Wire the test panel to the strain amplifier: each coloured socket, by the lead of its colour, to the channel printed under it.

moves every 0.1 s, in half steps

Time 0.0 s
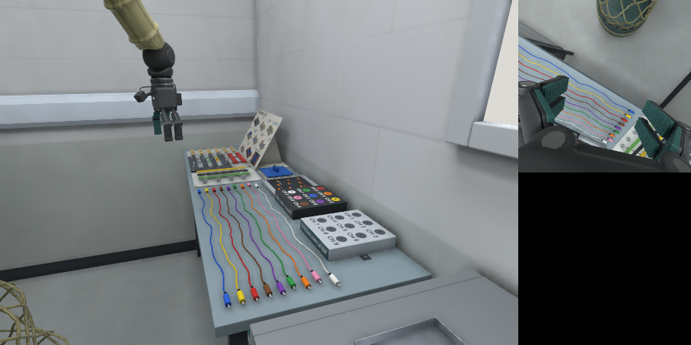C518 R429540468500600501446500584112e397403384

hold
R500494500
R500480500e500482500
R500464500e500464500
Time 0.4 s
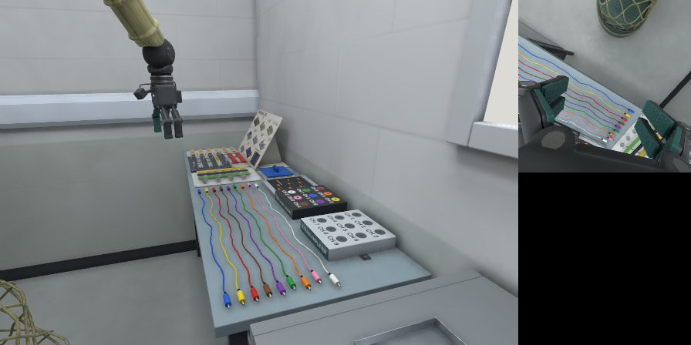C518 R429537468500600501446499584112e397402383

R497454501e500456500
R497456501e500458500
R500464500e501460503
R500480500e502474505
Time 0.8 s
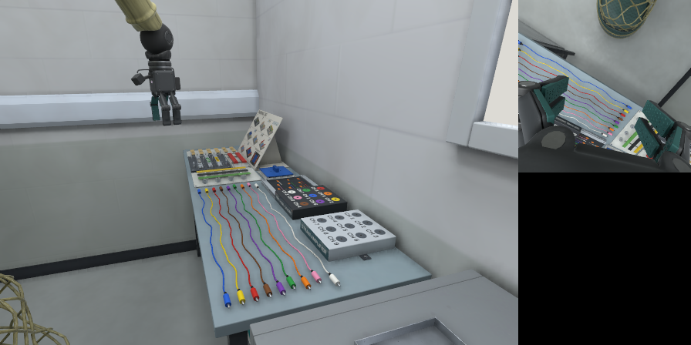C518 R429528468500600501446499584112e397393383

hold
hold
hold
hold
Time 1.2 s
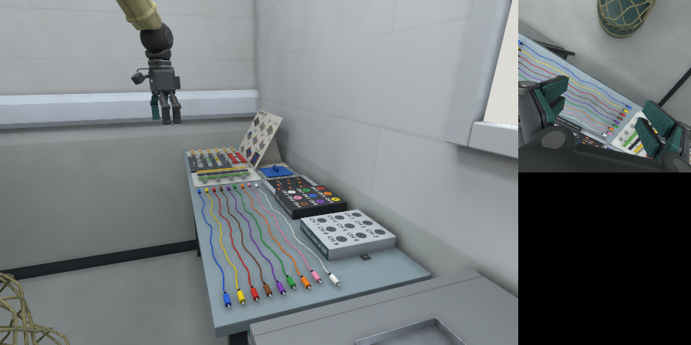C518 R429528468500600501446500584112e397391384

hold
B500500505
B500500517
B500500532
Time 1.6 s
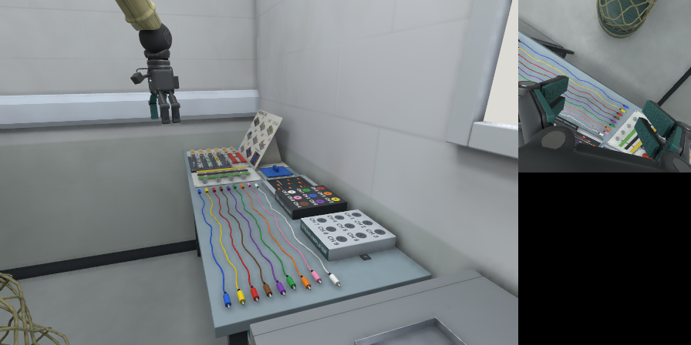C518 R426528472500600501443499582112e397391386

R497500505 B500500546
B500500558
B500500566
B500500569
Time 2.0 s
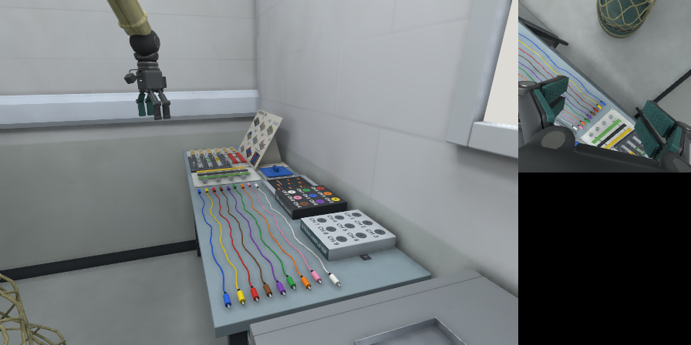C518 R408528495500600501429499571112e396391403

B500500569
B500500563
B500500553
B500500541
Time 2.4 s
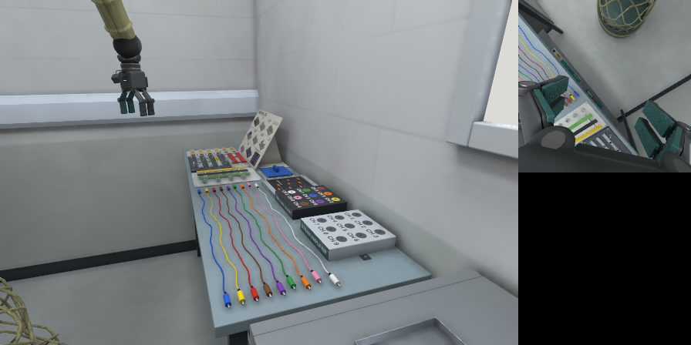C518 R386528514500600500418500557112e390391423

B500500525
B501500510
R504500497 B507500501
R504500497 B518500499
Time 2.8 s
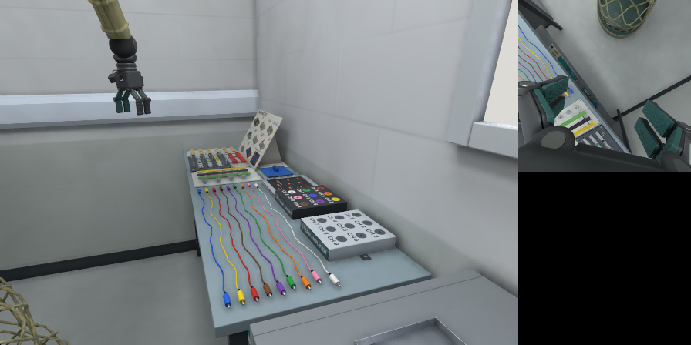C518 R383528518500600501416500554112e389391428

B530500499
B541500499
B550500499
B555500500
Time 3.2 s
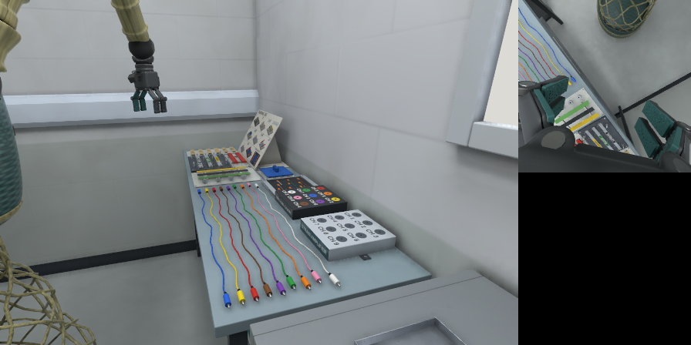C518 R393528532500600501416500554112e399391442

B560500500
B561500499
B560500499
B555500500
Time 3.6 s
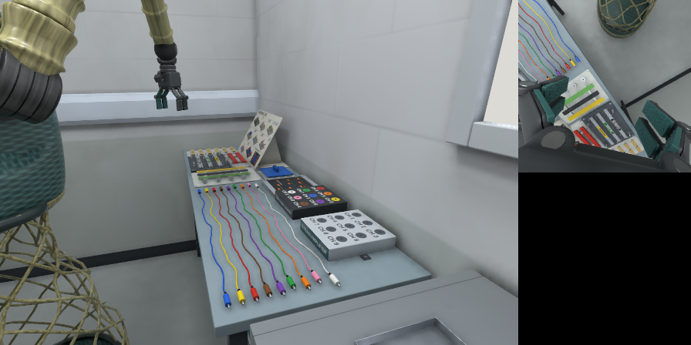C518 R409529556500600500416500555112e413391463

B549500500
B541500500
B530500500
B519500500
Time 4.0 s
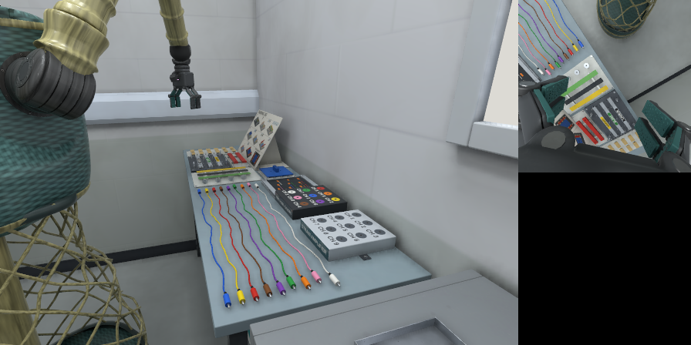C518 R418529570500600500416500555112e423391478

B507500498
B501500491
B499500480
R503500499 B499500467
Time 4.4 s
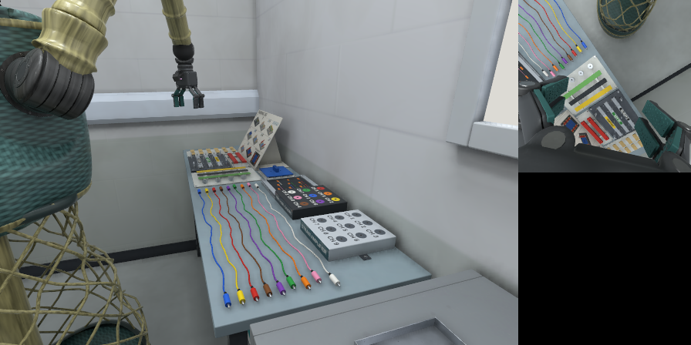C518 R423528566500600501419500558112e425391477

B500500455
B500500445
R500498496 B499500436
B499500430
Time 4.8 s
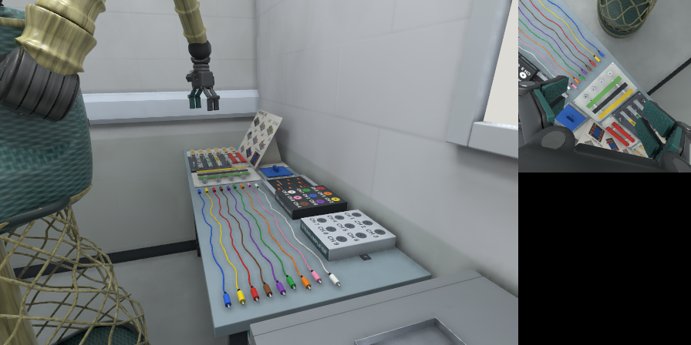C518 R445528547500600500430500571112e430391461

B500500426
B500500425
B500500425
B500500429
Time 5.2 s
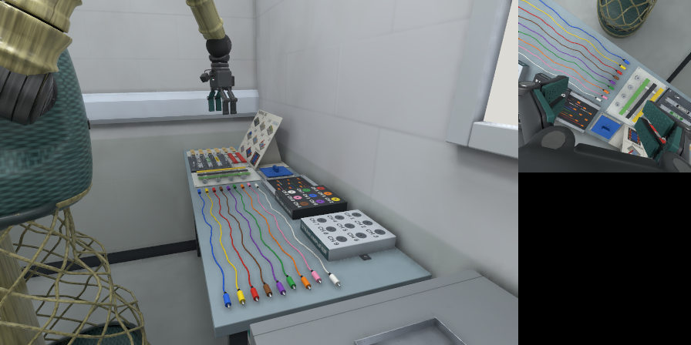C518 R466528517500600501448499585112e433391437

B500500435
B500500442
B500500451
B500500463
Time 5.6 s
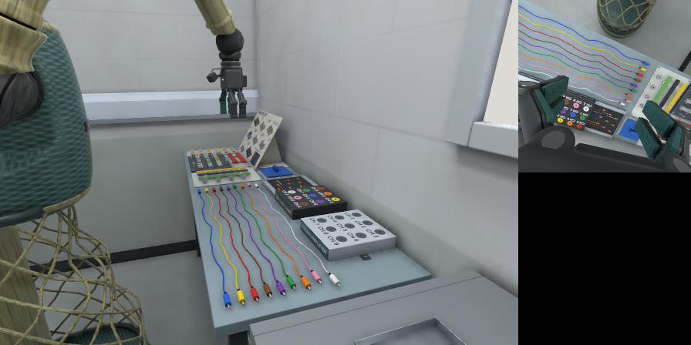C518 R477528493500600501463499593112e431391418

R498500504 B500500474
B500500487
R500500504
R500500504
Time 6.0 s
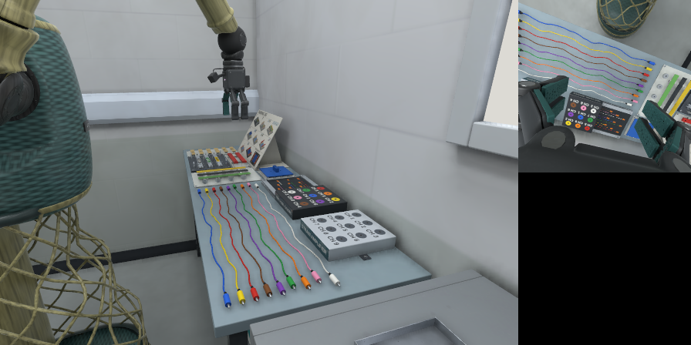C518 R479528489500600501466499594112e429391413

hold
hold
hold
hold
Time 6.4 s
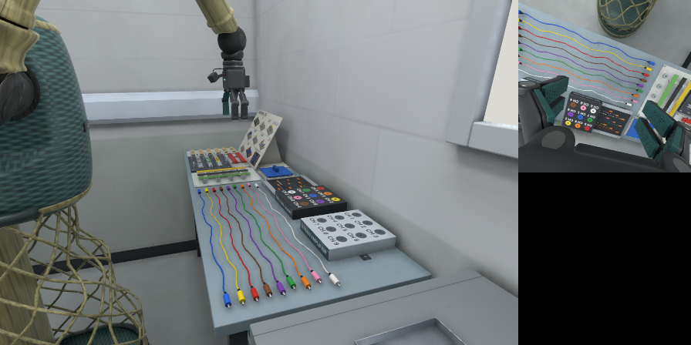C518 R479528489500600501466499594112e429391414

R494508513503510508488
R485520526507520517476
R476534540513530524500
R468546551516536530475
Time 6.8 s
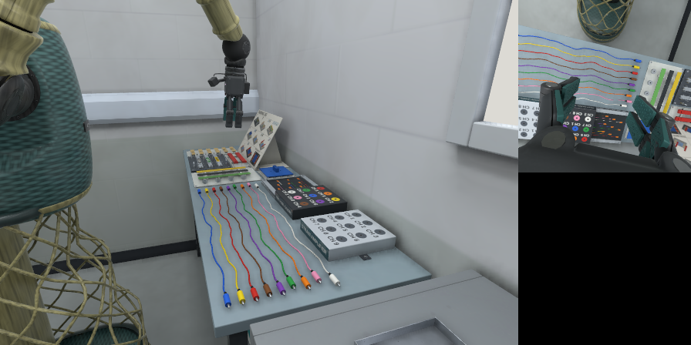C518 R475534496487599509484489598085e436396414

R462552559516540535500
R464552560516540535487
R465556559519540534500
R465560554519542534487
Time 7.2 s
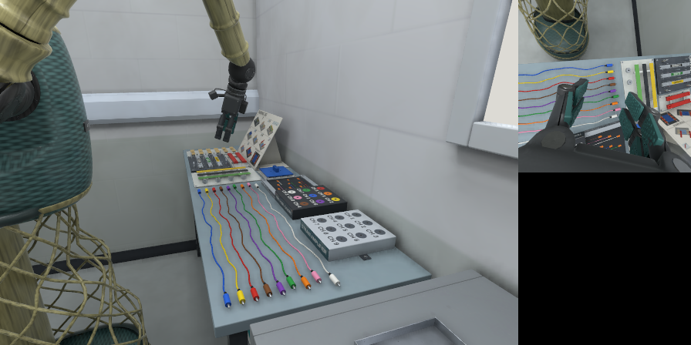C518 R467545509468591527517477596061e452409413

R467560550519542534500
R469566550518542536487
R473568547517540533500
R474574545517542533491
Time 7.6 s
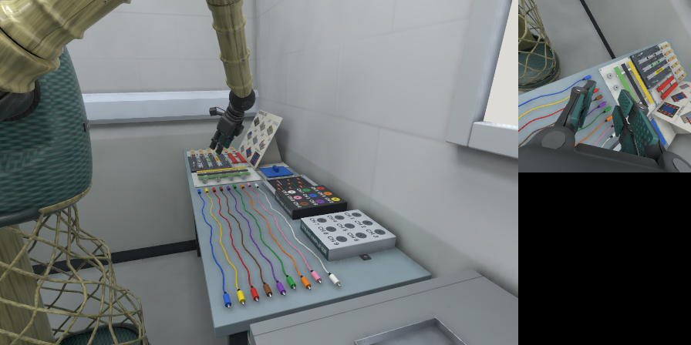C518 R461560519458576549551475582037e469428408

R476576540519542534500
R481578535519540534500e583656440
R486576529518538531500e566652446
R486572524515536529500e553656450
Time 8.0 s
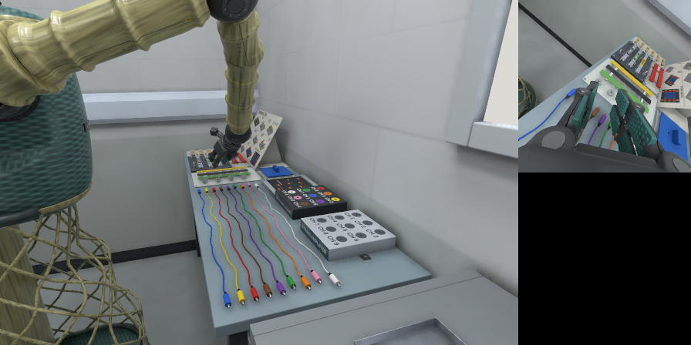C518 R457576527459558570578482560032e486459399

R489566519514532527500e541654442
R494560513514528522500e531654437
R497556510513526520500e519652438
R496552509510526520500e509654435
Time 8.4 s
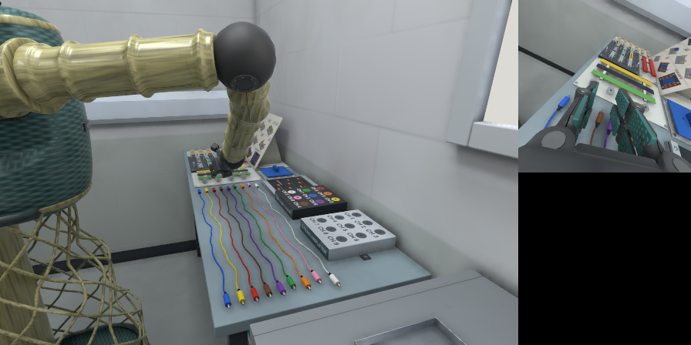C518 R456589530466545582591492542032e493490388

R496554509508524520500e498660437
R499548506510520516500e488648443
R500538504506514510500e488600461
R498524504
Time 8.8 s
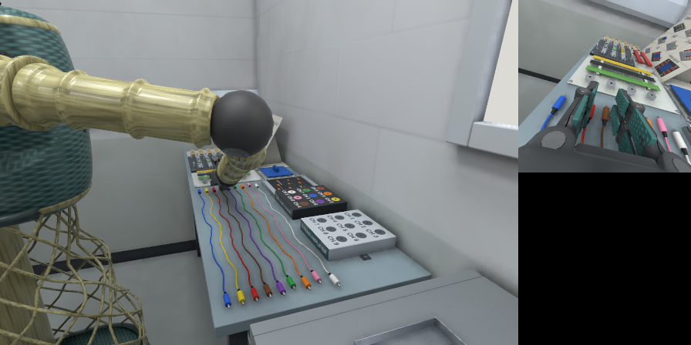C518 R456597531472538588595500530032e491518378

R498512504
R498508504
hold
hold
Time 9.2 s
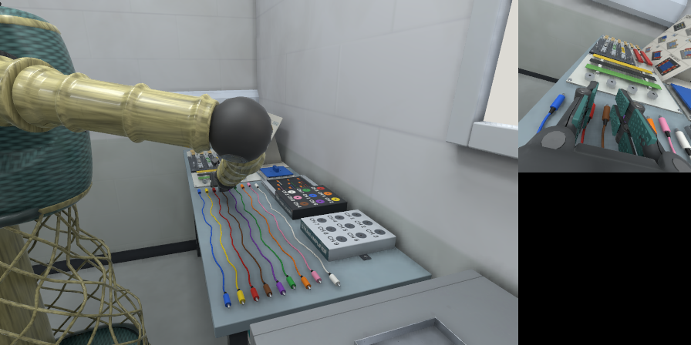C518 R456599532472538588595500530032e491520377

hold
hold
R507498508500502500500
R516496512502504501500
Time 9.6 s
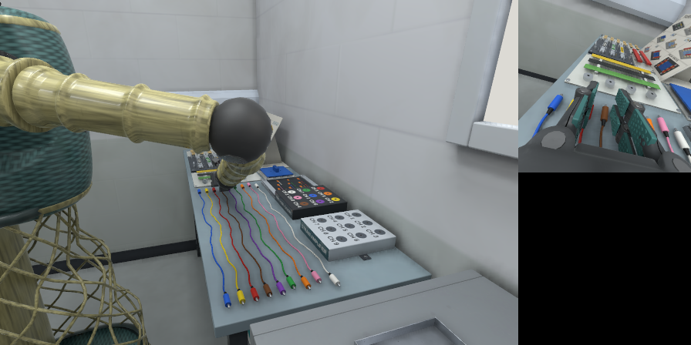C518 R457599533473538589596500529032e491521378

R513500511
R503504504501502498500
hold
R498500499500500500500
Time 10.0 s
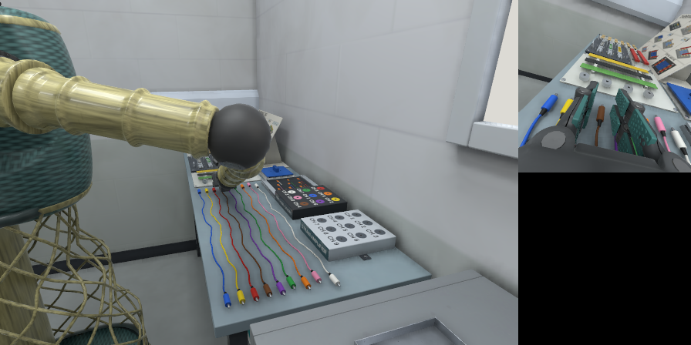C518 R458600533475537589596500528032e490523377

hold
hold
R504508502500500500487
R506514501500498500500
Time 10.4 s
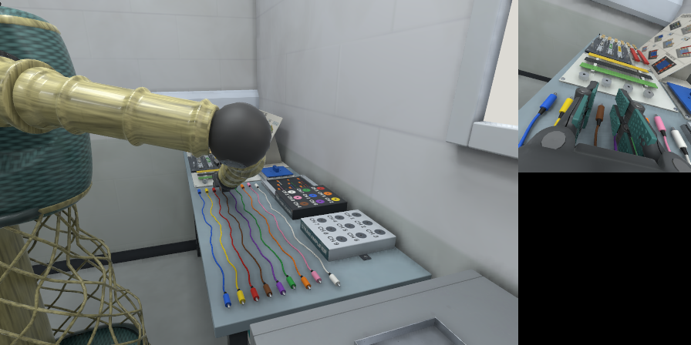C518 R459601533474537589596500528032e490523378

R504520500
R501520503
R500520500
R500526500
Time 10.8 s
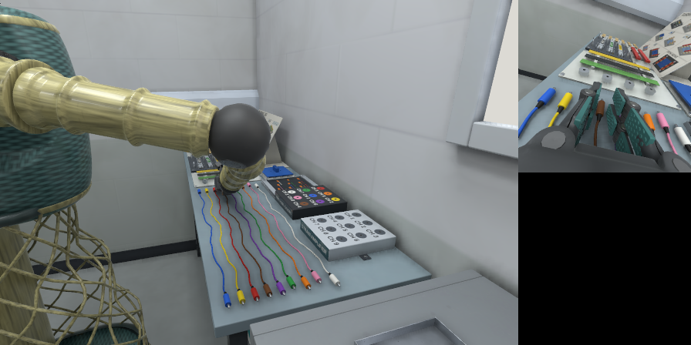C518 R460604533474537589596500529018e490523379

R498522504
R499514502
hold
hold
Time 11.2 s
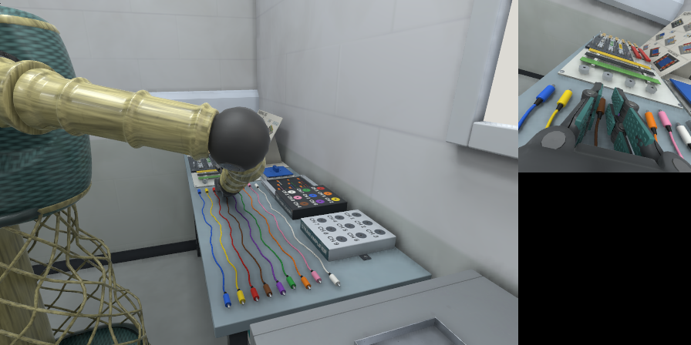C518 R460605533474536589596499529019e490525379

R499514502497500501491
R499514502497500501491
R496514503497500501492
R495514502497500501494
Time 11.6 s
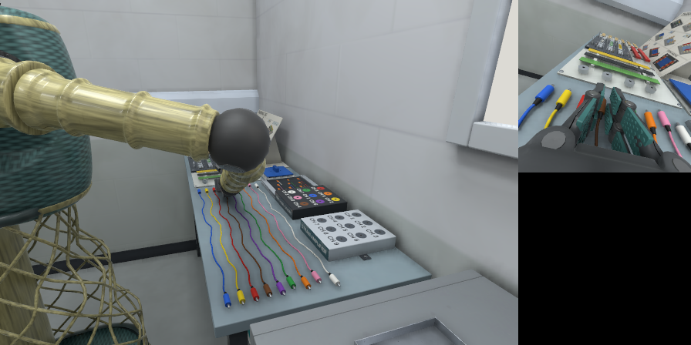C518 R460605533474536590596499528012e490525379

R495514502497500501494
R495514502496500500494
hold
hold
hold
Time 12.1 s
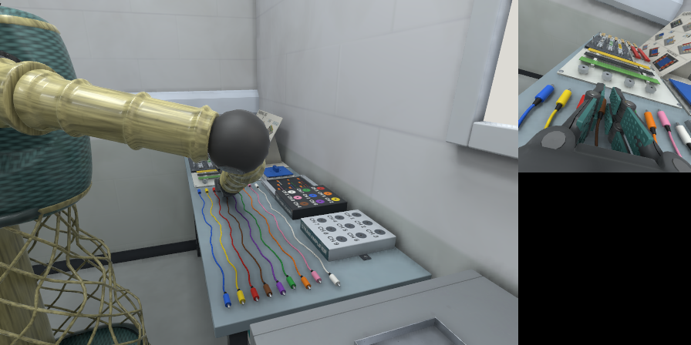C518 R460605533474536590596499528012e490526379

Re500504504
Re497512501
Re496516498
hold
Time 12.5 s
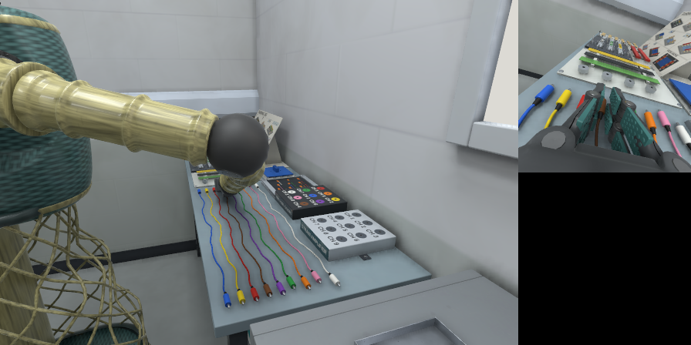C518 R460605533474536589596499528012e489528377

Re496516498
hold
Re496516498
hold
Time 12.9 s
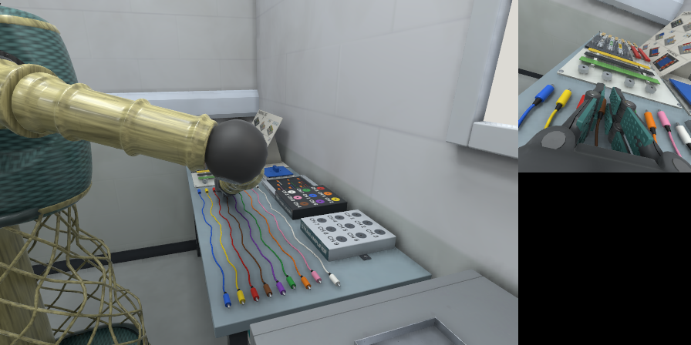C518 R460605533474537589596499528012e489531376

Re496516500
hold
R496512503499500502500
Re496518500
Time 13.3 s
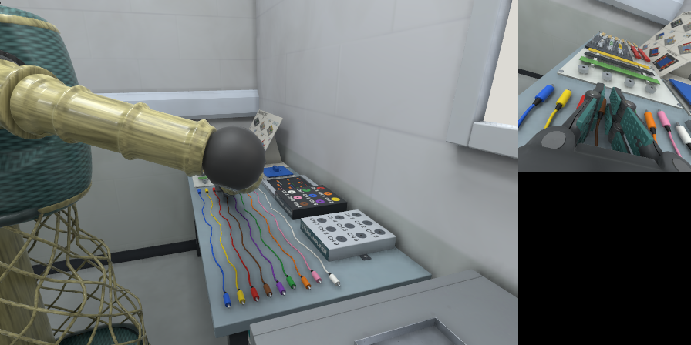C518 R460605533474536589596499528012e488533375

R496508503
R497492496
R499470493496500500500
R505446489491498496500
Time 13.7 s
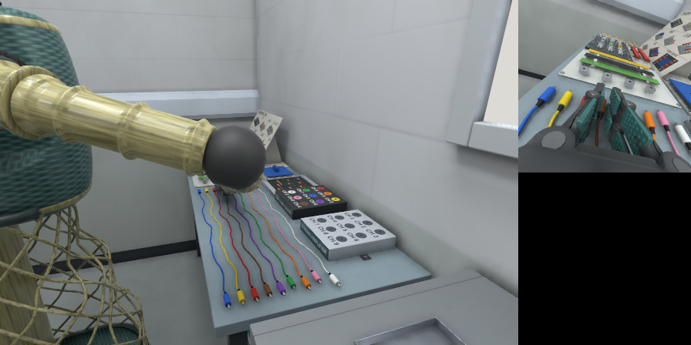C518 R460602533474537589596500528012e489530374

R509436486486496493500e523372520
R510436485481496493500e519352529
R517442484479498492500
R525452481478496490500
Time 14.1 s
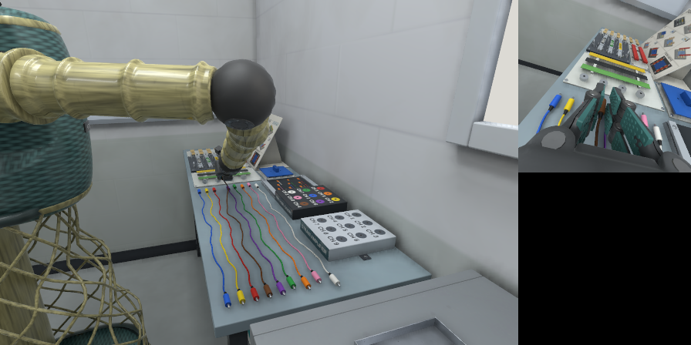C518 R462589529475549583595498530012e492501379

R528458478478496490500
R529462476476496490500
R544466473470496488500e473348556
R562472464466494483500e462350559
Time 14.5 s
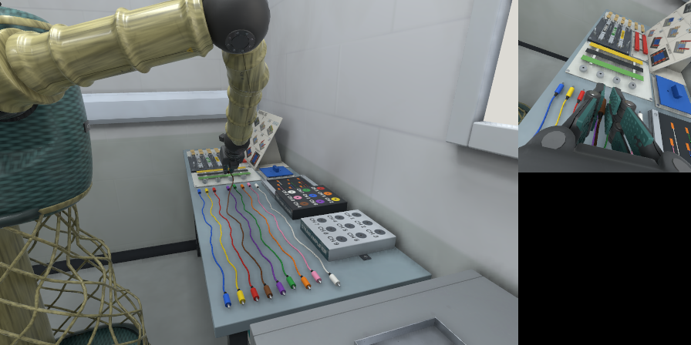C518 R469581524477565573594497533012e489470388

R575480456462494482500e452354572
R584486452458494482500e441360589
R589488450454494480500e435374602
R590490448453494477500e432394607
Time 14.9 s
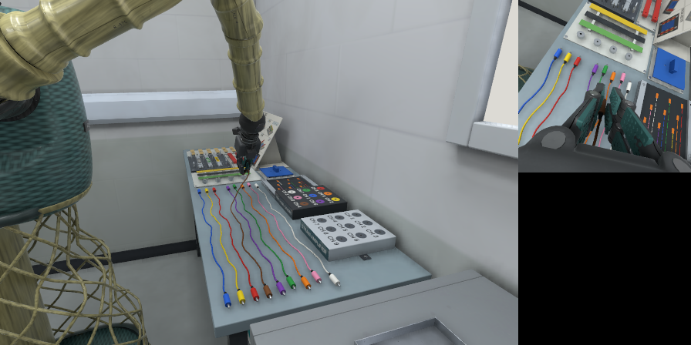C518 R486578513483585550592495539012e478442404

R592492449453492477500
R590494448453492477500
R589496450455494478500
R590496448453494477500
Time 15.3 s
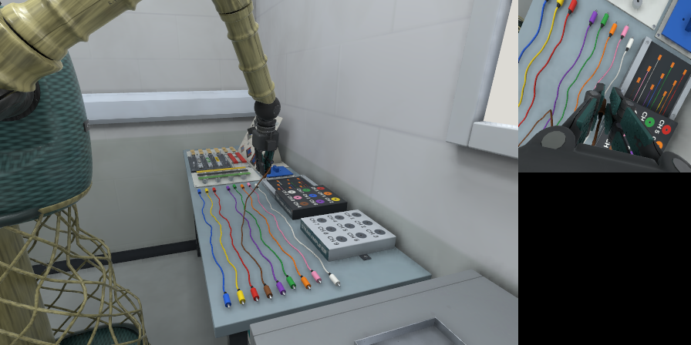C518 R505577502496598519589495545012e466429426

R588496447453494477500e449492609
R588496447455492478500e463510593
R588506447454492480500e473528592
R584520450457494479500e480546597
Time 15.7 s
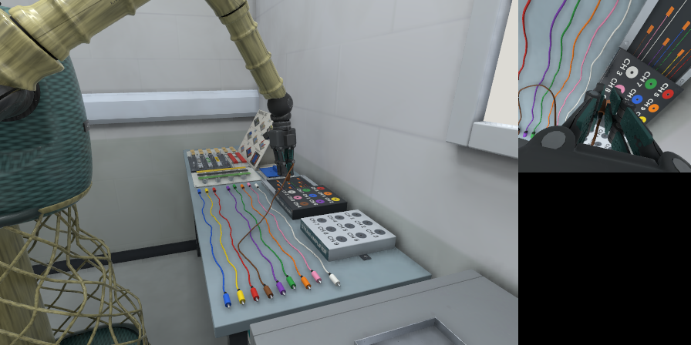C518 R524577490510598486586498551012e459431445

R568536460464494483500e487556587
R544550474477496489500e498558564
R521552488488498492500e505550540
R508542493e505534522
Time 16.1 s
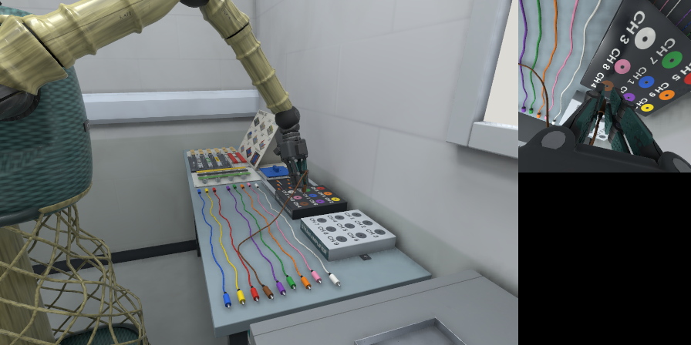C518 R535586484519593469585500553012e458442458

R500526500
R497512501
R498506499
hold
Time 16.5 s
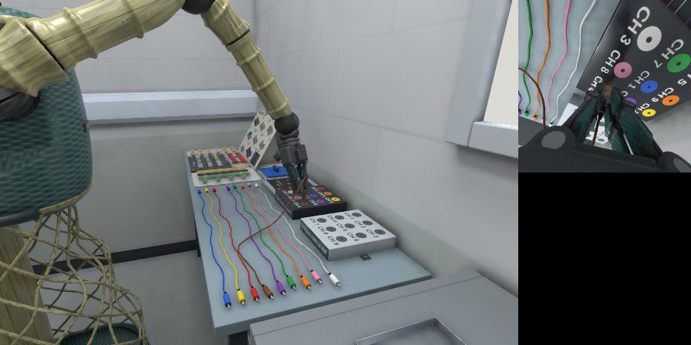C518 R535590484520593468585500553012e459444460

R500502500
hold
hold
R498504504
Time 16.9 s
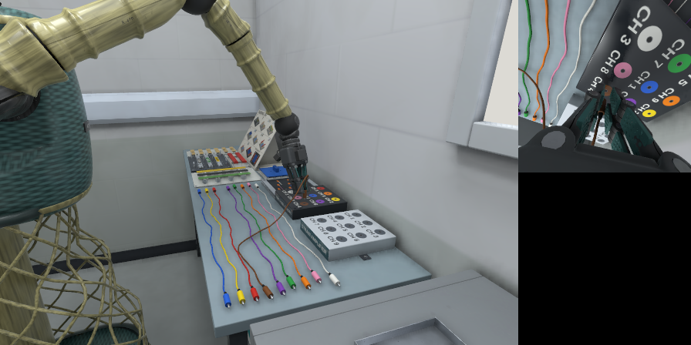C518 R535590484520593469585500553012e459445460

R499508506
R499510506
R499510502
R500512500
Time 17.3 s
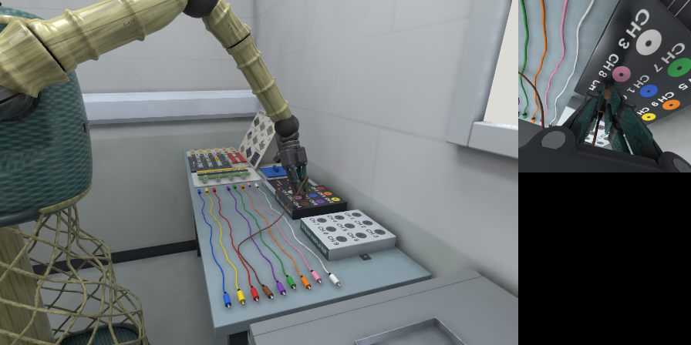C518 R534592485520593468585500553012e459446461

R500514500
R499516502
R499520502
R499526502503500504500
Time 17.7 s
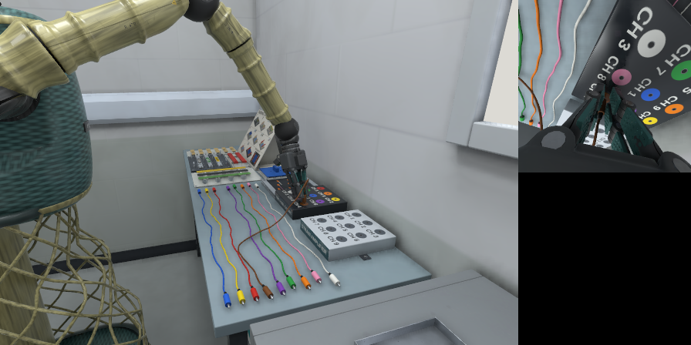C518 R535595485520593468585500553012e459449462

R498532499508500506500
R498532499
R498520499
R498508499499498502500
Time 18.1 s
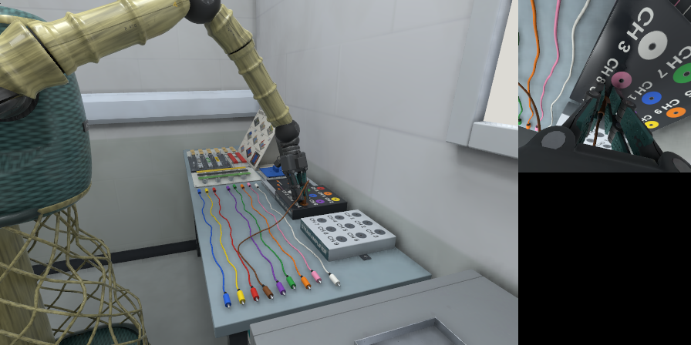C518 R535597485519593470585500553012e461450461

R497498501496498498500
R497494501498500499500
hold
hold
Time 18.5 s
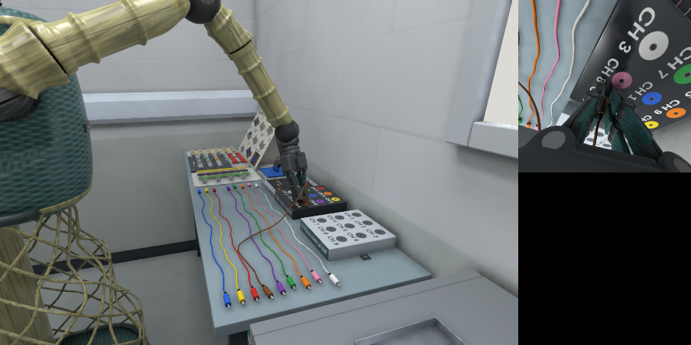C518 R535597485519593469584500554012e460450462

R498510499500500500500
R498522499502500501500e515516492
R498524499e517516488
Re510512494
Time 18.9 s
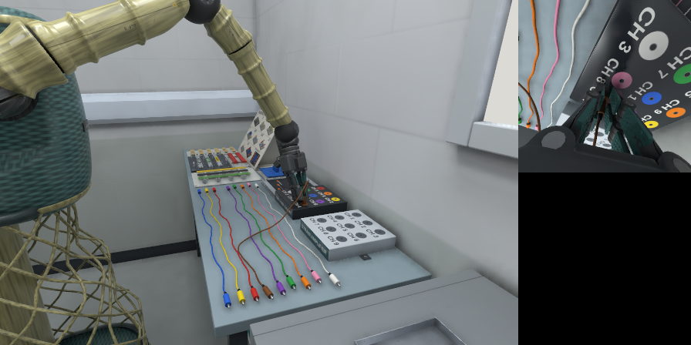C518 R535597485520593469584500553012e461450461

R498514499
R498506499500500500500
R498504499498500499500
hold
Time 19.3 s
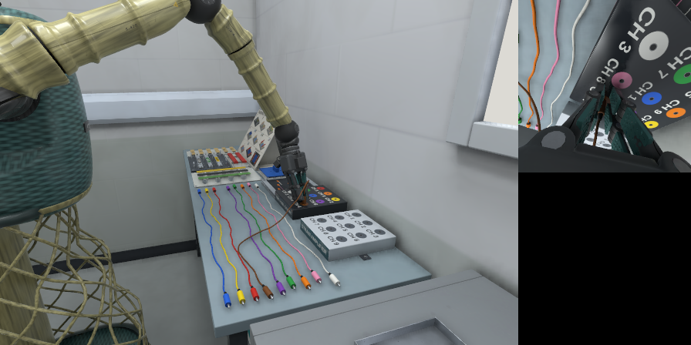C518 R535597485520593469584500553012e461450461

hold
R498502499497500501510
hold
R500504500500500500500
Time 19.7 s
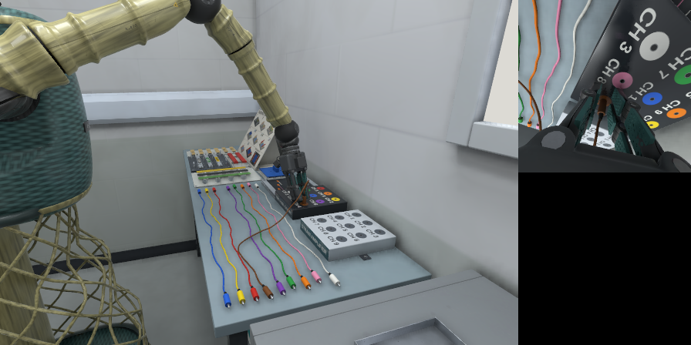C518 R534597485519593468584501553022e461450462

hold
R499496502
R498480504
R497456505
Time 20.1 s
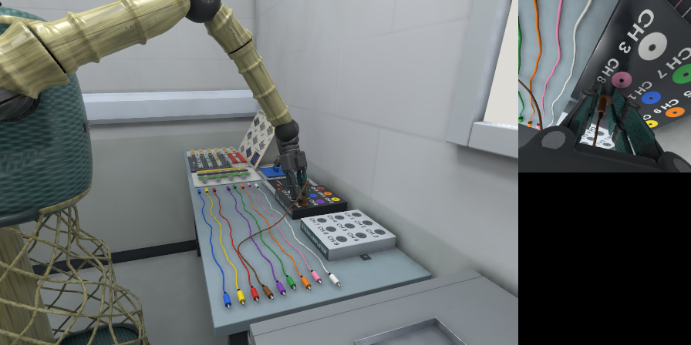C518 R534595485519593469584500554022e460448461

R495432506
R491420500499494502510
R486418489502482505500
R479430465505464512500e499422420
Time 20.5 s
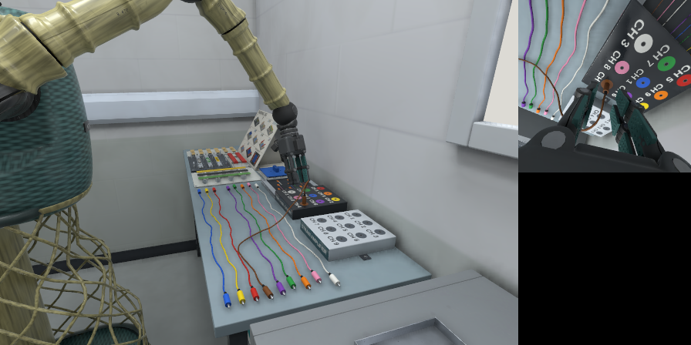C518 R533581485520593469582501557032e455436457

R472448438506446519500e516424381
R466466419507436521500e526436359
R465482412507434521500e531454344
R468494411507434521500e537474338
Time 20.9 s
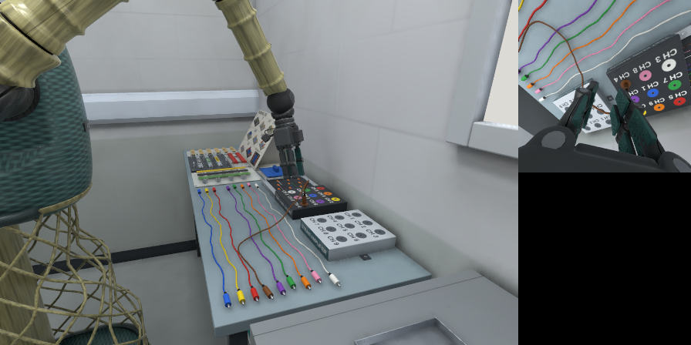C518 R526570469518597484547506588032e459421429

R470500412507436521500e533488345
R472502411507436521500e518490367
R472502411508436520500e511498381
R473502409503436521500e510506383
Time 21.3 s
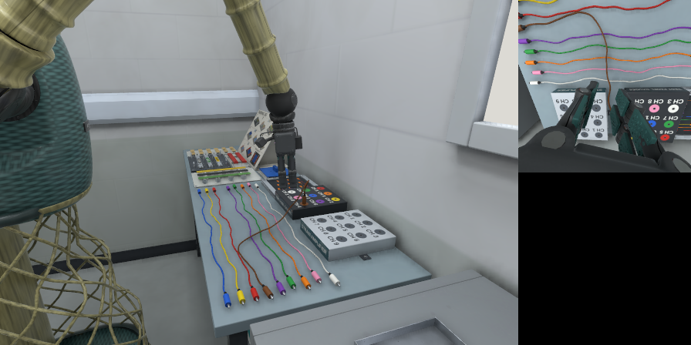C518 R519571450508600497498504600032e463419398

R476500413496438522500
R477502415484440523500
R477502420470444521500
R476502426457446519500
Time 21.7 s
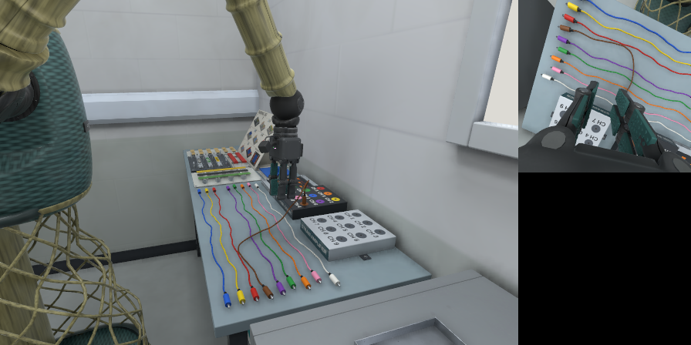C518 R515571433496599490458507591032e465422382

R475500432454448518500e502498555
R474500430454448518500e502498559
R475500423454446518500
R477504424455448518500
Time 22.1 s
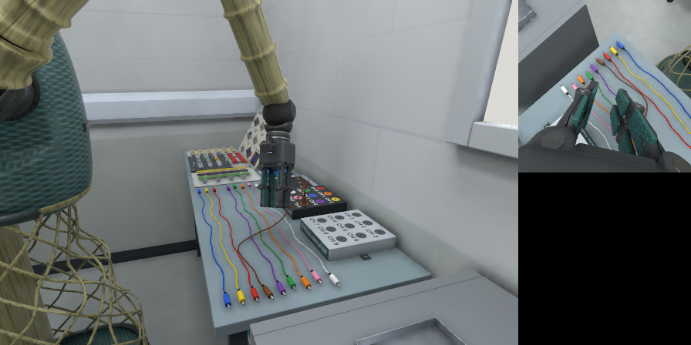C518 R508571414495588453421525556032e465421393

R476506430454448518500
R476512430454446518500e501514589
R480522432454446518500e507528595
R482536436455448516500e513546606
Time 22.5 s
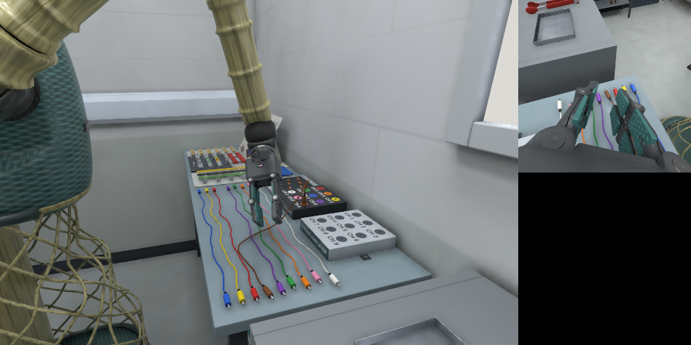C518 R503575399508569428404524512032e466424411

R487550445456448517500e519568616
R491560454456446517500e524590620
R497568465456446517500e524610620
R500570473463454513500e522616602
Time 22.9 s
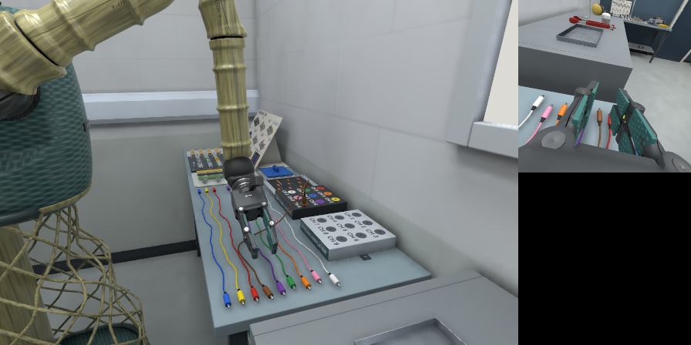C518 R501588388532546417406508468032e471442434

R503562484477472507500
R503548490488484503500
R503530495
R502516496
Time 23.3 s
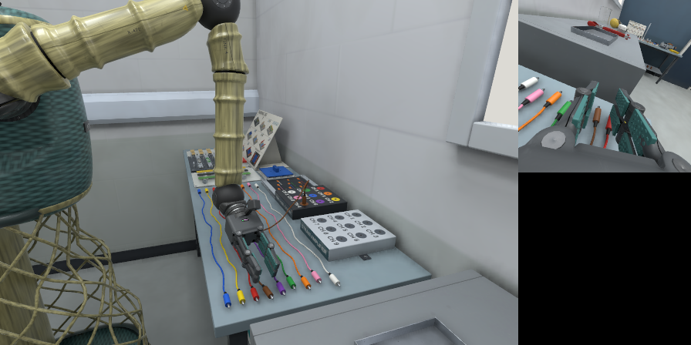C518 R502598385542538417411500455032e474457444

R499510497
R499506497
hold
R500500500
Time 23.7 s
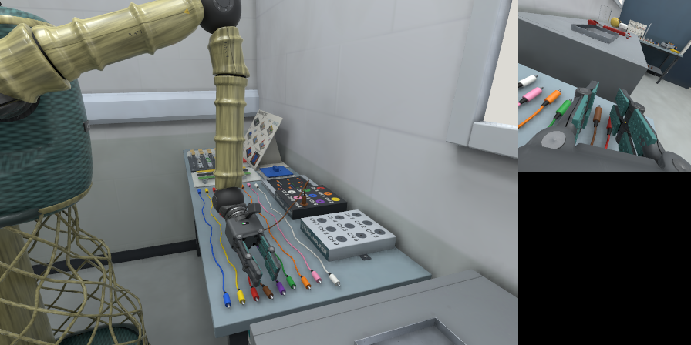C518 R502600384542538417411501455032e475459444

hold
hold
R502506510500500500485
R502512514
R501516512500498500500
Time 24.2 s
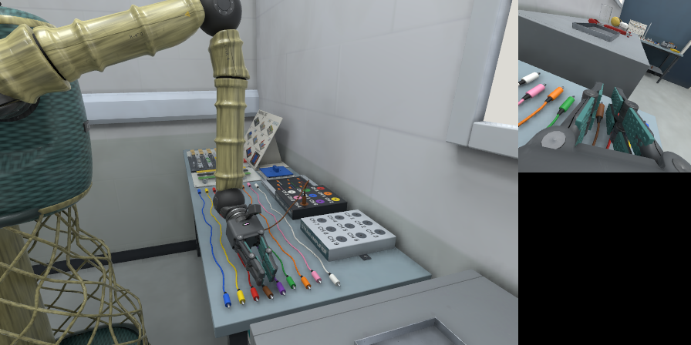C518 R502601386542538417411500455018e475460445

R502518505e507516499
R500516500
R498514499
R499514502
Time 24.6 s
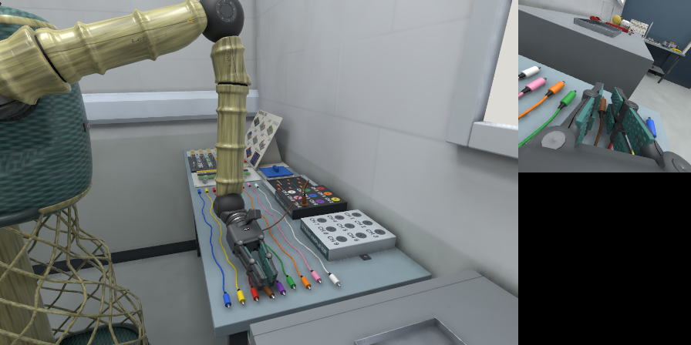C518 R502605386543538418411501454017e476464445

R499510502
R500506500
hold
hold
R500502500
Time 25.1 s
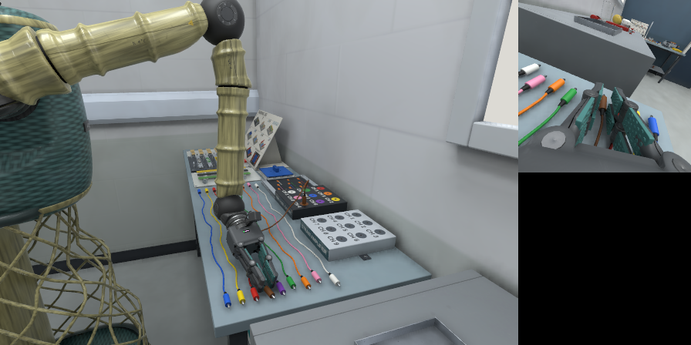C518 R502606386543538418411501454017e476465445

R500504500
hold
hold
R500504500500500500491
R500504500500500500491
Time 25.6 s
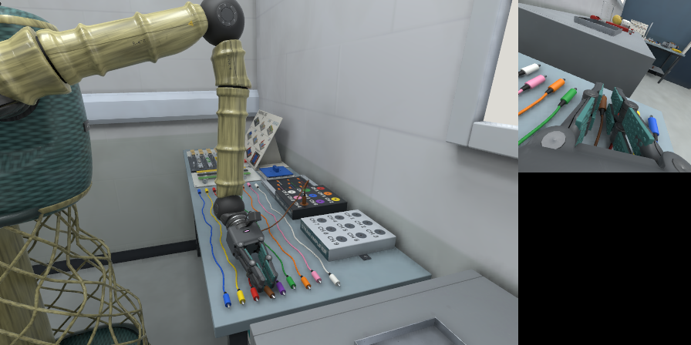C518 R502606386543537418411500454017e476466445

R500504500502500501487
hold
hold
hold
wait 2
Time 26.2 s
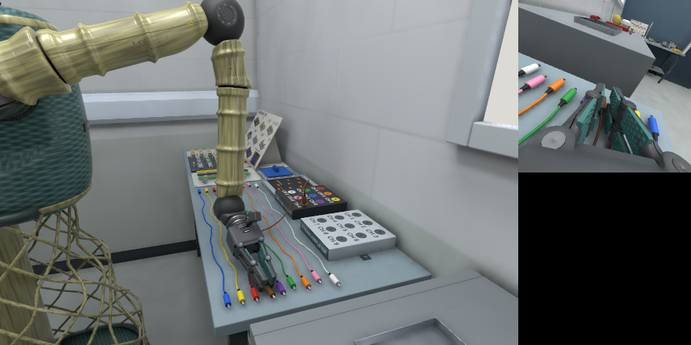C518 R502606386543537418411500454012e476466445

R497488507
R492466516502500501500
R487434527512504503500e477410473
R485414535525508508500e470366439
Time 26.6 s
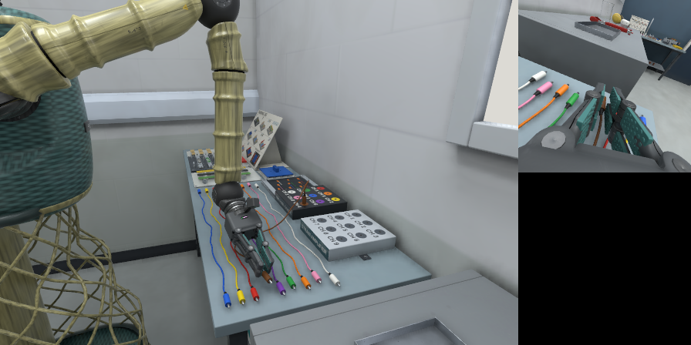C518 R500597391541543420410502455012e473456444

R498410541537510511500e462348408
R516418550543512512500e460356381
R539436561547512514500e471388363
R557458566547512514500e487430362
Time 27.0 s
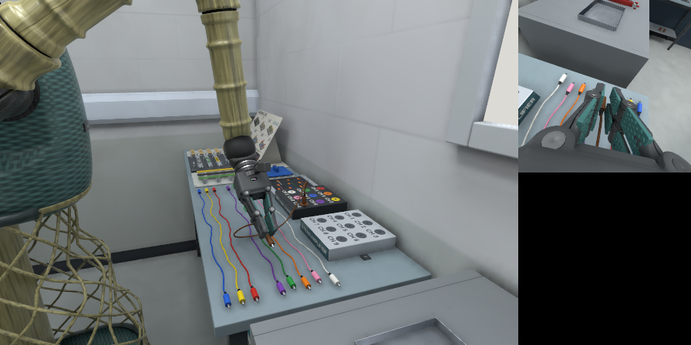C518 R505581403530570435407506464012e466427421

R573476564547512514500e503466361
R580488564548512515500e515496360
R581494562548512515500e522520364
R579496563548510512500e525538370
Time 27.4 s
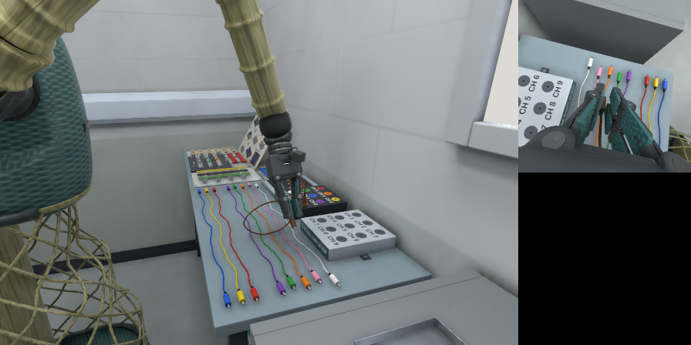C518 R522577416516591461403506475012e468425392

R579498565548510512500e529556376
R580498564549512513500
R580498564549512513500
R580500564549512513500
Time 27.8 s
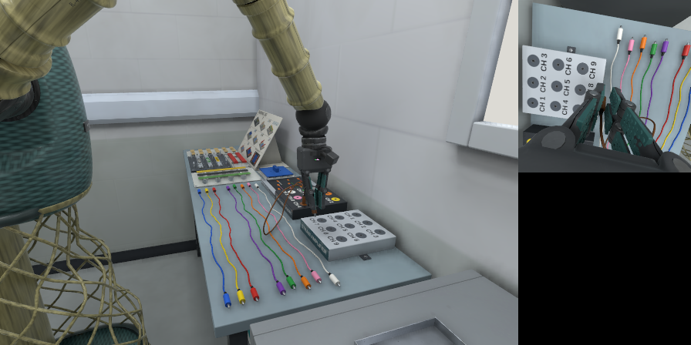C518 R539577430504600494401503485012e474439369

R578502564548512512500
R577504566548512512500e532606440
R573514564548512512500e532614453
R568528557544512510500e530614470
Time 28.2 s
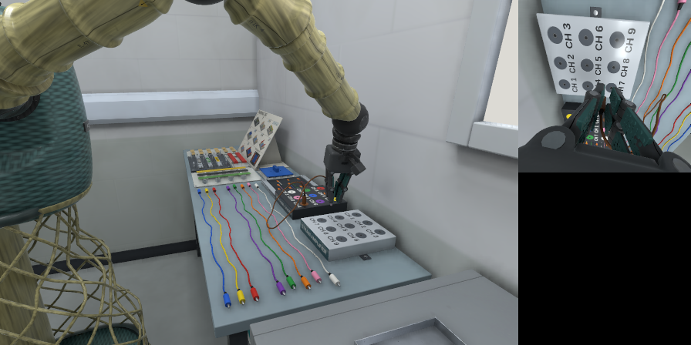C518 R555578444495596527400497494012e481460358

R550544540530508506500
R527554522516504503500
R510544512
R501528503503502499500
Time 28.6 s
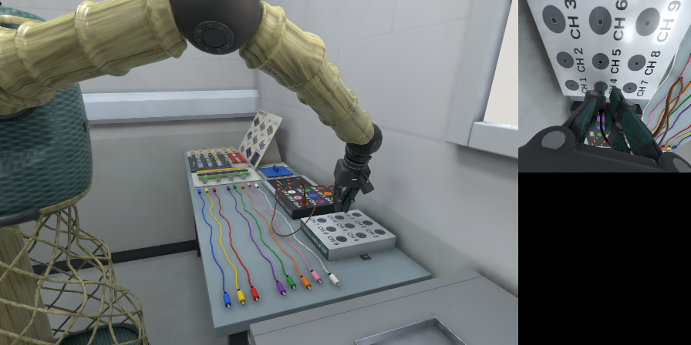C518 R561587448493593537400495496012e486476358

R498514499
R499508497
R500504500
hold
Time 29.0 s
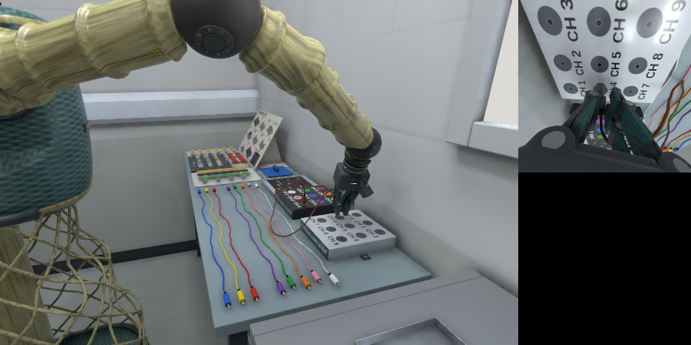C518 R561589448494592538400495496012e486477358

hold
hold
hold
hold
R506500501
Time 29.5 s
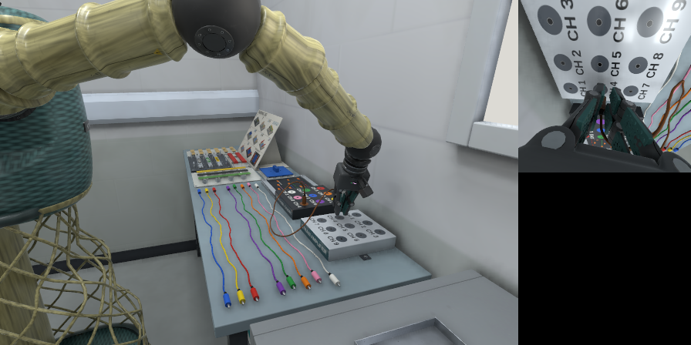C518 R561589448494592538400495496012e486477358

R512502499
R508504497
R501504498
R499508502
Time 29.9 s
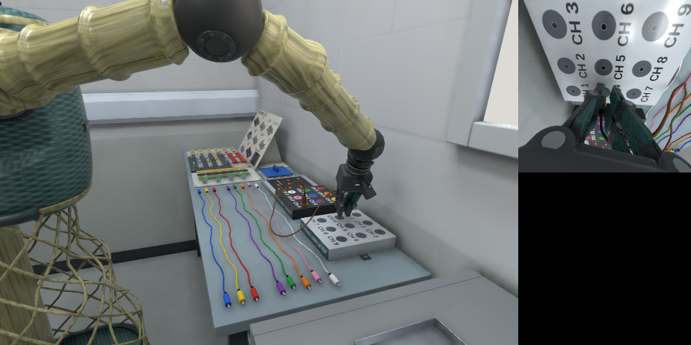C518 R563590448494592538400495496012e486478359

R499512502
R499516502
R500518500
R498528499494500499500
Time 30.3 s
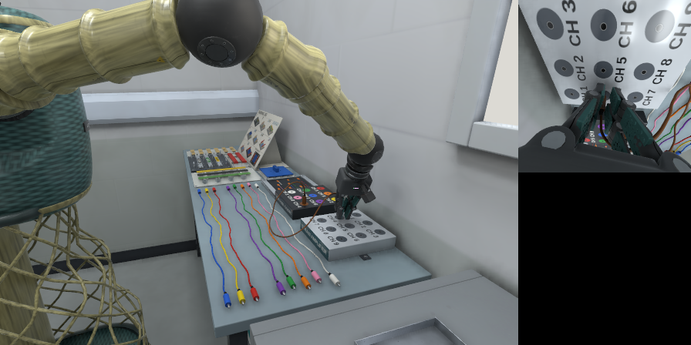C518 R563593448494592538400495496012e487480359

R497532501489500499500
R499528502
R497526501
R498516499499500502500
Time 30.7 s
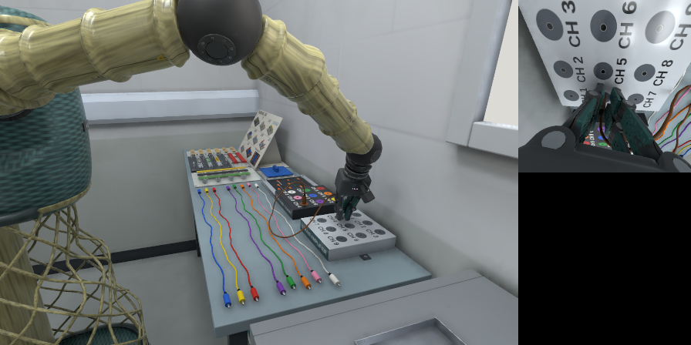C518 R563594448495593536400496496012e487480361

R498504499504500502500
R498500499
hold
hold
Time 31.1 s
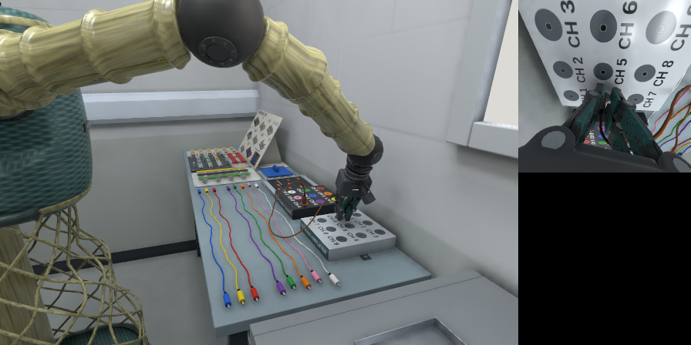C518 R563594448495592538400496496012e487480360

hold
R499498502
hold
hold
hold
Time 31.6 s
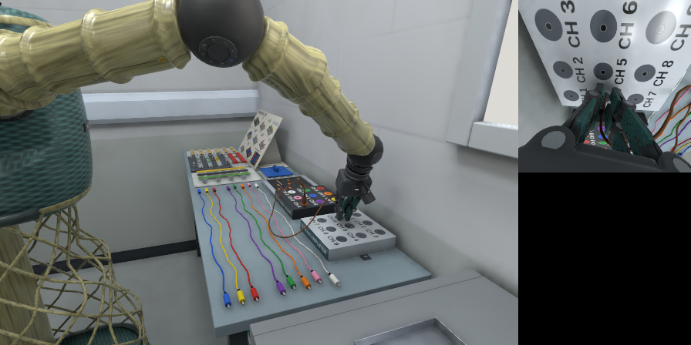C518 R563594448494593538400496496012e487480360

R497498501500500500510
hold
hold
hold
R500496500
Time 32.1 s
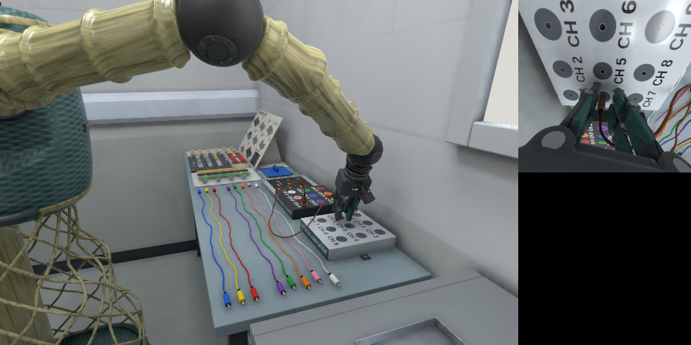C518 R562594448494592538400496496022e487480360

R501484498
R500466496
R497442492e491472482
R495426487496498500510e485460480
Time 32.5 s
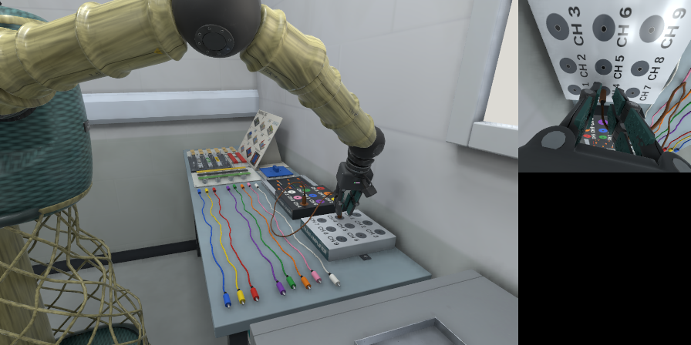C518 R563587447495592538400496496022e485476357

R488422474481496498500
R478432463468494493500
R467448453456492490500
R459464442449492491500
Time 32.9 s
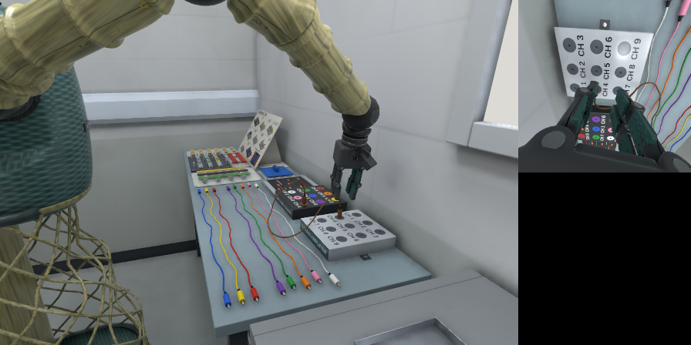C518 R558573439498598518400499493032e481457360

R455480438449492491500
R453492437449490491500e477422565
R453498437447490490500e480432577
R454502440447492490500e482440591
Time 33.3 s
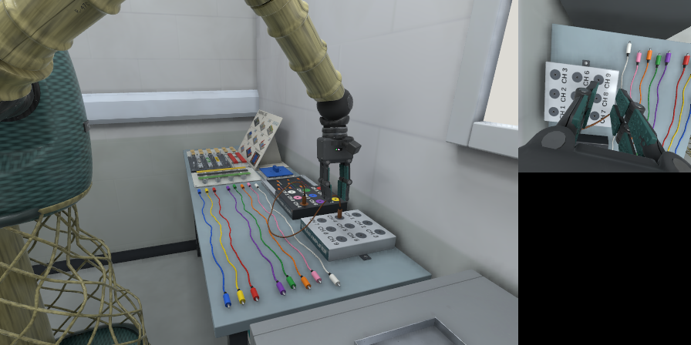C518 R549570427504599486401503487032e476440372

R452506439447492490500e484450601
R453512441447490490500e487466609
R456524443447492490500e493486619
R461536443447492490500e501510630
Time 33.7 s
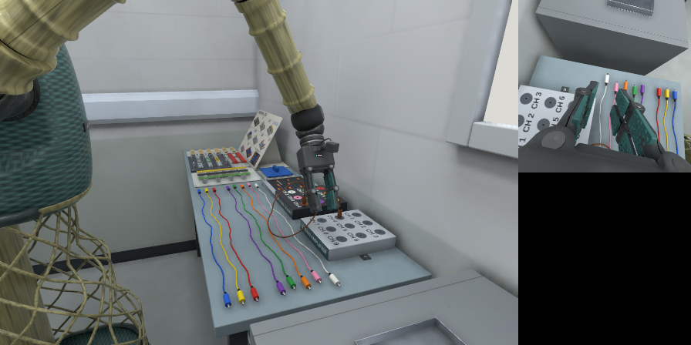C518 R538573412515583447402504479032e473432394

R467550448447490490500e510538636
R474560456447490490500e517566639
R482572469447492490500e521596639
R489576477450492489500e523618631
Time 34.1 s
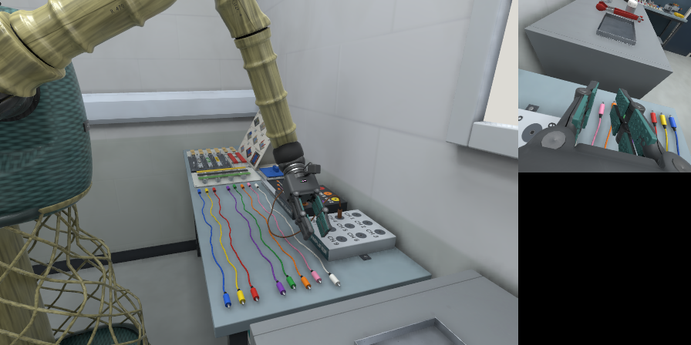C518 R533584403523560424404503472032e476444422

R494570486462492491500e516608599
R498556490474494494500e512586562
R497538492
R500524496
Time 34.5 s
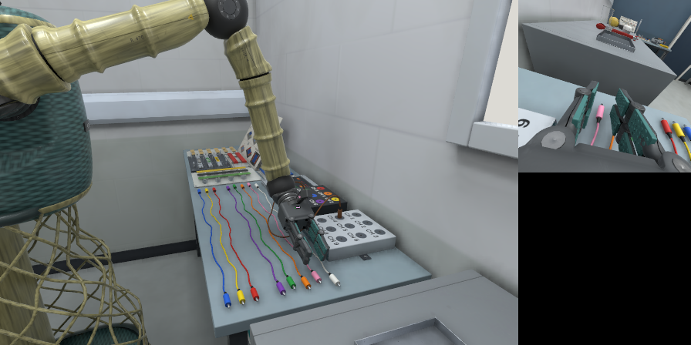C518 R532598400530538412405500468032e479463437

R500514496
R499508497
hold
R500500500
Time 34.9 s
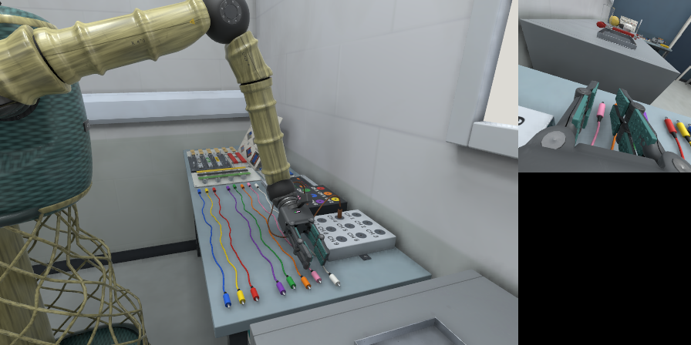C518 R532600399530538412405500468032e480465437

hold
hold
R498506495500502500487
R498512490500504500500
R499518493
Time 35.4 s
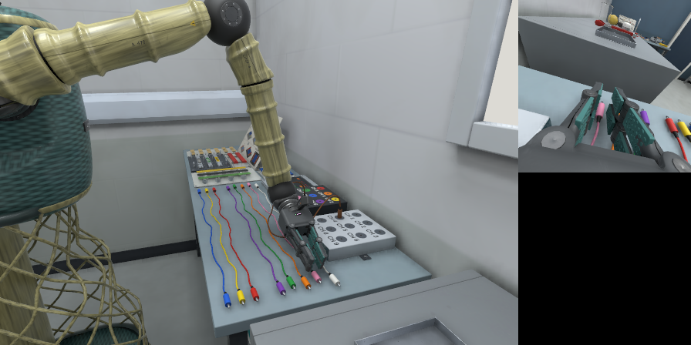C518 R532602398528538412405500470019e480466436

R501518498
R500516500
R499514502
R499512502
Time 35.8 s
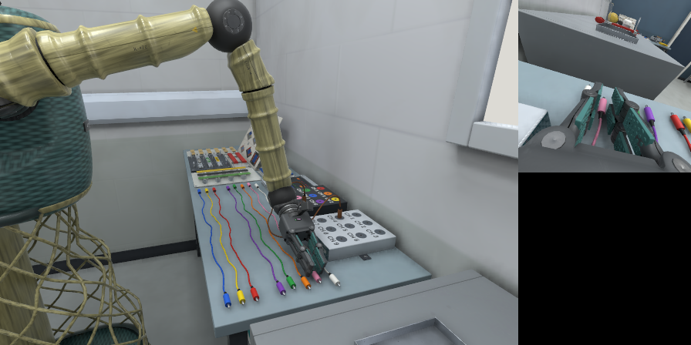C518 R532606398528538412405500470019e481469437

R500508500
R500504500
R500504500500500500490
R500504500500500500490
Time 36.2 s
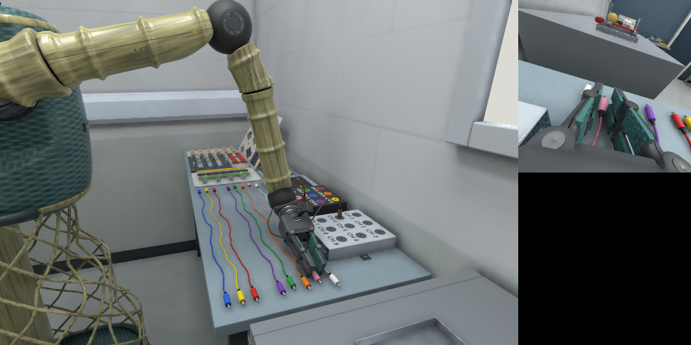C518 R532606398528537412405500470013e481470437

R500504500500500500491
R500504500500500500494
R500504500502500501494
R500504500502500501494
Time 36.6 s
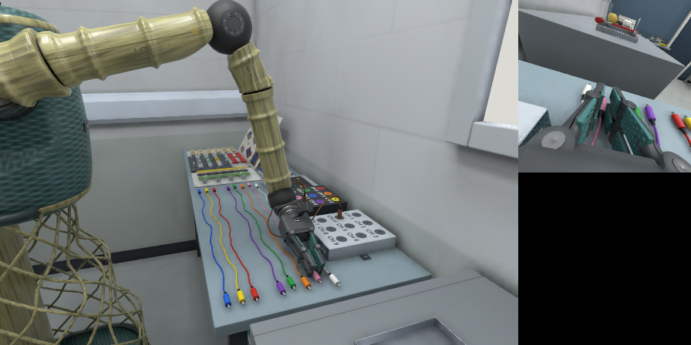C518 R532606398528538412405500470012e481471438

hold
hold
R499490502e500488491
R497474505504500502500
R497446507516502503500
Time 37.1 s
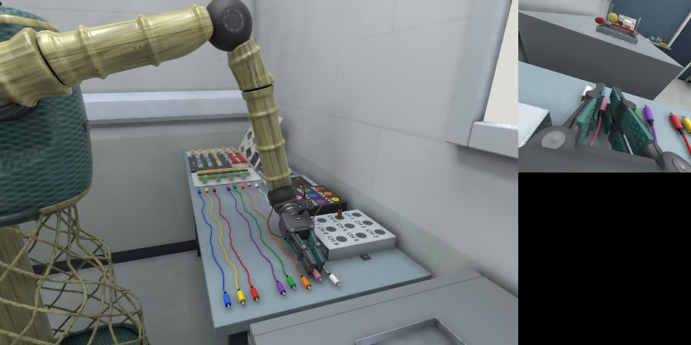C518 R532604398528539412405500470012e481467436

R496426509530506506500e485390430
R496418509543508508500e482372391
R498422508549508508500e476376366
R506428516551508509500e473394354
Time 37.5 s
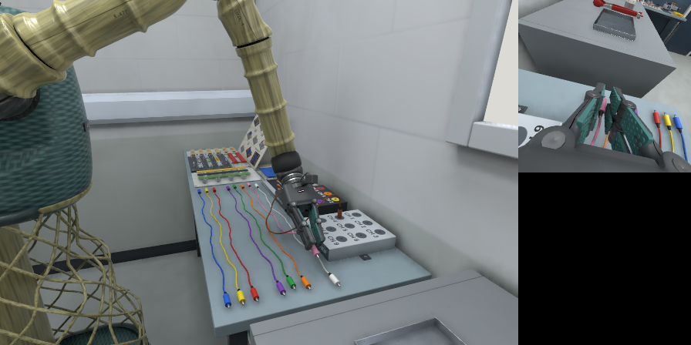C518 R531587401522563426403504474012e477442416

R513432528553508510500e472418346
R519442538553506510500e477450351
R527454544554506508500e483478356
R534468550554508508500e493506363
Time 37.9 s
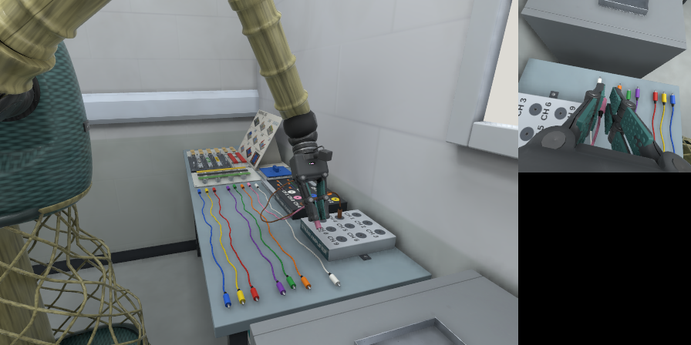C518 R535574409514588455402506481012e471430385

R538480554553508510500e503530375
R542490556553506510500e508550384
R542498556554506508500e511566394
R542510556554508508500e516580403
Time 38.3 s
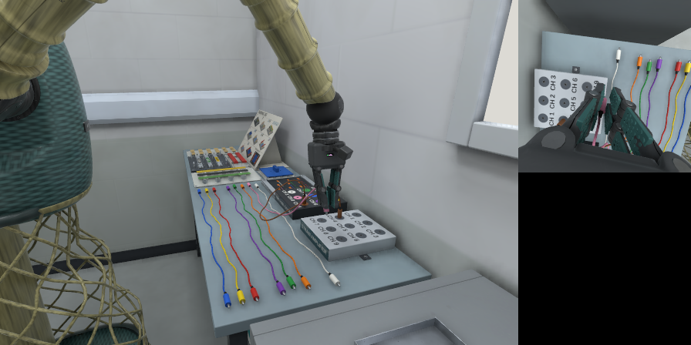C518 R543571419507599486401505487012e473439361

R540522555554508508500e519594411
R532546544554506508500e518610413
R523562531550506507500e513618418
R514562513538506505500
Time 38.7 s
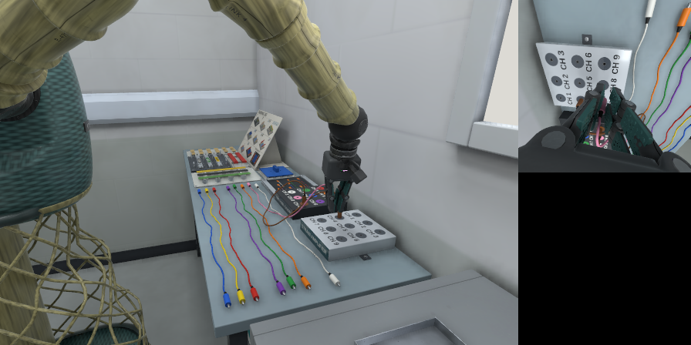C518 R551579430500596528400502494012e477461344

R504554502523504502500
R499536502
R496522503
R496512503
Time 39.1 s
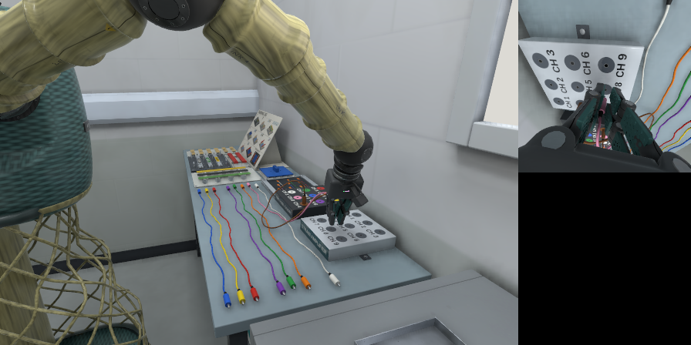C518 R552587430500593538400501496012e478471339

R497510501
hold
hold
hold
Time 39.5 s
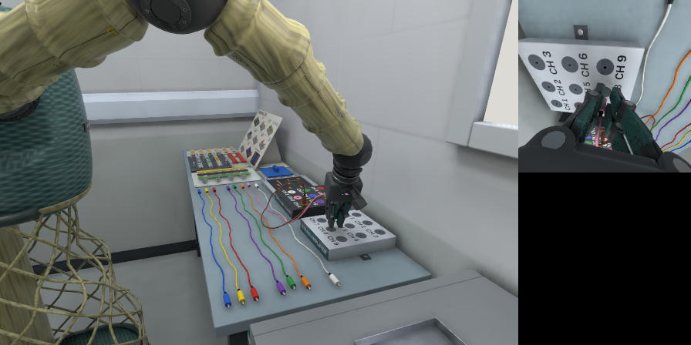C518 R552589430500593538400501496012e478471340

R499498502
hold
R500502500
R502508501
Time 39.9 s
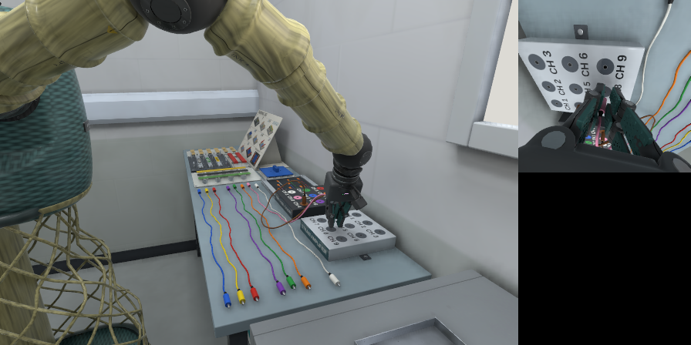C518 R552590430500593538400501496012e478471340

R501512503
R499514502
R499516502
R498518499
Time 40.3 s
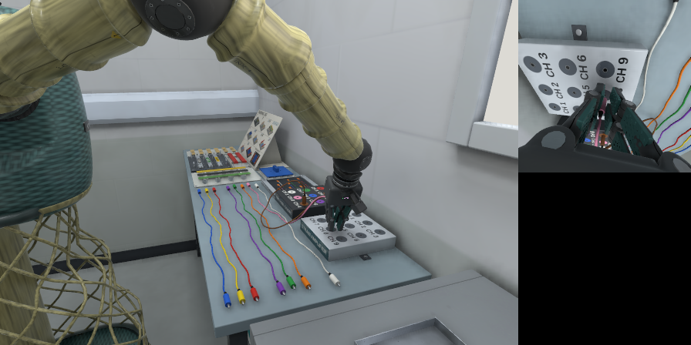C518 R552593430500593538400501496012e479473341

R498520499498500499500
R500528500494500499500
R500528500491500500500
hold
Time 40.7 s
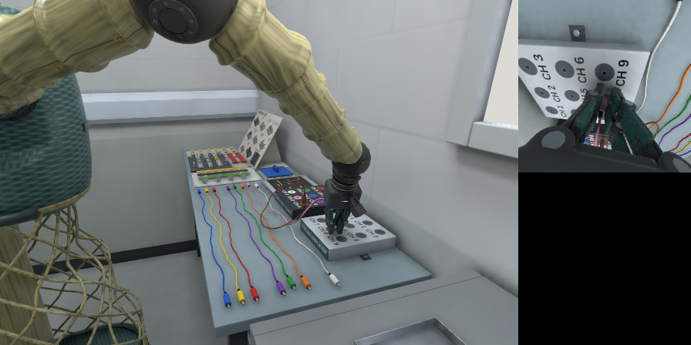C518 R552595430500593536400502496012e480474342

R500516500497500501500
R501504498502500501500
R500496500502502501500
hold
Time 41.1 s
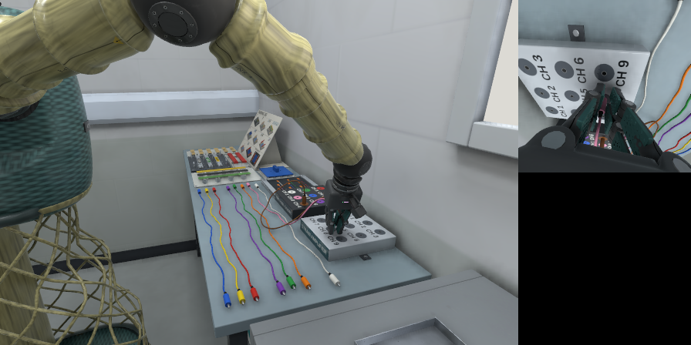C518 R552595430499593538400501496012e479474341

R499494502499500497500
hold
hold
R500496500502500501510
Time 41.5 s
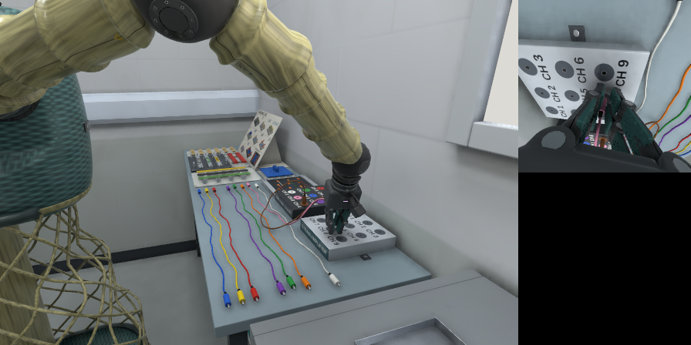C518 R552595430500593537400502496012e479473342

hold
hold
hold
R500490500
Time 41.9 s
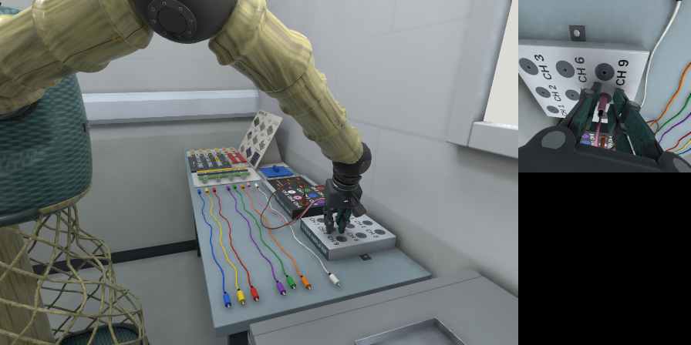C518 R552594430500593538400501496022e479474341

R499472497
R498444495500502500500e485474481
R495418493499504502500e476458475
R483408512496518505510e479432498
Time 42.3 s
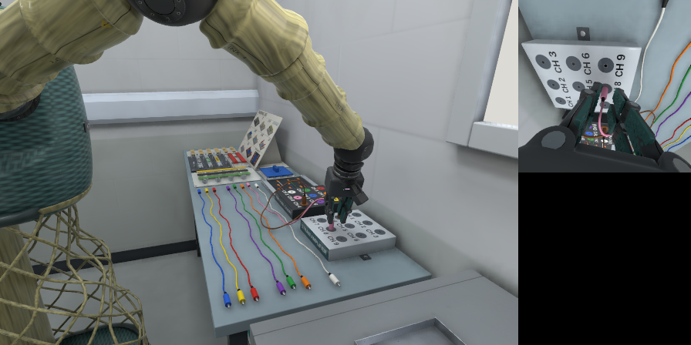C518 R552586429500593538400501497022e476468338

R461422543489540508500e485400544
R445446571484554510500e492384590
R442470583483560512500
R443486581483560512500
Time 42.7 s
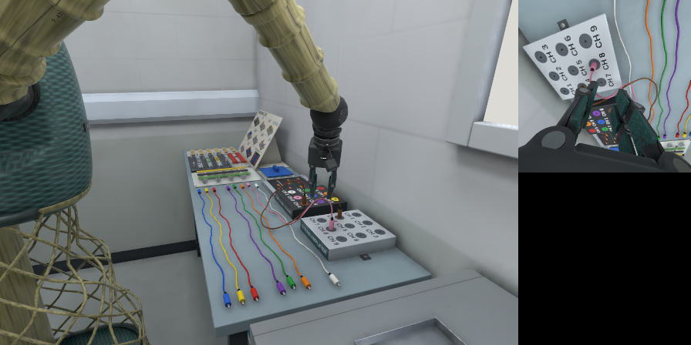C518 R542571442506596528406496534032e474445354

R446494578483558512500e493418643
R449498577486556511500e490438640
R447500586486556511500e486448649
R450498589484556510500
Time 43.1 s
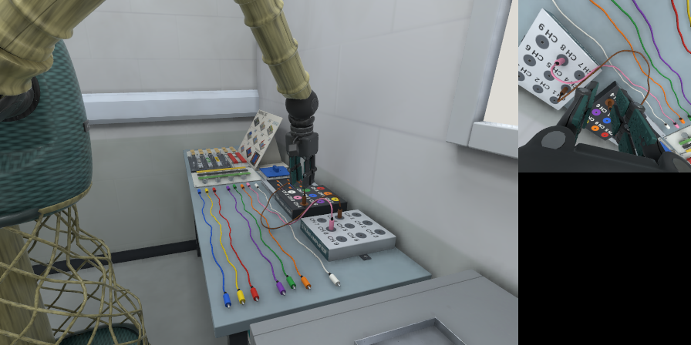C518 R530571459506599515430494571032e471430386

R447498595483560512500
R444500597482564514500
R446500596490562520500
R449502595506556529500e515532534
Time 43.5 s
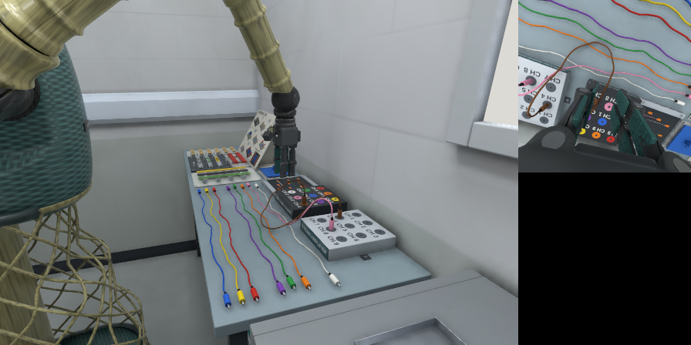C518 R518570480499600502469498595032e465425418

R452502590519552538500e539550479
R454502585524552543500e547558463
R455502587526552544500
R452502590526552544500
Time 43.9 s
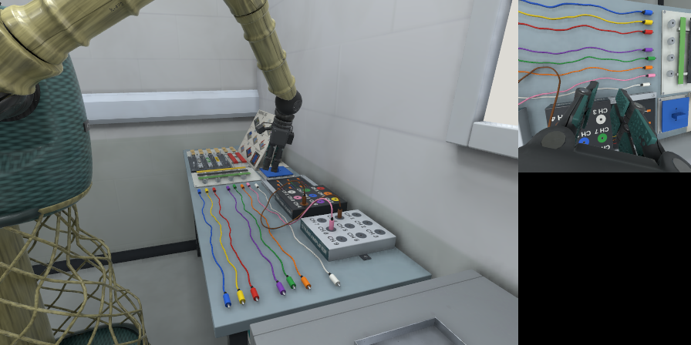C518 R508571500474594522512481597032e474436414

R453502588526552544500
R454502585527552544500
R455508583528552543500
R455514583526552542500
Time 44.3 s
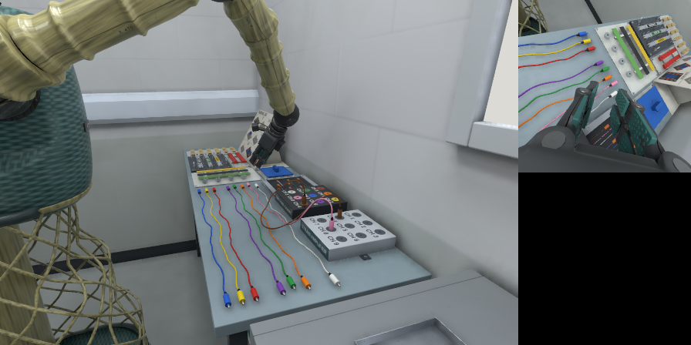C518 R498572519460576550554475581032e482451408

R455526583526552542500
R461540576526552542500
R472554562525550541500e540648446
R482566547523548536500e531654450
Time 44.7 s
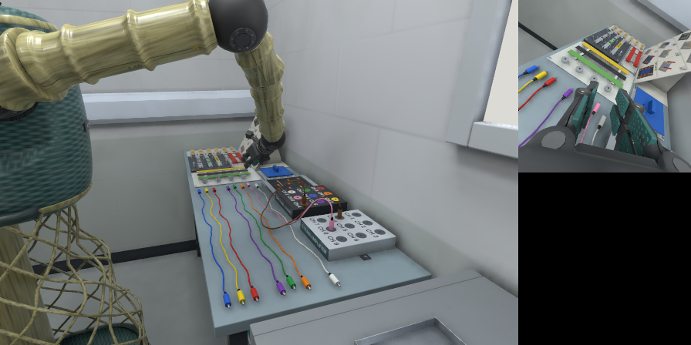C518 R489580536463553576585487550032e490476400

R488570534520542532500e521656452
R493568523515532523500e511642459
R499560515509520513500e502618472
R500546509506510505500e499582484
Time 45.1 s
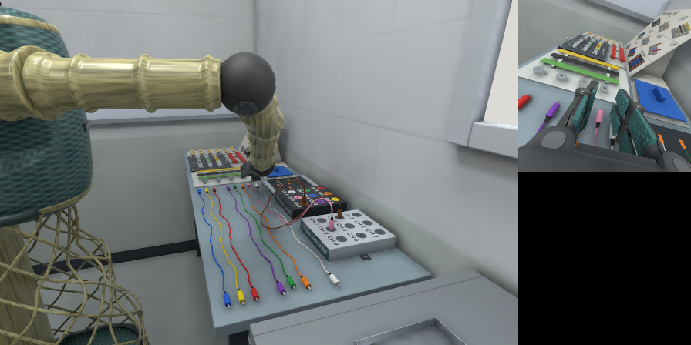C518 R487594543474539588596500528032e493504394

R502526505e498544490
R501516503
R501508503
hold
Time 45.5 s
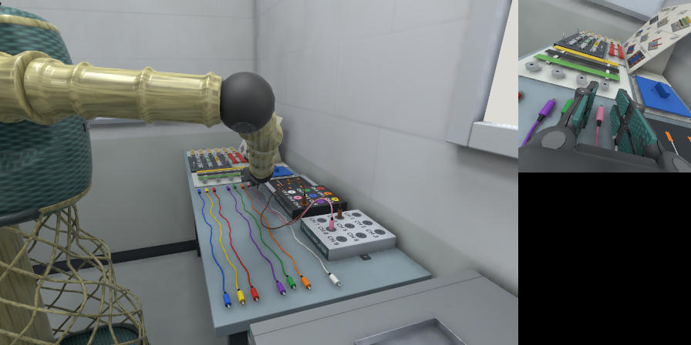C518 R487598544476537590596500526032e493510394

hold
hold
R505506498500498500486
R508514497
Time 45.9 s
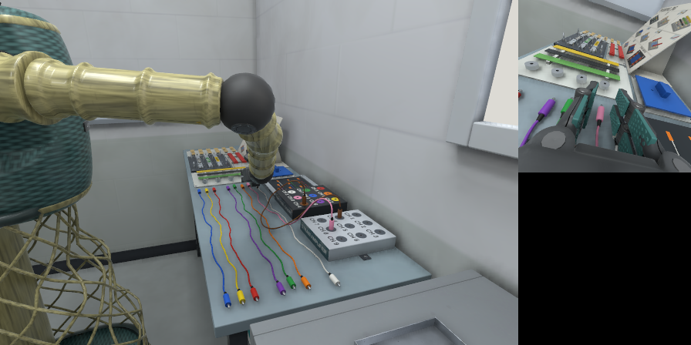C518 R488599544475537590596500527030e493510394

R505518498
R502520501
R500518500
R500514500
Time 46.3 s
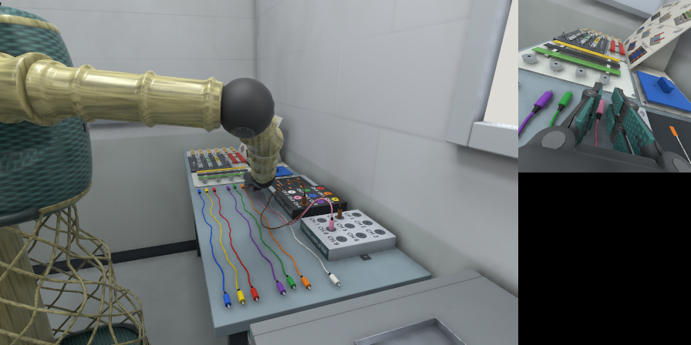C518 R489603543475537589596500527018e493513395

R500512500
R497508501
R497506501
hold
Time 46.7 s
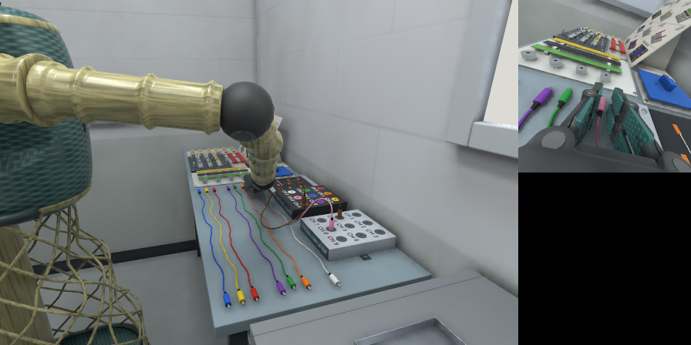C518 R489604543475537590596499527018e492514395

hold
R499504502499500502482
hold
hold
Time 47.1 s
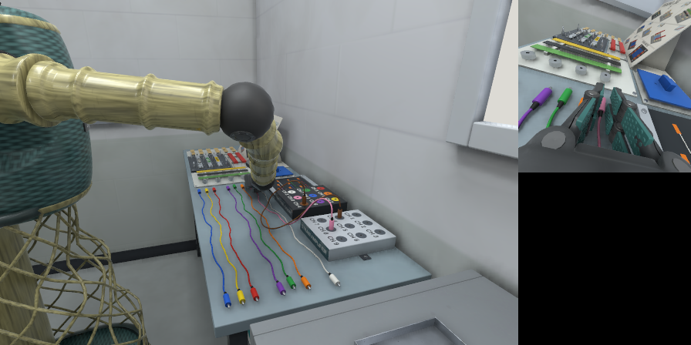C518 R489604543475537590596500527014e492515395

hold
hold
hold
Re499508497
Re498522490
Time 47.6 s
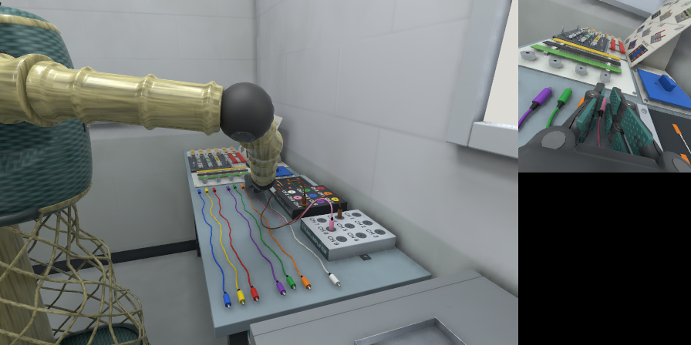C518 R489605544475537590596500527012e492515395

Re497528483
Re495532478
R497502501e494536479
Re494534484
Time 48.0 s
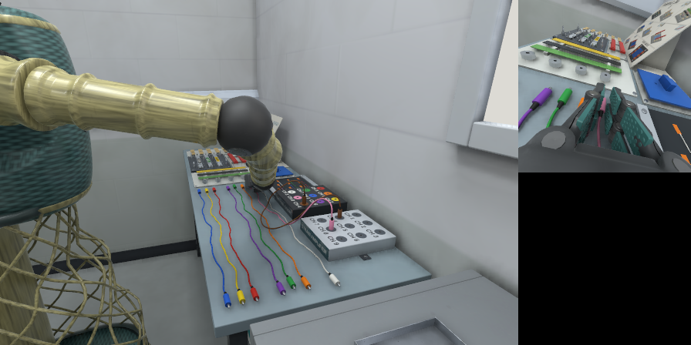C518 R489605544475537589596500527012e491522390

Re494530484
R497502501e494532481
Re494532486
Re493534488
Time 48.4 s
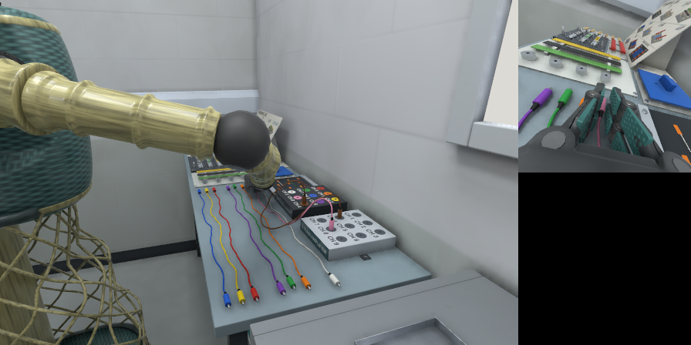C518 R489605543475537589596500527012e490528387

Re492532485
R498500499e493530488
R501486494e498506486
R504468487498500499500e505474485
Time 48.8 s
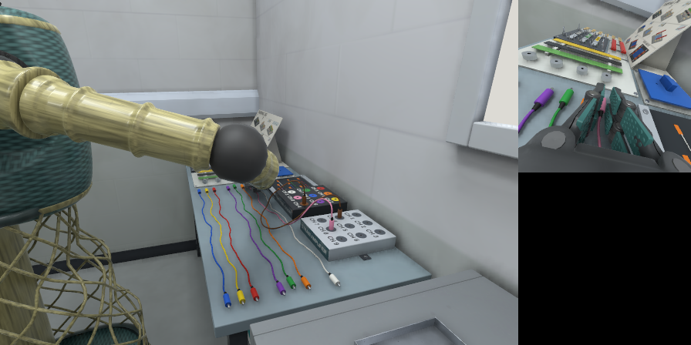C518 R489604543475537589596500527012e489533384

R508446479489498495500e516416490
R508436475480496490500e521374503
R508434475475496488500e518348518
R510440476473496487500e509344527
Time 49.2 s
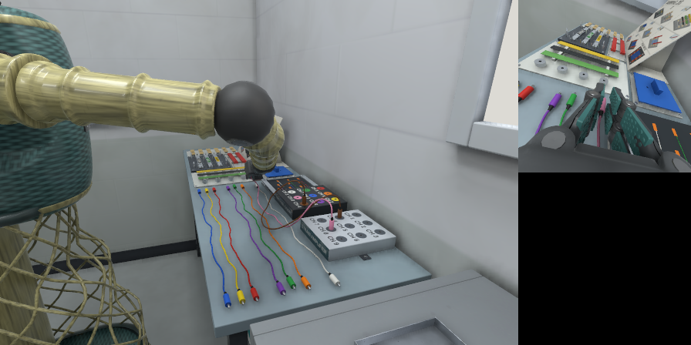C518 R490591538476548584596497529012e493510383

R511444477470494488500e500344536
R511446477470494488500e491348542
R519448469468496484500e481348544
R532444462460494481500e471348546
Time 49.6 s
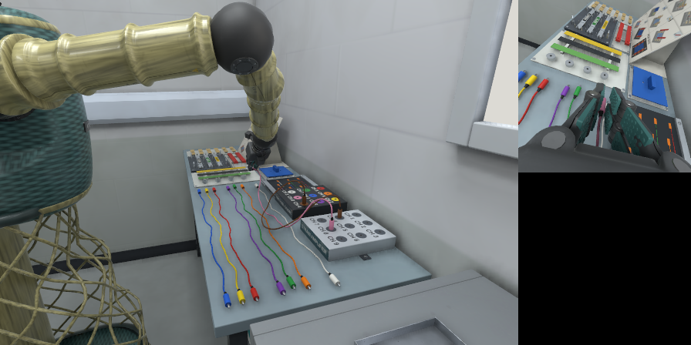C518 R492581533478565573595495532012e491478390

R543448452454494480500e463356549
R555460447452494479500
R566472443451494476500
R571482441450494476500
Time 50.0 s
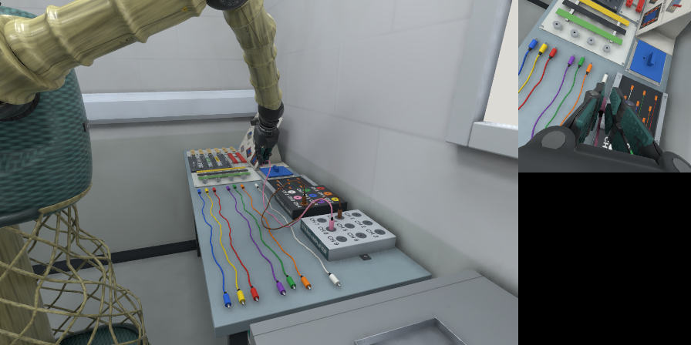C518 R503571521489589544592492539012e483451402

R573488442450492476500e453424588
R571490441449492477500e455444587
R571496441450494476500e457458593
R571504441450494476500e459472598
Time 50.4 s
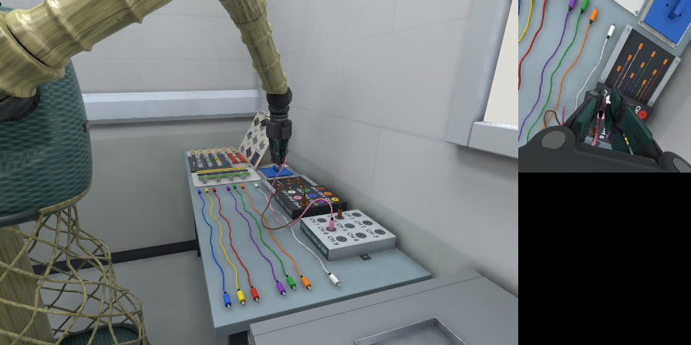C518 R519570508503599510588493546012e474438419

R564522447450494476500e465496608
R551552458450494476500e469524623
R535572473457494479500
R517574488471496486500
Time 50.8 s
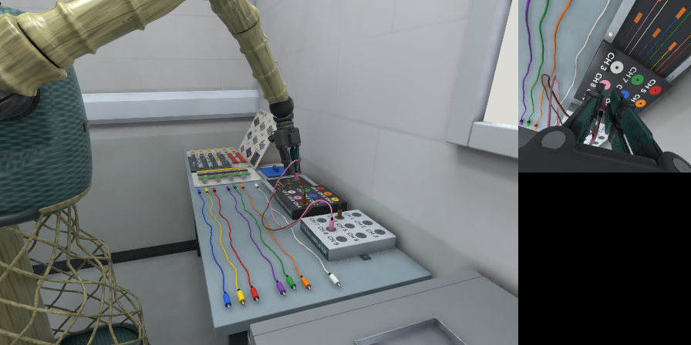C518 R530579498519595476585496552012e468442442

R504558497486498491500
R501538498495498496500
R498522499
R499514502
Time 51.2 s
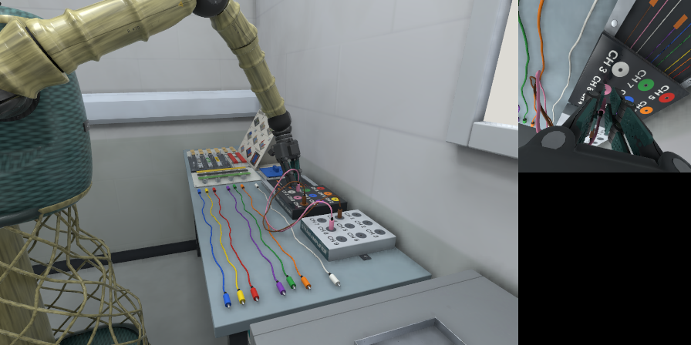C518 R531589498523593471585496553012e467448450

R499506502
hold
hold
hold
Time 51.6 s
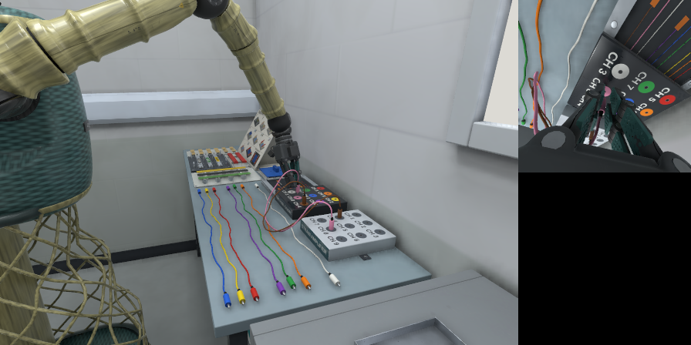C518 R531590498523593471585496553012e467449450

R500508500
R500516500e506514501
R500518500e506514501
R500516500e505514503
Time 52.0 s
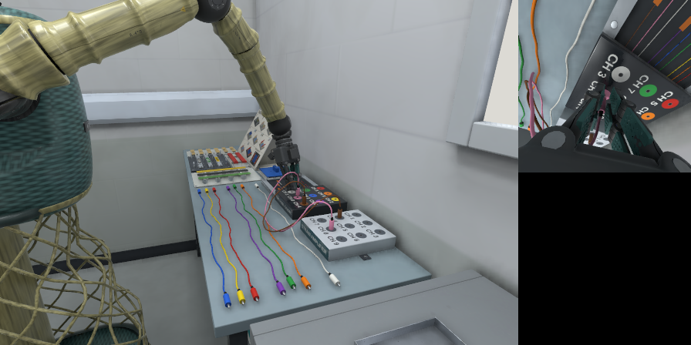C518 R531593498523593471585496553012e468451451

R499516502e505514504
R499520502
R500526500504500502500
R500532500507500503500
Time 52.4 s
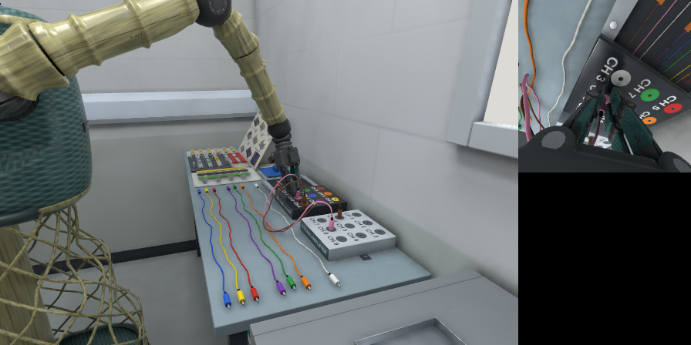C518 R531595498523593471585496553012e469453452

R501526498506500505500
R499524497
R498514499501498503500
R498502499498498499500
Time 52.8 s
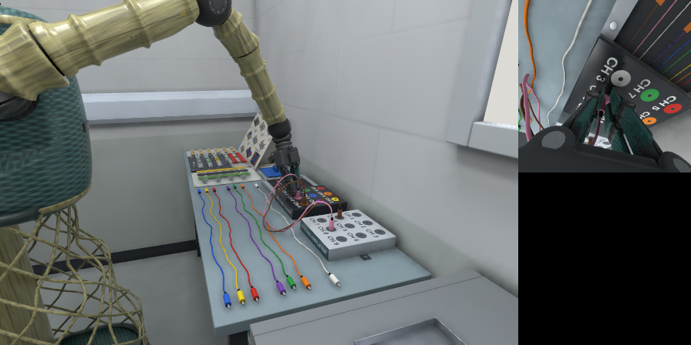C518 R531595498523593471585496553012e469453452

R500500500498500499500
R500498500
hold
hold
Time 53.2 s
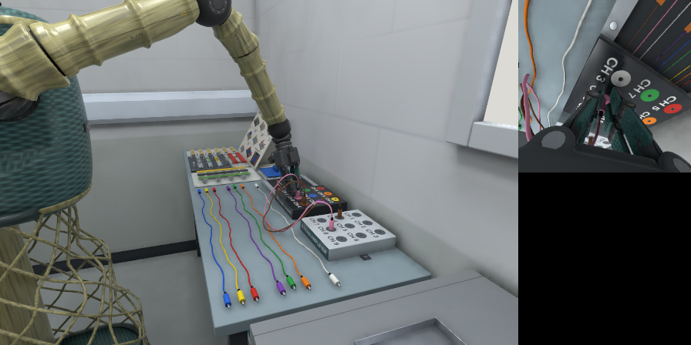C518 R531595498523593470585496553012e468453452

hold
R500498500500500500510
hold
hold
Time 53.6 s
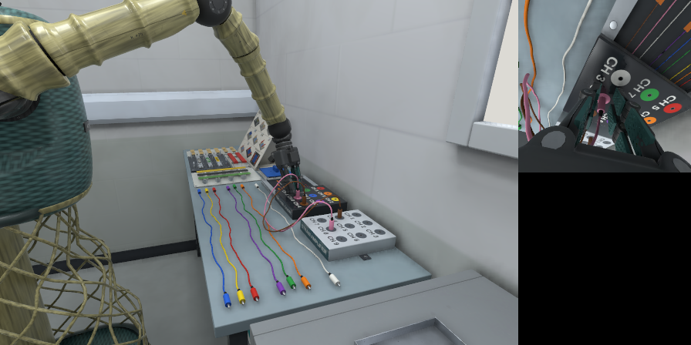C518 R531595498523593471585496553022e468453452

R498500499
R498498499
R499486502
R498472504e498482490
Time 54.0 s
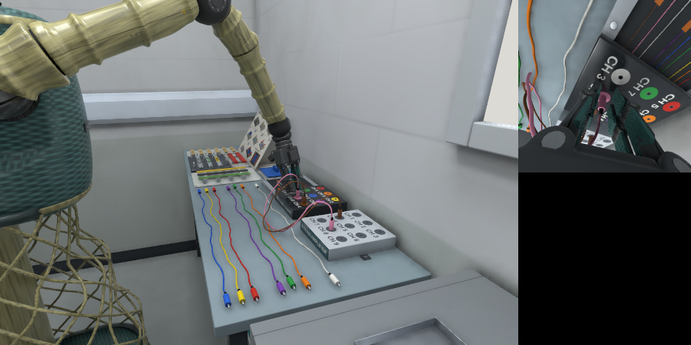C518 R531594498523593470585496553022e468452452

R495452506e494470486
R494436508500500500510e488460483
R488430512502500505500
R481432515503498512500
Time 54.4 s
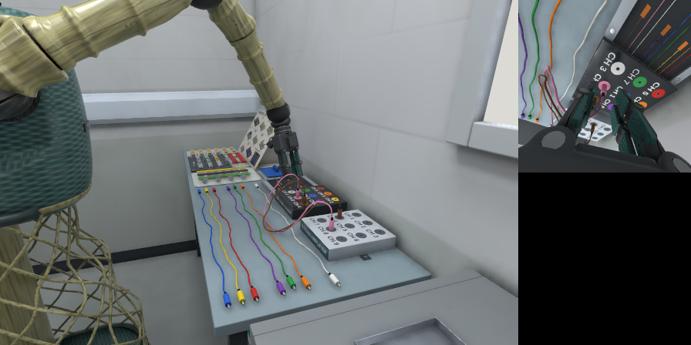C518 R528579501521594472584498553032e466444448

R468444520507496528500
R456458526513494542500
R449470526518492549500e553530414
R445482527523492549500e555544418
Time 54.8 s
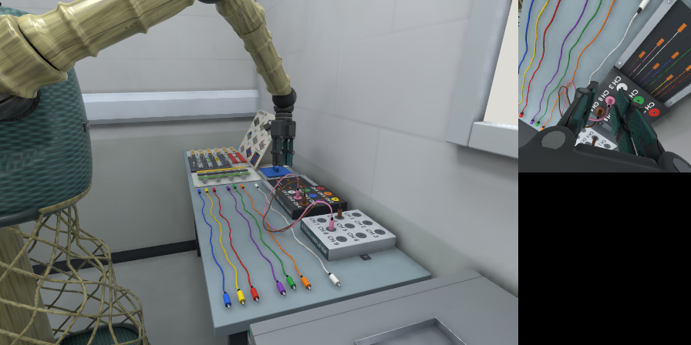C518 R519570506493598482579516559032e472444434

R442492527524492547500e549552426
R441498529526492546500
R441502529531494546500
R441504525534496543500
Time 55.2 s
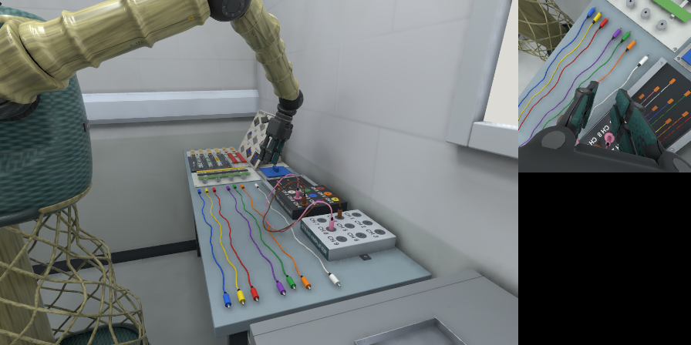C518 R506569512462593501568527568032e482455420

R442504523536498540500
R441504525540500537500e537582424
R439506526543502534500e535590419
R440508522544506533500e528588420
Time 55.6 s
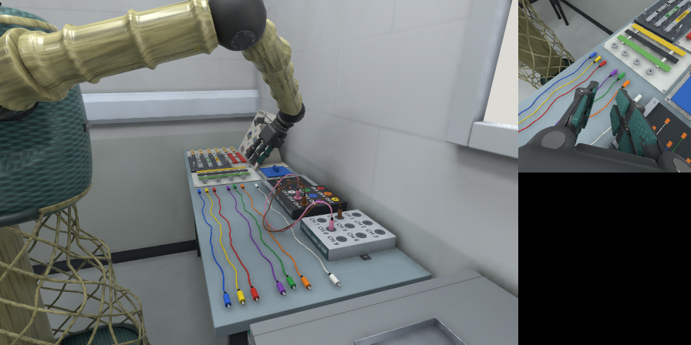C518 R494570517440576526561522576032e489471404

R439510521544510528500e522592417
R436512522546514525500e518602413
R438516523548518521500e512608417
R439524524545522517500e504618418
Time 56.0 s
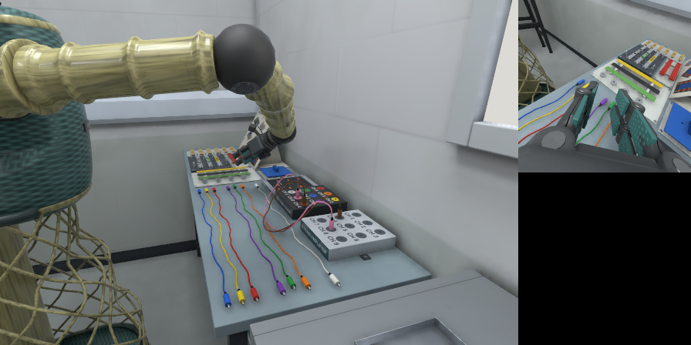C518 R482572522434555551565509575032e493491387

R441534525538532514500e497616423
R445542527530540512500e490610429
R449550526519548507500
R458556526509552504500
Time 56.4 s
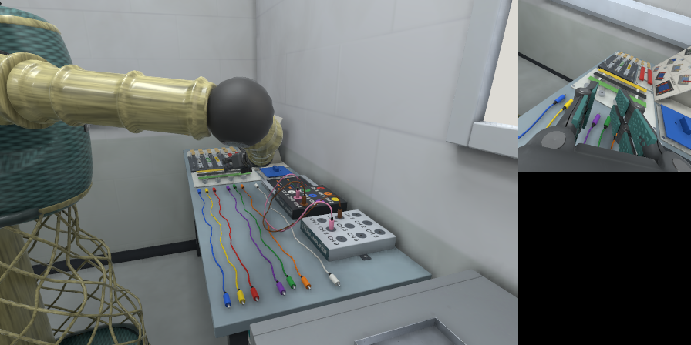C518 R470581528452536580586499551032e491512373

R468564525502550501500
R478566523496544498500
R487560518496530500500
R493548514498516499500
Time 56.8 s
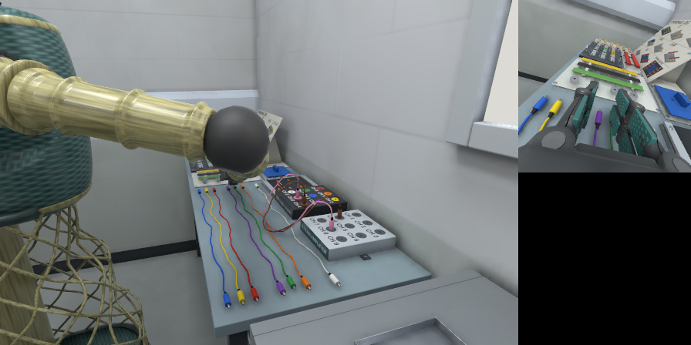C518 R466594533475537589596500527032e489524372

R497534510
R497520507
R497512505
R498508504
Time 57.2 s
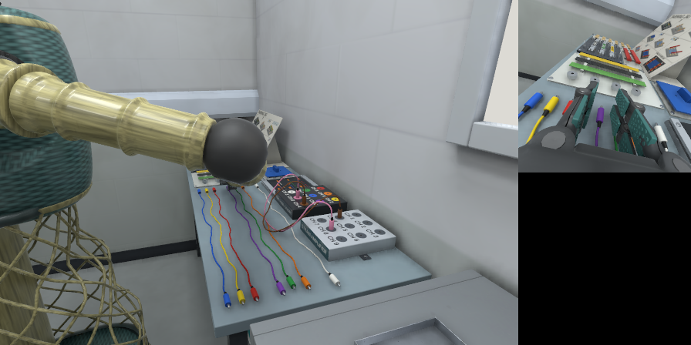C518 R466598534476537590597499526032e489529373

hold
hold
hold
R504508500500494500487
R508516497500490500500
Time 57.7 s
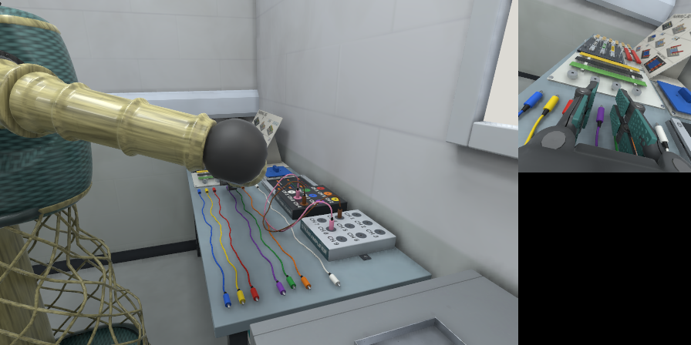C518 R466599534475537589596499527030e489529374

R506520496
R501520498
R499516502
R499512502
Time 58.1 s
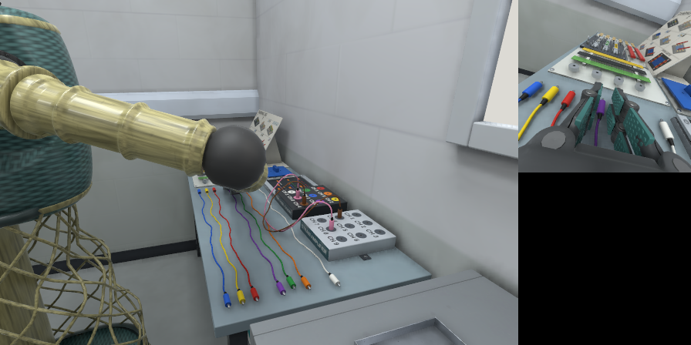C518 R467603534472537589595499530019e488532374

R499512502
R500510500
hold
hold
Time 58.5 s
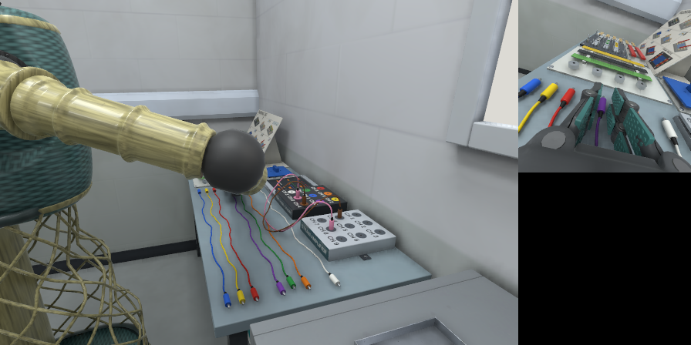C518 R467605534472537589595499530019e488534374

hold
R500502500497500501481
hold
hold
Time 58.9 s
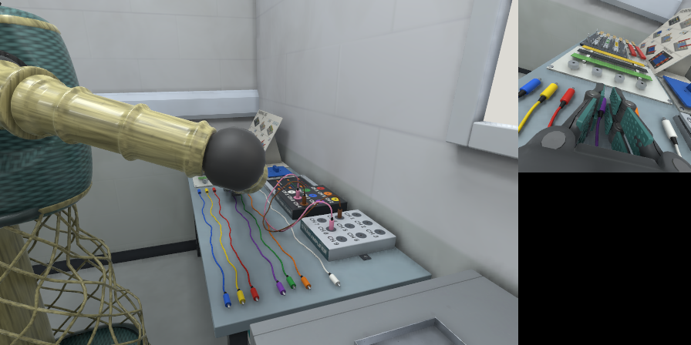C518 R467605534472537589595500530012e488533375

R498502499500500500500
hold
hold
R500480496
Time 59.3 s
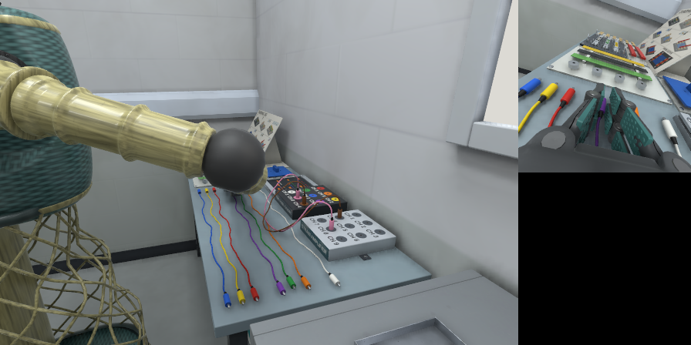C518 R467605534472537589595500530012e488534374

R503458490
R504436487493498497500e517414497
R507428486486498493500e522374510
R507426486481498493500e519350520
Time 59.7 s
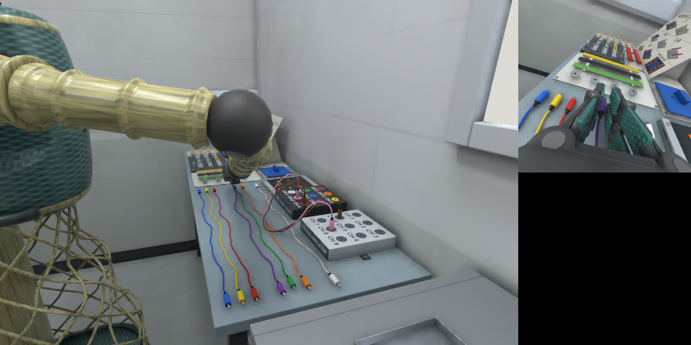C518 R468591531473543586595499530012e491517374

R512432484479498492500
R522440482478498491500e502348532
R528446480476496490500e492358534
R533448478476496490500e484360537
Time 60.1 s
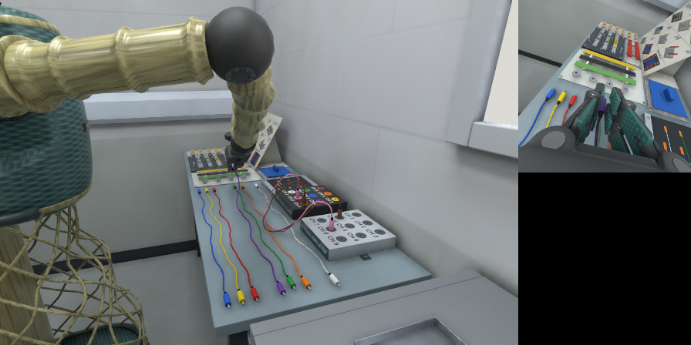C518 R473578527475558577595498532012e491486379

R554452471469496487500e475356537
R582458460460496483500e465350550
R601470453453496482500e457354566
R606480451453498482500
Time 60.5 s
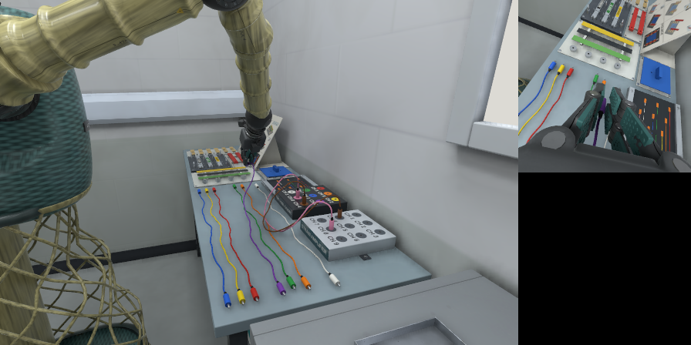C518 R490570518481580557593497536012e485456388

R608488452454496480500
R608488452454496480500
R609490451452496479500e463440591
R609490451452496479500
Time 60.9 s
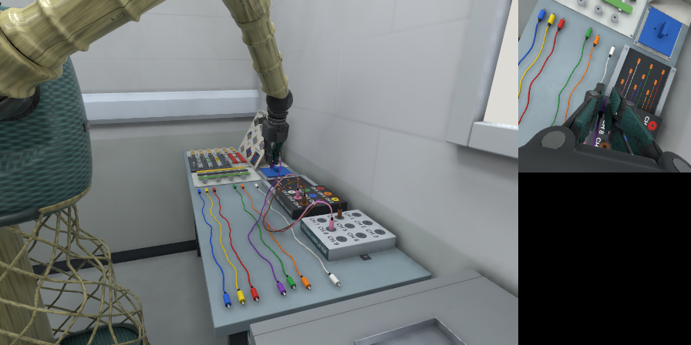C518 R513568507492596527592497540012e477440405

R609490451454496480500
R608492452454496480500
R606498451454496480500e480508597
R606506451452496479500e486526593
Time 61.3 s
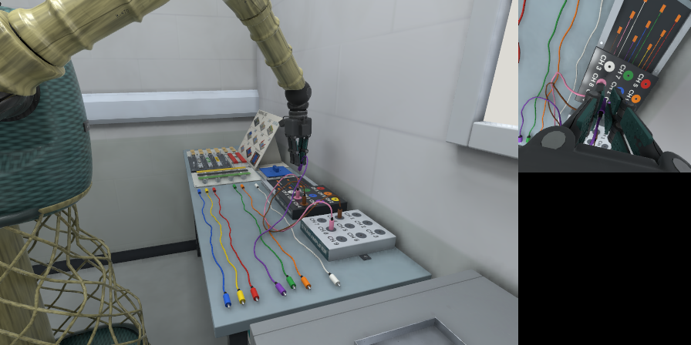C518 R533567497503600498590498543012e472438423

R592536458454496480500
R573570469458496482500
R545586482469496485500
R518580495482496491500e503562557
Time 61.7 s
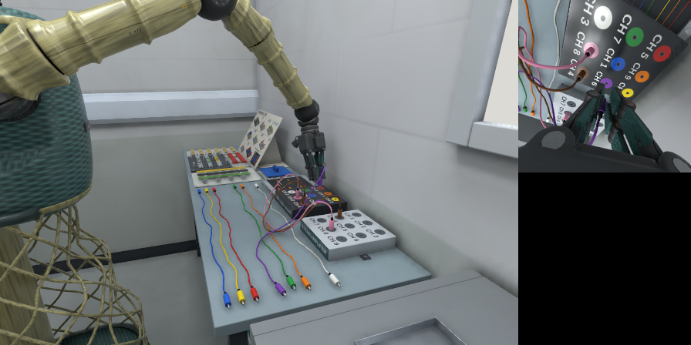C518 R550582489515594469589500545012e472451443

R503560499492498494500e505544531
R498540499
R499522502
R499512502
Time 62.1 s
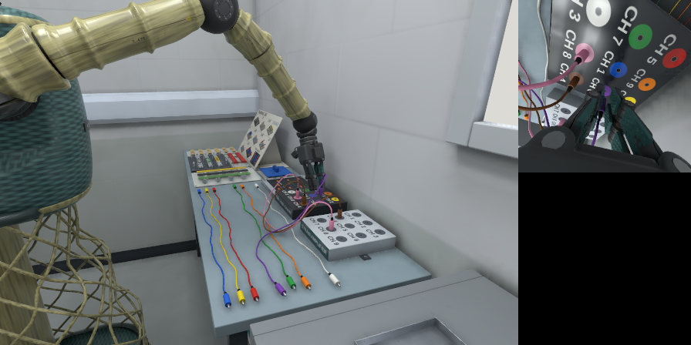C518 R550589489517593467589500545012e473458447

hold
hold
hold
R498506499
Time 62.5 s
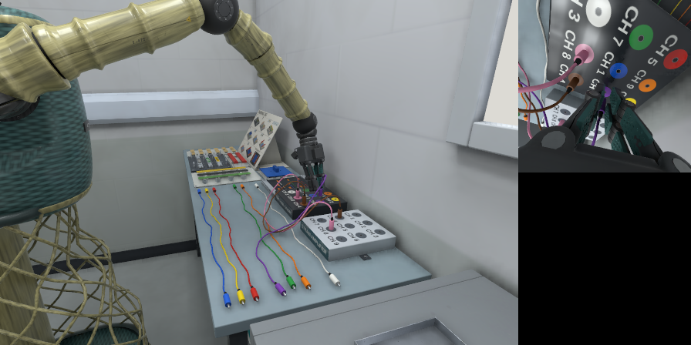C518 R550590489517593467589499546012e473458447

R498514499
R500518500
R500516500
R500516500
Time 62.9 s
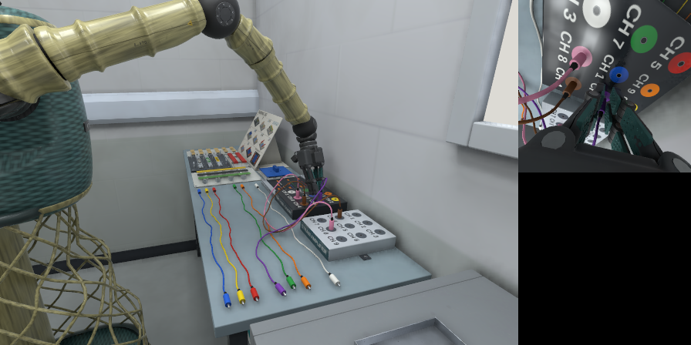C518 R550594489517593467589500546012e473460448

R498518499
R498526499505500504500
R498532499508500506500
R498528499
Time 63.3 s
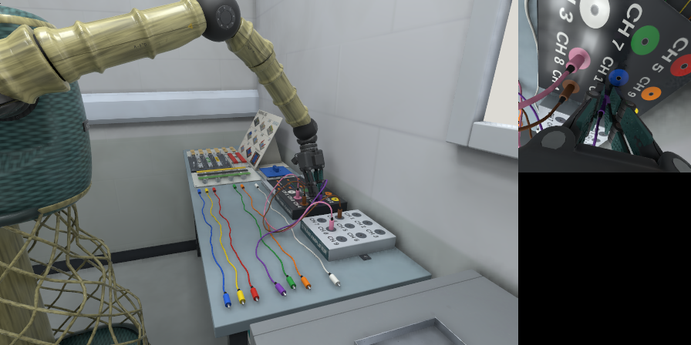C518 R550596489517593468589499546012e474462448

R498522499
R498512499499500502500
R497500501497500501500e501500498
R497498501498500499500
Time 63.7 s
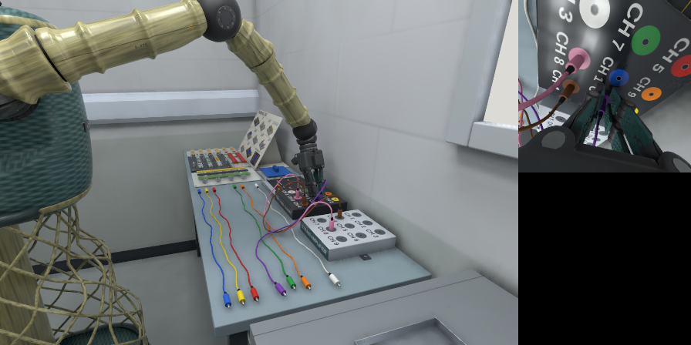C518 R550596489517593467589500546012e474462448

R498496499500500500500
hold
hold
R498496499498500499510
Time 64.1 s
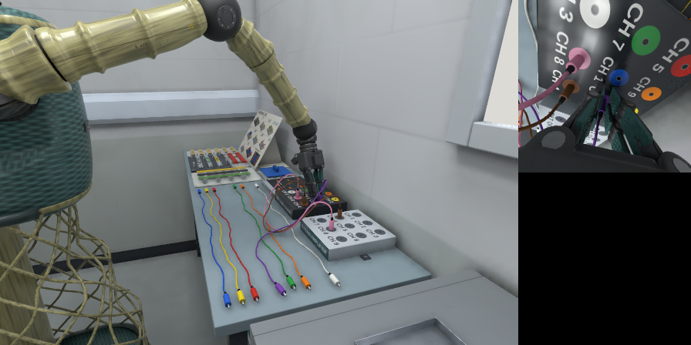C518 R550596489517593467589500546012e474462448

hold
hold
hold
R499494502
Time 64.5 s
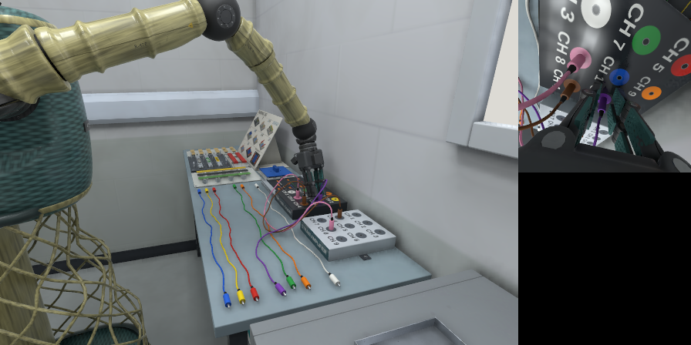C518 R550595489518593467589500546022e474462448

R498478504
R495454506
R494432508
R489418499502490505510e488438470
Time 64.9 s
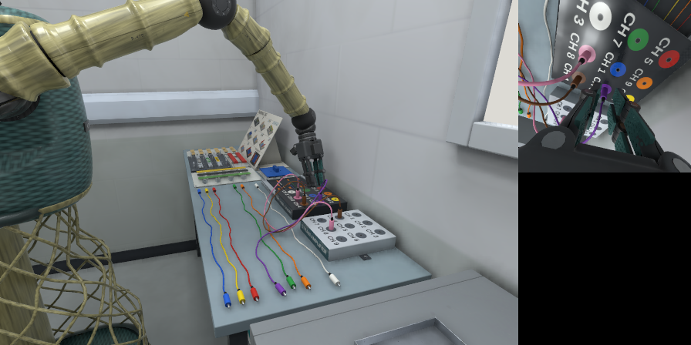C518 R549584491518593467588500547022e471455448

R483420481504472511500e494426439
R474434454505454513500e499420411
R463456431507440517500e505426385
R458474417508434520500e510440365
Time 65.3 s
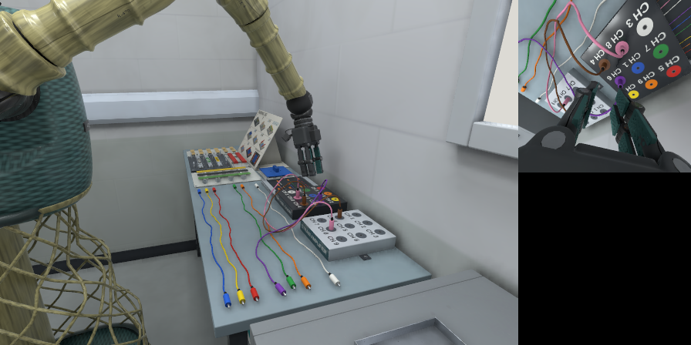C518 R542571479518596478565505576032e471439430

R458488413507434521500e516462352
R461496410507434521500e519484347
R464500409507432521500e517500341
R467502408508432520500e513514340
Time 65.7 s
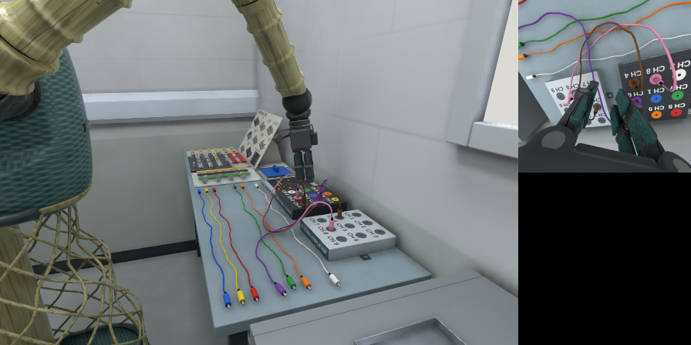C518 R534570460512599492518506598032e474433397

R466504410508434520500e510526342
R468504411505434522500e506534356
R470502414498436523500e501536387
R471502417485440522500e499524433
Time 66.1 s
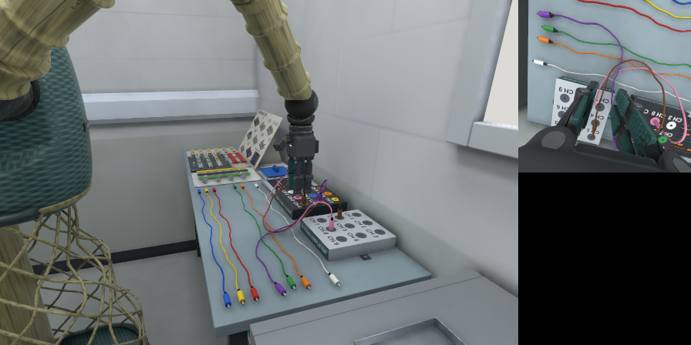C518 R527571441500600496468504595032e474439367

R471500423470444521500e501506489
R471500428457448519500e503492530
R470500430453448519500e503488548
R471500428453446519500e502484555
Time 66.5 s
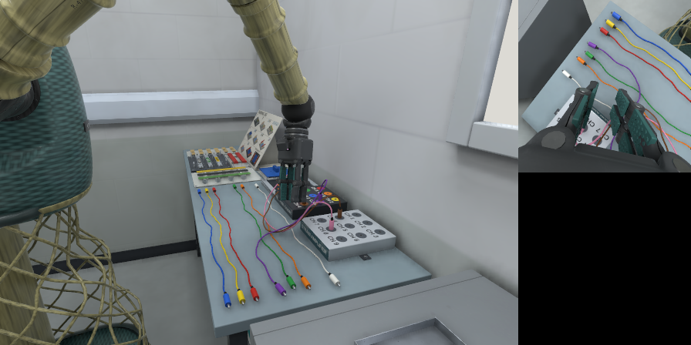C518 R521571424493594465432521570032e474439368

R470502425454446518500e502484556
R469504427454448518500e502486561
R470506430454448518500e502490563
R472514431454446518500e504496569
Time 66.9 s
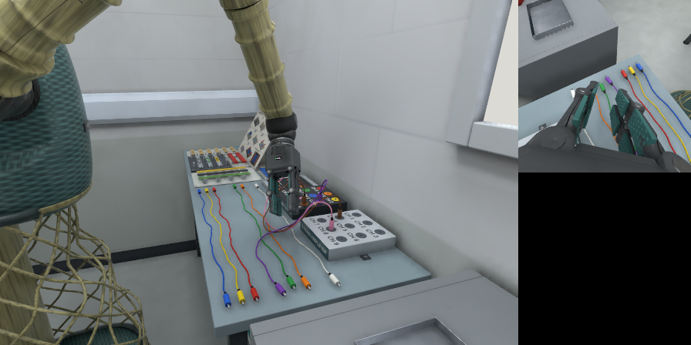C518 R514573408502577436408527529032e474436379

R473526431454446518500e510506576
R478540436454448518500e516524586
R483552443454446518500e523542595
R491562455456448517500e526558602
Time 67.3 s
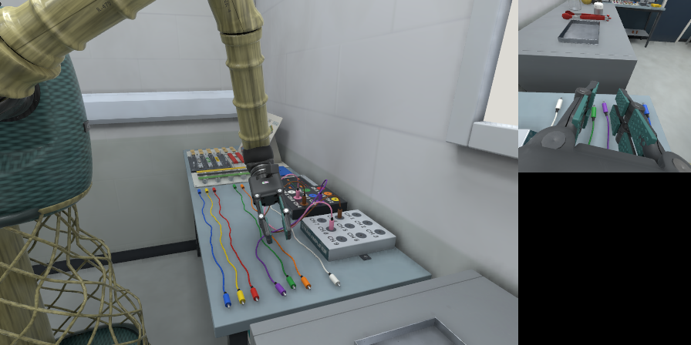C518 R509583395523554419403516483032e478440395

R494570466456448517500e529578610
R499570475464456514500e526584593
R503562484479472507500e520572559
R503546490489488504500
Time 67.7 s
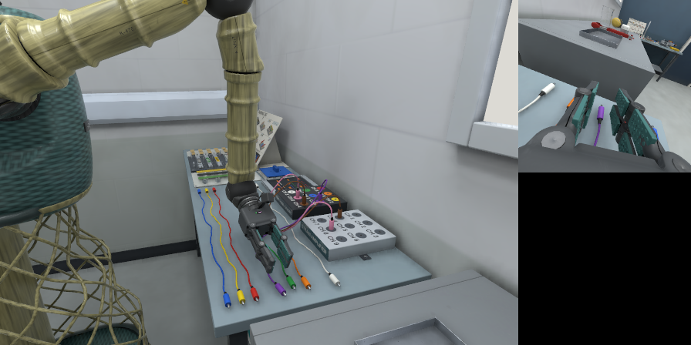C518 R509597390541539417410501456032e483456413

R501530494
R502516496
R502508496
hold
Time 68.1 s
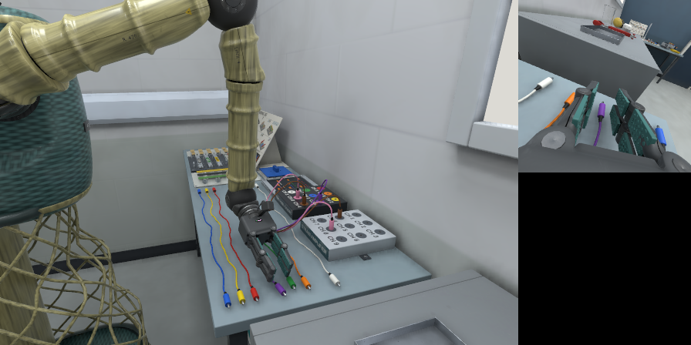C518 R510600389541538417410500456032e485461415

hold
hold
R498506495500498500487
R499512488500496500500
R498518490
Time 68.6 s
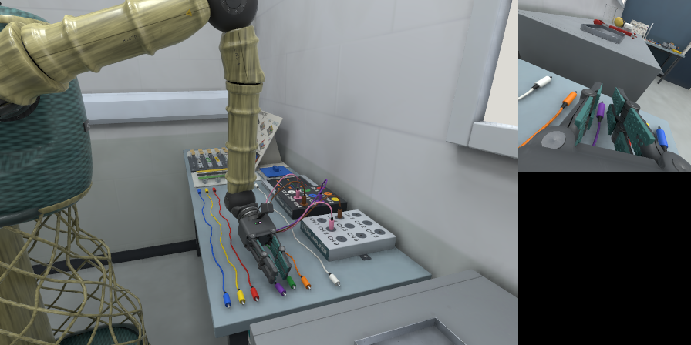C518 R510602388542538418411500454019e485462415

R499520497
R499518502e506520496
R499512502e504516500
R500510500e503512504
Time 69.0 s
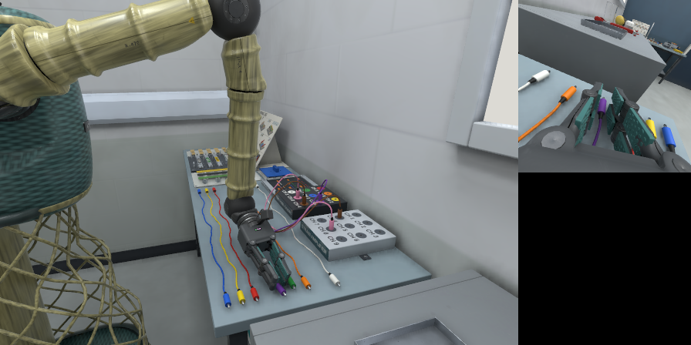C518 R510606387542538418411500454019e486466415

R499508502e502510501
R499506502
R499506502500500500481
hold
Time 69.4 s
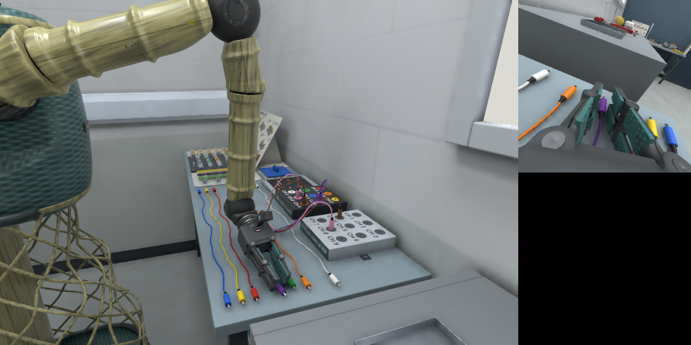C518 R510606387543537417411501454019e486467416

hold
hold
hold
hold
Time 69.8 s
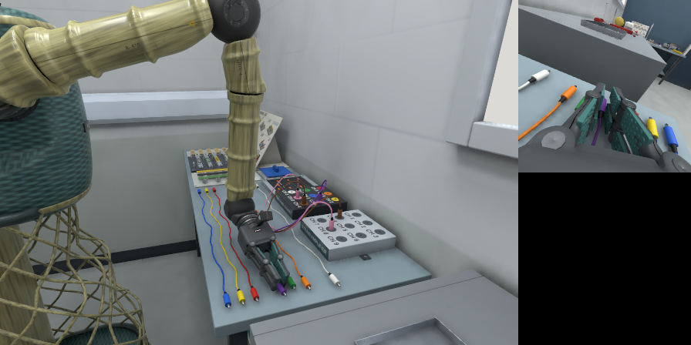C518 R510606387543537417411501454012e486467416

R494488508
R489468517505500503500
R485434526513502504500e479420470
R482410532524506505500e468384433
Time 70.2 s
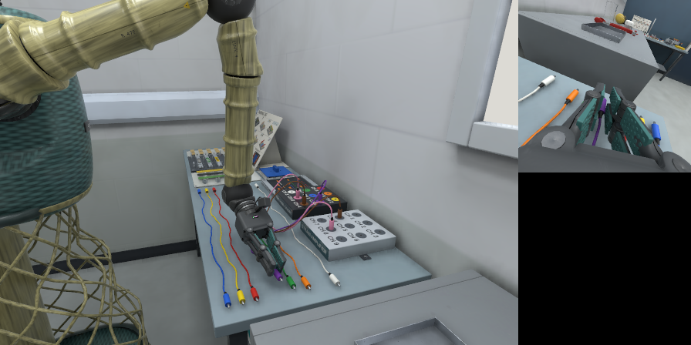C518 R507596392541544420411502455012e484458414

R486402533536510509500e456370399
R497404534543512512500e446374374
R521412539547510514500e443396361
R546426542548510512500e452432361
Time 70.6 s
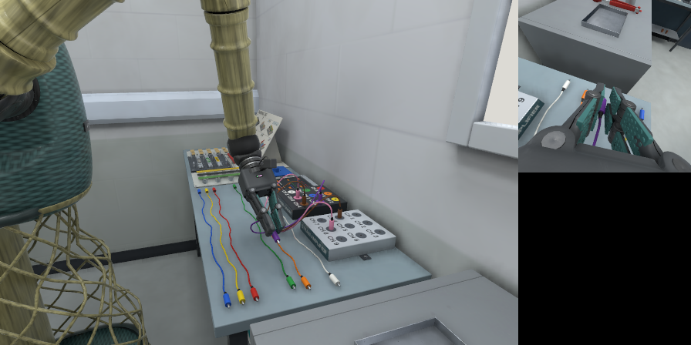C518 R509577400532570436408507463012e473432389

R573448542548510512500e468472369
R591470537548510512500e483508379
R601484534548510512500e495534386
R602488532548510510500e503550397
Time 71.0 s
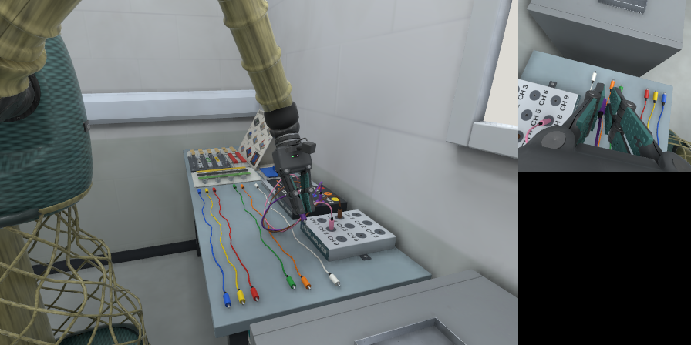C518 R528570408520590462404510473012e469432363

R601490534548510510500e510562407
R600492533548510510500e514572420
R601492534548510510500e517580433
R602496532548510510500e520586445
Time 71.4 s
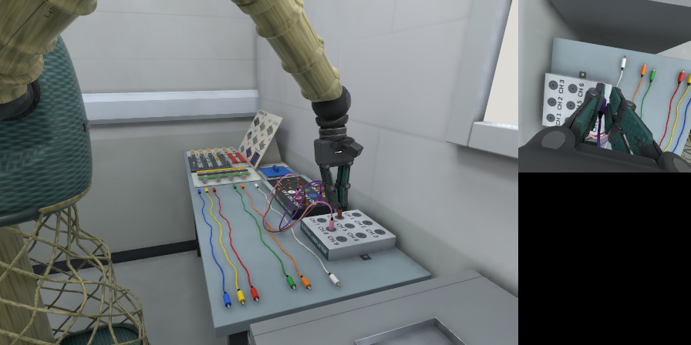C518 R550568415510599494402508484012e472446347

R600506533548510510500e524594460
R596522531548510510500e527604471
R577552524547510509500e527614476
R555576515543510508500
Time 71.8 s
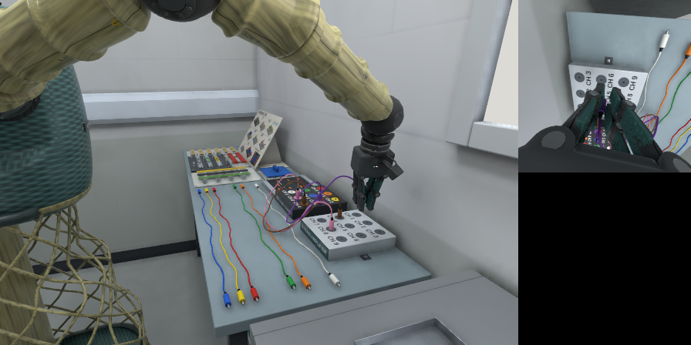C518 R568575421502596527400504493012e478468341

R529582505531508504500
R511570501517504502500
R499546502
R497528501
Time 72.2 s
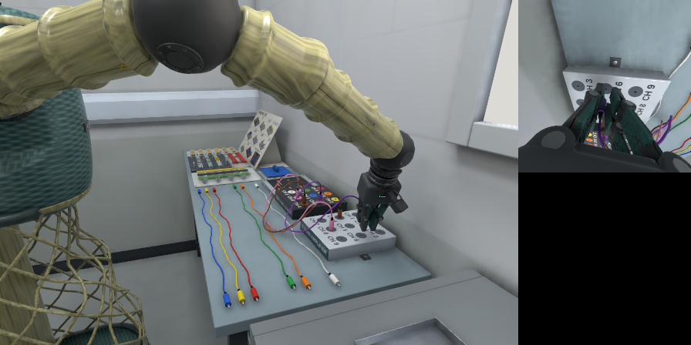C518 R571587421501593538400503496012e480482340

R499516502
R500510500
hold
hold
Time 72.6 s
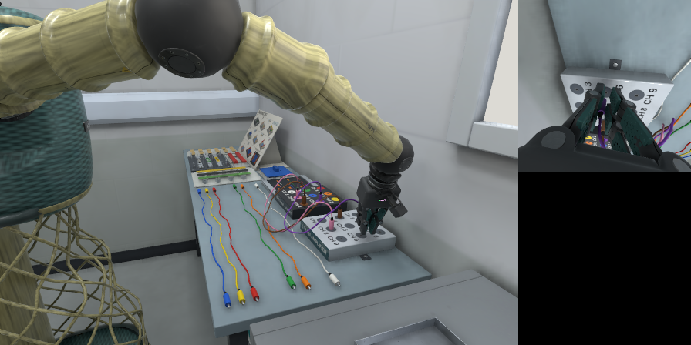C518 R571590421501593538400503496012e481483340

hold
hold
R498506499
R499512497
R498514499
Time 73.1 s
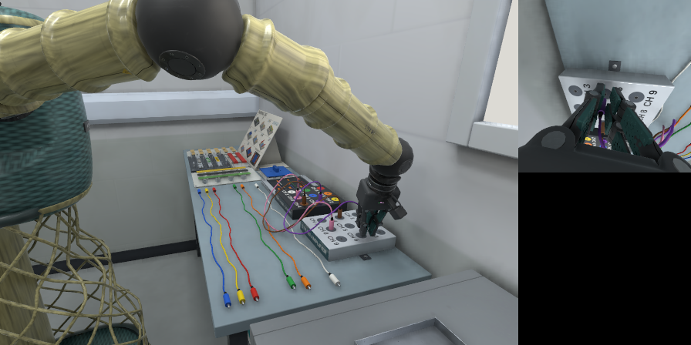C518 R571592421501593538400503496012e481484340

R499514502
R499516502
R499518502
R497528501496500500500
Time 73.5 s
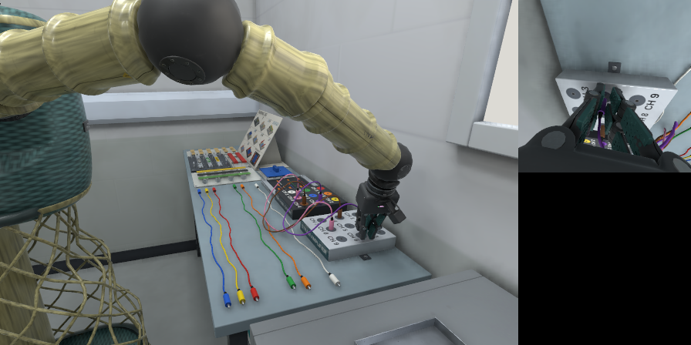C518 R571594421501592538400503496012e481485341

R500534500491500500500
R500524500
R500522500
R500512500498500499500e498508495
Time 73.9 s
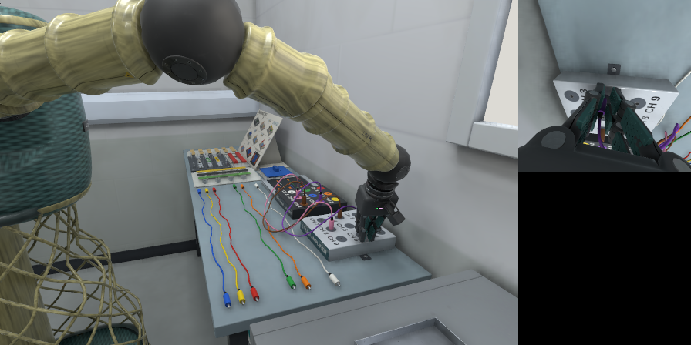C518 R571595421502593537400503496012e482486342

R500500500502500501500e495504488
R500498500
hold
R499496502
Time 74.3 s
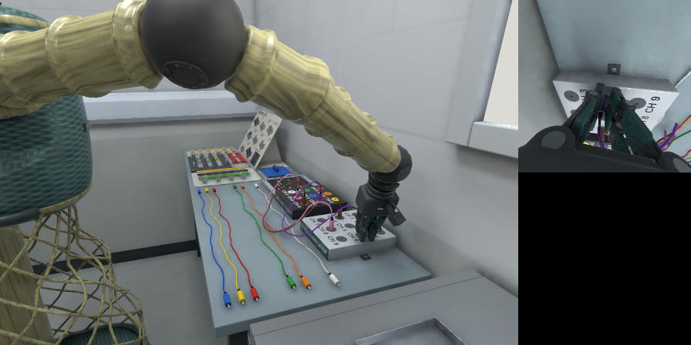C518 R571595421501593537400503496012e481486341

hold
R500496500502500501510
hold
hold
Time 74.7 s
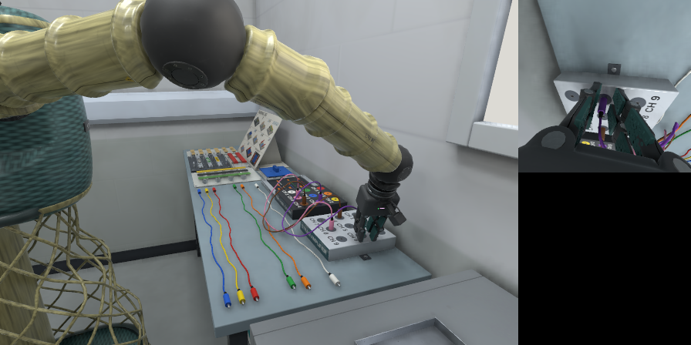C518 R571595421501593538400502496022e481486341

R499500502
R499498502
R499480497
R498454495
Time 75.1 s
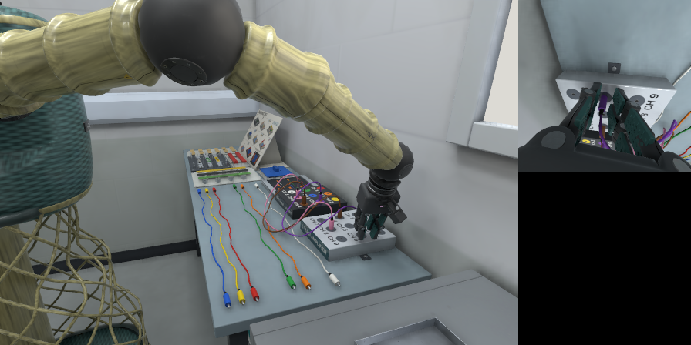C518 R571593420501593538400502496022e481485340

R495422493500502500500
R485400499500506500510
R455412520494520504500e474426481
R424436543489536508500e477414498
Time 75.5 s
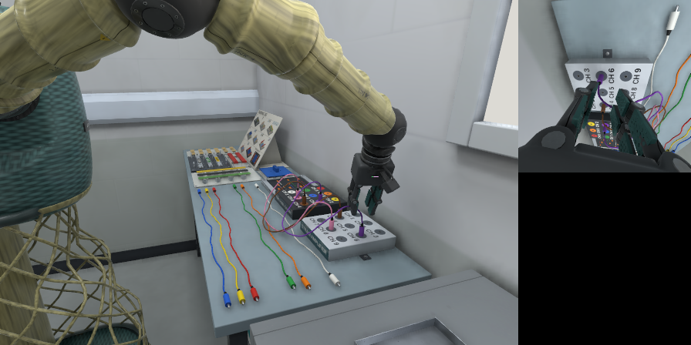C518 R564574422503593535400501507032e476473336

R406462561486548511500e481402524
R399482571485556513500
R395494574485560513500
R396498572485560513500
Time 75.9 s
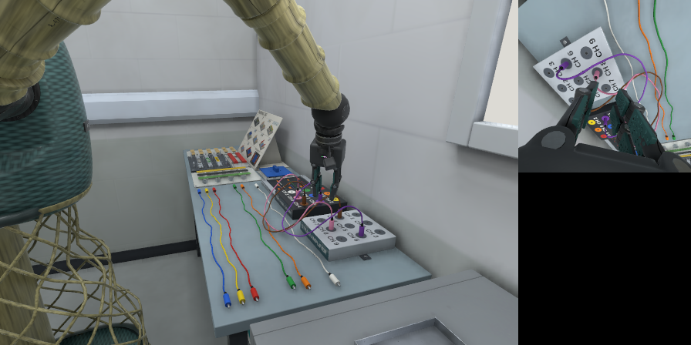C518 R542571438508597524412496547032e473450346

R398498573485560513500e492400623
R399498575484560514500e487412636
R402498577484558514500e483422645
R406500579485558513500e478434650
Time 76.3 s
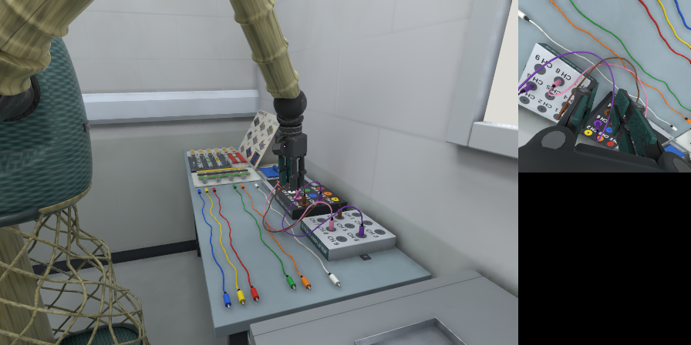C518 R523571452506599511437495578032e470430375

R406500579485558513500e473446647
R404500578486558515500e474464627
R408498575499552524500e494496557
R410500572512548535500e519526489
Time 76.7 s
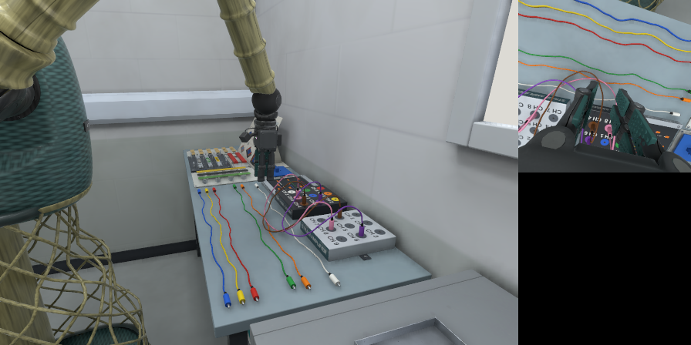C518 R500571471493600504480494598032e465422400

R415502565521546539500e533542456
R418502564523544540500e536548449
R415500570523544540500e539554448
R412500571521544539500e539560448
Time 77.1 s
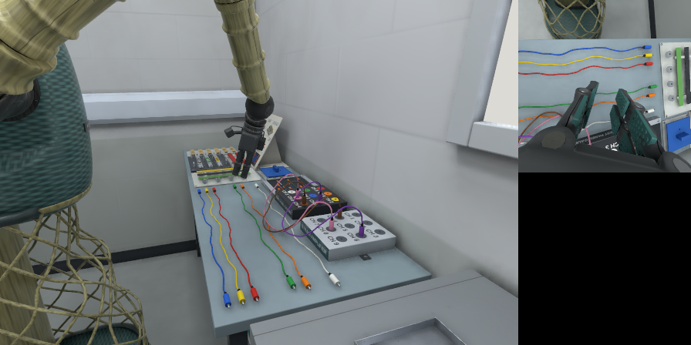C518 R484571483473594522512480597032e472430393

R414500567521546539500
R414502563523546540500
R414504563524546538500
R413504564524546538500
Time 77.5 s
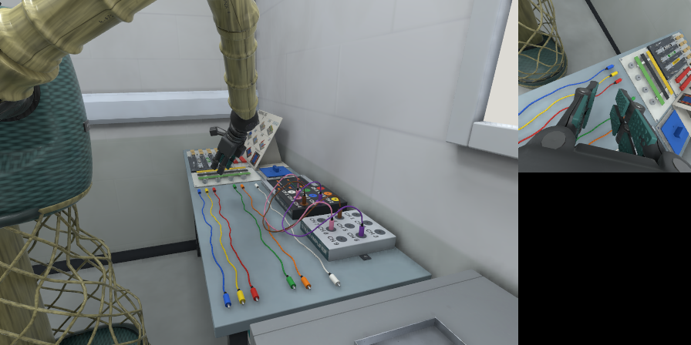C518 R462572499459576550554476581032e479443385

R412506566524546538500
R418510563524544538500
R434518553520538532500
R450526543516532526500
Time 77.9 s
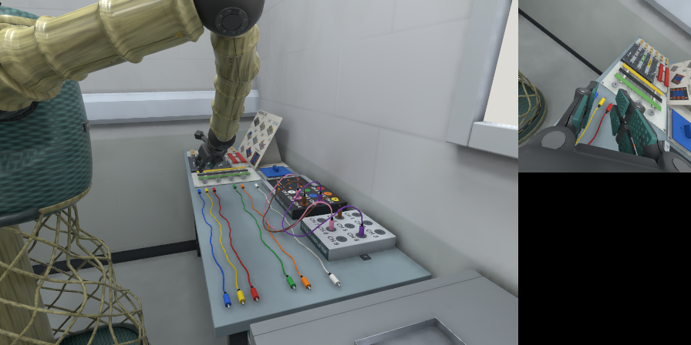C518 R446575512460557572580484557032e488468377

R457528539515528523500
R465534532515526520500
R479542525513524520500
R484546523514524518500
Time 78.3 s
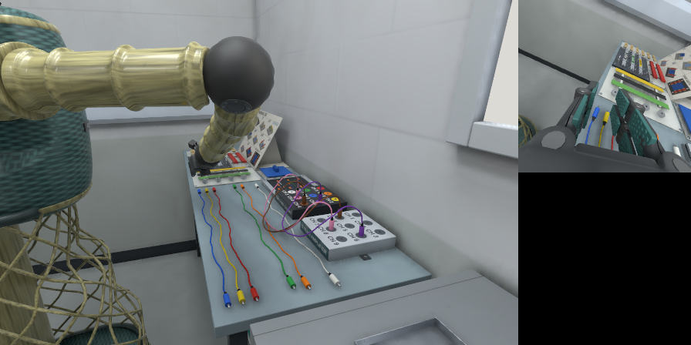C518 R439583519466545583591494540032e491497372

R487548523512522517500
R492554521509518513500
R497562521507514508500
R499554515
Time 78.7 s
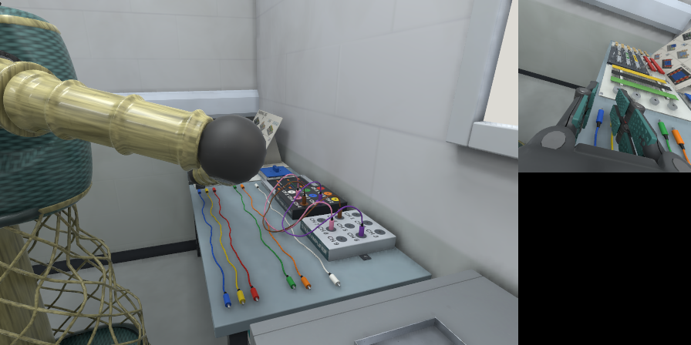C518 R436595524472538588595500530032e488527367

R502536510
R504520506
R503510504
R502504501
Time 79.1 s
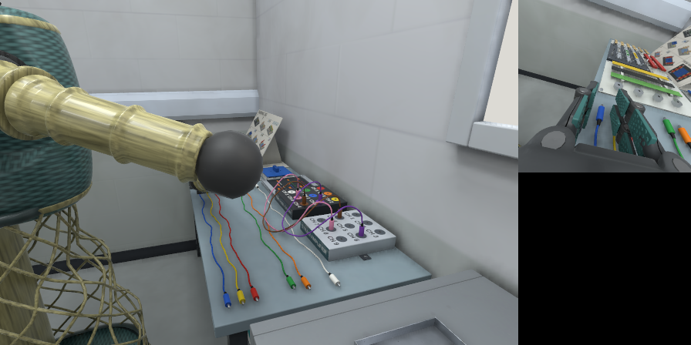C518 R437599525473537589596500529032e487533368

hold
hold
R502506501500500500485
R502514501
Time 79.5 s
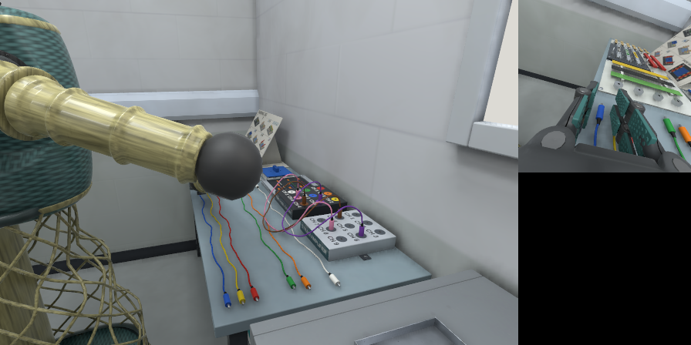C518 R437599525473537589596499529032e486534368

R502518501
R502518501
R500518500
R500516500
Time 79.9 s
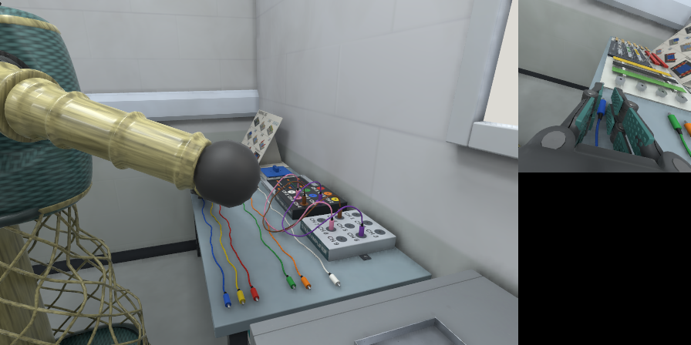C518 R437604525473537589596499529017e486537368

R500512500
R500508500
hold
hold
R500502500500500500483
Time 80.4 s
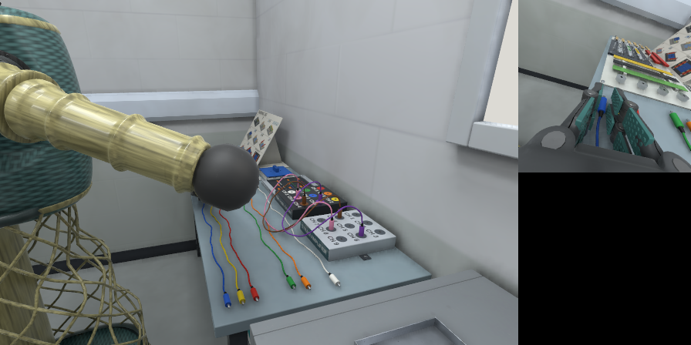C518 R438605525473537589596499529017e485539368

hold
hold
R497502501
hold
hold
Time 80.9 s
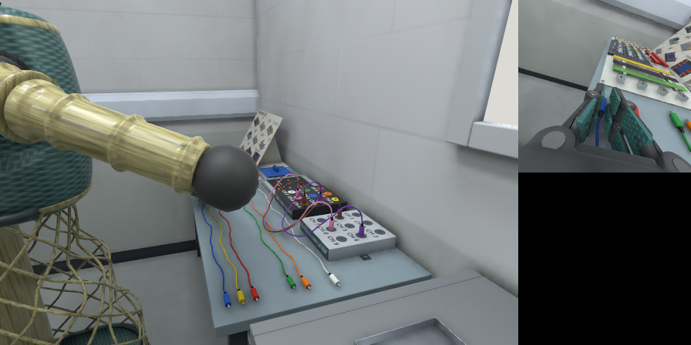C518 R438605525473537589596499529012e485539367

R500480496
R503456490497500501500
R505438485494500499500
R507430486489498495500
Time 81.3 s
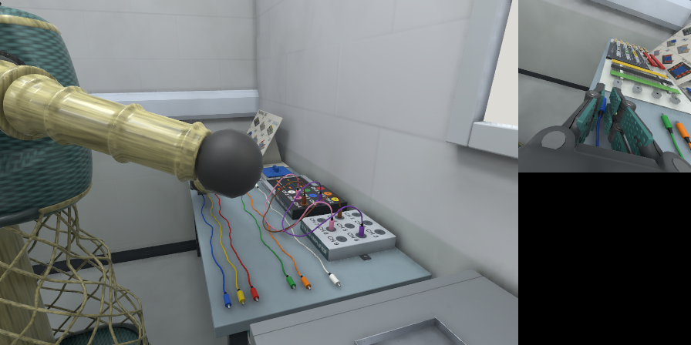C518 R438597523473539588596500529012e487530367

R507428486486498493500
R511436487484496492500
R521448488484496492500
R528454489481498493500
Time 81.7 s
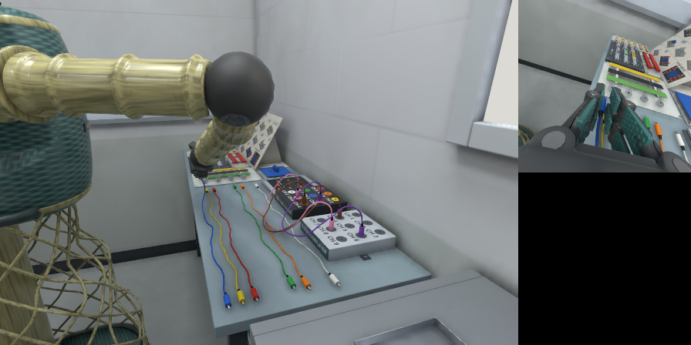C518 R441583520474549583595498531012e491499372

R529456490481498493500
R531456491480496490500
R545464491478496490500
R563474490477496489500
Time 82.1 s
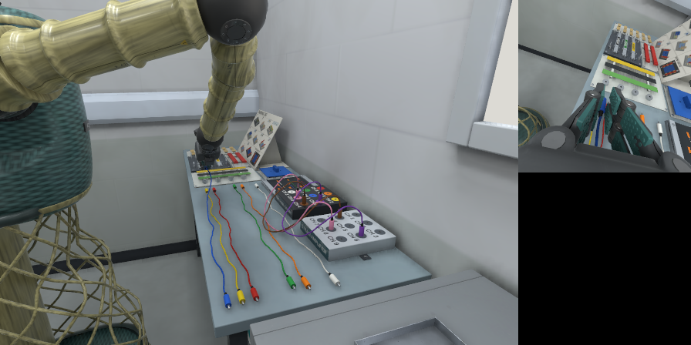C518 R448574517476562575594497533012e488466383

R572480488475496488500
R588482487469496485500e430344602
R609486486462496482500e413346629
R621488485459494480500e401364650
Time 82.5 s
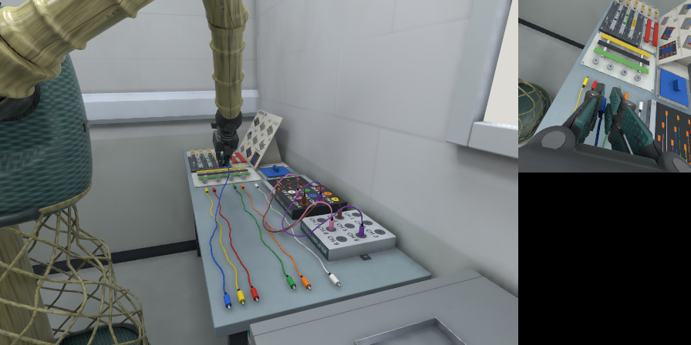C518 R467571514480578559593495537012e474435403

R622488486459494480500e398396655
R622488486459494480500e402430655
R622490486457494479500e413462651
R621492485457494479500e424488643
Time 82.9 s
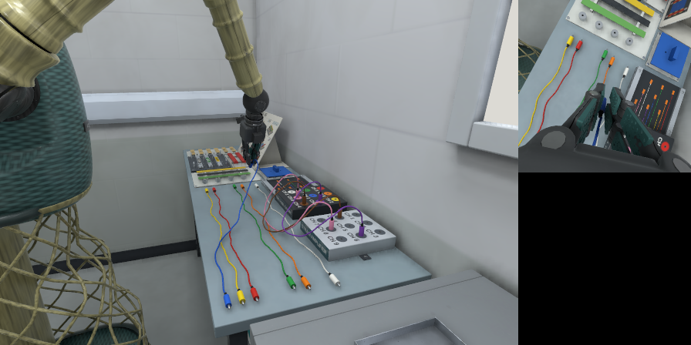C518 R493568510490594532590495543012e456419433

R621492485460494478500e436512636
R621494485460494478500e450532625
R618496486459494480500e480550592
R618500486459494480500e512562557
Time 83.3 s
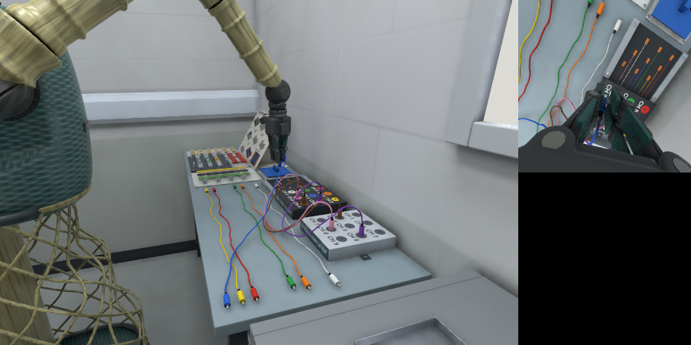C518 R519567507503600502588496548012e447425457

R619508484459494480500e535574533
R607534485460494481500e549590524
R588568487462494482500e556608523
R556586494474494485500e549598513
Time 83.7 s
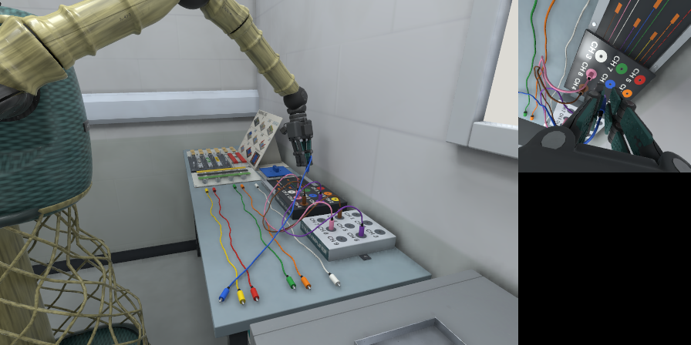C518 R542573503516595474585500552012e458444462

R525586499486496491500e531578513
R504564500e514552516
R497542501e505530512
R499522502e504516506
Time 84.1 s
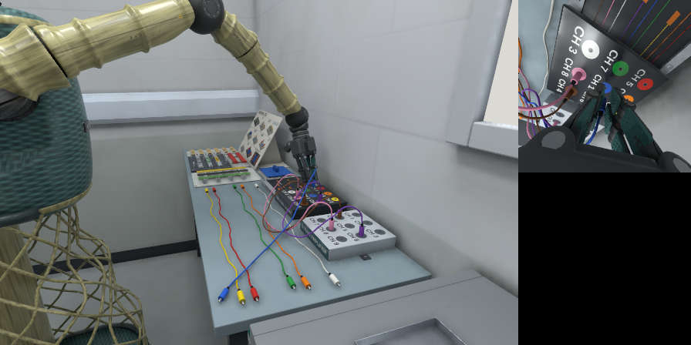C518 R545587503520593469585500553012e462456464

R499516502e502512505
Re501506503
R498502499
hold
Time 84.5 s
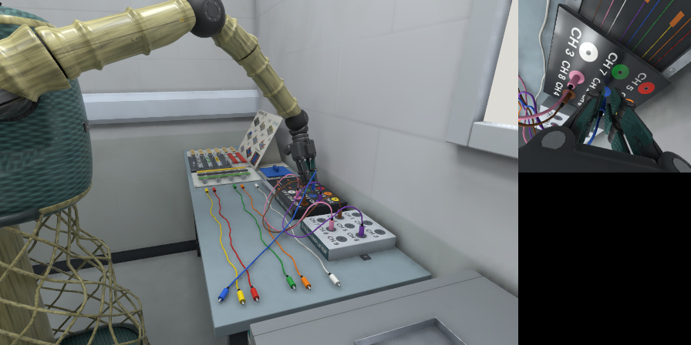C518 R545589503520593469585500553012e462458464

hold
R503506499
R503512499
R501516498
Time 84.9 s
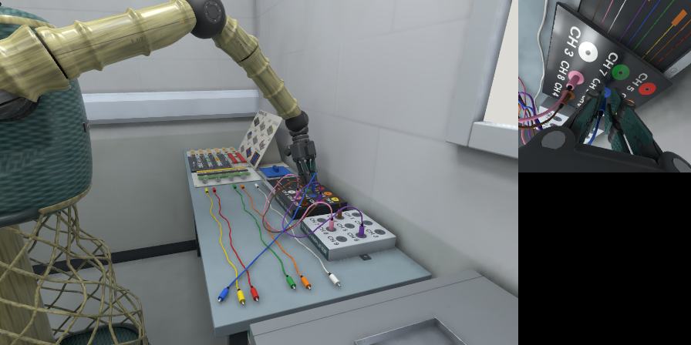C518 R546591502520593469585500553012e463459465

R498516499
R498518499
R498520499
R500524500504500502500
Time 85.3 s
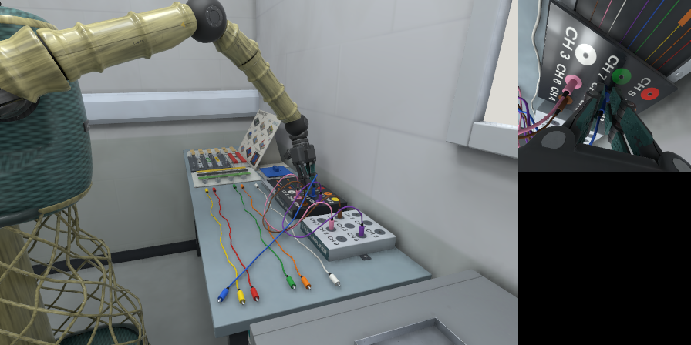C518 R546594502520593469585500553012e463461465

R500528500507500503500
R500524500
R500520500e513510486
R500510500499500502500
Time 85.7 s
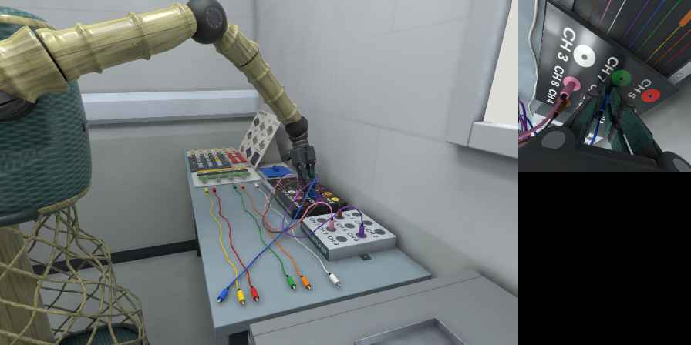C518 R546595502520593470585499553012e464462465

R500498500497500501500
R500494500498500499500
hold
hold
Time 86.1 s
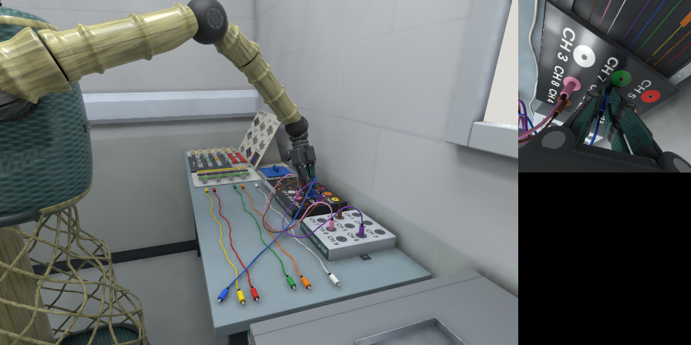C518 R546595502520593469585500553012e464462465

R500494500498500499510
hold
hold
hold
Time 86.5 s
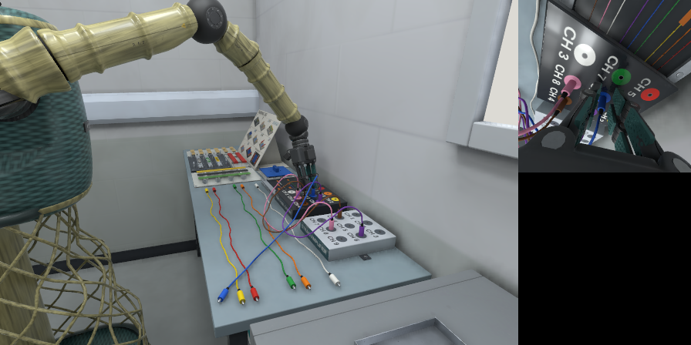C518 R546594502520593468585500553022e463462465

R497490501
R496470503
R494438504502498501500
R487410500501494503500e484430479
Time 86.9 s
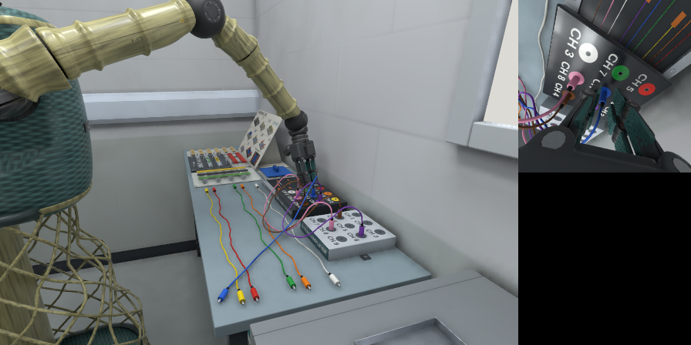C518 R545588503520593469584500554022e462456465

R476402477502480505510e485404453
R456422439505460513500
R444452406506446519500
R438476390506440519500
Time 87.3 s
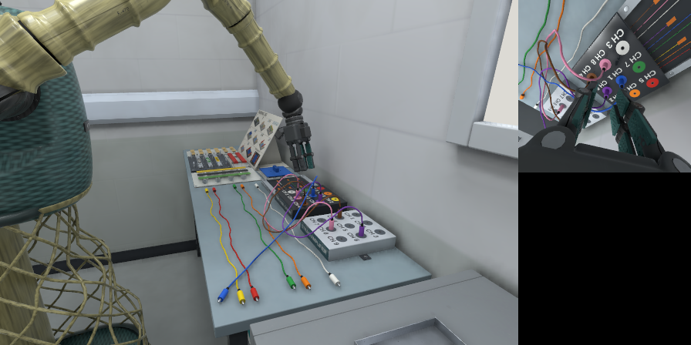C518 R537571491521595477567503574032e459434448

R437494387506438521500e521434357
R440500386506438521500e530454339
R442504385507440521500
R443504383507440521500
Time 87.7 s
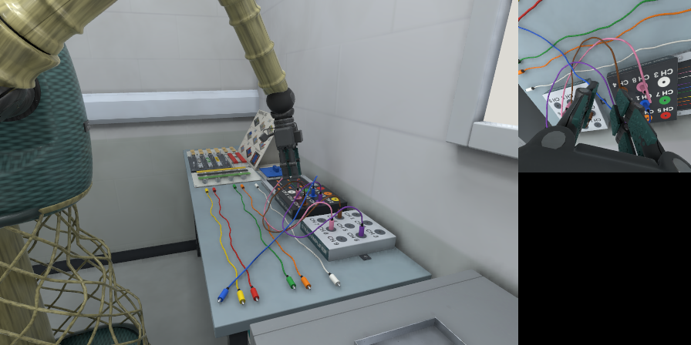C518 R523570467515598490526506596032e463422416

R445504389506440521500e516492343
R446502387506438521500e499488369
R447502390501442525500e491488400
R450502393490448529500e498504412
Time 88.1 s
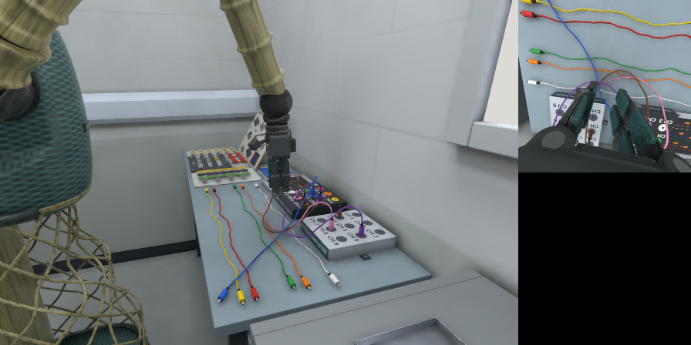C518 R512571443503600498480502598032e463419388

R451502396479454534500
R453502399470460539500
R454502402462464542500
R453502404458464542500
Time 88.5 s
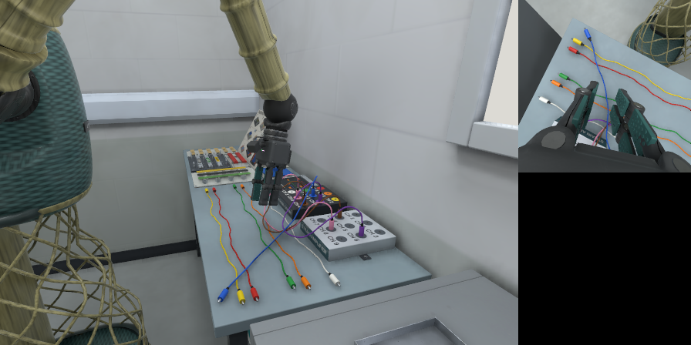C518 R501571421480595477449510585032e465422378

R452504406458464540500e524524534
R451508405460464541500
R452522406459464542500
R457540415458464540500
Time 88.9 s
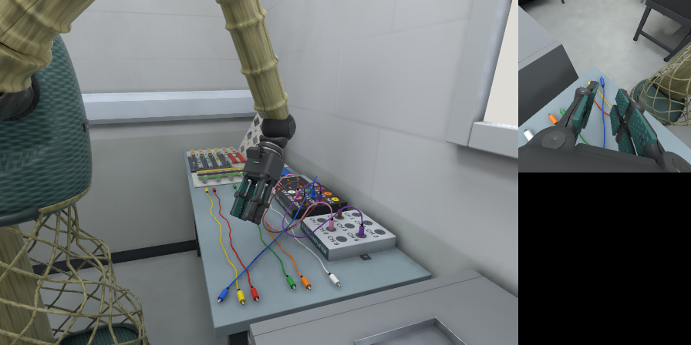C518 R491574400465575444424512564032e470428386

R461560425458464540500e552584585
R466580441458464540500e559612598
R474590454465468536500e555624598
R484582472475476524500e538608577
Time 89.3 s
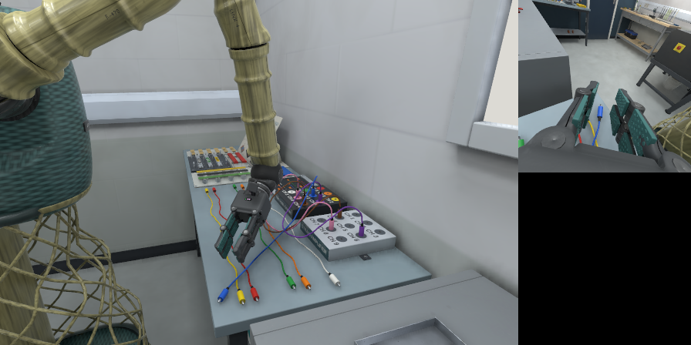C518 R484590387465545418408503540032e482449405

R490564484485486513500e526582548
R491542491e515550523
R494524495e507524508
R497514496e503508499
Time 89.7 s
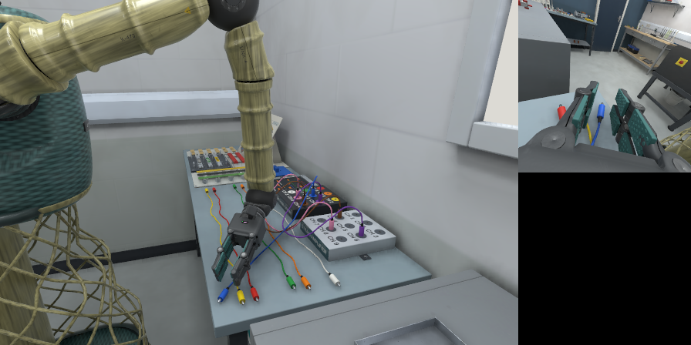C518 R482600384468538413406500535032e486462411

hold
hold
hold
R495506497500498500486
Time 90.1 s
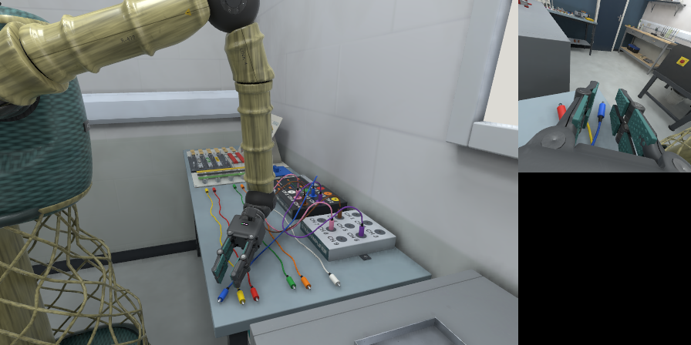C518 R482601384468538413406500534032e486462411

R493512497499496502500
R494516499
R497518501
R500516500
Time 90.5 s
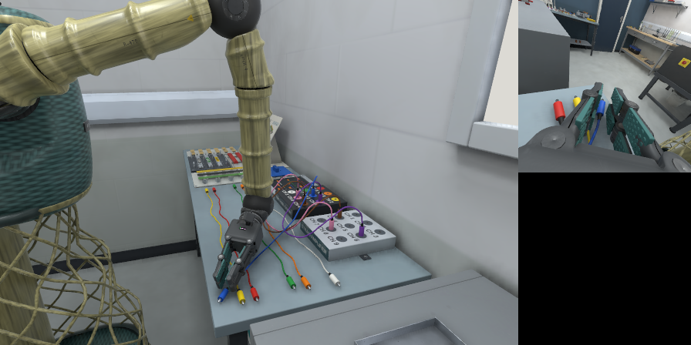C518 R481604384469537412406499533018e486465413

R500514500
R498512499
R497508501
hold
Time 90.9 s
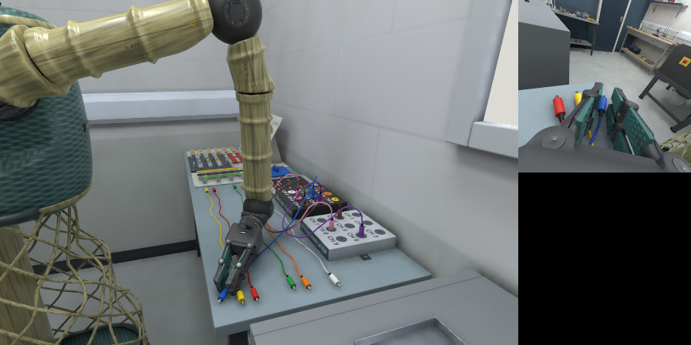C518 R481606384469537412406500533018e487467414

R500504500500500500491
R500504500501500498491
R500504500503500499491
R500504500503500499494
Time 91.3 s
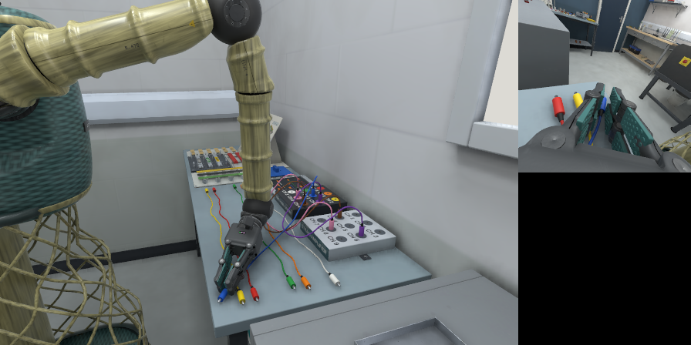C518 R481606384469537412406500533013e487468414

R500504500500500500494
R500504500500500500494
hold
R500504500503500499500
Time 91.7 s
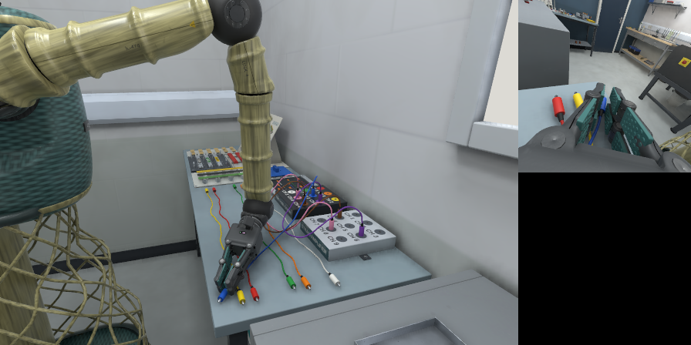C518 R481606384469536412406500533012e487468414

hold
hold
R505484509e496482494
R509458522503500499500e488456492
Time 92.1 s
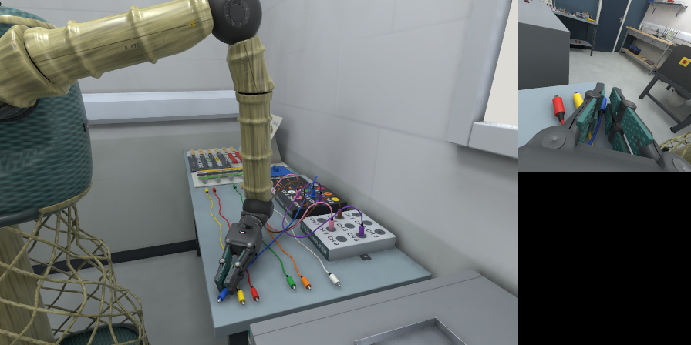C518 R481605384470537412405500533012e487467414

R512420535512498499500e475414479
R516394545521496497500e461380461
R526384552531494495500e451366436
R539396557538494494500e447378417
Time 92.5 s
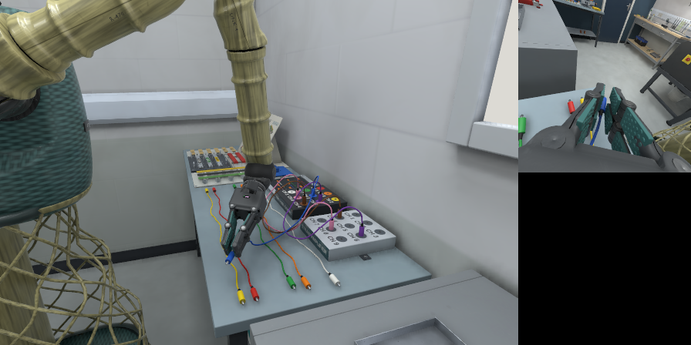C518 R485585394474551418404498529012e479443405

R561420561543494494500e456412412
R584444565543494494500e471448417
R596468564542492496500e488482425
R604484564543492494500e498504430
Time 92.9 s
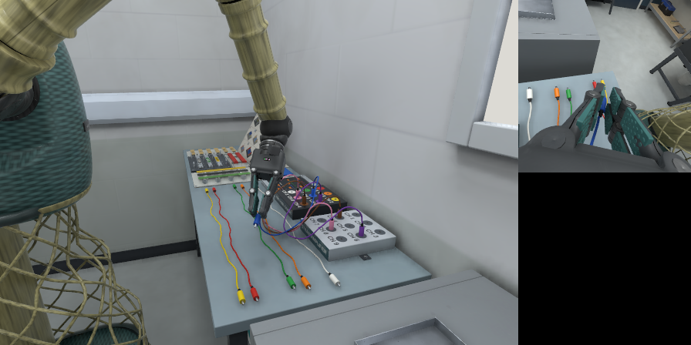C518 R502571408480575437403493522012e472430388

R607492563544492492500e506518434
R607494563544492492500e511528436
R607496563546492493500e516538439
R607498563546492493500e518546444
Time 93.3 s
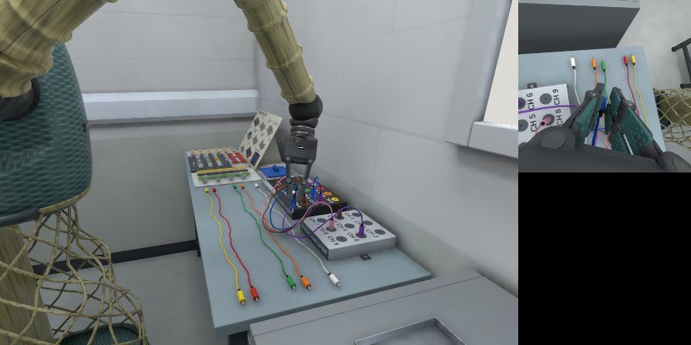C518 R525568421487592464401492514012e474436375

R607498563544492492500e520554450
R607498563544492492500e523562458
R608500566546492491500e526570464
R608502566545492491500e529578472
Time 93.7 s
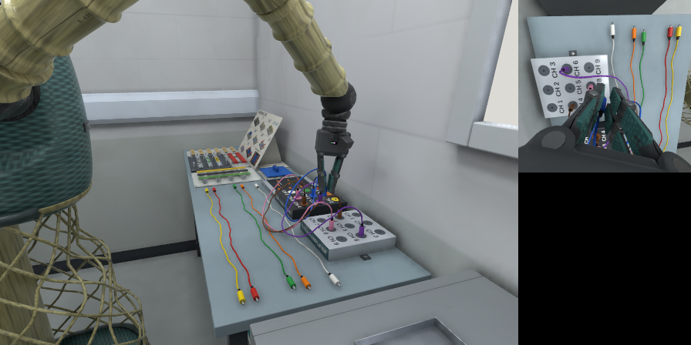C518 R548567435493600495400493506012e479448366

R608506566545492491500
R606514565546492493500
R595542560544492492500
R578572549539494492500
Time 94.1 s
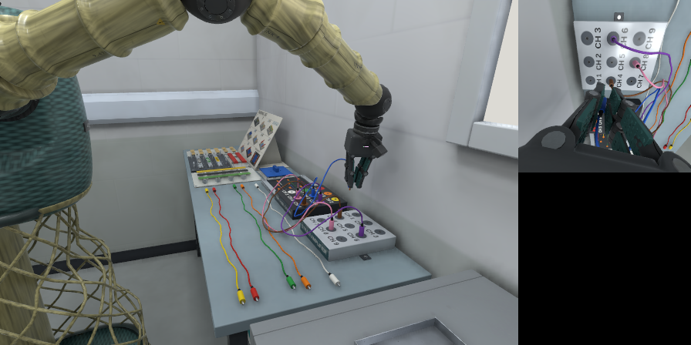C518 R570569449497597526400497497012e486468365

R548588530527498495500
R519584511512500497500
R503562504e508548502
R497538501
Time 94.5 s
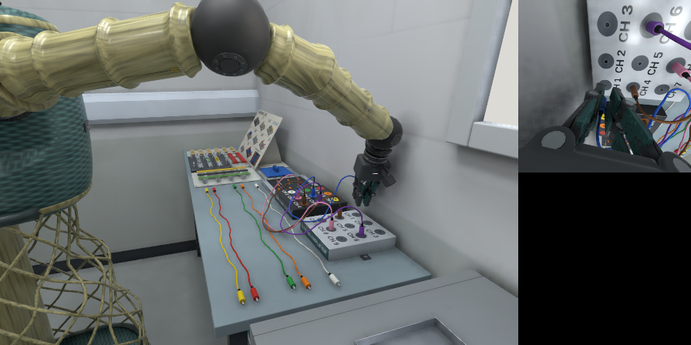C518 R577585452498593537400500496012e489484366

R497522501
R497514501
hold
R498502499
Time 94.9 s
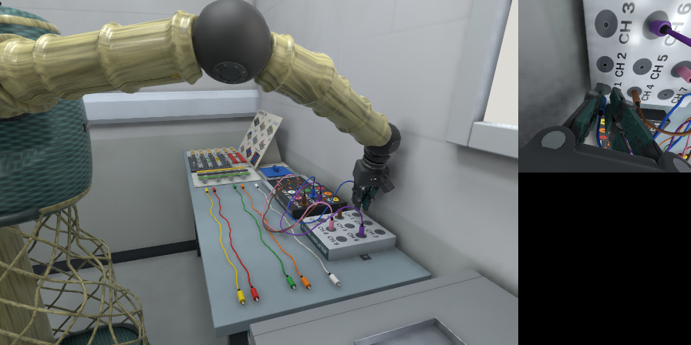C518 R577588452499593537400500496012e490486367

hold
hold
R500508500
R501516498
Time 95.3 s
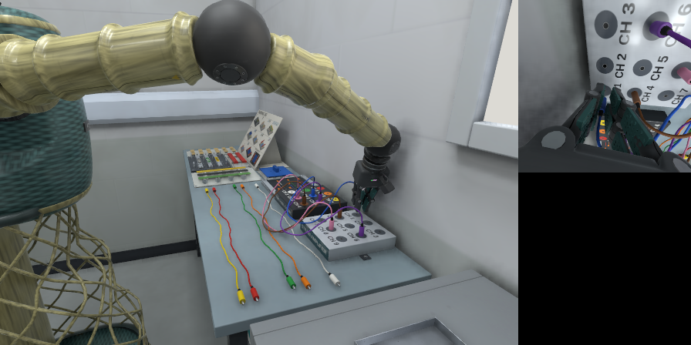C518 R577590452498593537400500496012e490486367

R501518498
R500516500
R499516502
R497518501
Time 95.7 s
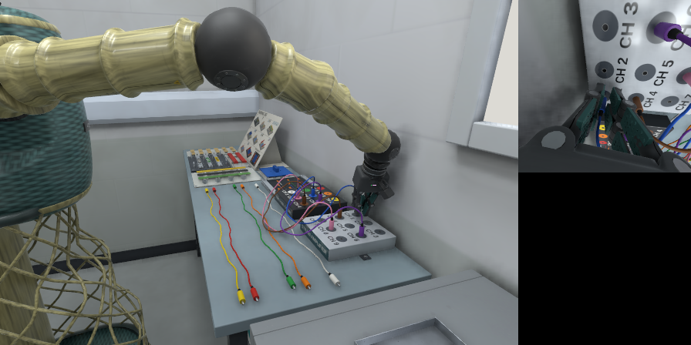C518 R578593452498593538400500496012e490489368

R497526501496500500500
R497532501491500500500
R497528501
R498522499
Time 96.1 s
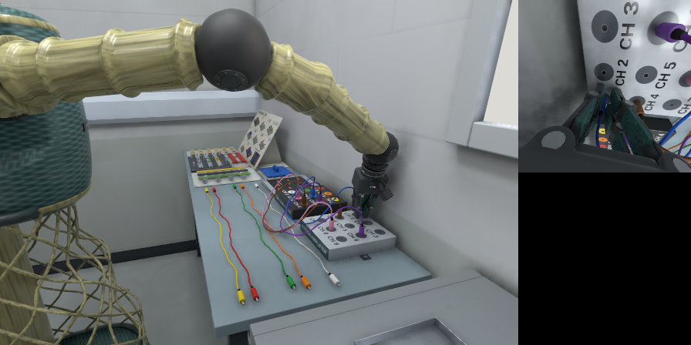C518 R577594452499593536400501496012e490489369

R498512499499500502500
R498500499502500501500
R498496499502498501500
hold
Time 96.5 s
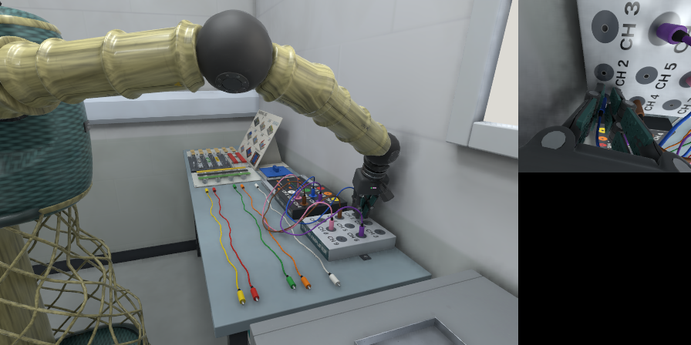C518 R578594452498593538400500495012e490489368

R497496501500500500500
hold
R497496501500500500510
hold
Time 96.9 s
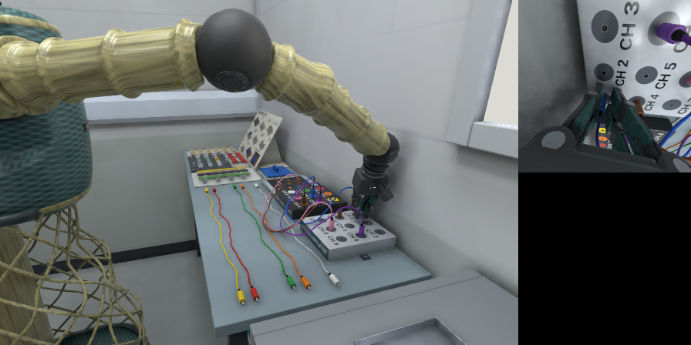C518 R577594452499593537400501496021e490489368

hold
hold
R500496500
R501480498
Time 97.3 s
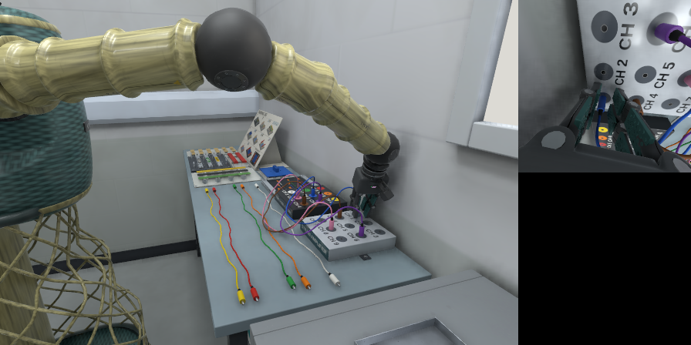C518 R577593452499593537400500496022e490489368

R501458494
R497428488
R488408479496500500510e484442468
R467412462481498498500
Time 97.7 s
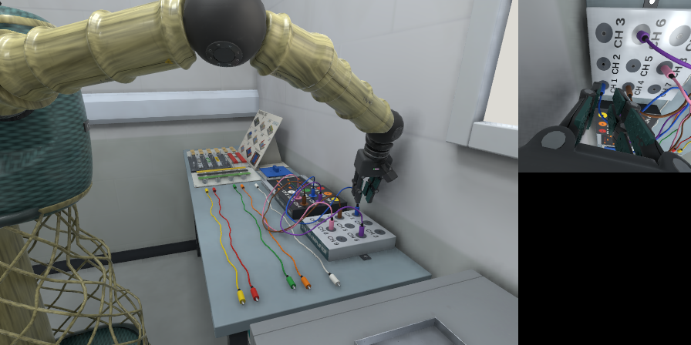C518 R576578448499594535400501496026e488480363

R447432445467494495500
R430456439456494494500
R422476436450494493500e470396516
R421492435448492493500e471406528
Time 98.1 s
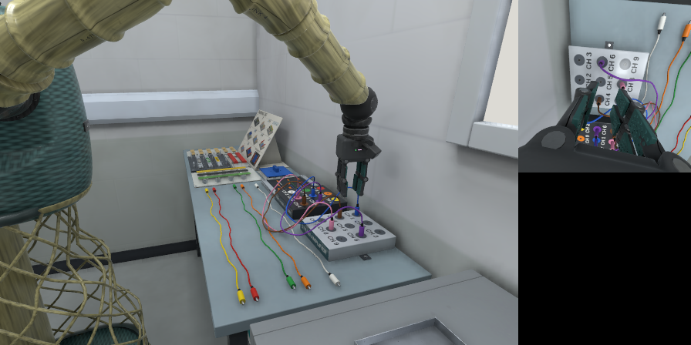C518 R563570436503600508400504491032e481457362

R420498432448492493500e472412544
R418500431446494492500e474416558
R418500436446494492500e475424570
R417502437446494492500e478434583
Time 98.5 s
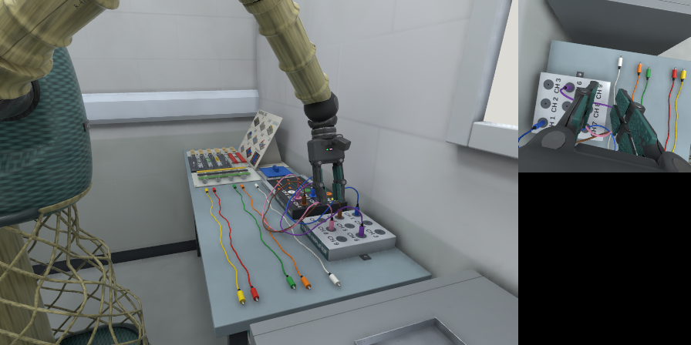C518 R543570420512594467402506484032e475439372

R416504435446494492500e480446592
R419508434447494494500e485460599
R422518436447494494500e492482607
R430536439448494493500e504510620
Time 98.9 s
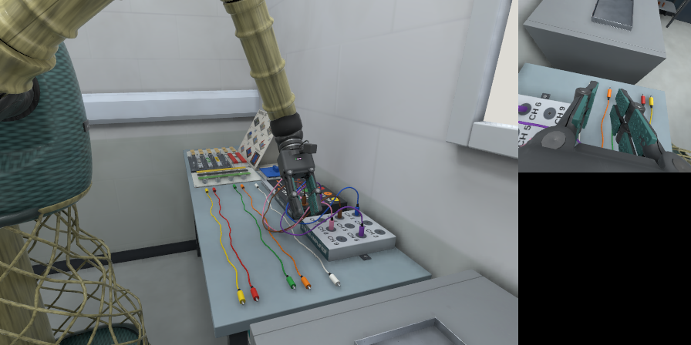C518 R526573406519574436403505477032e472430392

R438556441446492492500e518544631
R456574450446492492500e533584638
R471588459449494491500e538618636
R486584473461496494500e532616603
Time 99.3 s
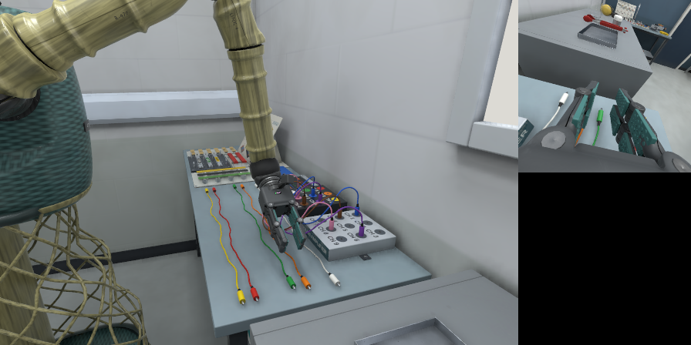C518 R517590396526545415404501471032e478446419

R494570484475496497500e524598565
R496548489e515564534
R497530492496500498500e509536513
R500516496e506516501
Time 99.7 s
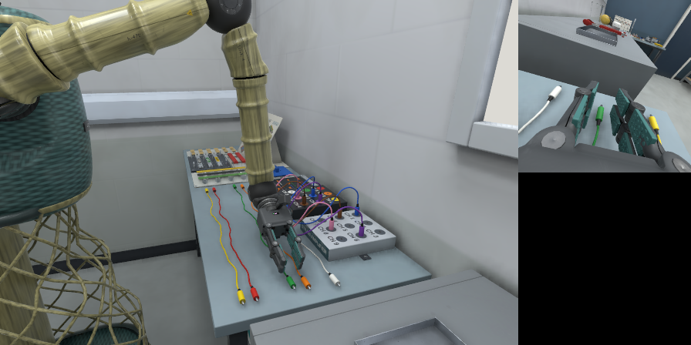C518 R517599394527537411404500471032e481460428

R502508496e504508495
hold
R498502499
hold
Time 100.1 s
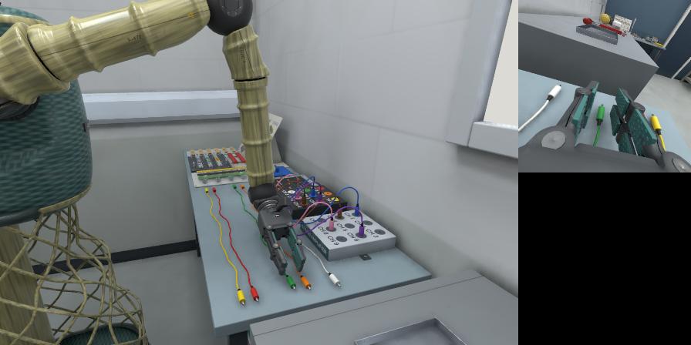C518 R517600393527537411404500471032e482461427

hold
R496506500500498500487
R493514501
R495518502
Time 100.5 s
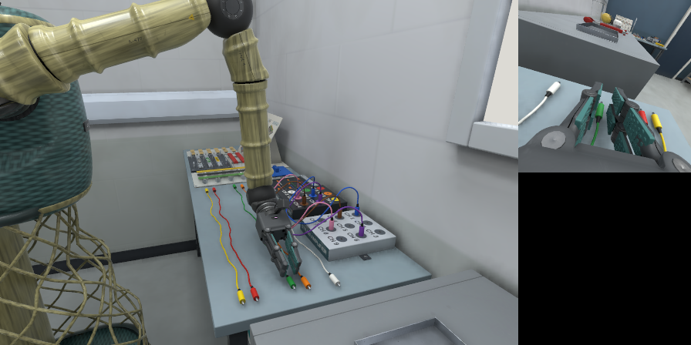C518 R516602393528537412405500470019e482463428

R498518499
R500516500
R500514500
R498512499
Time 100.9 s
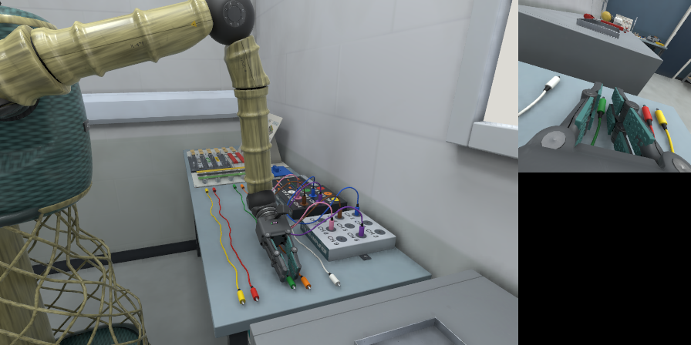C518 R516605393528537412405500470019e483466429

R500508500
R500504500
hold
hold
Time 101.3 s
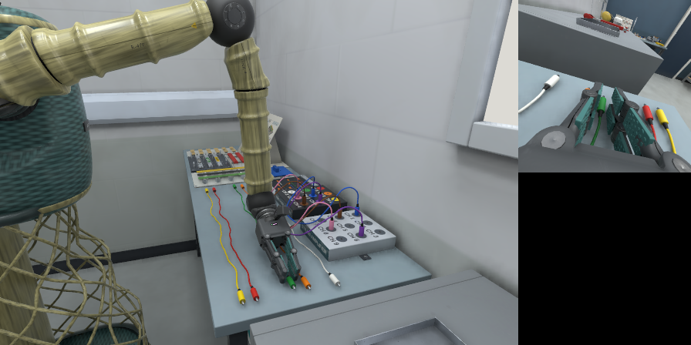C518 R516606393528537411405500470019e483467430

R500502500502500501490
R500502500502500501490
R500502500500500500485
hold
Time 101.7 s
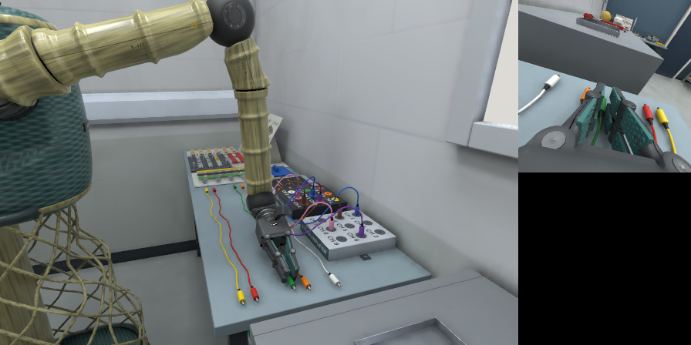C518 R516606393528537411405500470012e483467430

hold
hold
R498490504e499488493
R498474508502500501500e495472487
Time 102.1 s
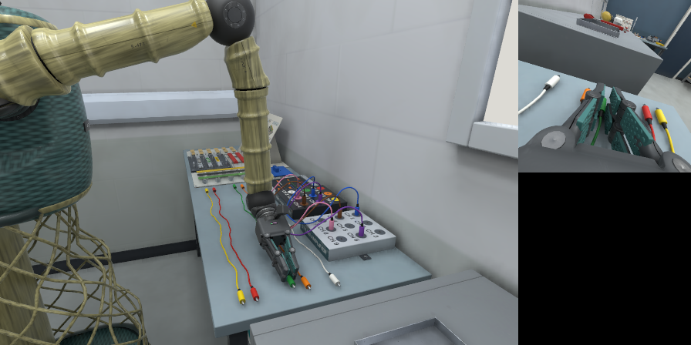C518 R516605394528537412405500470012e483466429

R497450512504508500500
R496434513509518500500
R499426515516530499500e489426441
R499426515523540498500e489428417
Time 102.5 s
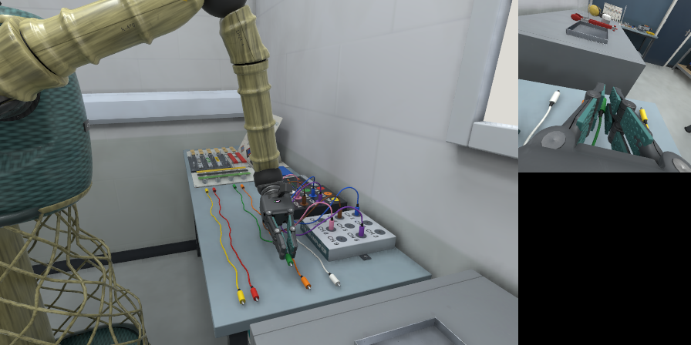C518 R516593396518544412402503482012e480453422

R505430518526546497500e488434410
R508432524526546497500e488446414
R515436534527546495500
R517446542529546494500
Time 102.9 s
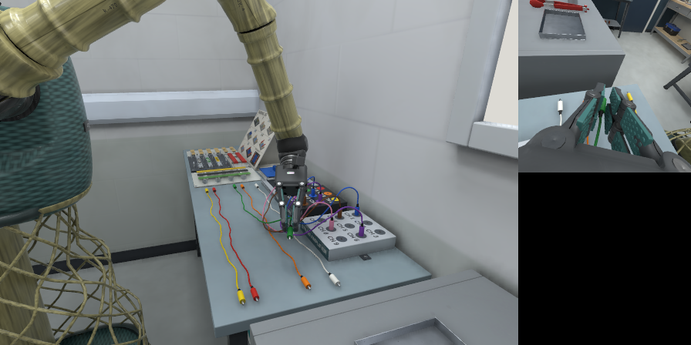C518 R518576403488563423402506520012e478441404

R524458547529544492500
R531468551529544492500e501498443
R534478554529542490500e505506444
R534486554528542487500e504508451
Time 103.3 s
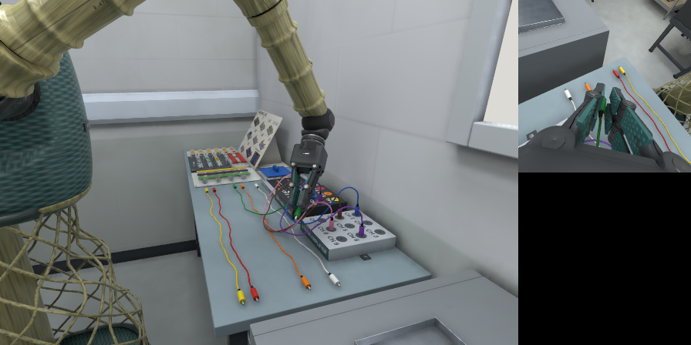C518 R524570414472579445414504551012e477439391

R533490556530540484500
R532492558531540482500
R532492558533538478500
R530492557535534475500
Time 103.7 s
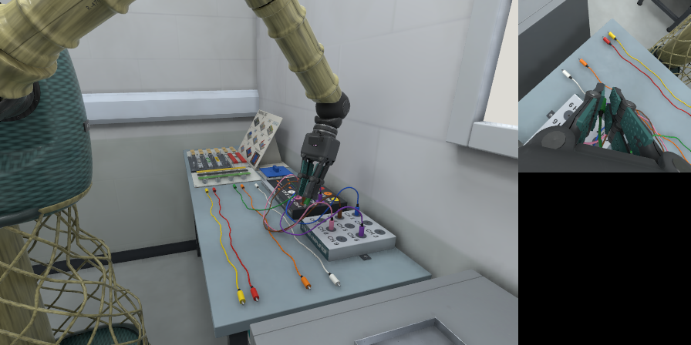C518 R532568426472592473432501574012e477439383

R528494556535528470500
R528494556534524467500e485484453
R527502558534516463500e485484462
R530512557534510458500e485480477
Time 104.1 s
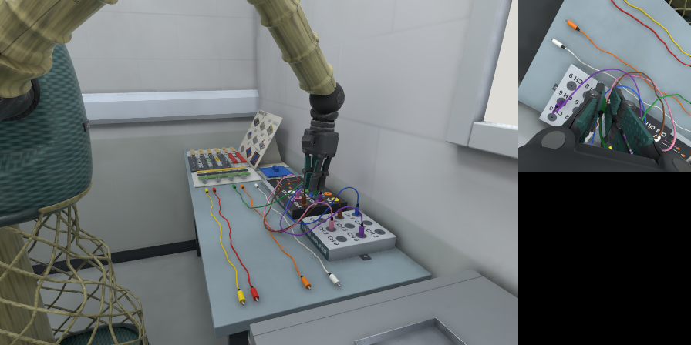C518 R537567437491600497443497582012e474436374

R526528551531502455500e489484495
R521544544528496456500e494486517
R512560530524492460500e498488546
R506566519519492465500
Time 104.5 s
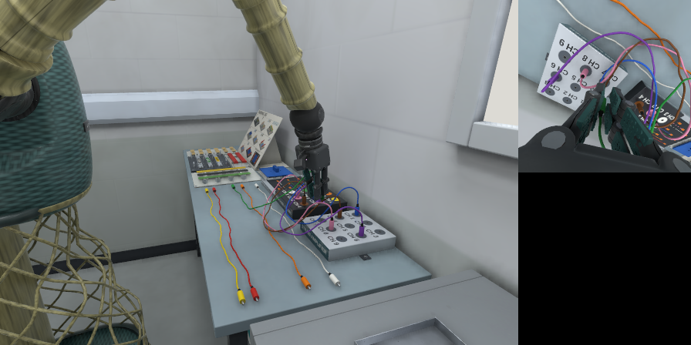C518 R542576446521596517441499581012e473433378

R500560509512494479500
R498548504
R498534499
R499522497
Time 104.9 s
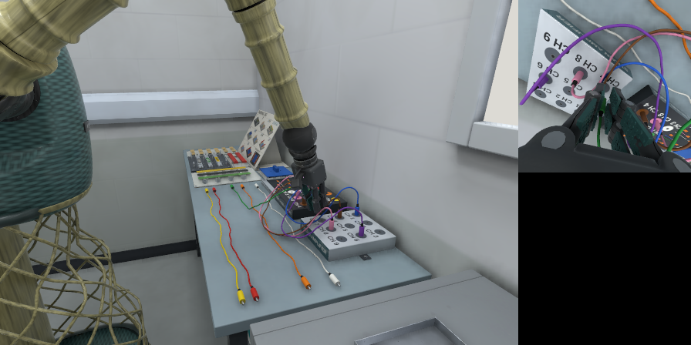C518 R542587447529593523439500579012e474434389

R498512499501500498500
R499506502
hold
R500502500
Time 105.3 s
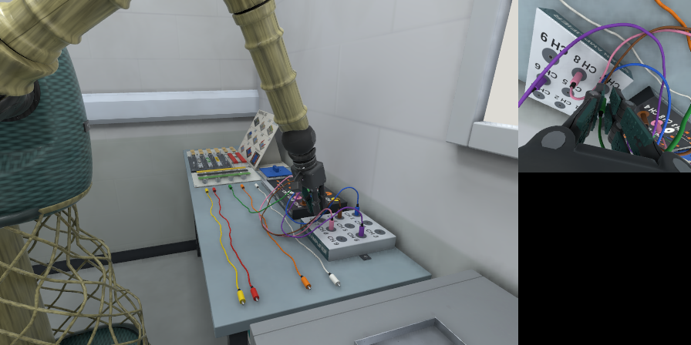C518 R542589447530593523439500579012e475435392

hold
hold
hold
hold
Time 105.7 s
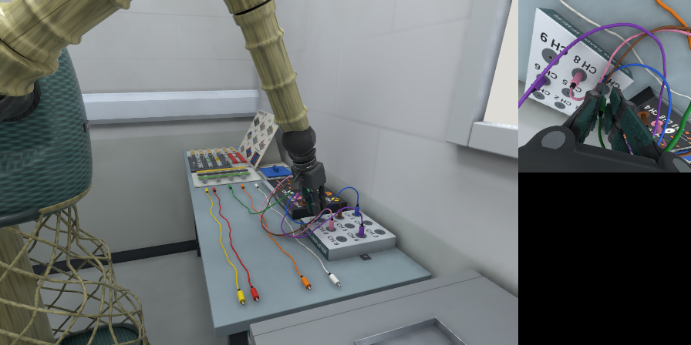C518 R542589447530593523439500579012e475435392

hold
R502506496
R503510495
R503510495
R501508498
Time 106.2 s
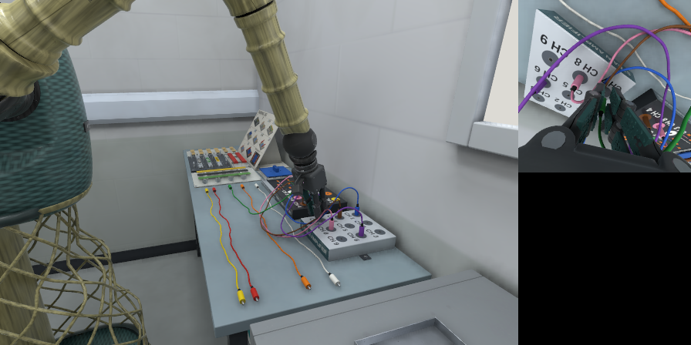C518 R543591446530593523439500579012e476436392

R500510500
R499512502
R499516502
R500520500499500502500
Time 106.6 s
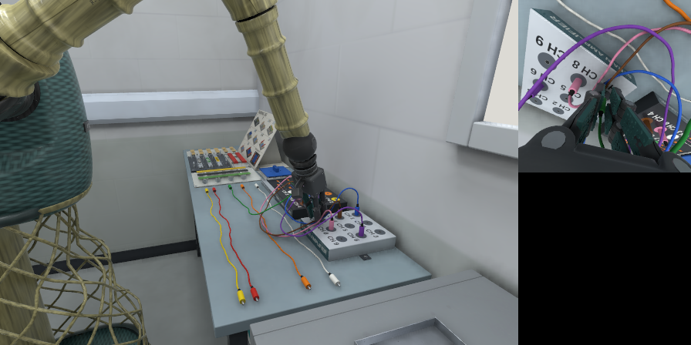C518 R542593446530593523439500579012e476438394

R500524500496500505500
R500530500495500506500
R500528500
hold
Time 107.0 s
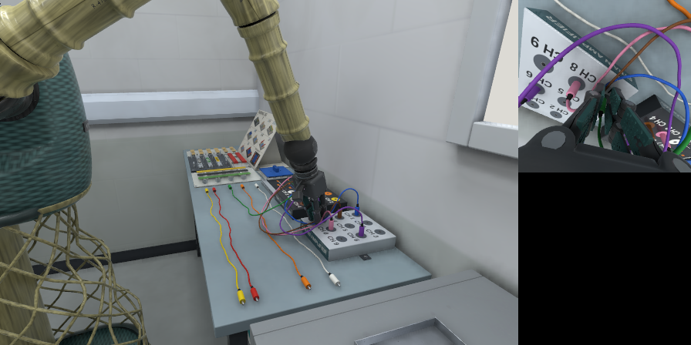C518 R543595446529593522439500579012e478440394

R498506499499500502500
R498496499503500499500
R498492499
hold
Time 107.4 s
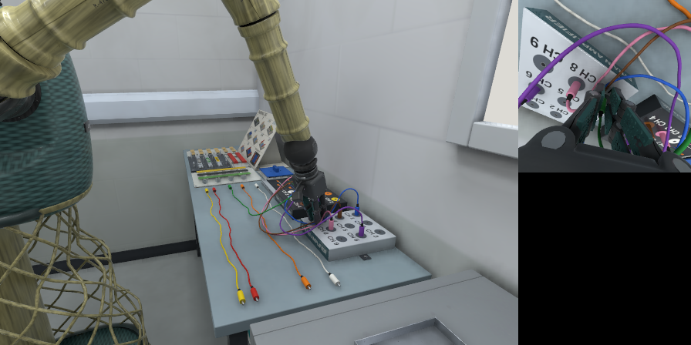C518 R543595446529593523439499579012e477439393

hold
R498492499501500498510
hold
hold
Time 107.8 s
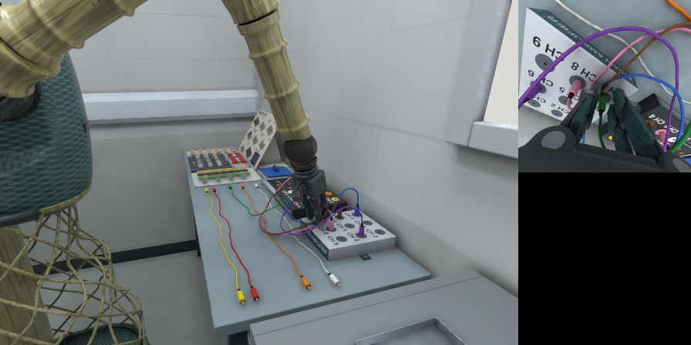C518 R543594446529593523439500579022e477439393

hold
R500490500
R496468498
R488434501499502502500e477460460
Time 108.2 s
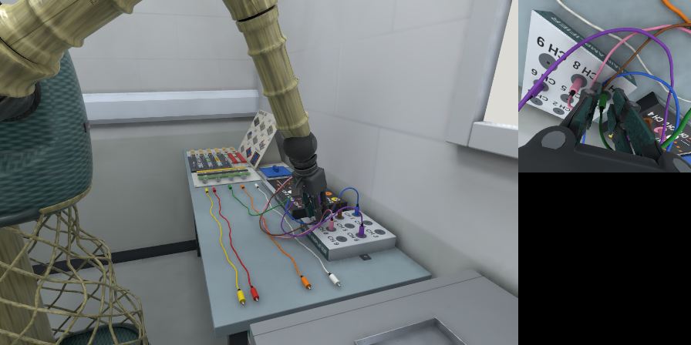C518 R542593446529593523439499579022e476437392

R479402506497506505500e465444445
R461400525490516515510e463444466
R439424561483530530500
R424454592481540540500
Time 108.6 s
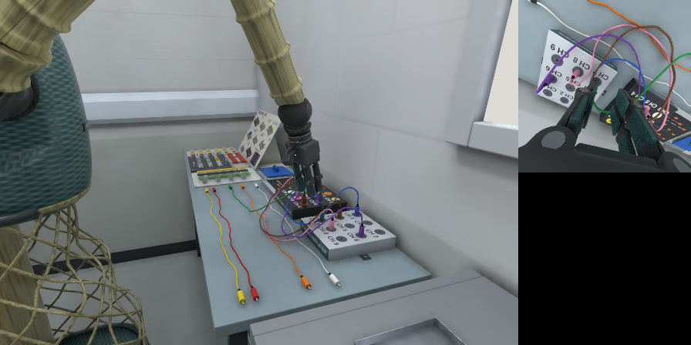C518 R534572451521597514450498586032e469425387

R417480606479542543500
R418494605489544546500e517528566
R417500602505546545500e528544520
R419504594517546542500
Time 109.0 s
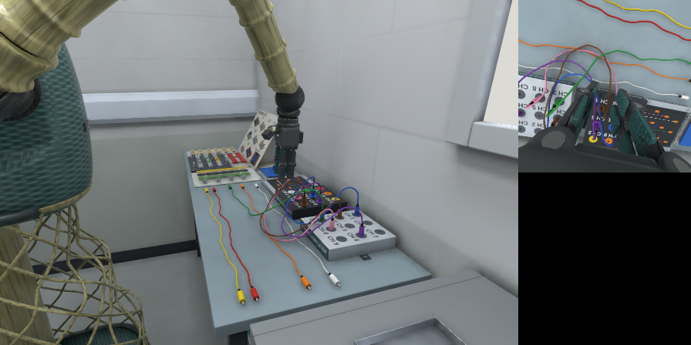C518 R517569474492600505482493598032e471429400

R420504592522548542500
R420504597523550544500
R419504598523550544500
R419506594522548542500e535564470
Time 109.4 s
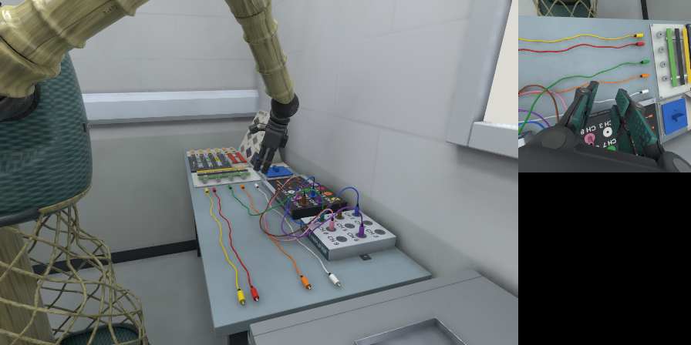C518 R499570494468590528522478595032e477439398

R420506590523548540500
R420506590524550543500
R418508591524550543500
R420518592524550543500
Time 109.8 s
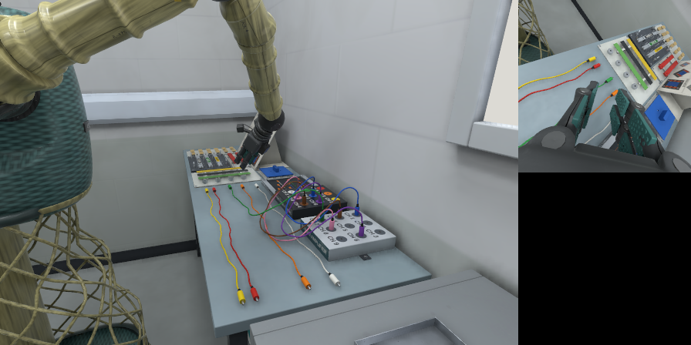C518 R482571514458572555560477577032e484454393

R424532588522548542500
R437546574522544537500e537640474
R458556555518540531500e530646470
R474560541516534528500e521646470
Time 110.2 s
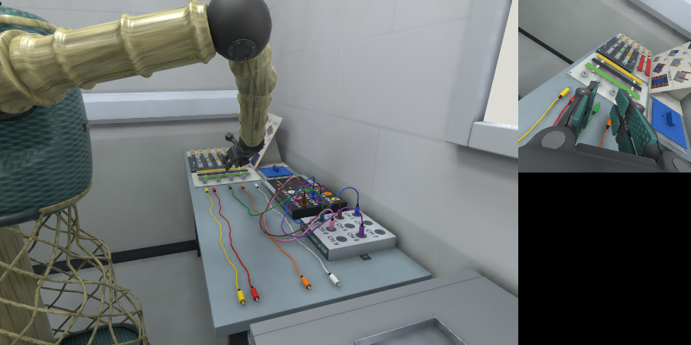C518 R470580530462552577585488551032e491480388

R479564534514530527500e512656470
R486570529513528524500e502662468
R491568522511522519500e495640473
R496550513
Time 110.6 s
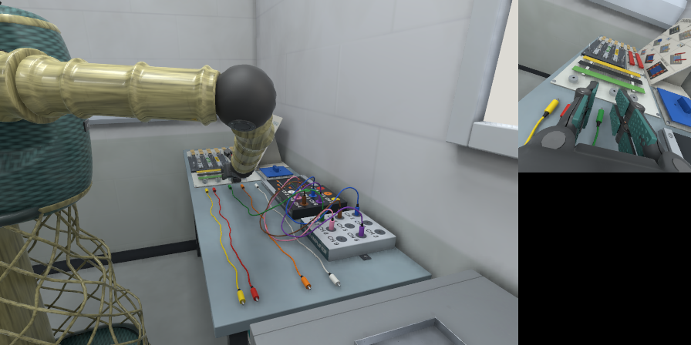C518 R467594536470539587595499533032e492510384

R496532509
R497516505
R498508504500502500500
hold
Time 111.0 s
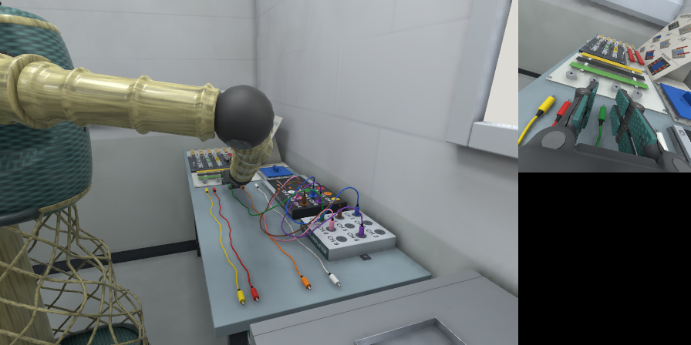C518 R467598537471538588595500531032e492516384

hold
R497500501
hold
hold
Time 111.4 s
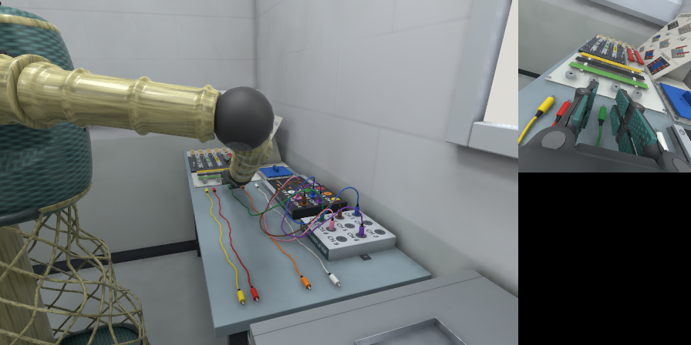C518 R467598537472538588595500531032e492516384

R505508504500500500487
R508516506500502500500
R506520505
R504520502
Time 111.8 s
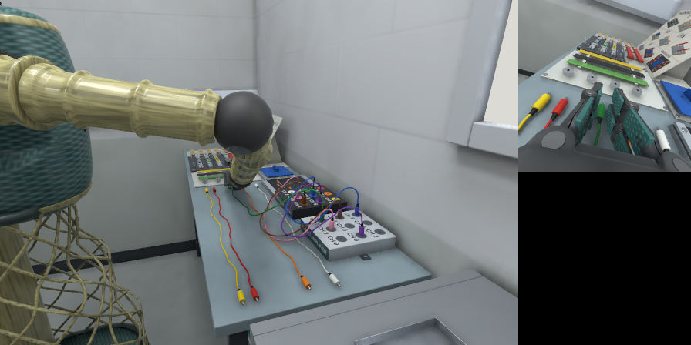C518 R468601538472538588595500530019e492519385

R500518500
R498514499
R500510500
R500508500
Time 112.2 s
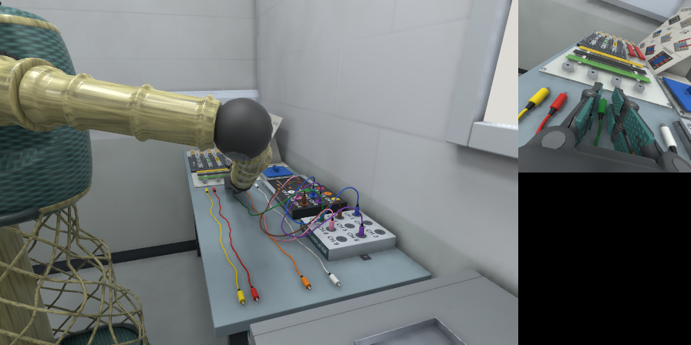C518 R468604538472537588595500530019e491522385

R500506500
hold
hold
R500504500500500500481
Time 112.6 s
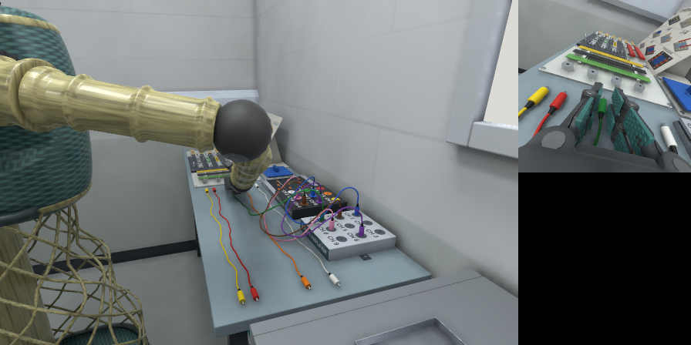C518 R468605538472537589595500530019e491522385

hold
hold
hold
hold
hold
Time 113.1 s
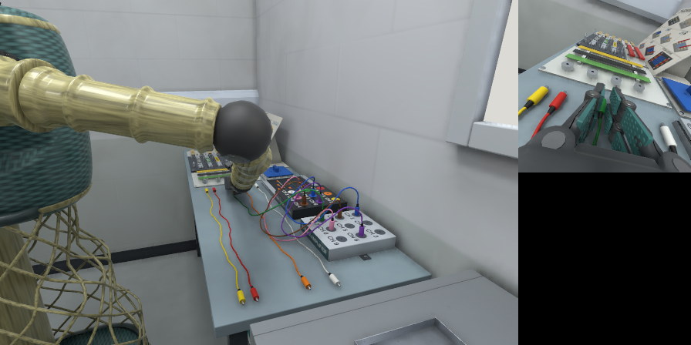C518 R468605538472537589595499530012e491523384

R502486492
R504466482496500500500
R508444475490498497500e510412494
R509432473484496492500e510372503
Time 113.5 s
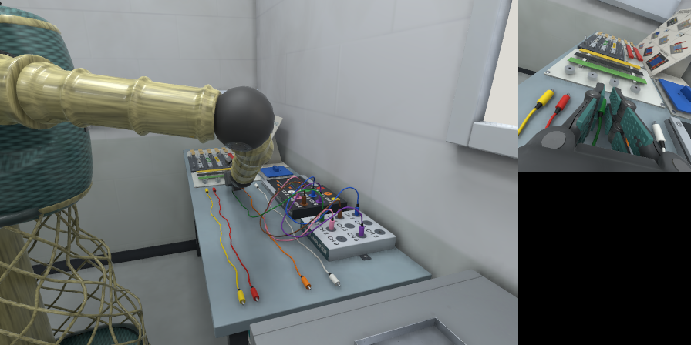C518 R469598535473540588595500530012e492513382

R510430474478496490500e505344518
R513436477477496489500e495336538
R516444481476496490500e485336548
R519448480474496490500e474338558
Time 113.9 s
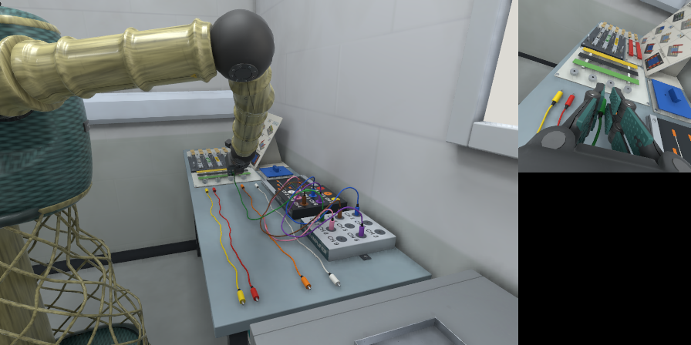C518 R472584529474555579595498532012e491481388

R528448480473496487500e460334569
R541450480469496485500e445334580
R552452481467494486500e434344590
R569460482463494484500e422356611
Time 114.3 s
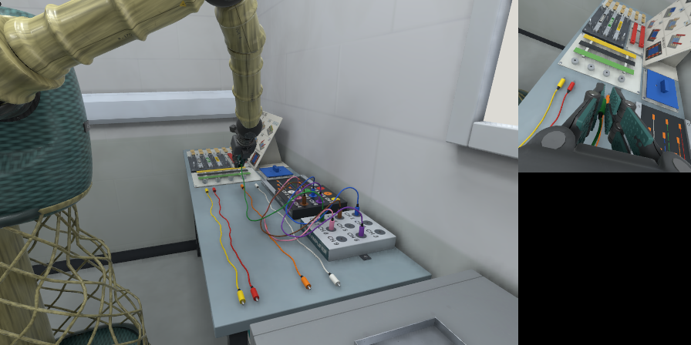C518 R479574525477572565593496536012e481449403

R586472484459494480500e413376633
R600478486455494478500e405400650
R603484490455494478500
R603486490455494478500
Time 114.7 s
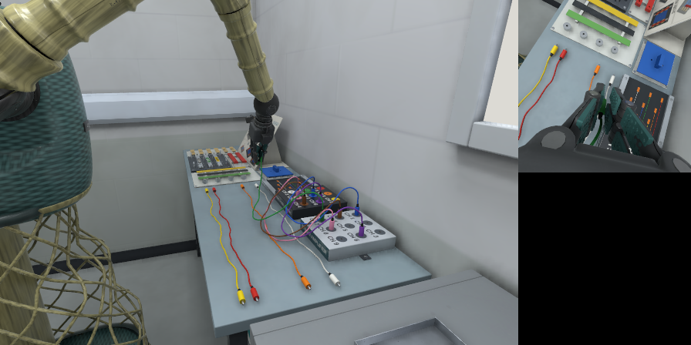C518 R496570522485589543591495541012e464429431

R604488488456494476500
R604488488454492475500
R600490491453494477500e449536618
R597500492455494478500e480556588
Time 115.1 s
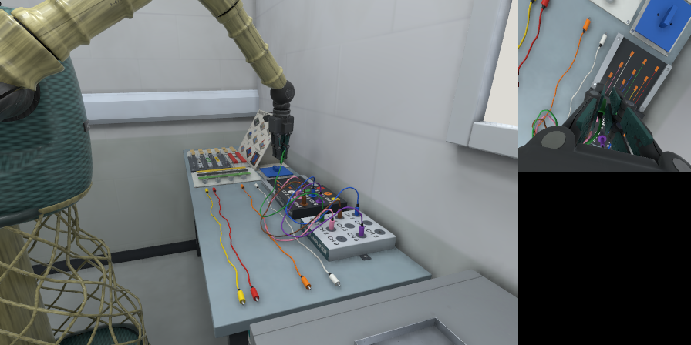C518 R518567519498599511588496547012e451431458

R599514488455492478500e507574563
R585542490457492479500e521592553
R561574494460494478500e523604549
R533584501468494482500e523596536
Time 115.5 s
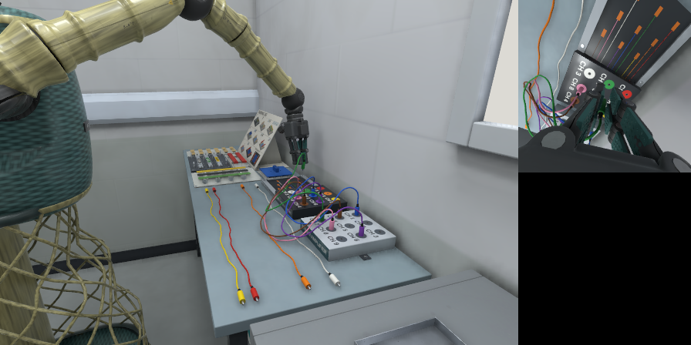C518 R539576516514596476585500552012e455450469

R513576502481496489500e528574511
R502556501e526548497
R498538499e520530492
R497520501e517516488
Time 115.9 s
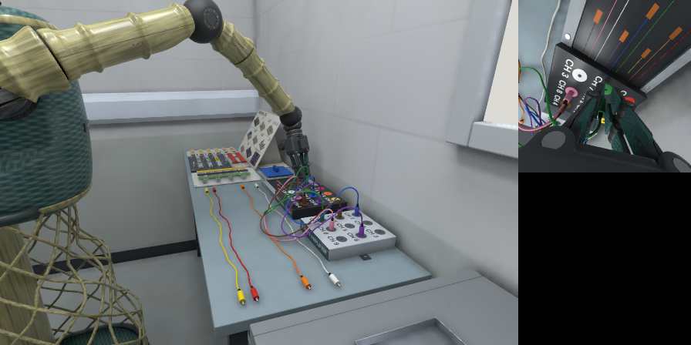C518 R541588516519593468584501553012e460462469

R497512501e513508486
Re508504493
hold
hold
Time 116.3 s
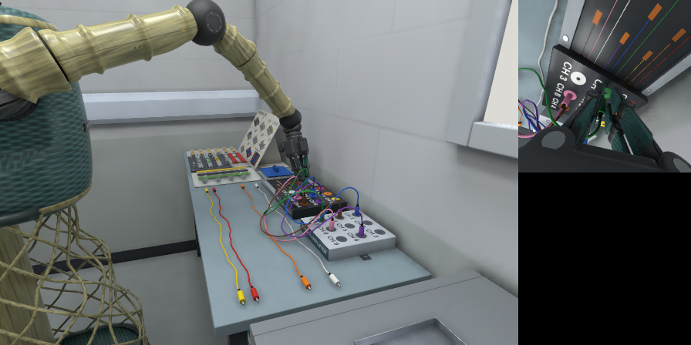C518 R541590516519593469584500553012e462463468

hold
R503504499e508506493
R505508498e512510490
R505510498e514514489
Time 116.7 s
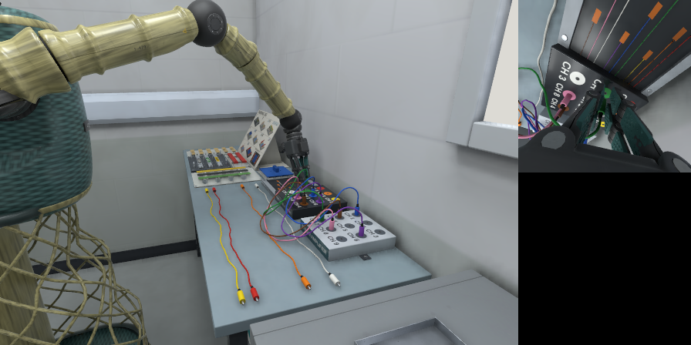C518 R541591516519593469584501553012e463464467

R502508501e512510490
R497510501e507508495
R498514499e504512500
R498518499e504514502
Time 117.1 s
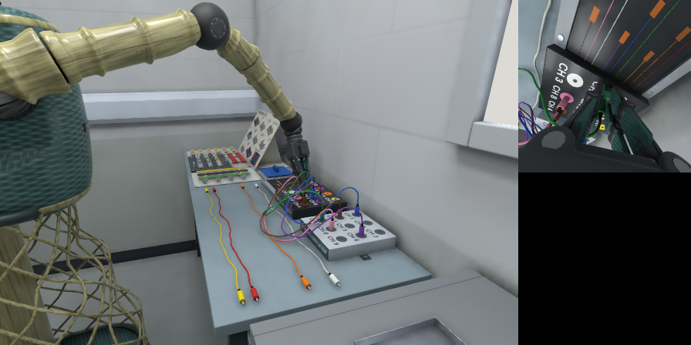C518 R542593516519593469584500553012e465466465

R500520500e504514502
R500526500504500502500e509516495
R498532499506500505500
R498532499
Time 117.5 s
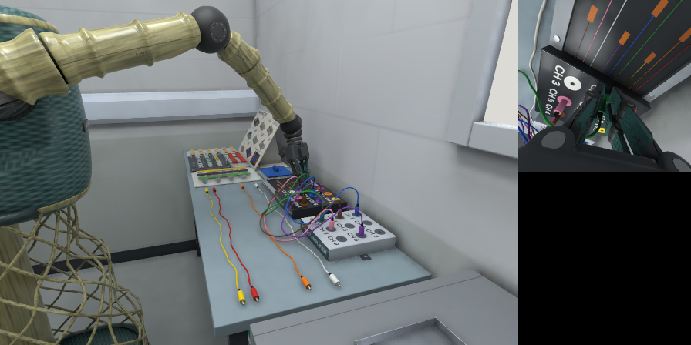C518 R542596516519593469585500553012e466468465

R498524499
R498508499502500501500
R497498501498500499500
R497494501
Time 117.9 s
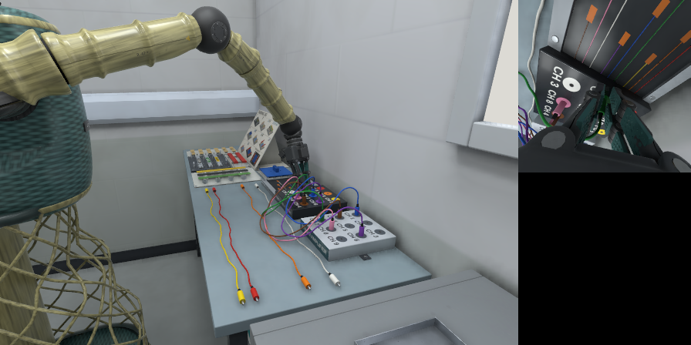C518 R542596516520593469585500553012e465468466

hold
R498494499500500500500
hold
R498494499498500499510
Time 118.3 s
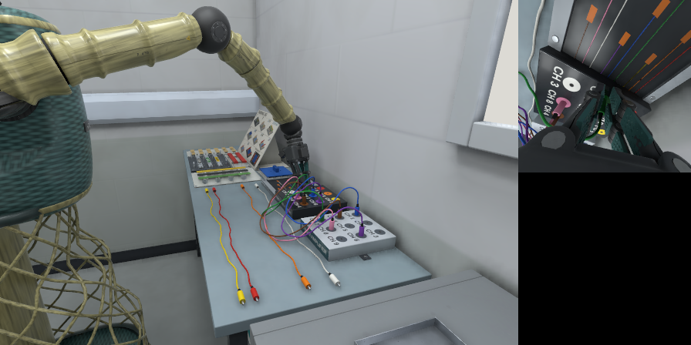C518 R542596516520593469584500554012e466468466

hold
hold
hold
R499498502
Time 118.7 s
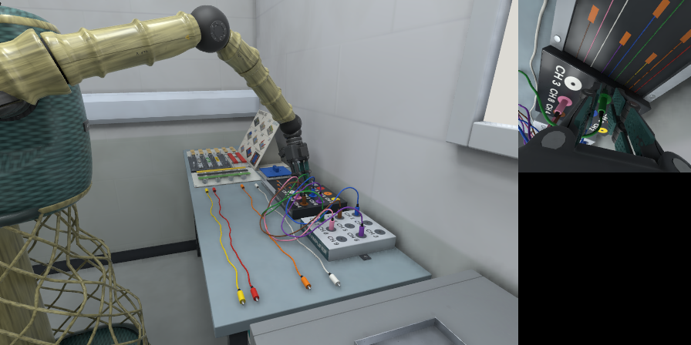C518 R542595516520593468584500554022e465467466

R498484504
R496462505
R495436506e491458491
R491416509499500502510e489448486
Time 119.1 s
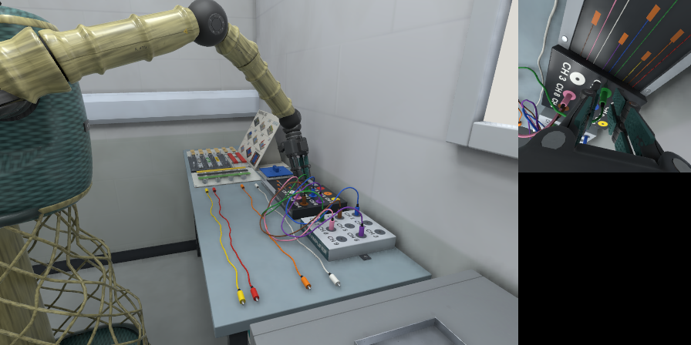C518 R541587517520593468584500554022e464462465

R471416510502500510500e489440477
R448428510505498518500e494440466
R431448509511494532500
R419468507517494544500
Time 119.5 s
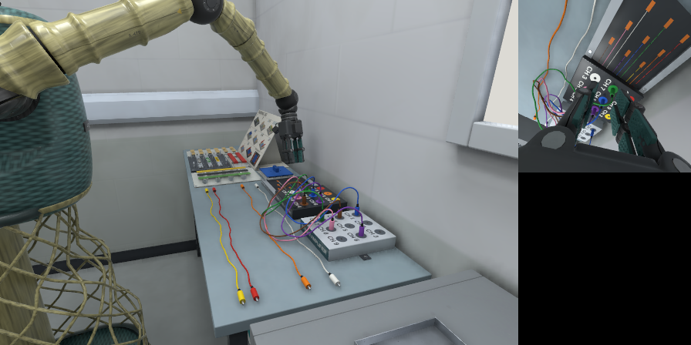C518 R531572519509596473582509556032e463450458

R413486505519494547500
R413496505524492547500e548508419
R410500503528492547500e554518408
R411500501531494546500e553526405
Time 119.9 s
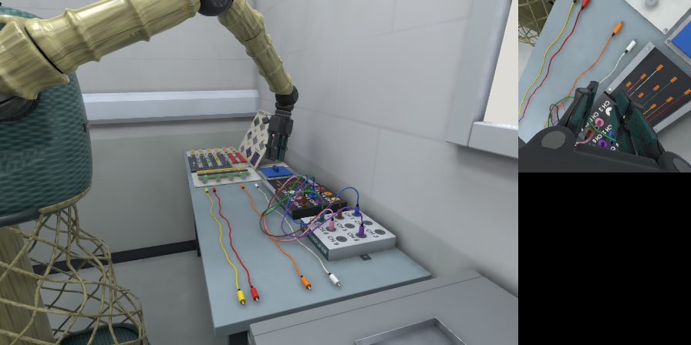C518 R512569520477597489573524564032e472449441

R411502499533496543500e551532405
R411504499535500542500e551540400
R409504500539502539500e549548395
R410504498541504535500e547560389
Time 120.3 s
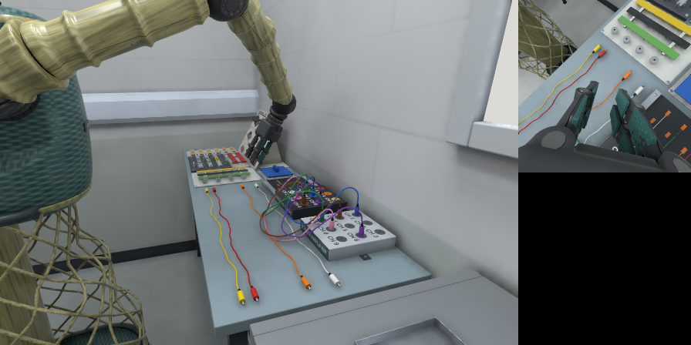C518 R492570520450586512564526572032e482456420

R411506497544506533500
R409508496546510529500
R408508497546514525500
R406510497545518522500e526604379
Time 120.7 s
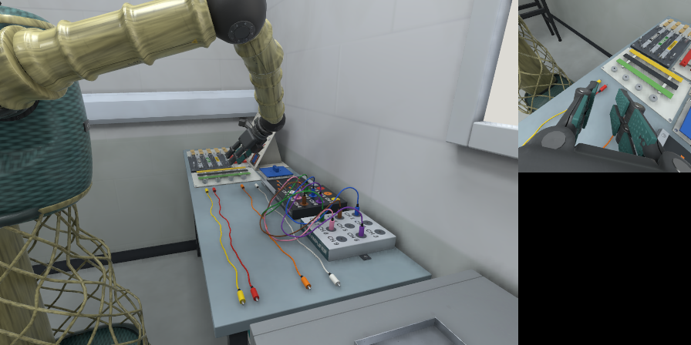C518 R473571520437566541564515575032e489470396

R405518498544524519500
R409526500542530514500
R412540506535538510500
R421556513524544510500
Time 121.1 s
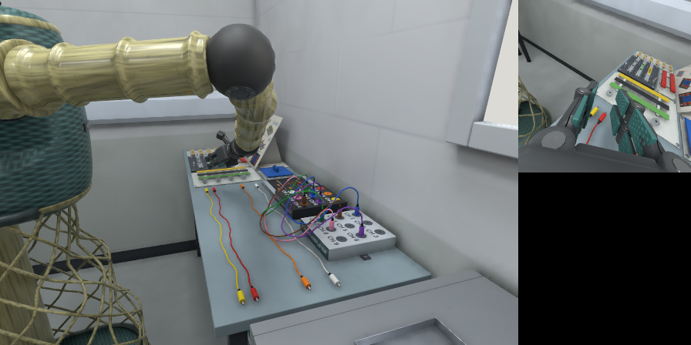C518 R456575520441545567576502565032e492496375

R440570518513546506500
R457580519505546503500
R475574519502534501500
R486564515500518500500
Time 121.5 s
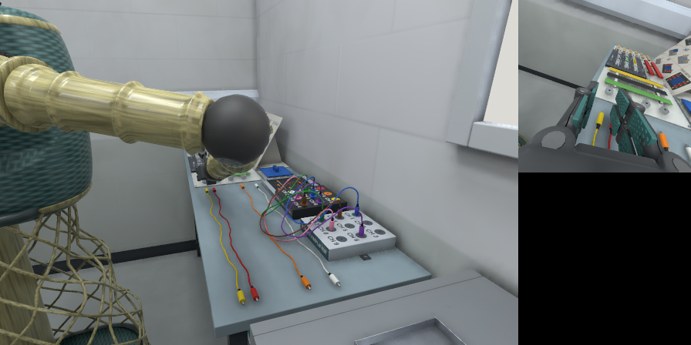C518 R444591525466537587593500536032e489521369

R494544513
R498528508
R498516504
R498508504
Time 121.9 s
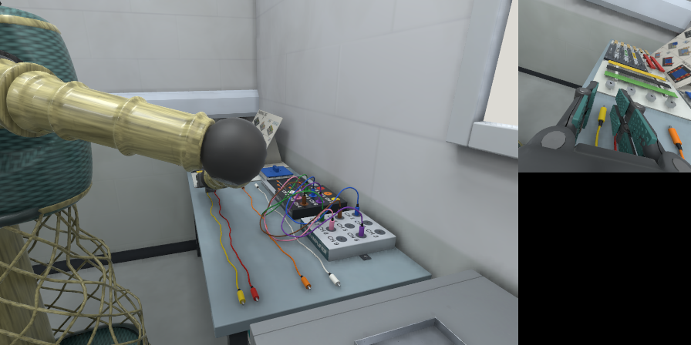C518 R443598527469537587594500534032e488529370

hold
hold
hold
hold
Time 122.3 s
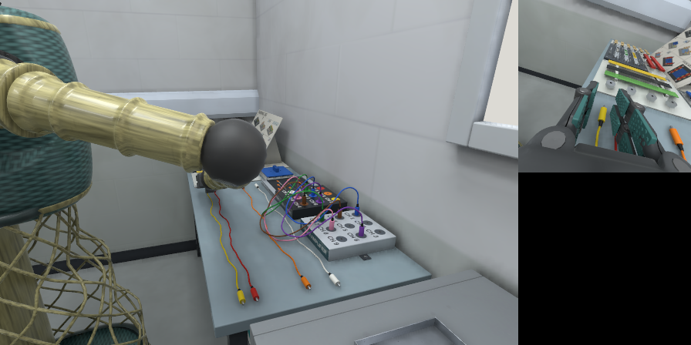C518 R443598527469537587594500534032e488529371

R505508503500504500487
R511516505500508500500
R507522503
R504520502
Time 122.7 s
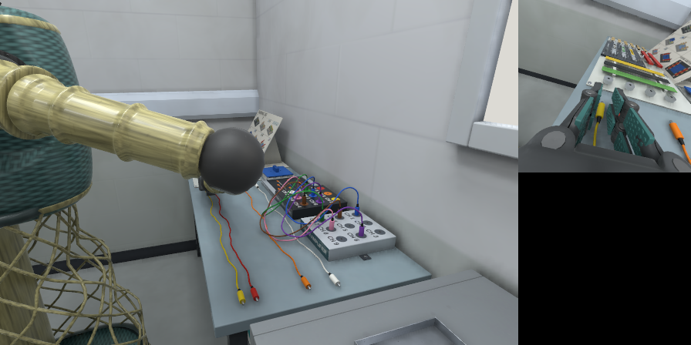C518 R445602528472537588595500530019e487532370

R500518500
R498514499
R500510500
R499508502
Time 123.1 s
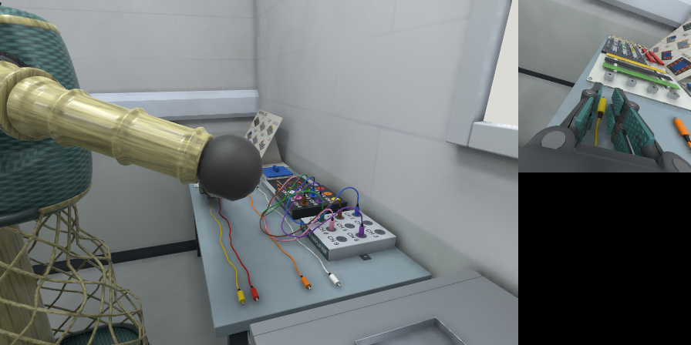C518 R445605528472537588595500530019e487535370

hold
hold
hold
R500504500499500502481
hold
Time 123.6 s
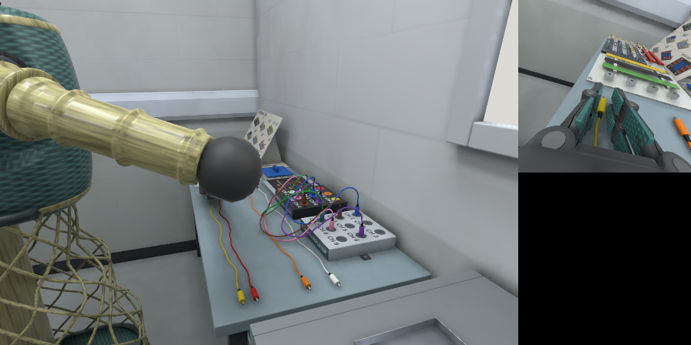C518 R445605528472537589595500530013e486536370

hold
hold
hold
hold
R498480495
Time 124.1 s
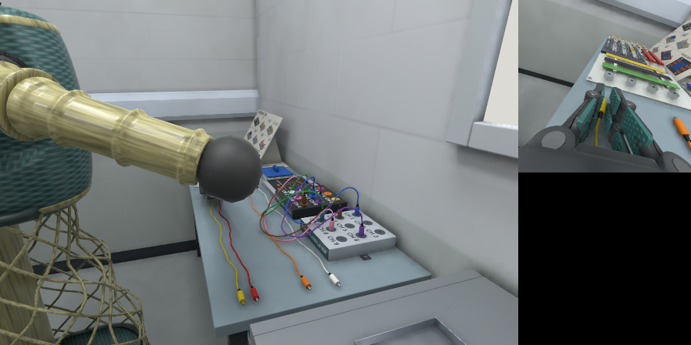C518 R445605528472537589595500530012e486536370

R501456489498500499500
R507434486495500496500
R508424484490498493500
R511420483487496494500
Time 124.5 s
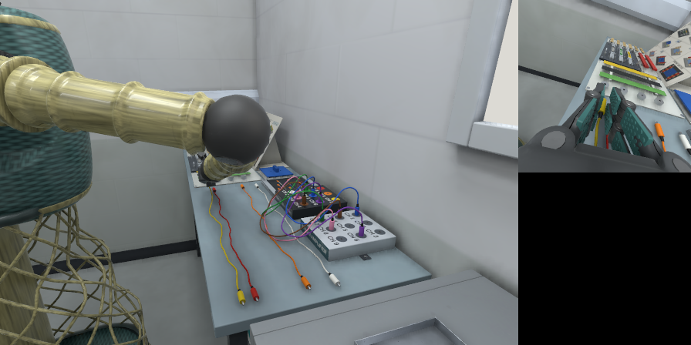C518 R446590524473542587595498531012e490519370

R517432484486494493500
R525446485485494490500
R528452487483494489500
R531452486481494489500
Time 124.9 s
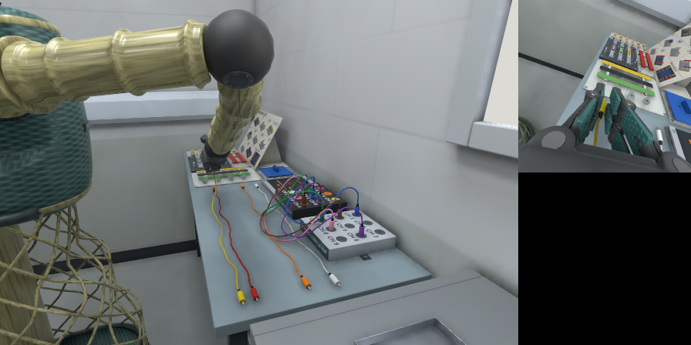C518 R451578521473553580594496535012e491488375

R545458486479494488500
R566468483477494487500
R578476480474492485500e462364555
R595482477471490482500e454370567
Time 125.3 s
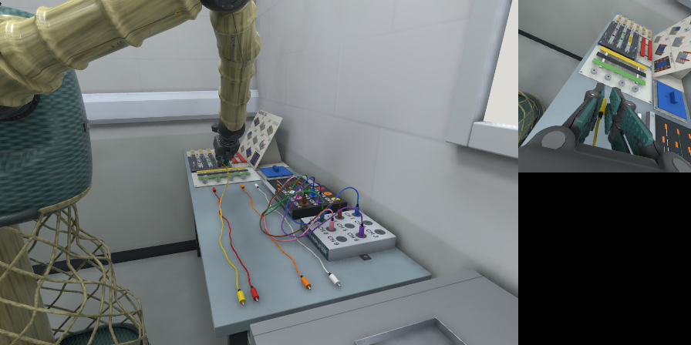C518 R465571517475568569591493541012e485458385

R612486475466490479500e445374585
R619488475464490478500e442386596
R620490474463490475500e443406603
R620492474463488475500
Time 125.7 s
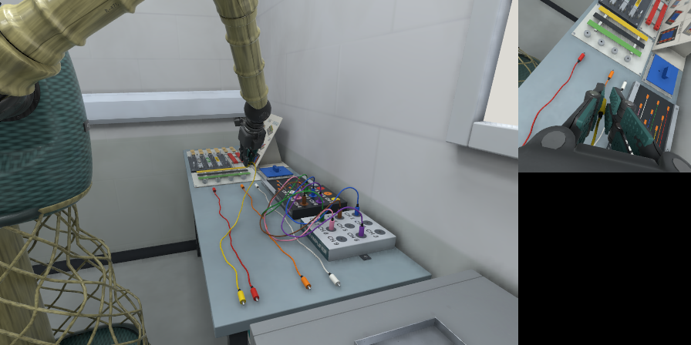C518 R490569511482586548586490550012e475435402

R621492475462488477500
R620492474463490475500
R617492475465490476500
R618492473465488476500e469500596
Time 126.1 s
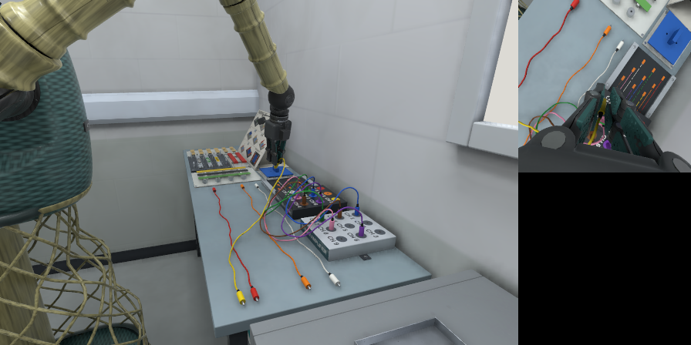C518 R516567505494597523580491559012e466428423

R618496473465488476500e475514592
R620498474463490475500e480524592
R617498475463490475500
R618500473463488475500
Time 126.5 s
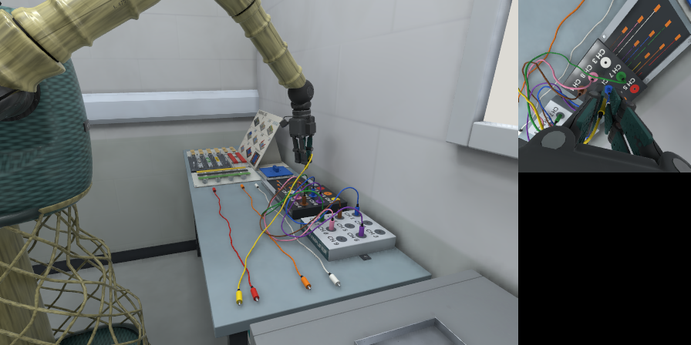C518 R538567499507600500575495566012e462433441

R616508472465488476500
R603538477467488477500
R582572482470490479500
R551586491478492485500e511590554
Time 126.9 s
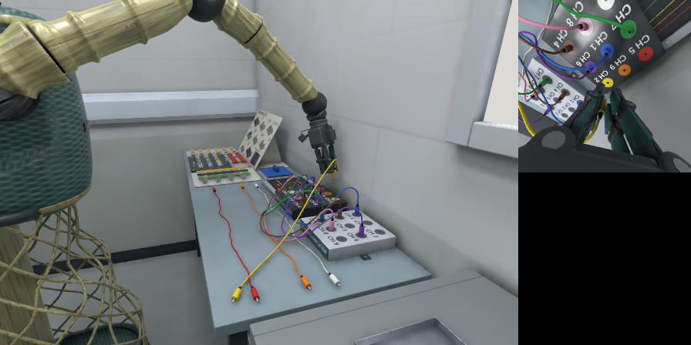C518 R561577493524594476568501573012e464449457

R521580497
R504562497497498496500
R498542499
R499522502
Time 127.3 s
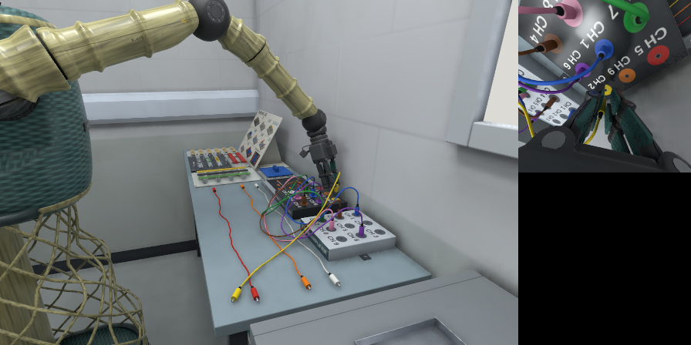C518 R563589493526593474568502574012e466461461

R499512502
hold
hold
hold
hold
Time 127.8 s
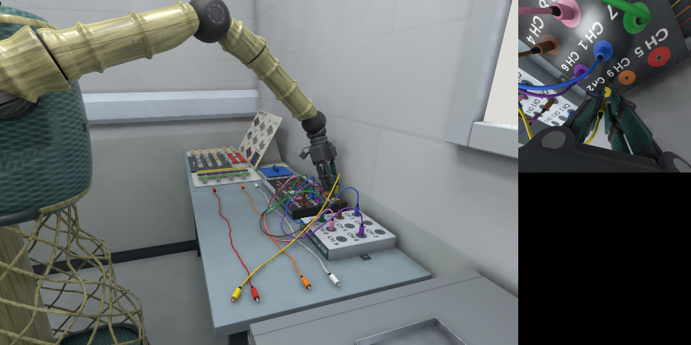C518 R563590493526593474568502574012e466462462

R501508498
R502516496
R500520496
R498518499
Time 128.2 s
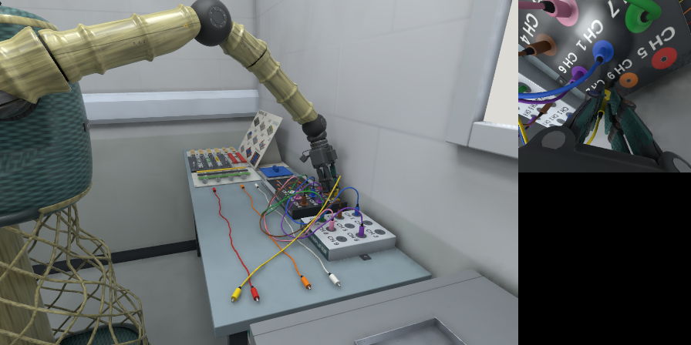C518 R563593492526593474568502574012e467464462

R499516502
R499518502
R500526500503500504500
R499530497505500507500
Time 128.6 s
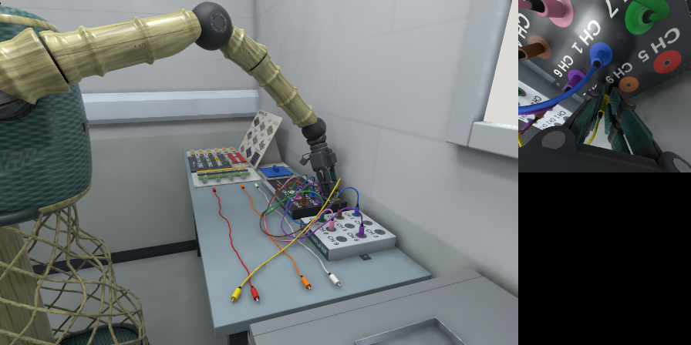C518 R563596492526593474568502574012e467466462

R499526497
R499522497
R498510499499500502500
R498500499496500498500
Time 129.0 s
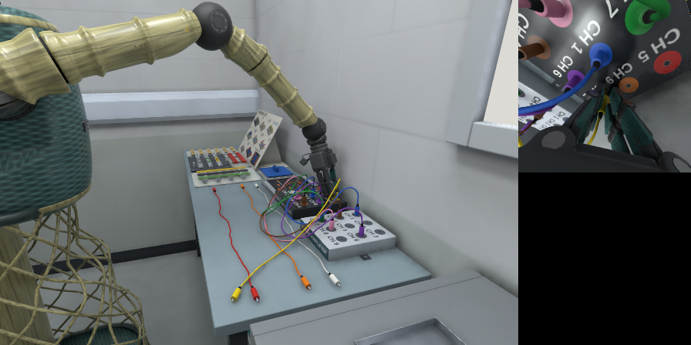C518 R563596492526593474567502574012e468466462

R498496499
hold
hold
R498496499498500499510
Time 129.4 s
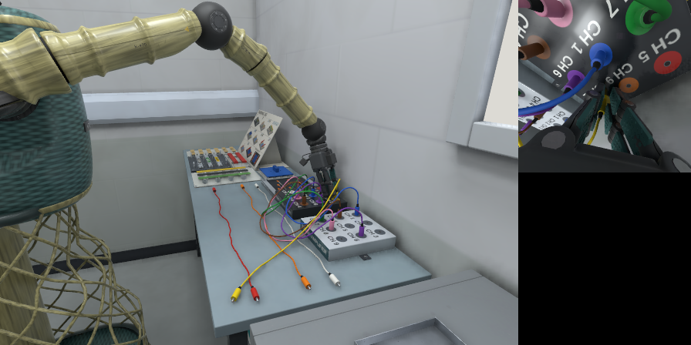C518 R563596492526593474567501574012e467466462

hold
hold
hold
R499488502
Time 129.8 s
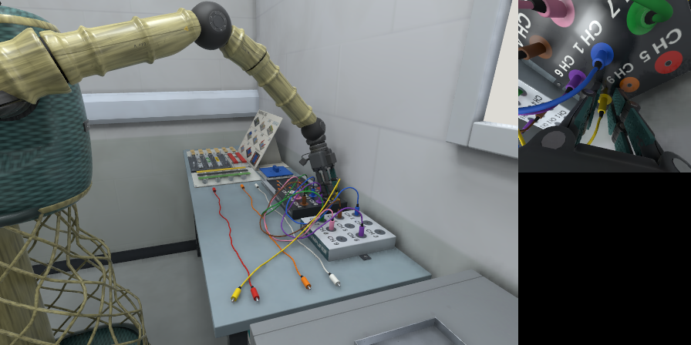C518 R563595492527593473567502574022e467466463

R496468503e498476490
R492438503e491452487
R487408500501498503500
R473402482501486507510
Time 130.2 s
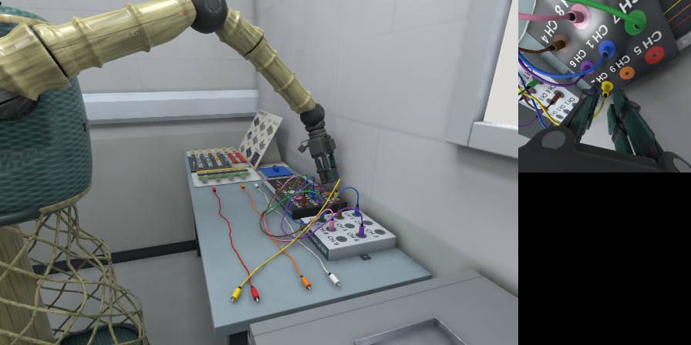C518 R561580492527593474566502575022e464456461

R454418449503468512500
R439444415505454518500
R434472399507448523500e514408362
R431492395506446525500e524434345
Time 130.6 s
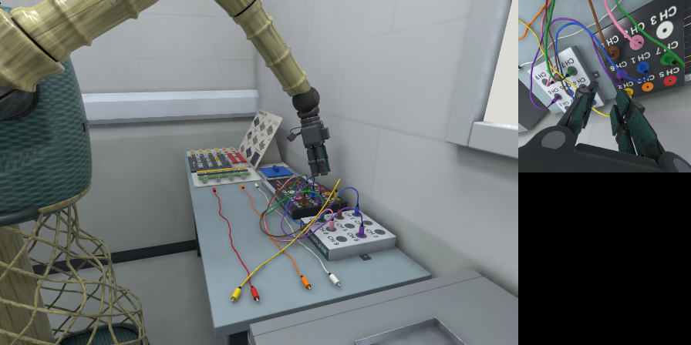C518 R548570474521597486535505593032e463433440

R432500393506444525500e525452339
R432502393507444523500e524468332
R433502392505444522500e522484326
R434502392504444524500e519498329
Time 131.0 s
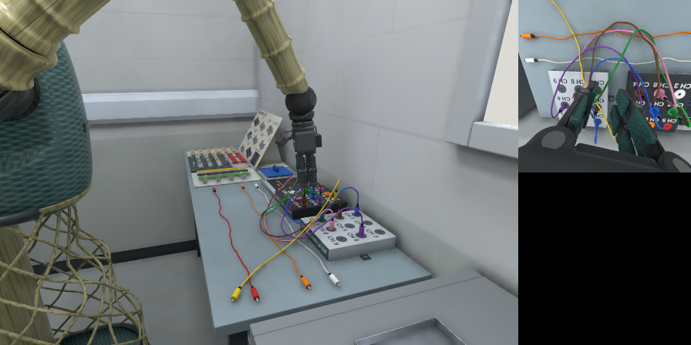C518 R533570452510599497493504600032e467424405

R437502396503446526500e511510336
R438504399495452529500e508518368
R438502403481462535500
R440500409468468538500
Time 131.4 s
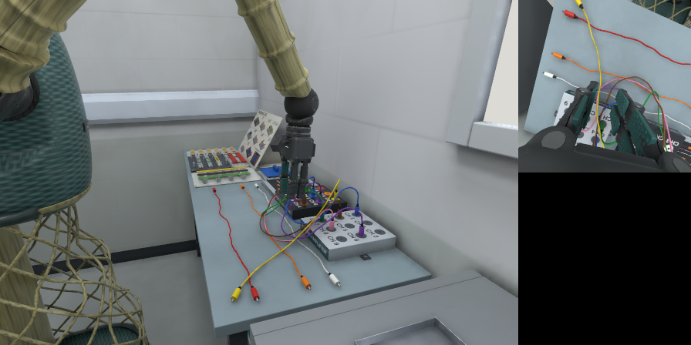C518 R520570430489599489460506592032e468426379

R441502411465468541500
R441502411463468540500e512516512
R440502409463468540500
R442506409463468540500
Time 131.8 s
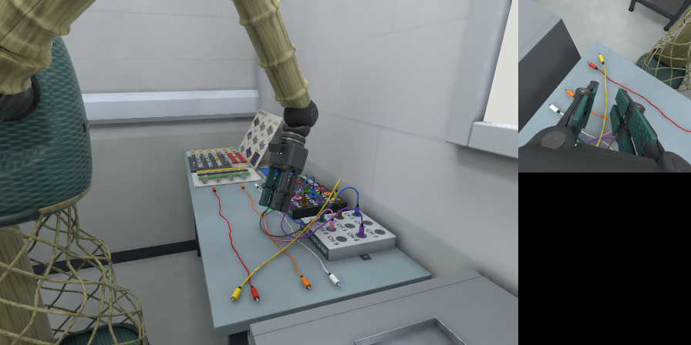C518 R507571411469586460437513576032e470429380

R441510411463468540500
R441522416463468540500e526536548
R444542419463468540500e535554555
R453564428464468538500e545578573
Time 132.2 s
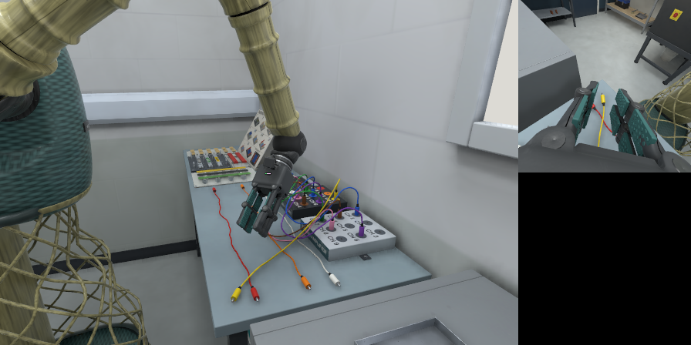C518 R495578393461562432417509556032e475436390

R461582443464468538500e552604590
R471586464469474532500e548612584
R480580477478482523500e536602562
R486564482488488512500
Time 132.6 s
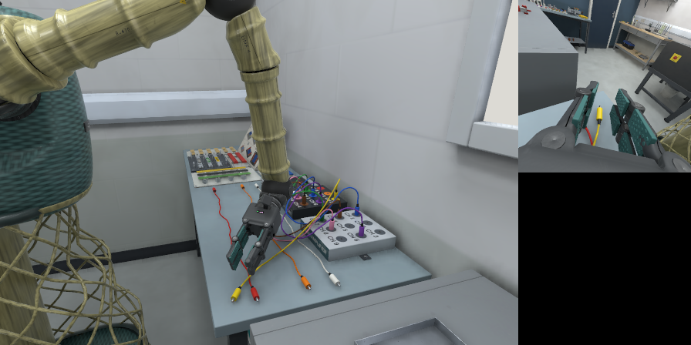C518 R490595385463538415408500540032e485457405

R491540487496494505500
R494522495
R496512498
hold
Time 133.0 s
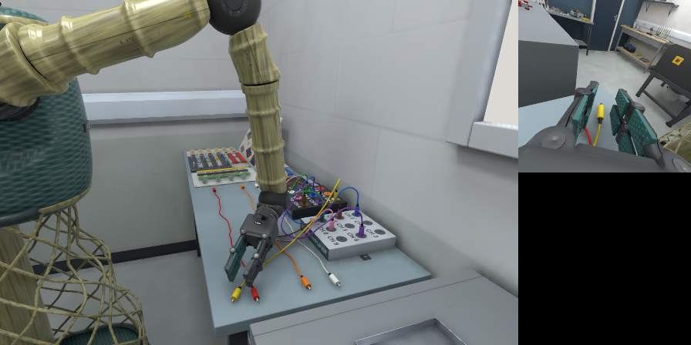C518 R489600384464537414408500539032e486464408

R498502499
hold
hold
hold
R496506500500490500487
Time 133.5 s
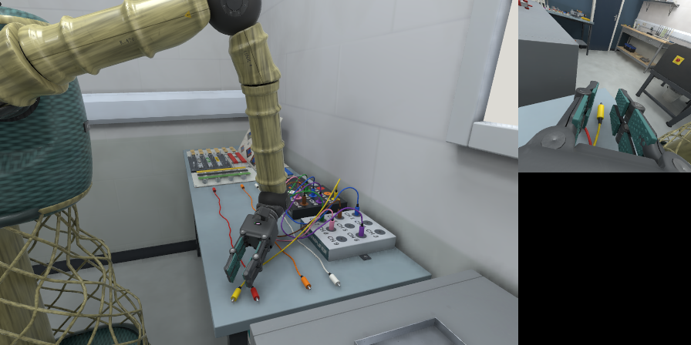C518 R489600384464537414408500539032e486464408

R491514500500480500500
R493518501500484500500
R497518501e505516504
R500516500
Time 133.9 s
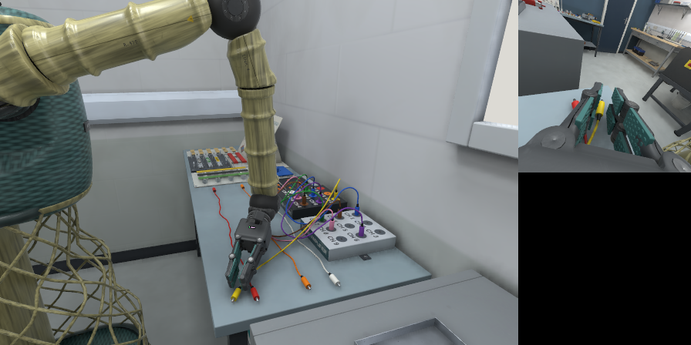C518 R487603384473537411404500529019e487466412

R501516498
R500512500
R499506502
R499502502
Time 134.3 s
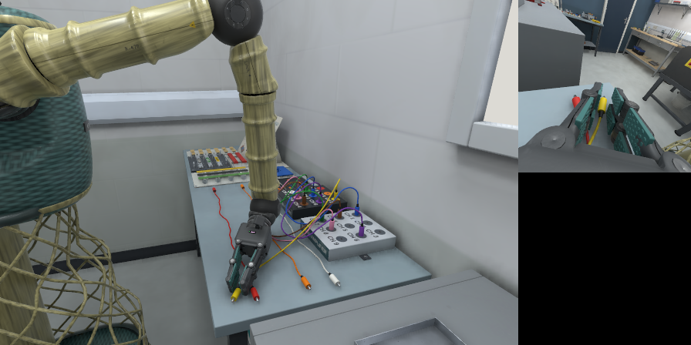C518 R488606384473537411404500529019e487468412

hold
R499502502500500500491
R499502502500500500491
R500502500502500501491
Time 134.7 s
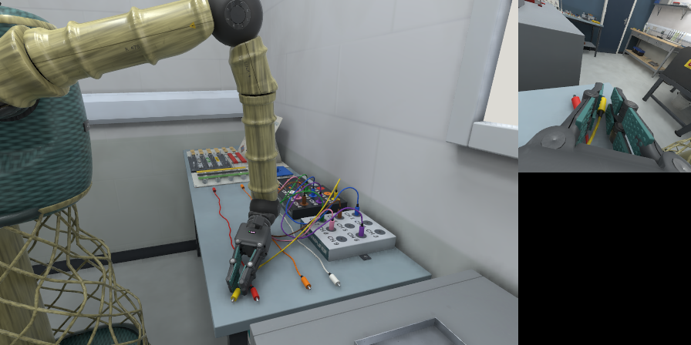C518 R487606384473537411404500529016e487468413

R500502500503500499487
hold
hold
hold
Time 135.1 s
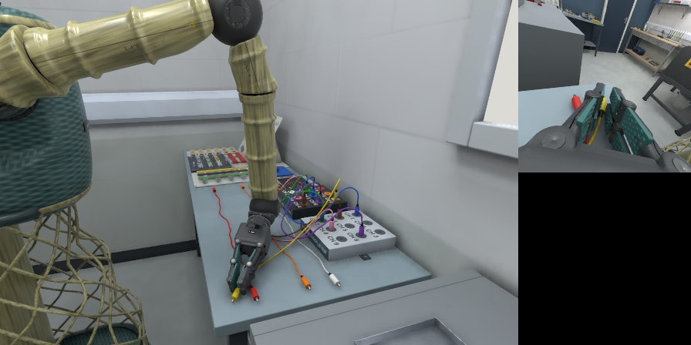C518 R487606384473537411404500529012e487468413

hold
R505482509
R507458521e489462499
R510424534510498498500e478422481
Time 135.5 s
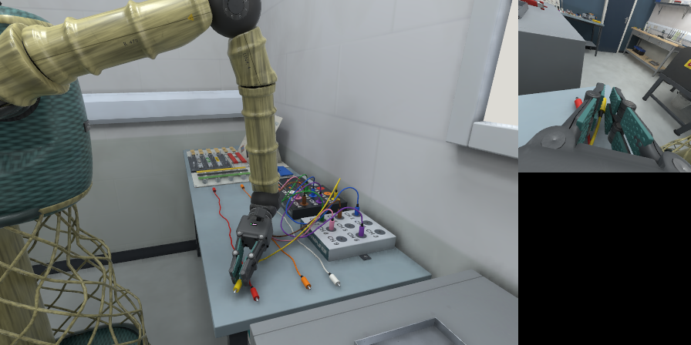C518 R489600387473539412404500529012e486464413

R512402544521498497500e465388458
R521392548531498495500e455372433
R534398550538498494500e450382416
R558416550543496494500e456410407
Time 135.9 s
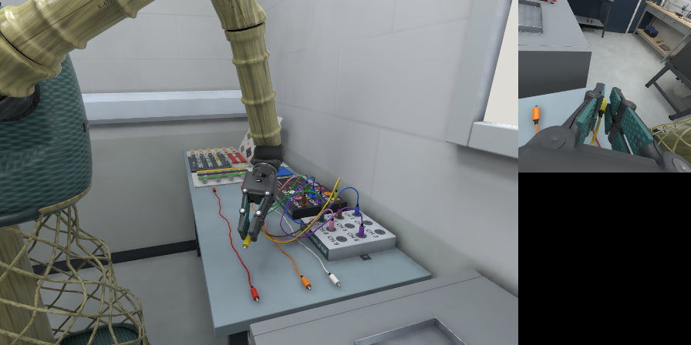C518 R495578398478561424403497526012e477439400

R577438553543496494500e469444409
R593464552543496494500e485478417
R603482550543494494500e497502423
R607490550544494492500e505518427
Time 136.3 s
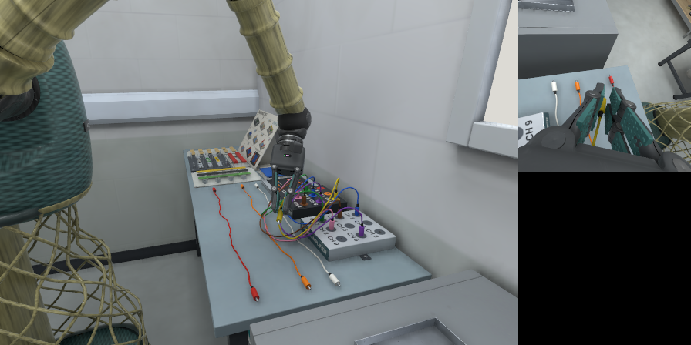C518 R515570409483583446402494520012e473432382

R607492550544496492500e507528430
R607494550545496491500e511538432
R608496548545494491500e515546438
R608498548544494492500e516554443
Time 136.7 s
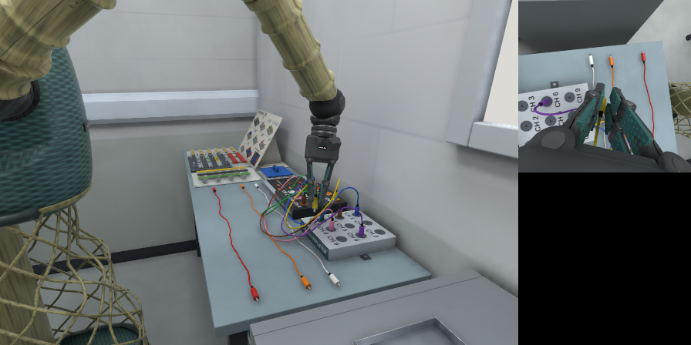C518 R538568419490596475401493515012e475440368

R607498550544496492500e519562451
R607500550545496491500e521568457
R607502550545494491500e523574467
R606506552545494491500e527582477
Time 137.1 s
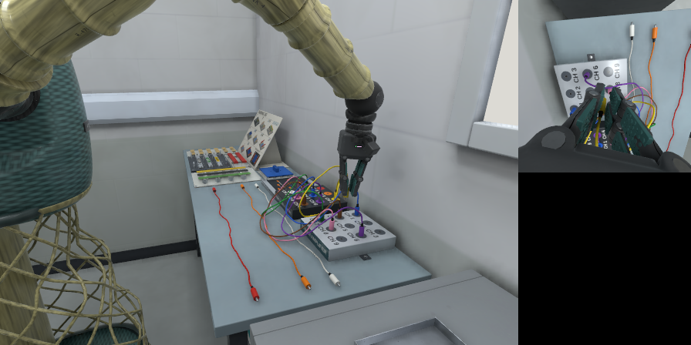C518 R562567430495600507401495509012e480454360

R604516551544496492500e529596485
R592546545542498491500
R572576535539498492500
R541586520525498494500
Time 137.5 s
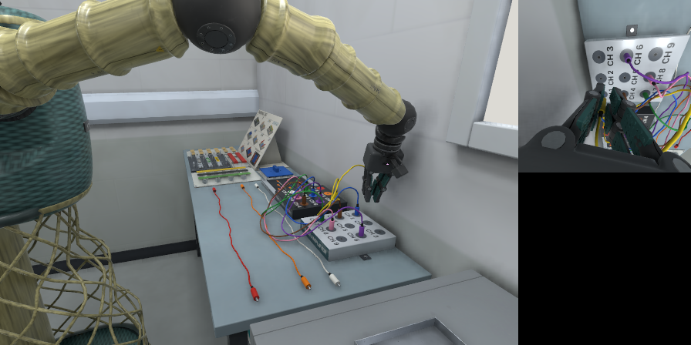C518 R578574438498595532400497505012e486475359

R517580506513500495500
R501558503
R496538500
R496522500
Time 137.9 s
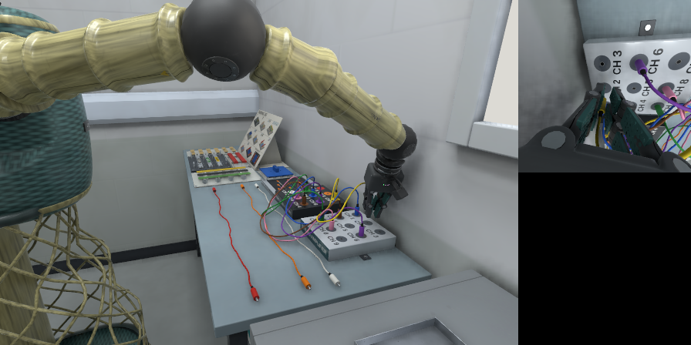C518 R581588439500593538400499505012e488485359

R498514499
hold
hold
hold
hold
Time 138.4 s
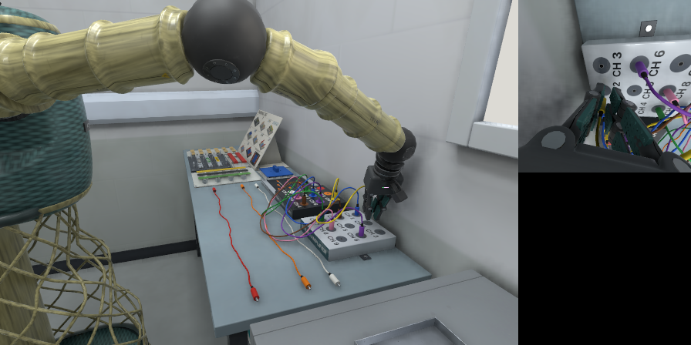C518 R581589439500593538400498505012e488486360

R500506500
R501514498
R500518500
R499516502
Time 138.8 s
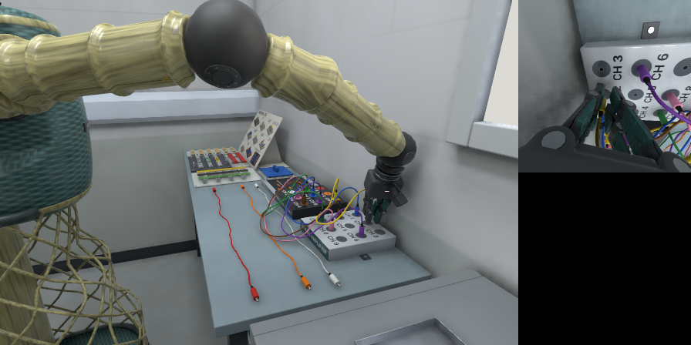C518 R581591438500593538400498505012e488487360

R497518501
R497518501
R497524501496500500500
R499530502490498502500
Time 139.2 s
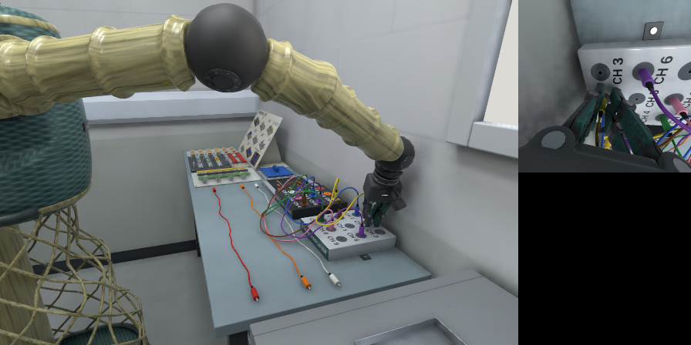C518 R581595438501593537400499505012e489489361

R499528502
R499522502
R498512499499500502500
R498500499502500501500
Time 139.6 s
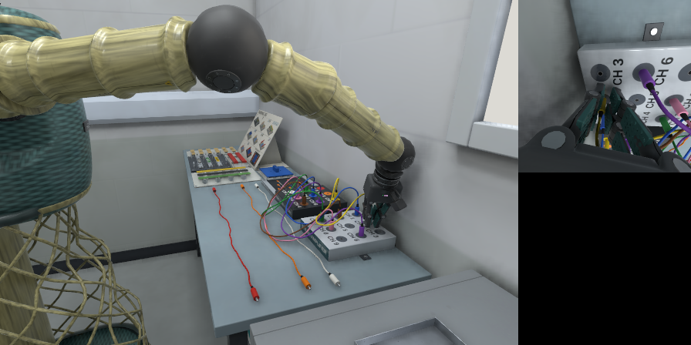C518 R581595438500593537400498504012e489489362

R497496501502500501500
hold
hold
R499496502500500500510
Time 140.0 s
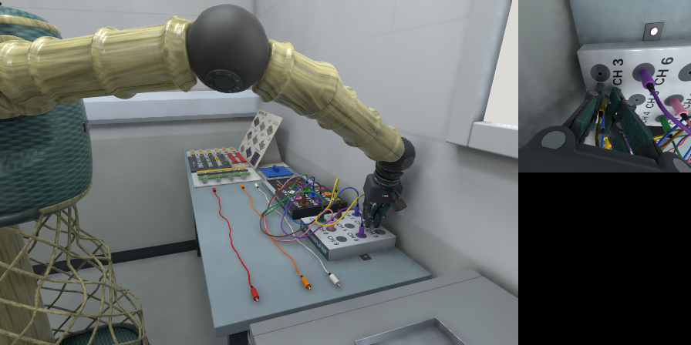C518 R581595438500593537400498505012e489489361

hold
hold
hold
R498488499e498502490
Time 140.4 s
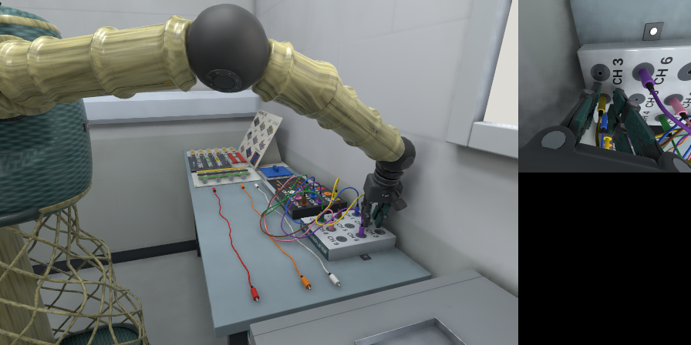C518 R581594438500593537400498505022e489489361

R499468497e495488487
R496440494500502500500
R492410494499504502500
R471406508494518504510
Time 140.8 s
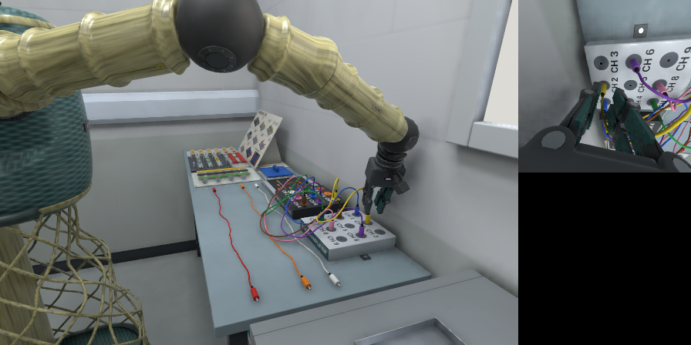C518 R580583437500593537400498506022e487482357

R441420538488540507500
R419448565484554510500e482390538
R410470581480562513500
R406488583480564513500
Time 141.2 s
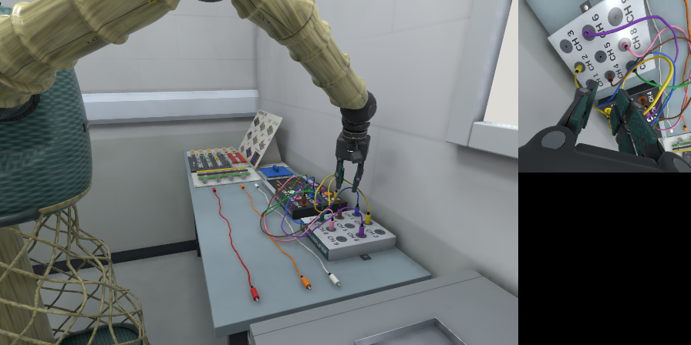C518 R565570449506596526410494542032e483458365

R410496581480564513500
R409498582482566514500
R411498586482566514500e472434640
R412498590481564515500e470452639
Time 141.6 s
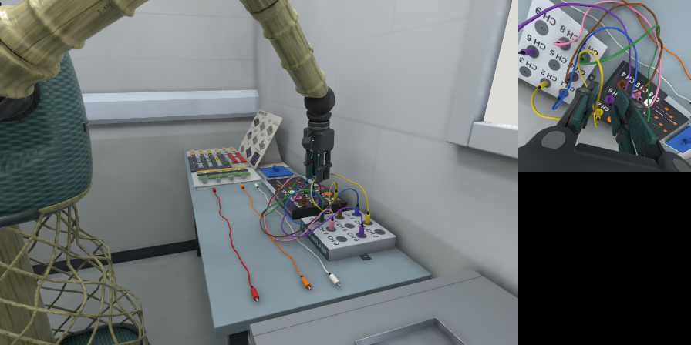C518 R543570470505600509446495584032e477439393

R413500591483564516500e470466635
R418502587493560523500e482490591
R419500585508554533500e505518527
R418498582520550541500
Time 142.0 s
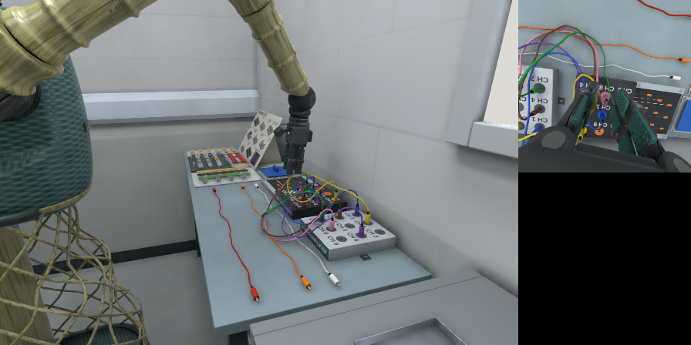C518 R525570488487599508489490599032e473436413

R424500574524550543500
R426502575526550544500
R426504575526550544500
R425502572524550543500
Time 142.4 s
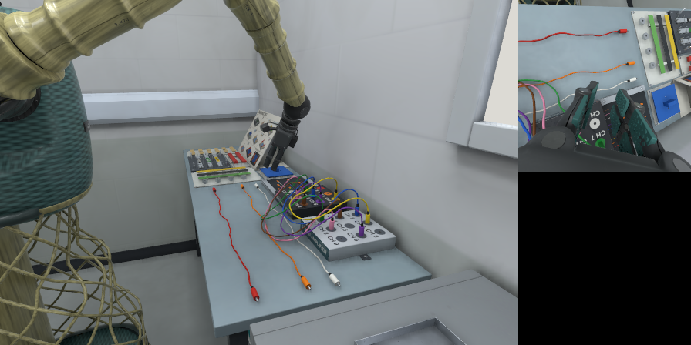C518 R509571505465588534531477592032e479444407

R423502572524550543500e533558447
R425504572526552542500e535568441
R427510571526550542500e534578443
R427522571526550542500e537602442
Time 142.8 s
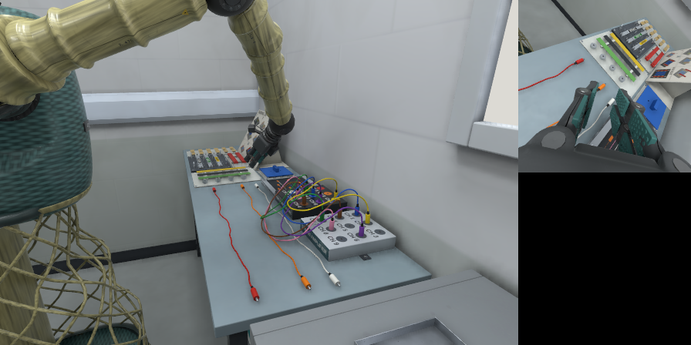C518 R492573521459567562569479569032e485457398

R433538570525552541500
R447550559524548538500e534640448
R467558544520542532500e526644455
R479562534517536528500e517650455
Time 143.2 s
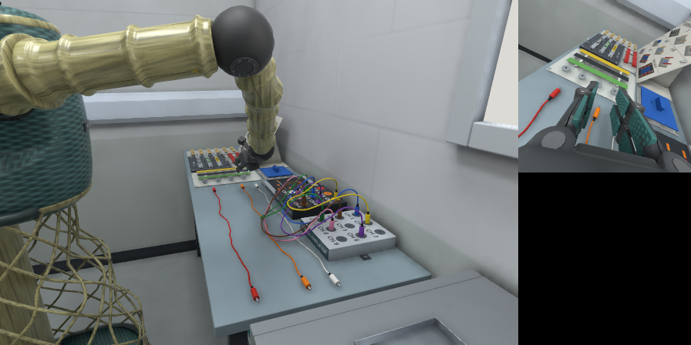C518 R482584533468547582591492540032e492483390

R488564525515530523500e509646458
R495566520512522517500e501638467
R500554513507514508500e496604480
R502540510e496562494
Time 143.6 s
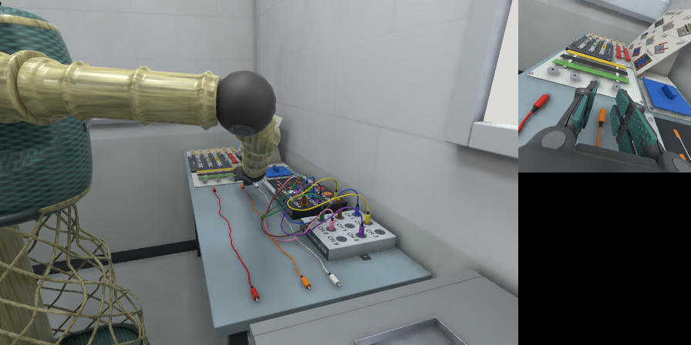C518 R480596537475538589596501527032e493509385

R502522505e498528499
R501510503e499514502
R502504501e499506497
Re499506497
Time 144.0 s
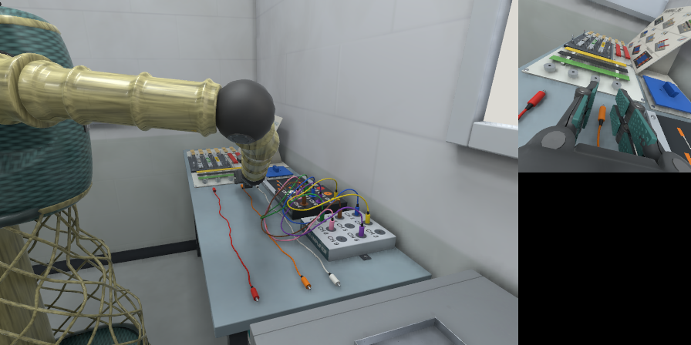C518 R480598538475538589596500527032e492513385

hold
hold
R502500501500500500487
R507508503500496500500
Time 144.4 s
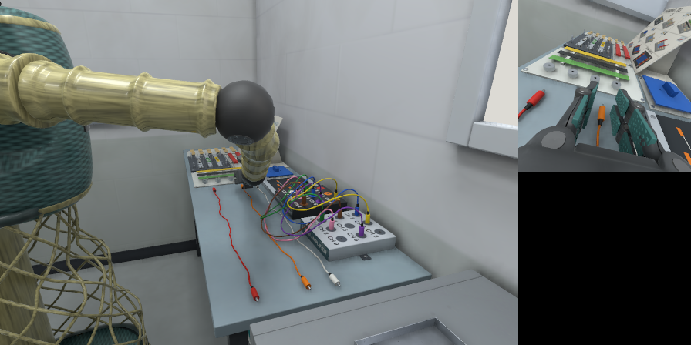C518 R481598538475538589596500527032e492514385

R512516503500492500500
R510518503
R502518501
R498516499
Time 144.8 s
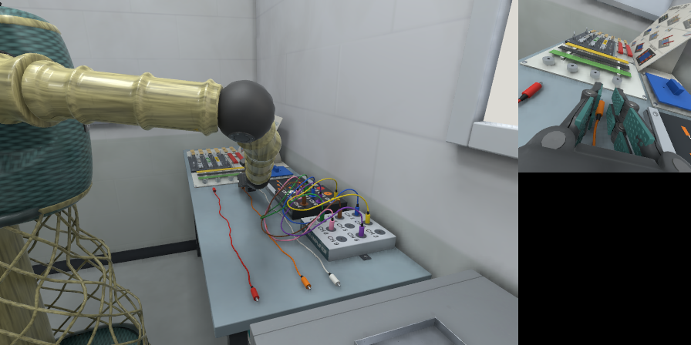C518 R482602539472537588595500530019e492514389

R500514500
R499512502
R499510502
hold
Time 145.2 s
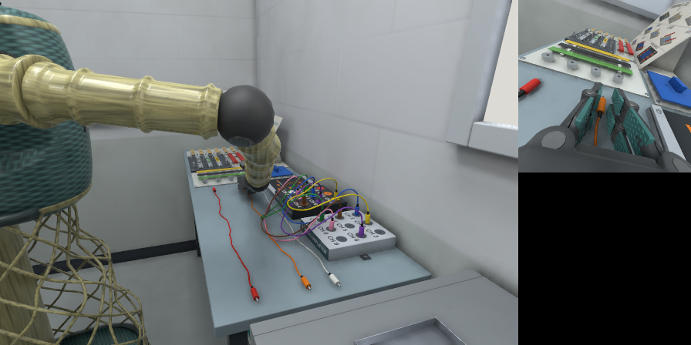C518 R482605539472537588595500530019e492516389

hold
hold
R500504500500500500481
hold
hold
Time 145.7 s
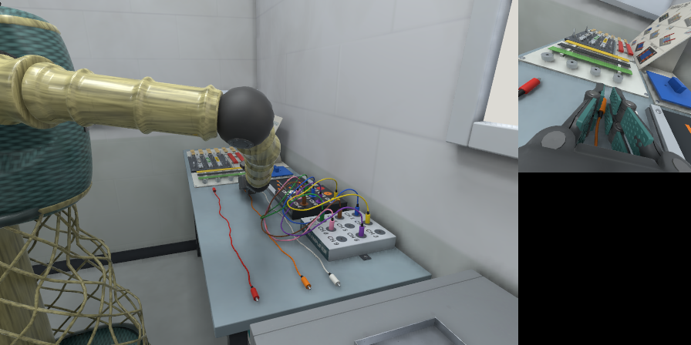C518 R482605539472537589595500530012e492517389

hold
hold
hold
R501482494
R503458488497500501500
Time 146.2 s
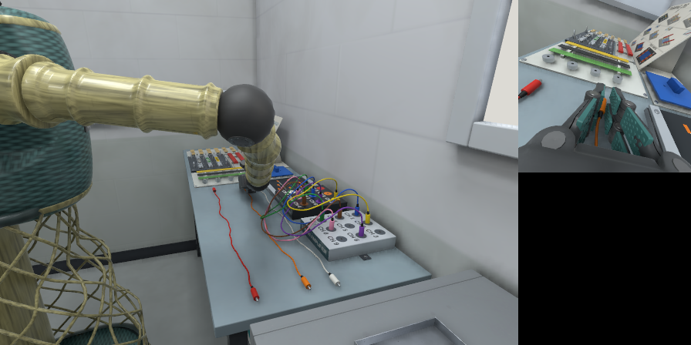C518 R482603538472537589595500530012e492515388

R505428485489496495500e505410494
R506410483481494489500e503368508
R513410482477492484500e495338524
R521422484473490482500e485336540
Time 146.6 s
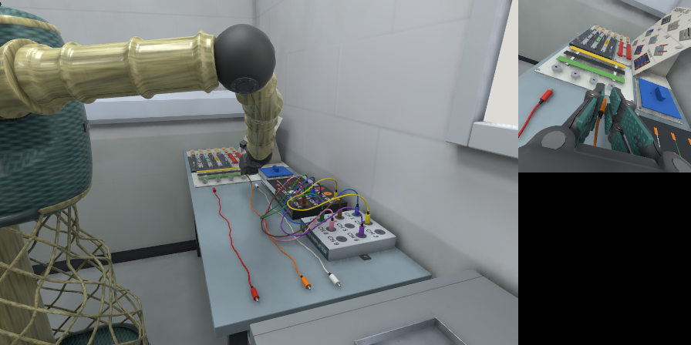C518 R485584534473551582594496534012e493491389

R528430483472490484500e476344550
R546438478468490482500e464344560
R572448471462488477500e450344580
R593460465458488473500e438354599
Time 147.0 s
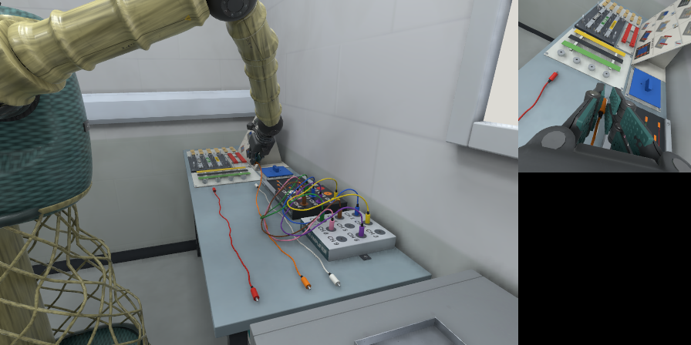C518 R496572528476572565590492543012e486458400

R602474465458488473500
R605482467458486473500
R605486467456486472500
R603488466456488472500
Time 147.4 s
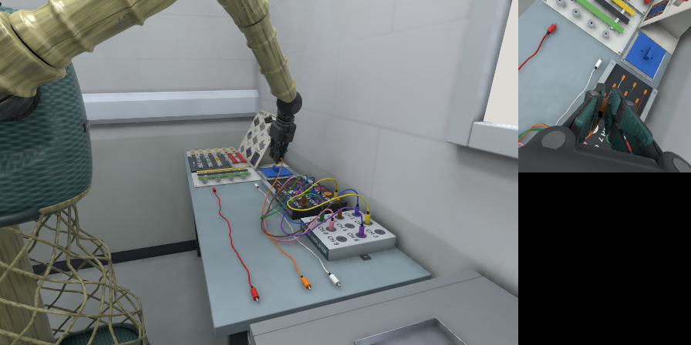C518 R518569520486592537583490554012e474440423

R603488466457488470500
R603490466459488471500e459498602
R603492466458488473500e467516595
R603498466458486473500e472532595
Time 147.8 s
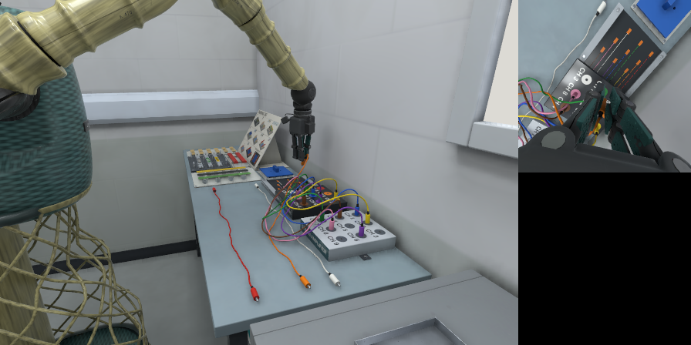C518 R538567513501599511577492563012e465439443

R601508467456486472500e476548591
R586532470459486471500e480564591
R570566476460488472500e485584591
R545582486468490478500e499586562
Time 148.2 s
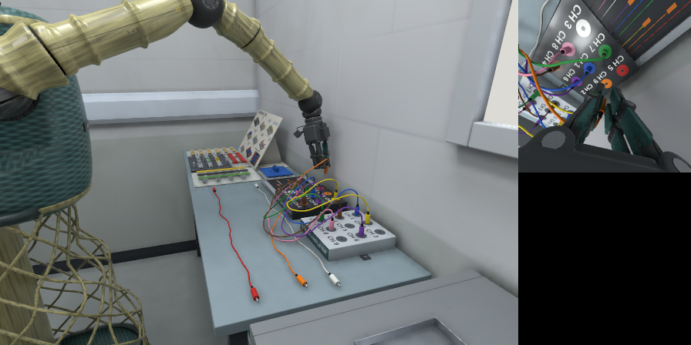C518 R558577506522595479570500572012e462453461

R520580496480494486500e508572535
R503560499492496494500e502546523
R497540501e501530516
R497522501e502516505
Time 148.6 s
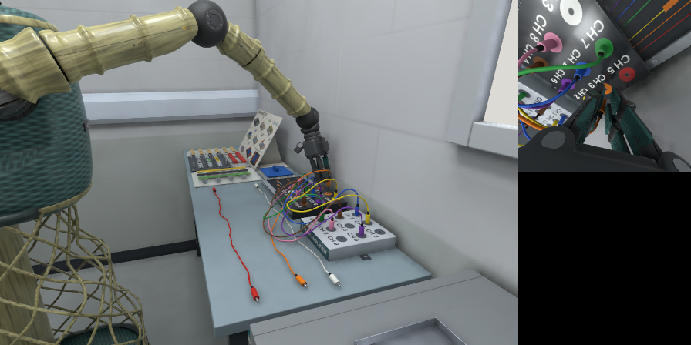C518 R559588506526593474568501573012e463464467

R497514501e504510502
R500508500
hold
hold
hold
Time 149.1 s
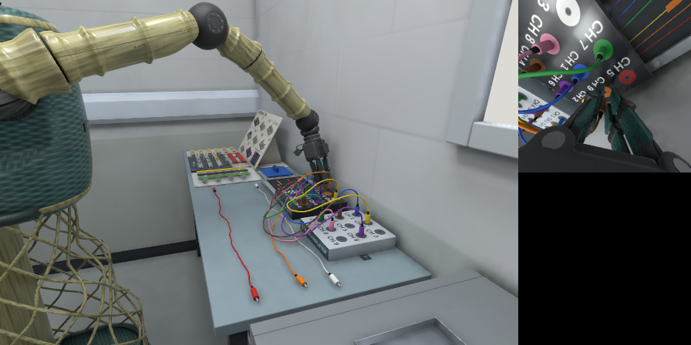C518 R559590506526593474568501573012e464465467

R500506500
R500512500
R500514500
R500514500
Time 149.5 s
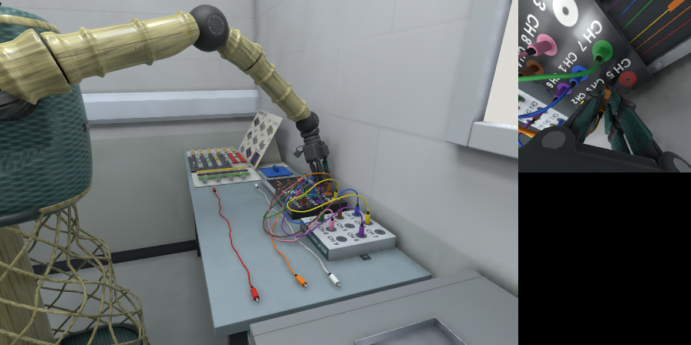C518 R559592506526593474568501573012e464467467

R498518499
R500520500
R500524500503500504500
R500530500506500505500
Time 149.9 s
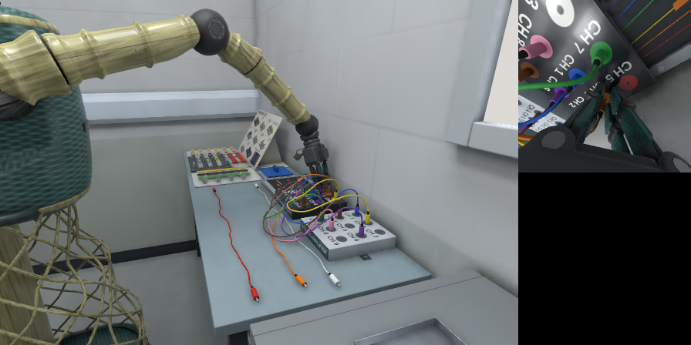C518 R559595506526593474568501573012e465470467

R500530500
R498520499
R498508499499500502500
R498496499496500500500
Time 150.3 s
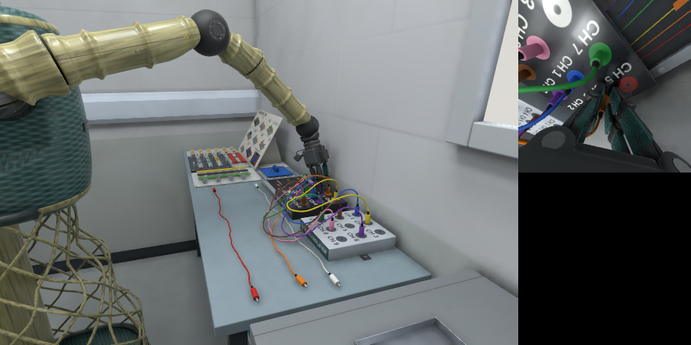C518 R559596506526593475568500573012e465470467

R498494499
R498494499500500500500
hold
hold
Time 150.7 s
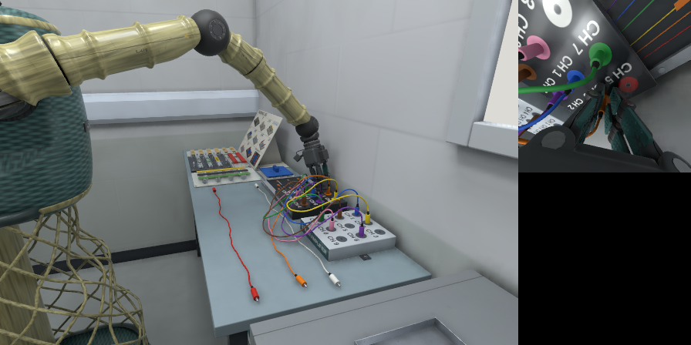C518 R559596506526593475568501574012e465469468

hold
R498508499499500502500
R498522499501500503500
R498526499
R498524499
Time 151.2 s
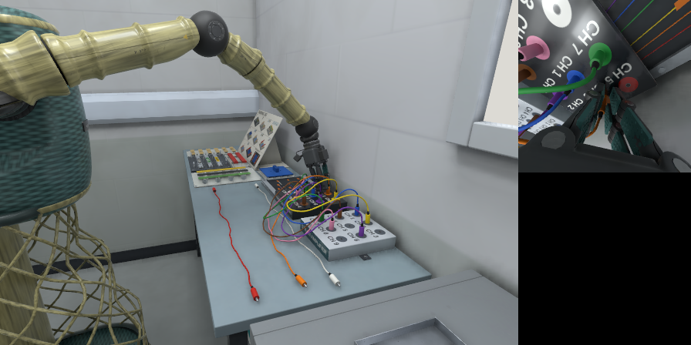C518 R559596506527593474568500573012e465470468

R498514499501500503500
R498506499499500502500
R498504499
hold
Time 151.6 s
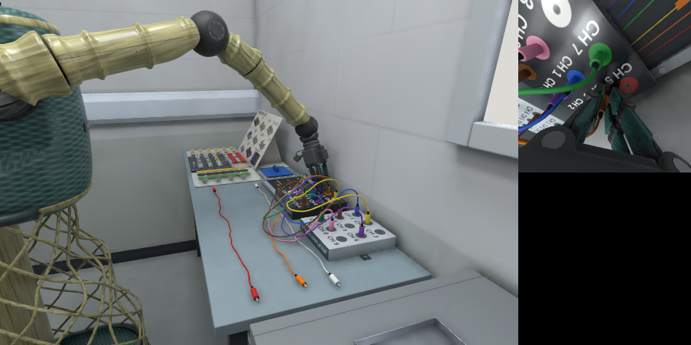C518 R559596506527593474568501573012e464470469

hold
R500502500499500502510
hold
R500502500
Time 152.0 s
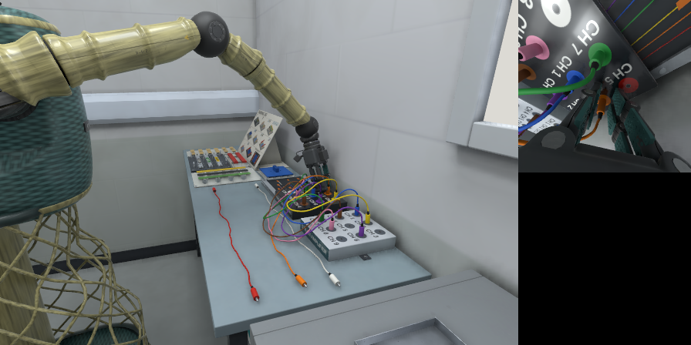C518 R559596506527593474568502573022e464470468

R498500499
R497488501
R496470503e503476486
R494444504e505456471
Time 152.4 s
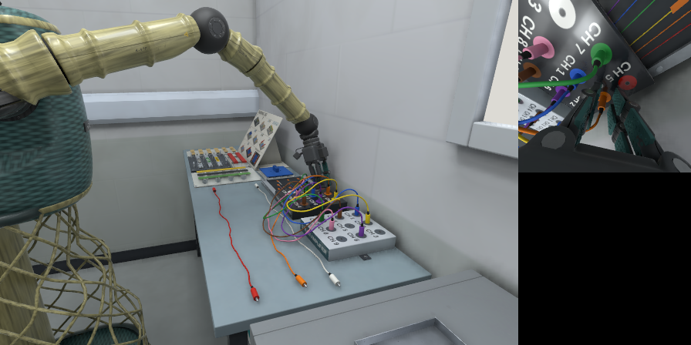C518 R559594506526593474568502574022e464468467

R492416503502498501500e499436470
R485408486502486505510e493414459
R474414454502466514500
R466438423505448522500
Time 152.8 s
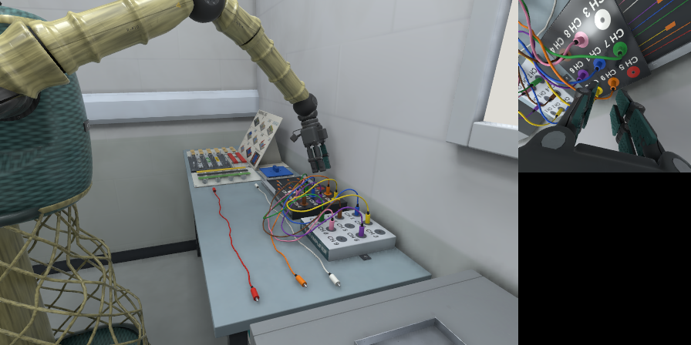C518 R554574500525595480553504584032e464450457

R465464403507438526500
R463484393507436526500e528436360
R466494392507436528500e517452382
R465498394507434528500e518468384
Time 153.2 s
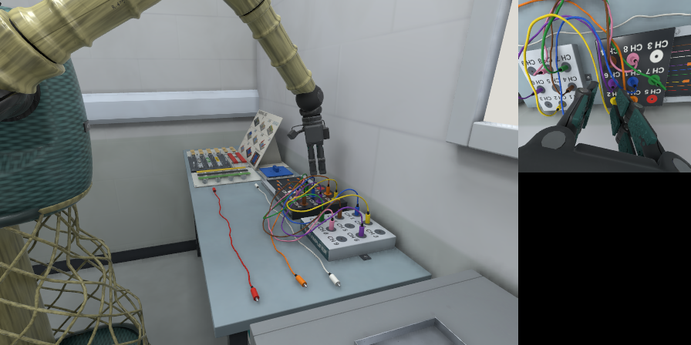C518 R547570478513599494506505600032e468434429

R468502396506436525500
R471504395501438525500
R471506395485442526500
R470504401468444525500
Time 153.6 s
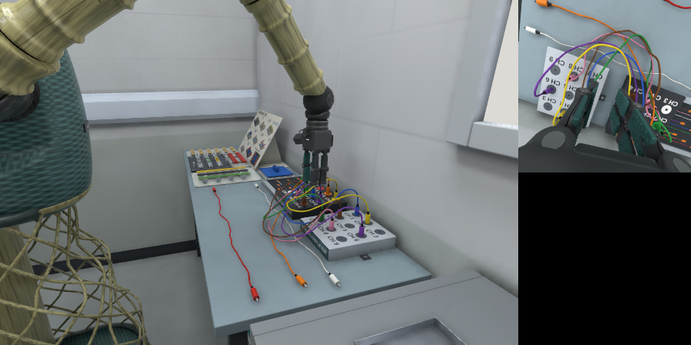C518 R540570455498600492461507592032e473433404

R467502408457444524500
R467500408454446522500e497500525
R469502405453446519500e493496537
R468504400453444519500e491494547
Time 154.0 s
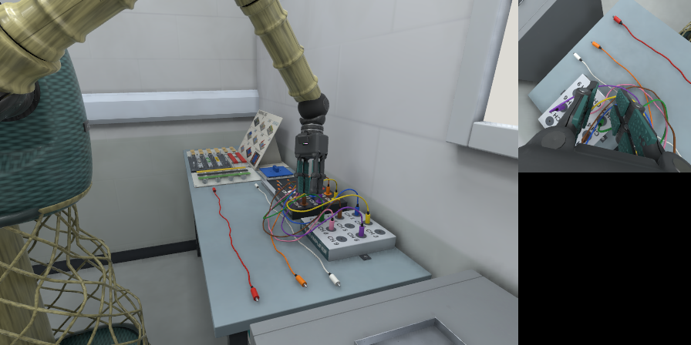C518 R533571435494591458426524563032e472432407

R467504404453444519500e488494552
R465504407450444520500e485496557
R466510410451446518500e486502565
R469522407453444519500e489512573
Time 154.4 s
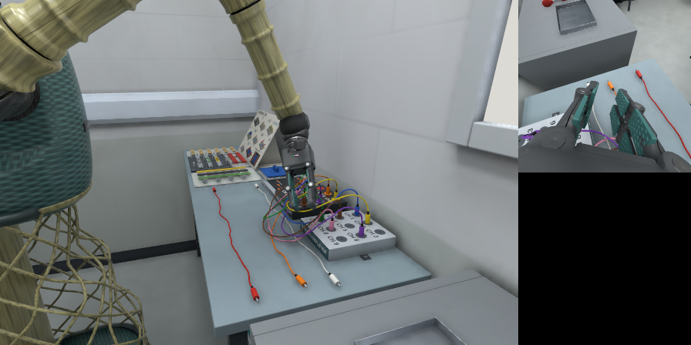C518 R527572417504573432406526523032e469431418

R476538413453444519500e496532581
R478556422453444519500e506558592
R485572439454446518500e510582603
R492584452456448517500e518606596
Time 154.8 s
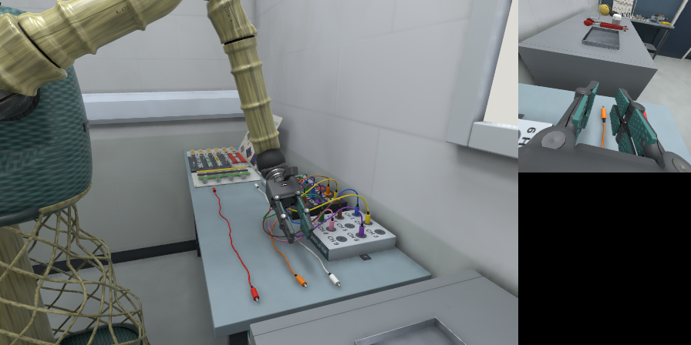C518 R522586400530547417405510471032e470442436

R498580468467460513500e524600556
R502566481479474507500e521578530
R502546487489488504500
R499528493
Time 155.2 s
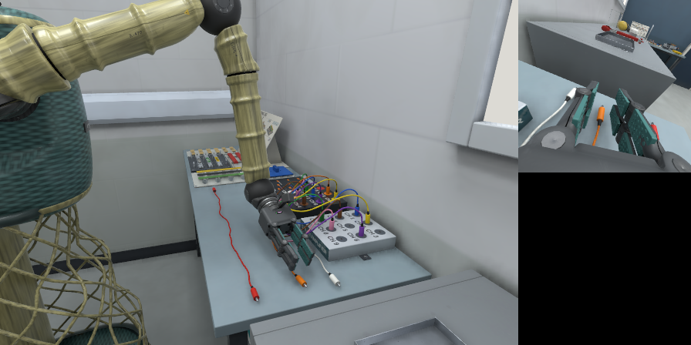C518 R523599395541538417410500456032e474459445

R500514496
R500506496
hold
hold
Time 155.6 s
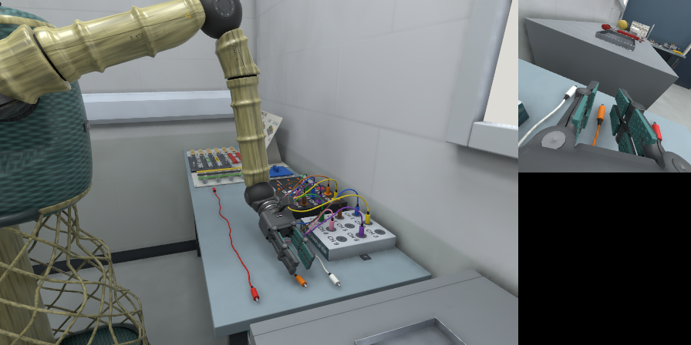C518 R523600395541538417410500456032e475461445

hold
R496506498500500500487
R493514497500498500500
R495518497
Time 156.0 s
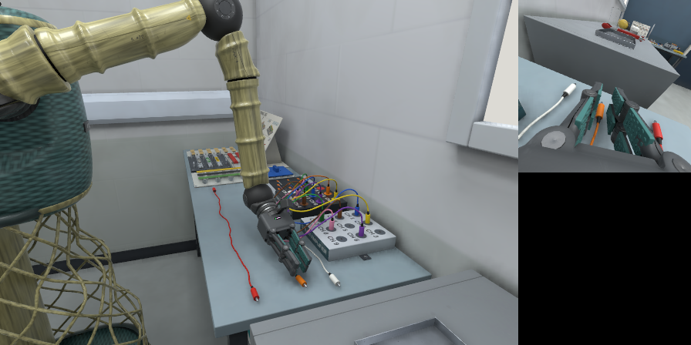C518 R522602394542538417411500455019e475462445

R497518501
R499518502
R500514500
R500512500
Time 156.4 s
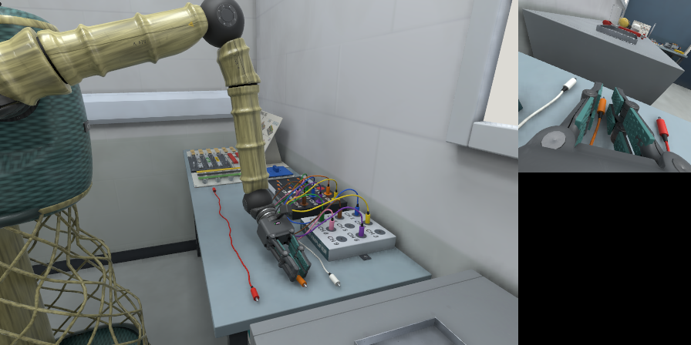C518 R522606394542537417411500455019e476466446

R500508500
R499504502
hold
hold
R500502500502500501481
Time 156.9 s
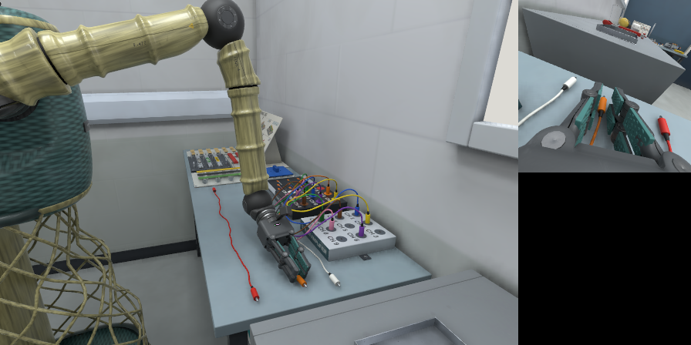C518 R522606394542537417411500455019e476467447

hold
hold
hold
hold
hold
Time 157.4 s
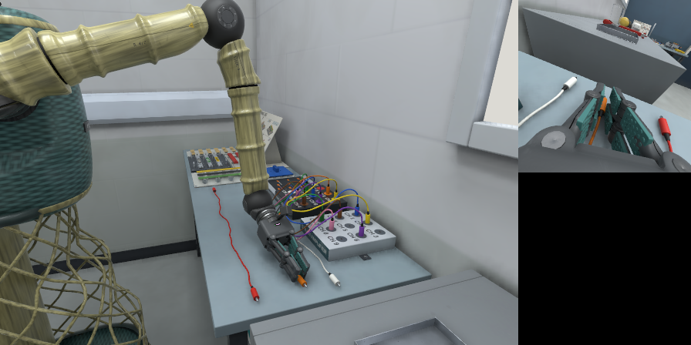C518 R522606394542538417411500455012e476467446

R495490506e498486495
R492474512e495470493
R491450518512504503500
R487432523526506506500
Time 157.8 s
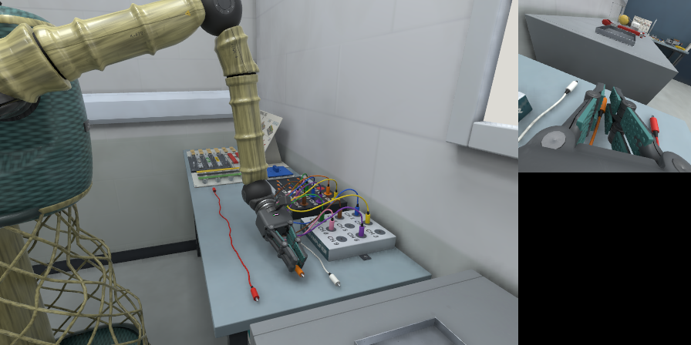C518 R520599398540544419410502456012e475459444

R487424523538508509500
R488424521543510512500e474368385
R496426522547512514500e473376360
R504430524548512512500e472398351
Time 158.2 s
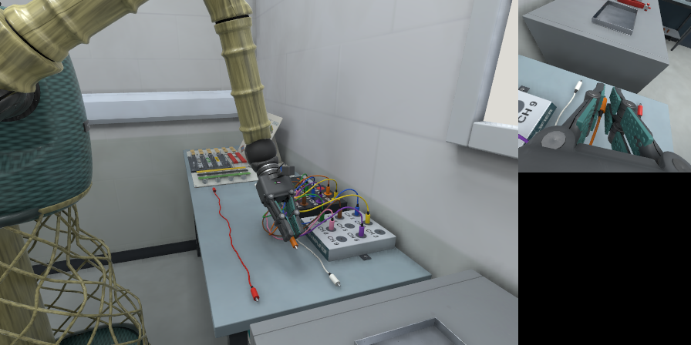C518 R518583403530570435407507464012e469432422

R520436528548510512500e476422344
R537444529548510512500e482452340
R553456528548510512500e493484336
R565468527548510512500e504514337
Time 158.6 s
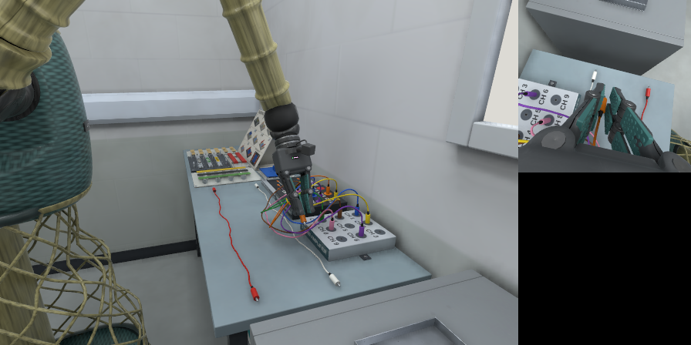C518 R527571409519590461404509474012e465421389

R571480523548510512500e511540345
R576488522548510510500e515560354
R574494521548510510500
R574500522548510510500
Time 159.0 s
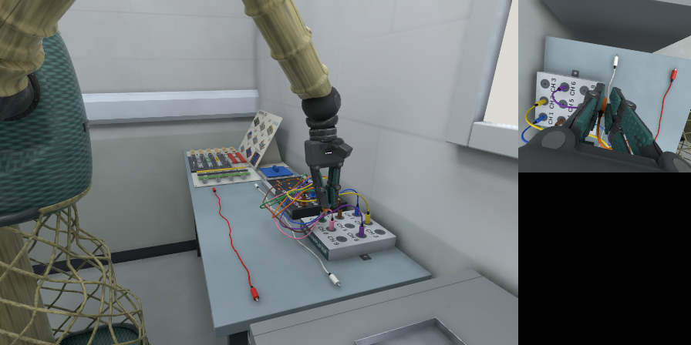C518 R543568414509599494402508484012e468432359

R572518522548510510500
R565538518548510510500
R548560512547510509500
R529572505543508508500
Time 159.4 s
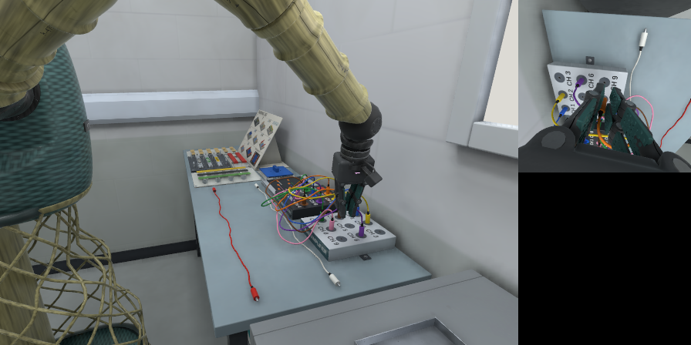C518 R554575417502597523400504492012e473456341

R512568497531506504500
R504552497517504502500
R497534501506502501500
R498522504
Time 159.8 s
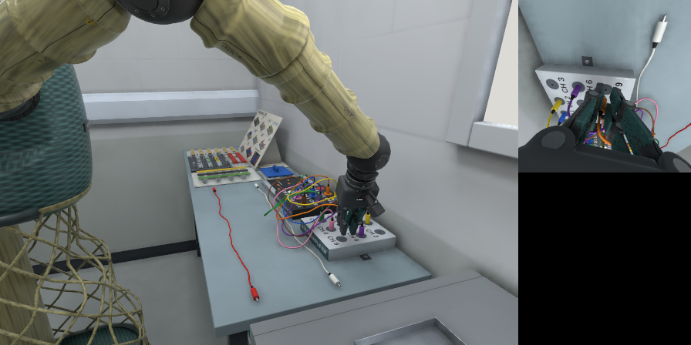C518 R556588416501593538400503496012e475470334

R499512502
R498508499
hold
R500500500
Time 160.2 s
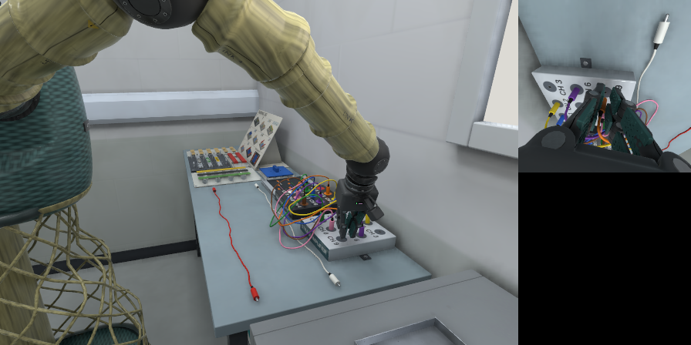C518 R556589416501593538400503496012e475471334

hold
hold
hold
hold
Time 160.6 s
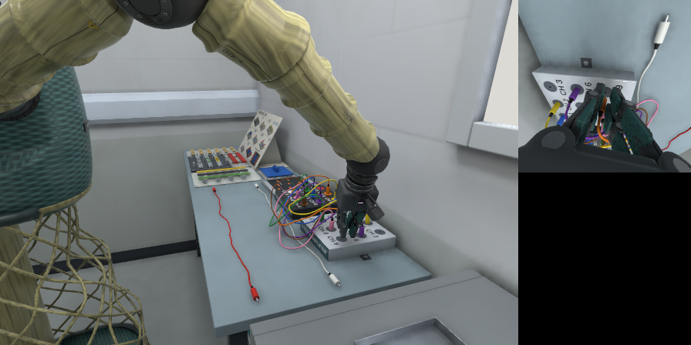C518 R556589416501593537400503496012e475471335

hold
hold
R497504501
R497510501
R497514501e502514496
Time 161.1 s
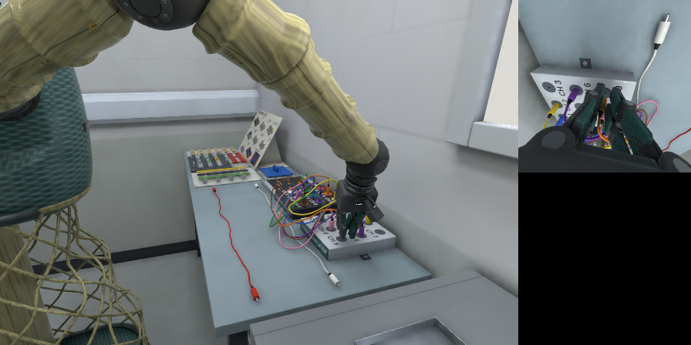C518 R556590416501593537400503496012e476471335

R499516502
R500518500
R500518500
R497524501496500500500
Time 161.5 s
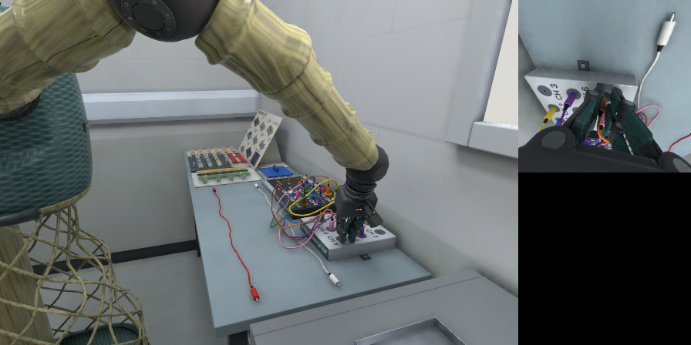C518 R556593416500593538400502496012e476474335

R499530502492502498500
hold
hold
R500510500499500502500
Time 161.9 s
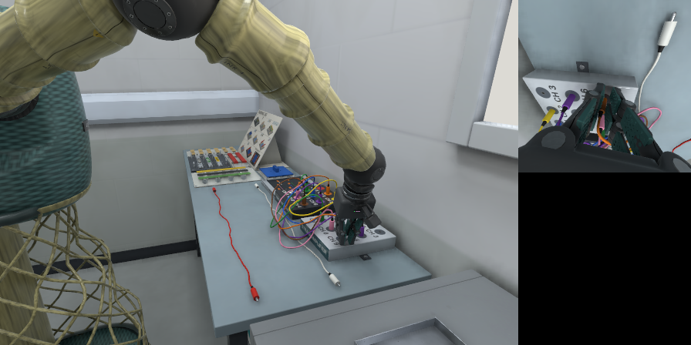C518 R556595417502593536400503496012e477474336

R501498498502500501500
R500496500502500501500
R500494500
R499494502
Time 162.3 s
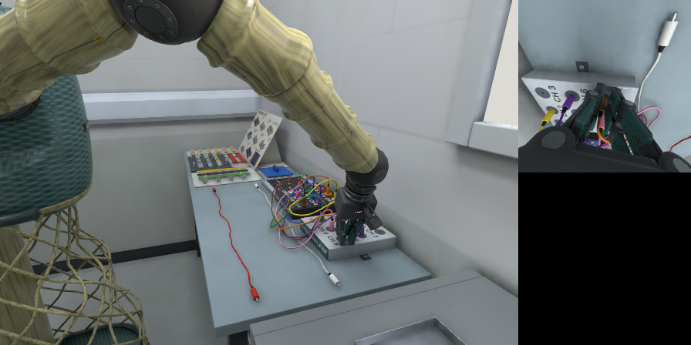C518 R556595416500593538400502496012e476474335

hold
R499498502
R499510502498500499500
R499522502496500498500
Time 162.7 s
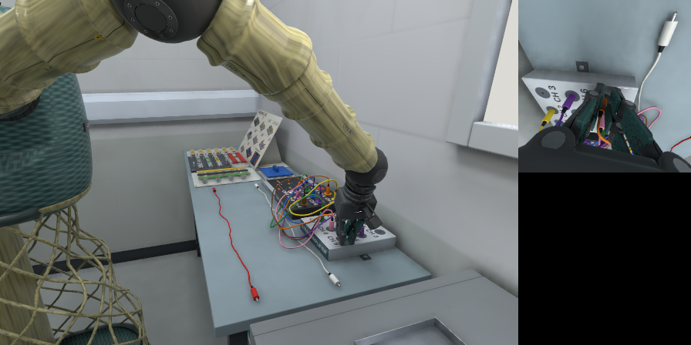C518 R556595416501593537400502496012e477474336

R499526502
R500524500
R498516499499500502500
R498506499
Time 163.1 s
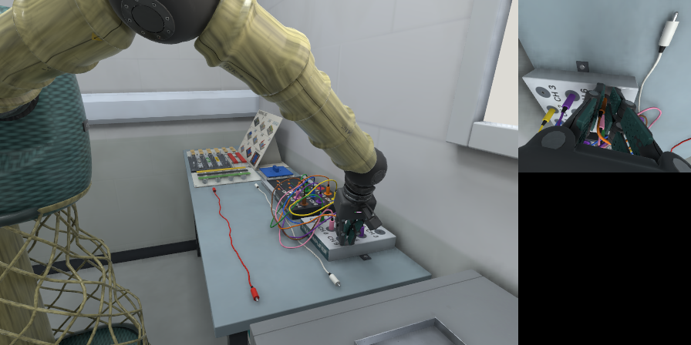C518 R556595416501592538400503496012e476475335

R500504500
hold
R499504502500502500500
hold
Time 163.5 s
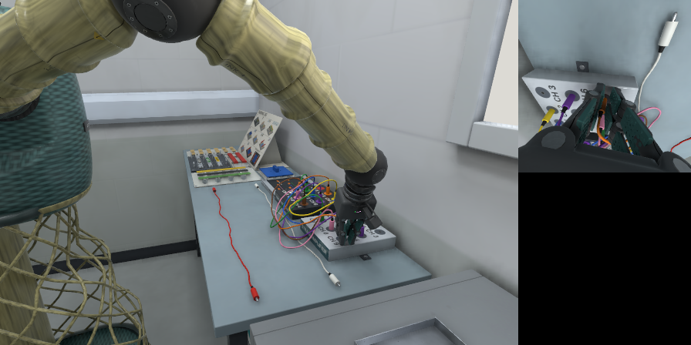C518 R556595416501593538400503496012e476474335

R500504500500500500510
hold
hold
hold
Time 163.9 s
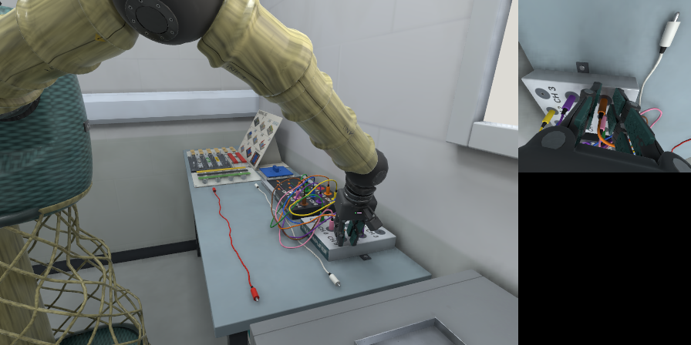C518 R556595416501593538400503496022e477475335

R497496501
R498482499
R500464496
R500436491
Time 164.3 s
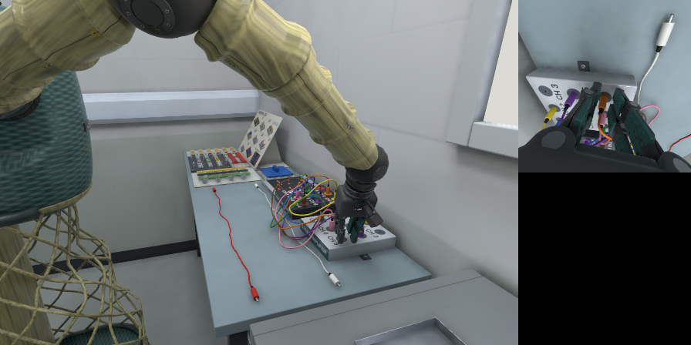C518 R556593416501593538400503496022e475472334

R496416489496500500510e477456480
R479414483483498498500e475428497
R458424477469496496500e473396523
R438444472456494494500e474382545
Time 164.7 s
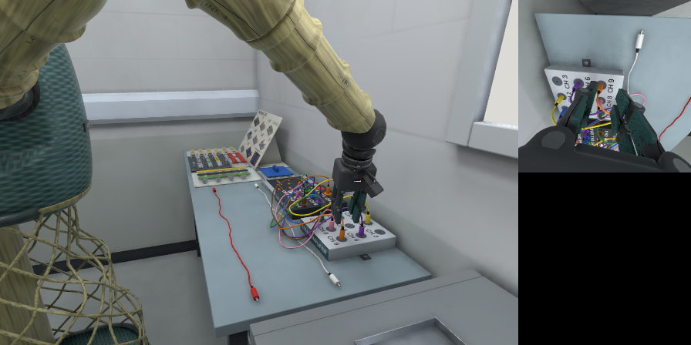C518 R552575412502596527400504494032e470457333

R422462469450494493500
R416480466448494493500
R415492465446494492500
R412498466445494493500e484406628
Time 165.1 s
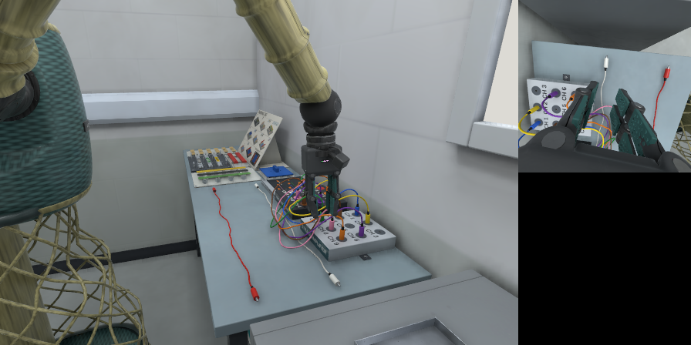C518 R534570405508599491401507488032e465431351

R411500468447494494500
R413502469447494494500
R413504469445494493500e492454667
R415514470448494493500e499482666
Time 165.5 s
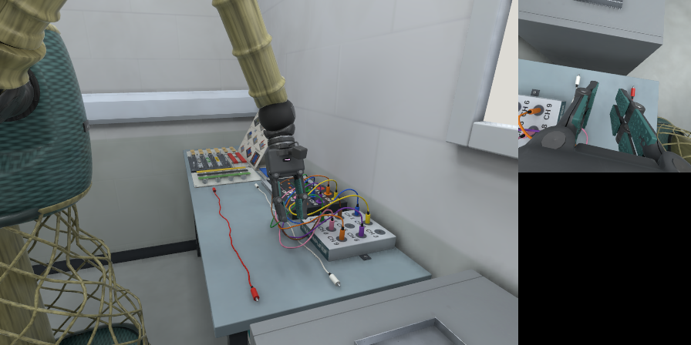C518 R515571398515588455402507482032e462417382

R417526469448494493500e507510673
R429544468447494494500e522548675
R441560467447494494500e535586675
R458574473448494493500e542620665
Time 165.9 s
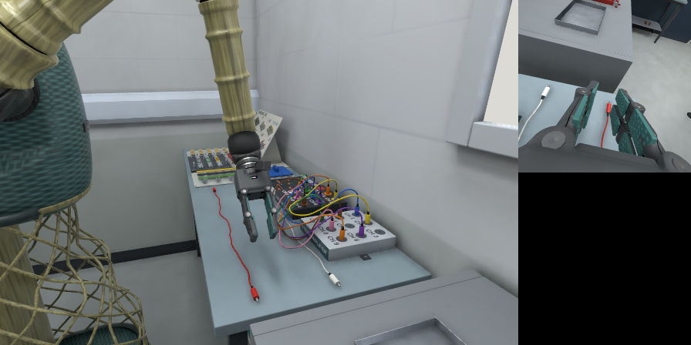C518 R500580391521564426403504475032e466426418

R475580479451494492500e542644647
R486576484461494494500e536640609
R495564488473496496500
R497546492487498498500
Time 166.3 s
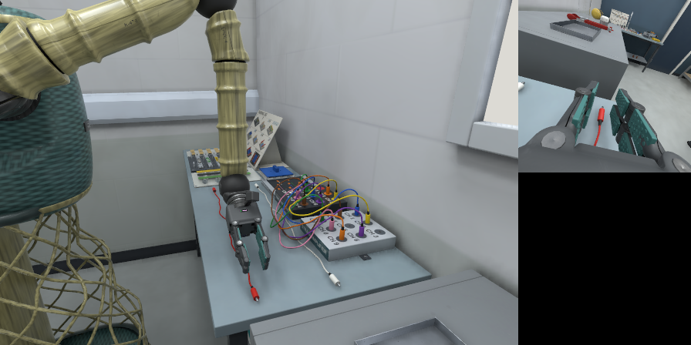C518 R497594387526541413404501471032e473453442

R499530493
R498516495
R497510496500500500500
hold
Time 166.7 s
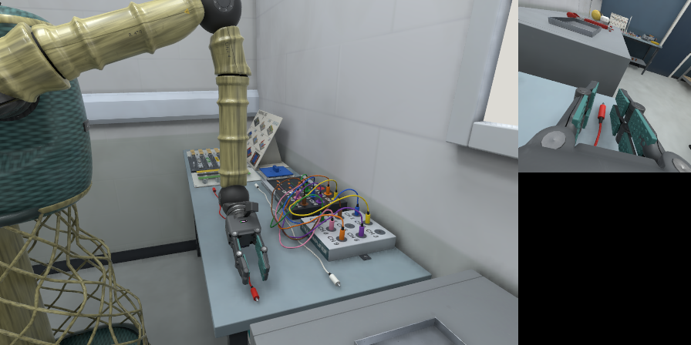C518 R496600385527538411404500471032e475459444

R500500500
hold
hold
R497506496500500500487
R492514494500498500500
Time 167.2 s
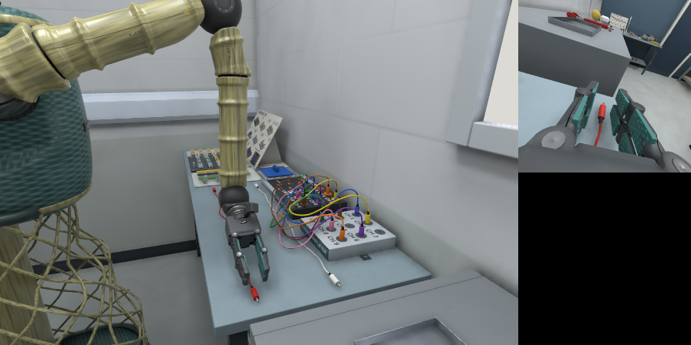C518 R496600385527538411404500471032e475459444

R494518495
R498518499
R499516502e506518496
R499514502
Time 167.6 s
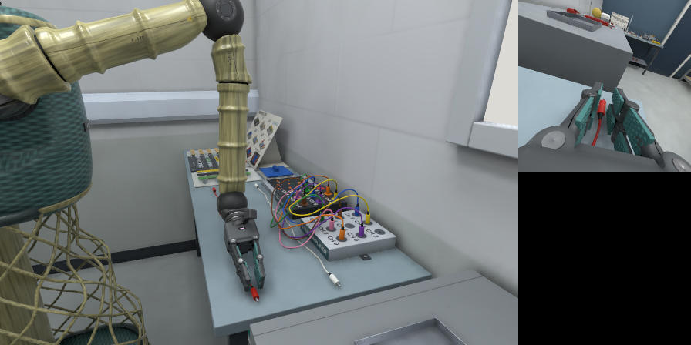C518 R495605384528538412405500470019e476463444

R500512500
R500508500
hold
R498502499
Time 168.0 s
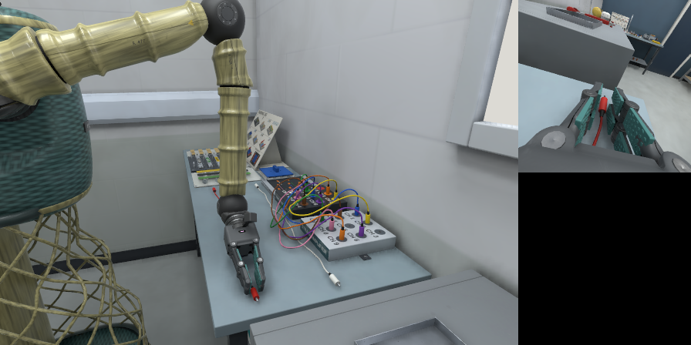C518 R496606384528538412405500470019e477465444

R498502499500500500481
hold
hold
hold
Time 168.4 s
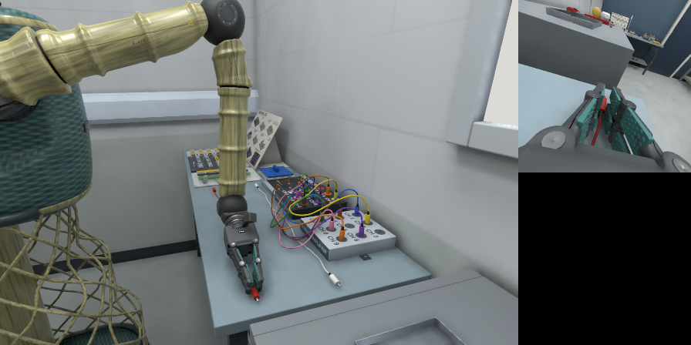C518 R495606384528537411405500470012e477465444

hold
hold
R497480505
R497456512502502501500
R495422515513506500500e476402466
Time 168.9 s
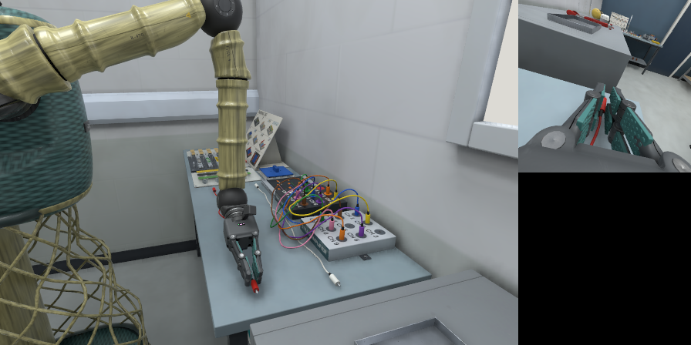C518 R495602385527538412404500471012e475460445

R495400520523510498500e468362433
R505394522533514496500e457346406
R516404528539516497500e451354385
R537418538544518497500e457380370
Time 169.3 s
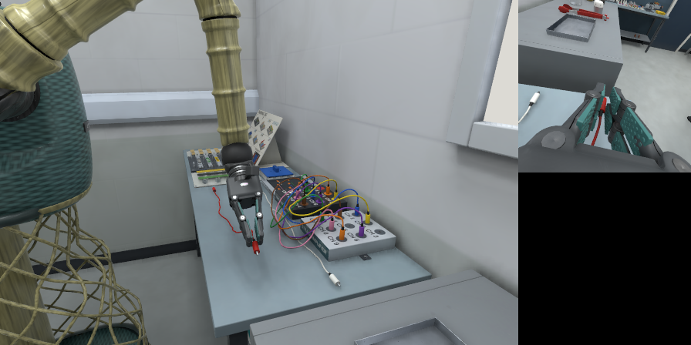C518 R496581391521557421402508480012e466430426

R563438549546518496500e470416365
R584458556548518497500e488452365
R595478557549518495500e503486370
R598488559549520495500e513508377
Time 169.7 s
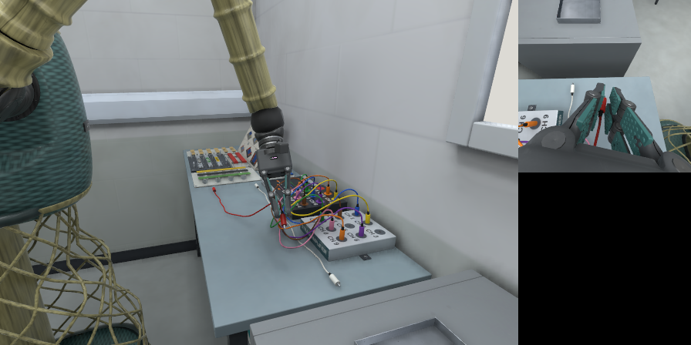C518 R515570404513583446401515500012e463418398

R596492558549518495500e518524386
R595492560552518494500e520534390
R594494559549518495500e522546400
R597494561549518495500e526556406
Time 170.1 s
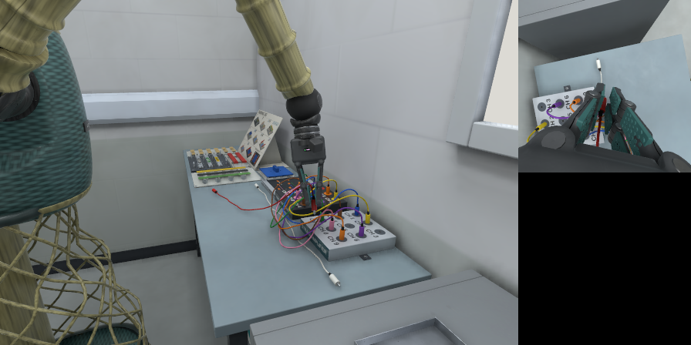C518 R535568417510597478403515520012e467425376

R597498561550520493500e527564413
R594502559550520493500
R593506561552518494500
R582528555550518493500
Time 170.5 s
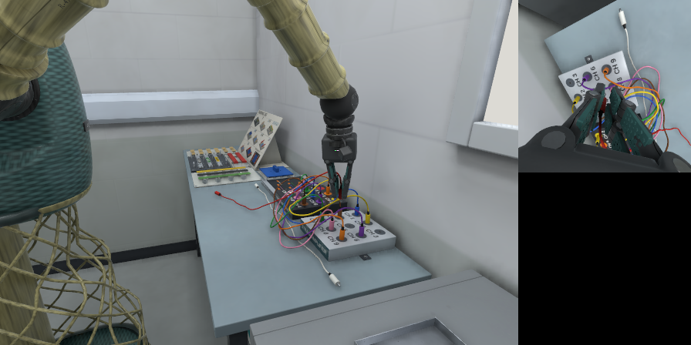C518 R553568429512599508407509536012e473440360

R569564545547518494500
R546582529538514494500
R522580510522508495500
R504562502511504496500e513552486
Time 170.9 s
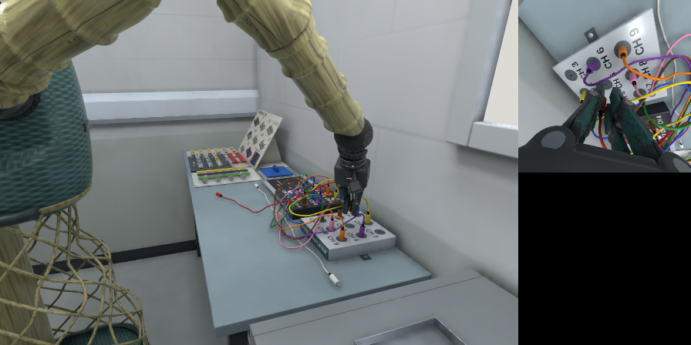C518 R564584435517593532411500546012e480459353

R497540501
R497524501
R500514500
hold
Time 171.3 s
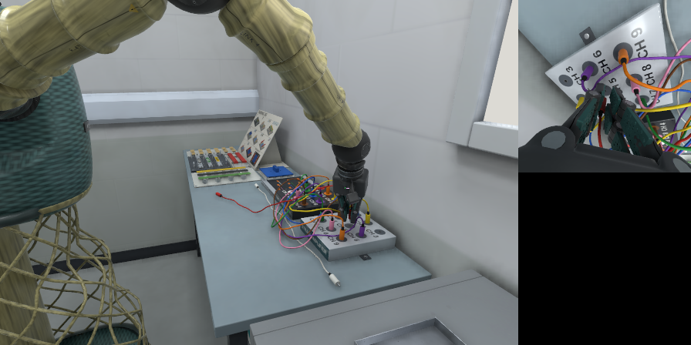C518 R564589435518593533411501546012e481464353

R500504500
hold
R499500502
hold
R500504500
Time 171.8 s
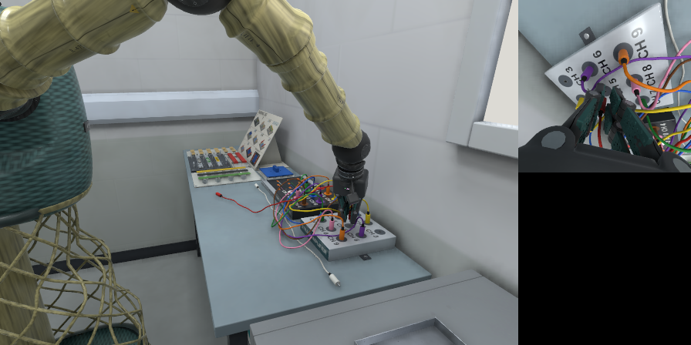C518 R564589435518593533411501546012e481464353

R499510502
R499514502
R499514502
R500516500
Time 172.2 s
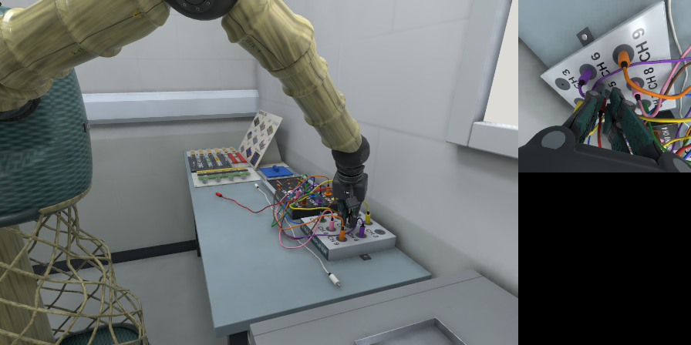C518 R564592435518593533411500546012e482466354

R500518500
R499522502497500501500
R499532502494500504500
R499532502493500505500
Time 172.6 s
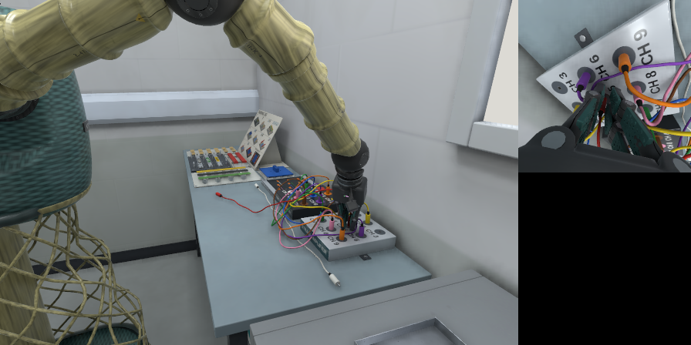C518 R564595435518593532411501546012e483467356

hold
R498516499498500504500
R499502497502500501500
R498496499503500499500
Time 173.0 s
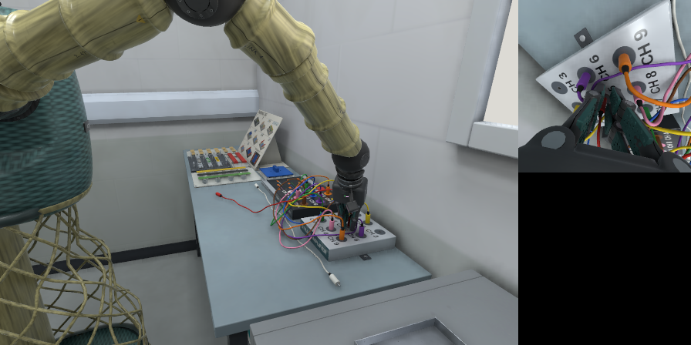C518 R564595435517593533411500546012e483467355

hold
hold
R499496502500500500510
hold
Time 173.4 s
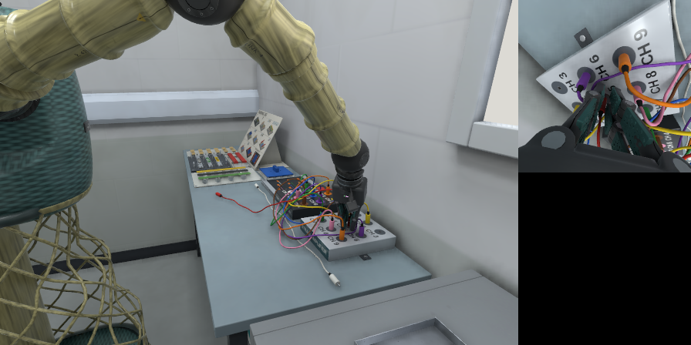C518 R564594435518593532411501546017e483467355

hold
R498500499
R498496499
R499478497
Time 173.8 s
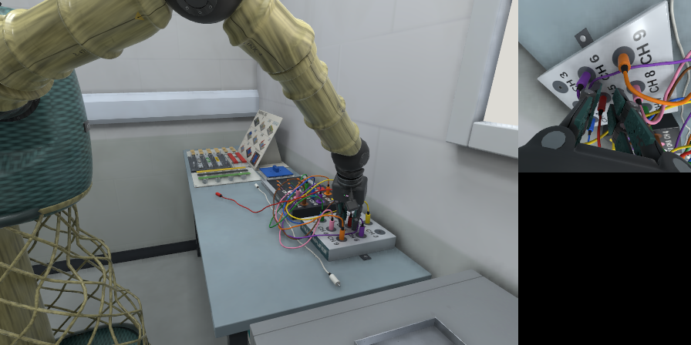C518 R564594435518593533411501546022e482466354

R495454496500502500500
R488420497499504502500e477450480
R474400503497510505510e469426490
R445414527490526511500e471396541
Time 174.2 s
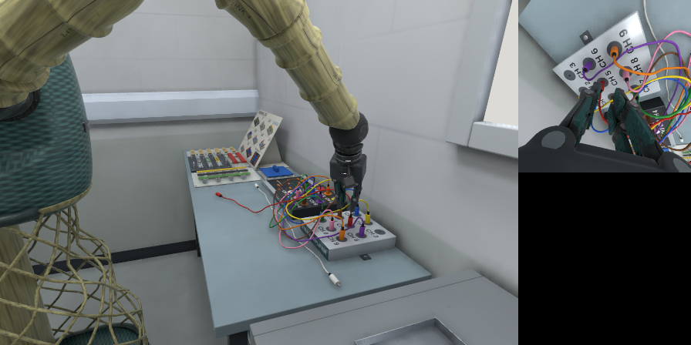C518 R560576435517594531415499552028e478456352

R418438554485542517500
R408466571482548518500
R403484575481552520500
R402494574481552522500
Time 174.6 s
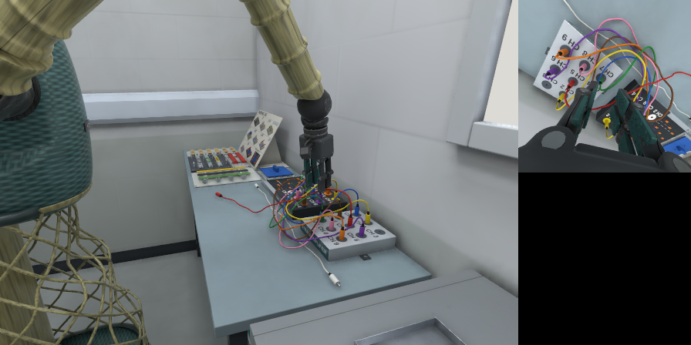C518 R540570450512598514439496579032e472432377

R403498575482552523500
R405502581484550523500e476470626
R405502581486548524500e483488599
R408502575495544533500
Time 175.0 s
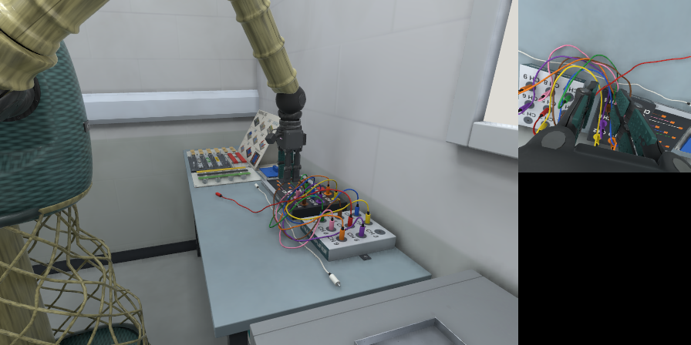C518 R519570467497600502473498596032e467424404

R409502573507540541500
R415502570514536545500
R416504568514536545500
R412504571513536546500
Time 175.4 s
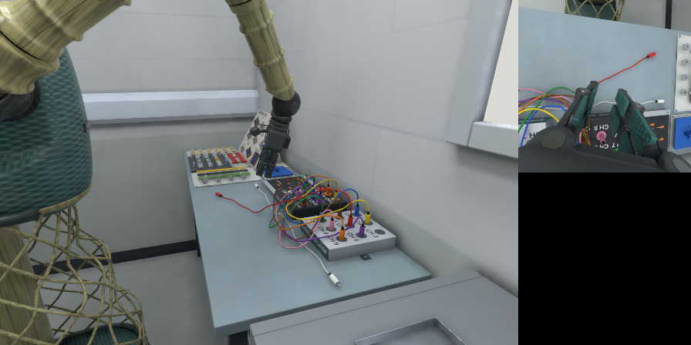C518 R501570482468594515503485599032e472431403

R410504572513536546500e538558467
R411504568514536545500e537560465
R413506564514538545500e537566465
R415510565514538545500
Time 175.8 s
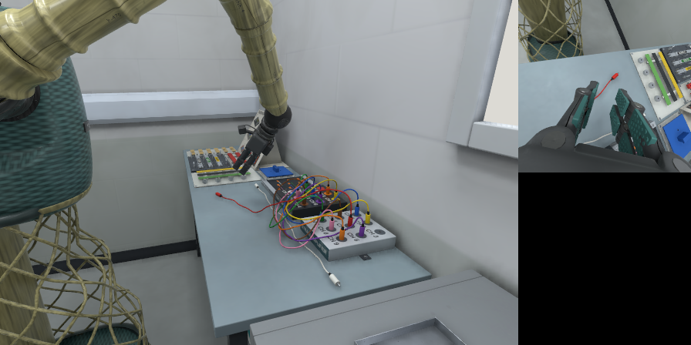C518 R482571496447577534534483592032e479442398

R414516567514536545500
R417532566514538545500
R426550560514538545500
R440570551514536545500e540632482
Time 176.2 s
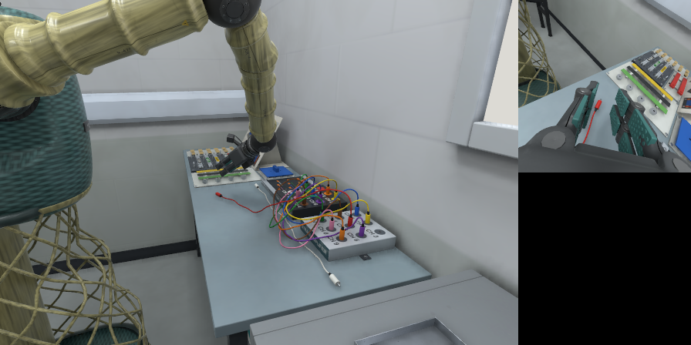C518 R465579510437554556562491578032e487463392

R456586541513536542500e532632498
R472582531510526529500e523622498
R481570522506516519500e516606490
R489548513505510509500e508568497
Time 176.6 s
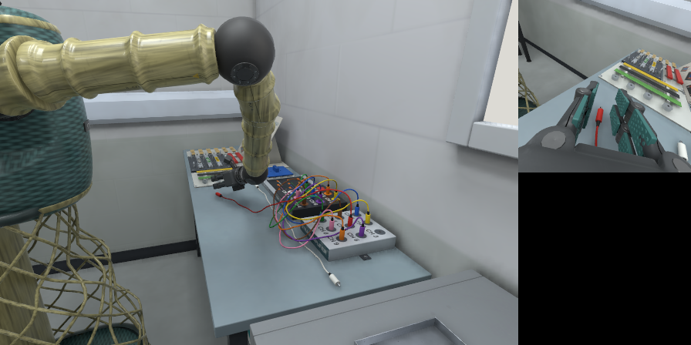C518 R460594516438538569574500567032e492487392

R495530506e503532504
R496516505e501514503
R497508505e501510503
R499504502e501508498
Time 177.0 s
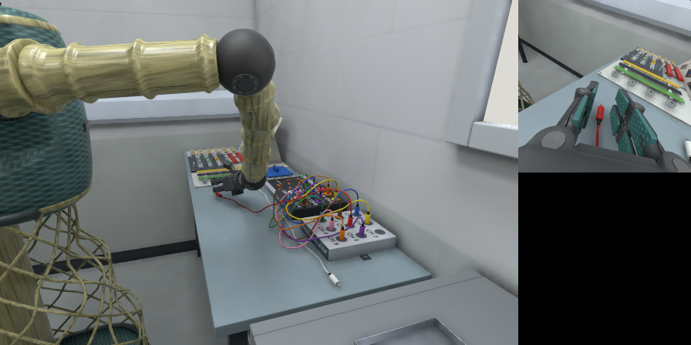C518 R460598517439537570576500565032e493492393

hold
hold
hold
R501506503500498500487
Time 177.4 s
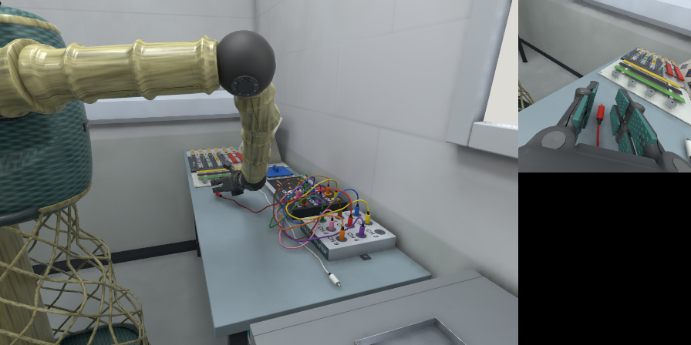C518 R460599517439537570576500565032e493493392

R503514504500496500500
R504520502
R502520501
R500516500
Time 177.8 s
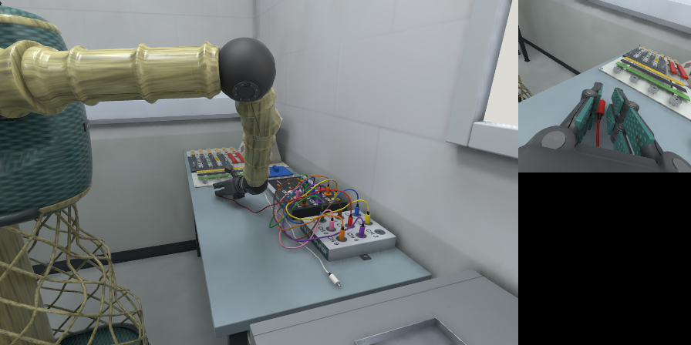C518 R460603517438537569575500567019e493495394

R499514502
R499512502
R500510500
hold
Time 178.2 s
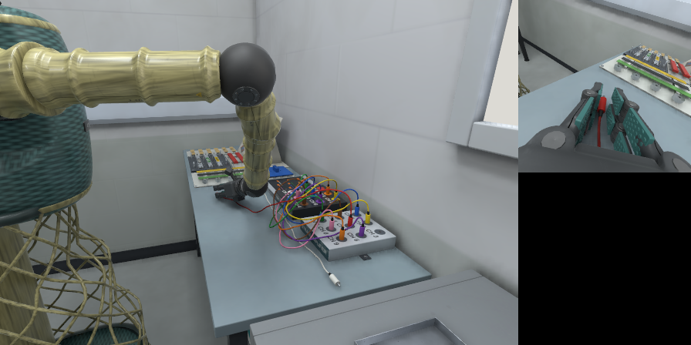C518 R460605517438537569575500567019e493497395

hold
hold
R500502500498500499481
hold
hold
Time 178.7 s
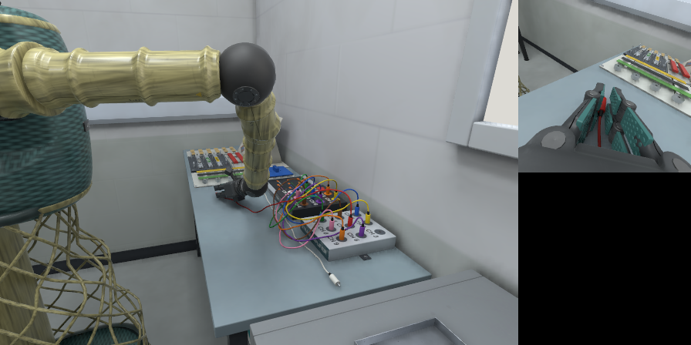C518 R460605518438537569575499567012e493497395

R498502499
hold
hold
R506482492
R513458482498500499500
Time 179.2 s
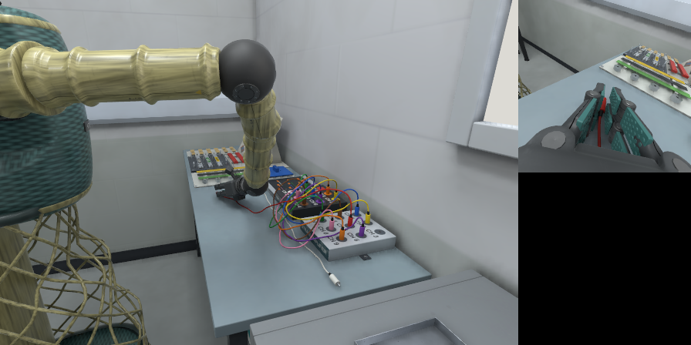C518 R462602516438537569575500566012e493496394

R524424474491500491500e494428457
R531400468482498482500e487398445
R546388469473496473500e476364466
R561396476467496468500e466350497
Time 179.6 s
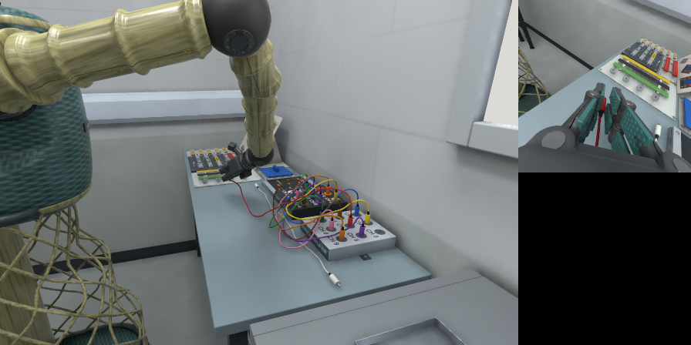C518 R468584510443552564574499567012e490475385

R580418490465496467500e458348546
R598442501466498465500e449356586
R613462510464498465500e447378614
R616478517464498465500
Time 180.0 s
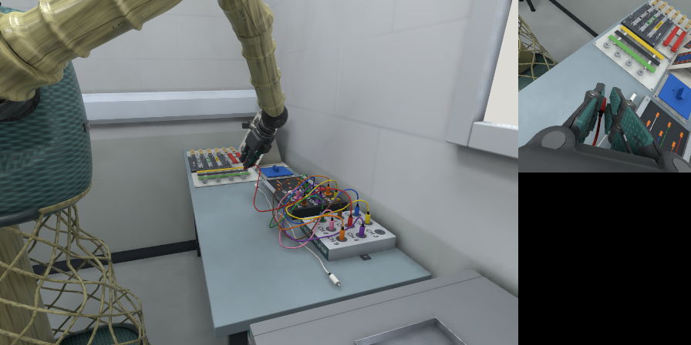C518 R491570510461581543572498569012e481446399

R617486519464496465500
R617490519465496463500
R617490519465498463500
R617490519465498463500e449490633
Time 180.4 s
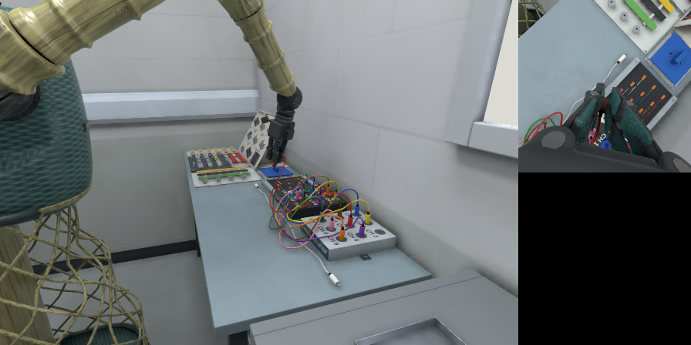C518 R516568513482596520571499571012e470435428

R619490520465498463500e453510628
R617494519465498463500e457528626
R617498521465496463500
R615510520465496463500
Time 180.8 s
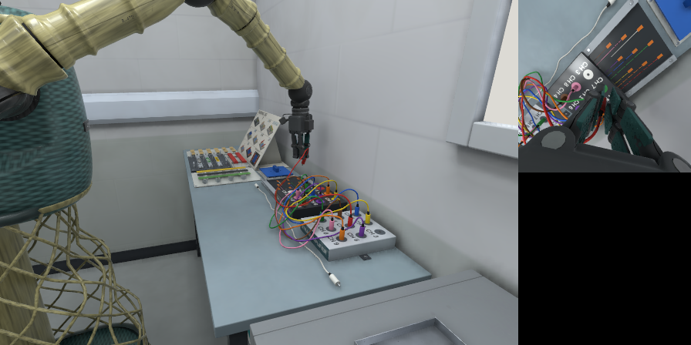C518 R541567517507600494569500572012e462442453

R598542519467496464500e484592597
R576572517470496465500e503606568
R544586510478498476500e514596536
R515578505489498486500e522570510
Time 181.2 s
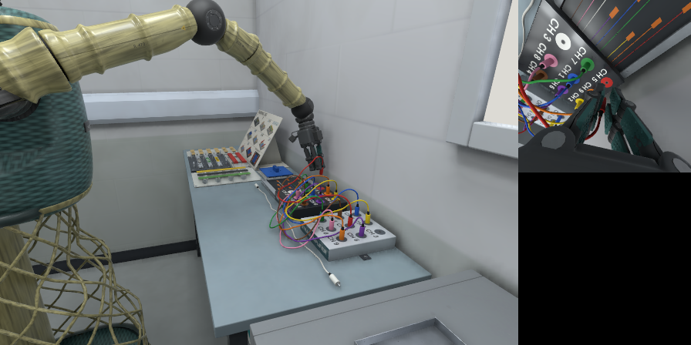C518 R555582519526593475568501573012e462462467

R501556503e518542500
R497536501e505524504
R497520501e503514504
R499510502
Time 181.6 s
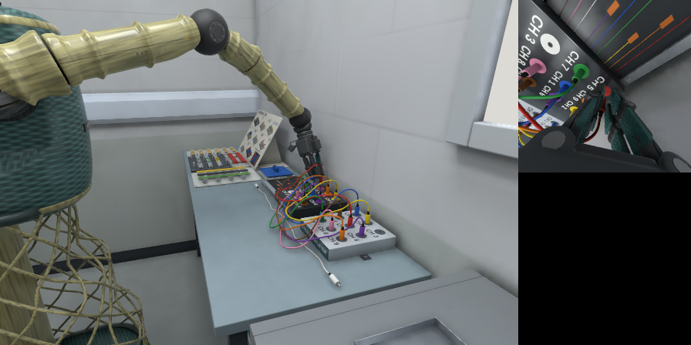C518 R555589519528593475568500574012e464469468

R500502500
hold
R500500500
hold
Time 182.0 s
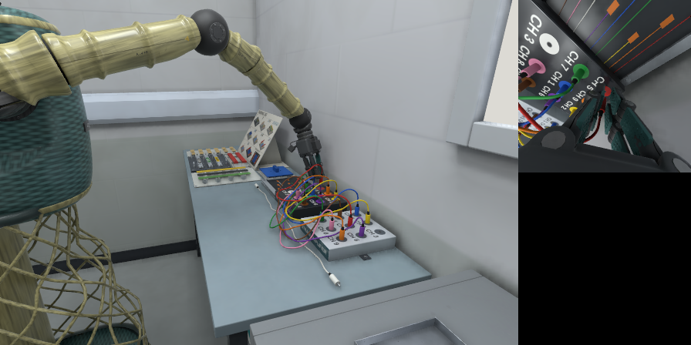C518 R555590519528593475568499574012e464469468

hold
R501506498
R499512497
R499516497
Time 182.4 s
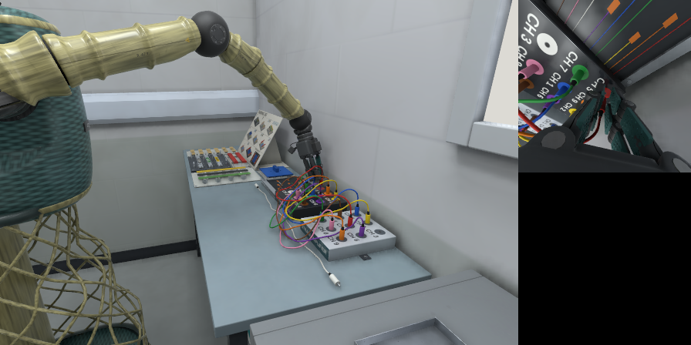C518 R555591519528593475568499574012e465470468

R500516500
R500518500
R500520500
R498526499503500504500
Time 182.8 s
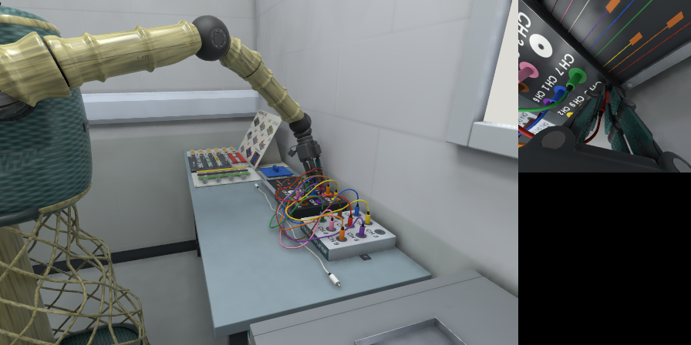C518 R555594519528593475568499574012e465473469

R498532499505500507500
R498528499
R498524499
R498512499501500503500
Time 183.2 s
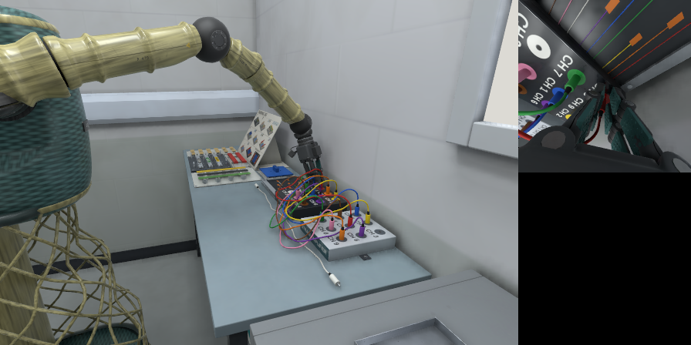C518 R556595519527593476568499574012e466474468

R498502499498500499500
R498498499
hold
hold
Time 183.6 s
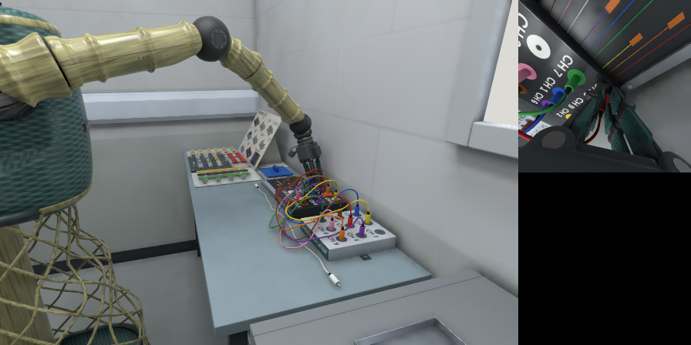C518 R555595519528593476568499574012e465473469

R498512499504500506500
R498524499510500512500
R496526500508500511500
R496528500
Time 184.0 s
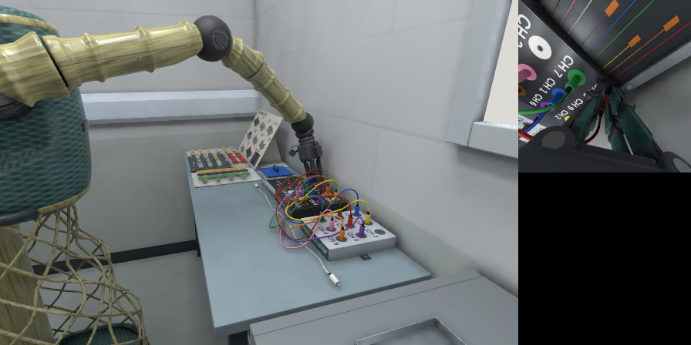C518 R555595519525595479568499574012e467474466

R496528500
R495528497
R497528496
R500528496
R500528500
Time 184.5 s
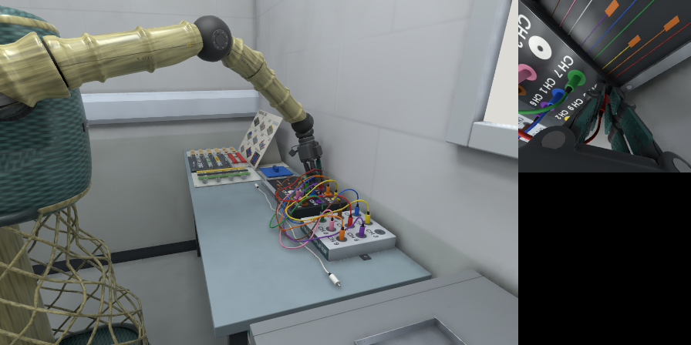C518 R555595519525595479568499574012e467474466

hold
hold
R498526499
R498514499496500498500
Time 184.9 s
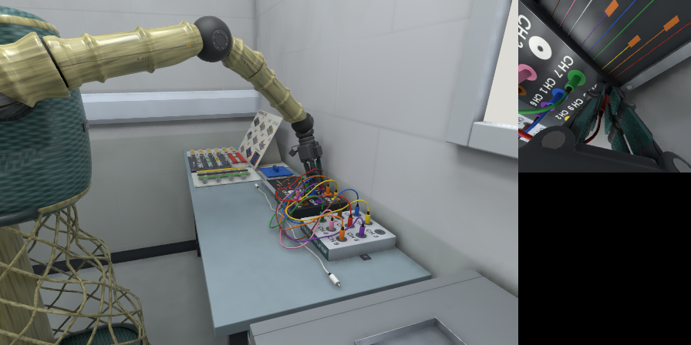C518 R555595519524595479568499574012e467474466

R498502499492500494500
R498500499494500495500
R499498497
hold
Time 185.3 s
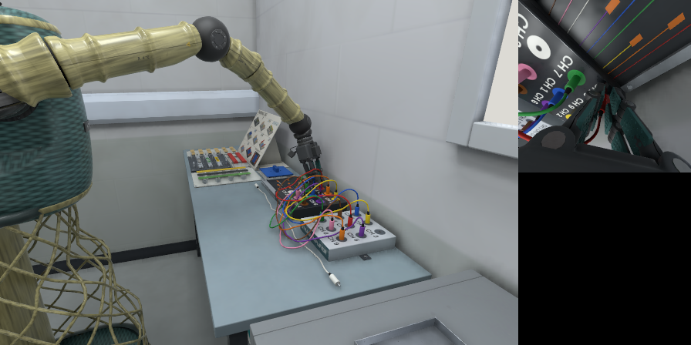C518 R555595519528593476568499574012e465473469

hold
R501498498498502499510
hold
hold
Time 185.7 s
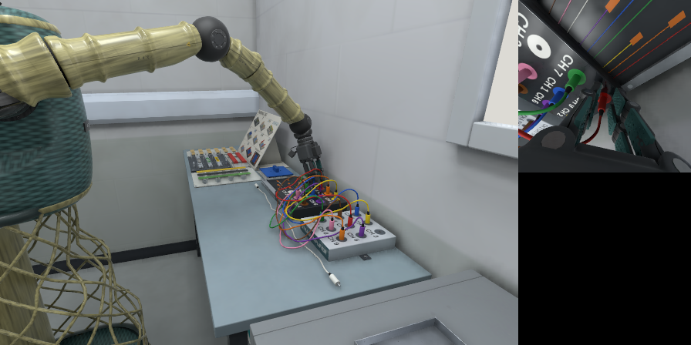C518 R556595519528593475568499573022e465473469

hold
R496492503
R496478503
R496458505e498470490
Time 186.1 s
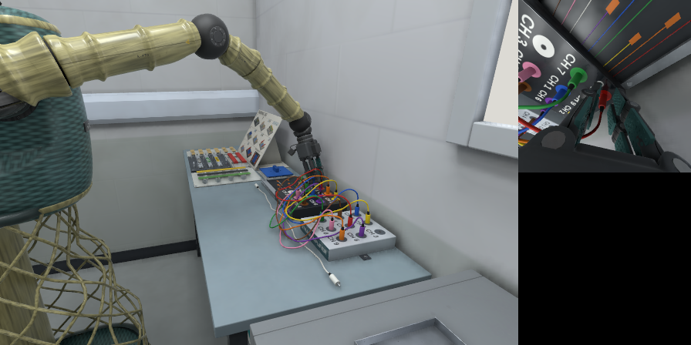C518 R555592519528593475568499573022e464472469

R493440505
R488430505504498506510
R480426510511498514500
R468434511519498525500
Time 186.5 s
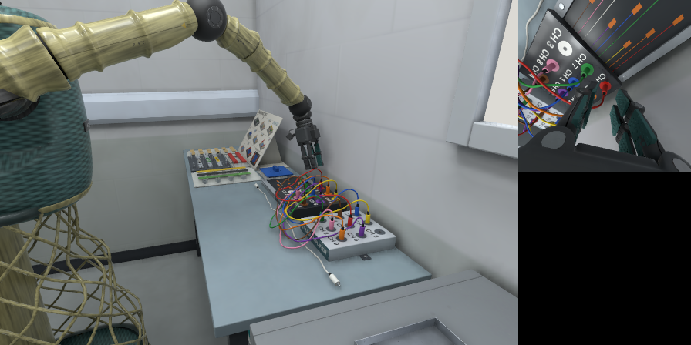C518 R552578521524595479567500574032e464460464

R453450510527498535500
R443466512534498541500
R436478513536498540500
R433490514539500539500e551502396
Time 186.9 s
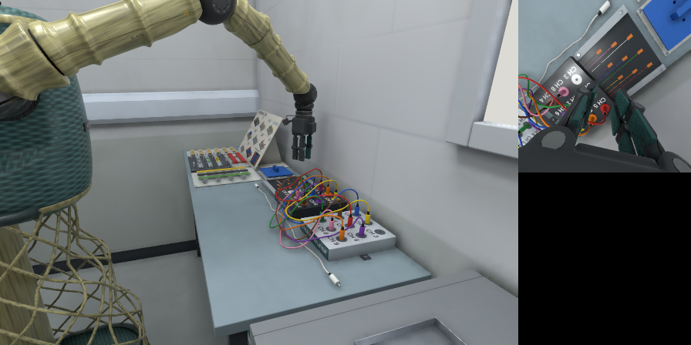C518 R539570524495600505566500575032e471453447

R433496514542502536500e554514388
R432502511543506534500e551522387
R432506511544510533500e548534388
R431506513543512530500e546546387
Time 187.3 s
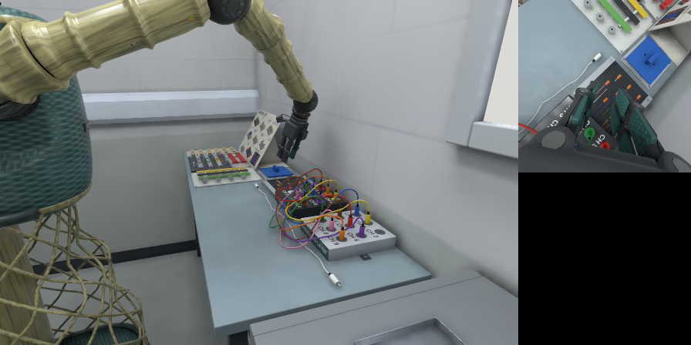C518 R526570527476592532569493572032e481456424

R429508512544516528500e543554385
R429510512544520528500
R430516511541524525500
R433522514540530524500
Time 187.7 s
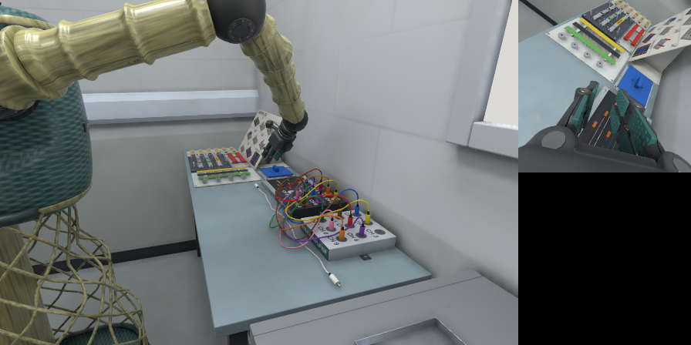C518 R509572530468569565582486555032e488468401

R435532520535534524500
R443544521530536526500
R453556524528540525500
R465562521523540522500
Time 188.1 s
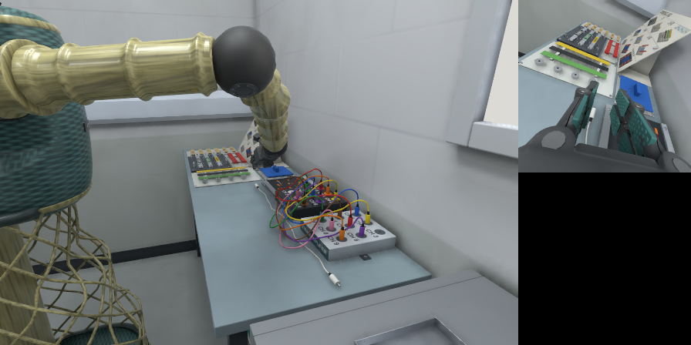C518 R498582535479548585596492528032e493492385

R479562516518538518500e497642452
R488558516515536514500e489638459
R493556514511526510500e484626472
R497552512506516505500
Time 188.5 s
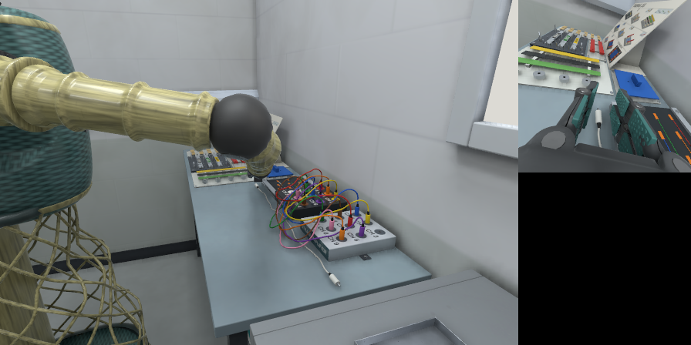C518 R496593539494538592600499507032e491519378

R500538509
R499526506502504501500
R500512504
R498508504
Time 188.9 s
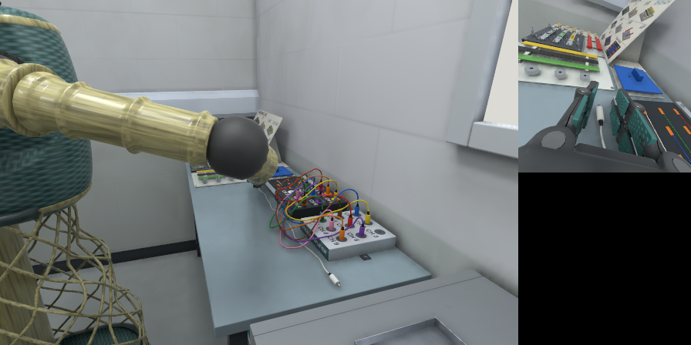C518 R496598540496537593600500504032e489529377

hold
hold
hold
R504508502500498500489
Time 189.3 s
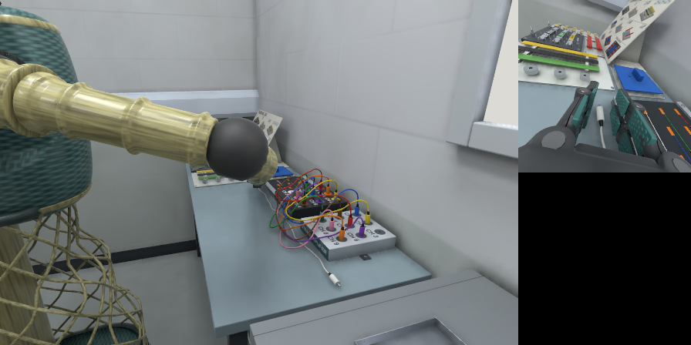C518 R496598540496537593600500504032e489529378

R508516502
R505520503500498500500
R502520501
R499516502
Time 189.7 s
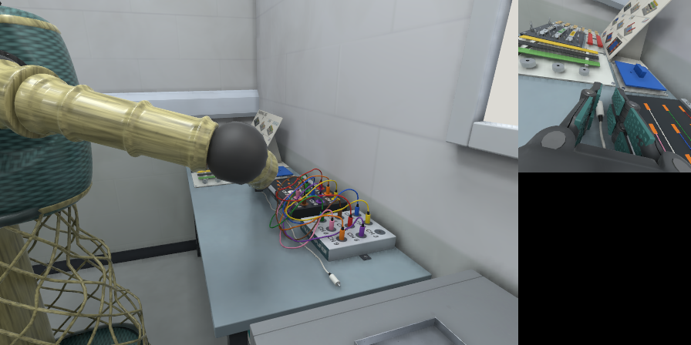C518 R497603540495537593600500505021e489531379

R499514502
R500510500
R498510499
hold
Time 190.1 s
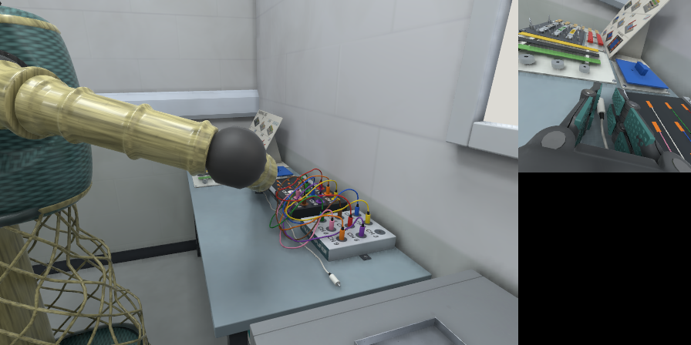C518 R497604540495537593600500505021e488533379

hold
hold
R500504500499500502479
hold
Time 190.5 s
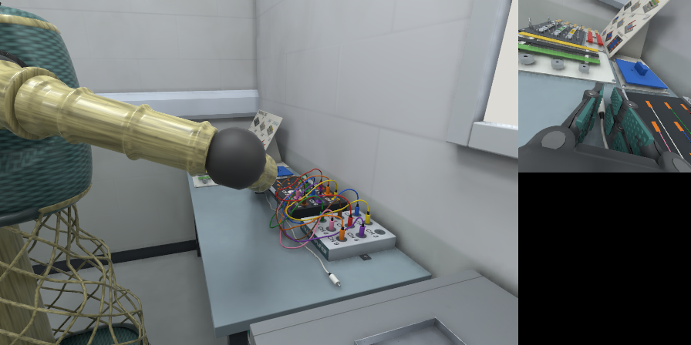C518 R498605540495537593600500505013e488534379

R497504501
hold
hold
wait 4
Re500502500
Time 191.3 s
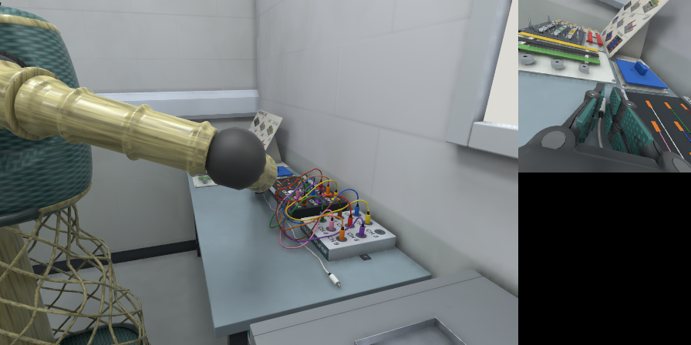C518 R498605540495537593600500505012e488534379

Re498506499
Re497508496
Re497508496
Re497510496
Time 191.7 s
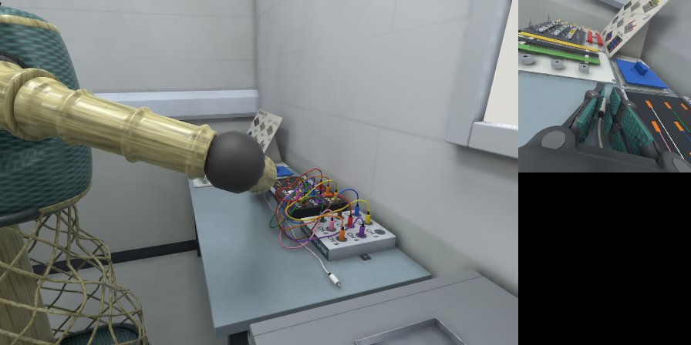C518 R498605540495537593600500505012e488536378

hold
Re496510498
R497502501e495512496
Re495514496
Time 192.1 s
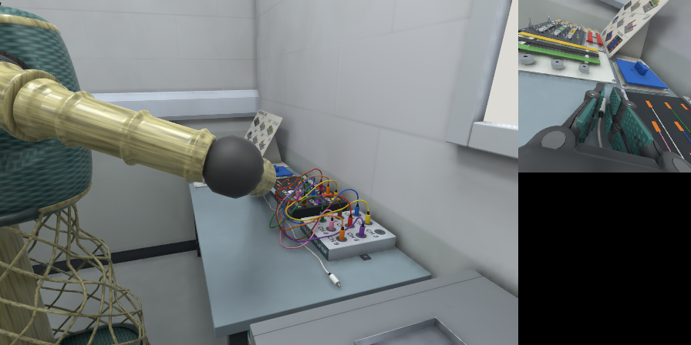C518 R498605540495537593600500505012e487538377

hold
R497498501e497508496
R497486496e501494494
R499470493498500499500e510464494
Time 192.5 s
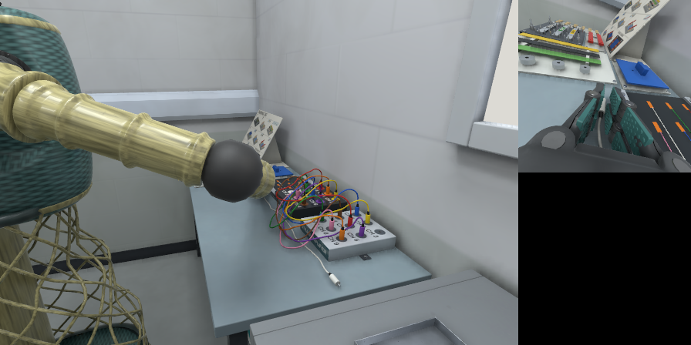C518 R497604540495537593600500505012e487538376

R502460492490498497500e522416509
R501456494484498497500
R503456495482498496500
R501456494479498497500
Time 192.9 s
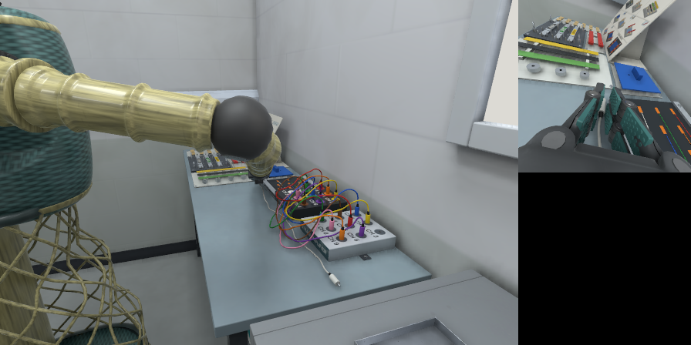C518 R497595539495545589600499506012e492517380

R502458492478496496500
R504458491476496495500e501352558
R505458494474498494500e491356565
R505458494474498494500
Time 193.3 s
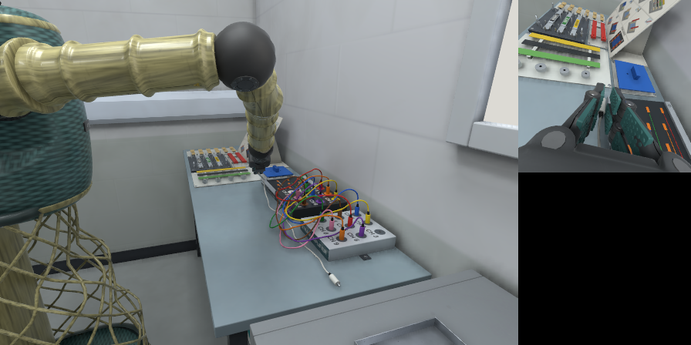C518 R498586537495559580600496509012e492486391

R511456487470496494500
R519448480461496492500
R528446474455496492500
R538450467452496490500e447380572
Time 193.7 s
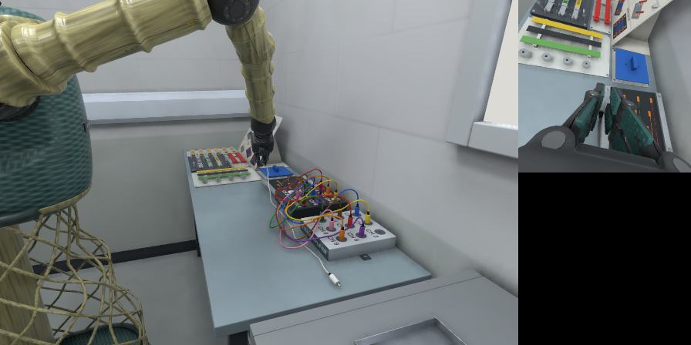C518 R502575533497578562599494512012e484456405

R548460461450494489500
R557472456447494490500
R559480457445494489500
R559486457445494489500e461468585
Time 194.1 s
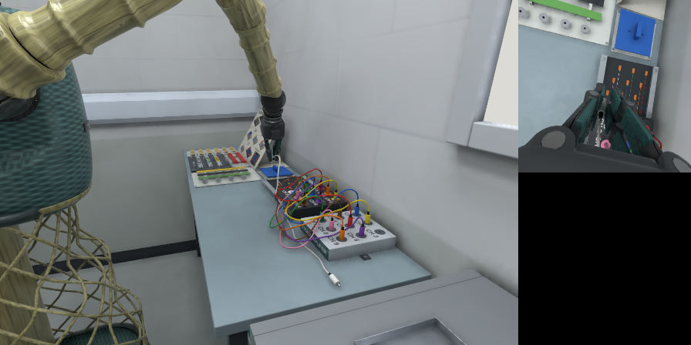C518 R513569523502596529598493519012e475441420

R557496456446494487500e469488587
R558516455446494487500
R550540462448494488500
R536564477448494488500
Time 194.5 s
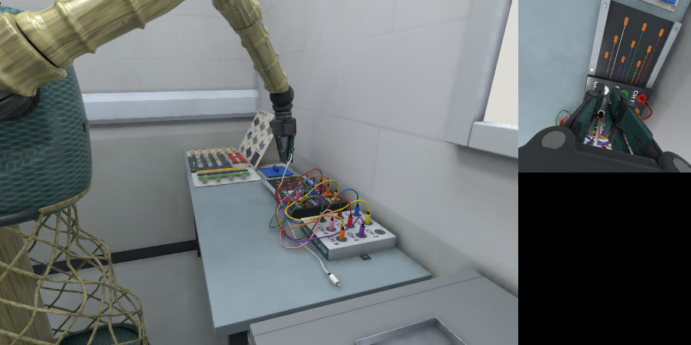C518 R525571513509599491597493525012e469442439

R518578491452494490500e482578614
R504574500466496492500e495576575
R499560502482498496500e501558543
R497538501494498499500e503534521
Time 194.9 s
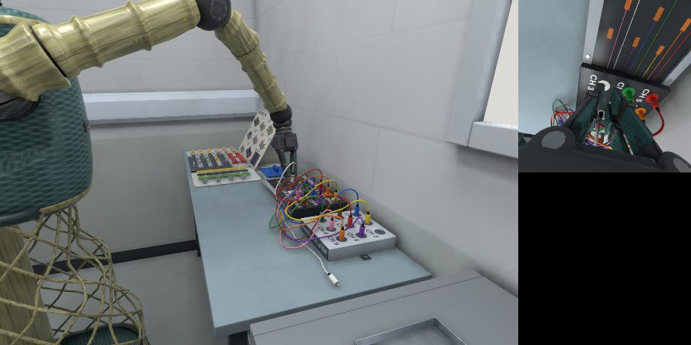C518 R529586512515593466596495529012e467456455

R496524500498498499500e502518510
R497514501
R497510501
hold
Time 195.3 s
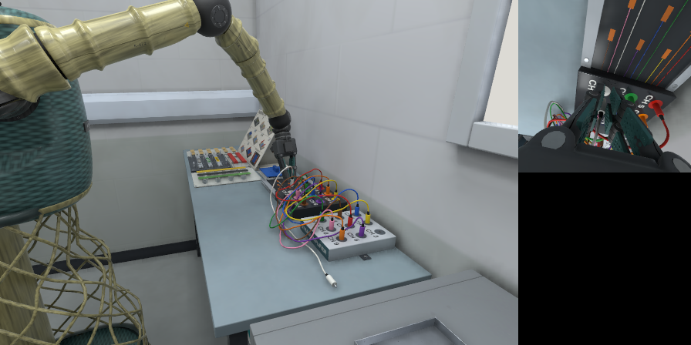C518 R528590512516593466595495530012e468458457

hold
hold
hold
hold
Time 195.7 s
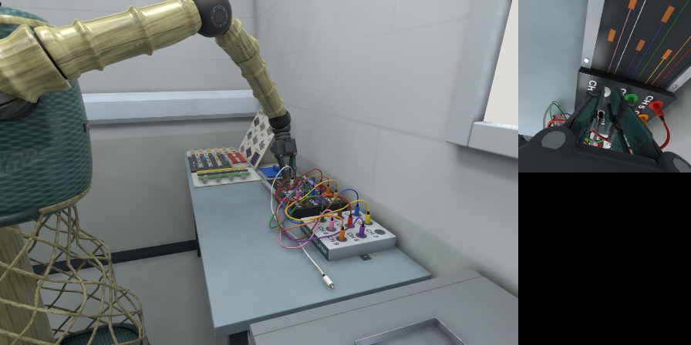C518 R528590512515593466595495530012e468459457

hold
hold
R501506498
R501514498
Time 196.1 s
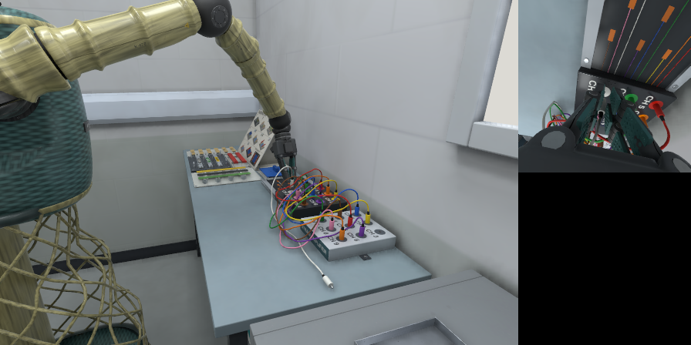C518 R528590512515593466595495530012e468459457

R501518498
R500516500
R497516501
R497518501
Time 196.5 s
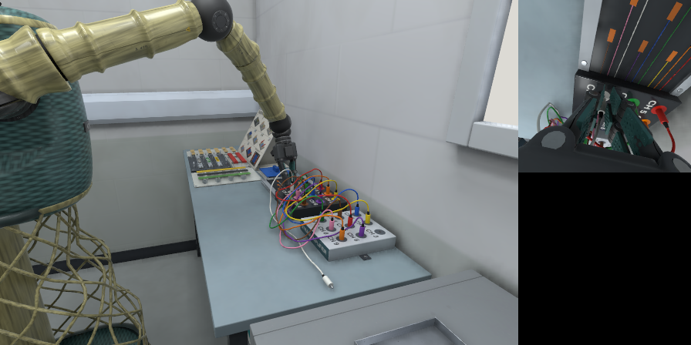C518 R528594512516593465595495530012e468461458

R498526499505500503500
R499532497509500504500
R499532497
R500522500
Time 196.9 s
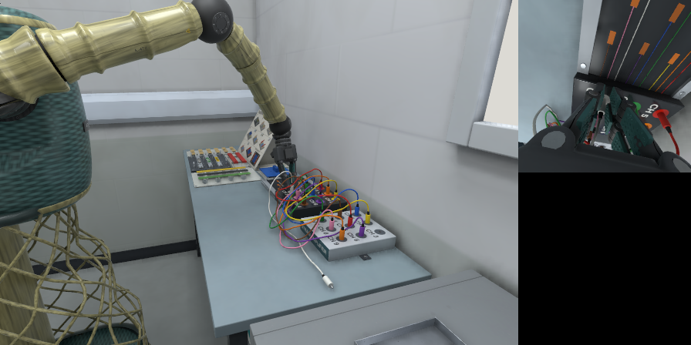C518 R528596512515593467595495529012e469463458

R500512500500500500500e504506495
R500500500498500499500
R501496498498500499500
hold
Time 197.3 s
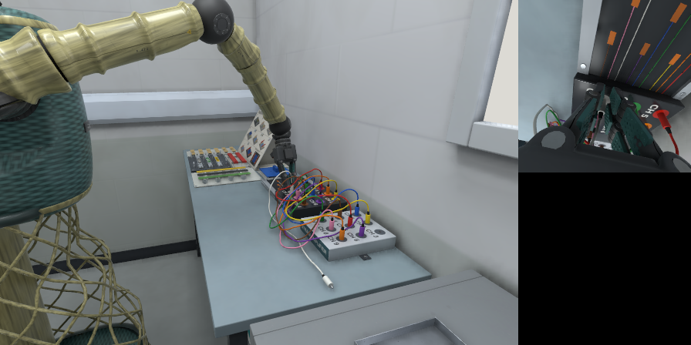C518 R528596512515593466595495529012e469463458

hold
R501496498498500499510
hold
hold
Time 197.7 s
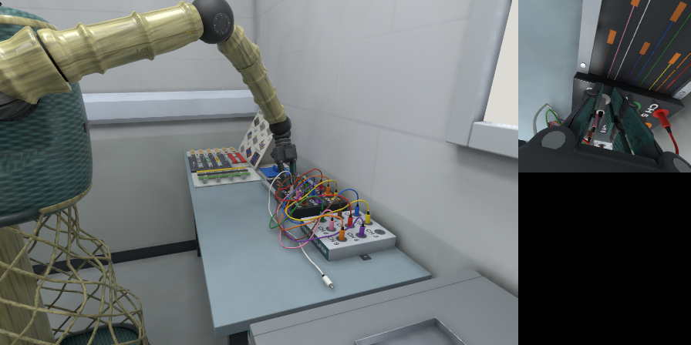C518 R528595512515593466595495529023e469462458

hold
R499492502
R498476504
R497452507
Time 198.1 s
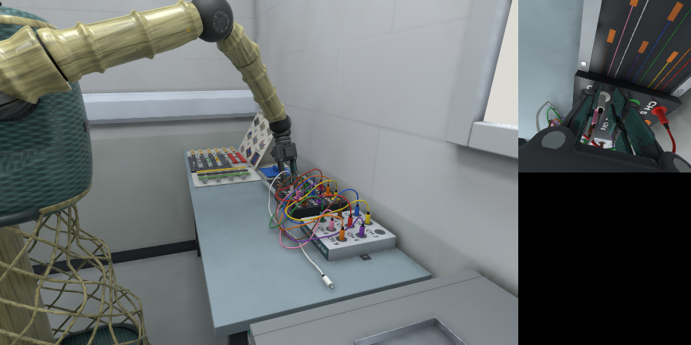C518 R528594512515593465595495529022e468461458

R496426509e491456487
R497414496503486504510
R497418470504466511500
R497436443504450515500e512428408
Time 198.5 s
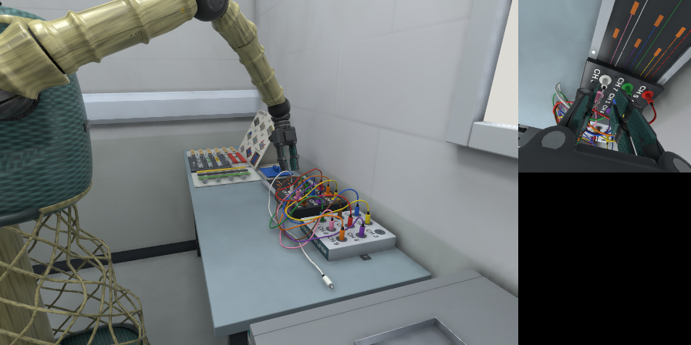C518 R527579512516593468593496537030e466448451

R498458417506438516500e526440379
R500480404506432519500
R501492398507430521500
R503498397507430521500e536492348
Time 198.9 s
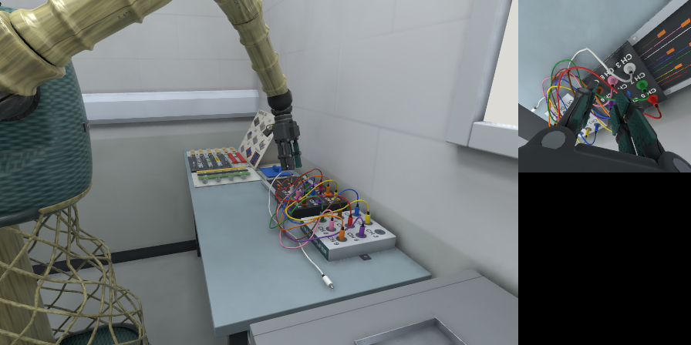C518 R527570491517597482560504580032e472437423

R504502395506432519500e534508343
R505502398506432519500e528522342
R507502399506430519500e522532341
R510502398506430519500e516542348
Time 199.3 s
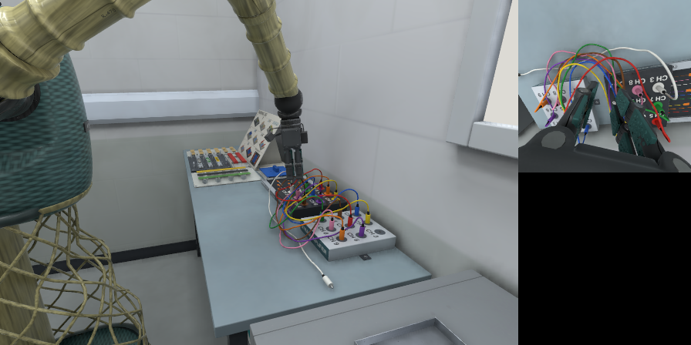C518 R528571469510599494511504599032e478441388

R511502399506430521500e509550358
R512502401496434522500e504546395
R514502407480440523500e506532456
R515500414464444523500e507514508
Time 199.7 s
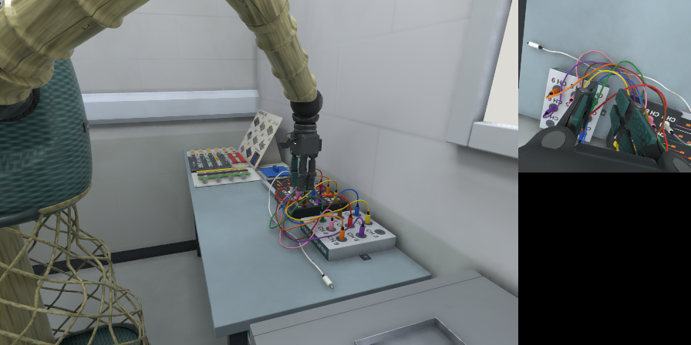C518 R531571446497600493462506592032e479450366

R513500419456446521500e510504538
R512498417454446522500e510500547
R514498416452446521500e510498554
R513502418452446521500e507498554
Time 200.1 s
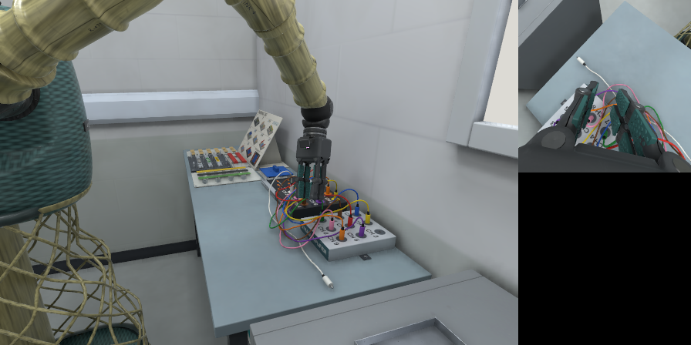C518 R534571428491591459427522565032e481450373

R513506419452446521500e506500552
R512512421453446519500e507502554
R511520423453444519500e509506555
R510534429453444519500e511516559
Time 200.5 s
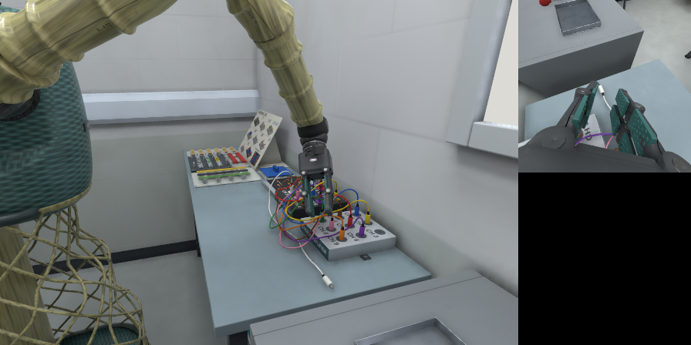C518 R536574412499574433407524528032e483451382

R509550435453446519500e515530565
R507562448455446520500e518542573
R506572461455446520500e519554580
R504570473463456516500e517558570
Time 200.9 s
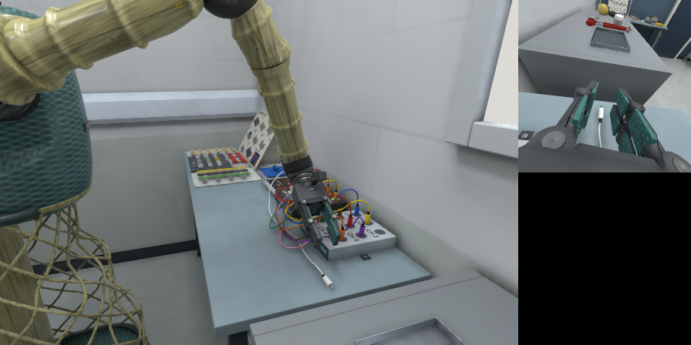C518 R538588397523546414403507477032e486460396

R502564483478472509500e514556549
R503548490489486504500e509540527
R501530494496494500500
R500516496
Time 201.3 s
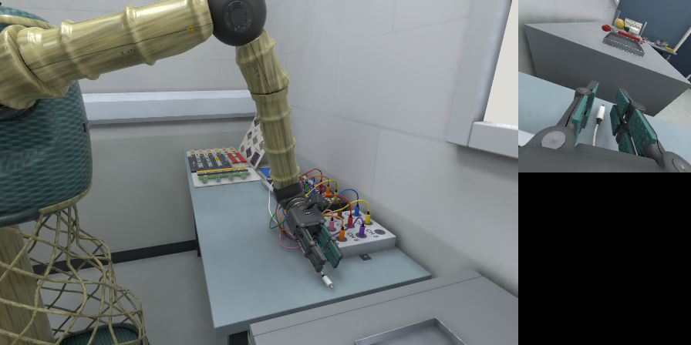C518 R539599394533538413407499464032e489469403

R499508497
R501504498
hold
hold
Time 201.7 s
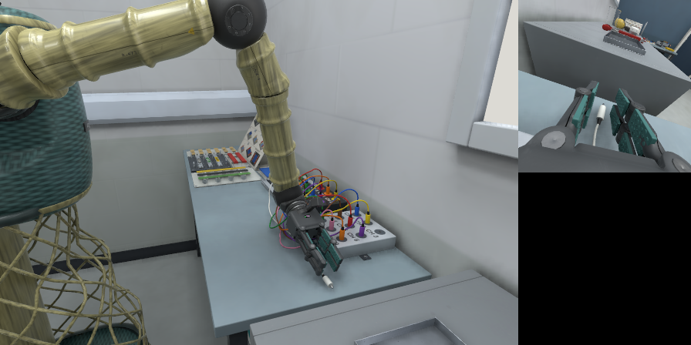C518 R539600394533537413407500464032e489470403

hold
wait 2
R496504498500498500487
R493512497
R495516497
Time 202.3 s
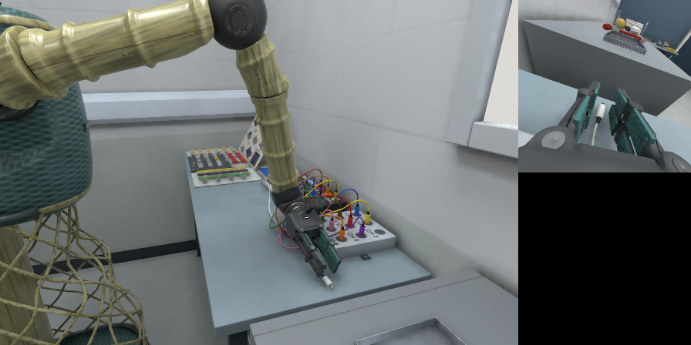C518 R538601393534538414407500463028e489471403

R498518499
R500516500
R499514502e504514497
R499510502
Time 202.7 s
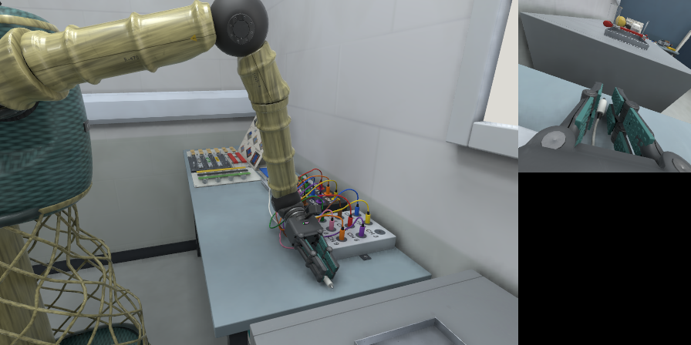C518 R538605393534537414407500463019e490474404

R500508500
R500506500
hold
R500506500502498501481
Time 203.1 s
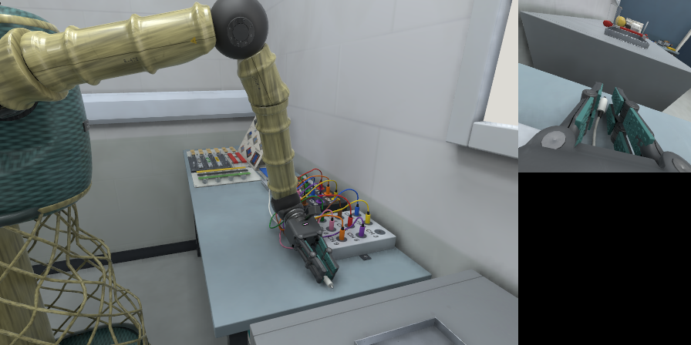C518 R538606393534537414407500463019e490475404

hold
hold
hold
hold
hold
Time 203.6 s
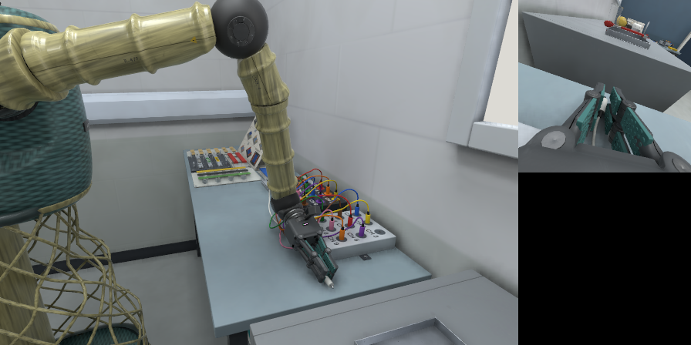C518 R538606393535537414407501463012e490475404

R495490506
R491470514504502502500
R490442524512504503500e487438472
R486420529524504505500e480414441
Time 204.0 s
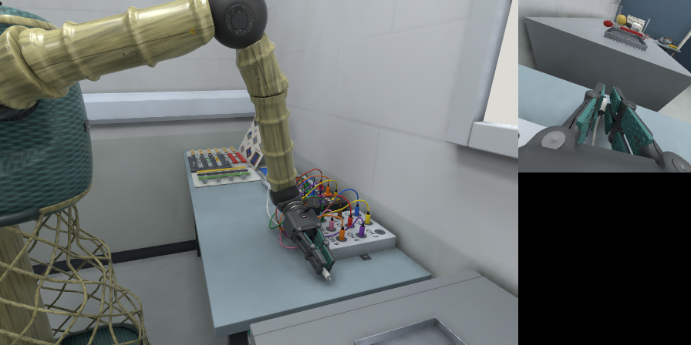C518 R537600396533541415407501463012e488468402

R488412530537506507500e470400414
R492412530545508508500e464404391
R508418533547508509500e464426387
R525424539547508509500e465448389
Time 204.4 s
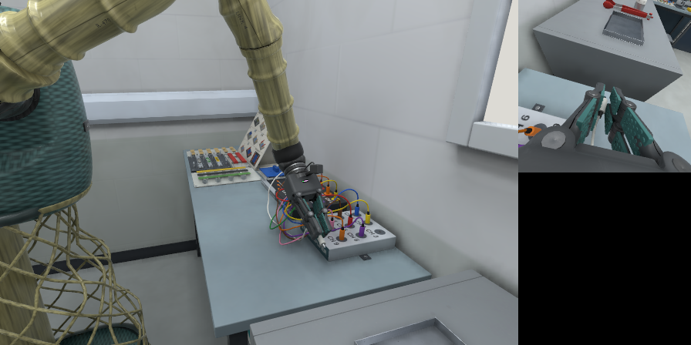C518 R536581403527567431405506469012e481448381

R547440541548508510500e474478398
R563454540548508510500e484504410
R576470537547506509500e495524424
R585482535547506508500e502542432
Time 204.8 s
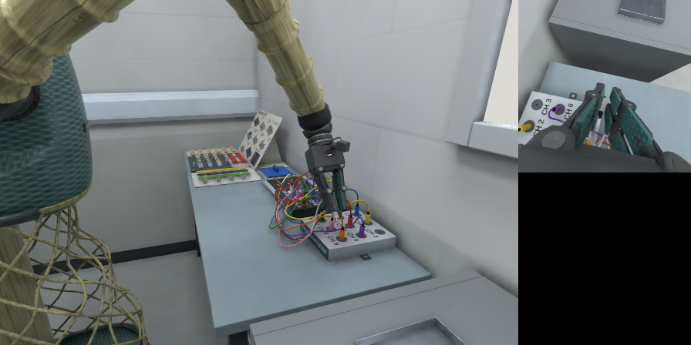C518 R548570412518588456403508476012e478448362

R587490531550508507500e507554441
R585492530550508507500e508560451
R586492533549506508500e512566461
R585496535547506508500e516574472
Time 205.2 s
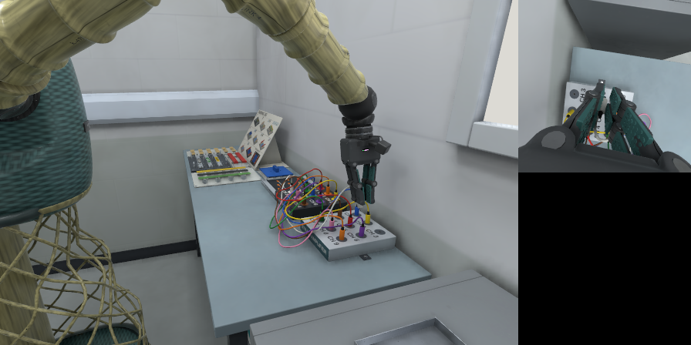C518 R567568418510599490402508485012e480460353

R584510534548508506500
R578528531548508506500
R562554523547508508500
R542576514544506506500
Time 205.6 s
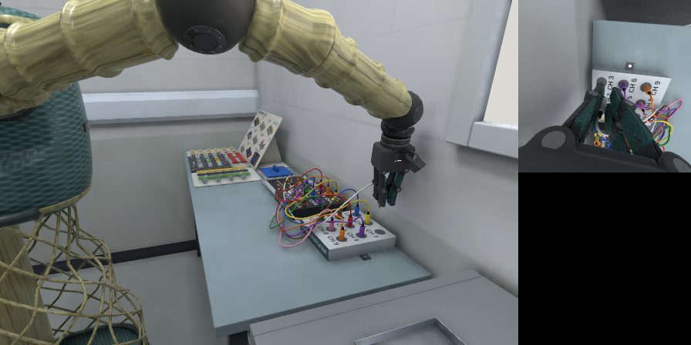C518 R583573424504597523400506493012e484479351

R522578506532506502500
R506564501517504502500
R499542502e500536496
R499524502
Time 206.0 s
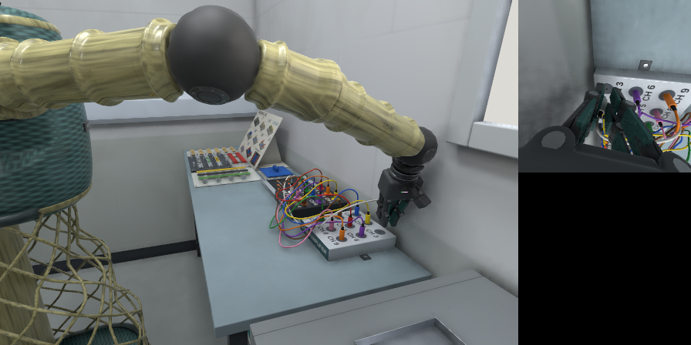C518 R586587425503593538400505496012e485492349

R500514500
R498510499
hold
hold
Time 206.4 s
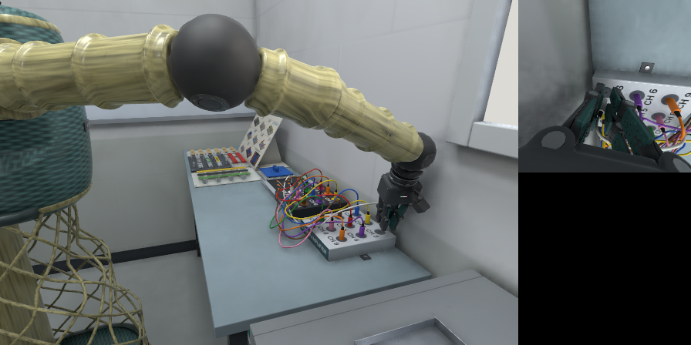C518 R586589425503593538400505496012e486494350

hold
hold
R499500502
hold
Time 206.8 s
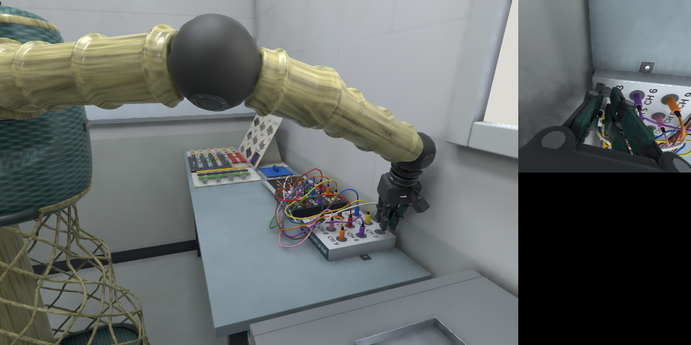C518 R586589425503593537400505496012e486494350

R497498501
hold
hold
hold
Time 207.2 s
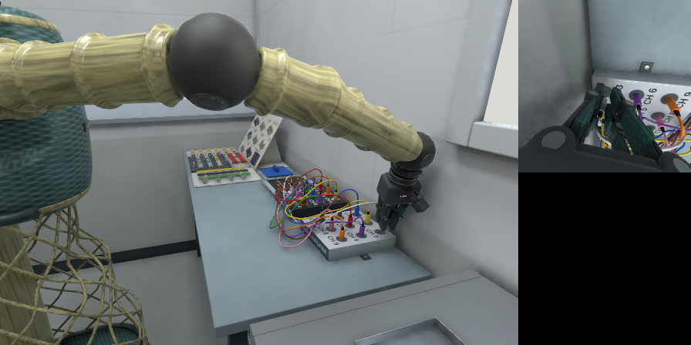C518 R586589425503593537400505496012e486494350

R499506502
R497512501
R497516501
R499514502
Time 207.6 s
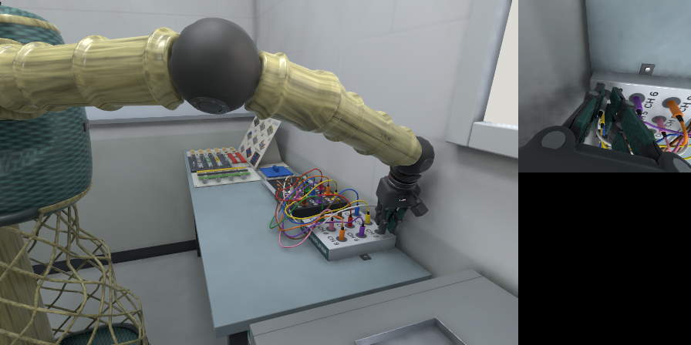C518 R586592425503593537400505496012e486495350

R499516502
R499518502
R497526501496500498500
R499532502492500498500
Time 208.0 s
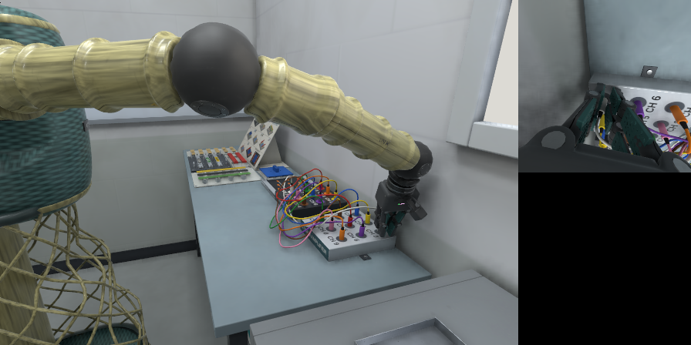C518 R586594425504593538400506496012e486496351

R499528502491500500500
R500522500
R500512500499500502500
R500500500504500502500
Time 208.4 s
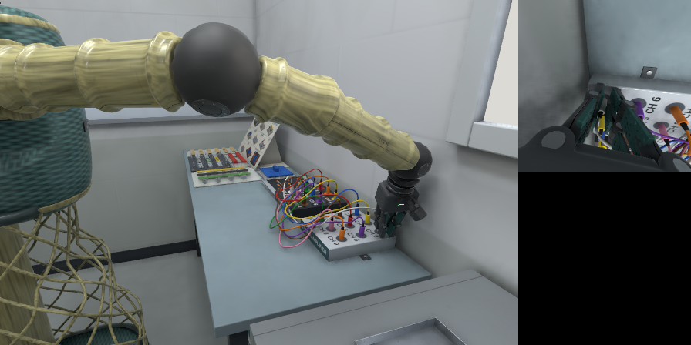C518 R585595425503593537400505496012e486496351

R500496500
hold
hold
R499496502501500498510
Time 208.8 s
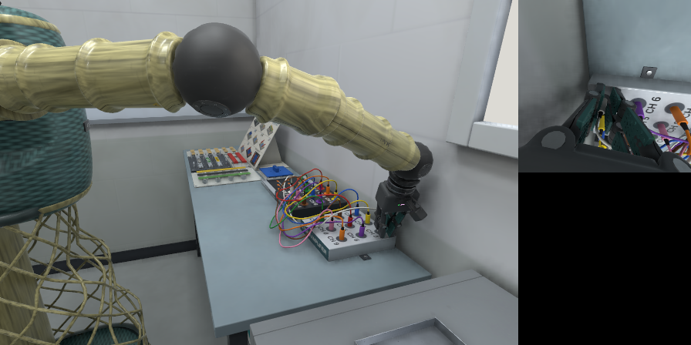C518 R586595425503593537400505496012e486496351

hold
hold
hold
R500490500
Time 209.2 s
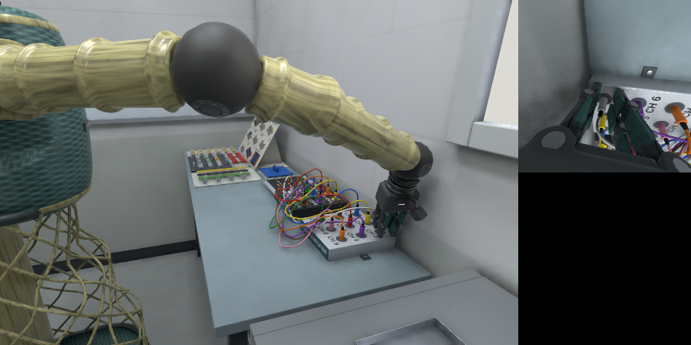C518 R586594425503593538400505496022e486496350

R499470497
R499442493
R499412488e491462478
R492396485500500500518e484452468
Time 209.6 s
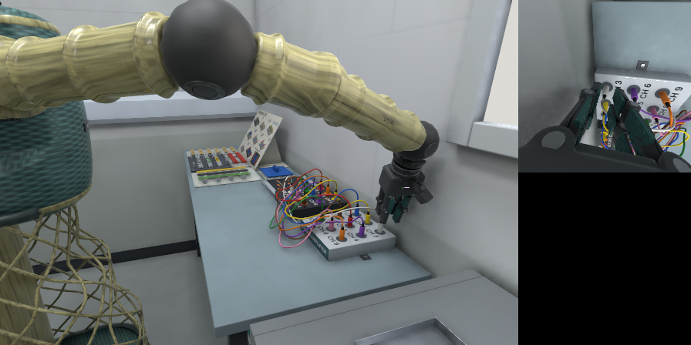C518 R586580423504592538400506496022e484490347

R480394481e479444461
R461404474e471446446
R437424469e456454425
R417442464
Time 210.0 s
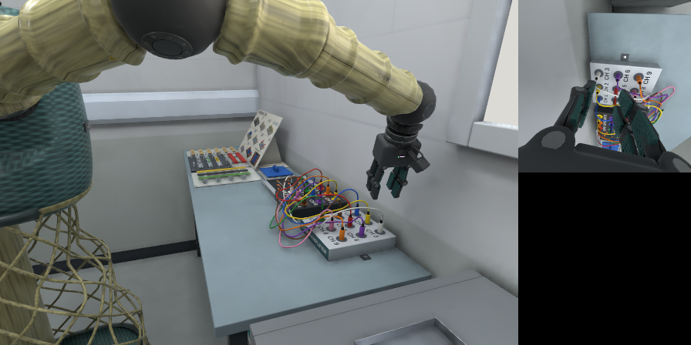C518 R577563418504593538400506496040e477478335

R405462463501500503500
R399474462
R396484463e439492415
R395486464e436502416
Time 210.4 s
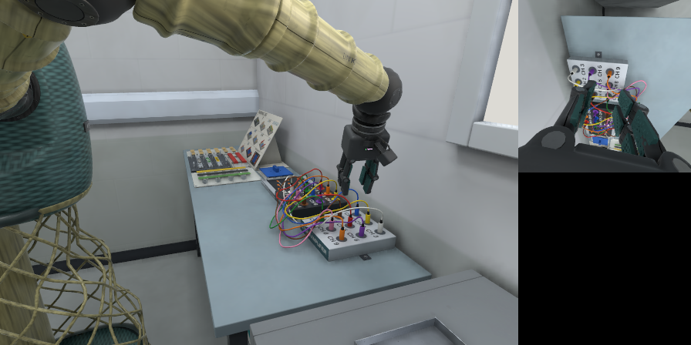C518 R553556409504592538400506496040e464473315

R395488464e435508419
R395486464e431512422
R393488464e428524423
R397486465
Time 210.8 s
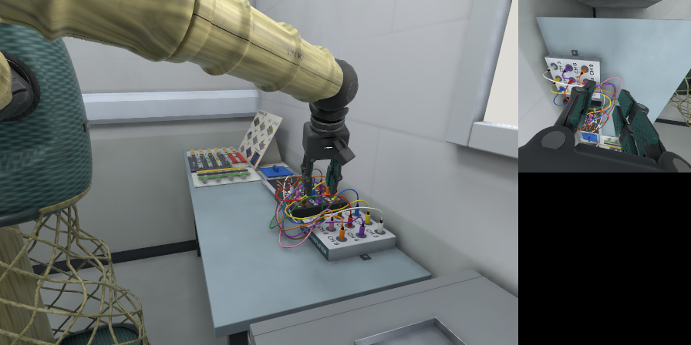C518 R531553401505592538400506496040e448476298

R398488464
R408490469
R424492474
R443494481
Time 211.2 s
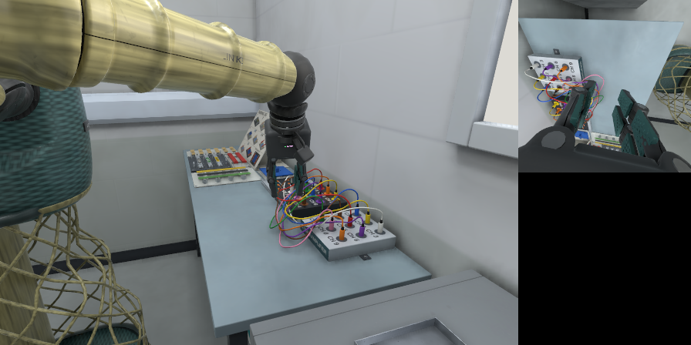C518 R513551395505592538400506497040e433484284

R463496489
R480498495
hold
hold
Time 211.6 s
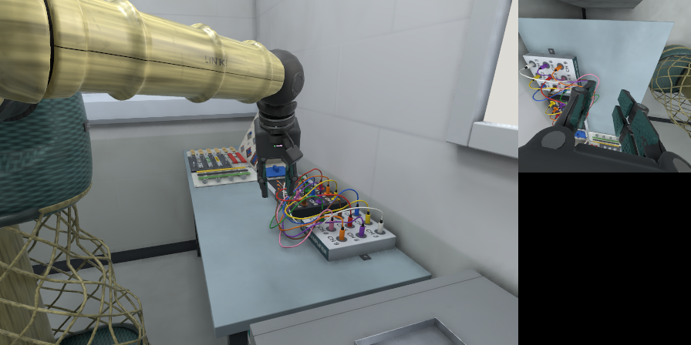C518 R509550393504592538400506496040e429487281

hold
hold
hold
hold
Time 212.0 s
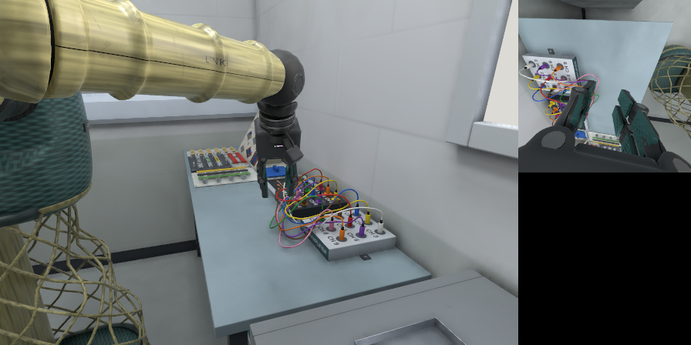C518 R509551393504592538400505496040e429487281

hold
hold
hold
hold
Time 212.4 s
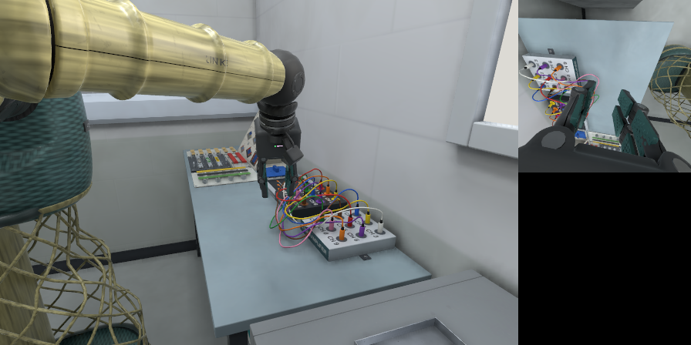C518 R509551393504592538400505496040e429487281

done
